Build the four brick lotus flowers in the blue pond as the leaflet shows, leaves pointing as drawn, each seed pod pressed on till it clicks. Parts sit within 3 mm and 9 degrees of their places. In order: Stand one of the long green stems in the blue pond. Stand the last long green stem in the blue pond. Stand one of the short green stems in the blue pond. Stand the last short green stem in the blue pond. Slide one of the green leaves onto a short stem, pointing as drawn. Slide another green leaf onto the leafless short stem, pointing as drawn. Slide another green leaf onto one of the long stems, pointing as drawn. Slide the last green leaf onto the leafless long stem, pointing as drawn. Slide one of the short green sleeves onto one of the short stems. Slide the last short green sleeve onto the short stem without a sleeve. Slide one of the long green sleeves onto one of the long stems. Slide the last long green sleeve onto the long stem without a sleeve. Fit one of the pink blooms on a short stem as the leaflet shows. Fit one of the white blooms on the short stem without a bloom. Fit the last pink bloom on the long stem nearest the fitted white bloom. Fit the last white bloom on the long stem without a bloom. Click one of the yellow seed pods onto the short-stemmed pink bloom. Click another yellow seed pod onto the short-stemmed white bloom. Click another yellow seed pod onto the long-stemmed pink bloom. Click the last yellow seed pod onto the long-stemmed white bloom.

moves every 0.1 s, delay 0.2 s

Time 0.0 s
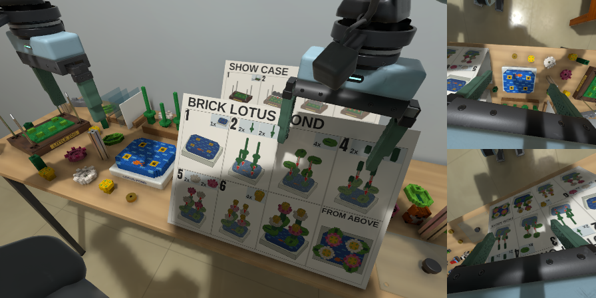C539 R536549309499600500413500549110e584507250 L431549337500600500412500548110e373510289 E529540

hold
R500498500 L500498500
R499492500e501502503 L500492500e500490498
R499484499e500499504 L500484499e500480496
R500478500e499493503 L500478499e501474495
R500474500501500500500e497489502 L500475500500500500500e502472495
R500474500e497486501 L500474501e502473495
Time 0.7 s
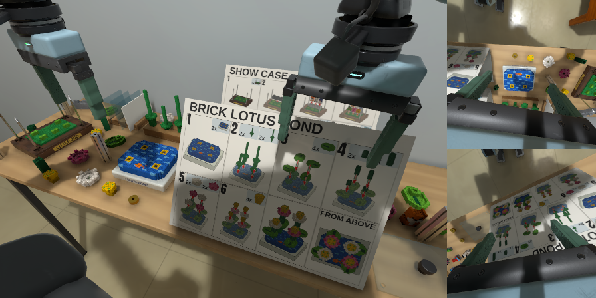C539 R536548310499600500413500549110e584511252 L432548338500600500412500548110e374510289 E529540

R500479500e497486500 L500479500e501477497
R500481500e497486500 L500481500e500479497
R500482500e497486500 L499482500501500500500e500479497
R500481500e497485500 L500481500e500478497
R500480500500500499500e497484500 L500480500e500477497
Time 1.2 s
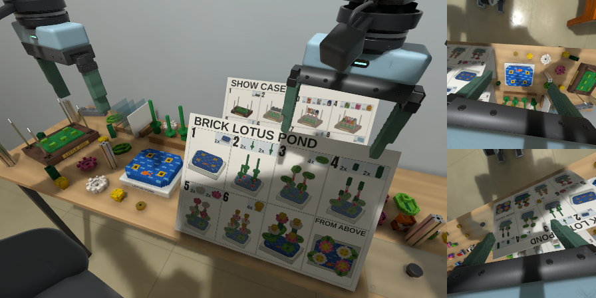C539 R538546312499600501413499549110e584515255 L433546340500600500412500548110e376507290 E529540

R500478500e496482499 L500478500e501475497
R499479500500500500500e496482499 L500479500e501475497
R500480500e497483499 L500480500e501475498
R500483500e497484499 L500483500e501475498
R500488501e498486498 L500488501499500500500e501476499
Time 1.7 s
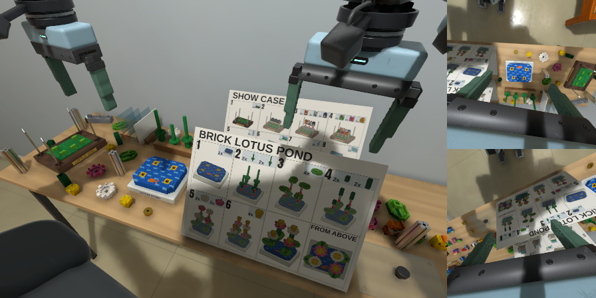C539 R539547315500600501413500549110e584518258 L435547343500600501412499548110e379506291 E529540

R501497501499500501500e499494500
R501501501e501502500 L500500501
hold
hold
hold
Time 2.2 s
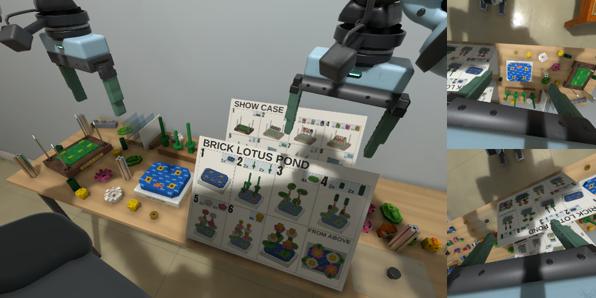C539 R541551318499600500413499549110e585521260 L436551346500600500412500548110e380505294 E529540

hold
B500501500
B500504500
B501507500
B502511500
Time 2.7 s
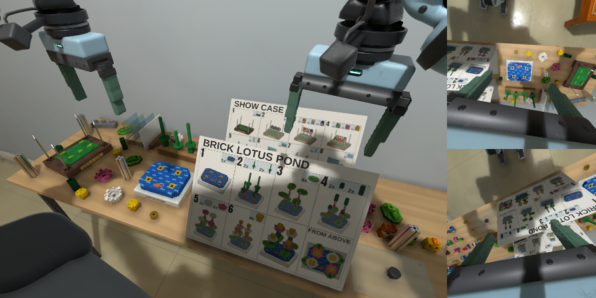C539 R541551318499600500413499549110e585521260 L436550346500600500412500548110e380505294 E529540

B502515500
B502518500
B502521500
B503524501
B503527501
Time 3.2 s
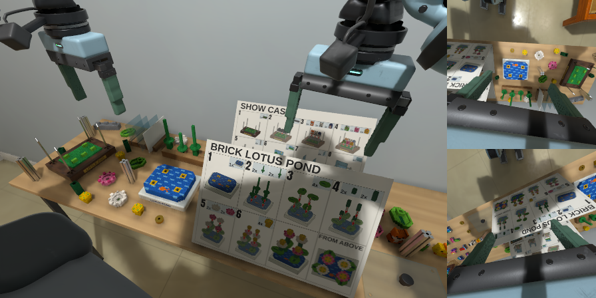C539 R541551318499600500413499549110e585521260 L436550346500600500412500548110e381505293 E529540

B503529500
B504532500
B504534500
B504535500
B504536500
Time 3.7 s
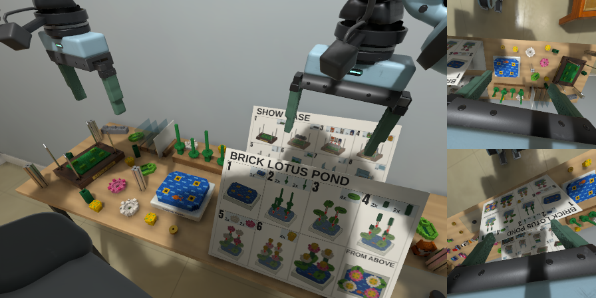C539 R541551318499600500413499549110e586521259 L436550346500600500412500548110e382505293 E529540

B505538501
B505539501
B504540500
B504540500
B505539500
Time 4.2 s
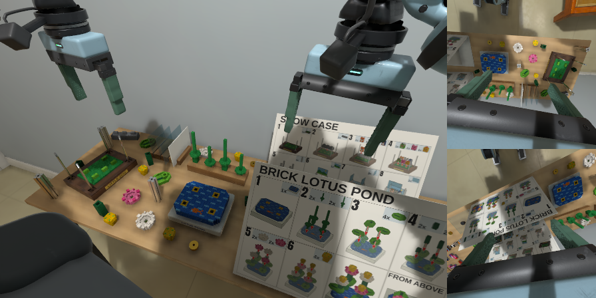C539 R541551318499600500413499549110e586521259 L436550346500600500412500548110e382505292 E529540

B505538501
B504538501
B504537500
B504536500
B504534500
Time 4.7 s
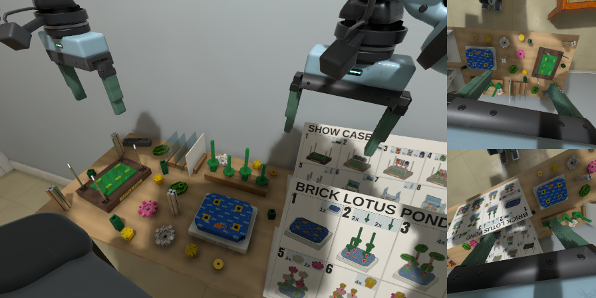C539 R541551318499600500413499549110e586521259 L436550346500600500412500548110e382505292 E529540

L501500500 B504532500
B504529500
B503527501
B503524501
B502521500
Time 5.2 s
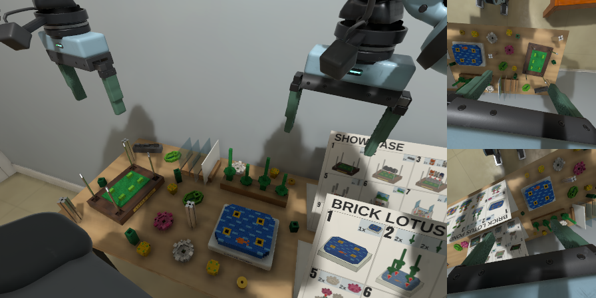C539 R541551318499600500413499549110e586521259 L436551346500600500412500548110e382505293 E529540

B502518500
B502515500
B502512500
B501508500
B500504500
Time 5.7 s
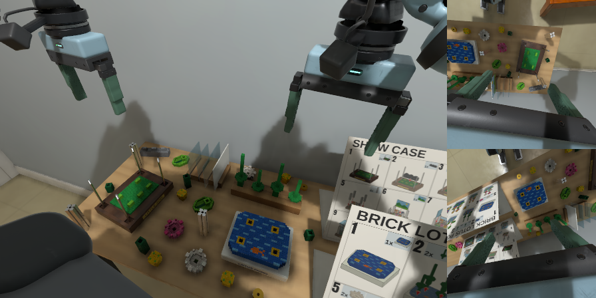C539 R541551318499600500413499549110e585521260 L436551346500600500412500548110e381505293 E529540

hold
hold
hold
hold
hold
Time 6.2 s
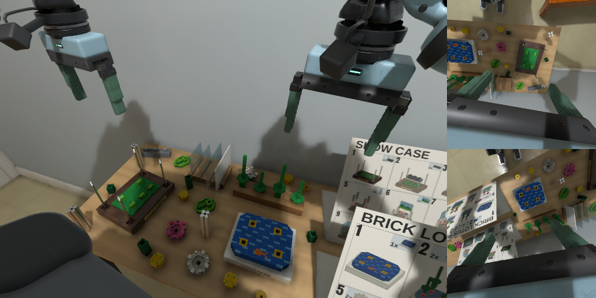C539 R541551318499600500413499549110e584521260 L436550346500600500412500548110e380505294 E529540

hold
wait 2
L500501502501500500500
L499502504502500500500
L499504507503500499500
L498506510505499499500
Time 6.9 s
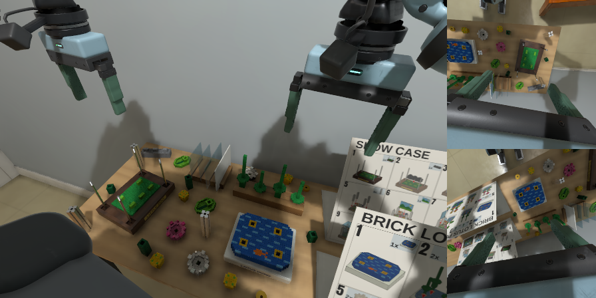C539 R541551318499600500413499549110e585521260 L436551347500600501412499548110e380505294 E529540

L498508513507499499500e497503499
L498509517508500499500e497503499
L497509520509500499500e497505500
L497510522511500499500e495507499
L497511524513501498500e494508498
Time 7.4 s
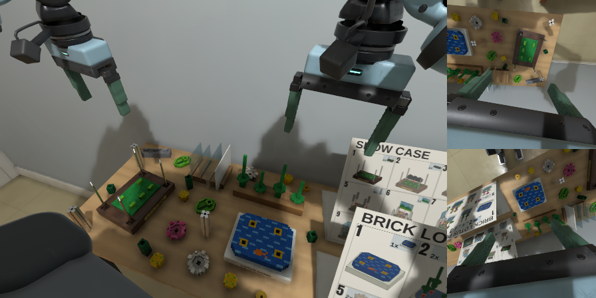C539 R541551318499600500413499549110e585521260 L435554353501599511412496547110e379507294 E529540

L497511526514502498500e494509499
L497511527515503498500e494510499
L499510528516504498500e493511499
L501509529517505498500e493512499
L503508529518507498500e493513499
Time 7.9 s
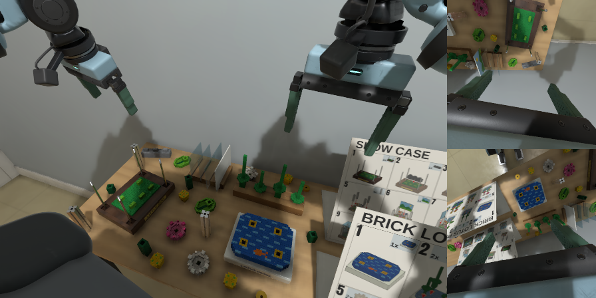C539 R541551318499600500413499549110e585521260 L433560366505594533413487547110e376511293 E529540

L506508526519509498500e493515499
L510505524520510498500e493515499
L514504522520512497500e493517500
L518502518520515497500e493517499
L520500514520516497500e493518499
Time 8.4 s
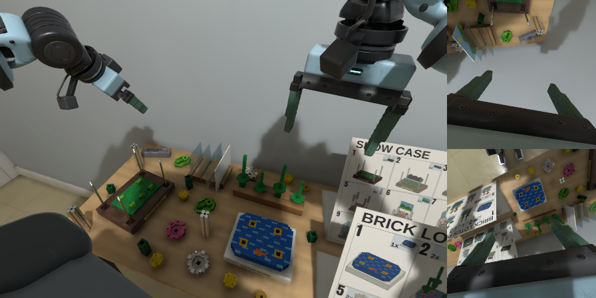C539 R541551318499600500413499549110e585521260 L436564381514578561419473553110e373518293 E529540

L523496510521517497500e493520499
L524490508523519498500e494519499
L522485507524519499500
L520477506526519500500
L518473505527518501500
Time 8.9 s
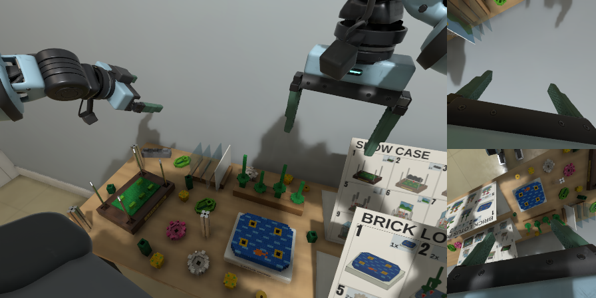C539 R541551318499600500413499549110e585521260 L446563388539549578435454561110e369528292 E529540

L517473502527518503500
L518475499527517504500
L521478494527517505500
L524481490526518507500
L527486486526519509500
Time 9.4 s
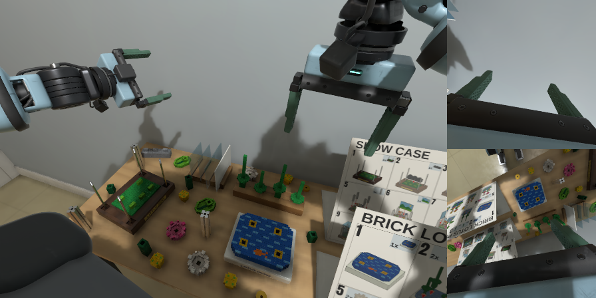C539 R541551318499600500413499549110e585521260 L456550390565513575458424549110e368538293 E529540

L528492483525519510500
L529496481525519511500e508514513
L530501479524519513500e510509514
L531505476525520514500
L530511475524520516500
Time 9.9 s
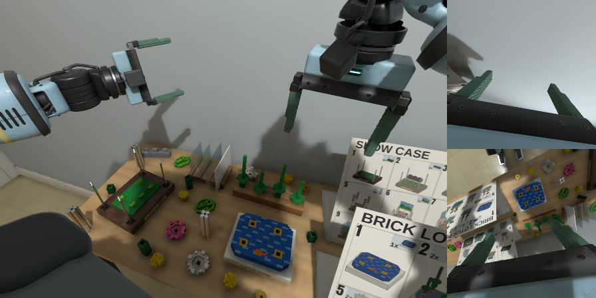C539 R541551318499600500413499549110e585521260 L470544382586496550485403518110e371548298 E529540

L526516477522519517500e513504515
L522518479522519518500e514500515
L519521481521518518500e514497515
L515524484520517519500e514496514
L510525487519517520500e514494514
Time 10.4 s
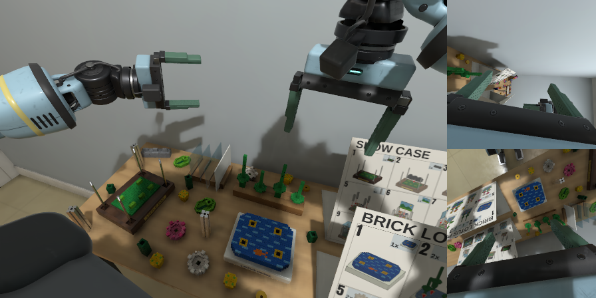C539 R541551318499600500413499549110e585521260 L485550370598510517514404475110e378551306 E529540

L506523491518516521500e514491513
L502524495517514521500e515491513
L497521499517512521500e512490510
L493521502515511521500e511489509
L490518505514510521500e512488509
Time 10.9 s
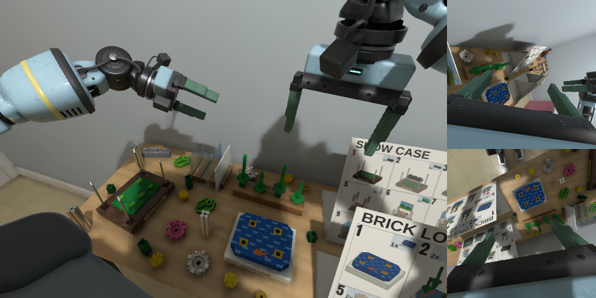C539 R541551318499600500413499549110e584521260 L490563364590544497533429438110e386547313 E529540

L488513508514509520500e513487509
L487510510513508519500e511485507
L485509511511506518500e510486506
L484505512510505517500e509487505
L483502512509504516500
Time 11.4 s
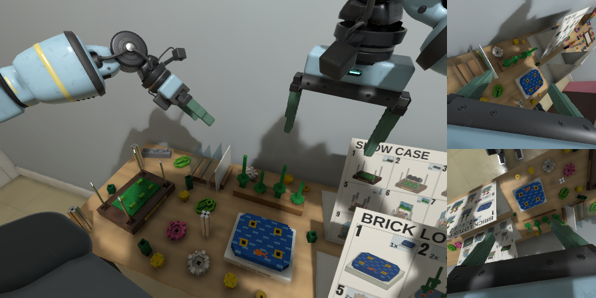C539 R541551319499600500413499549110e585521260 L485572367566575499540463416110e391541318 E529540

L484501511508503514500
L486500510507502513500
L487498510506502511500e504490502
L489497508505501509500e505491501
L490497507504501507500e503493500
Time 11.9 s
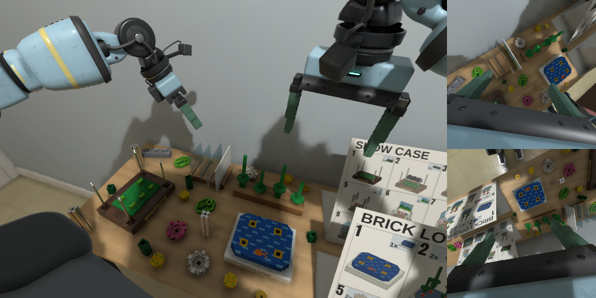C539 R541551319499600500413499549110e585521260 L477574373543590508541488410110e395536320 E529540

L492498505503501506500e502495500
L495498503502500504500
L498499501501500502500
hold
hold
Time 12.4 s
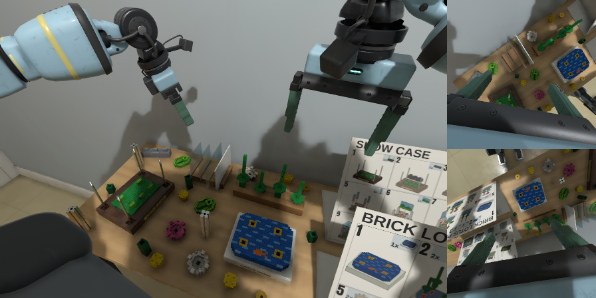C539 R541551318499600500413499549110e584521260 L472572376532594513540499409110e397532320 E529540

L510500499500503499500
L521500497501506499500
L535504495501511498500
L546508494500517498480
L555514493500523497500
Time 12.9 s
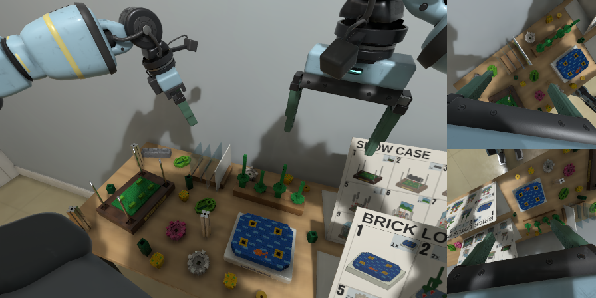C539 R541551318499600500413499549110e585521260 L476571376532594513536500407110e399531321 E529540

L559519492501526496460e542506516
L558525491500527495460e544510514
L554530491499527495462
L542536492499524496500
L530537494500519497500
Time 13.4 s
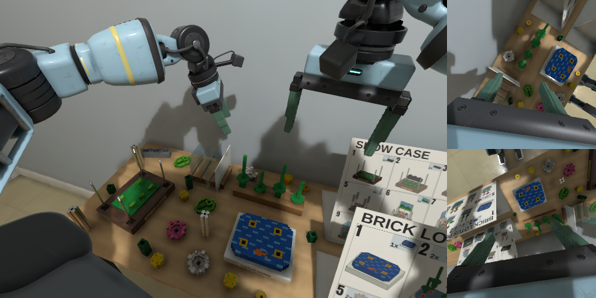C539 R541551318499600500413499549110e585521260 L504580372540591498495500400064e419535330 E529540

L516531497500513497500
L506523498500508498500
L501512499
hold
hold
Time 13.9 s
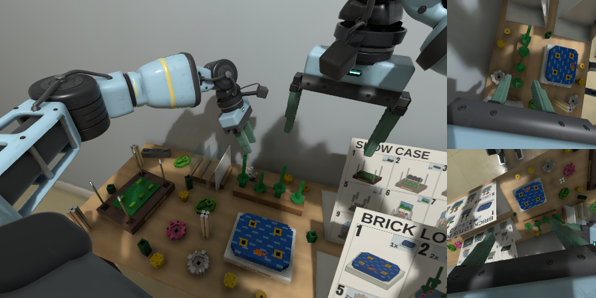C539 R541551318499600500413499549110e585521260 L518597370542589484465500406041e434545332 E529540

hold
L497507501500498500482
L495516502500497500500
L496527501
L499534500
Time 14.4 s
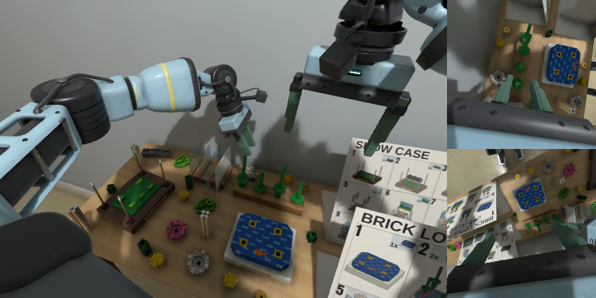C539 R541551319499600500413499549110e585521260 L518600370543589485466500406028e433546332 E529540

L500539500
L500537500
L500529500
L500520500
L500510500
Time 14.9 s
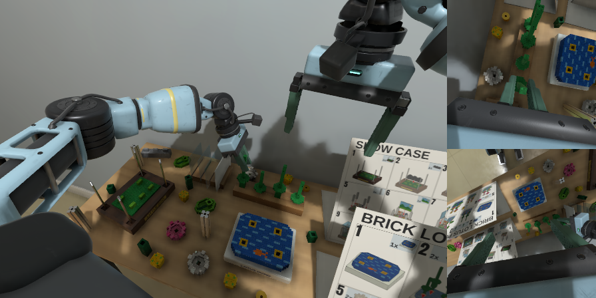C539 R541551318499600500413499549110e585521260 L517618370543589485467500406023e434554332 E529540

Le501498501
hold
L500499500500500500477
L500500500
hold
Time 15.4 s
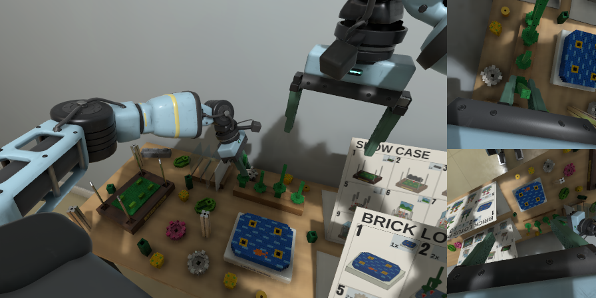C539 R541551318499600500413499549110e584521260 L517622370543589485467500406023e435556332 E529540

hold
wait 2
L500491500
L500481499
L500466498
L499458493
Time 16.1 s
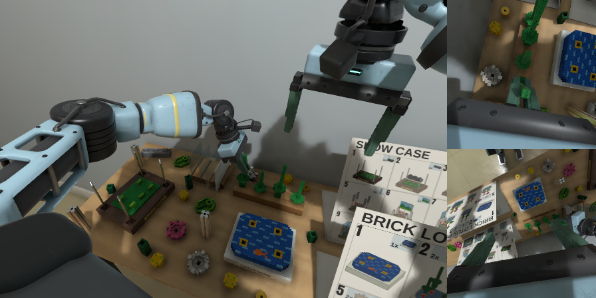C539 R541551318499600500413499549110e584521260 L517621370543589485467500406008e434555332 E529540

L497459480
L494469465
L492484452
L492497444e470492494
L492508445e477496495
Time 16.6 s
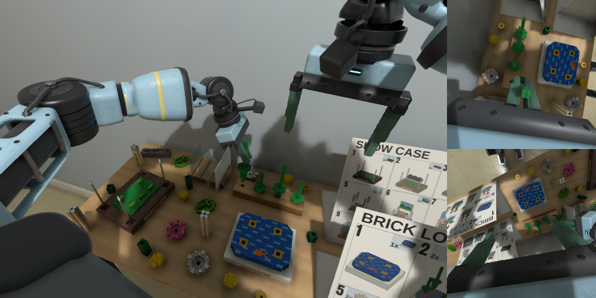C539 R541551318499600500413499549110e584521260 L516602361543589486467501406008e426546331 E529540

L493512453e484500496
L495515467
L498512480
L499508490
hold
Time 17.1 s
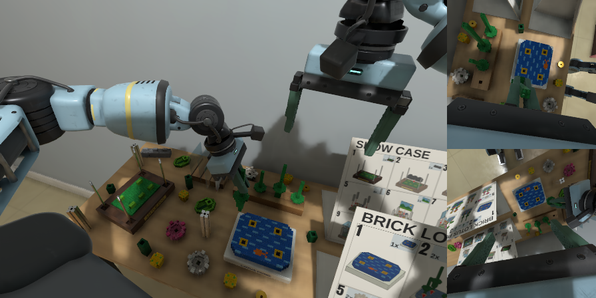C539 R541551318499600500413499549110e584521260 L513605336543589486467501406008e415545329 E529540

hold
hold
L504502499
L509503497
L514503495
L517503494
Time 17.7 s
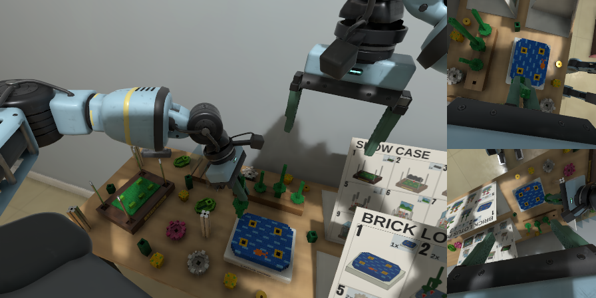C539 R541551318499600500413499549110e585521260 L513607333543589485467500406008e415546329 E529540

L516503495
L511503496
L506504498
L502506499
L500509500
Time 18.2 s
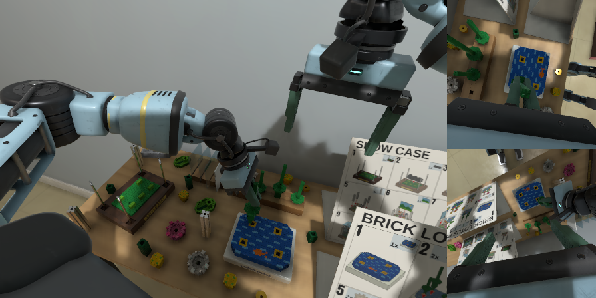C539 R541551318499600500413499549110e584521260 L520609331543589485467500406008e422547331 E529540

L499511500
L499517500
L499521500
L499524500
L499526500e503508500
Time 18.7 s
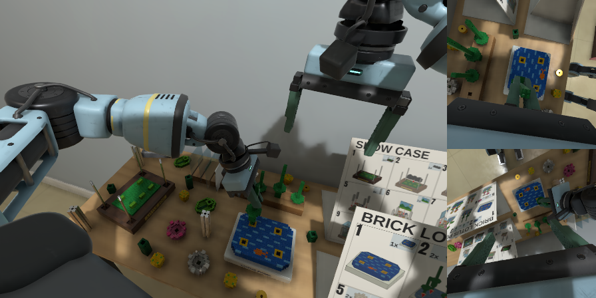C539 R541551319499600500413499549110e585521261 L521610331543589485467500406008e423548331 E529540

L499527500e503507500
hold
L501502503500500500500
R501501503
hold
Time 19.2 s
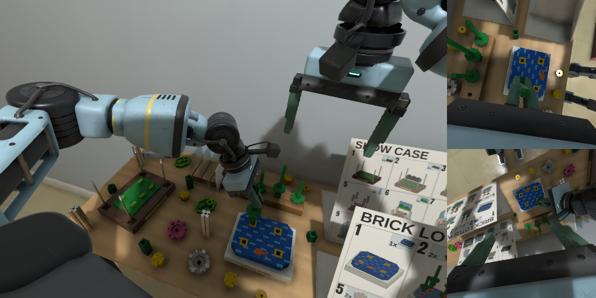C539 R541551319499600500413499549110e585521261 L522611332544589485467500406008e423548332 E529540

hold
hold
L499501500
L497497500
L492492501
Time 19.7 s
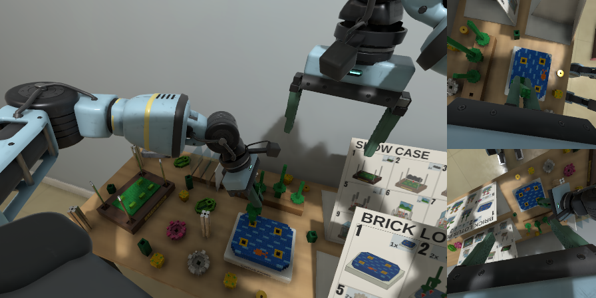C539 R541551318499600500413499549110e585521260 L521610332544589485467501406008e423547331 E529540

R500500500 L484491504499500501500
L478494506
L479497506
L483499504
L491500502500501501500
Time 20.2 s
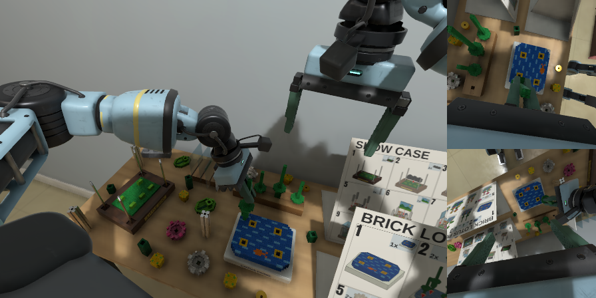C539 R541551318499600500413499549110e585521260 L515608333543589484467499406008e417546330 E529540

L497501501
hold
hold
L505501498
L512502496
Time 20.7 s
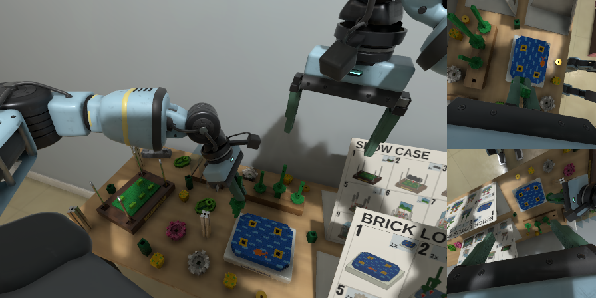C539 R541551318499600500413499549110e585521260 L511607334542589484466499406008e413546329 E529540

L520503494500499500500
L523503493e521498505
L520503493
L515503496
L508505498
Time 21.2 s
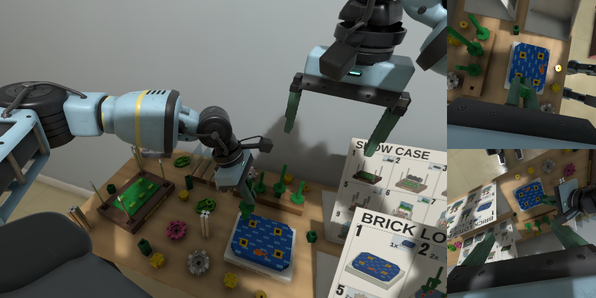C539 R541551319499600500413499549110e585521260 L518609332542589484467499406008e420547330 E529540

L503505499
L500508500
L500510500
L500509500
hold
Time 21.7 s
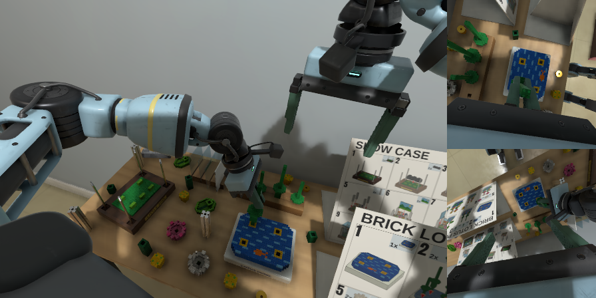C539 R541552319499600500413499549110e585521260 L522611331542589484467499406008e424548331 E529540

hold
hold
L500504500
L500508500
L500510501
L500509500
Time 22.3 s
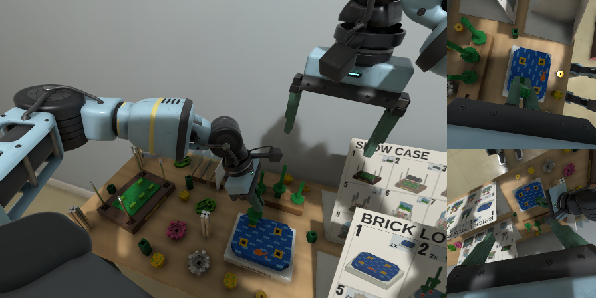C539 R541551319499600500413499549110e585521260 L522614331542589484467499406008e424549331 E529540

hold
L500503500
hold
hold
R507500495500503500500e508494494 L500503500500500500512
R516499488499508500500e518490486 L500502500
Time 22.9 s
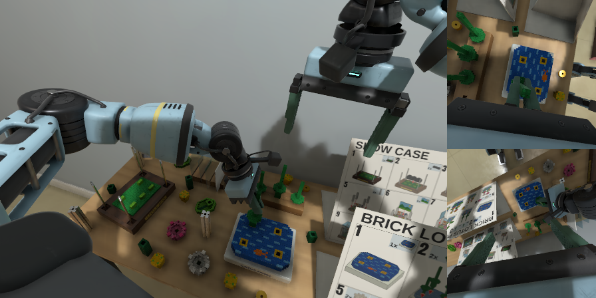C539 R541552319499600500413499549110e585521260 L522617331542589484467499406008e425551331 E529540

R527500480499514501500e529484476 L501493500
R535502473499520501500e536481467 L501481500
R542503467499525501500e541485460 L500468500
R545505465498529502500 L500460501500498500500
R544506466498530502500 L502457504500488500500e495476499
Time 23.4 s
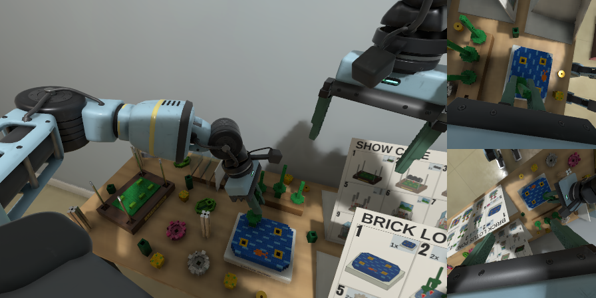C539 R551552311498600499424499565110e596515251 L522613331542589484467499406020e424549331 E529540

R542506468499530502500 L505461507500478500500e498475499
R539505469499530501500 L509468512501472500500e503477499
R538505470499530502500 L512475517501470500500e511482500
R537505472499530502500 L516481522500470500500e517484501
R537508472499530502500e520508460 L517491524500470500508e521488501
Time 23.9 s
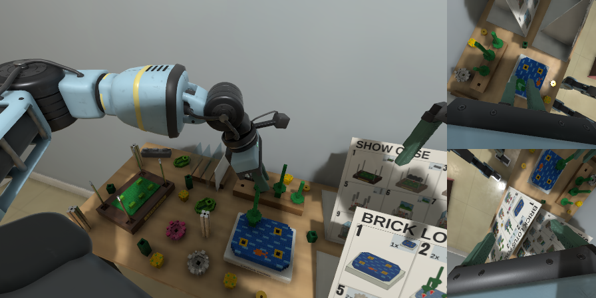C539 R574554293495600499469499595110e616515229 L524593334545589496494499400020e423537331 E529540

R536505473500530502500 L518495525501470500500e525491501
R536504473500530502500 L517498524501470499515e526491500
R536508473500530502500 L516506523500469500500
R536506474500530501500 L517505525501469500504
R536508473500530501500 L517511524501470500500
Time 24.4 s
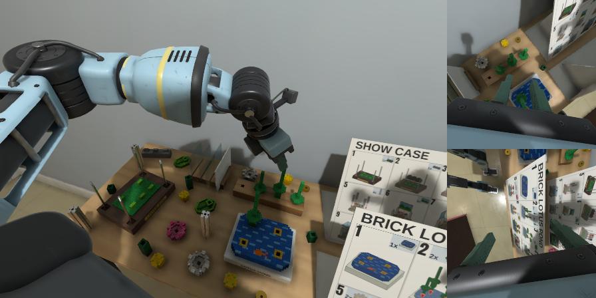C539 R594558278491600503525500597110e627520207 L533589346540589521547499412036e435532332 E529540

R537507473501530501500 L517511524501471500500
R537507472501530502500 L515513521501473500500
R539508472501530501500 L513514518501476500500
R540509471502530501500 L508514513500483500500
R541510471502530501500 L505512508500489499500
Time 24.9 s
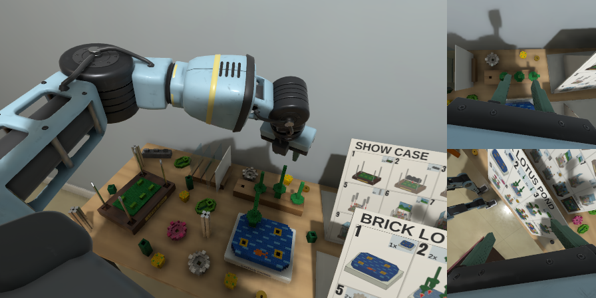C539 R614562264492599509573500568110e631528186 L542594359523589539586500449040e454533331 E529540

R543511469502530500500 L501507503501494500500
R544514468501529500500 L500503501501498500500
R541516470501526500500
R536518474501521500500
R524517482501515500500
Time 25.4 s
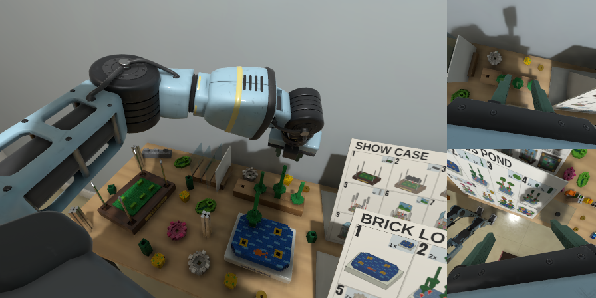C539 R637568247497599516598500519110e629537166 L544599363515589543594500467040e461537329 E529540

R513515490501509500500
R505508497500504499500
R502503499
R500500501500500500500
hold
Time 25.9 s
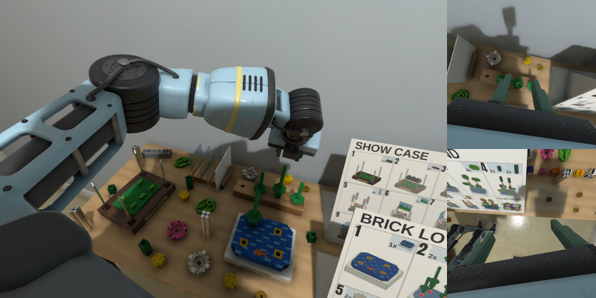C539 R648576238501599517600500494110e627542158 L544599363515589543594500466040e461537329 E529540

L500501499500500500483
L500507497e501499500
L500516496
L500527497
L501535499
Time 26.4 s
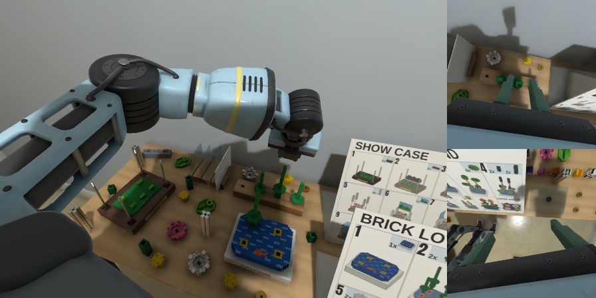C539 R648576239501598517600500494110e627542158 L544600363515589543594500467023e461536329 E529540

L500540500
L500538500
L500529500
L500521499
L500510500
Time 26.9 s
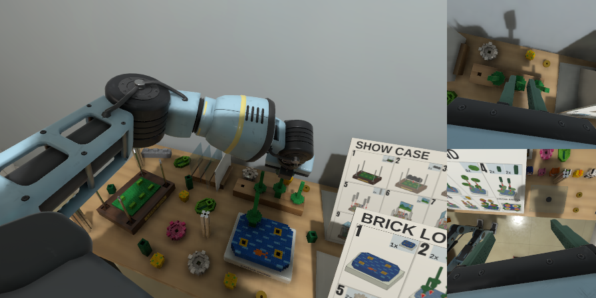C539 R648575238501598517600500494110e627542158 L544617362515589543594500467023e463545329 E529540

hold
L500500500
L500500499500500500477
hold
hold
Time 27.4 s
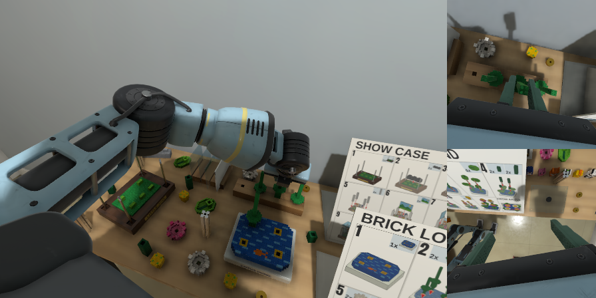C539 R648575238501598517600500494110e627542158 L544623362515589543594500467023e464548329 E529540

hold
hold
hold
L500492501
L500482500
L499468498e495479502
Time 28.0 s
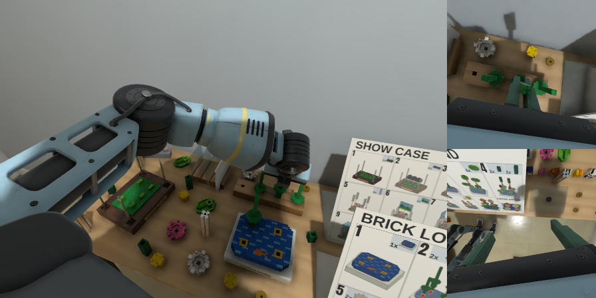C539 R648575238501599517600500494110e627542158 L544623361515589543594500467008e464548329 E529540

L498460494e493475502
L495459483e491473501
L492465471499499500500
L489477458
L486491448
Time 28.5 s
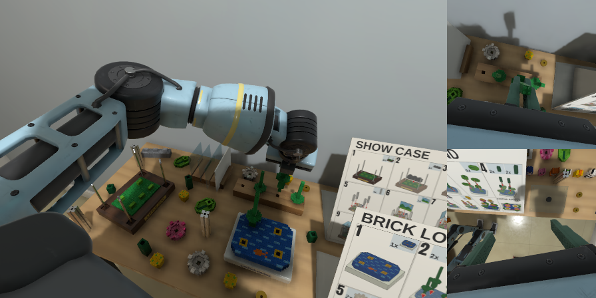C539 R648575238501598517600500494110e627542158 L543606358515589543594500466008e461538329 E529540

L486499443500499500500
L486506444e503497499
L488511450e508499498
L490513457e510503498
L493512470e509504498
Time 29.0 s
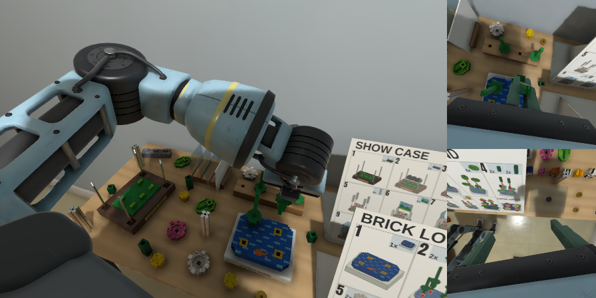C539 R648575238501599517600500494110e627542158 L537601331515589543595499468008e458532329 E529540

L495512482
L498507492
hold
L500500499
hold
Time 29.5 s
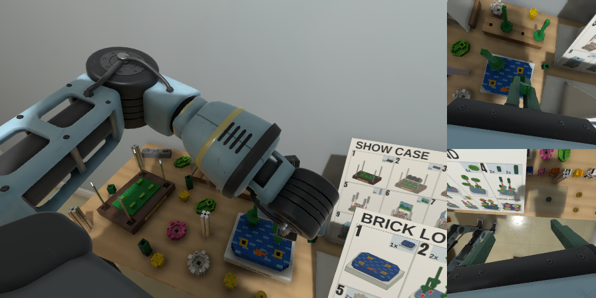C539 R648575238501599517600500494110e627542158 L533607317515589543595500468008e461534329 E529540

L500501501
L502502505
L504504510
L506505516500499500500
L507505519
L506504517
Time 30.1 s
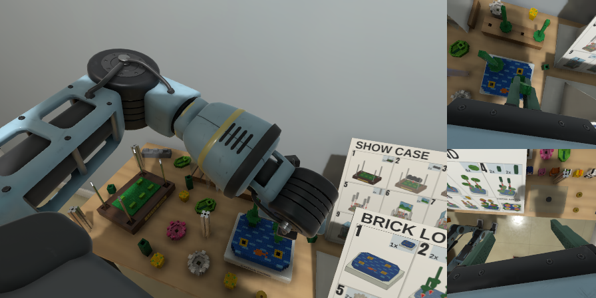C539 R648575238501599517600500494110e627542158 L534608319515589542595500468008e461535329 E529540

L504504513
L502505507
L501507502
L500509500
L500511500
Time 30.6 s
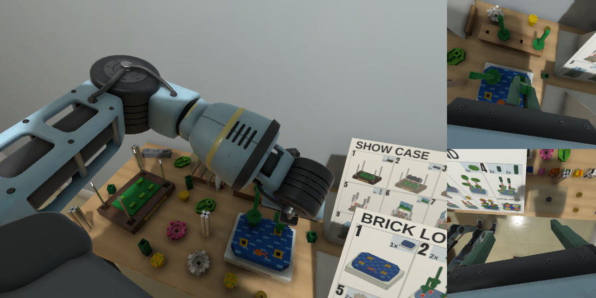C539 R648575238501599517600500494110e627542158 L537611327514589542595500469008e461537329 E529540

L500513499
L500512499e502504500
L500509500
L500506500
hold
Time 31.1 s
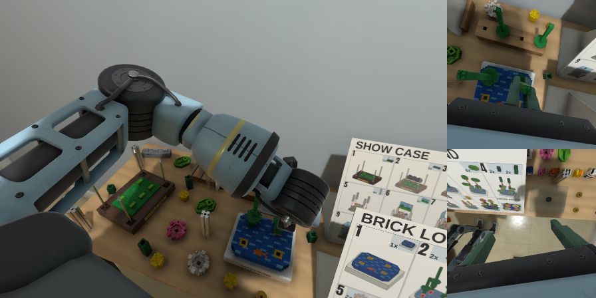C539 R648575238501599517600500494110e627542158 L537616326514589543595500469008e462540329 E529540

hold
hold
L500503500500500500512
hold
L500502500
hold
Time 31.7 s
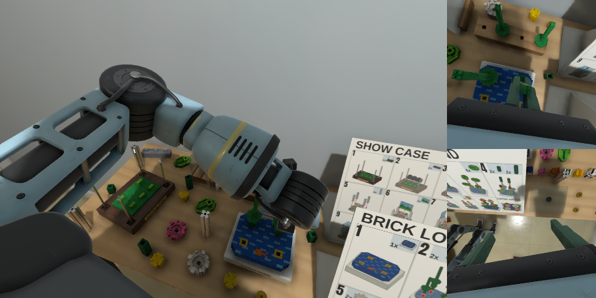C539 R648575238501598517600500494110e627542158 L537617327514589543595500469012e462541329 E529540

L500495500
L500487500
L500475500
L500462500
L503456504e495473498
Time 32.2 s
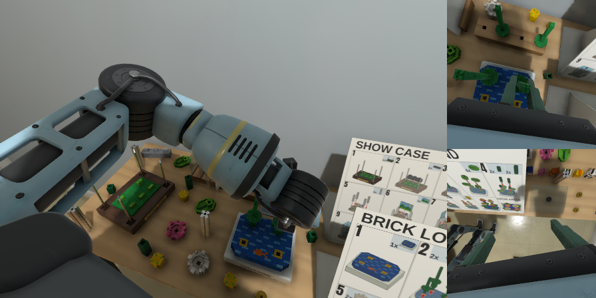C539 R648575238501599517600500494110e627542158 L537615326514589543595500469020e462540329 E529540

L508458511500501500500
L515470521500501500503
L523487532500501500500
L529503540500502501516
L532516543
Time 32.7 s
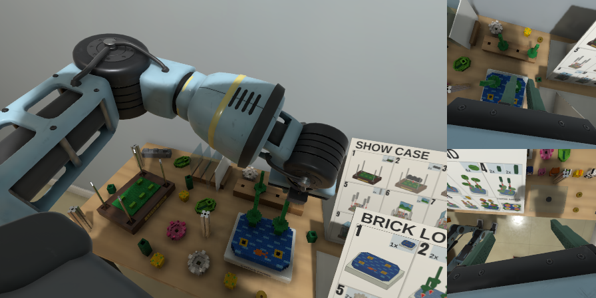C539 R648575238501598517600500494110e627542158 L540596331515589543595499468023e460529329 E529540

L530524541500502500503e525521494
L526528535e523522493
L519526526e519520493
L511523515501501499500e514515495
L505515507e506510498
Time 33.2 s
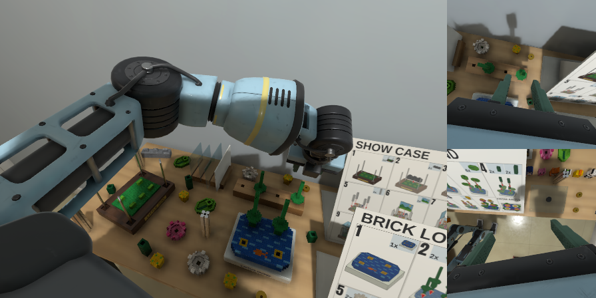C539 R648575238501599517600500494110e627542158 L555603352516590542594500465040e471538326 E529540

L502508502
hold
L500499500500500500500
L500500500
hold
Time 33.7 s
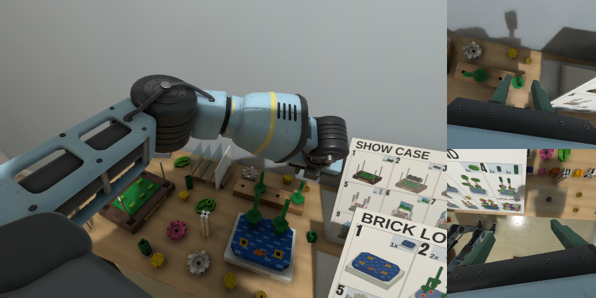C539 R648575238501599517600500494110e627542158 L558610357517589542593500464040e475543324 E529540

hold
L500508500500500500483
L501517500500499500500
L501528500
L500533500
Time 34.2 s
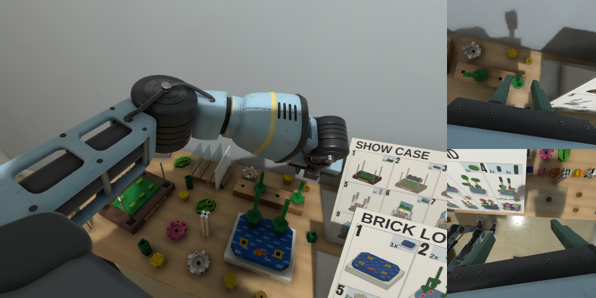C539 R648575238501598517600500494110e627542158 L558611357516589542593500464032e475543324 E529540

L499529500
L500520500
L500510500
hold
hold
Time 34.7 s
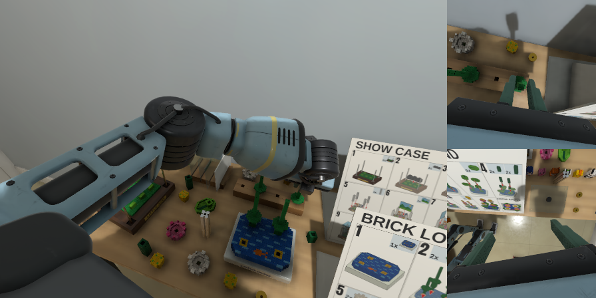C539 R648575238501599517600500494110e627542158 L558625357516589542594500465023e477552323 E529540

L500500500500500500477
hold
hold
hold
hold
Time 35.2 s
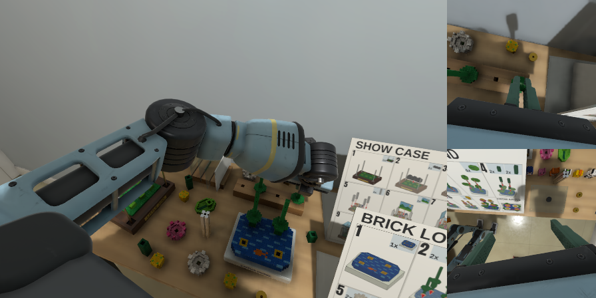C539 R648575238501599517600500494110e627542158 L558626357516589542594500465008e477552323 E529540

hold
L500491500
L500480499
L500466499
L499455499
L497447495e492465503
L494442490e490463503
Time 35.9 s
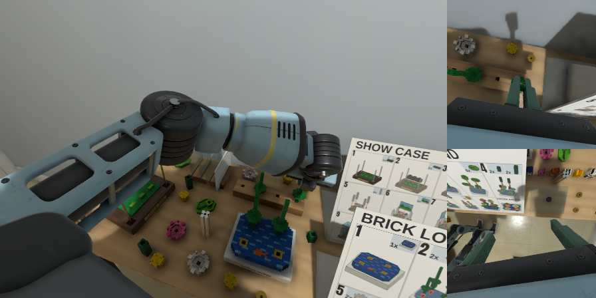C539 R648575238501599517600500494110e627542158 L558618356516589542594500465008e476548324 E529540

L490442483500499500500e487466503
L487448475e485469502
L484452467500499500500e483467500
L480460460
L477470455500499501500
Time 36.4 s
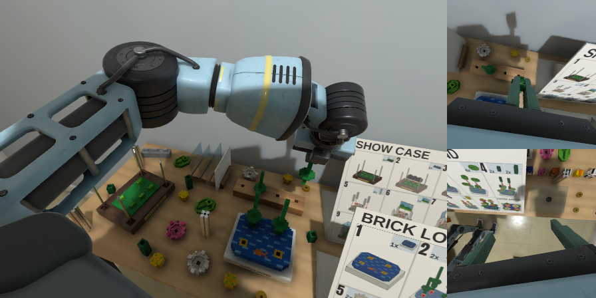C539 R648575238501599517600500494110e627541158 L554588349516589543594499466008e469529325 E529540

L474482450
L474493447500499500500
L473506447e495491498
L476522451e502499499
L479536457e509508500
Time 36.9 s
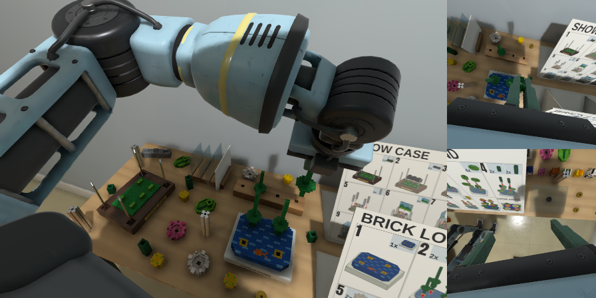C539 R648575238501599517600500494110e627542158 L542575324516589543594500467008e461518325 E529540

L484548467499499500500
L488555476
L493553485
L496547491
L498536496e508520501
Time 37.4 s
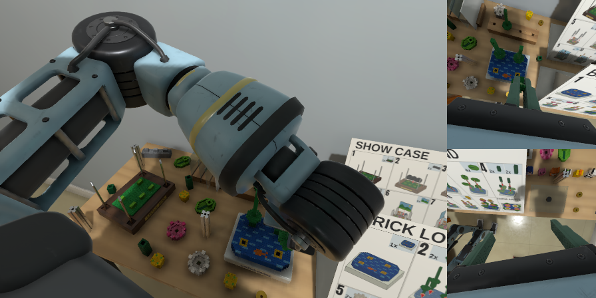C539 R648576238501599517600500494110e627542158 L532594304515589543595500468008e466524325 E529540

L500524499e507513499
L500511500e502505500
hold
hold
hold
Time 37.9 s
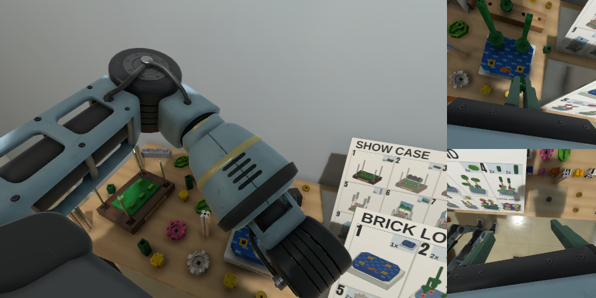C539 R648575238501599517600500494110e627542158 L531611302515589543595500468008e470534326 E529540

L502501505
L504503511
L505504517
L505504521
L505503519
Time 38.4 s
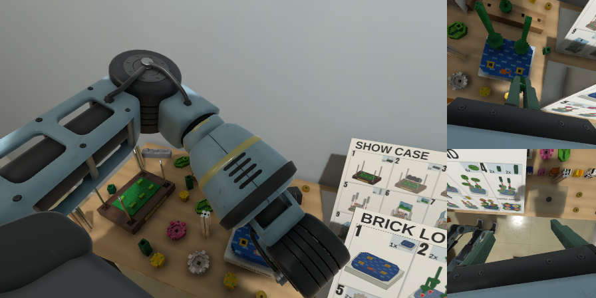C539 R648576238501599517600500494110e627542158 L532612304515589543595500468008e469535326 E529540

L504504514
L503505507
L501506502
L500508499
L500511499
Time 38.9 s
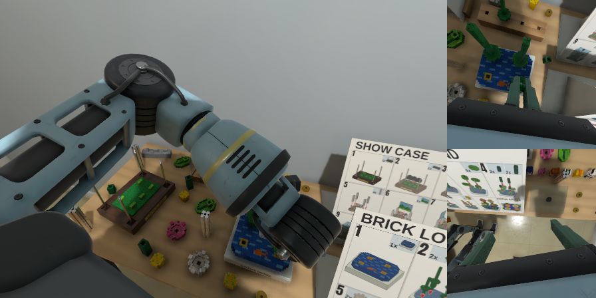C539 R648576238501599517600500494110e627542158 L534614312515589543595500468008e467537327 E529540

L500513499e504506499
L500512499e504505499
L500510499
L500507499
hold
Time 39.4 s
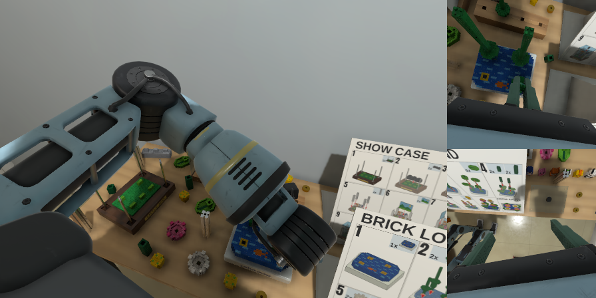C539 R648575238501599517600500494110e627542158 L534620312515589544595500468008e468539327 E529540

hold
hold
L499505499499500500512
hold
hold
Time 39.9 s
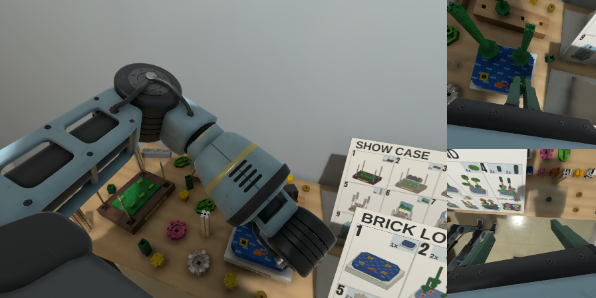C539 R648575238501598517600500494110e627542158 L534620312515589544595500468009e468540327 E529540

L501499501
L501494500
L500485500
L500471500
L500457500e493472499
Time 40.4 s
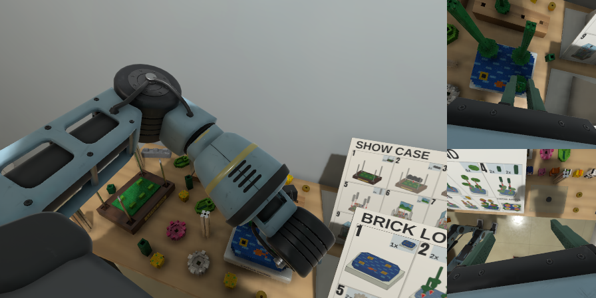C539 R648575238501598517600500494110e627542158 L534620312515589543595499468020e468540327 E529540

L499450505e488467499
L499451513e482469500
L498462528
R500500500 L497478545500501501500
L496495557500501501509
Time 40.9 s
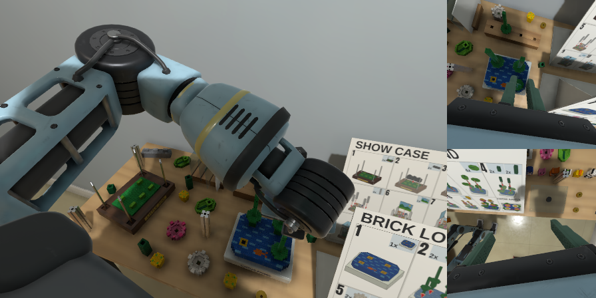C539 R648575239501598517600500494110e627542158 L534597316515589543595499468020e462527327 E529540

L496506562
L496515562500501500517e483514506
L496520561e489516505
L497523558e494518504
L497525551500501500500e498518503
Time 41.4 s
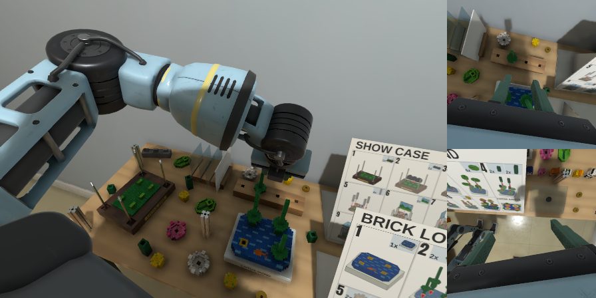C539 R648575238501599517600500494110e627541158 L532598346515589542594500466040e450528330 E529540

L498523539
L498522524
L500514511
L500506504
hold
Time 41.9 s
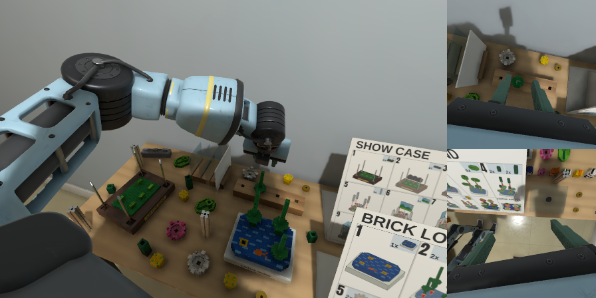C539 R648575238501599517600500494110e627542158 L530609367515589542594500466040e449537331 E529540

L500501500
hold
hold
L500508498500500500483
L501517497
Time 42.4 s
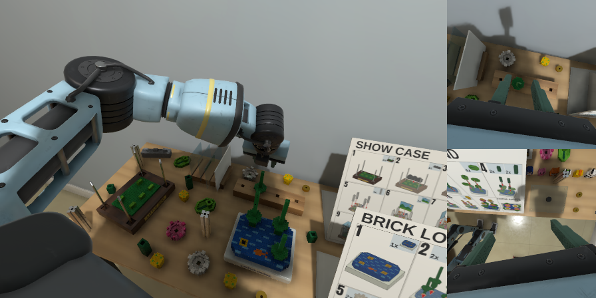C539 R648575238501598517600500494110e627542158 L530610368516589542594500466040e449538332 E529540

L501527498
L500532499
L500530499
L500521500
L500510500
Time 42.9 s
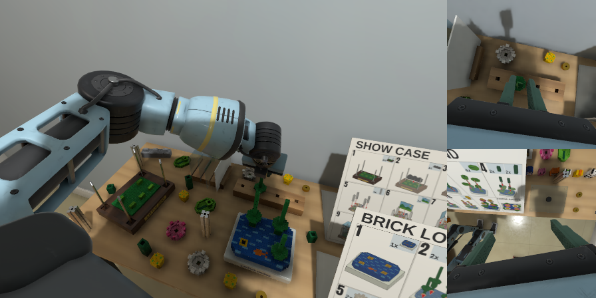C539 R648575238501599517600500494110e627542158 L530622367515589542594500466023e451544332 E529540

hold
hold
L500500500500500500477
hold
hold
hold
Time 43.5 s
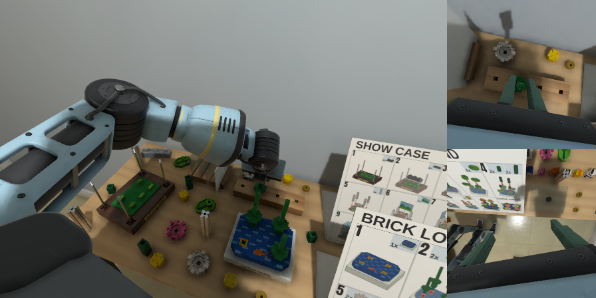C539 R648575238501598517600500494110e627542158 L530626367516589542594500466022e452547331 E529540

hold
hold
L500492500e500492500
L500482500500501500500
L500467499500505500500
L499458498500509500500
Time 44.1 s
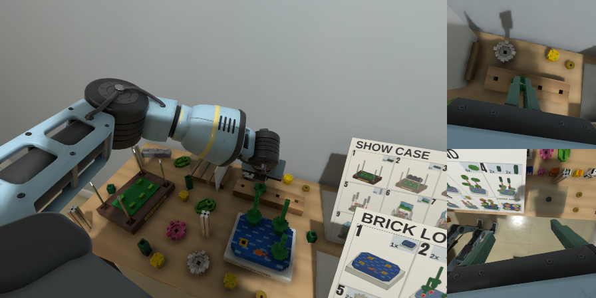C539 R648575238501599517600500494110e627542158 L530625367516589542594500466008e452546331 E529540

L498449493500516500500
L495446487500523501500e470470499
L489448479500527501500e463471497
L485455472499529500500
L481464466499530500500
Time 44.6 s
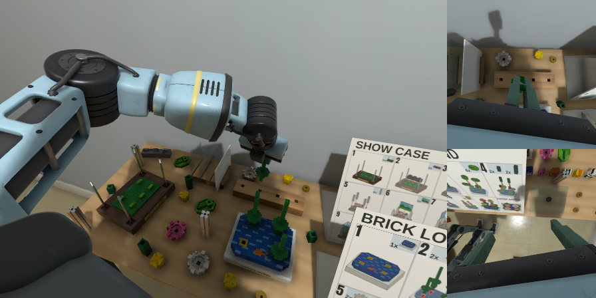C539 R648575238501599517600500494110e627542158 L529602364525589538583500445008e442534332 E529540

L477475460499530500500
L474484456499529500500
L473494454499529501500
L473507454499530501500e465508492
L473519456499530501500e469511493
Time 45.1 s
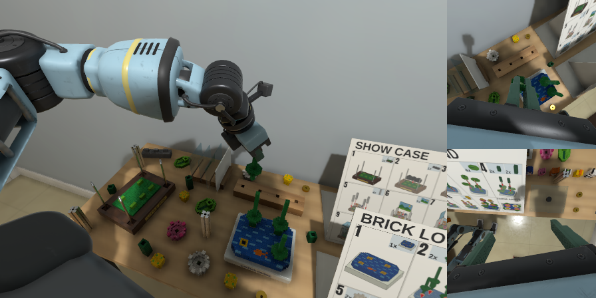C539 R648576238501599517600500494110e627542158 L519585345542589520543500410008e420528329 E529540

L476534461498529501500e475517494
L481544467498528500500
L487546478499525500500
L492544487500520500500
L496534494500513500500
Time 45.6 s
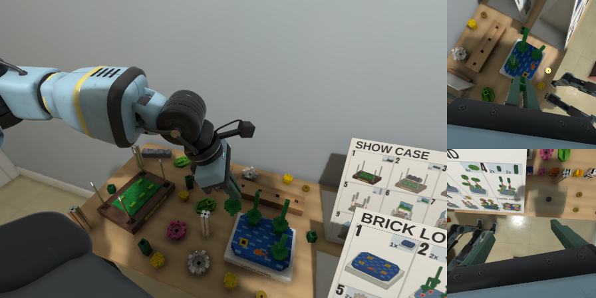C539 R648575238501598517600500494110e627542158 L506596323545589496490500400008e405535325 E529540

L499523497500508500500
L500511499500504500500
hold
hold
L505501499
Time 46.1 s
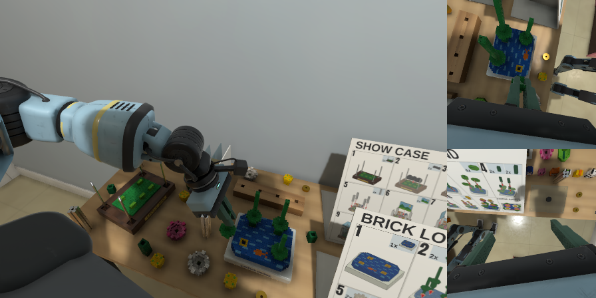C539 R648575238501599517600500494110e627542158 L504612319543589485468500405008e406543326 E529540

L511502498
L518502496e518498507
L522501495e523496508
L519501495
L514502497
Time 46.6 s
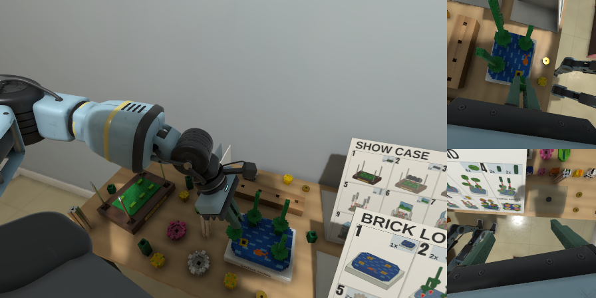C539 R648575238501599517600500494110e627542158 L509613318543589485468500405008e410543328 E529540

L508504499
L502506499
L500509499
L500512500
L500513500
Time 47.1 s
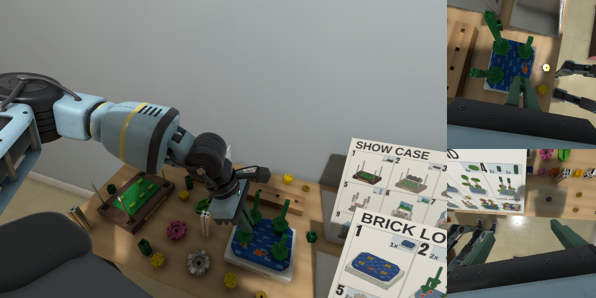C539 R648575238501599517600500494110e627542158 L514615317543589485468500405008e417543330 E529540

L500512500
L500509500
L500506500
L500503500
hold
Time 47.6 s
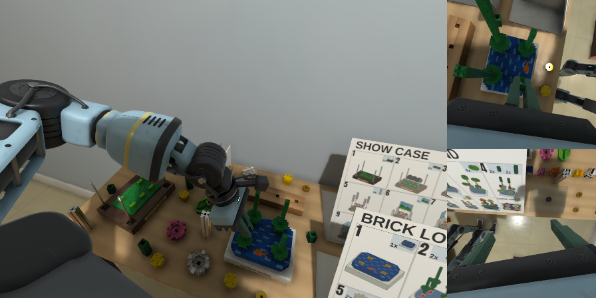C539 R648575238501598517600500494110e627542158 L514620317543589485468500405008e418546330 E529540

hold
L500503500500500500512
hold
L500503500
hold
L500495500
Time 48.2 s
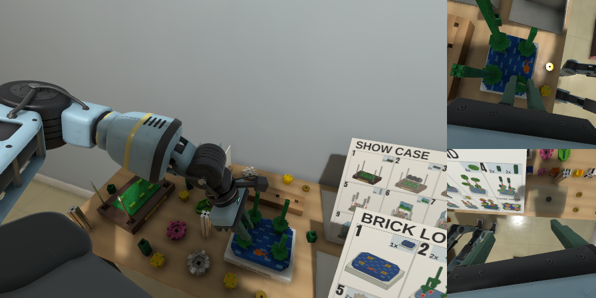C539 R648575238501599517600500494110e627542158 L514621317543589485468500405020e418547330 E529540

L500486500
L498476501500498500500
L496468503500497500500e491483497
L489468511500493500500e484482494
L480474523500488500500
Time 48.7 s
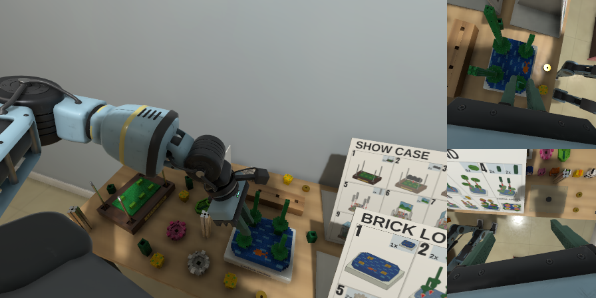C539 R648575238501598517600500494110e627542158 L514614317544589486470500405020e417545330 E529540

L471487535500484500503
L465502544500480500500
L465515547500476500525
L466525546500475500500
L469534543500475501533e486509493
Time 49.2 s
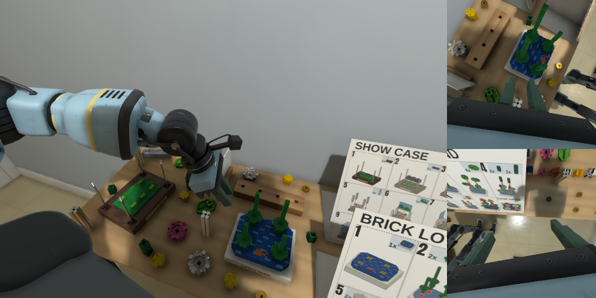C539 R648576239501599517600500494110e627542158 L500607334546589499498500400030e403541324 E529540

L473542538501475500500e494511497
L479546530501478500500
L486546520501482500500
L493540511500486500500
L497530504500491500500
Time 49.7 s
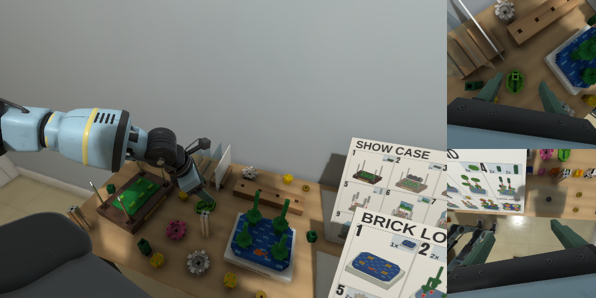C539 R648575238501598517600500494110e627542158 L486627353542589518540500408070e396546320 E529540

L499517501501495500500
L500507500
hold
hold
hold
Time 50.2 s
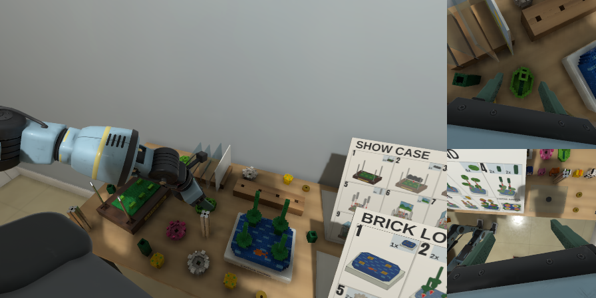C539 R648575238501598517600500494110e627542158 L484638355539589523551500414070e398553322 E529540

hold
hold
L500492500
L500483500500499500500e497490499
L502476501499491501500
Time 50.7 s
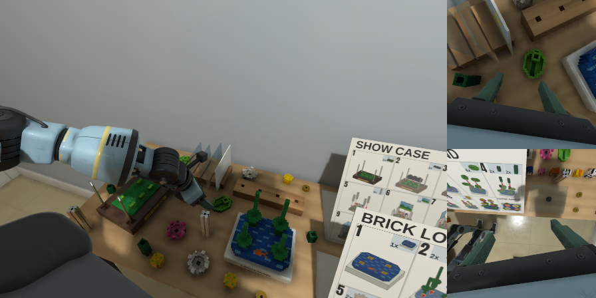C539 R648575238501599517600500494110e627542158 L484638355539589523551500414070e398553322 E529540

L504476502498482503504
L511482502497476504500
L518489503496473504516
L521499502496472504500e537500516
L521507501496473503505e541502515
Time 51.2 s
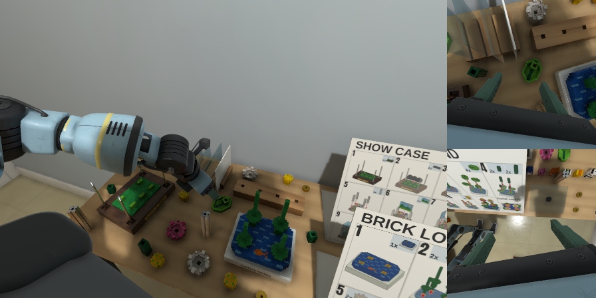C539 R648575238501599517600500494110e627542158 L488627356528591529572500431081e401549323 E529540

L518513501496475502500e536507511
L513516500496478502500
L508515500497484501500
L504513499499490501500
L501507500500495500500
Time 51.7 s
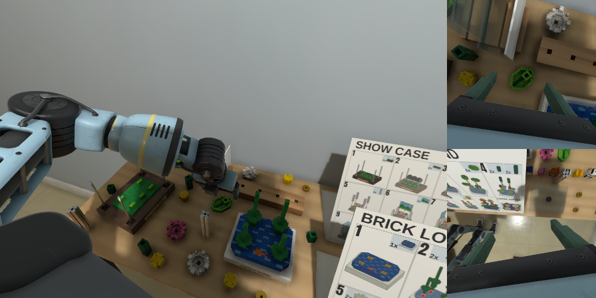C539 R648575238501599517600500494110e627542158 L497633357510595530595500470093e419552330 E529540

hold
hold
hold
L500506499500500500483
L501512499
L501519499
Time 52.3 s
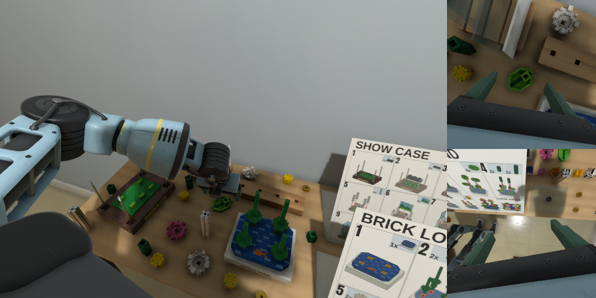C539 R648575238501598517600500494110e627542158 L497635357508595530597500476093e423554330 E529540

L500522500
L500520500
L500514500
L500507500
hold
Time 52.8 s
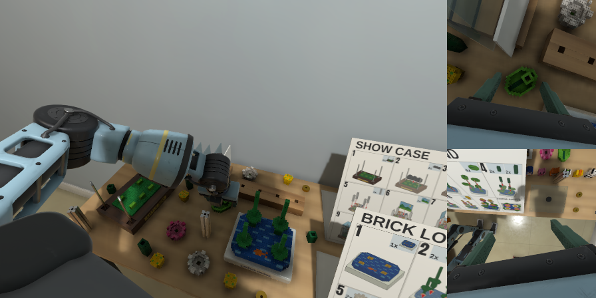C539 R648575238501599517600500494110e627542158 L497644356507595530597500476076e425559330 E529540

hold
L500500500500500500460
L500500500500500500460
L500500500500500500460
L500500500500500500490
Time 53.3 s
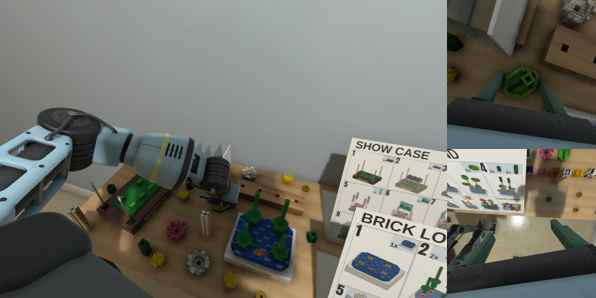C539 R648575238501598517600500494110e627542158 L497646356507595530597500476064e425560330 E529540

L500500500500500500490
L500500500500500500490
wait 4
L500492500500502500500
L500481499500504500500e495488501
L501468497499508500500e490480501
L501459493499513501500e486477500
L502452487500518501500e483474499
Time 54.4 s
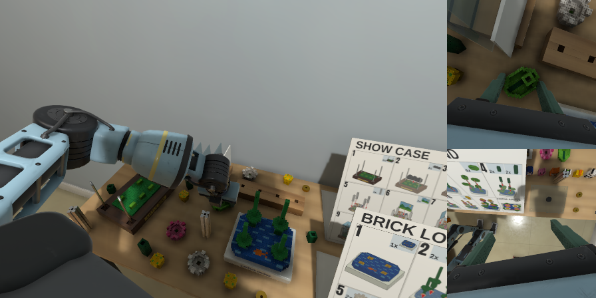C539 R648575238501598517600500494110e627542158 L497642356508595530596500474062e424558330 E529540

L503449478500523500500e481474497
L503453468499525500500e482476496
L504459460499526500500e485480496
L505468452500526500500e490485496
L505474448500525500500e495488497
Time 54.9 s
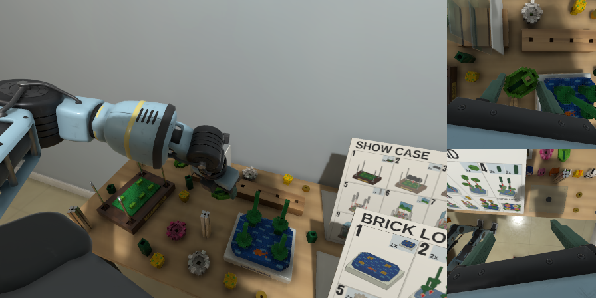C539 R648575238501598517600500494110e627542158 L499618347518595525581500442062e415545329 E529540

L504482450499521500500e500491499
L503492455499516501500e503496502
L503497467500512500500e504499502
L502502479500507500500e506500501
L501504490499503500500
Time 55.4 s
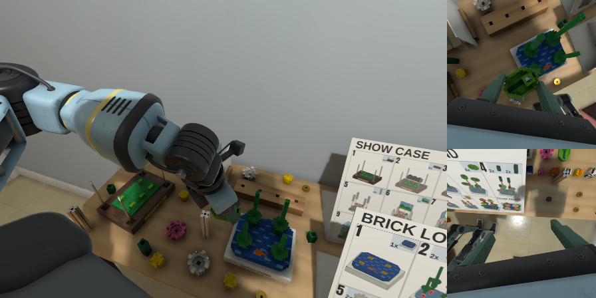C539 R648575238501599517600500494110e627542158 L501605321527595516551500414062e413538328 E529540

hold
hold
L500499500
hold
L504501502
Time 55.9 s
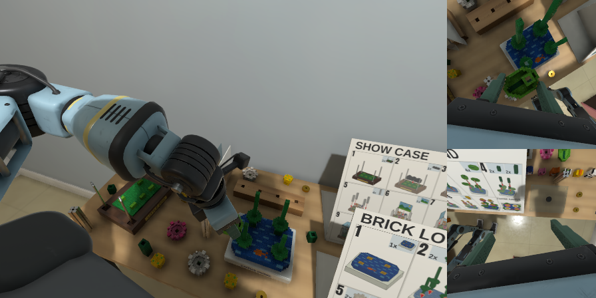C539 R648576238501599517600500494110e627542158 L502607316528595514545500411062e414540329 E529540

L508503504
L513504505
L515503507500501500500
L513503506
L510503504
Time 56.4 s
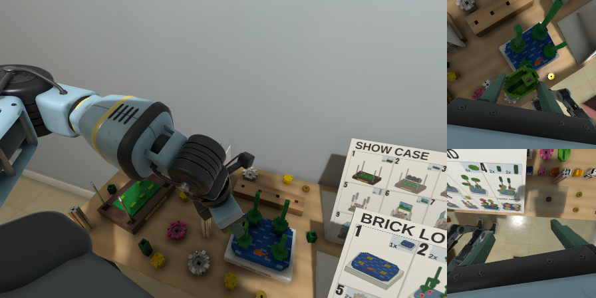C539 R648576238501599517600500494110e627542158 L505608317528595514545500411062e417540330 E529540

L505504502
L502506501
L500509501
L500510500
L499507500
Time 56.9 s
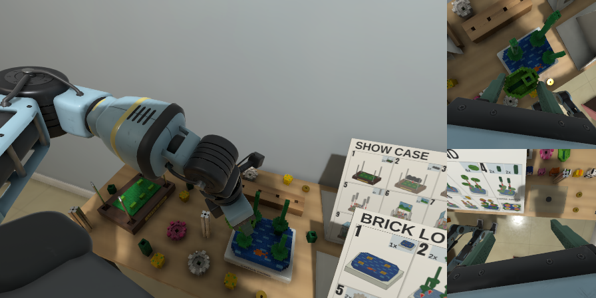C539 R648576238501599517600500494110e627542158 L509610319528595514544500410062e421541331 E529540

hold
L500500500
hold
L500501500
L500508500
L500517500
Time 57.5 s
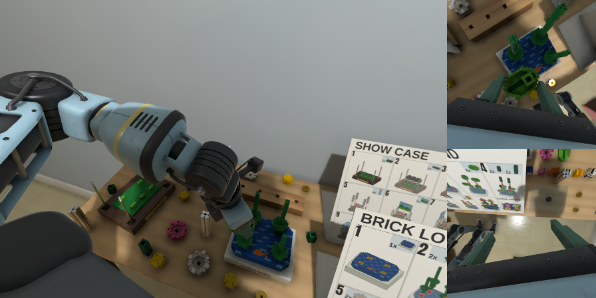C539 R648576238501599517600500494110e627542158 L509613319528595514544500410062e422543331 E529540

L500527499e506513501
L500531499e506514501
L500528500e504513501
L500520500
L500512499
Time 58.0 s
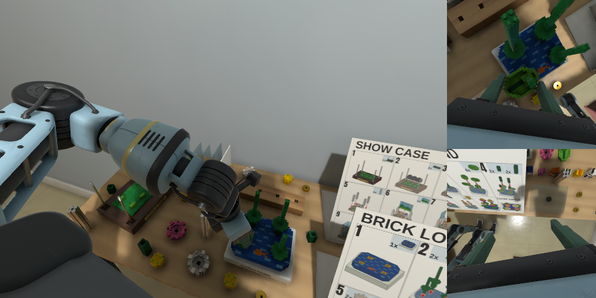C539 R648575238501598517600500494110e627542158 L509624319528595514544500410062e423548331 E529540

hold
hold
hold
L500500500500500500511
hold
L500500500
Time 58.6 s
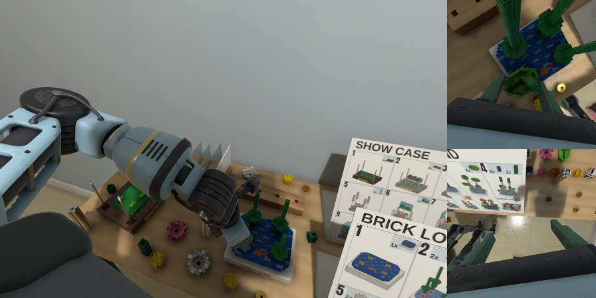C539 R648575238501598517600500494110e627542158 L509628319528595514545500410062e424550331 E529540

hold
L500496500
L500487500
L496476501
L488467502
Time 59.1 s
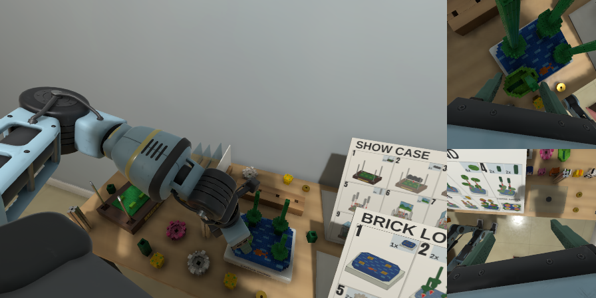C539 R648575238501599517600500494110e627542158 L509627319528595514545500410073e424550331 E529540

L479463510500499499500
L473461521500498499500e462479488
L470463533500498499500e457480484
L471467541501498499500
L472473547501498499500
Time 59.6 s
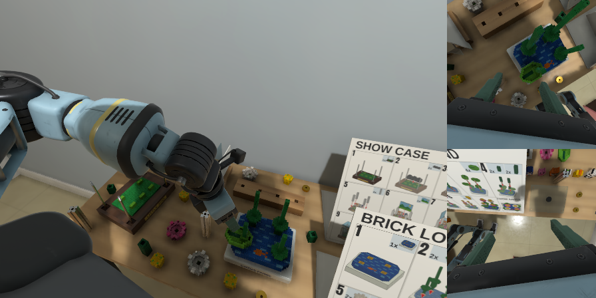C539 R648575238501598517600500494110e627542158 L500609325529594515546500411073e412542328 E529540

L472479550501497499500
L473482553501497498500
L474486553501498498500
L475489554501498498503
L475494555501497498500
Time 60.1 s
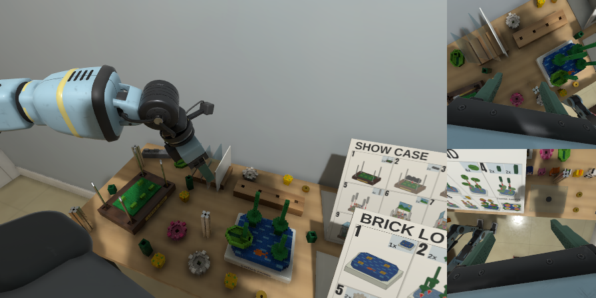C539 R648576239501599517600500494110e627542158 L485597351532593518550500413073e395539320 E529540

L476499556501497498503e501499501
L476504556502498499500
L477510555502498499500
L478517553502497498500
L479528549501497498503
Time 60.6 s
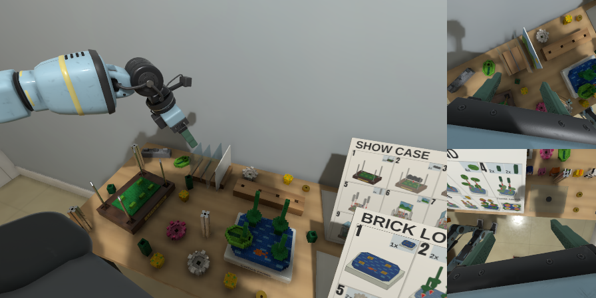C539 R648575238501598517600500494110e627542158 L471594381534592521553500416077e393539319 E529540

L482537544501498499500
L487546535502498499500
L491553527502498498500
L493555518502498498500
L496552510
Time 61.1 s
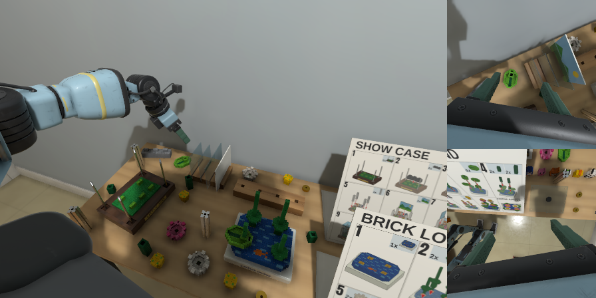C539 R648575238501599517600500494110e627542158 L461613404536590524557500418080e403547324 E529540

L499543504501499500500
L501531501
L501518500e506506500
L500507500
L500501500500499499500
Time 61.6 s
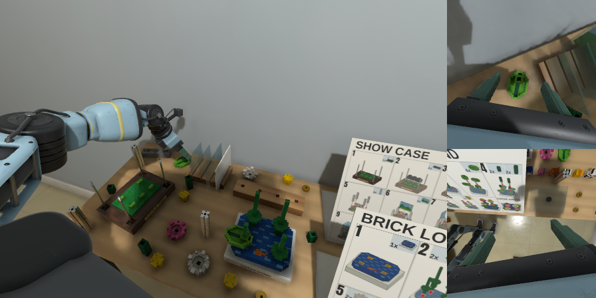C539 R648575238501599517600500494110e627542158 L459635408536589527559500419080e411559327 E529540

hold
L500500500500500500500
L500503500500500500483
L499508501
L499514502
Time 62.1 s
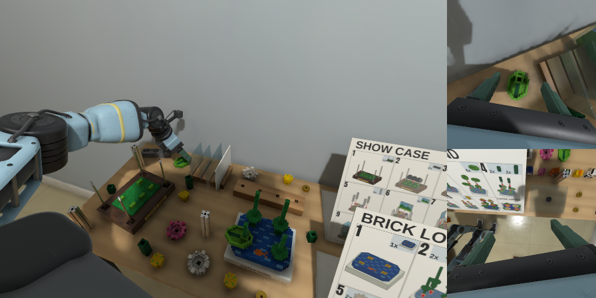C539 R648575238501598517600500494110e627542158 L459636408537589527559500420080e412560327 E529540

L500519501
L500520500
L500515500
L500509500
L500504500
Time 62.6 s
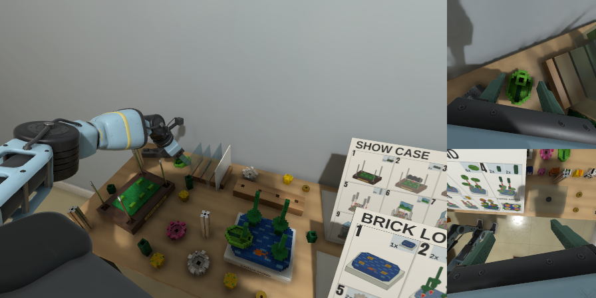C539 R648575238501599517600500494110e627542158 L459644409537589527560500420063e415564327 E529540

hold
hold
L500500500500500500460
L500500500500500500460
L500500500500500500460
L500500500500500500460
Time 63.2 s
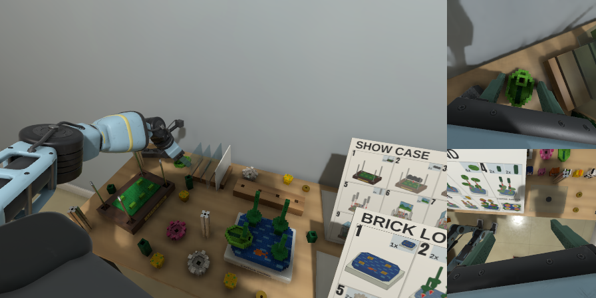C539 R648575238501598517600500494110e627542158 L459646409537589527560500420061e417566327 E529540

L500500500500500500490
L500500500500500500490
L500500500500500500490
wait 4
L500491500
L500480500
L500464499500498501500
L502453496500497500500
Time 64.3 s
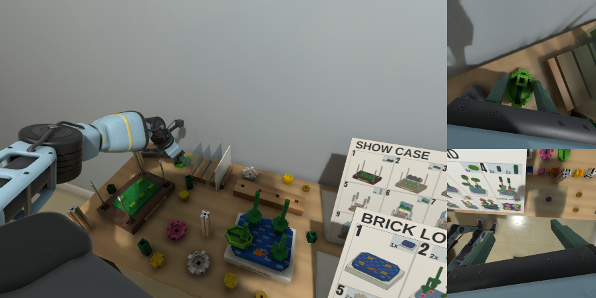C539 R648575238501599517600500494110e627542158 L459644409537589527560500420049e416565327 E529540

L507446489500496500500
L512445481500495500500
L518449472499494500500e477469492
L523455465499493500500e482471492
L527463459500493500500
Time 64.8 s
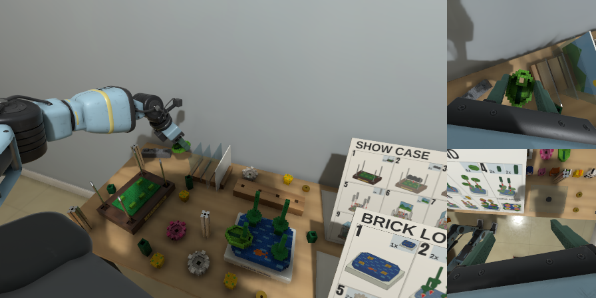C539 R648575238501599517600500494110e627542158 L462620404535589530564500423049e404550325 E529540

L529468456500493500500
L530476452499493500500
L532478451499492500500
L533482450500492500500
L534485450500492500500e513488506
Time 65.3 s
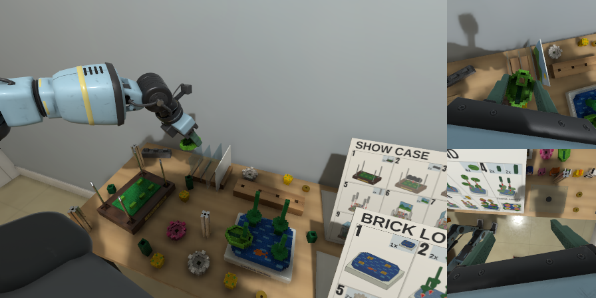C539 R648575238501599517600500494110e627542158 L476601382531589534573500432049e397540321 E529540

L534489449500492500500e520488509
L534491449500492500500e526489511
L534494448499492500500e534490513
Re500500500 L534494448499492499500e540489513
L533498447500492499500e545491512
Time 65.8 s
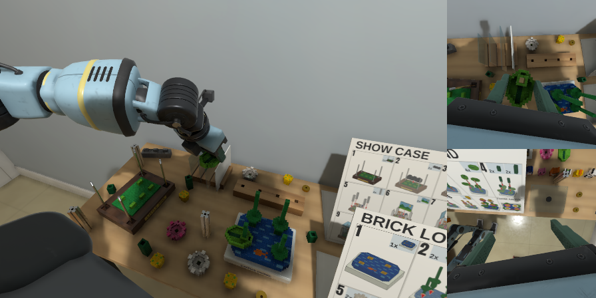C539 R648575238501599517600500494110e627542158 L494593355525589538583501444049e405534325 E529540

L534498448500492499500e553490510
L534504448499492500500e560493508
L535504448500493500500e564494504
L534509448500493500500e568499499
L533513449500494499500e567504494
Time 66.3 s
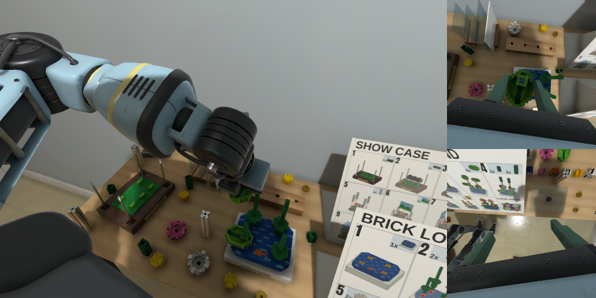C539 R648575238501598517600500494110e627542158 L513592327520589541590500456049e431529331 E529540

L528520456499495499500e559512491
L523523465499496499500e548516490
L514524478500497500500e532515493
L506520490500498500500
L502511497
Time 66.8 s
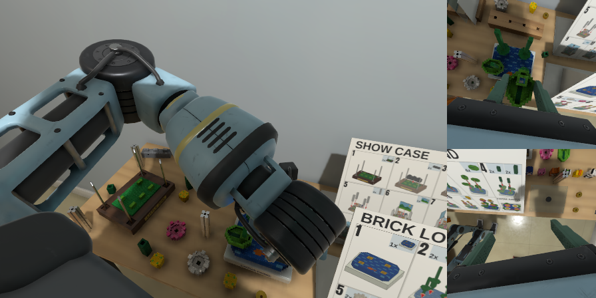C539 R648575238501598517600500494110e627542158 L528600303516589542594500466049e463532328 E529540

hold
L500500500
hold
hold
L501502505
L503504510
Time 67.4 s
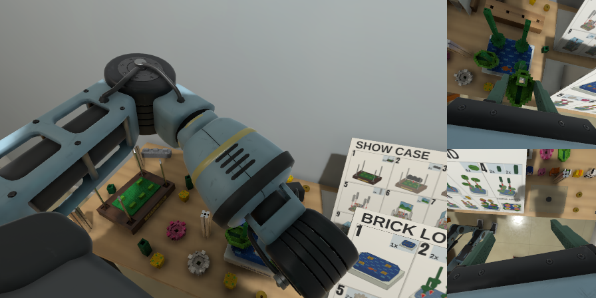C539 R648575238501598517600500494110e627542158 L530606300515589542595500468049e468536327 E529540

L504505516
L505505519
L506504517
L504504512
L502505506
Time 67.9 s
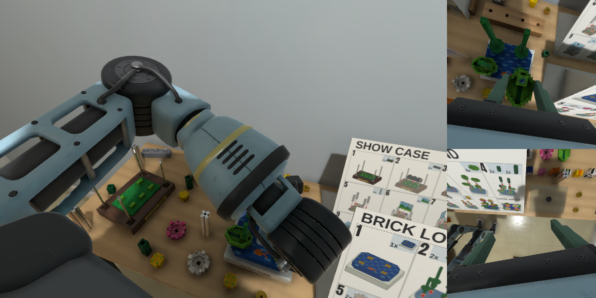C539 R648575238501598517600500494110e627542158 L532608306515589542595500468049e465537328 E529540

L501506502
L501508500
L500510500
L500507500
hold
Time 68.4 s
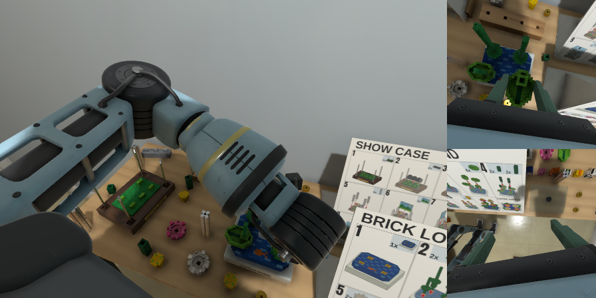C539 R648575238501598517600500494110e627542158 L533611309515589542595500468049e465539328 E529540

hold
L500509500e503502499
L500518500
L500527499
L500531499
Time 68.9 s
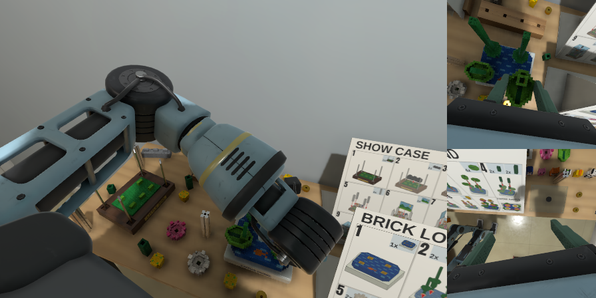C539 R648575238501598517600500494110e627542158 L533614310515589542595500468049e466541328 E529540

L500528500
L499521500
L500511500
hold
hold
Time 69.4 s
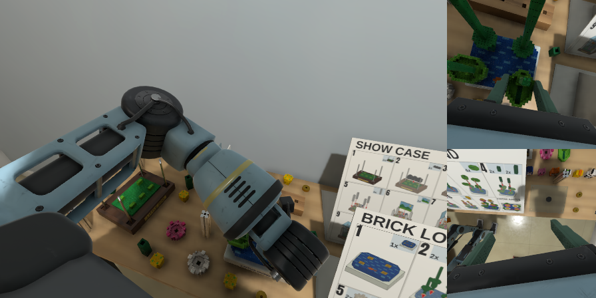C539 R648575238501599517600500494110e627542158 L533628309515589542595500468049e467550327 E529540

hold
L499503499500500500511
hold
hold
hold
L500495500e501493500
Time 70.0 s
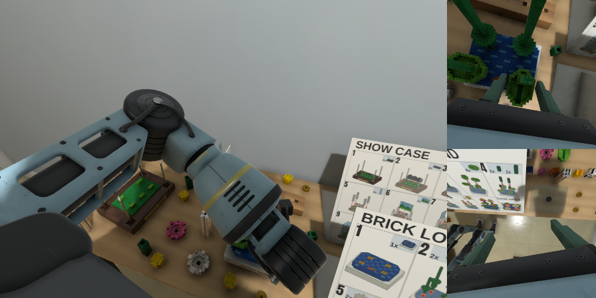C539 R648575238501599517600500494110e627542158 L533629309515589543595500468060e468550327 E529540

L500487500
L501477500
L500466501
L500457500
L500449500e492467501
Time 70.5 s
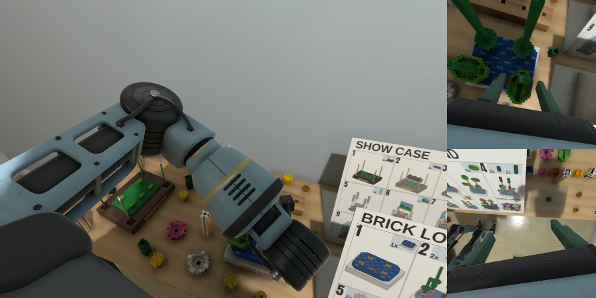C539 R648575238501598517600500494110e627542158 L533623309515589543595500468060e467546328 E529540

L500449500e493466499
L500454501e493470498
L500465500
L500475500
L500486500
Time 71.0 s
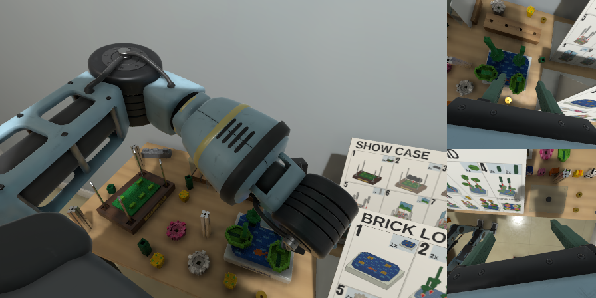C539 R648575238501598517600500494110e627542158 L533599309515589543595499468060e463531328 E529540

L500493500
hold
hold
hold
R500494497500501500500
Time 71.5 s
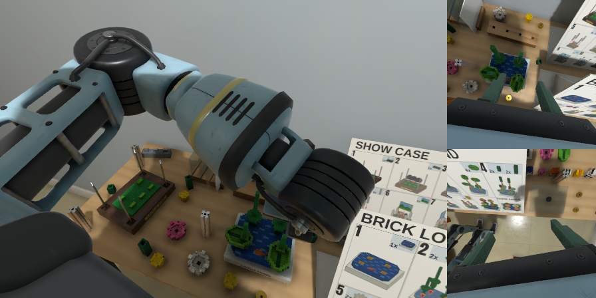C539 R648575238501599517600500494110e627542158 L533591309515589543595499468060e462527327 E529540

R500489493500503500500
R499488485500505500500
R498490478500506500500
R498494478500505500500
R499498484
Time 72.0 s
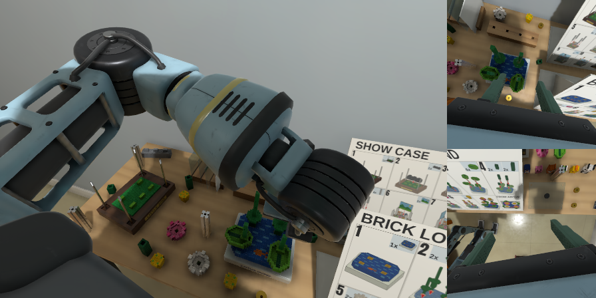C539 R648571234502598517599500489110e626542156 L533591309515589543595499468060e462527327 E529540

R499500492500501500500
hold
hold
hold
B500499502
B499496507
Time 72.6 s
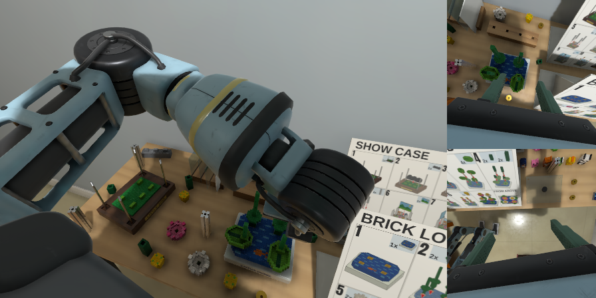C539 R647570228503598517599500485110e624544150 L533591309515589543595499468060e462527327 E529540

B498492515
L501500500 B496488524
B495484532
R501500499 B495480540
B494476547
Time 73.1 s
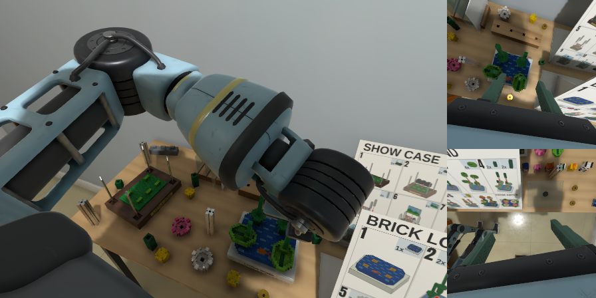C539 R647570228503598517599500485110e622544149 L533591309515589543595499468060e463527328 E529540

B493472553
B492469558
B492467563
B492465568
B492463572
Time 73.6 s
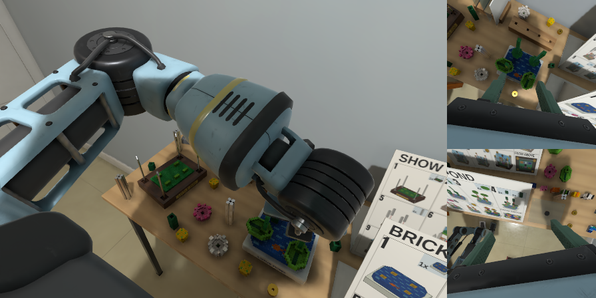C539 R647570228503598517599500485110e621544149 L533591309515589543595499468060e464527329 E529540

B492462574
B491461575
B491461576
B491461576
B491461575
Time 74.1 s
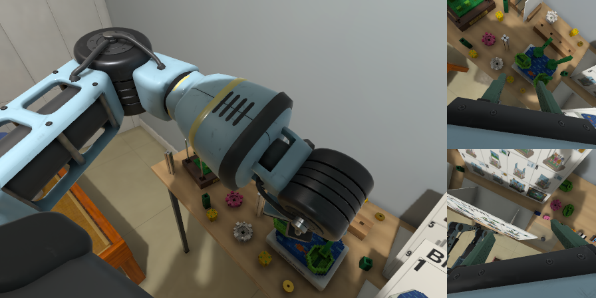C539 R647570228503598517599500485110e621544148 L533591309515589543595499468060e464527330 E529540

B492462573
B492464570
B492466566
B492469561
B493472556
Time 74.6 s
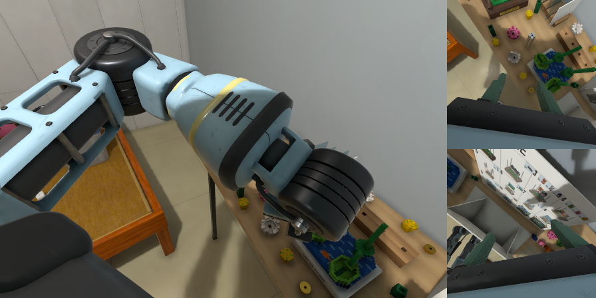C539 R647570228502598517599500485110e621544149 L533591309515589543595499468060e464527329 E529540

B494475550
B495478543
B495481536
B496485528
B497490520
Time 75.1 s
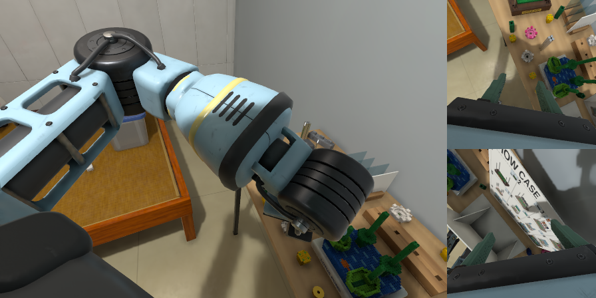C539 R647570228503598517599500485110e622544150 L533591309515589543595499468060e463527328 E529540

B498494512
hold
hold
hold
hold
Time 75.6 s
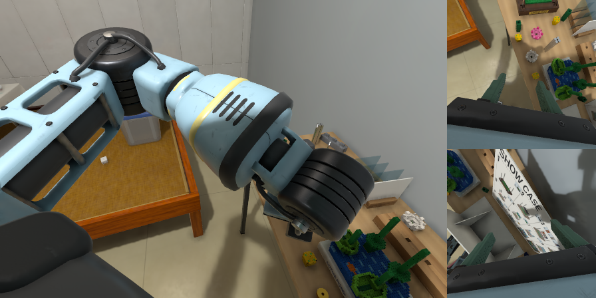C539 R647570228503598517599500485110e624544151 L533591309515589543595499468060e462527327 E529540

hold
E497500
E483500
E458500
E427500
E396500
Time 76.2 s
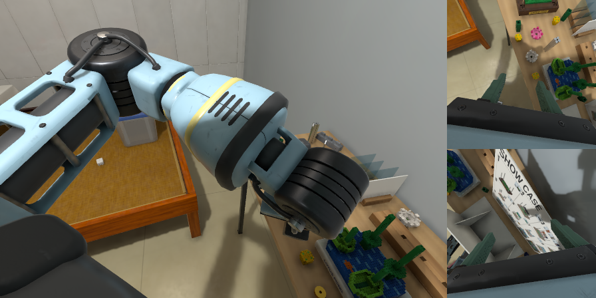C539 R647570233502598517599500488110e626544155 L530591310514589543596499471060e459527326 E527540

E370500
E350500
E339500
E336500
E342500
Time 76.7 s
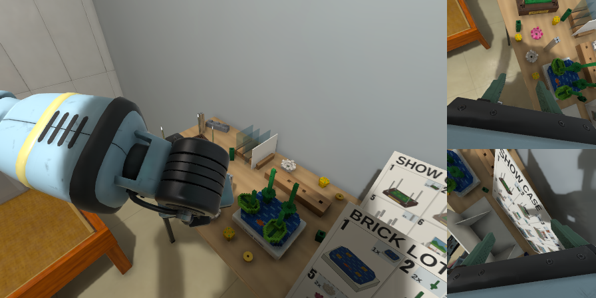C539 R618570318492598515588500548110e646544242 L478591313486589543595499532060e410527285 E492540

E356500
E378500
E407500
E440500
hold
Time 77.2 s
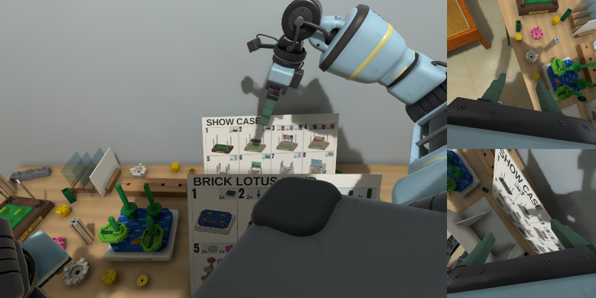C539 R520570375483598505528500596110e594544341 L424591273460589521545499589060e397527205 E447540

hold
hold
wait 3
R501499500
R506495501
R513491502500499501500
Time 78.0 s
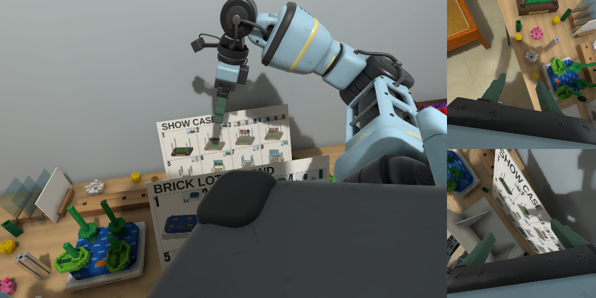C539 R498570377483598502513500599110e576544355 L419591261457589514530499595060e402527190 E438540

R527493503500497502500
R541500505500496502500
R550507506500495503500
R554513506500494503500
R555518507500494504500e540512465 Le500499500
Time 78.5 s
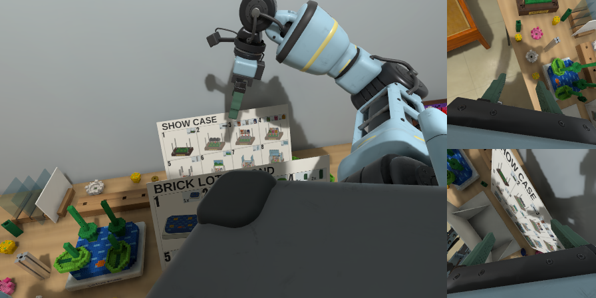C539 R509568378480598502510500600110e583548350 L419591261457589514530499595060e402527190 E438540

R555520507500494504500e540503462
R554521507500494504500e534500461
R553523506500493504497e527506466
R553526507500493504500
R552526507500493504494
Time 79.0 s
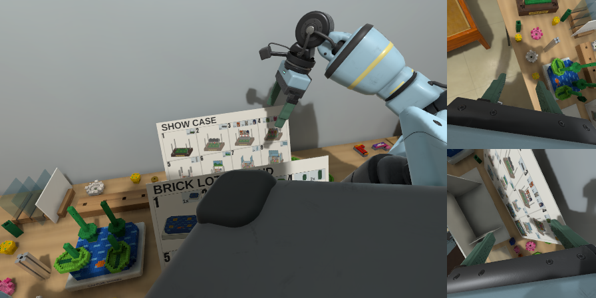C539 R538578382473596499498500600110e603553332 L418592261457589514530499595060e402527190 E438540

R550530506500492504500e512512476
R549531506500492504497e508513481
R547534506500493504500e505511487
R545536505499493504500e502512491
R542541504499493504500
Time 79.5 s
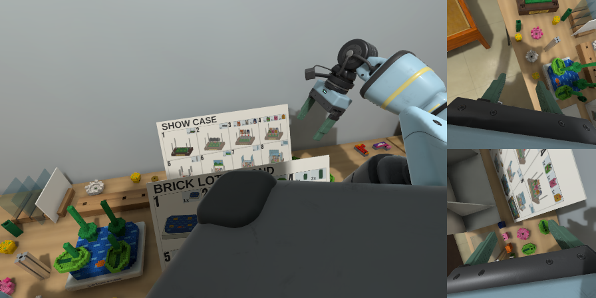C539 R566592385466594495485500599101e612559318 L419592261457589514530499595060e402527190 E438540

R538543505500493503500
R534548504500494503500e495512504
R527550504500494503500e491517507
R519549502499495502500
R512543502500496501500
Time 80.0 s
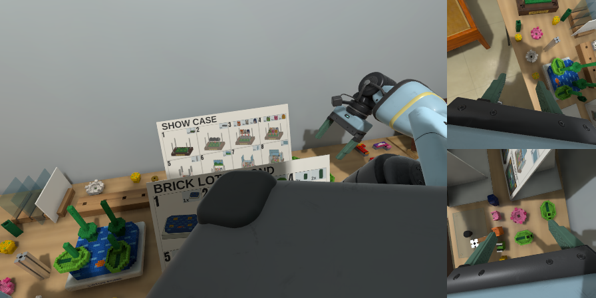C539 R588615387459591488473500596101e611565317 L419591261457589514530499595060e402527190 E438540

R506532501500497501500
R502521500
R500511500
hold
hold
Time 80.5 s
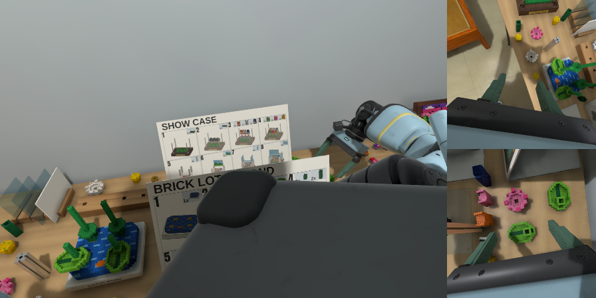C539 R594635387457589484466500594101e606571321 L419592261457589514530499595060e402527189 E438540

hold
R503504499500501500482
R506510497500502500500
R505516497500502500500e497510498
R503520499500502500500
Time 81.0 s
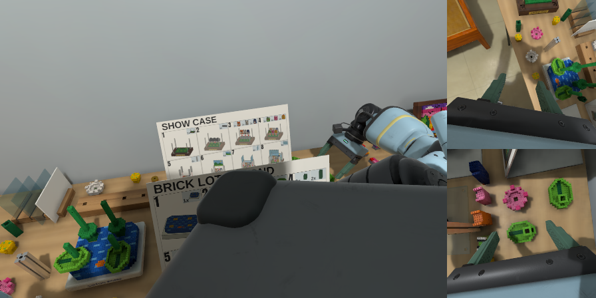C539 R594637387457589485467500594085e606572322 L419592261457589514530499595060e402527190 E438540

R501519500
R501514500
R500507500
R500503500
hold
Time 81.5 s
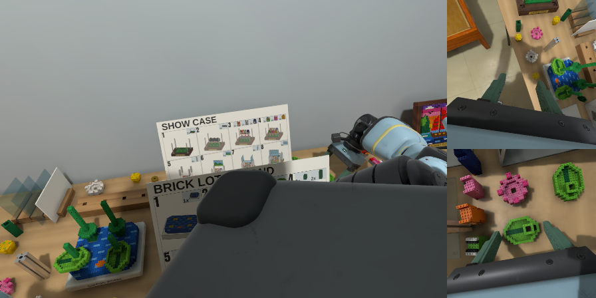C539 R596646386457589486469500595083e604576322 L419592261457589514530499595060e402527190 E438540

R500500500500500500460
R500499500500500500460
R500500500500500500460
R500500500500500500460
R500500500500500500490
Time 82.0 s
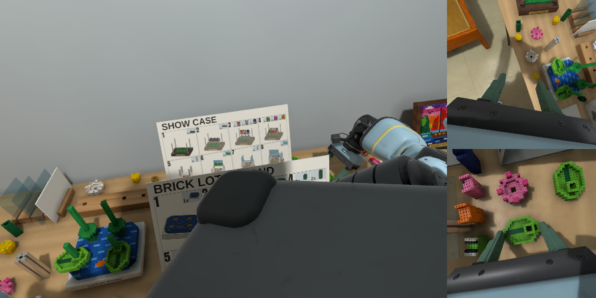C539 R595646387457589486469500595069e604576322 L419592261457589514530499595060e402527190 E438540

R500500500500500500490
R500500500500500500490
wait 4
R500491500500499500500
R499480500500498500500
R496467498500496500500
R492457496500493500500e511483493
R484449493500491500500e511483493
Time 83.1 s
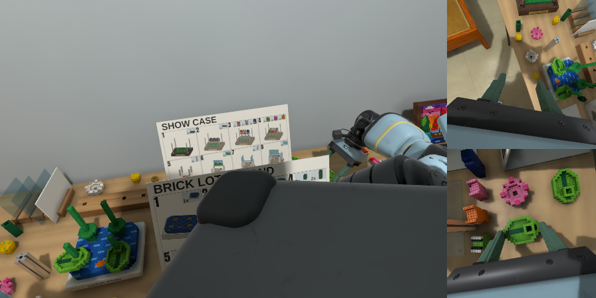C539 R595641387457589485467500594069e605574322 L418592261457589514530499595060e402527190 E438540

R475447491499490501500e509482494
R466450489499488501500e508476497
R459457487499487500500e505477502
R453464485499487500500e503480503
R450469484500487501500e500479507 Le499502499
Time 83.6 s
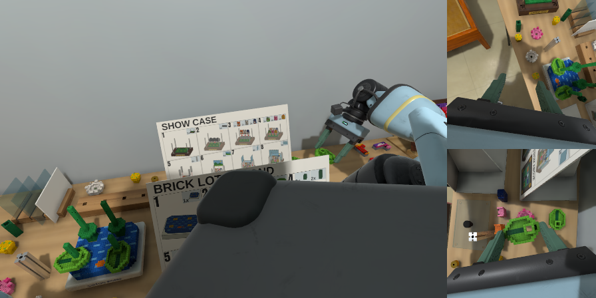C539 R583614382461589478450500587069e611564318 L418592261457589514530499595060e402527190 E438540

R447474483500487501500
R444477484499486501500
R444483483499485500500
R443485483500485501500e485498523
R444487483500485501500
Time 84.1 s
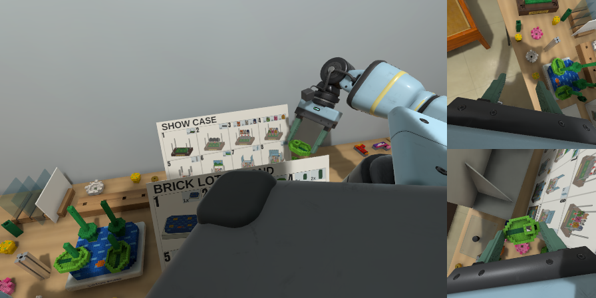C539 R555599374468589468430500572069e610554323 L419592261457589514530499595060e402527190 E438540

R443488483500485500500
R443490483500485500500
R443493483499485500500
R443494483499485501500
R443495483500485501500
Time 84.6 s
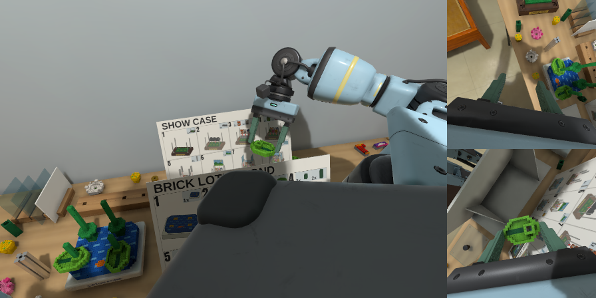C539 R524593365478589461413500549069e599550338 L419591261457589514530499595060e402527189 E438540

R442496483500486500500
R442497483500486500500
R442498483500486501500
R443499484500486501500e442489522
R443500484500486500500e438487517
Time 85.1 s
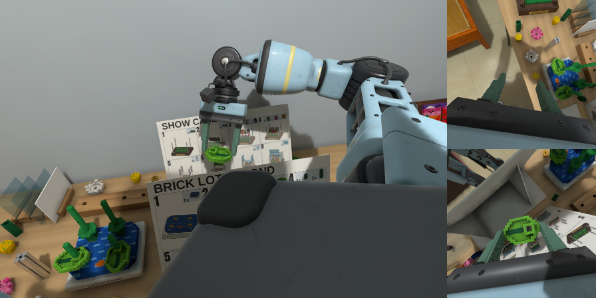C539 R493590355490589456403501523069e575545355 L419591261457589514530500595060e402527189 E438540

R442500484501487500500e435488512
R442501484501487500500e435492506
R442501484500488501500e435493500
R442502484500488501500
R443504484500489501500
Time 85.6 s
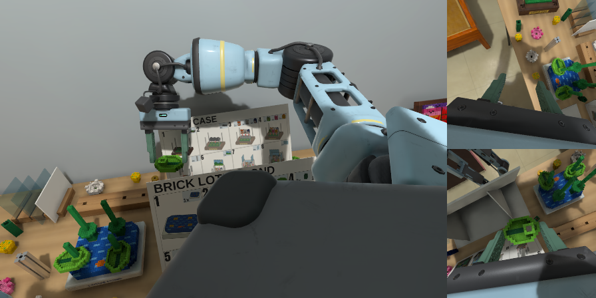C539 R462591347502589455400501498069e541540363 L419591261457589514530499595060e402528190 E438540

R448506485501491500500
R454505487501492500500
R466505491500494501500
R478505495500497501500
R490504498
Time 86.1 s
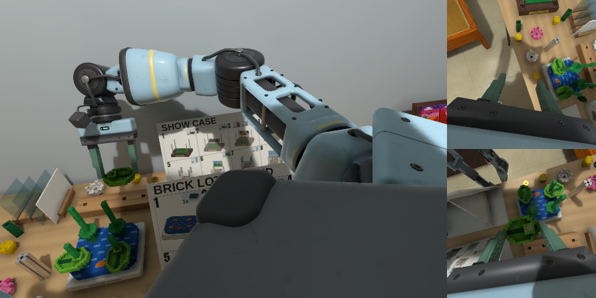C539 R434594339510589456402501480069e507541357 L418593261457589514530499595060e402528190 E438540

hold
R500500501500500500500
hold
R500500500
R500500499
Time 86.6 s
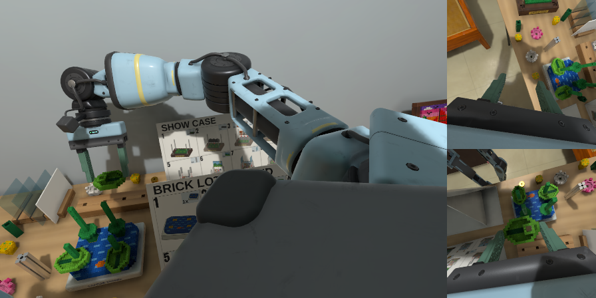C539 R430596338510589456402500478069e500542354 L418593261457589514530499595060e402528190 E438540

R502501494
R504502487
R506503480
R507503476
R506503477
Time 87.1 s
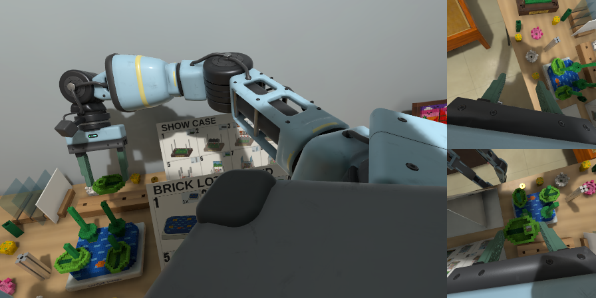C539 R431596334510589456402500478069e501542354 L418593261457589514530499595060e402528190 E438540

R504503483
R502504491
R501506497
R500508500
R500510501
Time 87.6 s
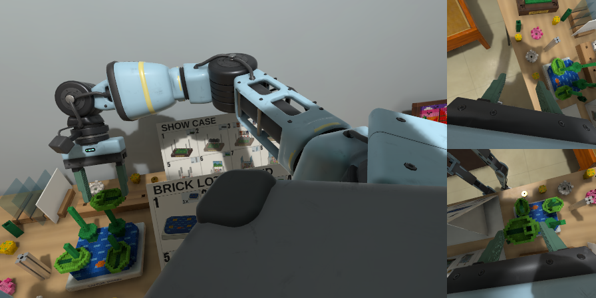C539 R433598326510589456402500478069e504543355 L418593261457589514530499595060e402528190 E438540

R500507500
hold
hold
hold
R500508500
R500517500
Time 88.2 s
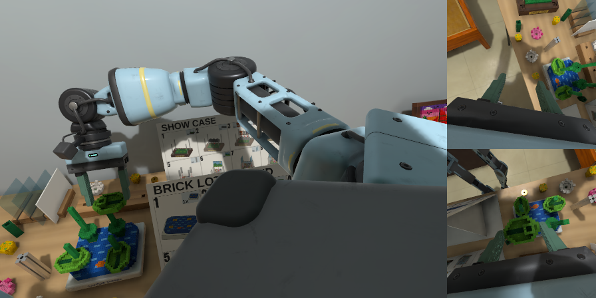C539 R433601326510589456402500478069e504544355 L418593261457589514530499595060e402528190 E438540

R500526500
R500530501
R500533500e496512498
R500531500e495511497
R500526500
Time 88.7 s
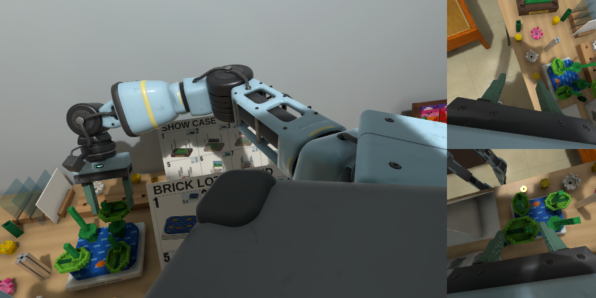C539 R433611326510589456402500478069e503549355 L418593261457589514530499595060e402528190 E438540

R499519500
R500511500
R500503500
hold
hold
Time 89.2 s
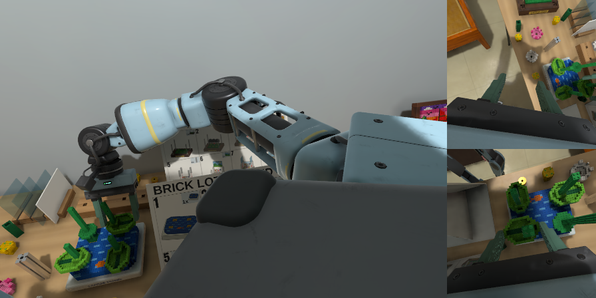C539 R433624326510589456402500478069e501554354 L418593261457589514530499595060e402528190 E438540

R500501500500499500511 L497495494500498500500
R500499500 L493489486500496500500
R500491502500501500500 L487486473500493500500
R500480505500503500500 L482487462500491500500
R501467510500505499500 L478488452500488500500
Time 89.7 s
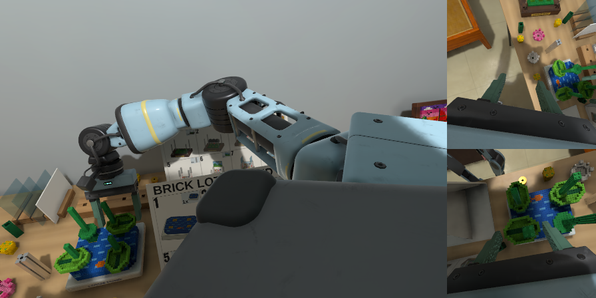C539 R433624326510589456403500478080e501554353 L417591258456589513528499596060e401527187 E438540

R504455515499508499500 L475489447500485500500e497495449
R511447517499512500500 L474491445500483500500
R519445517499514500500 L474492444499482500500
R527447515499514500500 L475493443499482500500
R532447513499515500500e546479511 L475493444499482500500e511500448
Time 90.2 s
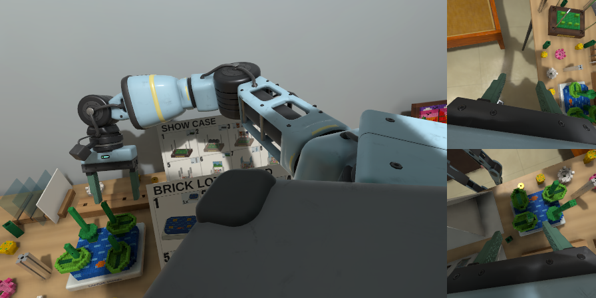C539 R435605332504589454400500490080e509546357 L405585233455589503504499600060e400525162 E438540

R538451512499516500500e550482508 L475493444499481500500e514503450
R542455511499516500500 L475493444500480500500e517506452
R545458512498517500500 L474493444500481500500e520507453
R547462512498517499500 L475495444499481500500
R549464514499518500500 L475494443499482501500
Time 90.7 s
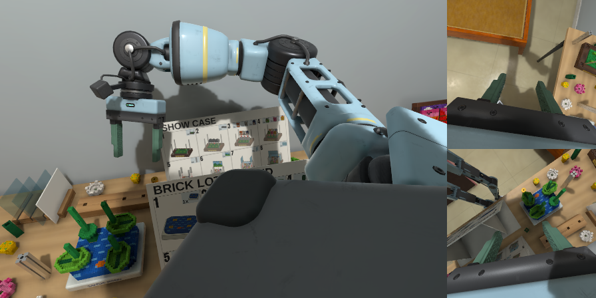C539 R453577339490588454402499519080e534536363 L392581203457589487470499595060e406527134 E438540

R550467515499518500500 L475494444499482501500
R552472517498519500500 L476495444499483500500
R553474519498519500503 L476495446500485500500
R554478522499519500500 L478495451500487500500
R555481524499519500500 L480496457499489500500
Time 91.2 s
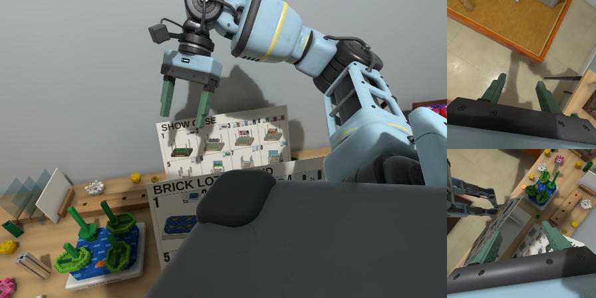C539 R480558347474587458414500551080e564539359 L379577172464589473440500580060e418534113 E438540

R555486526499520500500 L485497469499493500500
R555490528499520501503 L490498480499496501500
R555496531499520501500 L495499490500498501500
R554501532499520500503e533506474 Le502502499
R553507534499520500500e519499485 Le500496500
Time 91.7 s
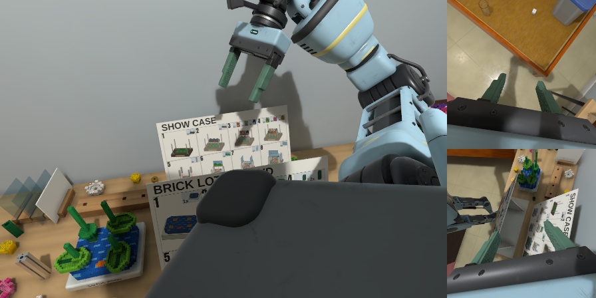C539 R509549359459586468438500579086e586548348 L370576152469589467428500569060e426538105 E438540

R552512535500520501500e534489466
R549520536500520502500e538477459
R551526538501521501504
R546530536501520501500
R538538535500519501500
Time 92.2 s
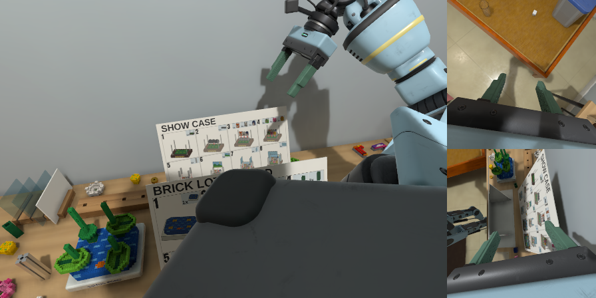C539 R537555377449584484471501596089e604547332 L369576151469589467427500569060e426539105 E438540

R534546533500519500500
R530550530501518501500e507513488
R525553526501517501500e505518489
R520556523500517501500e503517492
R516559520500517501500e502518493
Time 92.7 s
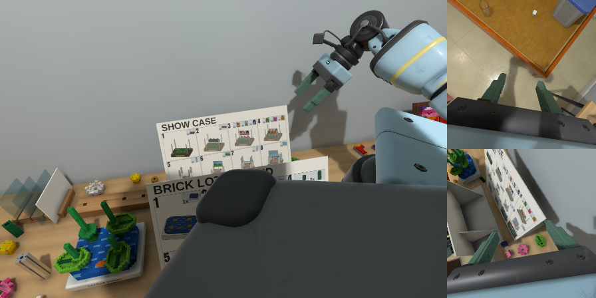C539 R558575395445583503506500600093e611549322 L369576151469589467427500569060e426538105 E438540

R514560517501516501500e501519493 Le500499500
R511562513501515500500e499521495
R507561510500514500500e498521495
R504557507500513501500e497520497
R503551505501511500500e497518497 L500500500
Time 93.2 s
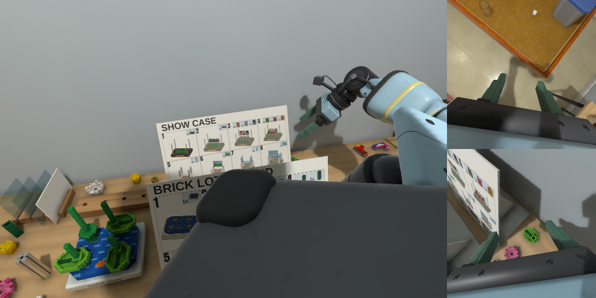C539 R567607405447582520535500593093e611559319 L369576151469589467427500569060e426538105 E438540

R502537503501508500500e497513499
R501525502500505500500e497509500
R500512500500502500500
hold
hold
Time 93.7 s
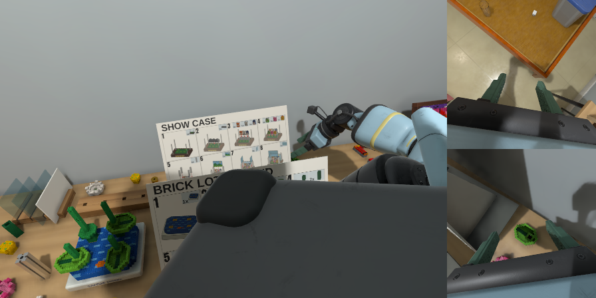C539 R569631407451582529551500586093e609568318 L369576151469589467427500569060e426538105 E438540

hold
R500508501500500500484
R501517502
R501526502
R500531501
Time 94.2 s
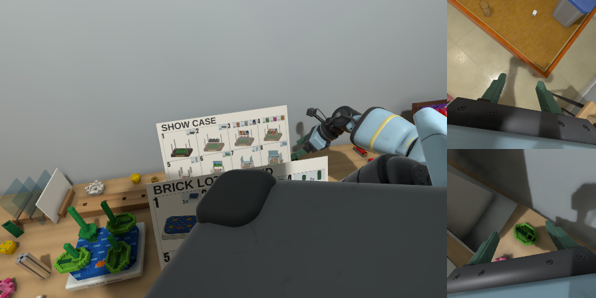C539 R569633407451582530552500586084e609568318 L369576151469589467427500569060e426538105 E438540

R500527500e492516503
R500519500
R501510500
hold
R500500500
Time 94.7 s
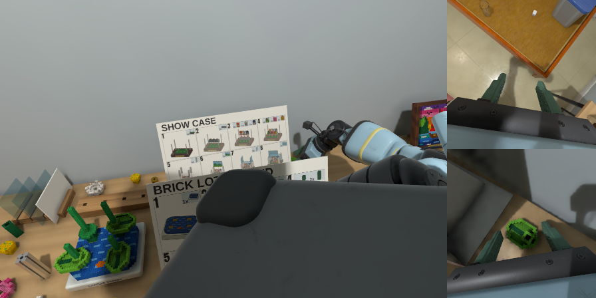C539 R569646408451582529551500586077e605575320 L369576151469589467427500569060e426538105 E438540

R499500500500500500460
R500500500500500500460
R500500500500500500460
R500500500500500500460
R500500500500500500490
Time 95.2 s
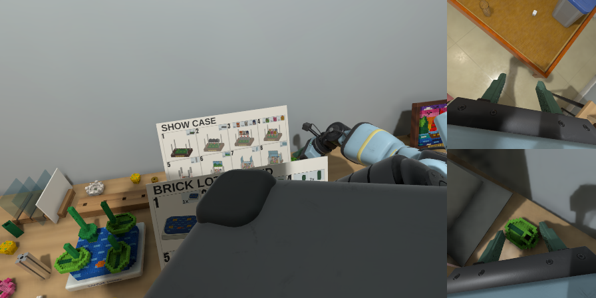C539 R569647408451582529551500586063e605576320 L369576151469589467427500569060e426538105 E438540

R500500500500500500490
R500500500500500500490
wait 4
R500491500
R501482499
R508476494500502500500
R516473489500504500500
R523464483500506500500e519484473
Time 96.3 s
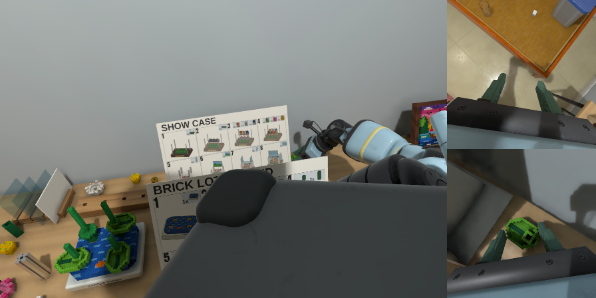C539 R569644408451582529551500586062e606573320 L369576151469589467427500569060e426538105 E438540

R523456479500507501500
R516449476500508501500
R505446475500509500500
R489448475499510500500e513467472
R474453477499510501500e508469480
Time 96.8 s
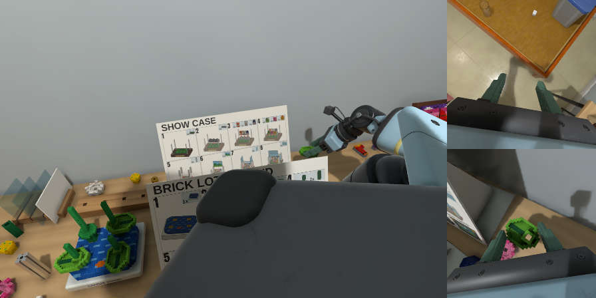C539 R579622399454582535561500579062e616562305 L369576151469589467427500569060e426538105 E438540

R462461479500511501500e504467489
R454468481500511501500e501468498
R448473482499511501500e498473508
R445478483499512501500e495480517
R444482484499513500500e492489528
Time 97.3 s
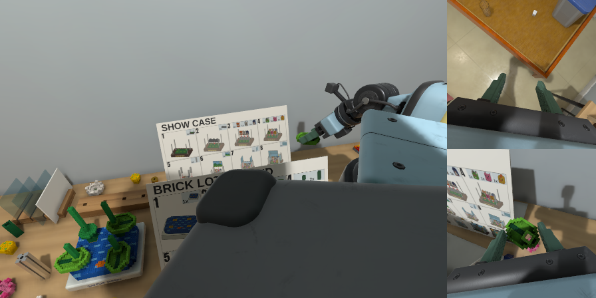C539 R564599387463582544576499566062e621544296 L369576151469589467427500569060e426538105 E438540

R444485484500513500500e488496537
R444487485500513501500e482500547
R443490484500513501500e475503556
R443491484499514501500e464505565
R443494483499514500500e453507570
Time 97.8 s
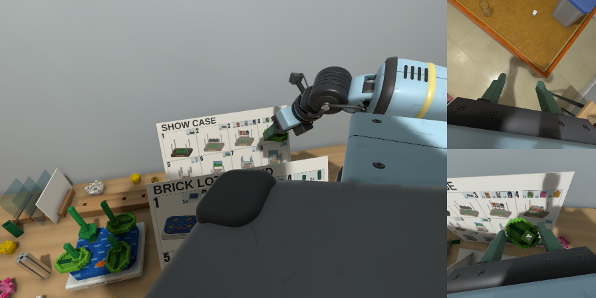C539 R535589378474582551588499547062e615538312 L369576151469589467427500569060e426538105 E438540

R444495483500513500500e442508568
R446496483500513500500 Le501499500
R445497481500513500500
R444497481500514500500
R443499479500514500500
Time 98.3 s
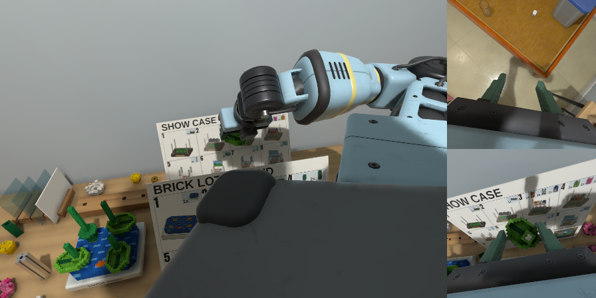C539 R504585369486582556597500524062e588541347 L369576151469589467427500569060e426538105 E438540

R443499478500513500500e407512522
R444501476500513500500e412503511
R445501476500513500500e417489501
R445501474501512500500e422479493
R445502473501512500500e426477485
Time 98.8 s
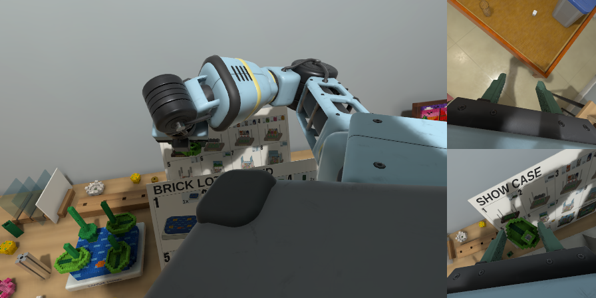C539 R474585358500582557600500499062e541547363 L369576151469589467427500569060e426538105 E438540

R446504472500512500500e429476477
R447505471499511500500e435473471
R447505469500511501500e439470464
R448505468500511501500e441471456
R449506466500510501500e443474448
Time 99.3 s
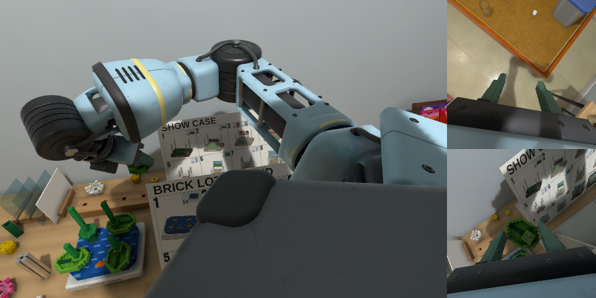C539 R445587343515581556597499476062e501535353 L369576151469589467427500569060e426538105 E438540

R450506465500510501500e449484445
R452507464500509501500e452501444
R454509463500509501500
R460509464500507501500
R465511466500506500500
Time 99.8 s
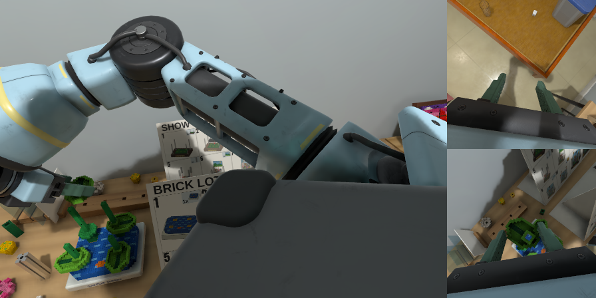C539 R418590325525581553590500457062e472526326 L369576151469589467427500569060e426538105 E438540

R474509473500504500500
R483508480500503501500
R492506490
hold
R500501500
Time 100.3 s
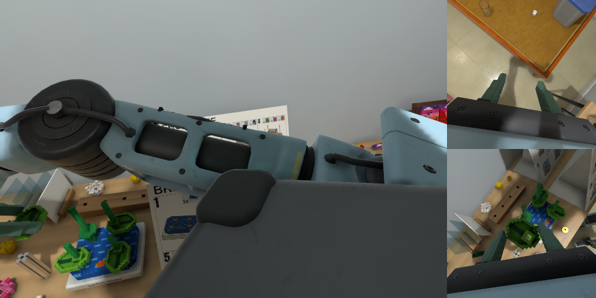C539 R401594309530581550585501447062e459537301 L369576151469589467427500569060e426538105 E438540

hold
hold
R502501502
R504501506500501499500
R507501512
R511502517500501500500
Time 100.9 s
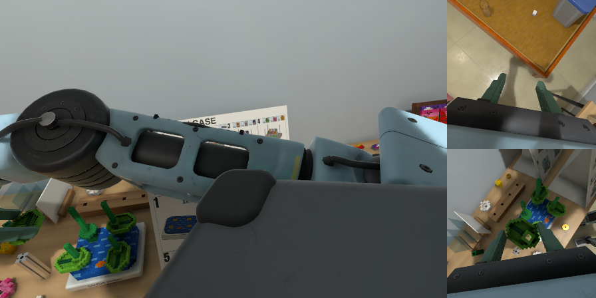C539 R401596308530582550585501447062e458538300 L369576151469589467427500569060e426538105 E438540

R514502522
R516502523499501500500
R515502523
R514502521500501500500
R511502517
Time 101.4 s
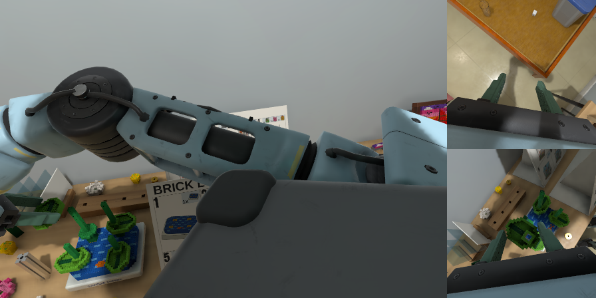C539 R407596317531582549584501446062e462535311 L369576151469589467427500569060e426538105 E438540

R508502512
R504503506
R501505502
R500508500
R500510500
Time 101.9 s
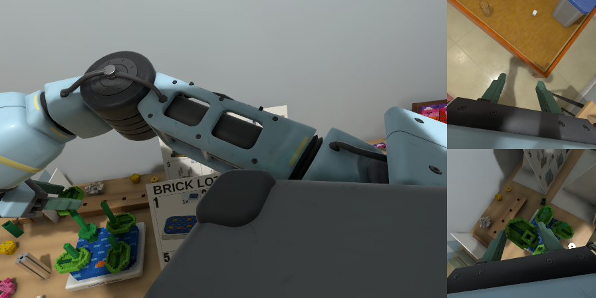C539 R412598325531582549584501445062e466534319 L369576151469589467427500569060e426538105 E438540

R500508500
hold
hold
R500508499
R500517500
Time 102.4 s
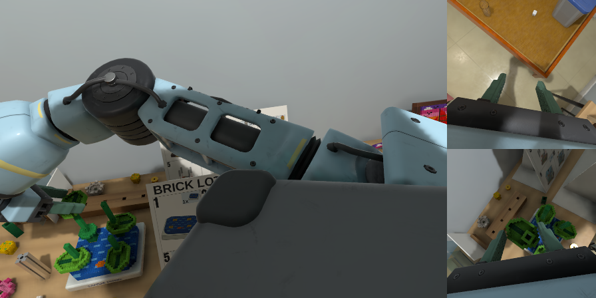C539 R412601325531581549584501445062e466536319 L369576151469589467427500569060e426538105 E438540

R500526500
R500530500
R500533499
R500531500
R500526500
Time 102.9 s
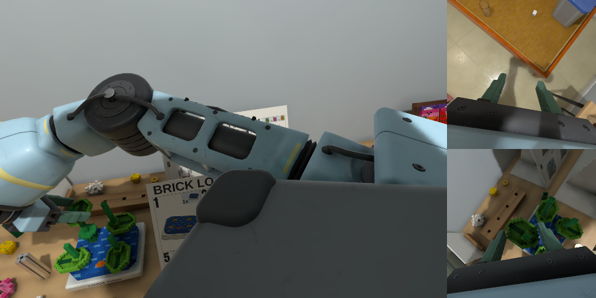C539 R412611325531581549584500445062e465542318 L369576151469589467427500569060e426538105 E438540

R500519500
R500510500
R500503500
hold
hold
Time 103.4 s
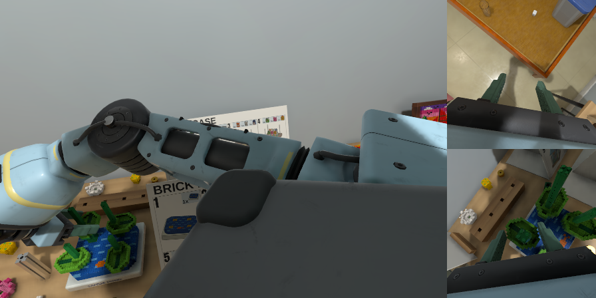C539 R412623325531581549584501445062e464549316 L369576151469589467427500569060e426538105 E438540

R500501500500500500511
hold
hold
hold
R500495500
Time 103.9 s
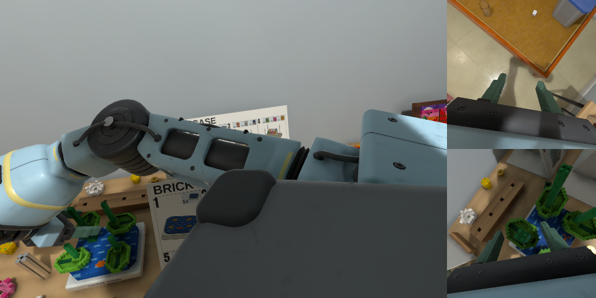C539 R412623325531581549584501445073e464549316 L369576151469589467427500569060e426538105 E438540

R500486500
R500472501499496501500
R501458501498489501500
R503449504497481502500e518455525
R507447506495475502500
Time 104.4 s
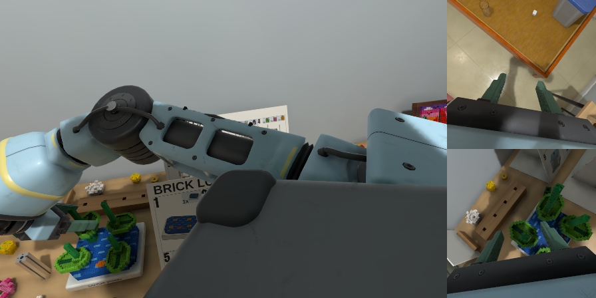C539 R412615325528582550586501449073e465545318 L369576151469589467427500569060e426538105 E438540

R511448508494471501500
R514452509494469501500
R516456509494469501500
R517459509494469500500
R518463510494470499500
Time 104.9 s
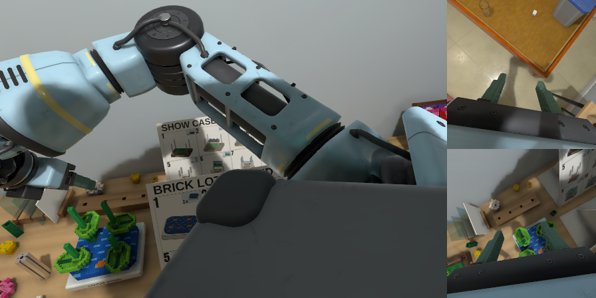C539 R417588329500587549600502497073e481523335 L369576151469589467427500569060e426538105 E438540

R521466511494470498500
R525471512494469498493e551493524
R528477513494469497500
R529491513494470496493
R528509513495470496500
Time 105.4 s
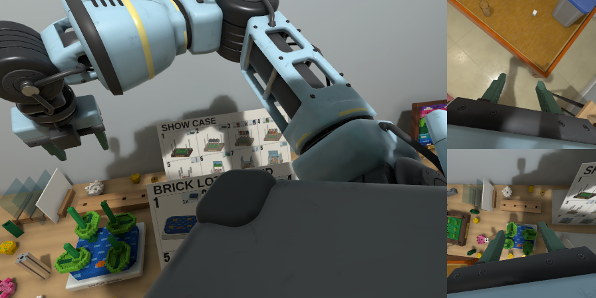C539 R428569335477592532586503552066e507515351 L369576151469589467427500569060e426538105 E438540

R524525511495470496492
R519535507496469495500
R514541504497469495492
R510544502497469495500e509520505
R508546501497469494497e503517504
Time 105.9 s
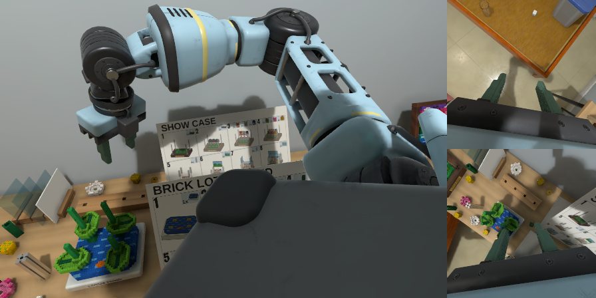C539 R441579340473596509545504589045e528525360 L369576151469589467427500569060e426538105 E438540

R507547501498469494500e496516502
R506548501499469494500
R505552500500469494500
R504554499501469495500
R505556499501470495500
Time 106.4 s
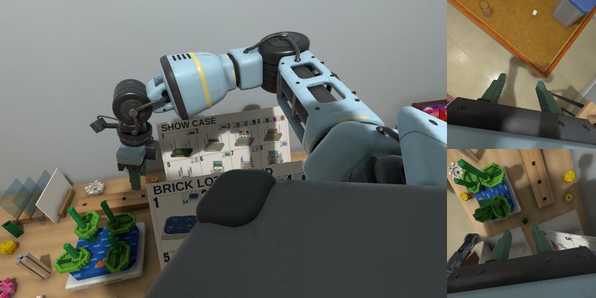C539 R445604341484598493490506599040e528535362 L369576151469589467427500569060e426538105 E438540

R506552497501476496500e481517497
R507543494501486498500
R506533493501494499500
R504526496
R501517499
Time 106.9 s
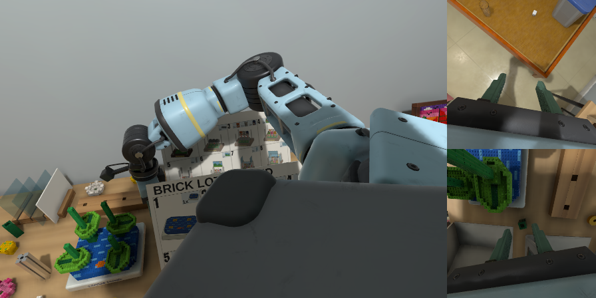C539 R449631339495599490452507587040e520545361 L369576151469589467427500569060e426538105 E438540

hold
hold
hold
hold
R502507502502499503493
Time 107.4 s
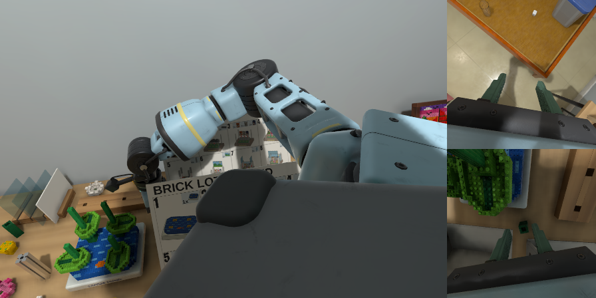C539 R449637339495599490451506587040e518548361 L369576151469589467427500569060e426538105 E438540

R504515504504497505500
R504520503
R502518501501499501500
R500512500
hold
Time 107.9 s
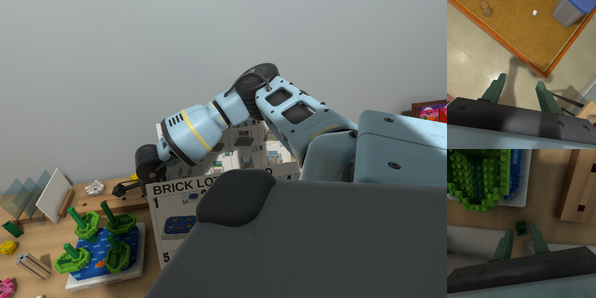C539 R450643340491599494449501586033e520550361 L369576151469589467427500569060e426538105 E438540

hold
R500499501501500501467
hold
R500500500500500500500
hold
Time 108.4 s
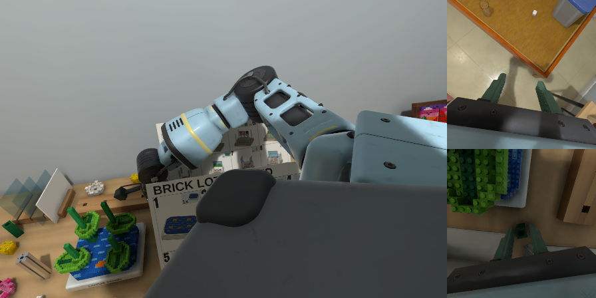C539 R450645340490599495448500586024e519552361 L369576151469589467427500569060e426538105 E438540

hold
hold
R500492500
R500482500
R500472500e505485502
R503469501500501500500
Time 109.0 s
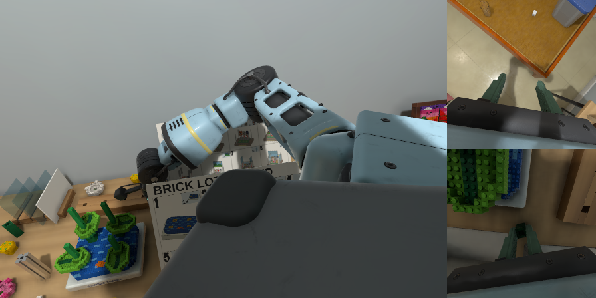C539 R450644340491599494448500586019e520551361 L369576151469589467427500569060e426538105 E438540

R510468506500505500500
R519469512500511500500
R526463515500517499500
R528456515500521499500
R525449512500524500500
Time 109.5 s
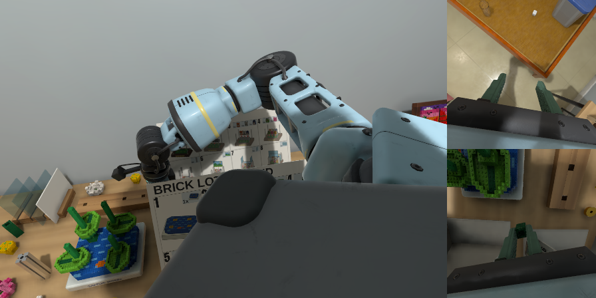C539 R455628343490599495455499590019e529544363 L369576151469589467427500569060e426538105 E438540

R519446506500526500500
R505447495500527499500e508484499
R490452484500527499500e488479498
R476461475500528499500e467476498
R467470468500529499500
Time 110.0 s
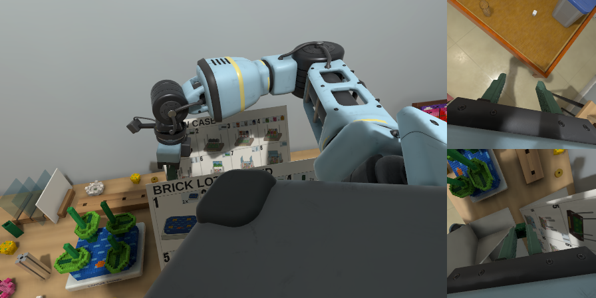C539 R465601346488599500499500600019e545538362 L369576151469589467427500569060e426538105 E438540

R461478464500530500500
R458485463500530500500
R456492463499531500500e442482483
R456498463500531501500e443483478
R455503462500529501500
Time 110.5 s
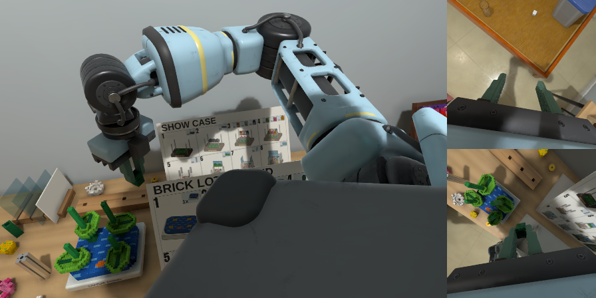C539 R448586330491599506550499587019e522526359 L369576151469589467427500569060e426538105 E438540

R455508462500528501500
R457517464500527500500
R460524466500526500500
R470532474500522501500
R480535483500517501500
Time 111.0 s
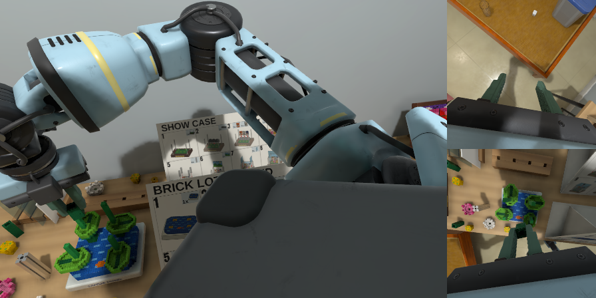C539 R424589309495599510587499549019e491522344 L369576151469589467427500569060e426538105 E438540

R489530492500512501500e484513488
R495522497500507501500
R499512500500503501500
hold
hold
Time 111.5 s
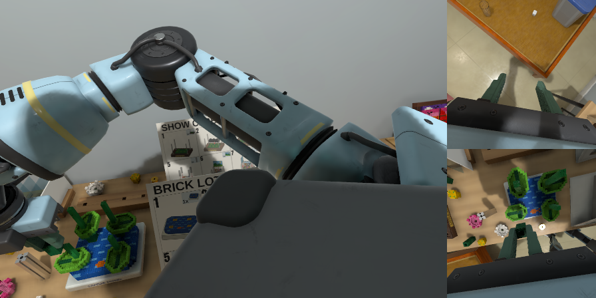C539 R414604301498599511597500522019e478529334 L369576151469589467427500569060e426538105 E438540

hold
R499501505
R498503510
R497504512500501500500
R497504511
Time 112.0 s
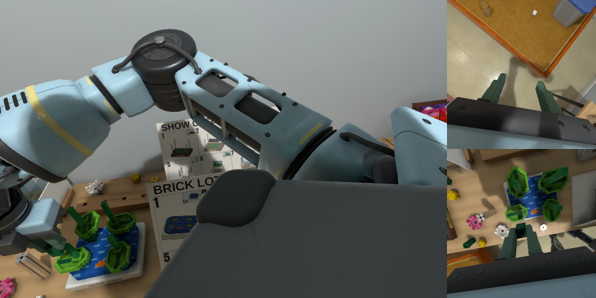C539 R414605301497599511598500522019e478530335 L369576151469589467427500569060e426538105 E438540

R498504507500500500500
R500506502
R500509500
R500510500
R500506500
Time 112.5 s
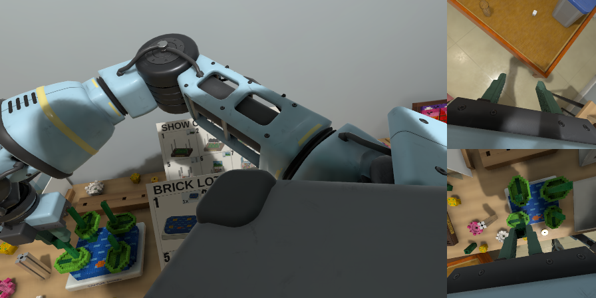C539 R413607306497599511598500521019e479532336 L369576151469589467427500569060e426538105 E438540

hold
R500500499
hold
R500501500
R500506500
R500513500
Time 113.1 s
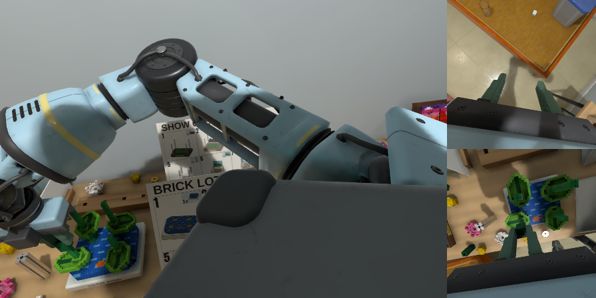C539 R413610306497599511598500521019e478533336 L369576151469589467427500569060e426538105 E438540

R500520500
R500524500
R500521500
R501515500
R500507500
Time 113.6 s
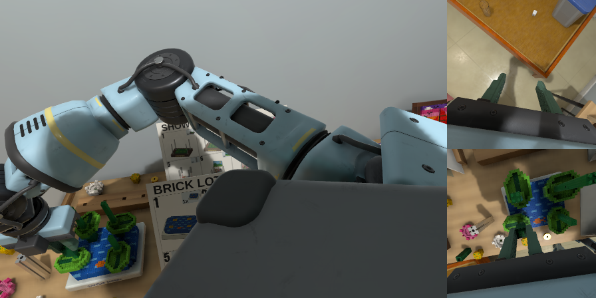C539 R413618306498599511598500521019e477537335 L369576151469589467427500569060e426538105 E438540

hold
R500500500
hold
R500500500500500500511
hold
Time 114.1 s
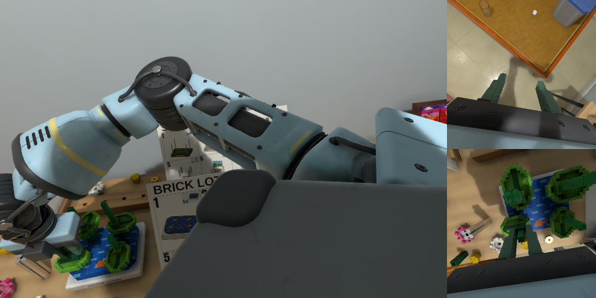C539 R413622306497599511598500521019e477540335 L369576151469589467427500569060e426538105 E438540

hold
hold
R500499500
R500492500
R500483500
R500472500
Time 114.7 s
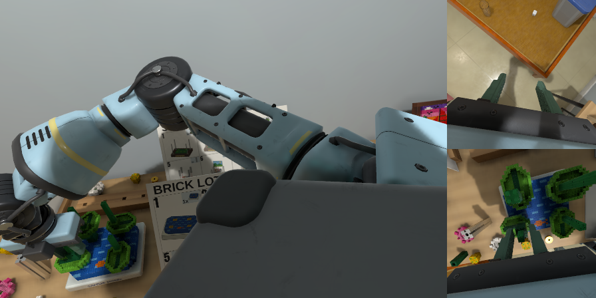C539 R413622306497599511598500521030e477540335 L369576151469589467427500569060e426538105 E438540

R500462501e505476501
R500452500
R500447500
R500451500
R500459500
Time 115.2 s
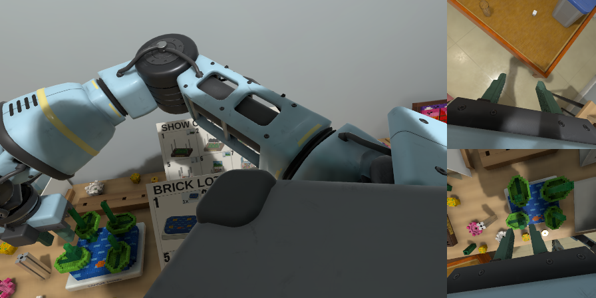C539 R413605306497599511598501521030e479530336 L369576151469589467427500569060e426538105 E438540

R500470500
R500480500
R500490501
hold
hold
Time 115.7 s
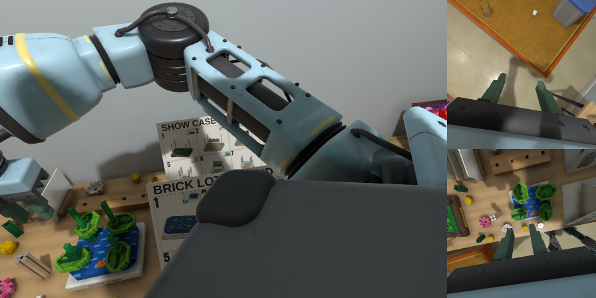C539 R413585306497599511598500521030e482521335 L369576151469589467427500569060e426538105 E438540

hold
B501501497
B502504490
B505508480
B508512469
B511515459
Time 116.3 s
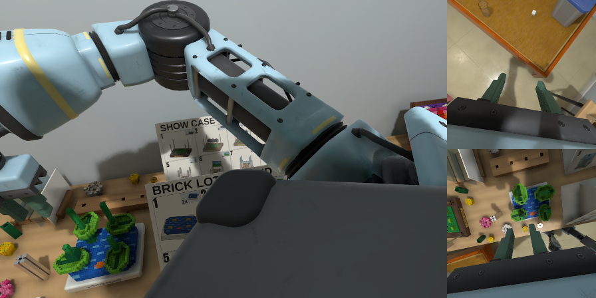C539 R413585306497599511598500521030e481521335 L369576151469589467427500569060e426538105 E438540

B513519449
B515522441
B517524434
B519526429
B521527424
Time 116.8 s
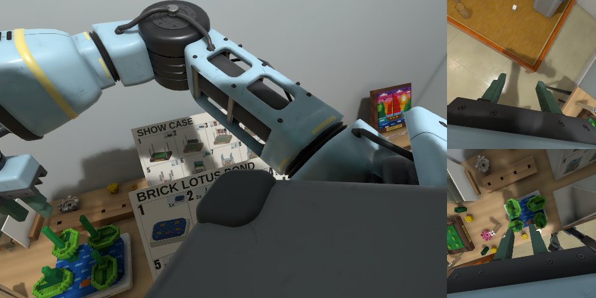C539 R413585306497599511598500521030e482521335 L369576151469589467427500569060e426538105 E438540

B521528421
B521529419
B521529420
B521528422
B520527425
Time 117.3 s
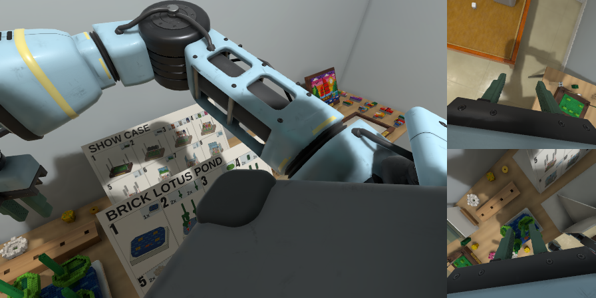C539 R413585306497599511598500521030e482521335 L369576151469589467427500569060e426538105 E438540

B519526429
B517524435
B515521443
B513518451
B510514460
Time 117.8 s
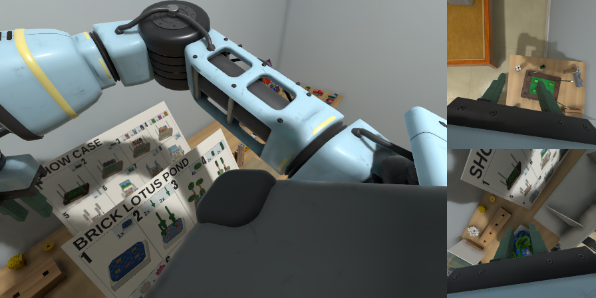C539 R413585306497599511598500521030e482521336 L369576151469589467427500569060e426538105 E438540

B507510470
B505507481
hold
hold
hold
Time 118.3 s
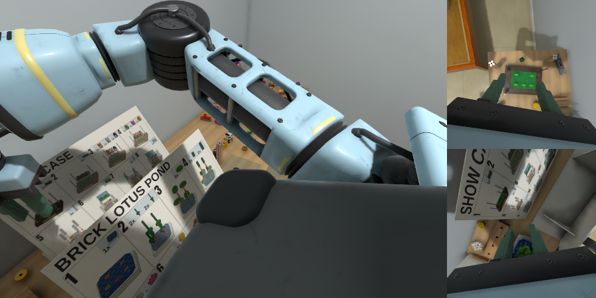C539 R413585306497599511598500521030e482521335 L369576151469589467427500569060e426538105 E438540

hold
hold
hold
E505500
E522500
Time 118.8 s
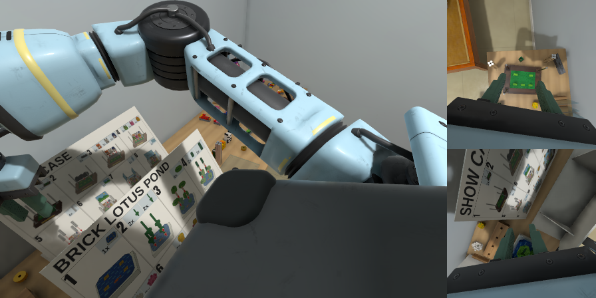C539 R413585306497599511598500521030e482521335 L369576151469589467427500569060e426538105 E438540

E549500
E581500
E611500
E636500
E653500
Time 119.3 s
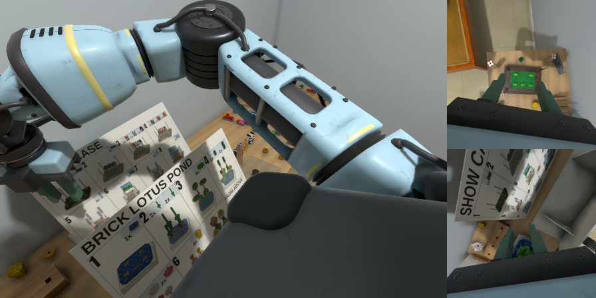C539 R427585319499599511600500504030e499521337 L358576174464589473440500580060e407538119 E448540

E661500
E661500
E651500
E633500
E608500
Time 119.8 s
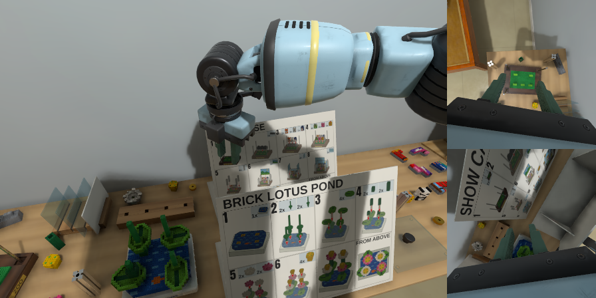C539 R512585344507599508573500432030e576521305 L361576291455589507514500599060e356538217 E493540

E576500
hold
hold
hold
hold
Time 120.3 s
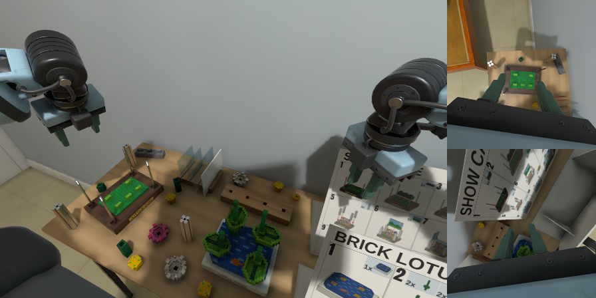C539 R571585320511599503527500404030e605521253 L414576355465589529564500577060e371538295 E525540

hold
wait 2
L496502504500505500500
L492506509499510500500
L487512513499516499500
L485517515499522499500
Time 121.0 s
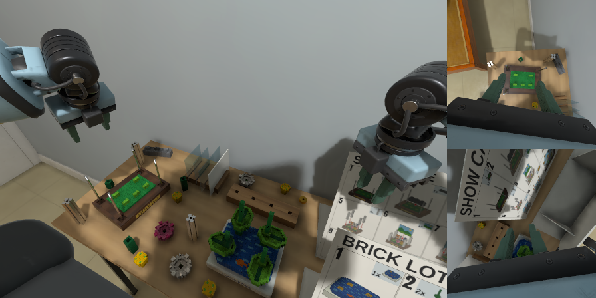C539 R573585319511599503525500403030e605521251 L417576357467589531568500573060e372538297 E526540

L484521517498527499500
L485523516498530499500
L487523515498531499500
L489522513498531499500
L489522512498531500500
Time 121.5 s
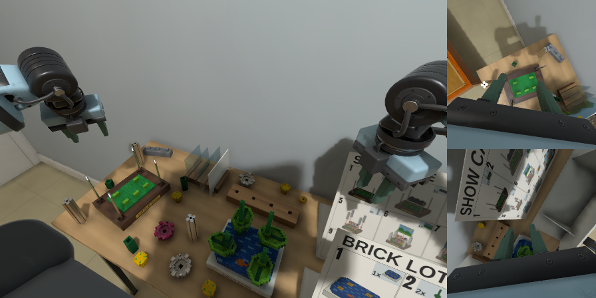C539 R573585319511599503525500403030e605521251 L409585365483591539592500539060e366544288 E526540

L490522511498532500497
L491523510497532500500
L492523508497531500496
L493523507498531501500
L493524506498532501497
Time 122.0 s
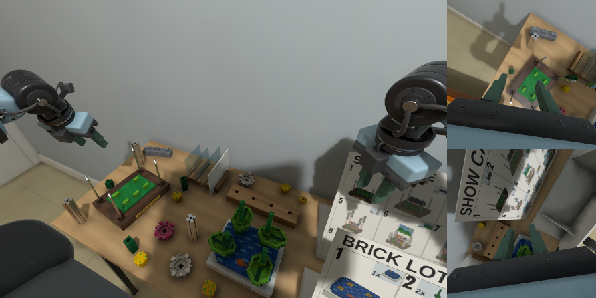C539 R573585319511599503525500403030e605521251 L403597371507592538598500483057e363547283 E526540

L493525506498532501500
L494525505499531501500
L495527504499531501500
L495528503499531501500
L495530502499532502500e515498524
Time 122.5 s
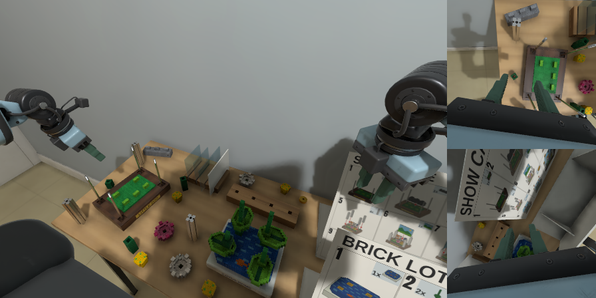C539 R573585319511599503525500403030e605521251 L399610375524594526573500432052e366546288 E526540

L496532501499531502500e519498525
L497530501500528502500
L498530499499525502500
L499524499500519501500
L500517499500513500500
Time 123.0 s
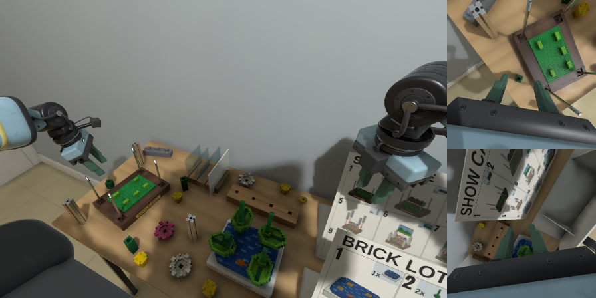C539 R573585319511599503525500403030e605521251 L397627376531595509526500404052e374547300 E526540

L499508499500507500500
L500502500
hold
hold
L499505501500497501481
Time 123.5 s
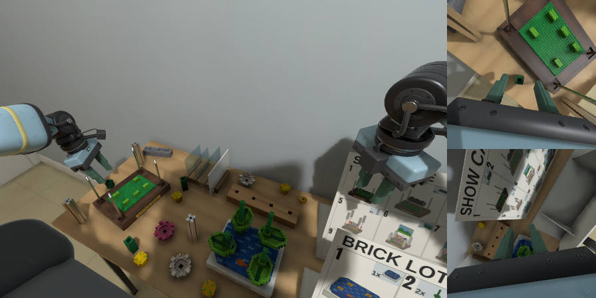C539 R573585319511599503525500403030e605521251 L397634376531595502505500400052e379550305 E526540

L498512501500494501500
L499520501500495500500
L499524500500497500500
L500521500
L500514500
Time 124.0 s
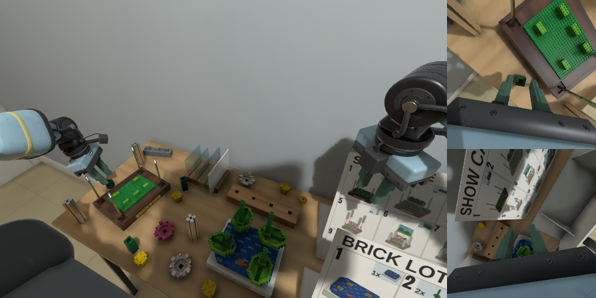C539 R573585319511599503525500403030e605521251 L396641376531595503512500401033e380551306 E526540

L501507500
hold
L500501500
L499500500500500500467
L500500500
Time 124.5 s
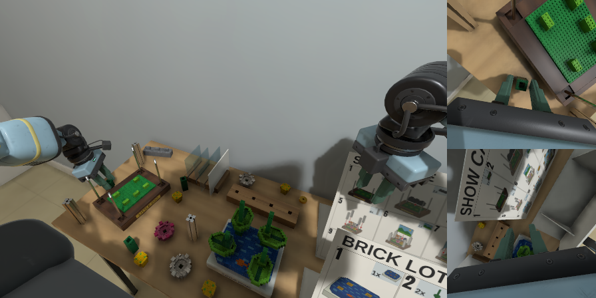C539 R573585319511599503525500403030e605521251 L396646376530595504512500401033e383554308 E526540

hold
hold
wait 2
L500491500
L500480500500499500500
L501467499500497500500
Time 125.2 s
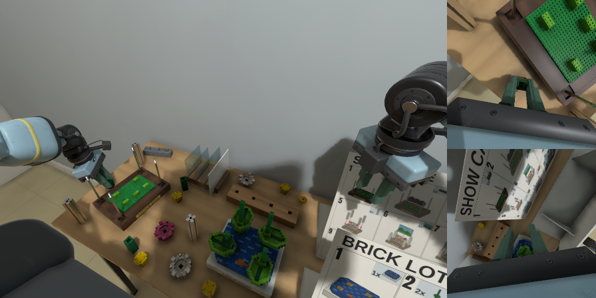C539 R573585319511599503525500403030e605521251 L396646376530595504512500401019e383555308 E526540

L504456497500496500500
L511449493500494500500
L520448488500492500500
L529453482500491500500
L537459478500490500500
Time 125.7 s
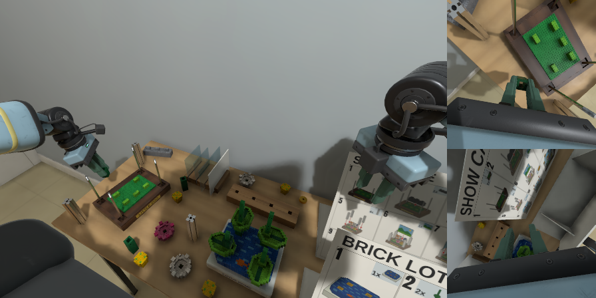C539 R573585319511599503525500403030e605521251 L399627375530595506518500402019e375547300 E526540

L543468474500489500500
L546475472500489500500
L548481470499489500500
L550485469499488499500
L551489468500488499500
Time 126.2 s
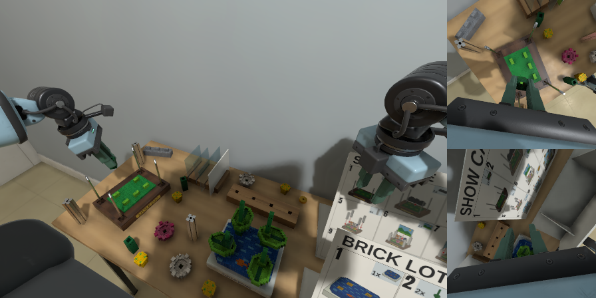C539 R573585319511599503525500403030e605521251 L419607363528595512536501407019e367546289 E526540

L551491468500488500500
L551494468500488500500e511492517
L551496468500487499500
L551497469500487499500
L550500468499487500500e529483534
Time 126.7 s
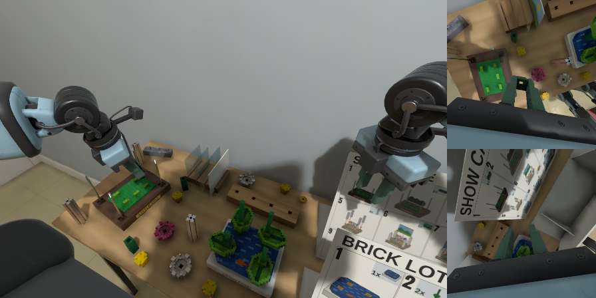C539 R573585319511599503525500403030e605521251 L446601346525595517555501417019e369544293 E526540

L551500468500487500500e538478538
L551500469500488499500e546479538
L551502468500488499500e554483539
L551502468500488499500e563484536
L551504468500488500500
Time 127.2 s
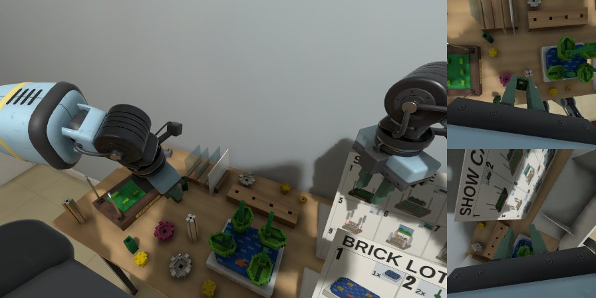C539 R573585318511599503525500403030e605521251 L473600329520595522573501431019e387535311 E526540

L551505468500489499500
L551506468500490499500e576497518
L550507468500491499500e575499511
L546507470500492500500e570501504
L539508474500493500500e559504499
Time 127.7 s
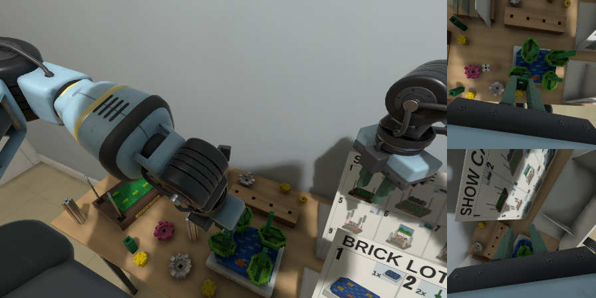C539 R573585319511599503525500403030e605521251 L501602312516595526585500448019e424530327 E526540

L529507481500495499500
L518507488
L509503495500499499500
L503501499
hold
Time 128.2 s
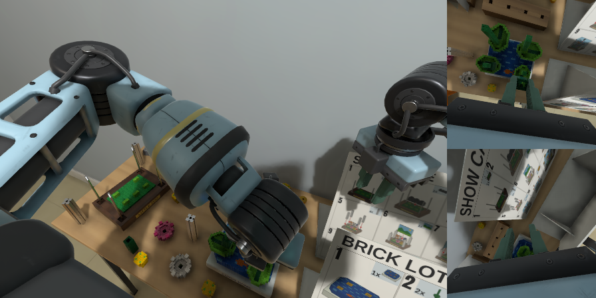C539 R573585319511599503525500403030e605521251 L519606300513595528590500457019e452532327 E526540

hold
L501502503
L503504507
L504505509500499500500
L504505509
L503505505
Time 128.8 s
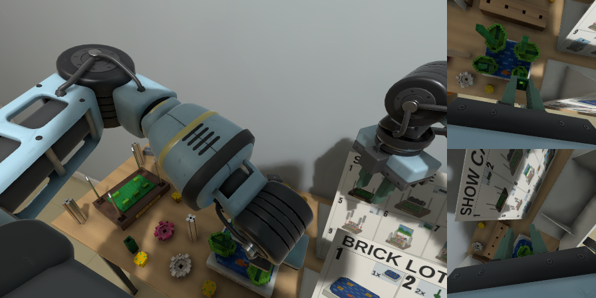C539 R573585319511599503525500403030e605521251 L521608301513595528591500458019e453533327 E526540

L501506502
L500509500
L500510500
L500507499
hold
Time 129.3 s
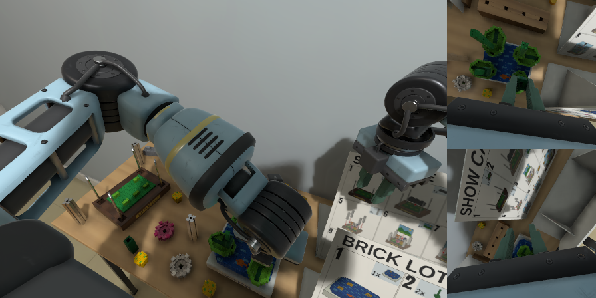C539 R573585319511599503525500403030e605521251 L522611303513595528591500458019e453535327 E526540

hold
hold
L500506501
L500513501
L500520500e506509499
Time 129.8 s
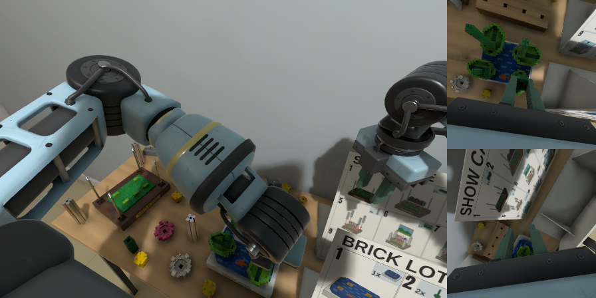C539 R573585319511599503525500403030e605521251 L522613303513595528591500458019e454537327 E526540

L500523499
L500521499
L500515499
L500508500
hold
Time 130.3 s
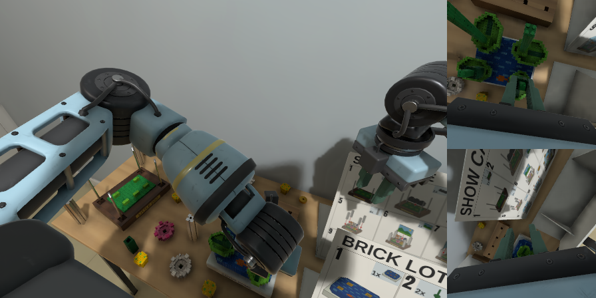C539 R573585319511599503525500403030e605521251 L522623303513595528591500459019e455542327 E526540

hold
hold
L499504500499500501511
hold
hold
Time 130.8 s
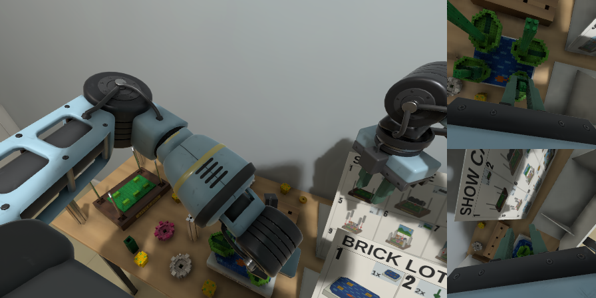C539 R573585319511599503525500403030e605521251 L522624303513595528591500459019e456543328 E526540

hold
L500494500
L500485500
L498472501500505500500
L494460504499512500500e478470502
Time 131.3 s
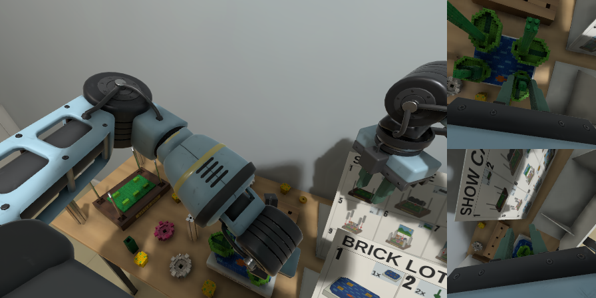C539 R573585319511599503525500403030e605521251 L522623303512595527591500458030e456543327 E526540

L482457509498519501500
L466463515498524502500
L453475519498527503500
L446489519497530503500
L443500517497532503504e421503484
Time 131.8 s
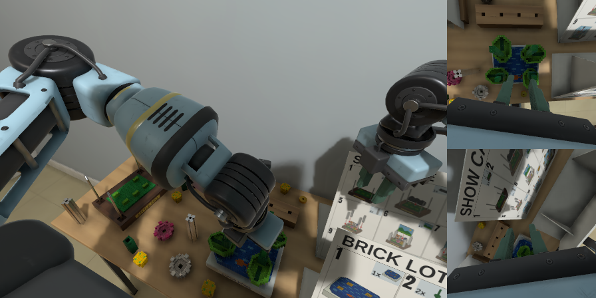C539 R573584319510599503525500403030e605521251 L511603308519596521574500433030e438530328 E526540

L442508515498532503500
L444512512499532504507
L444515510499532504500
L444518509499533504507e449516468
L442520508499533504500
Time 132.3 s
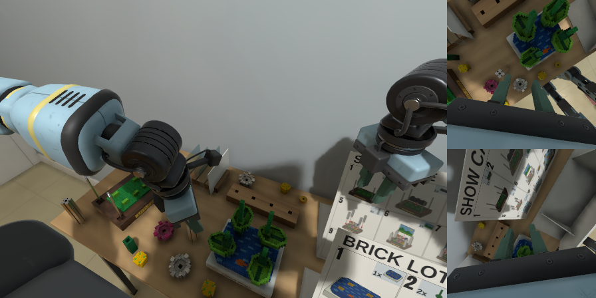C539 R573584318511599503525500403030e605520251 L481605315521598506525500403041e398533318 E526540

L442522507500532504500
L440526505500531504500
L444526504501529503500
L449528501501525503500
L461525500501519502503
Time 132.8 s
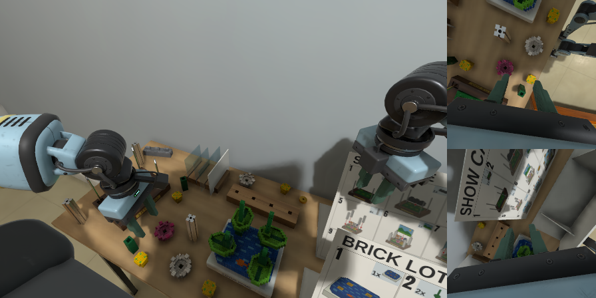C539 R573585319511599503525500403030e605521251 L450618319516599495468500405048e373543299 E526540

L475521500500513501500
L488514500500507501500
L496506500500503501500
hold
hold
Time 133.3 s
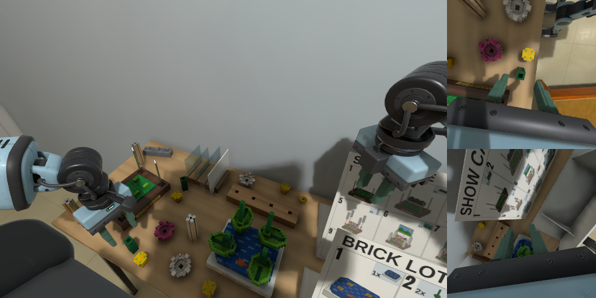C539 R573585319511599503525500403030e605521251 L435628319512599492445500416051e366548288 E526540

hold
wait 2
L502507500500499500482
L503515500500497500500
L502523500
L501528500
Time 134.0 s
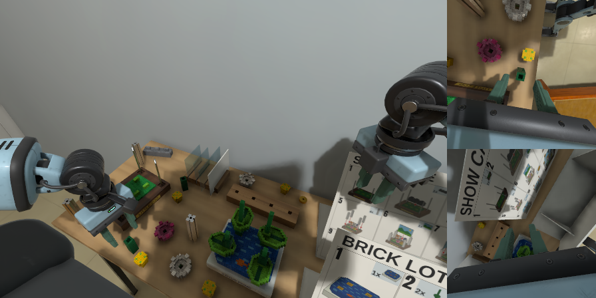C539 R573585319511599503525500403030e605521251 L436630319511599492446500416041e366548289 E526540

L500525500
L500518500
L500509500
hold
hold
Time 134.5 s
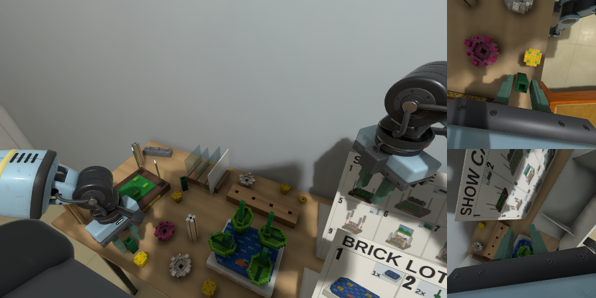C539 R573585319511599503525500403030e605521251 L436642319511599492447499415033e370549294 E526540

L500500500501500500467
hold
hold
hold
hold
hold
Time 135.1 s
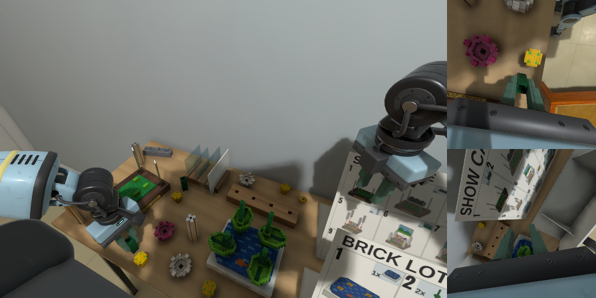C539 R573585319511599503525500403030e605521251 L436642319511599493447500415019e370549294 E526540

L500490500
L501479500
L504465500500499500500
L508454501500498500500
L516447502500498500500
L524446503499498500500
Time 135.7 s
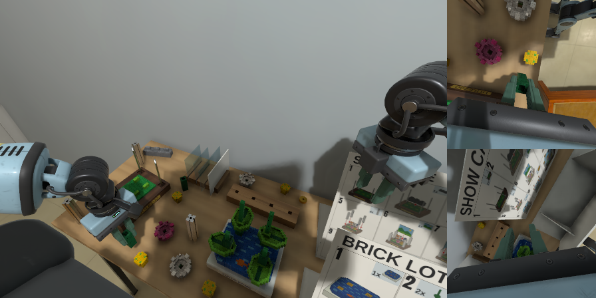C539 R573585319511599503525500403030e605521251 L437631319512599493448500415019e368548291 E526540

L534449504499497500500
L542454504500497500500
L550461505500497500500
L554468505500497500500
L557475506500497500500e548477540
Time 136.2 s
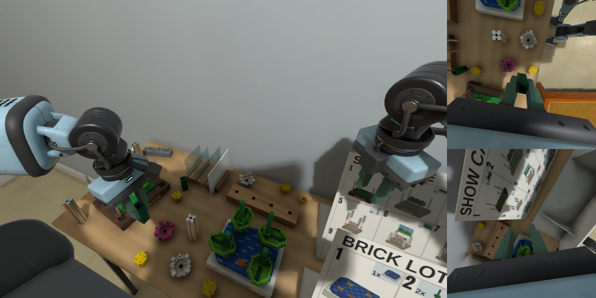C539 R573585319511599503525500403030e605521251 L454604321512599494452500412019e373543298 E526540

L559479506500498500500e553477536
L560483506501498500500e557480532
L561487505501497500500e558484527
L557491505e555488521
L550495505500498499500
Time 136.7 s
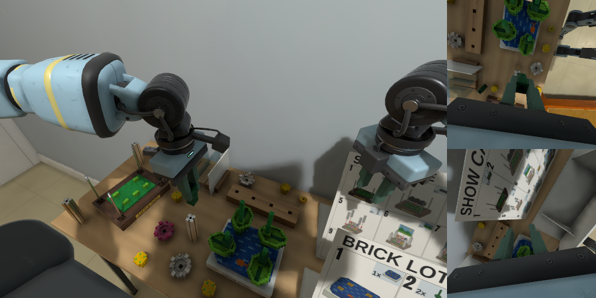C539 R573584319511599503525500403030e605521251 L485592324511599494456500410019e399531319 E526540

L537500504
L523503502
L511503501
hold
hold
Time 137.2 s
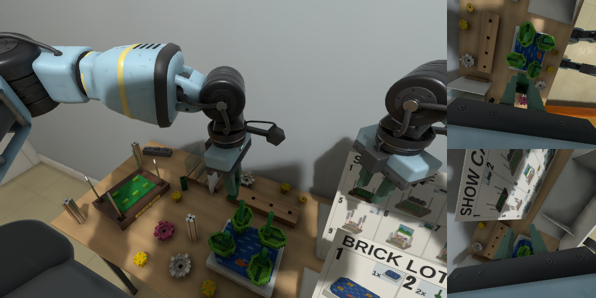C539 R573584319511599503525500403030e605521251 L505590326512599494458500409019e422528326 E526540

hold
L504501499
L508503497
L511504497500501500500
L510504497
L506504498
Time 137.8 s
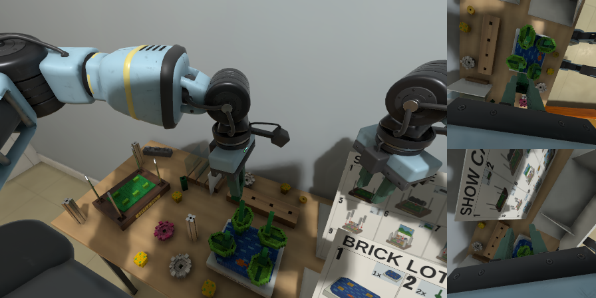C539 R573584319511599503525500403030e605521251 L508591325512599494458500409019e425529327 E526540

L502506500
L500509500
L499510500
hold
L500502500
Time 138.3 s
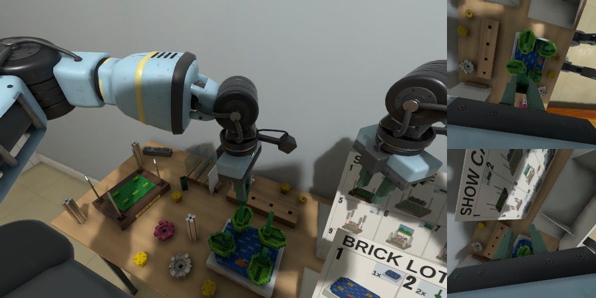C539 R573584319511599503525500403030e605521251 L510594325512599494458500409019e428530327 E526540

hold
hold
L500506500
L500513500
L500520500e503505501
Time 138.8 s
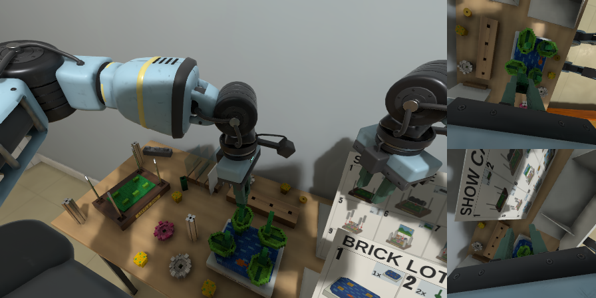C539 R573584319511599503525500403030e605521251 L510596325512599494458500409019e428531327 E526540

L500525500e504507501
L500527500e503513502
L500527500e503514502
L500522500
L501513500
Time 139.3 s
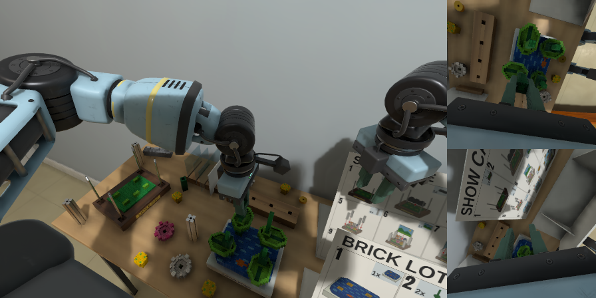C539 R573585319511599503525500403030e605520251 L510609325512599494458500409019e429535328 E526540

L500509499
hold
hold
hold
R503492498500501500500 L500503500500500500511
R507484493500503500500 L500501500
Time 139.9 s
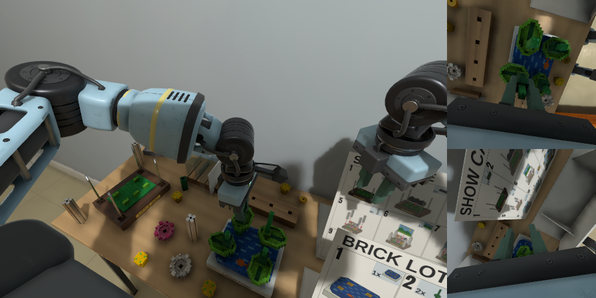C539 R573585319511599503525500403030e605521251 L511613325512599494458500409019e430539329 E526540

R517477484500506499500 L500493500
R527476474500508499500 L500481500
R536477465500510499500 L500467500
R541481460500511499500 L500455500
R543484458500513499500 L499446500500498500500e493472495
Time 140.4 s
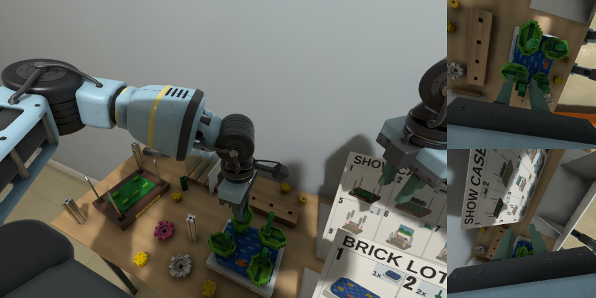C539 R580576312512599502517500401030e611516243 L510610325512599494458500409030e429537328 E526540

R543487457499514499500 L496442500500495501500
R543488457499514499500e520499454 L488441502500492501500
R544489457499514499500e518502452 L479445504500490501500
R544489457500515499500e515505453 L468455511500489501500
R544491457499515499500 L459467518500488501500
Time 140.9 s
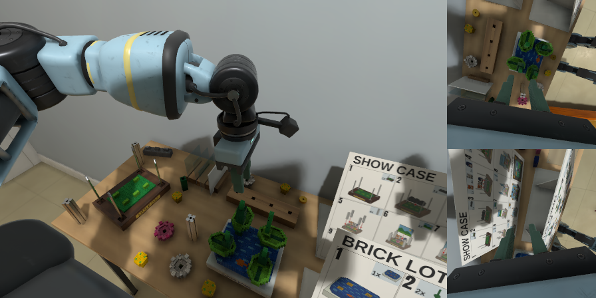C539 R603568290514599499493500400030e624515219 L508582325512599495464500407030e425524326 E526540

R543491457499514498500 L454484528500487501500
R544491458499514498500 L453500535500487502500
R544492458499513499500 L457515540500487502500e471513492
R544492458499512499500 L463524542501486502505e479512494
R541493461499511499500 L469532541501486502500e486514497
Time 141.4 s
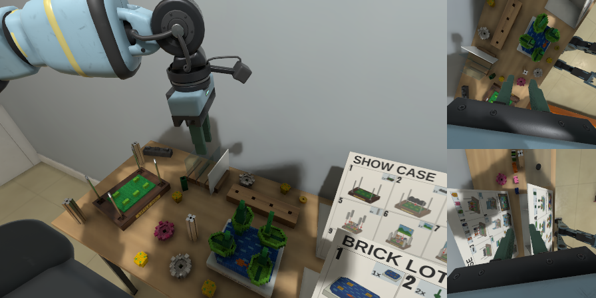C539 R626563267515599495467501406030e631520195 L487568336511599498486500401030e407522320 E526540

R536494466499509499500 L473537540500486501507e490516499
R526496475499506499500 L477542539500487501500
R517496484 L480545537501487502500
R508499493500501499500 L484550532501487502500
R503500498 L488552528500487501500
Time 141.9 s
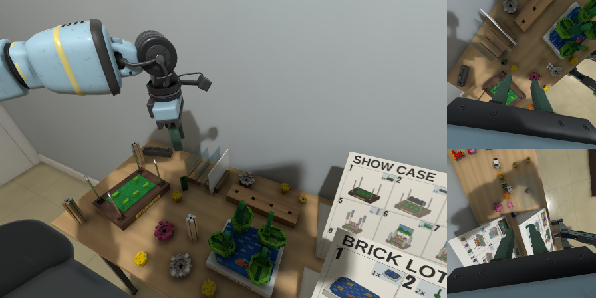C539 R646559247514599492451500413030e632528179 L470585358509600500511499401038e399530318 E526540

L491556524500488501500
L494557519501489501500e512520507
L497553513501491500500e512518506
L498547508500492500500e512517505
L499535504500495500500
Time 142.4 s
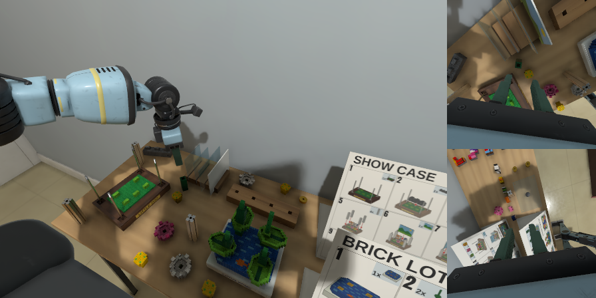C539 R648559245515598492450500414030e632529177 L463614372506600502534500406038e404541322 E526540

L500524501500497500500
L501511500
hold
L501499500501500500500
hold
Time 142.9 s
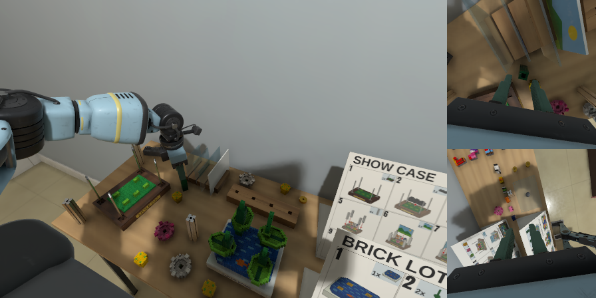C539 R648559245515598491450500414030e632529177 L462631375505600502542499409038e408548324 E526540

L500500500
L500500500500500500493
L500502500503500500500
L502504499507501499500
L502505499510502499500
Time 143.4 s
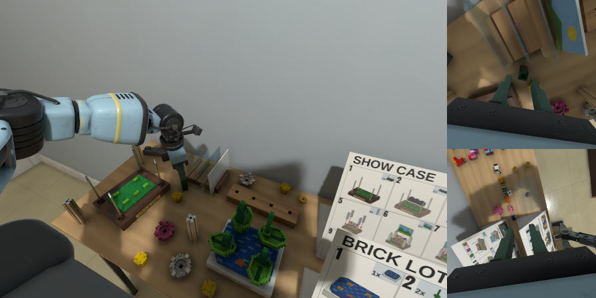C539 R648559245515598491450500414030e632529177 L463631375505600503542501409032e408548324 E526540

L502505499511502498500
L502505500512502498500
L502506501511502498500
L502511501509502498500
L501516501506501499500
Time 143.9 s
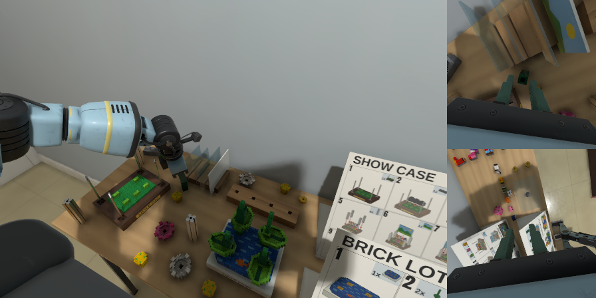C539 R648559245515598492450500414030e632529178 L464634375508597522540517410031e403548322 E526540

L500519501504501500500
L500518500
L500511500500500500500
hold
hold
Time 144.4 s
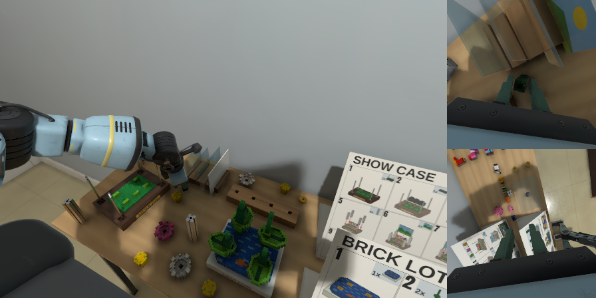C539 R648559245515598491450500414030e632529177 L464642375509595530538524411031e403551321 E526540

L500500500500500500469
hold
hold
hold
hold
hold
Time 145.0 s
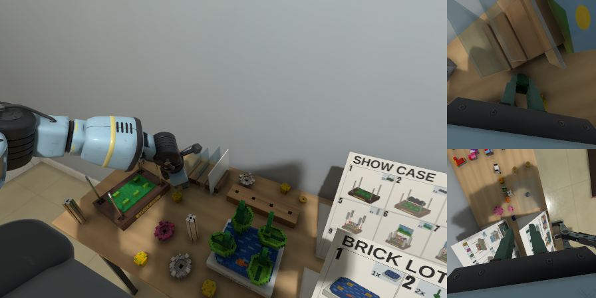C539 R648559245515598492450500414030e632529178 L464642375509595530538524411019e403552322 E526540

L500491499
L501480499499502500500e495488499
L503466498498505499500e493482498
L505456494497508499500
L512447490497510499500
L517447483496512500500
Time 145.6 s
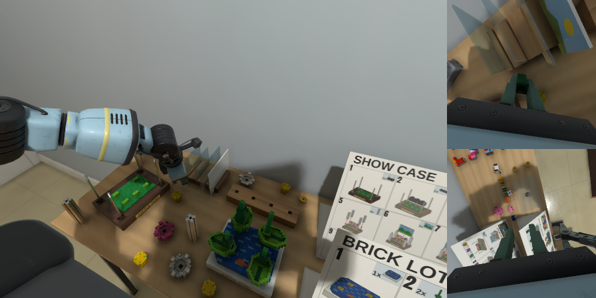C539 R648559245515598491450500414030e632529177 L464634374511595528535523409019e401547321 E526540

R500500500 L524448477495514500500
L529454473495515500500
L535460468495516500500e514481505
L538465464495516501500e519482507
L540470462495516501500e523483508
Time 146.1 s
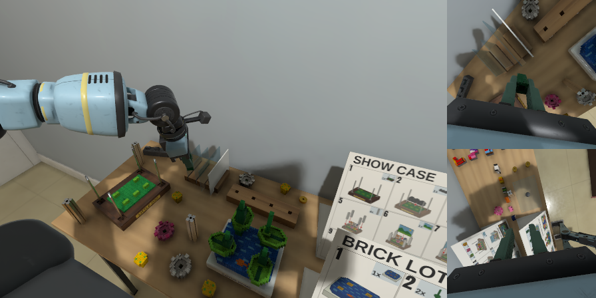C539 R648559245515598491450500414030e632529178 L475607365518597518513516402019e399538319 E526540

L541476460495516501500
L543479459495516501500
L544483458495515502500
L544487458495514502500e541490509
L544491459496514501500e543490506
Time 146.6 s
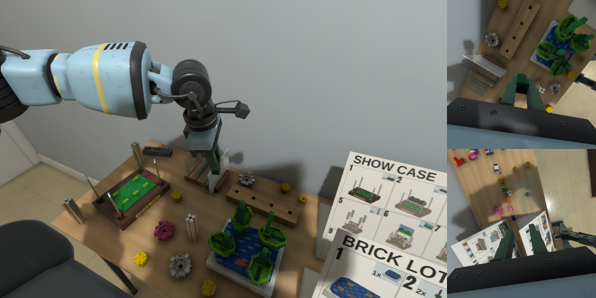C539 R648559245515598491450500414030e632529177 L497591344519598504483508402019e412529324 E526540

L541496462497512501500e542493505
L535502467497509501500e538498503
L524507476498506501500
L514509487499504500500
L506507495
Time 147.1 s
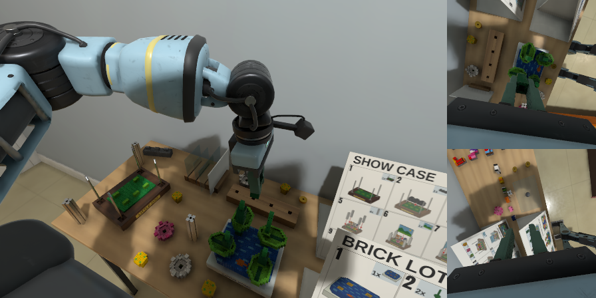C539 R648559245515598491450500414030e632529178 L519587323516599493461500408019e434525327 E526540

L501503499
hold
hold
L504502498
L507504496
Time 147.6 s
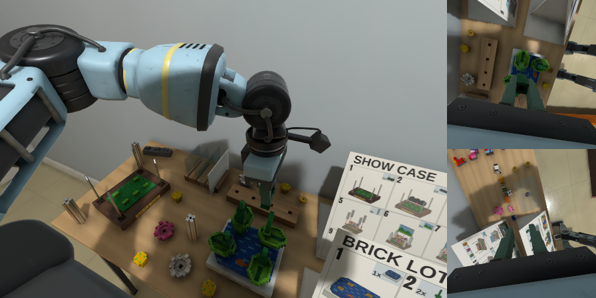C539 R648559245515598492450500414030e632529177 L523590319515598492457499409019e438526327 E526540

L509505495
L508505495
L505506497
L502507499
L500508500
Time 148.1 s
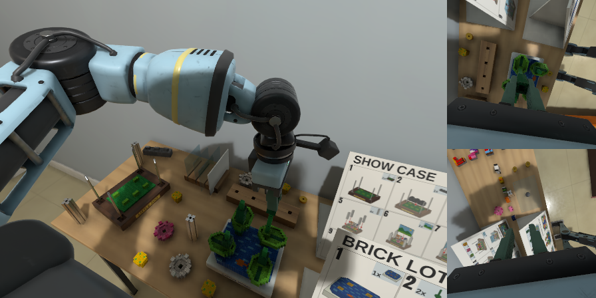C539 R648559245515598491450500414030e632529177 L526592317515598492457499409019e442527327 E526540

L499509500
L500507500
hold
hold
hold
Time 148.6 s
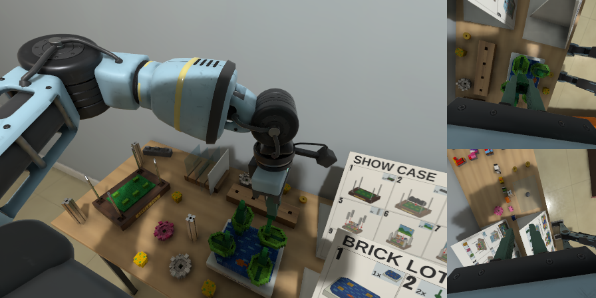C539 R648559245515598491450500414030e632529177 L526596317515598492458499409019e443529328 E526540

L500506500
L500513500
L500520500
L500525500
L500527500e504510501
L500526500
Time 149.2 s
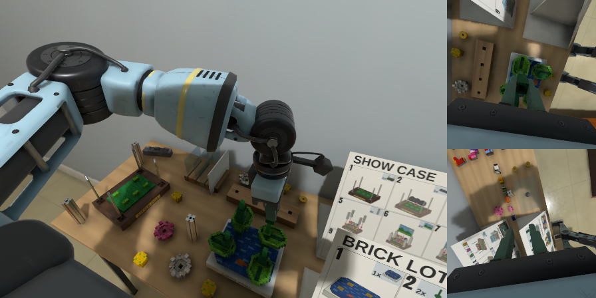C539 R648559245515598492450500414030e632529177 L526602317515599492458499409019e443532328 E526540

L500521500
L500516499
L500508500
hold
hold
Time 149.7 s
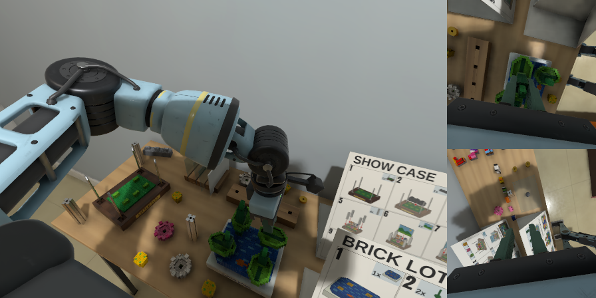C539 R648559245515598491450500414030e632529177 L527614317515599492458499409019e445538329 E526540

R506505505499497500500 L500501499500500500511
R513511511499492499500 L500499499
R520521518500484499500 L500491500
R524529521500478499500 L500481501
R526535522499473498500 L500472500
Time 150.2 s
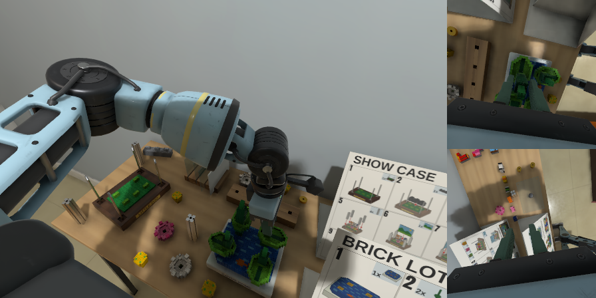C539 R652562248516598492457500410030e633528179 L526613317515599492458499409030e445538329 E526540

R525537523500471497503 L499468501
R523538522500470497500 L489472505500497500500
R521538520501469498513 L477479509500494500500
R519537519501469498500 L463482515500490500500e460487497
R517537517501469497521 L451483519500487500500
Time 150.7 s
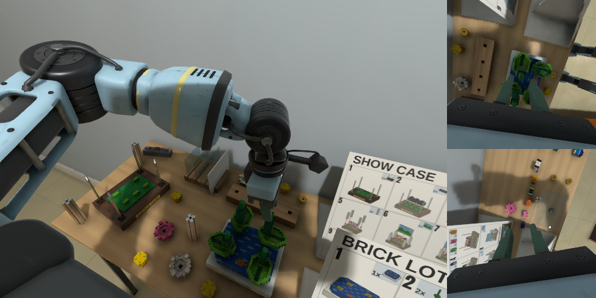C539 R665581260522598501507499400040e634532185 L523599319515599493460499408030e441532328 E526540

R515538516502469497500 L445484521500484500500
R514541514502469498525 L443487520499483500500
R512541513502469498500 L443486521500481500500
R510544512502469498508 L443487521500480501500
R508546511502470498500e501513511 L443488521500480501500e449503476
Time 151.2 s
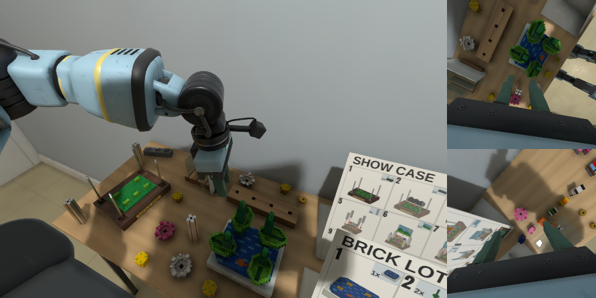C539 R674603269520597515560500420086e635538189 L496591329518598497486499401030e414529324 E526540

R507548509502470498500e501514513 L443488521500480500500e452504474
R504547506503473499500e500517513 L442489521500480500500e457509471
R502544504503476499500 L442488521500480501500
R501536502502483499500 L442490521500480501500
R500524501501489500500 L442490522501481501500
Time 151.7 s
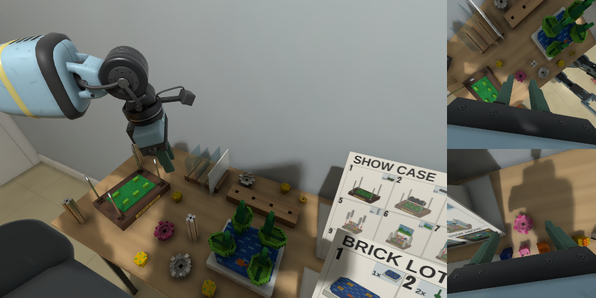C539 R677627273511596527592500461090e635545196 L465584340518598504524499403030e386531310 E526540

R500511501 L442490521501482501500
L443490521500483501500
R500500500500500499500 L447490519500485501500
L454492517500488500500
R500500500500500500500 L466494512500492500500
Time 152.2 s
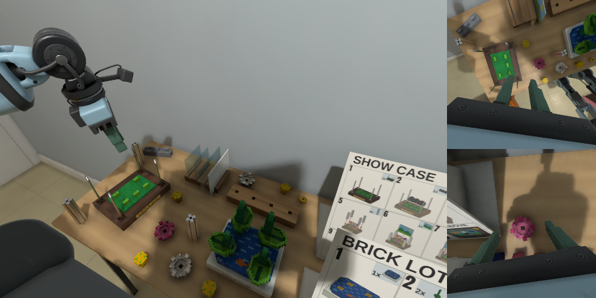C539 R677636274508595530597500475090e635551199 L434579351515598509555500416030e371539296 E526540

L478496508500495501500
L489498504
hold
hold
hold
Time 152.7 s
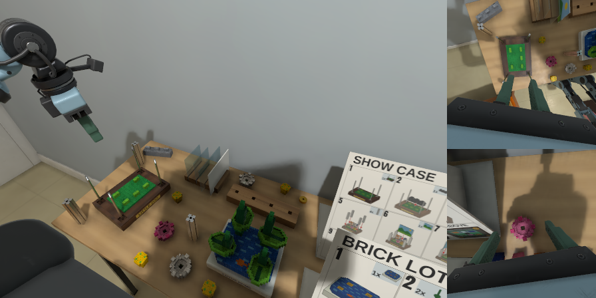C539 R677636274508595530597500475090e635550199 L420577355513599511564500423030e367542291 E526540

hold
R500507500500500500484
R500513500
R500520500
R500524501
R499522501
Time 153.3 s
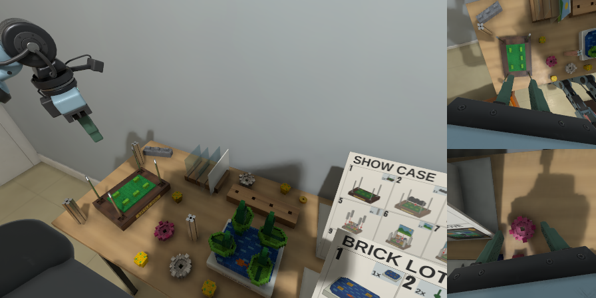C539 R677639274508595530597500475074e634552200 L420577355513599511564500423030e367542291 E526540

R500515500
R500507500
hold
hold
R500500500500500500460
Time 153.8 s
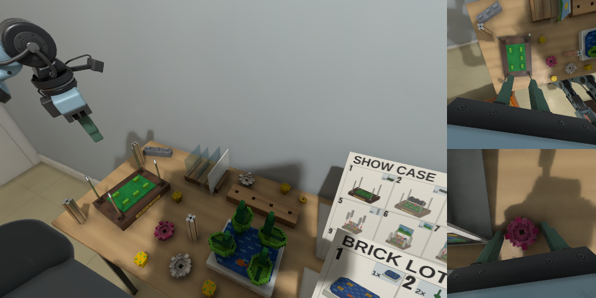C539 R677648274508595530597500475074e633557204 L421577355513599511564500423030e367542291 E526540

R500500500500500500460
R500500500500500500460
R500500500500500500490
R500500500500500500490
R500500500500500500490
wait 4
R500491500
R500480500
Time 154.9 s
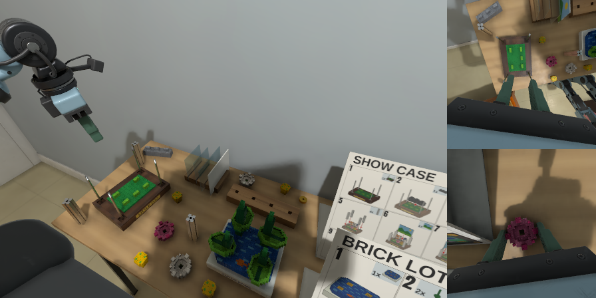C539 R677648274508595530597500475059e633557204 L421577355513599511564500423030e367542291 E526540

R498465500
R495454501500501500500
R490445501
R484442502499501501500e501474480
R477442503499501501500
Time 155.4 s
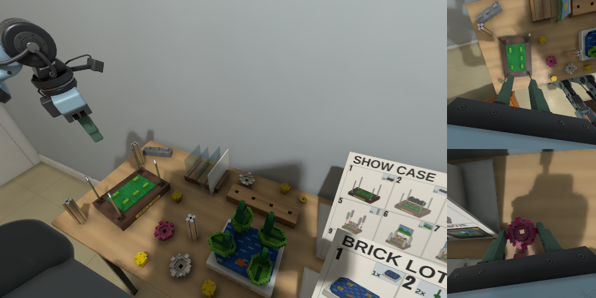C539 R676634274508595530597500474059e635550198 L421577355513599511564500423030e367542291 E526540

R471446503
R465450504500501500500
R460453506500502500500
R455458506
R451463506499501501500
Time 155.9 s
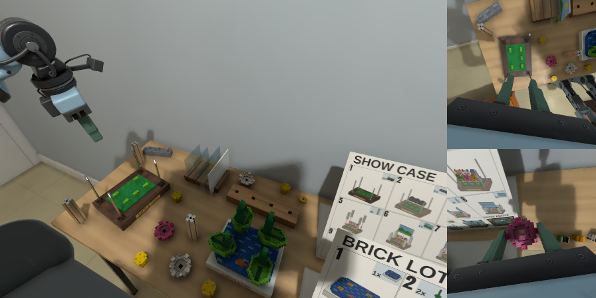C539 R663604275509595530596500472059e635539187 L420576355513599511564500423030e367541291 E526540

R448468507500502501500e498487502
R445471508e499486507
R443475507499501500500e499486511
R442479507499501500500e498484517
R441482508499502501500e497482522
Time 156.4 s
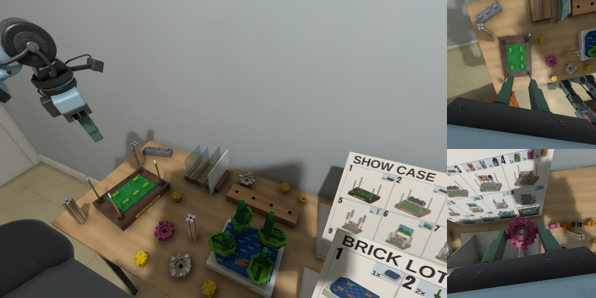C539 R636585279510595530595500469059e634534186 L421577355513599511564500423030e367542291 E526540

R440484509500502501500e496482526
R440486509500502500500e494480531
R439490509e492480535
R439493509500502501500e488479539
R439496510e484478542
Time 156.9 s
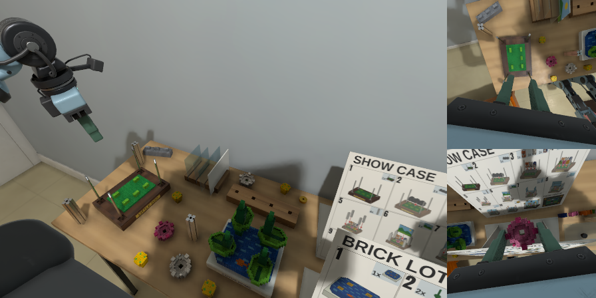C539 R605575284511595529594499466059e632524199 L421576355513599511564500423030e367541291 E526540

R439498510500502501500e479478546
R439500510e475481548
R439504509500501500500e470482549
R440507509500502500500e465486550
R440511508e462489548
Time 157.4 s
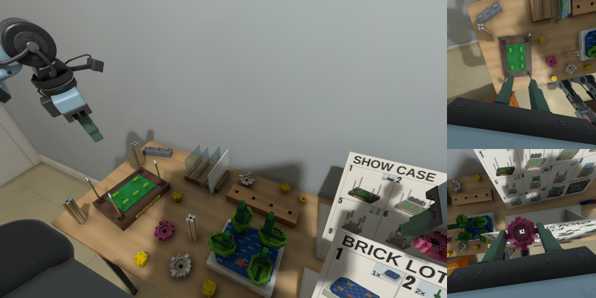C539 R572572289511595528593500463059e622512222 L421576355513599511564500423030e367541291 E526540

R441515507500501501500e458495547
R443520507500501501500e456498544
R445526506500501500500
R451535504500501500500
R457541503
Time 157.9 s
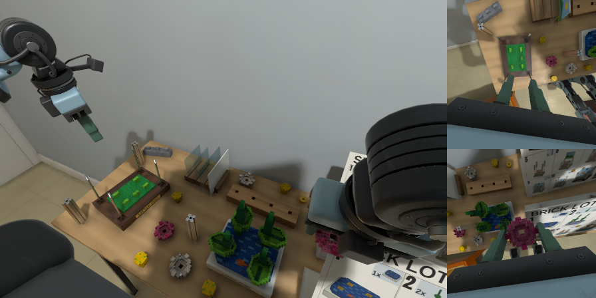C539 R539579293512595528592500460059e601507248 L421576355513599511564500423030e367541291 E526540

R470545502500501501500
R481544501
R491535500e486519513
R497523499501501500500e491510507
R500511500
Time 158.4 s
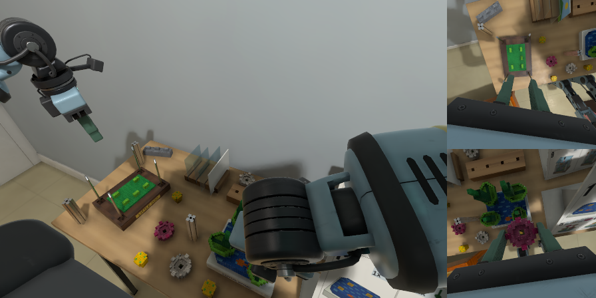C539 R519601294513595527591500458059e581518265 L421576355513599511564500423030e368541291 E526540

hold
hold
hold
hold
R502501505
R504503511
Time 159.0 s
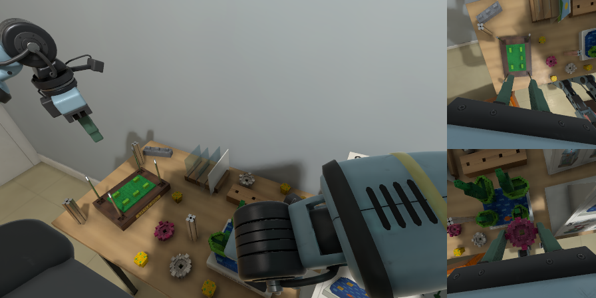C539 R518607294513595528591500458059e579521267 L421577355513599511564500423030e367542291 E526540

R507504517
R508504520
R507503518
R505503513
R502504507
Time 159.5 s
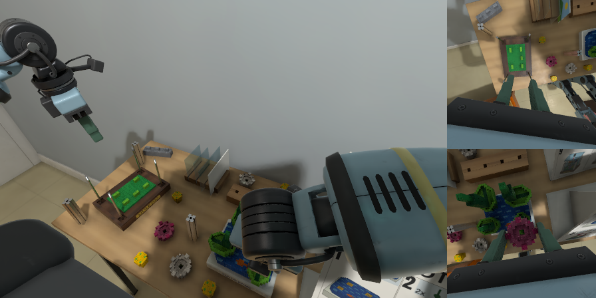C539 R521609301513595528591500458059e580523267 L421577355513599511564500423030e367542291 E526540

R501506503
R500509500
R500512500
R500513500
R500512500
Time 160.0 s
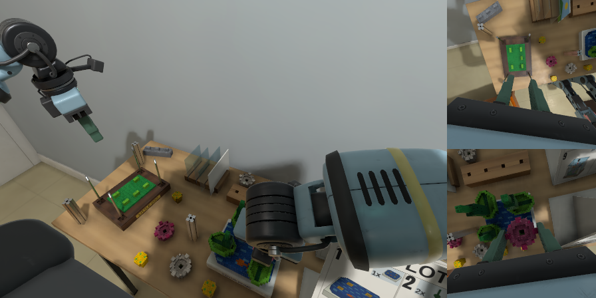C539 R522612305513595528591500458059e581526268 L421577355513599511564500423030e367542291 E526540

R500509500
R500506500
R499503500
hold
hold
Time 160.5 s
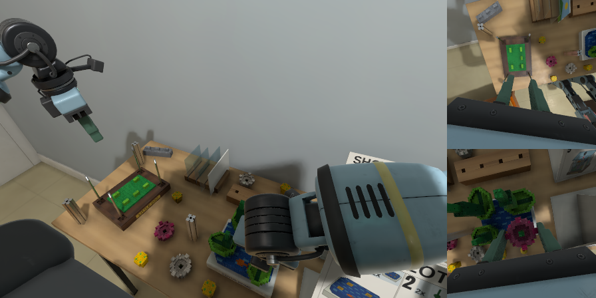C539 R522617305513595528591500458059e580529269 L421577355513599511564500423030e367542291 E526540

hold
R500501500499500501511 L506501494500499500500
R500500500e498497500 L514504487
R500491500500500500500 L524509478500498500500
R500480499 L532515471500496500500
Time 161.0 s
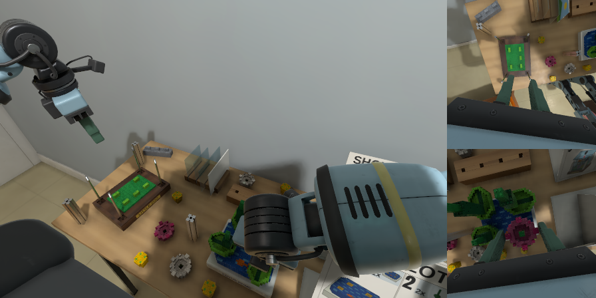C539 R522618305513595527590500457070e580529269 L422577353513599511564500423030e367542291 E526540

R501466500 L537521465500495500500
R501456500 L540525462500495500506
R500453500 L541527462500494500500e508495512
R501458498 L540529462499493500523e512492517
R507468492500503500500 L539532463499493500500
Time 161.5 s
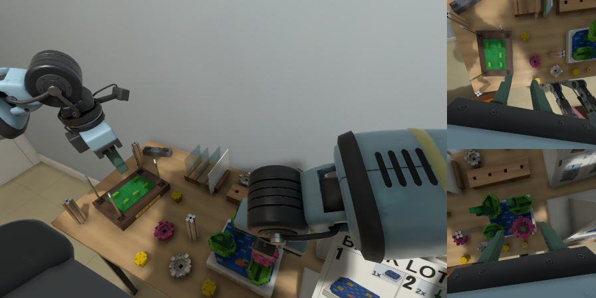C539 R522601305513595528591500457070e582521266 L441587336511599512570501429036e368542291 E526540

R517477483500506500500 L537536464499494500533e523493528
R532480476500509500500 L536538466500494500500e528494531
R546481473500512500500 L533540469500493500516e534498533
R553482473500515500500 L529546472499493500500e540504534
R555483473499516500500e539488459 L525550477499494500500e541513532
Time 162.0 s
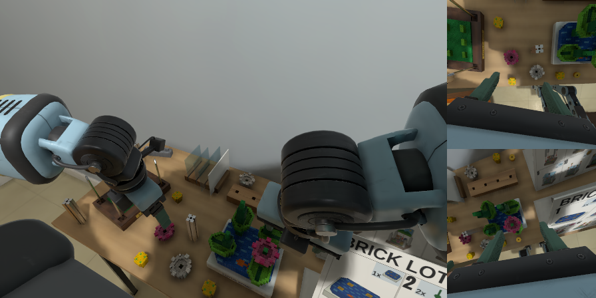C539 R532586296515595527586500449070e590510257 L461606317509599512578501438089e379538304 E526540

R556486473499517500500 L518551484500495500500e534522524
R557484474500518499500 L512545490500496499500e526523515
R557487474499519499500 L505536494e516518508
R558487475499519499500 L502524498500498500500
R558486476500519500500e530513449 L500511500
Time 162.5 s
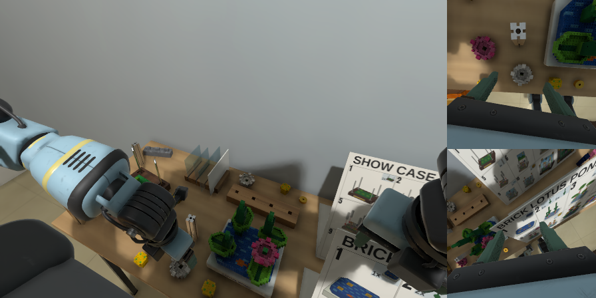C539 R562578282523595521566501425070e611505235 L471631308507599512584500445090e398546319 E526540

R558487475500520500500e529523450
R558487475499520499500
R558488475499520499500
R558488476500519499500
R559487476500519499500e509517457
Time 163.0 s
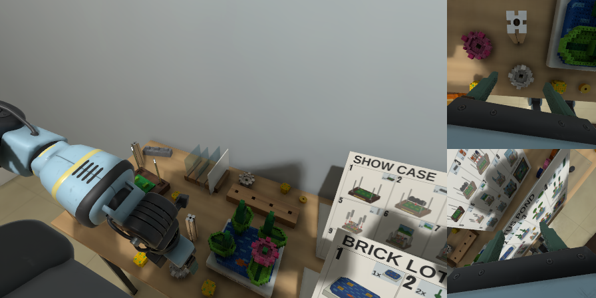C539 R593570269528595511536500407070e627513208 L471635308507599512584500446090e400549320 E526540

R559487476500518499500e505516462
R558487477500518499500e505522468
R558489477499517500500
R559488478499516499500
R554489479500513499500
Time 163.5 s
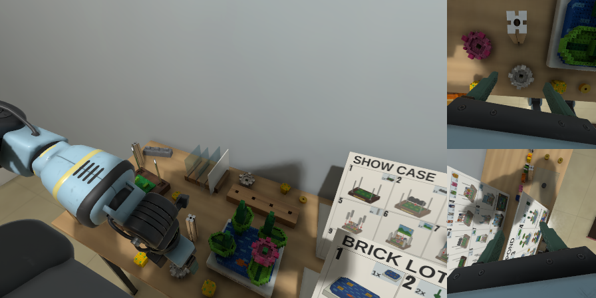C539 R624564256530595501502500400070e632524185 L472636308507599512584500446090e400549320 E526540

R547490482500511499500
R536492486500508499500
R524495491499505499500
R512497496
R504499500500501499500
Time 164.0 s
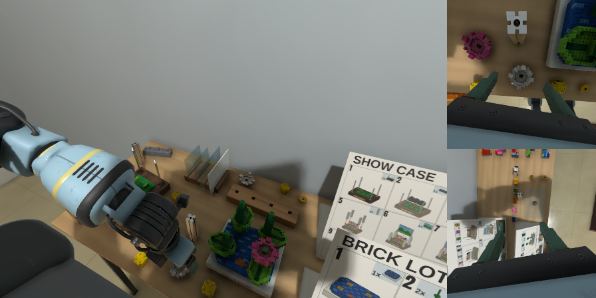C539 R648559246529595495482500402070e632531176 L472636308507599512584500446090e400549320 E526540

hold
hold
L500506499500500500483
L500513498
R500500500 L500520498
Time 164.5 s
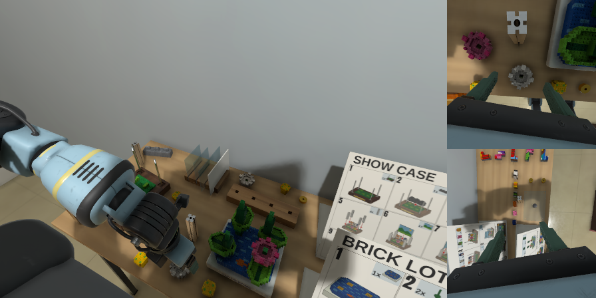C539 R650559245530595494481500402070e632531176 L472636308507599512584500446089e400549320 E526540

L500523500
L500520500e505509502
L500514500e504505502
L500507500e502502501
hold
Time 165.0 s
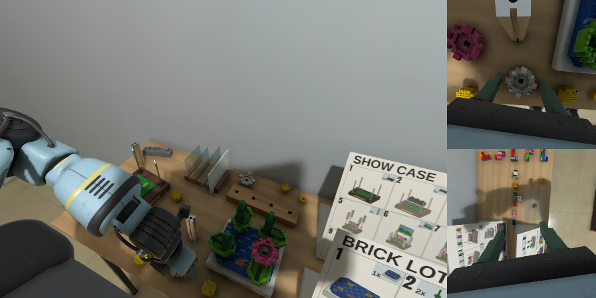C539 R650559245530595494481500402070e632531176 L472646307507599512584500446073e403555321 E526540

hold
L500501500500500499460
L500500500500500499460
L500500500500500500460
L500500500500500500490
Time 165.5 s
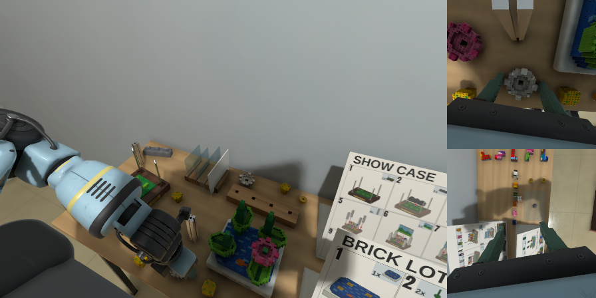C539 R650559245530595494481500402070e632531176 L472647307508599512584500446061e403556321 E526540

L500500500500500500490
L500500500500500500490
hold
L500500500
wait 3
L500491500
L500481500500499500500
L502468500500498500500
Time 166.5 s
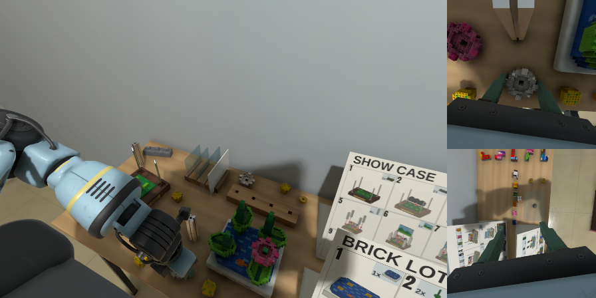C539 R650559245530595494481500402070e632531176 L472647307508599512584500446059e403556321 E526540

L505457500500497501500e497477501
L512449500500497501500e505472504
L519446500500496500500e512470506
L529449500500496500500e524471510
L537456499500496500500e537474512
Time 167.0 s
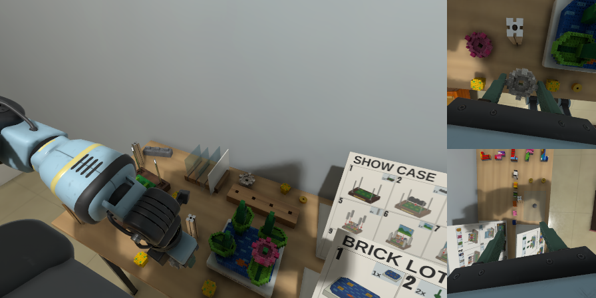C539 R650559245530595494481500402070e633531176 L474629307507599512586500450059e402546321 E526540

L541466499500496500500
L540477499500497500500
L531490500500498500500
L521499500
L511502500
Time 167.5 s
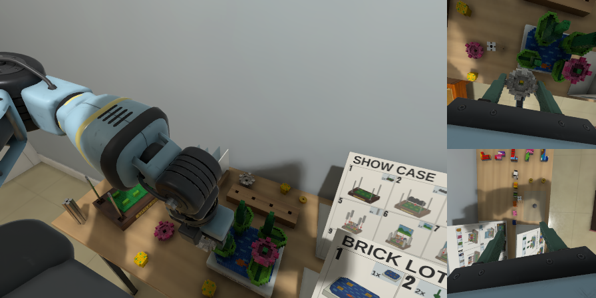C539 R650559245530595494481500402070e632531176 L493608307506599513590500456059e420534327 E526540

hold
hold
hold
L503503506
L506505511
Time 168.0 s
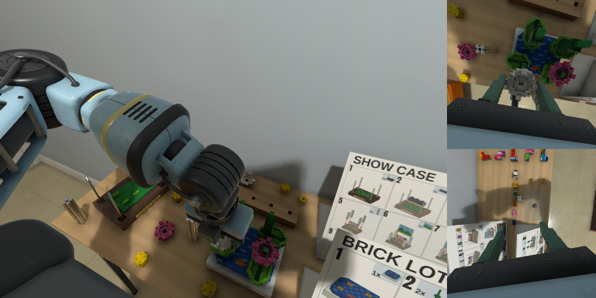C539 R650559245530595494481500402070e632531176 L499607307506599513590500457059e426534328 E526540

L507506514500499500500
L507505513e506500500
L505505508
L502506503
L500510500
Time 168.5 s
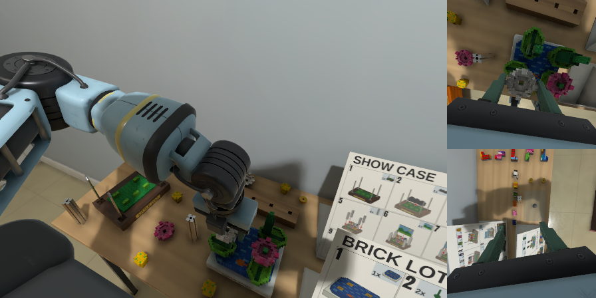C539 R650559245530595494481500402070e632531176 L502610313506599513590500457059e427535328 E526540

L499511500
L500512500
L500512500
L500510500
L500506500
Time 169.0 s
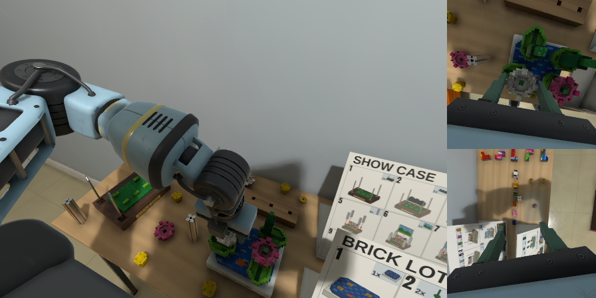C539 R650559245530595494481500402070e632531176 L502615313506599513590500457059e428538328 E526540

L500503499
hold
L500501500
hold
L500501500500500500511
hold
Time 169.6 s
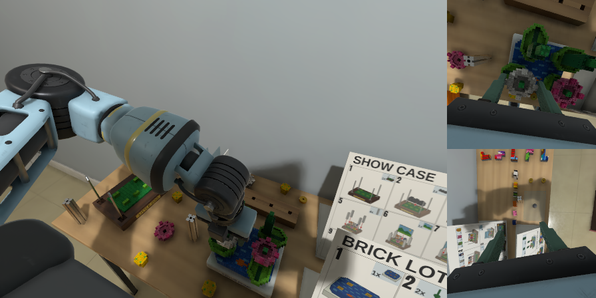C539 R650559245530595494481500402070e632531176 L502617313506599513590500457059e429540329 E526540

hold
hold
L500499500
L500492500
L498483501501501500500
L490475505502503499500
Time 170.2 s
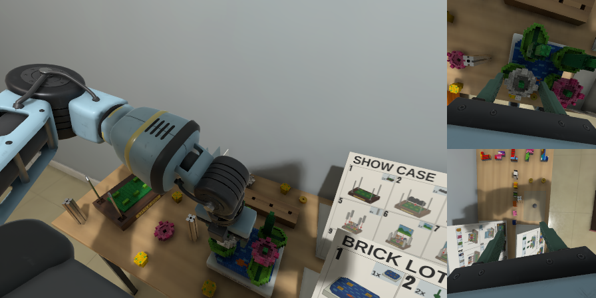C539 R650559245530595494481500402070e632531176 L502617313506599513590500457070e429540329 E526540

L481473509503506498500e471482493
L467480515504508498500
L455490519505510497504
L449501522506512496500
L449508523507513495511
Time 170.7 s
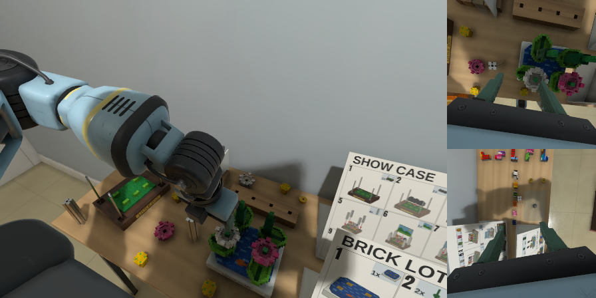C539 R650559246530595494481500402070e632531176 L491606318510598518586500449070e416534326 E526540

L451518521506513495500
L455525520506513495505
L461535517506513495500
L467541514506512494500
L477543510504510495500
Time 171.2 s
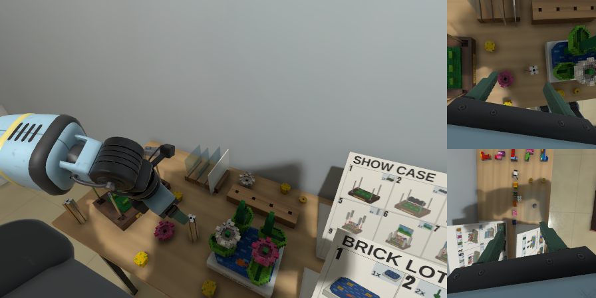C539 R650559245530595494481500402070e633531176 L465614329525593525571500430090e380543306 E526540

L487540506503508496500
L495532503502506497500
L499522501502503498500
L500511500501501499500
L500503499
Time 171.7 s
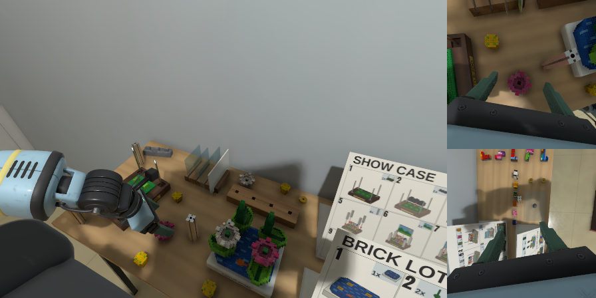C539 R650559245530595494481500402070e632531176 L457634333536589527560500420090e372549297 E526540

hold
hold
L500505500500500500483
L499512499500501500500
L499519499
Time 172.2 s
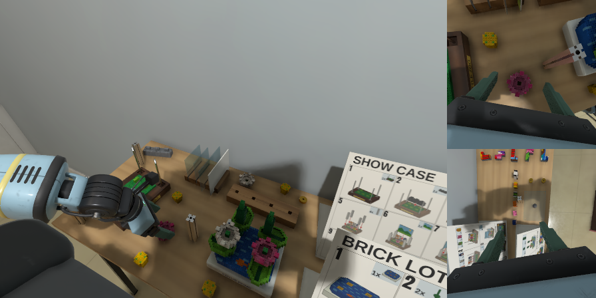C539 R650559245530595494481500402070e632531176 L457636333537589527559500420090e372550297 E526540

L500522500
L500519500
L500513500
L500507500
hold
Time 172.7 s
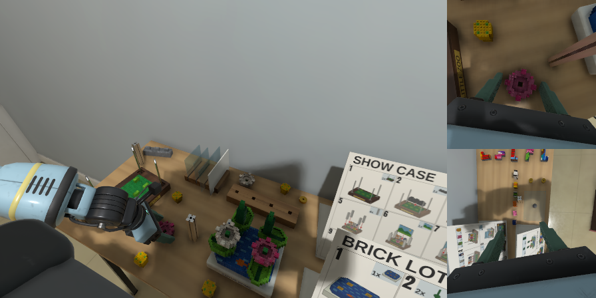C539 R650559245530595494481500402070e632531176 L456646332537589527559500419073e375553300 E526540

hold
L500500500500500500460
L500500500500500500460
L500500499500500500460
L500500499500500500490
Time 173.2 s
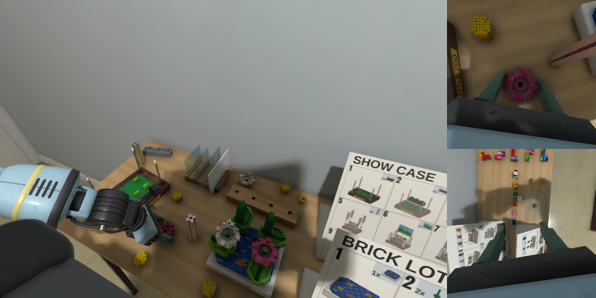C539 R650559245530595494481500402070e632531176 L456647333537589527559500419060e376554301 E526540

L500500500500500500490
L500500500500500500490
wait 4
L500492500500501500500
L501482500500503500500
L502469500500508500500
L504460499499513501500
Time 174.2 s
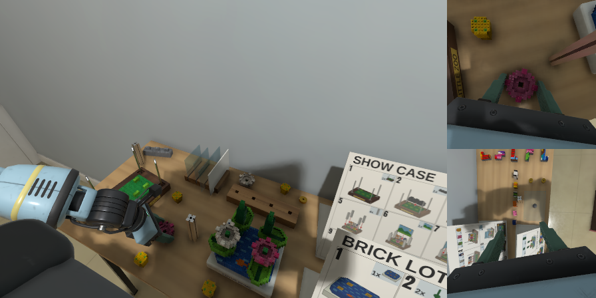C539 R650559245530595494481500402070e632531176 L456646332537589526558500419059e375553300 E526540

L510452499499518501500
L516448498500523500500
L523449497500526500500
L530452496499527500500
L537456497499528500500
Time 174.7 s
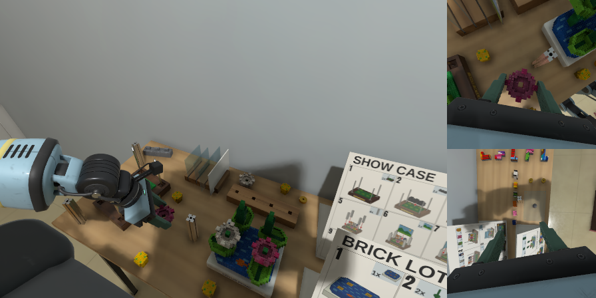C539 R650559245530595494481500402070e633531176 L461624332542589516535500406059e371548296 E526540

L542461497499528500500
L547467497500526500500e539483536
Re499498499 L549473497500524500500e543483534
L545480498500521500500e545487530
L540486498500516499500e540491523
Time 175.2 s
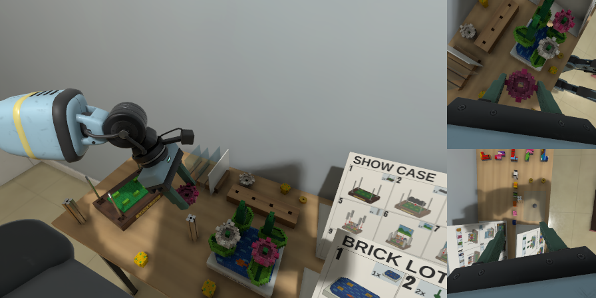C539 R650559245530595494481500402070e633531176 L481601330545589493485500401059e384541310 E526540

L530496499500511499500
L520500499500507499500
L509502499500503500500
hold
hold
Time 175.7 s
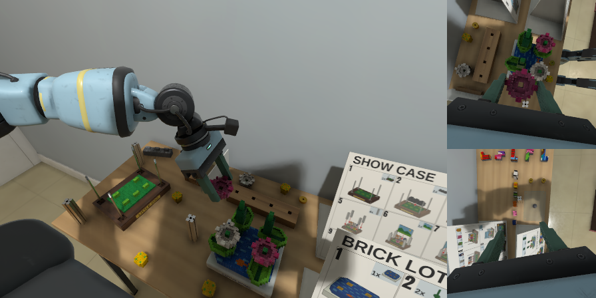C539 R650559245530595494481500402070e632530176 L499595329541589481459500409059e403537321 E526540

L505501498
L512503496
L519503493500501500500
L522502491
L521502491
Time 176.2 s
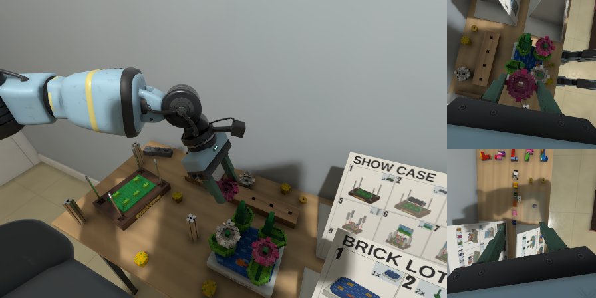C539 R650559245530595494481500402070e632530176 L503596329541589481458500409059e406537323 E526540

L515503494
L508504497
L502506499e504499501
L500509500
L500511500
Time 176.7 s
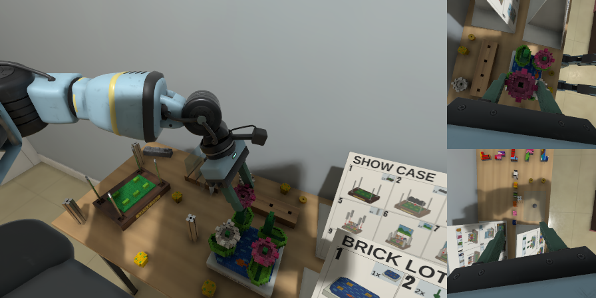C539 R650559246530595494481500402070e632530176 L511597325541589481457500410059e413538325 E526540

L500513500
L500513500
L500510500
L500506500
hold
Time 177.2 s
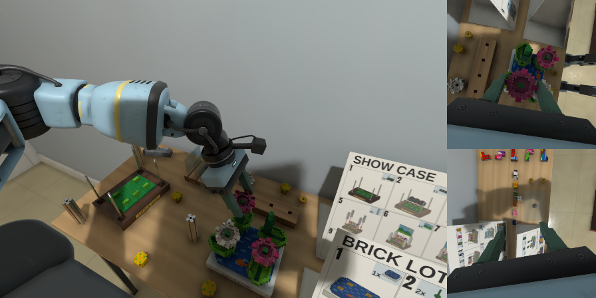C539 R650559245530595494481500402070e632530176 L511603325541589481457500409059e414539326 E526540

L500501500
hold
hold
L500501500500500500511
hold
hold
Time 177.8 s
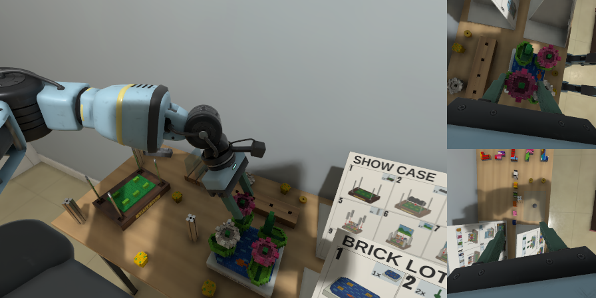C539 R650559245530595494481500402070e632530176 L512604325541589481457500410060e414540326 E526540

hold
L500495500
L500487500
L495480503500497500500
L487477509500493500500
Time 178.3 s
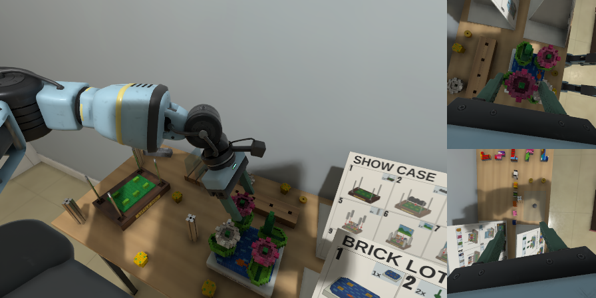C539 R650559245530595494481500402070e632530176 L512603325541589481457500410070e414540326 E526540

L480475519500487500500
L477474529500481500500e476485489
L482481539500477500500e482488491
L492494546500475500500
L503509549500473501503
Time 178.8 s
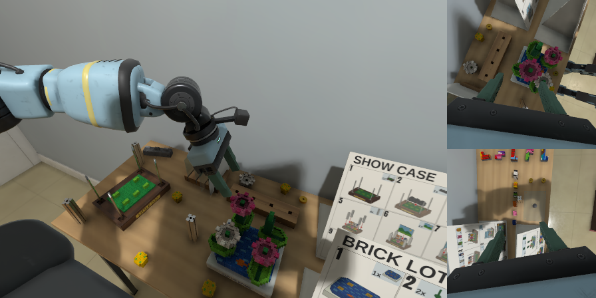C539 R650559245530595494481500402070e632530176 L503591335545589491479500402070e405534322 E526540

L512520548500471501500
L518526545501470500507
L520531541501470500500e533503511
L520535538501470500508
L520536536502469500500
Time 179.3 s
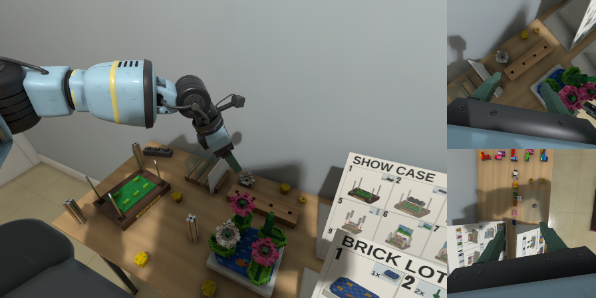C539 R650559246530595494481500402070e632530176 L507599360543589513530499405080e411535324 E526540

L520540533502470500500
L520545531501470500500
L518547526501472500500
L514545519501477500500
L508539512501483499503
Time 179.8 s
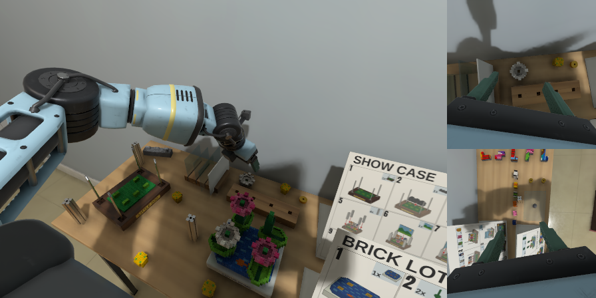C539 R650559245530595494481500402070e632530176 L517620378529589534576500435088e433542329 E526540

L504529506501488499500
L501518502501493500500e512508498
hold
hold
hold
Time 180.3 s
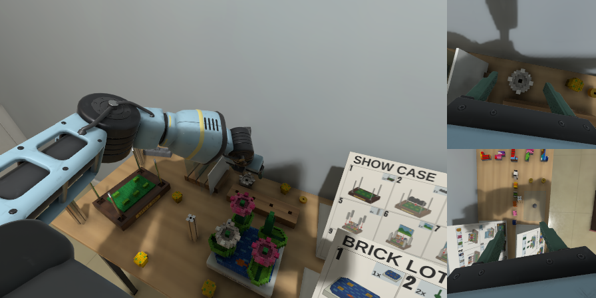C539 R650559245530595494481500402070e632530176 L519636382520589541590500456091e447553328 E526540

hold
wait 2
L502506501500500500482
L503513503
L502521502
L501524501
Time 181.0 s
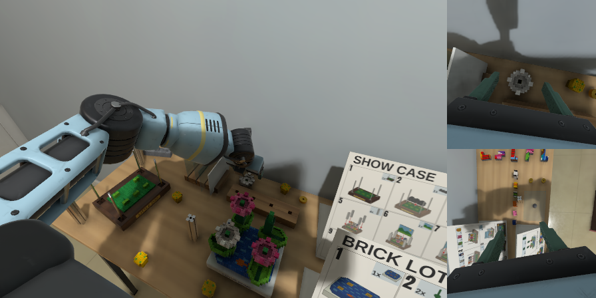C539 R650559245530595494481500402070e632530176 L520637383520589541590500455078e448553328 E526540

L501521500500501500500
L500515500
L499507500
L500503500
hold
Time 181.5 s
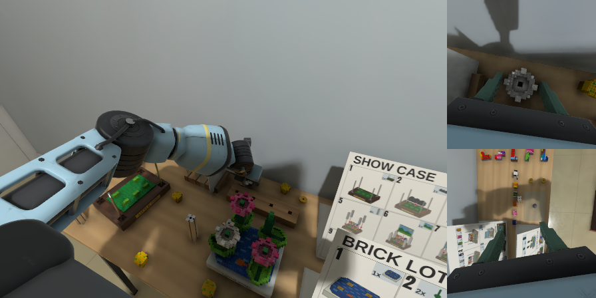C539 R650559245530595494481500402070e632530176 L520647383520589540589500455073e451560327 E526540

L500500500500500500460
L500500500500500500460
L500500500500500500460
L500500500500500500490
L500500500500500500490
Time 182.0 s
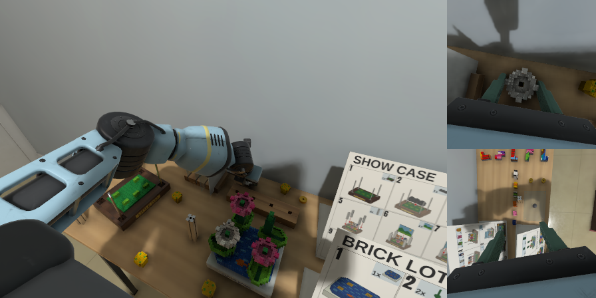C539 R650559245530595494481500402070e632530176 L520648383520589541589500455059e452561327 E526540

L500500500500500500490
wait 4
L500491500
L500482500
L499473498500502500500
L497469493500506500500
L495461486500513500500e474470506
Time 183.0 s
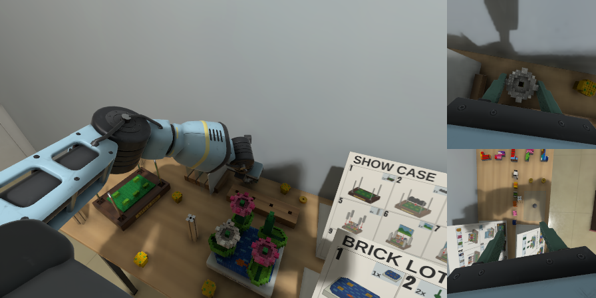C539 R650559245530595494481500402070e632530176 L520642383521589541589500455059e450558327 E526540

L493456479499521500500e466466504
L492455474499526501500
L493456471499529501500
L494460469499530500500
L495462468499530500500
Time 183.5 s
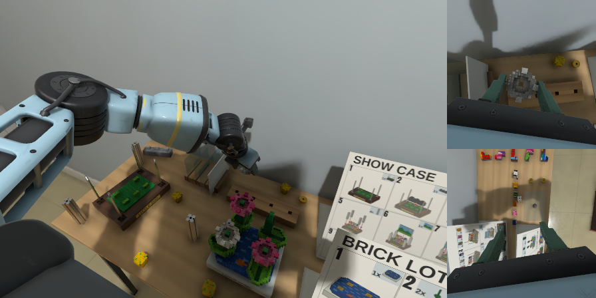C539 R650559245530595494481500402070e632530176 L518620373532589532569501428059e436544329 E526540

L496466466499530500500
L497467464499530500500
L497470461499530500500
L498473458499530501500
L499477453499530501500e492492497
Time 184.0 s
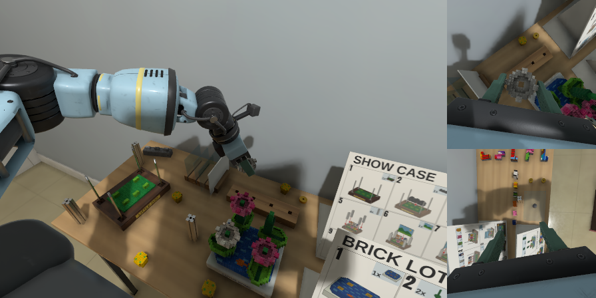C539 R650559245530595494481500402070e632530176 L515601355545589510521501402059e420536327 E526540

L501481449499530500500
L502490449499527500500
L502499455499522500500
L502507468499515500500
L502511482499510500500
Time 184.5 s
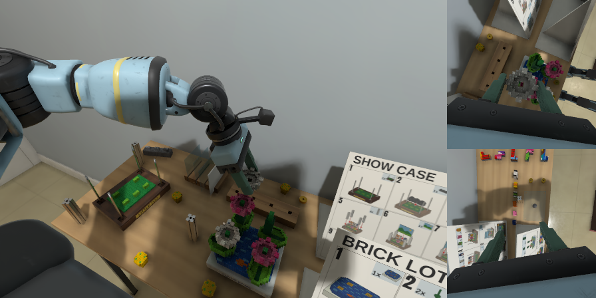C539 R650559245530595494481500402070e632530176 L515591330543589487470501405059e416533326 E526540

L501508493
L500503498
hold
hold
L506501498
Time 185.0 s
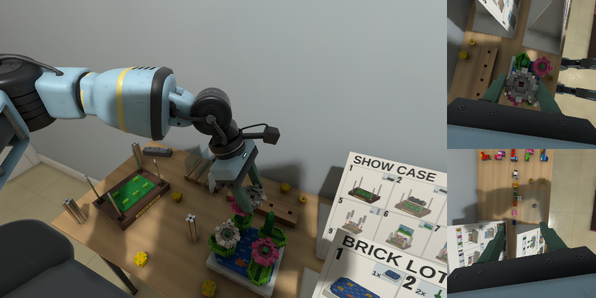C539 R650559245530595494481500402070e632530176 L516595323541589481459500409059e418535326 E526540

L512503495
L519504491500499500500e517495503
L522503489500498500500
L520502490
L515504492500499500500
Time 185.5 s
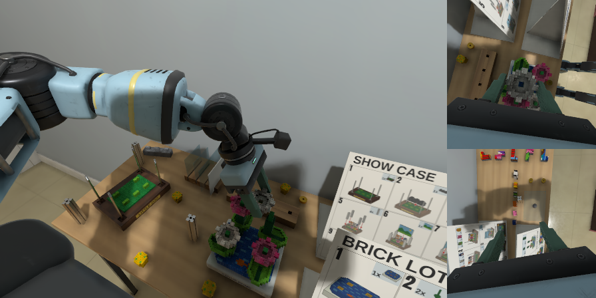C539 R650559246530595494481500402070e632530176 L522596320542589481460500409059e422535327 E526540

L508504496
L502506499
L500509500
L500512500
L500513500
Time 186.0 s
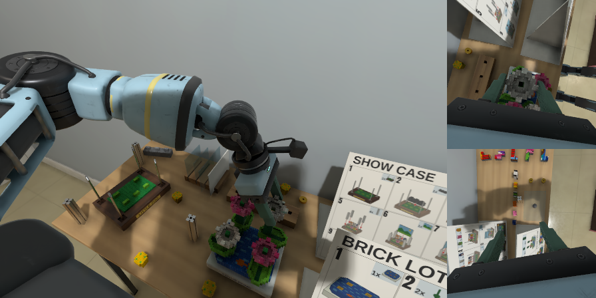C539 R650559246530595494481500402070e632530176 L527599318542589482461500408059e429535328 E526540

L500512500
L500509500
L500506500
L500503500
hold
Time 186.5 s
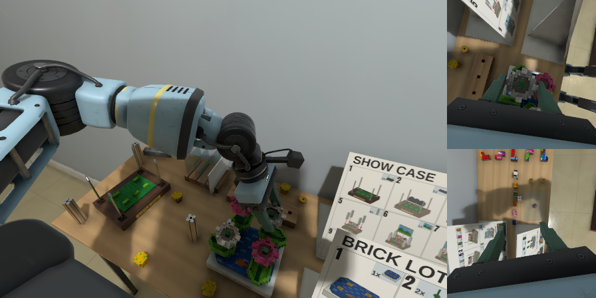C539 R650559246530595494481500402070e632530176 L527605318542589482461500408059e430538329 E526540

hold
L500500500500500500511
hold
hold
hold
L500499500
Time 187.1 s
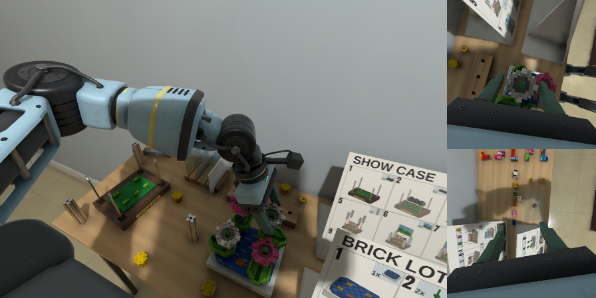C539 R650559246530595494481500402070e632530176 L527605318542589482461500408070e430539329 E526540

L500491500
L498482500
L492473499
L483470498
L466479498500501500500e465487492
Re500501502 L452491497500502500500e452495488
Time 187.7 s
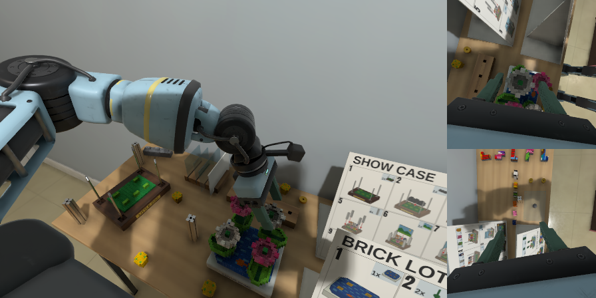C539 R650559246530595494481500402070e632530176 L526598317542589482461500408070e427536328 E526540

L443503496500502500500
L440513494499502501500
L441516495500502500500
L441522495500502500495
L443525495499502500500
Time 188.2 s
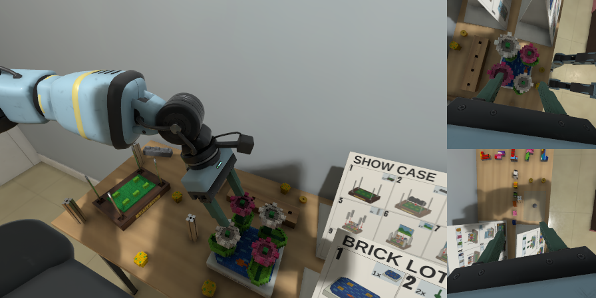C539 R650559245530595494481500402070e632530176 L501594315542589481459500409070e402535321 E526540

L444526495499502501496
L445529495500502501500
L447532495500502501500
L450535495499502500500
L453538496499502500500
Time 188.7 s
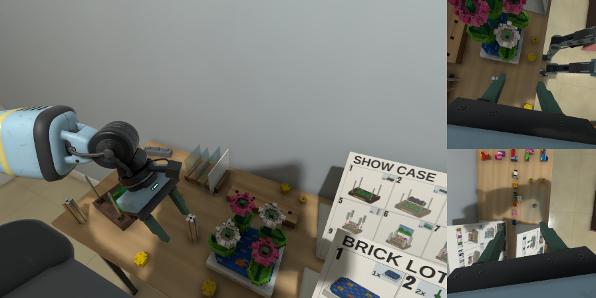C539 R650559245530595494481500402070e632530176 L470608312541589480455500410061e376545301 E526540

L461540497500502501500
L471539498
L484532499500501500500
L493522500
L498511500
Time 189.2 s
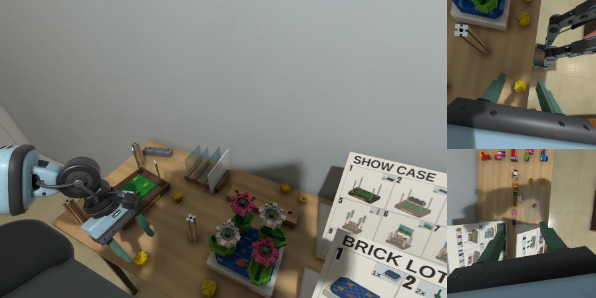C539 R650559245530595494481500402070e632530176 L448628310540589478453500412061e365548287 E526540

hold
hold
hold
hold
hold
hold
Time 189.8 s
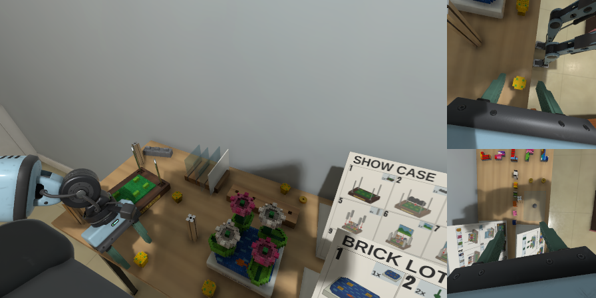C539 R650559245530595494481500402070e632530176 L446634310540589478452500412061e366549288 E526540

L501500500
hold
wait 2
L499505500500500500482
L498510500
L498516500
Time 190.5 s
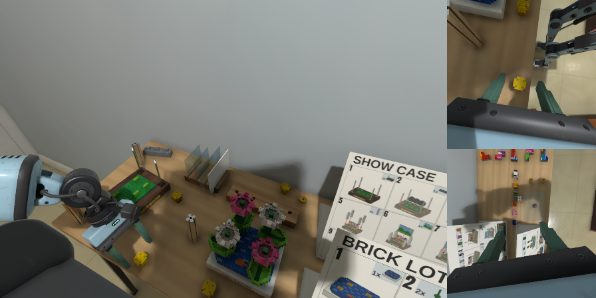C539 R650559245530595494481500402070e632530176 L446634310540589478452500412060e366549288 E526540

L500519500
L500517500
L500512500
L500506500
L500502500
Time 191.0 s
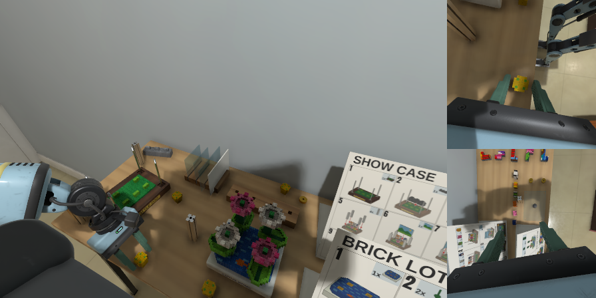C539 R650559245530595494481500402070e632530176 L446643310540589478452500412043e368551291 E526540

hold
L500500500500500500460
L500500500500500500460
L500500500500500500460
L500500500500500500470
hold
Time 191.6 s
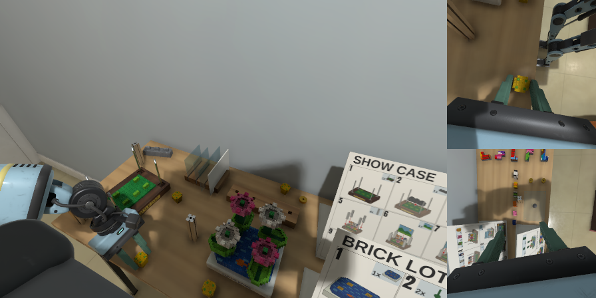C539 R650559245530595494481500402070e632530176 L446644310540589478452500412030e368551292 E526540

hold
L500491500500499500500
L501481501500497500500
L506468503500492500500
L513458505500486500500
L523453507500481500500
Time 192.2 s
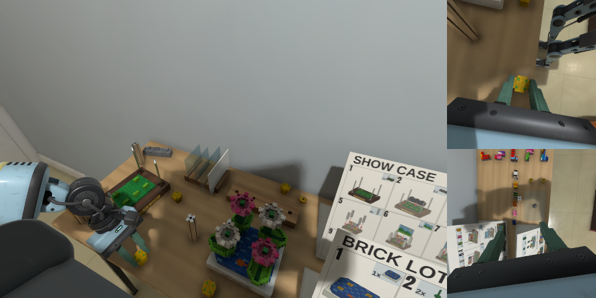C539 R650559245530595494481500402070e632530176 L446640310540589479454500411029e367550290 E526540

L531452509500478500500
L538454510500476500500
L543458509500474500500
L546463508501474500500e522493534
L546467507501474500500e529490539
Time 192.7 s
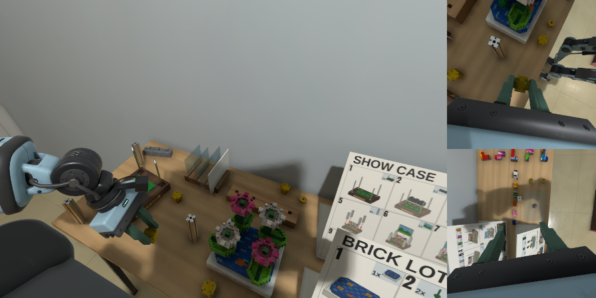C539 R650559245530595494481500402070e632530176 L459616314545589494487500401029e366547288 E526540

L545470504500474500500e537487542
L546474501500473499500
L548476499500473499500e556490544
L551477495500472499500
L553480489500472499500
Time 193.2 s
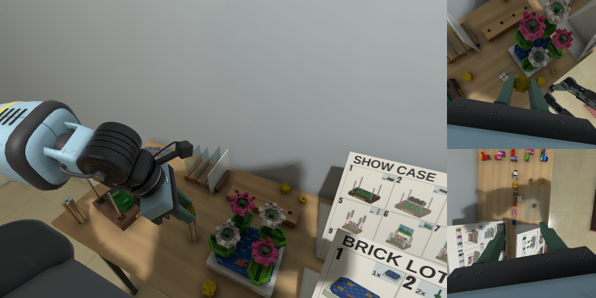C539 R650559245530595494481500402070e632530176 L483598317542589516534500406029e384542309 E526540

L553484482500472500500e592485532
L549492475500474500500e592485521
L542504468501476499500e590491509
L531516467501479499500e577498501
L519528473500483499500e559509496
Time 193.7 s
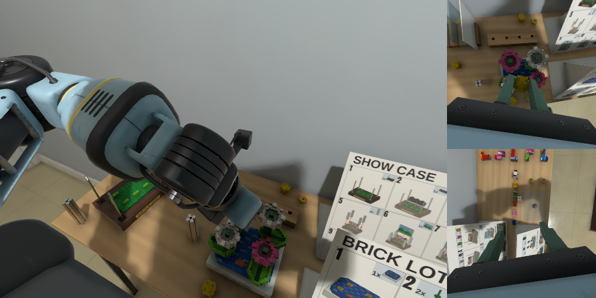C539 R650559245530595494481500402070e632530176 L510589310530589533575500433029e427535328 E526540

L509531482500488499500e536516497
L502526491500491499500e520516498
L499517497499495500500
L500507499499498500500
hold
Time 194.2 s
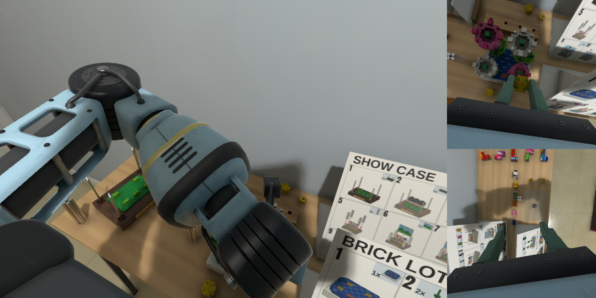C539 R650559245530595494481500402070e632530176 L520602298520589542590500457029e455540327 E526540

L500500500
hold
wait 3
L499500500
hold
hold
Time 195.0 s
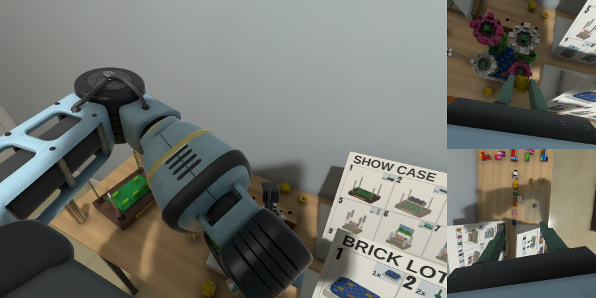C539 R650558245530595494481500402070e632530176 L520603298519589541591500459029e455541327 E526540

hold
L503503506500501500500
L505505512500503500500
L505507515500504500500
L505506513500504500500
L503506508
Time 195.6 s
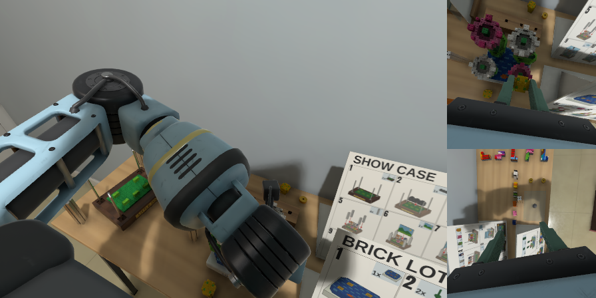C539 R650559245530595494481500402070e632530176 L521605300519589541590500457029e453541328 E526540

L501506502
L500508500
L500509500
L500510500
L500509500
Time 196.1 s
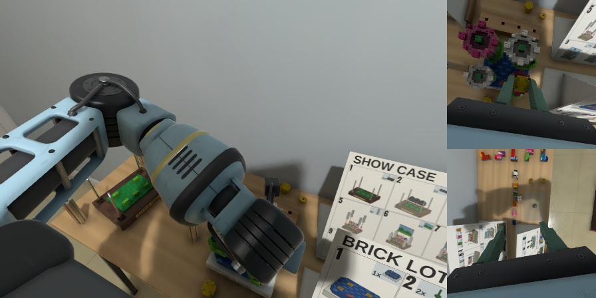C539 R650558245530595494481500402070e632530176 L522608304521589540589500454029e451544328 E526540

hold
L499505500
hold
hold
L499508500
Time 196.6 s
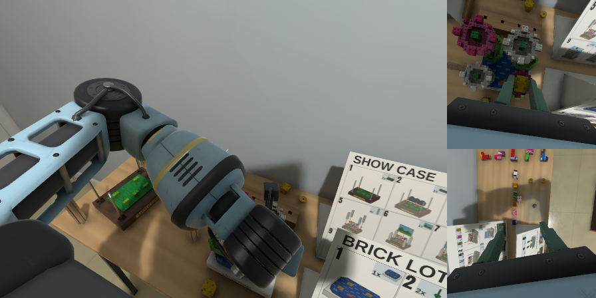C539 R650559245530595494481500402070e632530176 L522610304521589541589500454029e452545328 E526540

L499511500499500501500
L498513500498500502500
L498515501e500504500
L498516501
hold
L498516501
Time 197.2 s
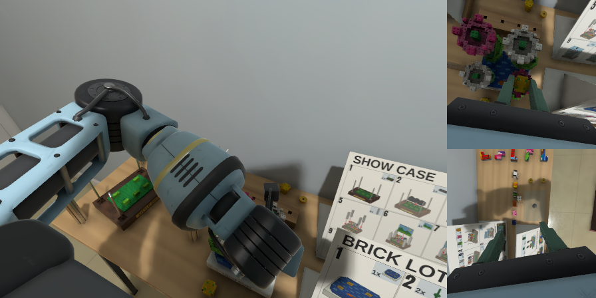C539 R650559245530595494481500402070e633530176 L522611304521589541589500454029e452545329 E526540

L498515501
L498509501
L499503501499500502500
L499499501500500501500
L499495500
L499494500
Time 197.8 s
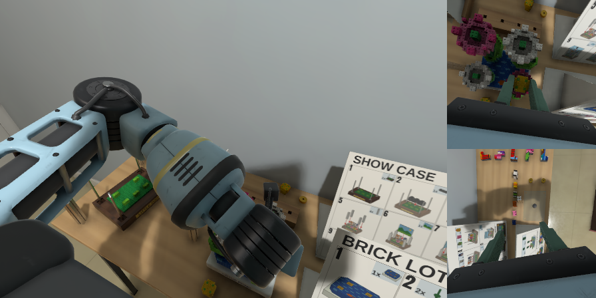C539 R650559245530595494481500402070e632530176 L522611304521589540589499454029e452545328 E526540

hold
hold
hold
L500502501
L500504500
L500505500
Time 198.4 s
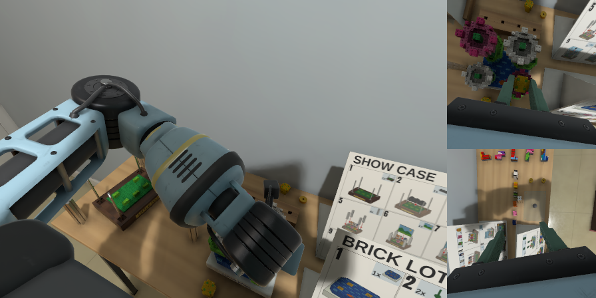C539 R650559245530595494481500402070e632530176 L522609304521589540589499454029e451544328 E526540

L499504500500500500511
hold
L500501500
hold
L500499499
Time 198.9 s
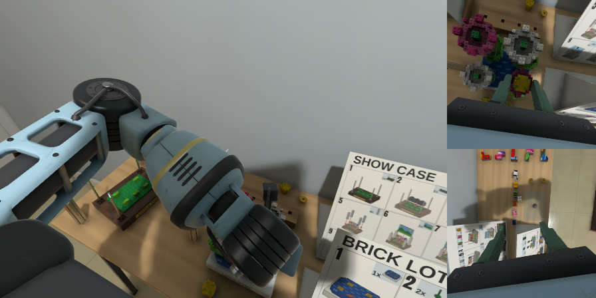C539 R650559245530595494481500402070e632530176 L522611304521589540589499454040e451545328 E526540

L498493497
L495485495
L487478491499501501500e492483501
L477475490498502502500
L465480501497502502500
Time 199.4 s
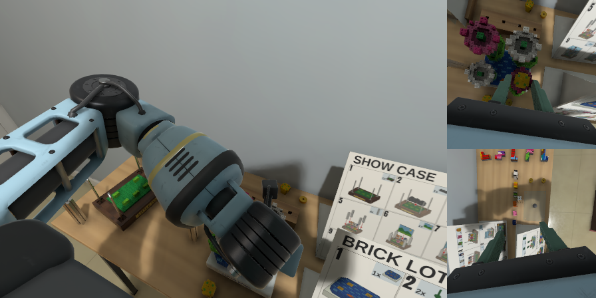C539 R650559245530595494481500402070e632530176 L520607302521589540589499454040e451544328 E526540

L457489517496502503500
L454499532495503503500e425497497
L455507541494504503504e422502489
L457513545494504504500e428507484
L460516547495504504512e440508481
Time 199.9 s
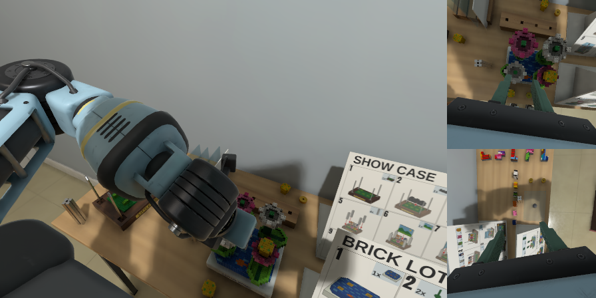C539 R650559245530595494481500402070e632530176 L500600309519593532586500449040e427538328 E526540

L462520547495504504500e454509481
L463521548495504504507e463508482
L464523547494504504500
L466525547495504504500
L467529546495504504500
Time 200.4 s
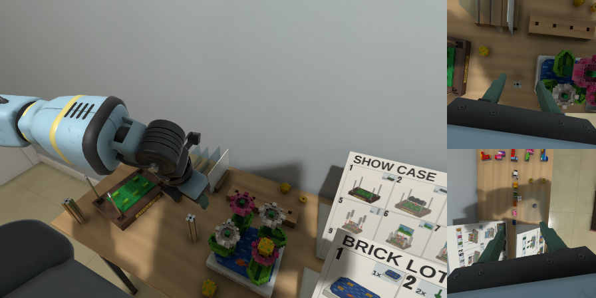C539 R650558245530595494481500402070e632531176 L479610335515596522582500443059e397542319 E526540

L469531544496503504500
L473534538497503504500
L479535530497503503500e508508505
L488529519498502502500
L495521509
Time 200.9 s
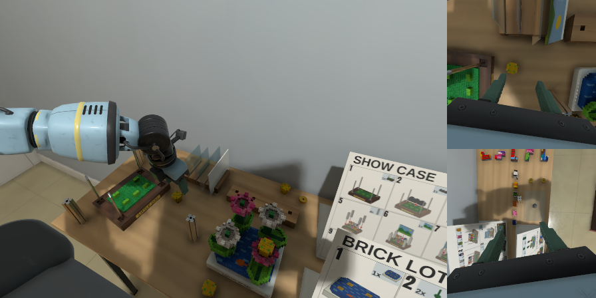C539 R650559245530595494481500402070e632530176 L462626357510599512579500439059e393547316 E526540

L498511502
L499504500
L500500500500500500500
hold
hold
L500505501500501500484
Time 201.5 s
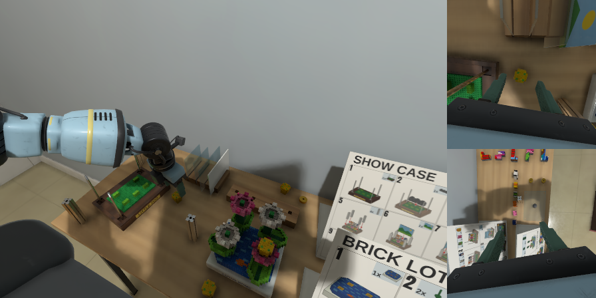C539 R650558245530595494481500402070e632530176 L460634361509599511578500438059e395550317 E526540

L500512502
L500518501
L500521501
L500519500
L500513500500501500500
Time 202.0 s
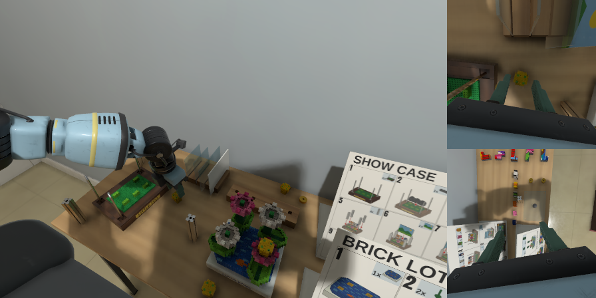C539 R650558245530595494481500402070e632530176 L460638361509599511578500437043e396552318 E526540

L500507500
hold
hold
L500500500500500500460
L500500500500500500460
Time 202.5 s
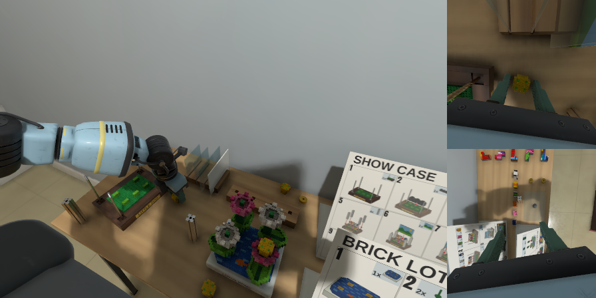C539 R650558245530595494481500402070e632530176 L460645362509599511577500436043e398554319 E526540

L500500500500500500466
hold
hold
hold
L500491500
L500482499500499500500
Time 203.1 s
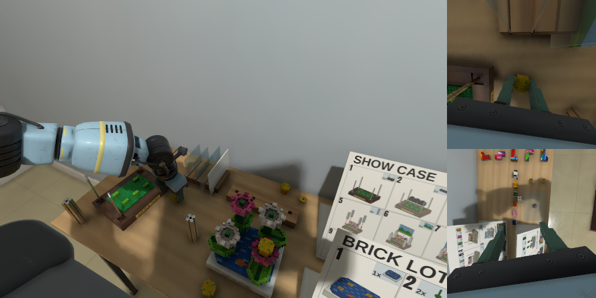C539 R650558245530595494481500402070e632530176 L460645362509599511577500436029e398554319 E526540

L502469498500498500500
L504460494500497500500e491482496
L509453487500496500500e493480497
L514452480500495500500e496482498
L521457472500495501500e499485500
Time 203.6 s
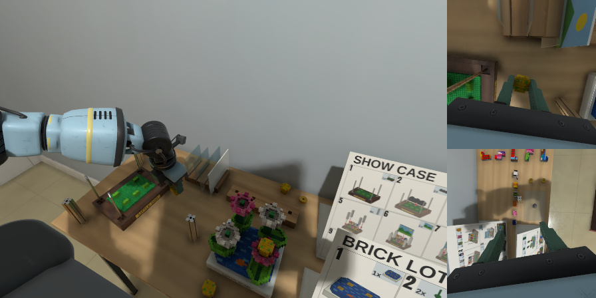C539 R650559245530595494481500402070e632530176 L461630360509599511579500439029e395550317 E526540

L525463466500495500500e506486503
L529471461499494500500
L531476458499494500500
L533483456500495500500
L534487455500495500500
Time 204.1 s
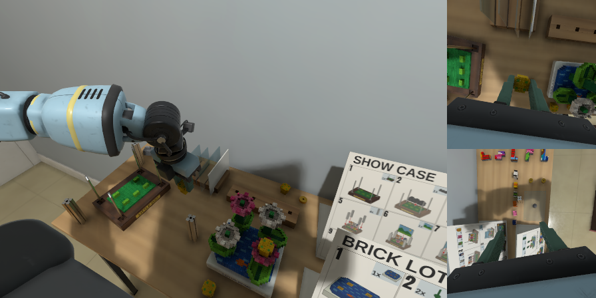C539 R650559245530595494481500402070e632530176 L474610342507599512585500447029e396541318 E526540

L534490454500494500500e535491514
L533494455500495500500e539492514
L530497459500496500500e540494512
L526501464499497500500e538498509
L520501475500497499500
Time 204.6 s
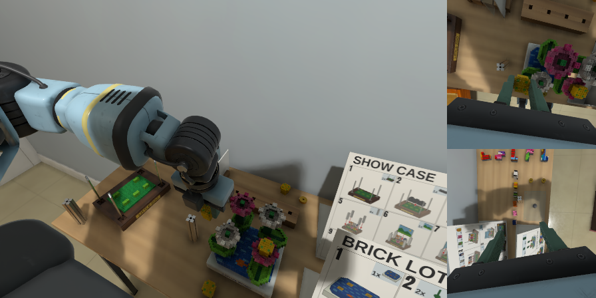C539 R650559245530595494481500402070e632530176 L492604318506599513589501455029e412537325 E526540

L512506484
L505505492
hold
hold
hold
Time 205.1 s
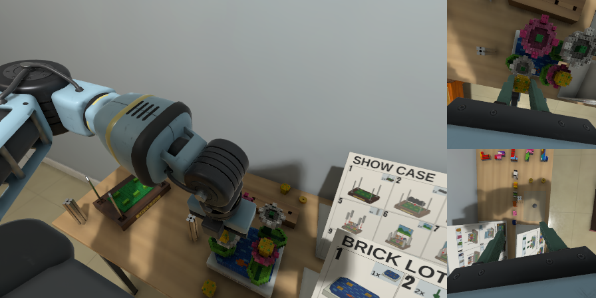C539 R650559246530595494481500402070e632530176 L500606308506599513591500458029e426538328 E526540

L502502505500499500500
L504504509500497500500
L505505511500496500500
L504505510500497500500
L503505506
L501506502
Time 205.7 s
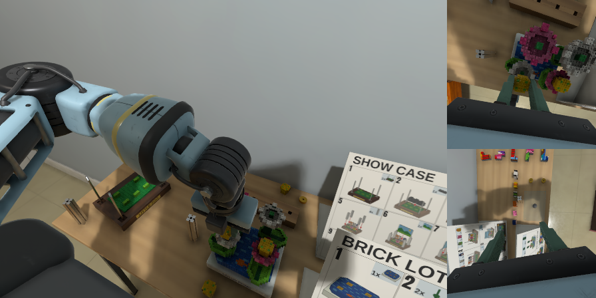C539 R650559246530595494481500402070e632530176 L501607312505599513592500461029e427539328 E526540

L500508500
L500509500
L500509500
L500509500
hold
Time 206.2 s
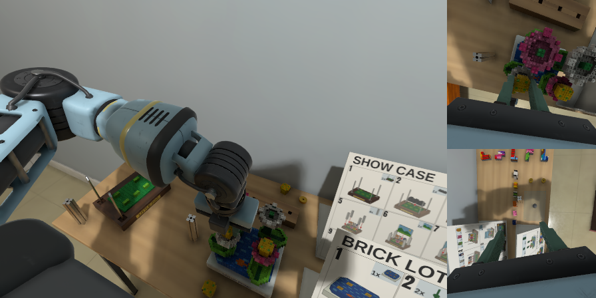C539 R650559246530595494481500402070e632530176 L502611313505599513593500462029e427541329 E526540

hold
L499506500
hold
hold
L499508500
L499511500
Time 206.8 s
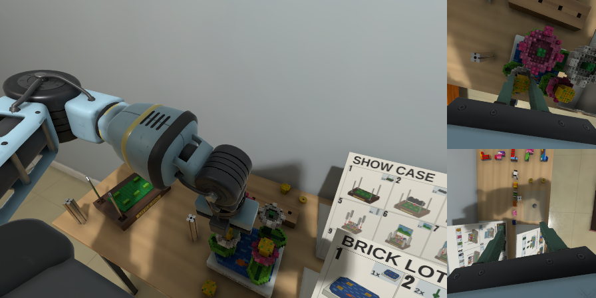C539 R650559246530595494481500402070e632531176 L502612313505599513593500462029e427542329 E526540

L499513500
L499514500
L499515500
hold
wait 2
L499509500e499501501
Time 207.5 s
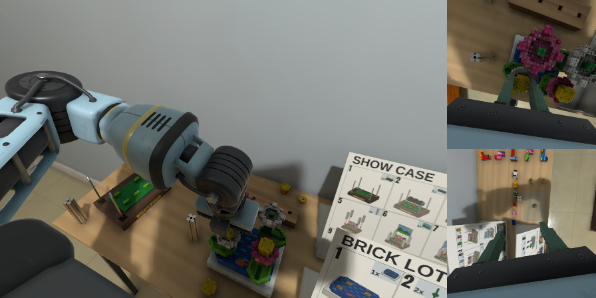C539 R650559246530595494481500402070e633531177 L502612313505599514593500462029e428543329 E526540

L499503501e500497500
L499498501
L500495500
L500495500
L500497500
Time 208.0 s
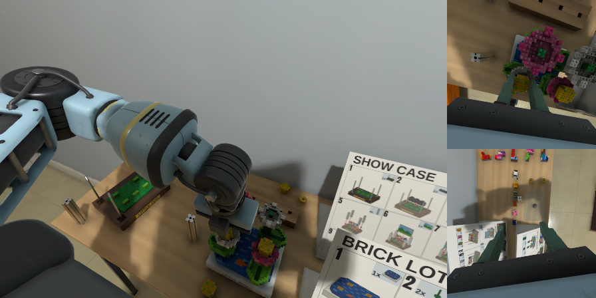C539 R650559245530595494481500402070e632530176 L501611313505599513593500462029e427541328 E526540

hold
hold
L500502500
L500504500
L500504500
L500503500500500500511
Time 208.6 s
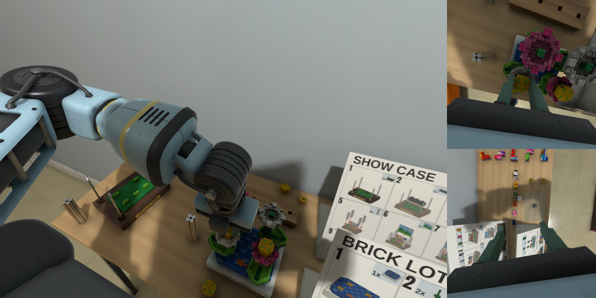C539 R650559245530595494481500402070e632530176 L502611313505599513593500462029e427540329 E526540

L500502500
hold
hold
L500499499
L500492499
L500484499500501500500
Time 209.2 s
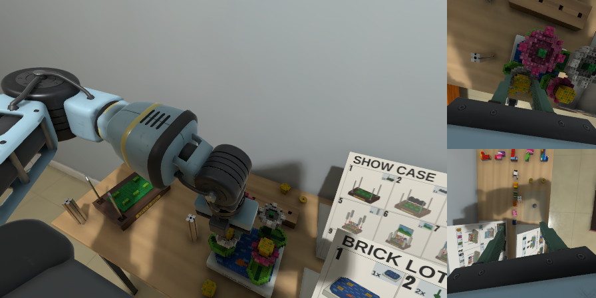C539 R650559245530595494481500402070e632530176 L502612313505599513593500462040e427541329 E526540

L499483497499508500500
L498486494499516501500
L496489489499523501500
L494491485498528501500
L493495483498530502500e492494499
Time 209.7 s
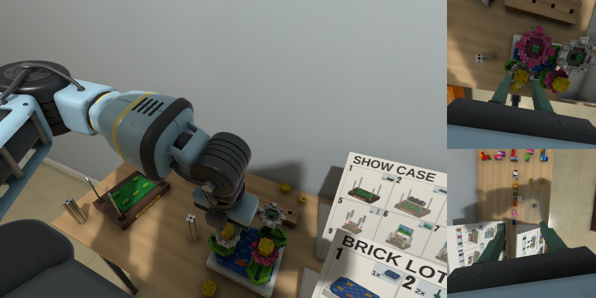C539 R650559245530595494481500402070e632530176 L501605311506599512588500452040e426538328 E526540

L493499483498530502500e496495499
L493502484498530502500
L493503485499531502500
L494504487499531502500
L494506487499531502503
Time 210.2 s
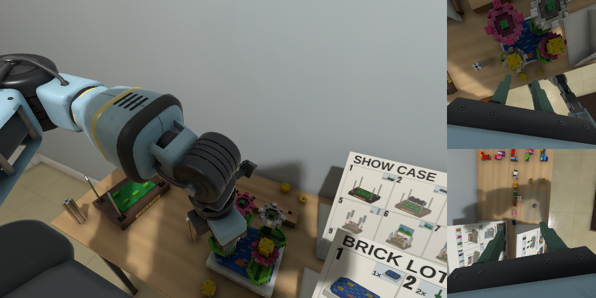C539 R650558245530595494481500402070e632530176 L498603303508600505550500413040e422536327 E526540

L494508488499531503500e501502501
L494509489500531503500e503501501
L494510491500530502500e504503500
L494511492500530502506e502505501
L495512493500531502500e504505501
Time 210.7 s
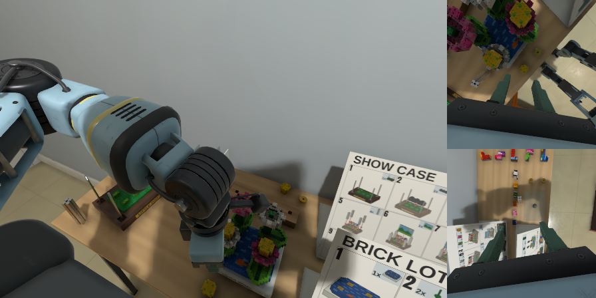C539 R650559245530595494481500402070e632530176 L495606296505600500494500400043e423537328 E526540

L496512494500531502504e505503501
L497514496501531502500
L497514497501531502504
L497514498501530502500
L498514500501530502500
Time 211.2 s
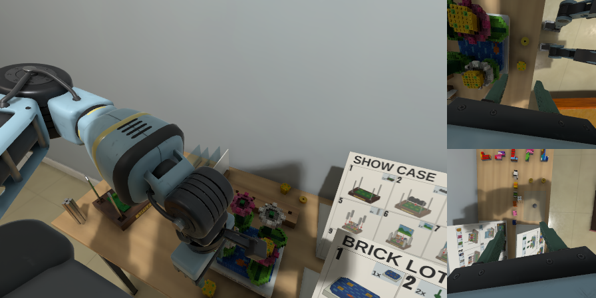C539 R650559245530595494481500402070e632530176 L492613293502600499441500419053e425540328 E526540

L498515501502531501500
L499515501502531501503e506502501
L499515501502531501500e507501501
L500516502502530501500e506503501
L500517502501530500500e505504500
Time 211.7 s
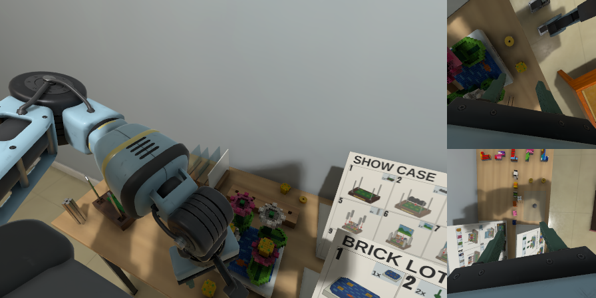C539 R650559245530595494481500402070e632530176 L491621292499600502407500464060e428543329 E526540

L500517503502530500500
L500518503502528500500
L501516502501525500500
L501513501501519500500
L500509500501512500500
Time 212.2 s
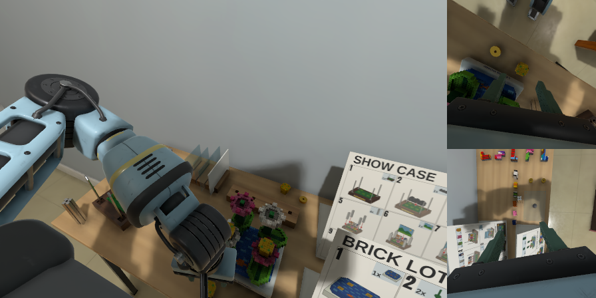C539 R650559245530595494481500402070e632530176 L491630294501600506402500518060e431545329 E526540

hold
L500501500500501500500
hold
hold
L499505499500500500483
L498512498
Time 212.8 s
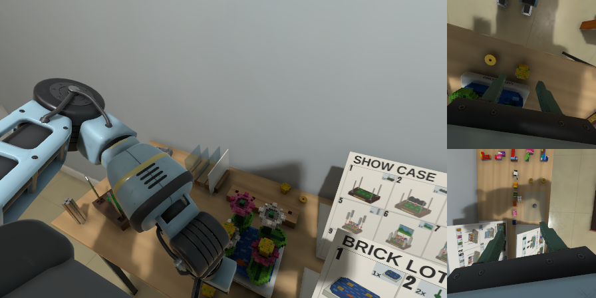C539 R650559245530595494481500402070e632530176 L491634294502600506407500537060e432546329 E526540

L498519499
L499522500
L500519500
L500514499
L500507500
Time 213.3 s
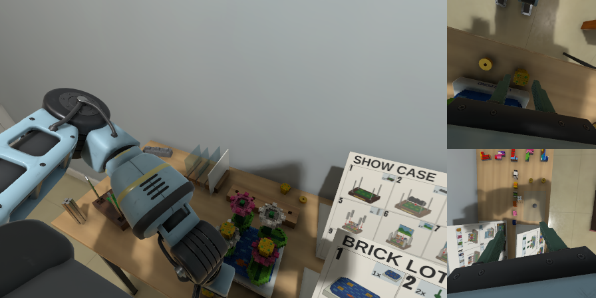C539 R650559245530595494481500402070e632530176 L490641294502600507407500537043e433552329 E526540

L500502500
hold
L500500500500500500460
L500500500500500500460
L500500500500500500460
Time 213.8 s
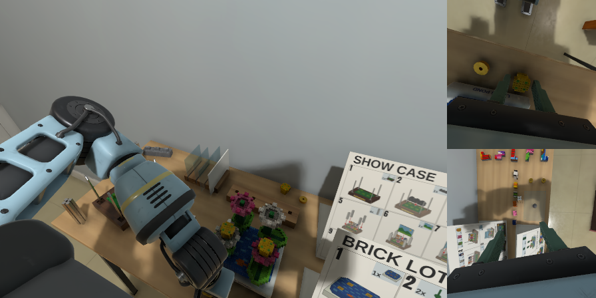C539 R650559245530595494481500402070e632530176 L490645293502600506407500537043e433554329 E526540

hold
hold
hold
L500491500
L501480500e499485501
L501466500500501500500e497474501
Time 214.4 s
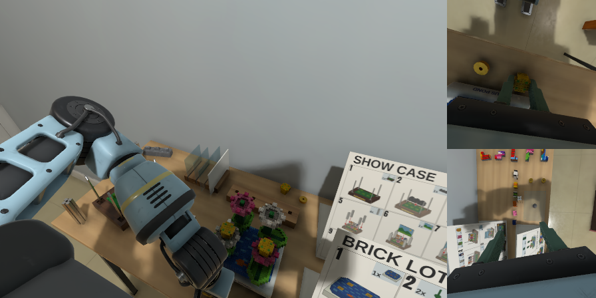C539 R650559245530595494481500402070e632530176 L490645293502600506407500537029e433554329 E526540

L501455500e494467501
L503446502e492462499
L505442505500501500500e492460496
L508441510e490459494
L511444515500501501500
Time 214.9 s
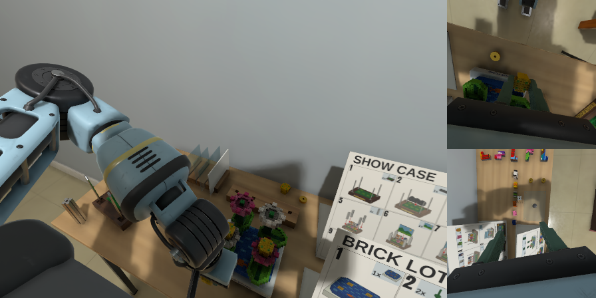C539 R650559245530595494481500402070e632531176 L492622294503600507408500538029e431541329 E526540

L518448524500502501500
L522456532
L526466542500501500500
L527476547500501500500e510493499
L525488547500501500500e513499501
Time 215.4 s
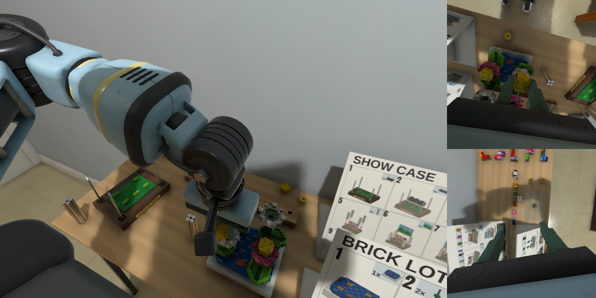C539 R650559245530595494481500402070e632530176 L500595306503600506409500541029e427523326 E526540

L522498542e515503502
L515507529
L509511517501501500500
L504509507
L501503503
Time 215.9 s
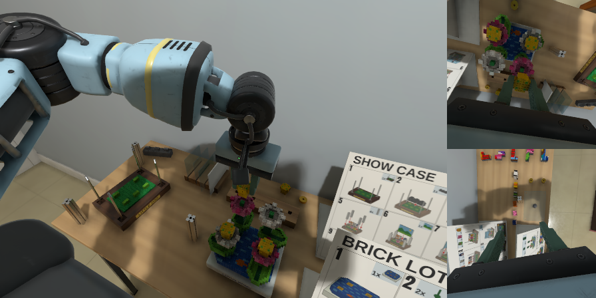C539 R650559245530595494481500402070e632530176 L511592327503600506409500542029e433523326 E526540

hold
hold
L498502496500498500500
L497504493500497500500
L496506492500497500500
L497506493500497500500
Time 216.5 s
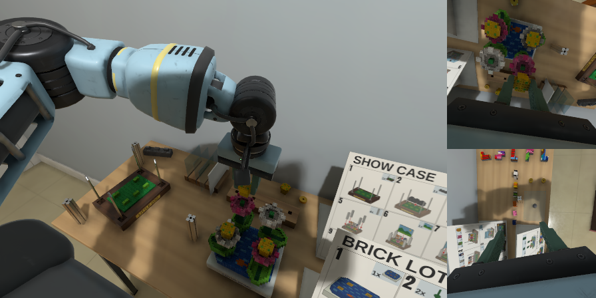C539 R650559245530595494481500402070e632530176 L511593328503600507409500542029e434524327 E526540

L498506496
L499506498500499500500
L500508499
L500509500
L500510500
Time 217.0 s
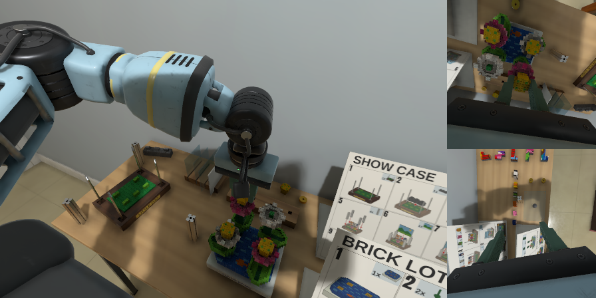C539 R650559245530595494481500402070e632530176 L510596325502600507408500538029e434526327 E526540

L501509500
hold
L499505500
hold
hold
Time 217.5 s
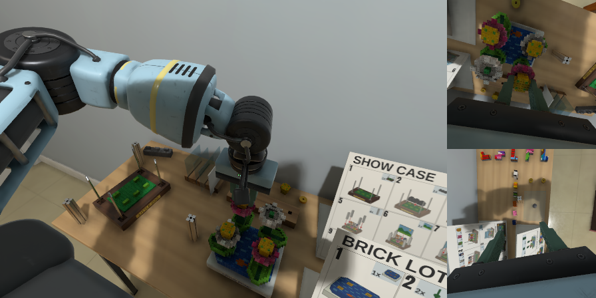C539 R650559245530595494481500402070e632530176 L510600325503600507407500538029e435527328 E526540

L500508500499500500500
L500510500498500500500
L499513500
L498515500498500501500
hold
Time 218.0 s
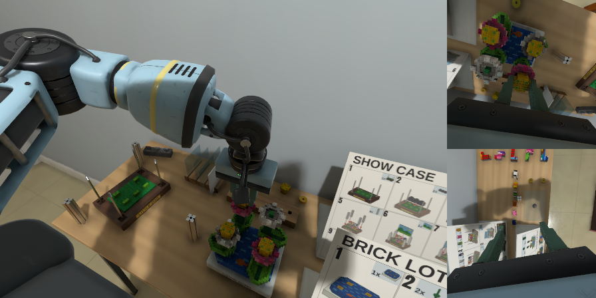C539 R650559246530595494481500402070e632530176 L511600325503600507407500538029e434528328 E526540

L498515500498500501500
hold
hold
L499509499
L499503499500500501500
L499498499e500495499
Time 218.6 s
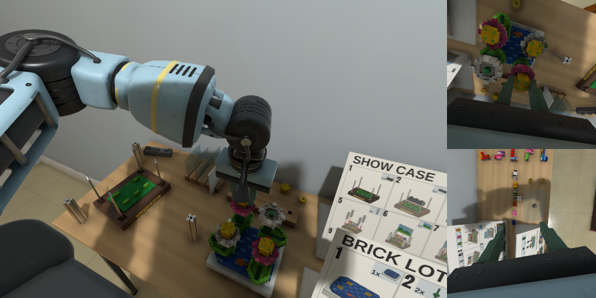C539 R650559246530595494481500402070e633531176 L510600326503600506407500538029e434528328 E526540

L500495499500500500500e499492499
L500494499e500495498
hold
hold
hold
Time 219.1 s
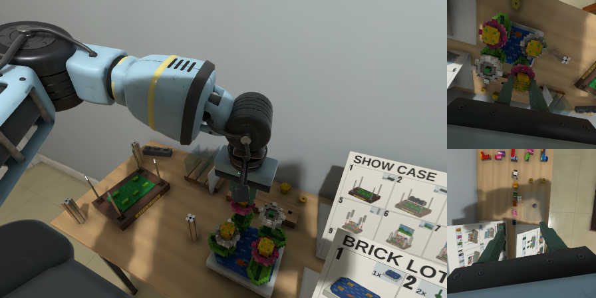C539 R650558245530595494481500402070e632530176 L510598325503600507407500538029e434526327 E526540

L500502500
L500504500
L500505500
L500504500500500500511
L500503500
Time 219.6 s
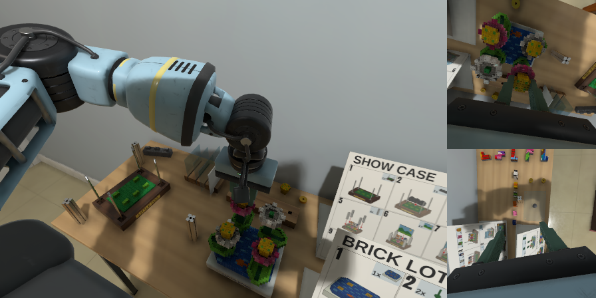C539 R650559245530595494481500402070e632530176 L510599325502600507407500538029e434526327 E526540

hold
hold
L500498500
L500491500
L499483500500499500500
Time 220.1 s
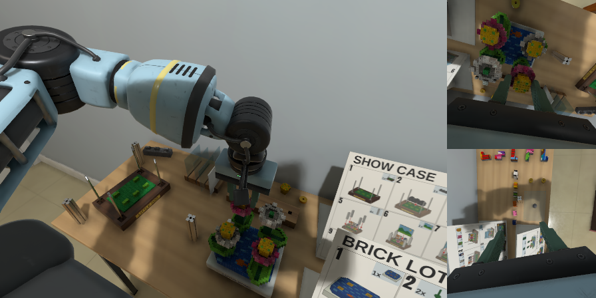C539 R650559245530595494481500402070e632530176 L510600325502600507407500538040e435527327 E526540

L496481500499491500500
L493483500497482501500
L489486501496475501500
L486487502495471500500e487493497
L484489501495469500500e484492496
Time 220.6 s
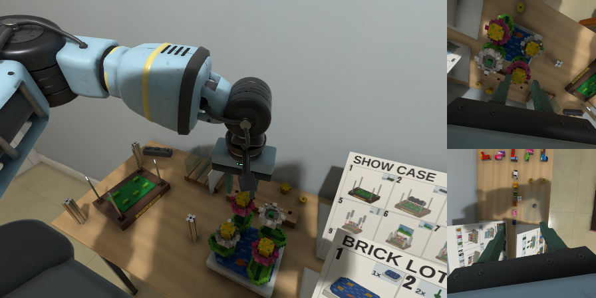C539 R650559245530595494481500402070e632530176 L508592325501600504402500521040e433524326 E526540

L485490501495468500500e484493496
L485493501495468499500
L487491502495469498500
L486494501495469498500
L487493502496469497500
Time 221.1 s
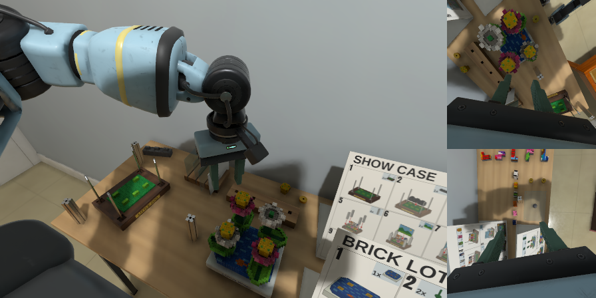C539 R649558245530595494481500402070e632530176 L500586325502600495407500463040e424520324 E526540

L487493502496469496500e476498493
L487494502496469496500
L488495502497468496500
L488495503498468496500
L488494503498469495500
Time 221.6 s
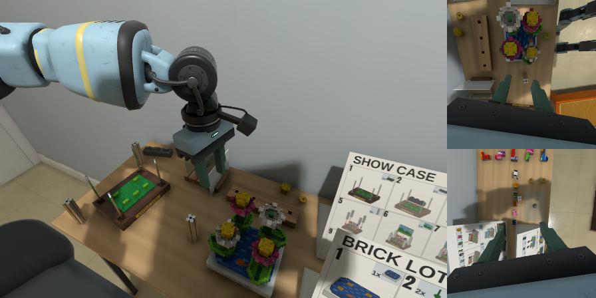C539 R650559245530595494481500402070e632530176 L493583327513599491442500418040e412521321 E526540

L487494503499469495500e475500488
L487495504499469495500e476498487
L487494505500468495500
L487494505501468494500
L486495505501469495500
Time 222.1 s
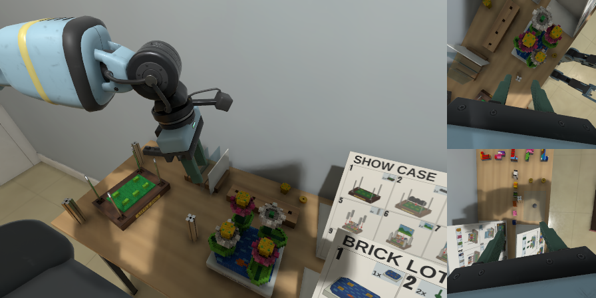C539 R650558245530595494481500402070e632530176 L486580328525597499497500400040e398521315 E526540

L485494505501469495500
L484494506502469495500e482511490
L483494506503468495500
L481494506504468496500
L481493506504471497500
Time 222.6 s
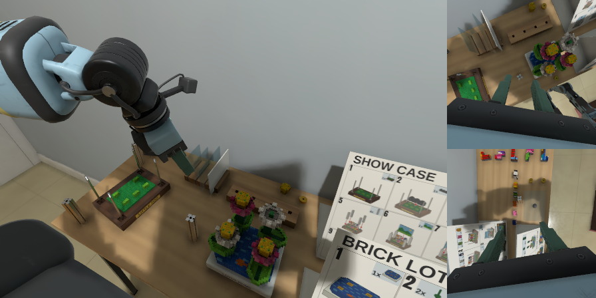C539 R650559245530595494481500402070e632530176 L478577331529594518553500415040e387525309 E526540

L483493505503475497500
L486495504502481498500
L490497503502487499500
L495499502
L499500501500498500500
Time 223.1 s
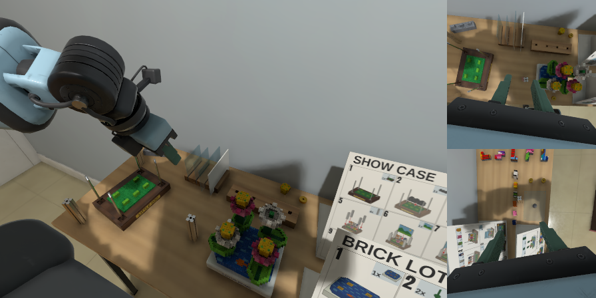C539 R650559245530595494481500402070e632530176 L469574334522591535585500447040e381527305 E526540

L500500500
L500500500500500500500
hold
B498502496
B496506488
L499500499 B493511478
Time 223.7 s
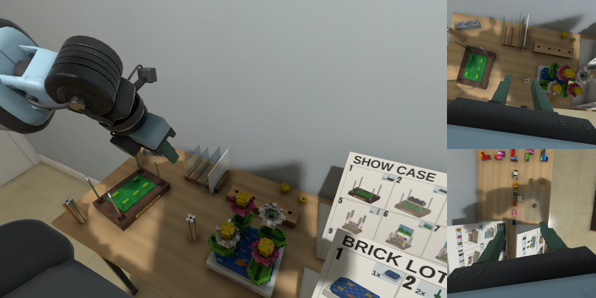C539 R650559245530595494481500402070e632530176 L469573334521591536587500450040e381528304 E526540

B490515469
B487519461
B484524453
B482528446
B481530440
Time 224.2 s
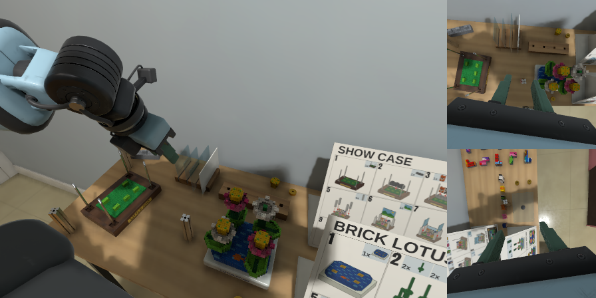C539 R650559245530595494481500402070e634530179 L468573334521591536587500450040e380528303 E526540

B479533434
B478536430
B477538426
B476539423
B475540421
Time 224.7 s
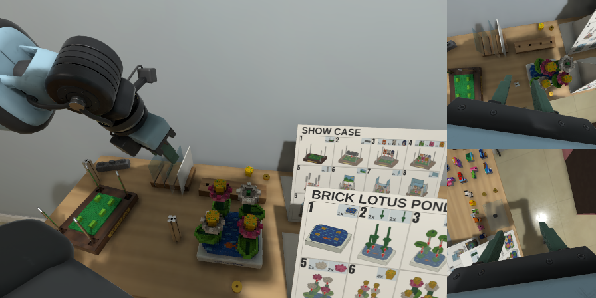C539 R650559245530595494481500402070e635530180 L468573334521591536587500450040e380528302 E526540

B475540421
B476540422
B476539424
B477538426
B478536430
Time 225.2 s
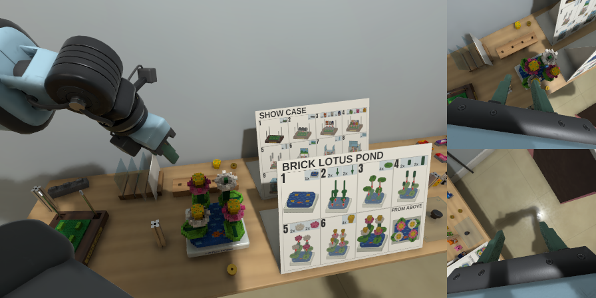C539 R650559245530595494481500402070e636530181 L469573334521591536587500450040e380528302 E526540

B479534434
B481530439
B483527446
B485523453
B487519461
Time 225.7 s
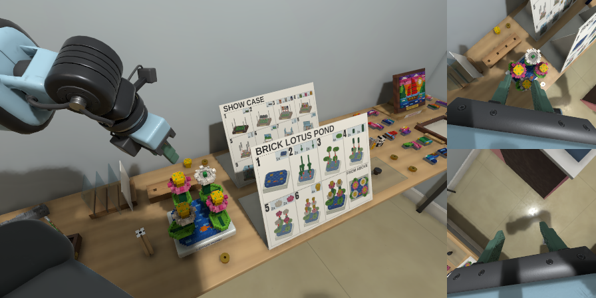C539 R650559245530595494481500402070e635530179 L469574334521591536587500450040e381528303 E526540

B490515469
B492511478
B495507487
hold
hold
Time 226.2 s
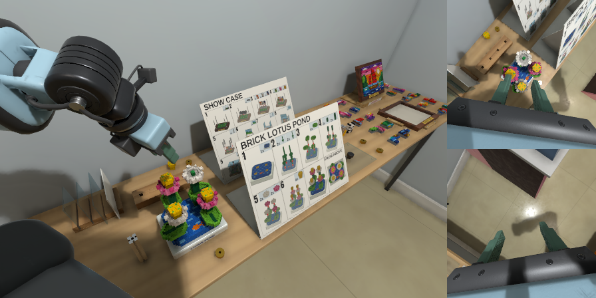C539 R650559245530595494481500402070e633530177 L469574334521591536586500450040e381528304 E526540

hold
hold
hold
L498502508500498500500
L497505519501496499500
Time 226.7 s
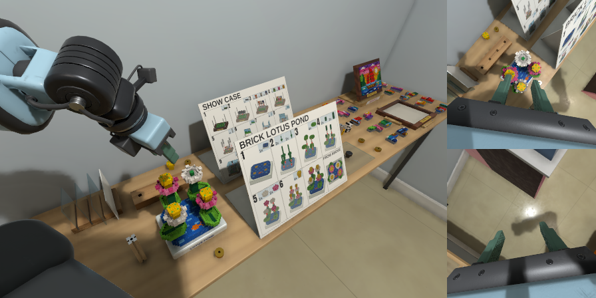C539 R650559245530595494481500402070e632530176 L469573334521591536586500450040e381528304 E526540

L495512531502494499500
L491519540503491499500
L488524547503488499500
L486527552504486498500
L485529553505484498500e510505509
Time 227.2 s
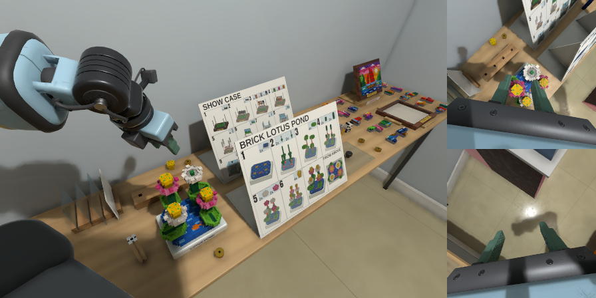C539 R650559245530595494481500402070e632530176 L465580348518589541592500460040e381530305 E526540

L484530552506483499505e512503511
L484531551507483499500e514505513
L484534550506482499504
L484537548506482499500
L485539545506483500500
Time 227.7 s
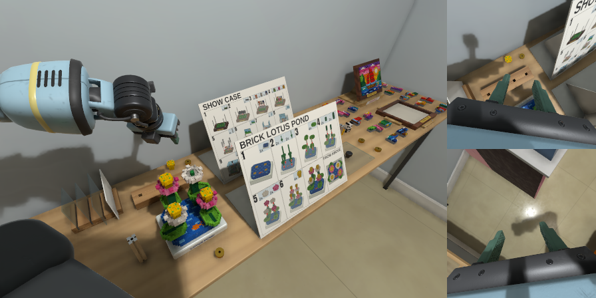C539 R650559245530595494481500402070e632530176 L457596376506585553599500489049e387534311 E526540

L485543540506484500500
L487546535506485500500e529517517
L490546526505487500500
L494542518504490501500
L497534509502493500500
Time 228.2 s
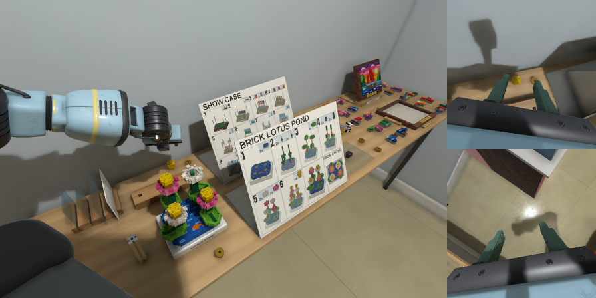C539 R650559245530595494481500402070e632530176 L448619398488580559598500519049e400541320 E526540

L499522503502495500500
L500510501
hold
hold
hold
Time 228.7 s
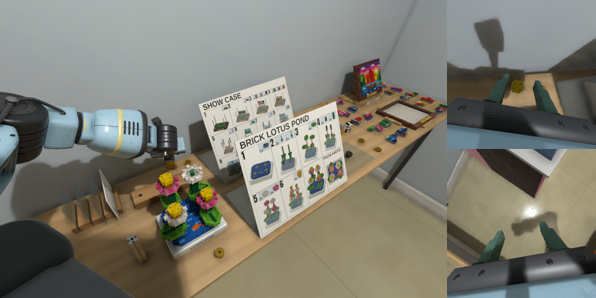C539 R650559245530595494481500402070e632530176 L447632402482577561596500529049e408550324 E526540

L499507499500500500494
L497514498
L498521498499500500500
L499524500e509510502
L500522500e509509502
L500515500e505507501
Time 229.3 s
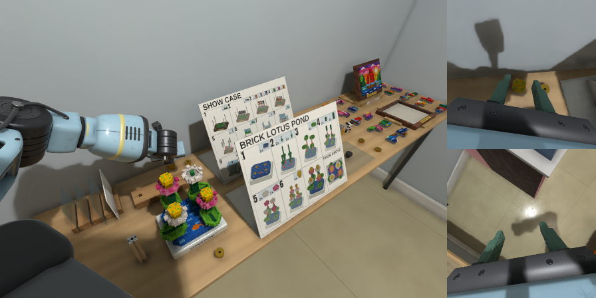C539 R650559245530595494481500402070e632530176 L446637401482578560596500529043e409552324 E526540

L500508499e502504500
hold
hold
L500501500500500500460
L500500500500500500460
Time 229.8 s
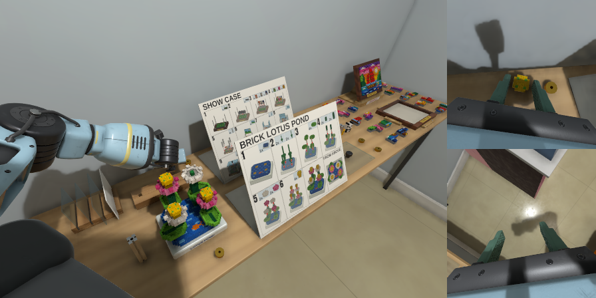C539 R650559245530595494481500402070e632530176 L446644401482578560596500529043e412555325 E526540

L500500500500500500462
hold
hold
hold
L501492498500501500500
L502483496500504500500
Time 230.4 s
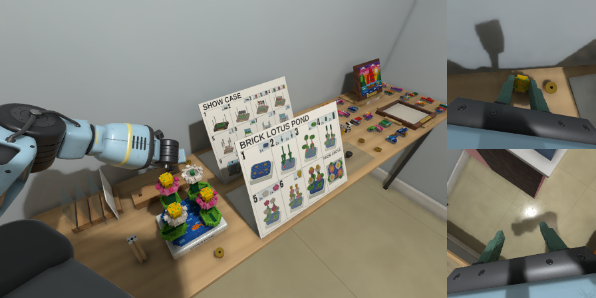C539 R650559245530595494481500402070e632530176 L446644401482578560596500529029e412555324 E526540

L504472490500509500500
L507464483500514500500
L510456477500519500500e465474485
L512453472499523500500
L514453469499526500500e460485476
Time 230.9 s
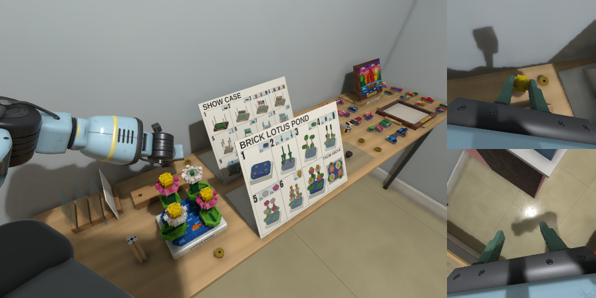C539 R650559245530595494481500402070e632530176 L448633397489578562599500517029e403549322 E526540

L515454467499527500500
L515456465499528500500
L516457462499529499500
L517460459499529499500
L519462456500529500500
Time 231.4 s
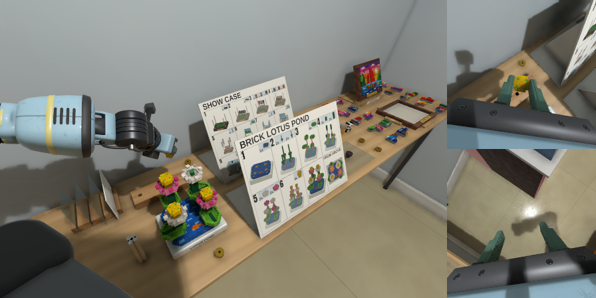C539 R650558245530595494481500402070e632530176 L455607380518578560595500470029e383540309 E526540

L520466454500528500500
L519471452499526500500
L517480455499521500500
L515490461499516500500
L510501474499511500500
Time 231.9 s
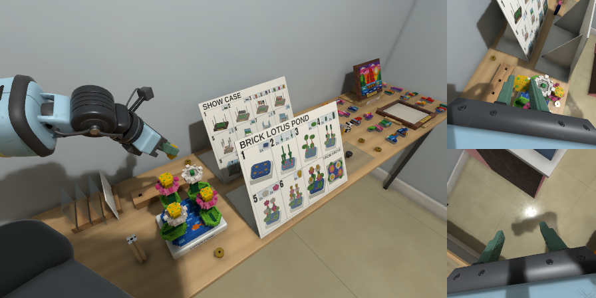C539 R650559245530595494481500402070e632530176 L465588356545578544569501427029e372541297 E526540

L506507486499507500500
L502507494
hold
hold
L500500500500501500500
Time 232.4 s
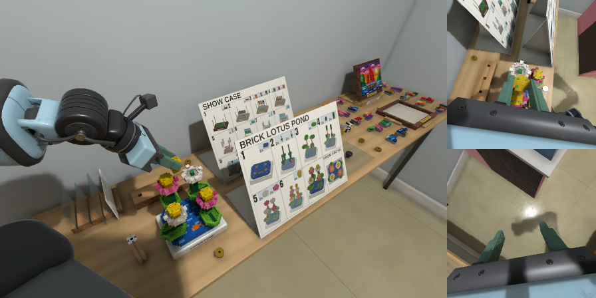C539 R650559245530595494481500402070e632530176 L470588344552578534554500416029e370542295 E526540

hold
hold
L505501504
L510502507
L515504510e513491516
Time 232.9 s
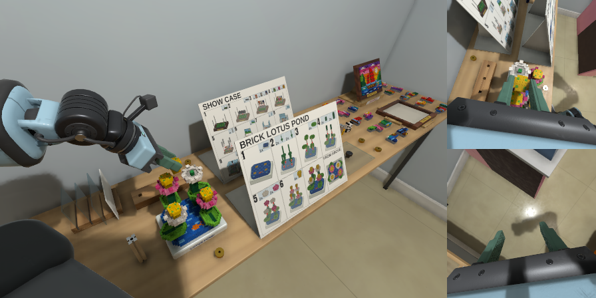C539 R650559245530595494481500402070e632530176 L470588343553578533553500416029e370542295 E526540

L517507512e516490518
L515511511e514492517
L511515508500501500500e512497512
L506512505
L502508501
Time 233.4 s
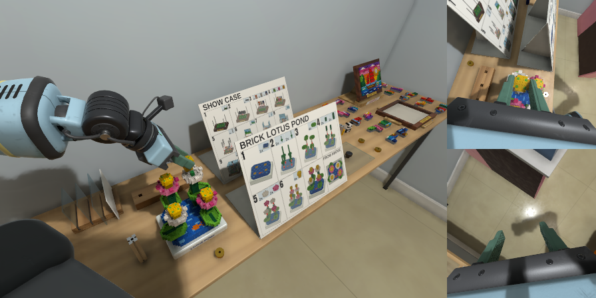C539 R650559245530595494481500402070e632530176 L477591349553578533553500415029e377538303 E526540

L500507500
L500509500
L500510500
L500509500
L500505500
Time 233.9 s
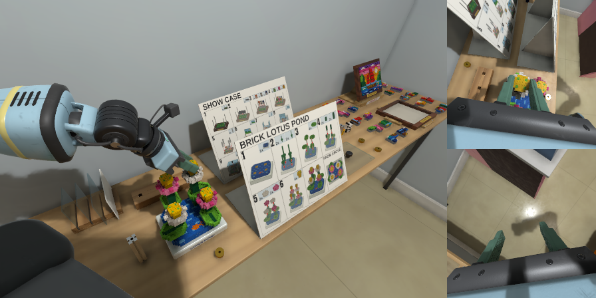C539 R650559245530595494481500402070e632530176 L479597350553578533553500415029e379538305 E526540

hold
hold
hold
L498507499
L498510499498500501500
L497513499498500502500
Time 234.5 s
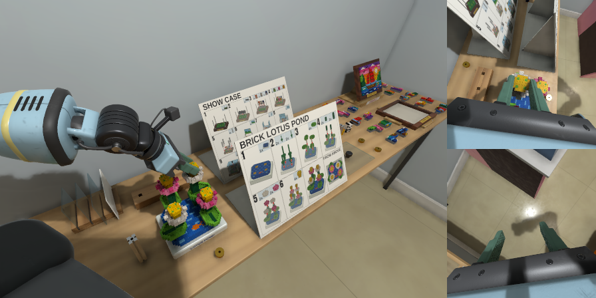C539 R650559245530595494481500402070e632530176 L479598350554578533553500415029e379539305 E526540

L497515499497499503500
L497515499
L497515499
hold
hold
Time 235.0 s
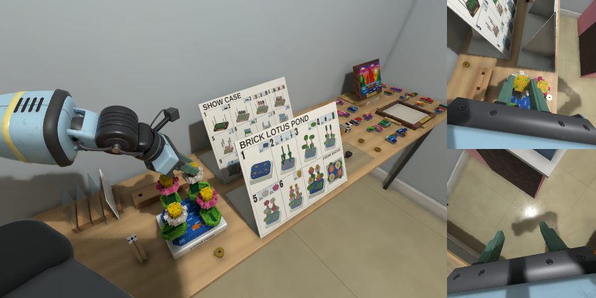C539 R650559246530595494481500402070e632530176 L479598350554577534553500415029e379539305 E526540

L498509500
L499503500498500502500
L500498500499500501500
L500495500
L501494500
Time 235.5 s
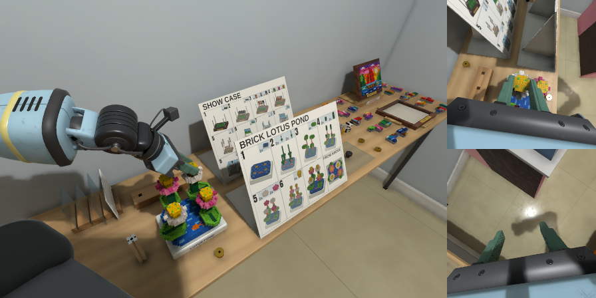C539 R650559245530595494481500402070e632530176 L478598350554578533553500415029e379539305 E526540

hold
hold
hold
L500502499
L500503499
L500504499
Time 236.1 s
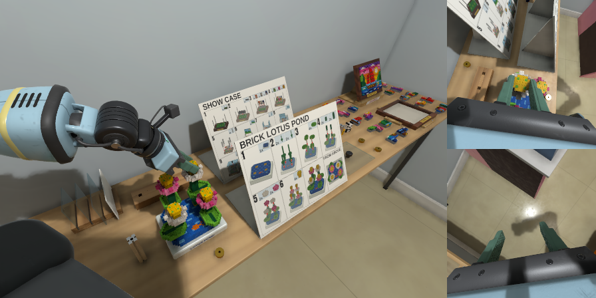C539 R650559245530595494481500402070e632530176 L479597350553578533553500415029e379539305 E526540

L500503500500500500511
L500502500
hold
hold
L499499500
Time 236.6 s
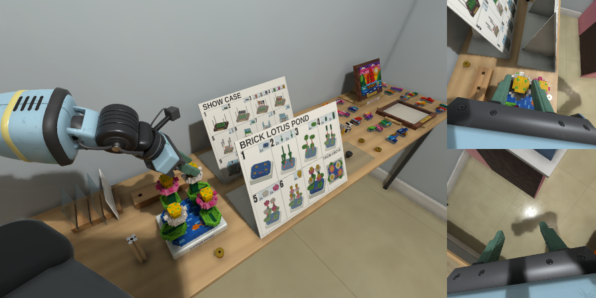C539 R650559245530595494481500402070e632530176 L479598350553578533553500415040e379539305 E526540

L499492500
L497483498
L490474493
L480469488
L470466482
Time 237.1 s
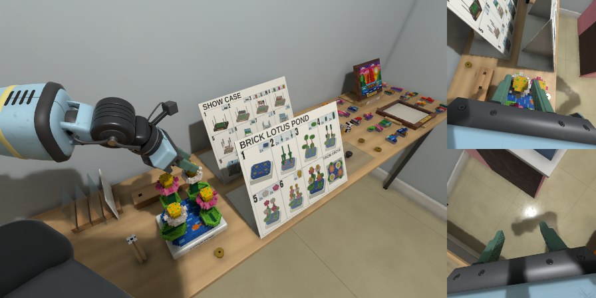C539 R650559245530595494481500402070e632530176 L478593349553578533553500415040e378539304 E526540

L464467478
L464472478
L468478481
L476484486499500500500
L484489491
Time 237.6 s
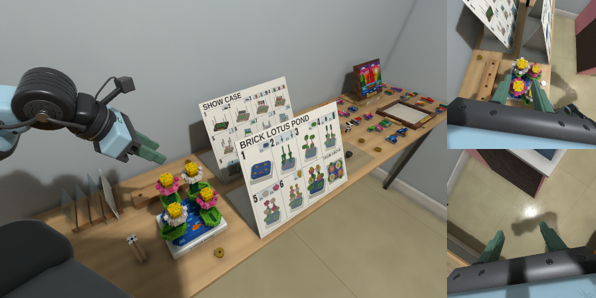C539 R650559245530595494481500402070e632530176 L461576339553578534553500415040e366544288 E526540

L493495495
hold
hold
hold
hold
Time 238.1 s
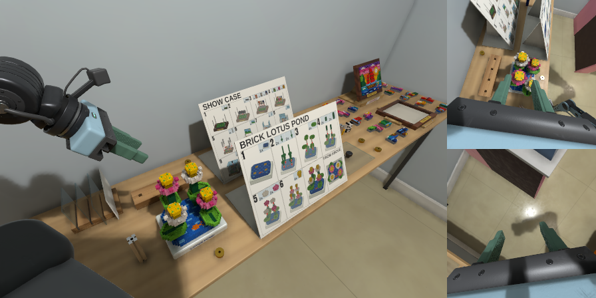C539 R650559245530595494481500402070e632530176 L455572335553578533553500415040e362548280 E526540

hold
hold
hold
hold
hold
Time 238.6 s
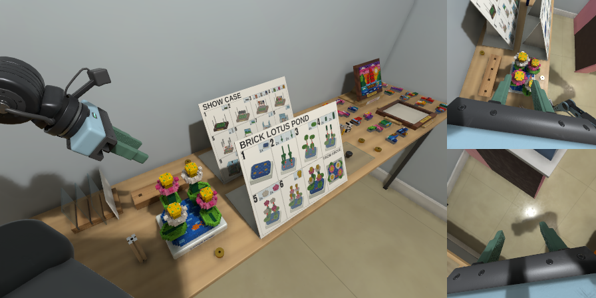C539 R650559245530595494481500402070e632530176 L455572335553578533553500415040e362548280 E526540

hold
hold
hold
hold
hold
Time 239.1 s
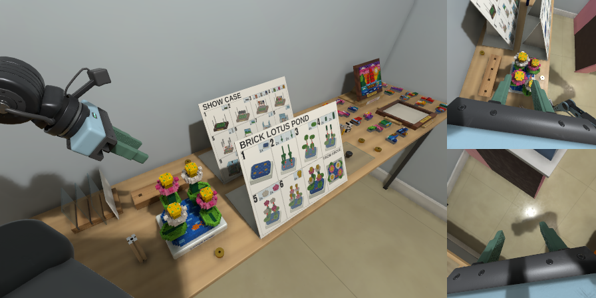C539 R650559245530595494481500402070e632530176 L455572335553578533553500415040e362548280 E526540

done
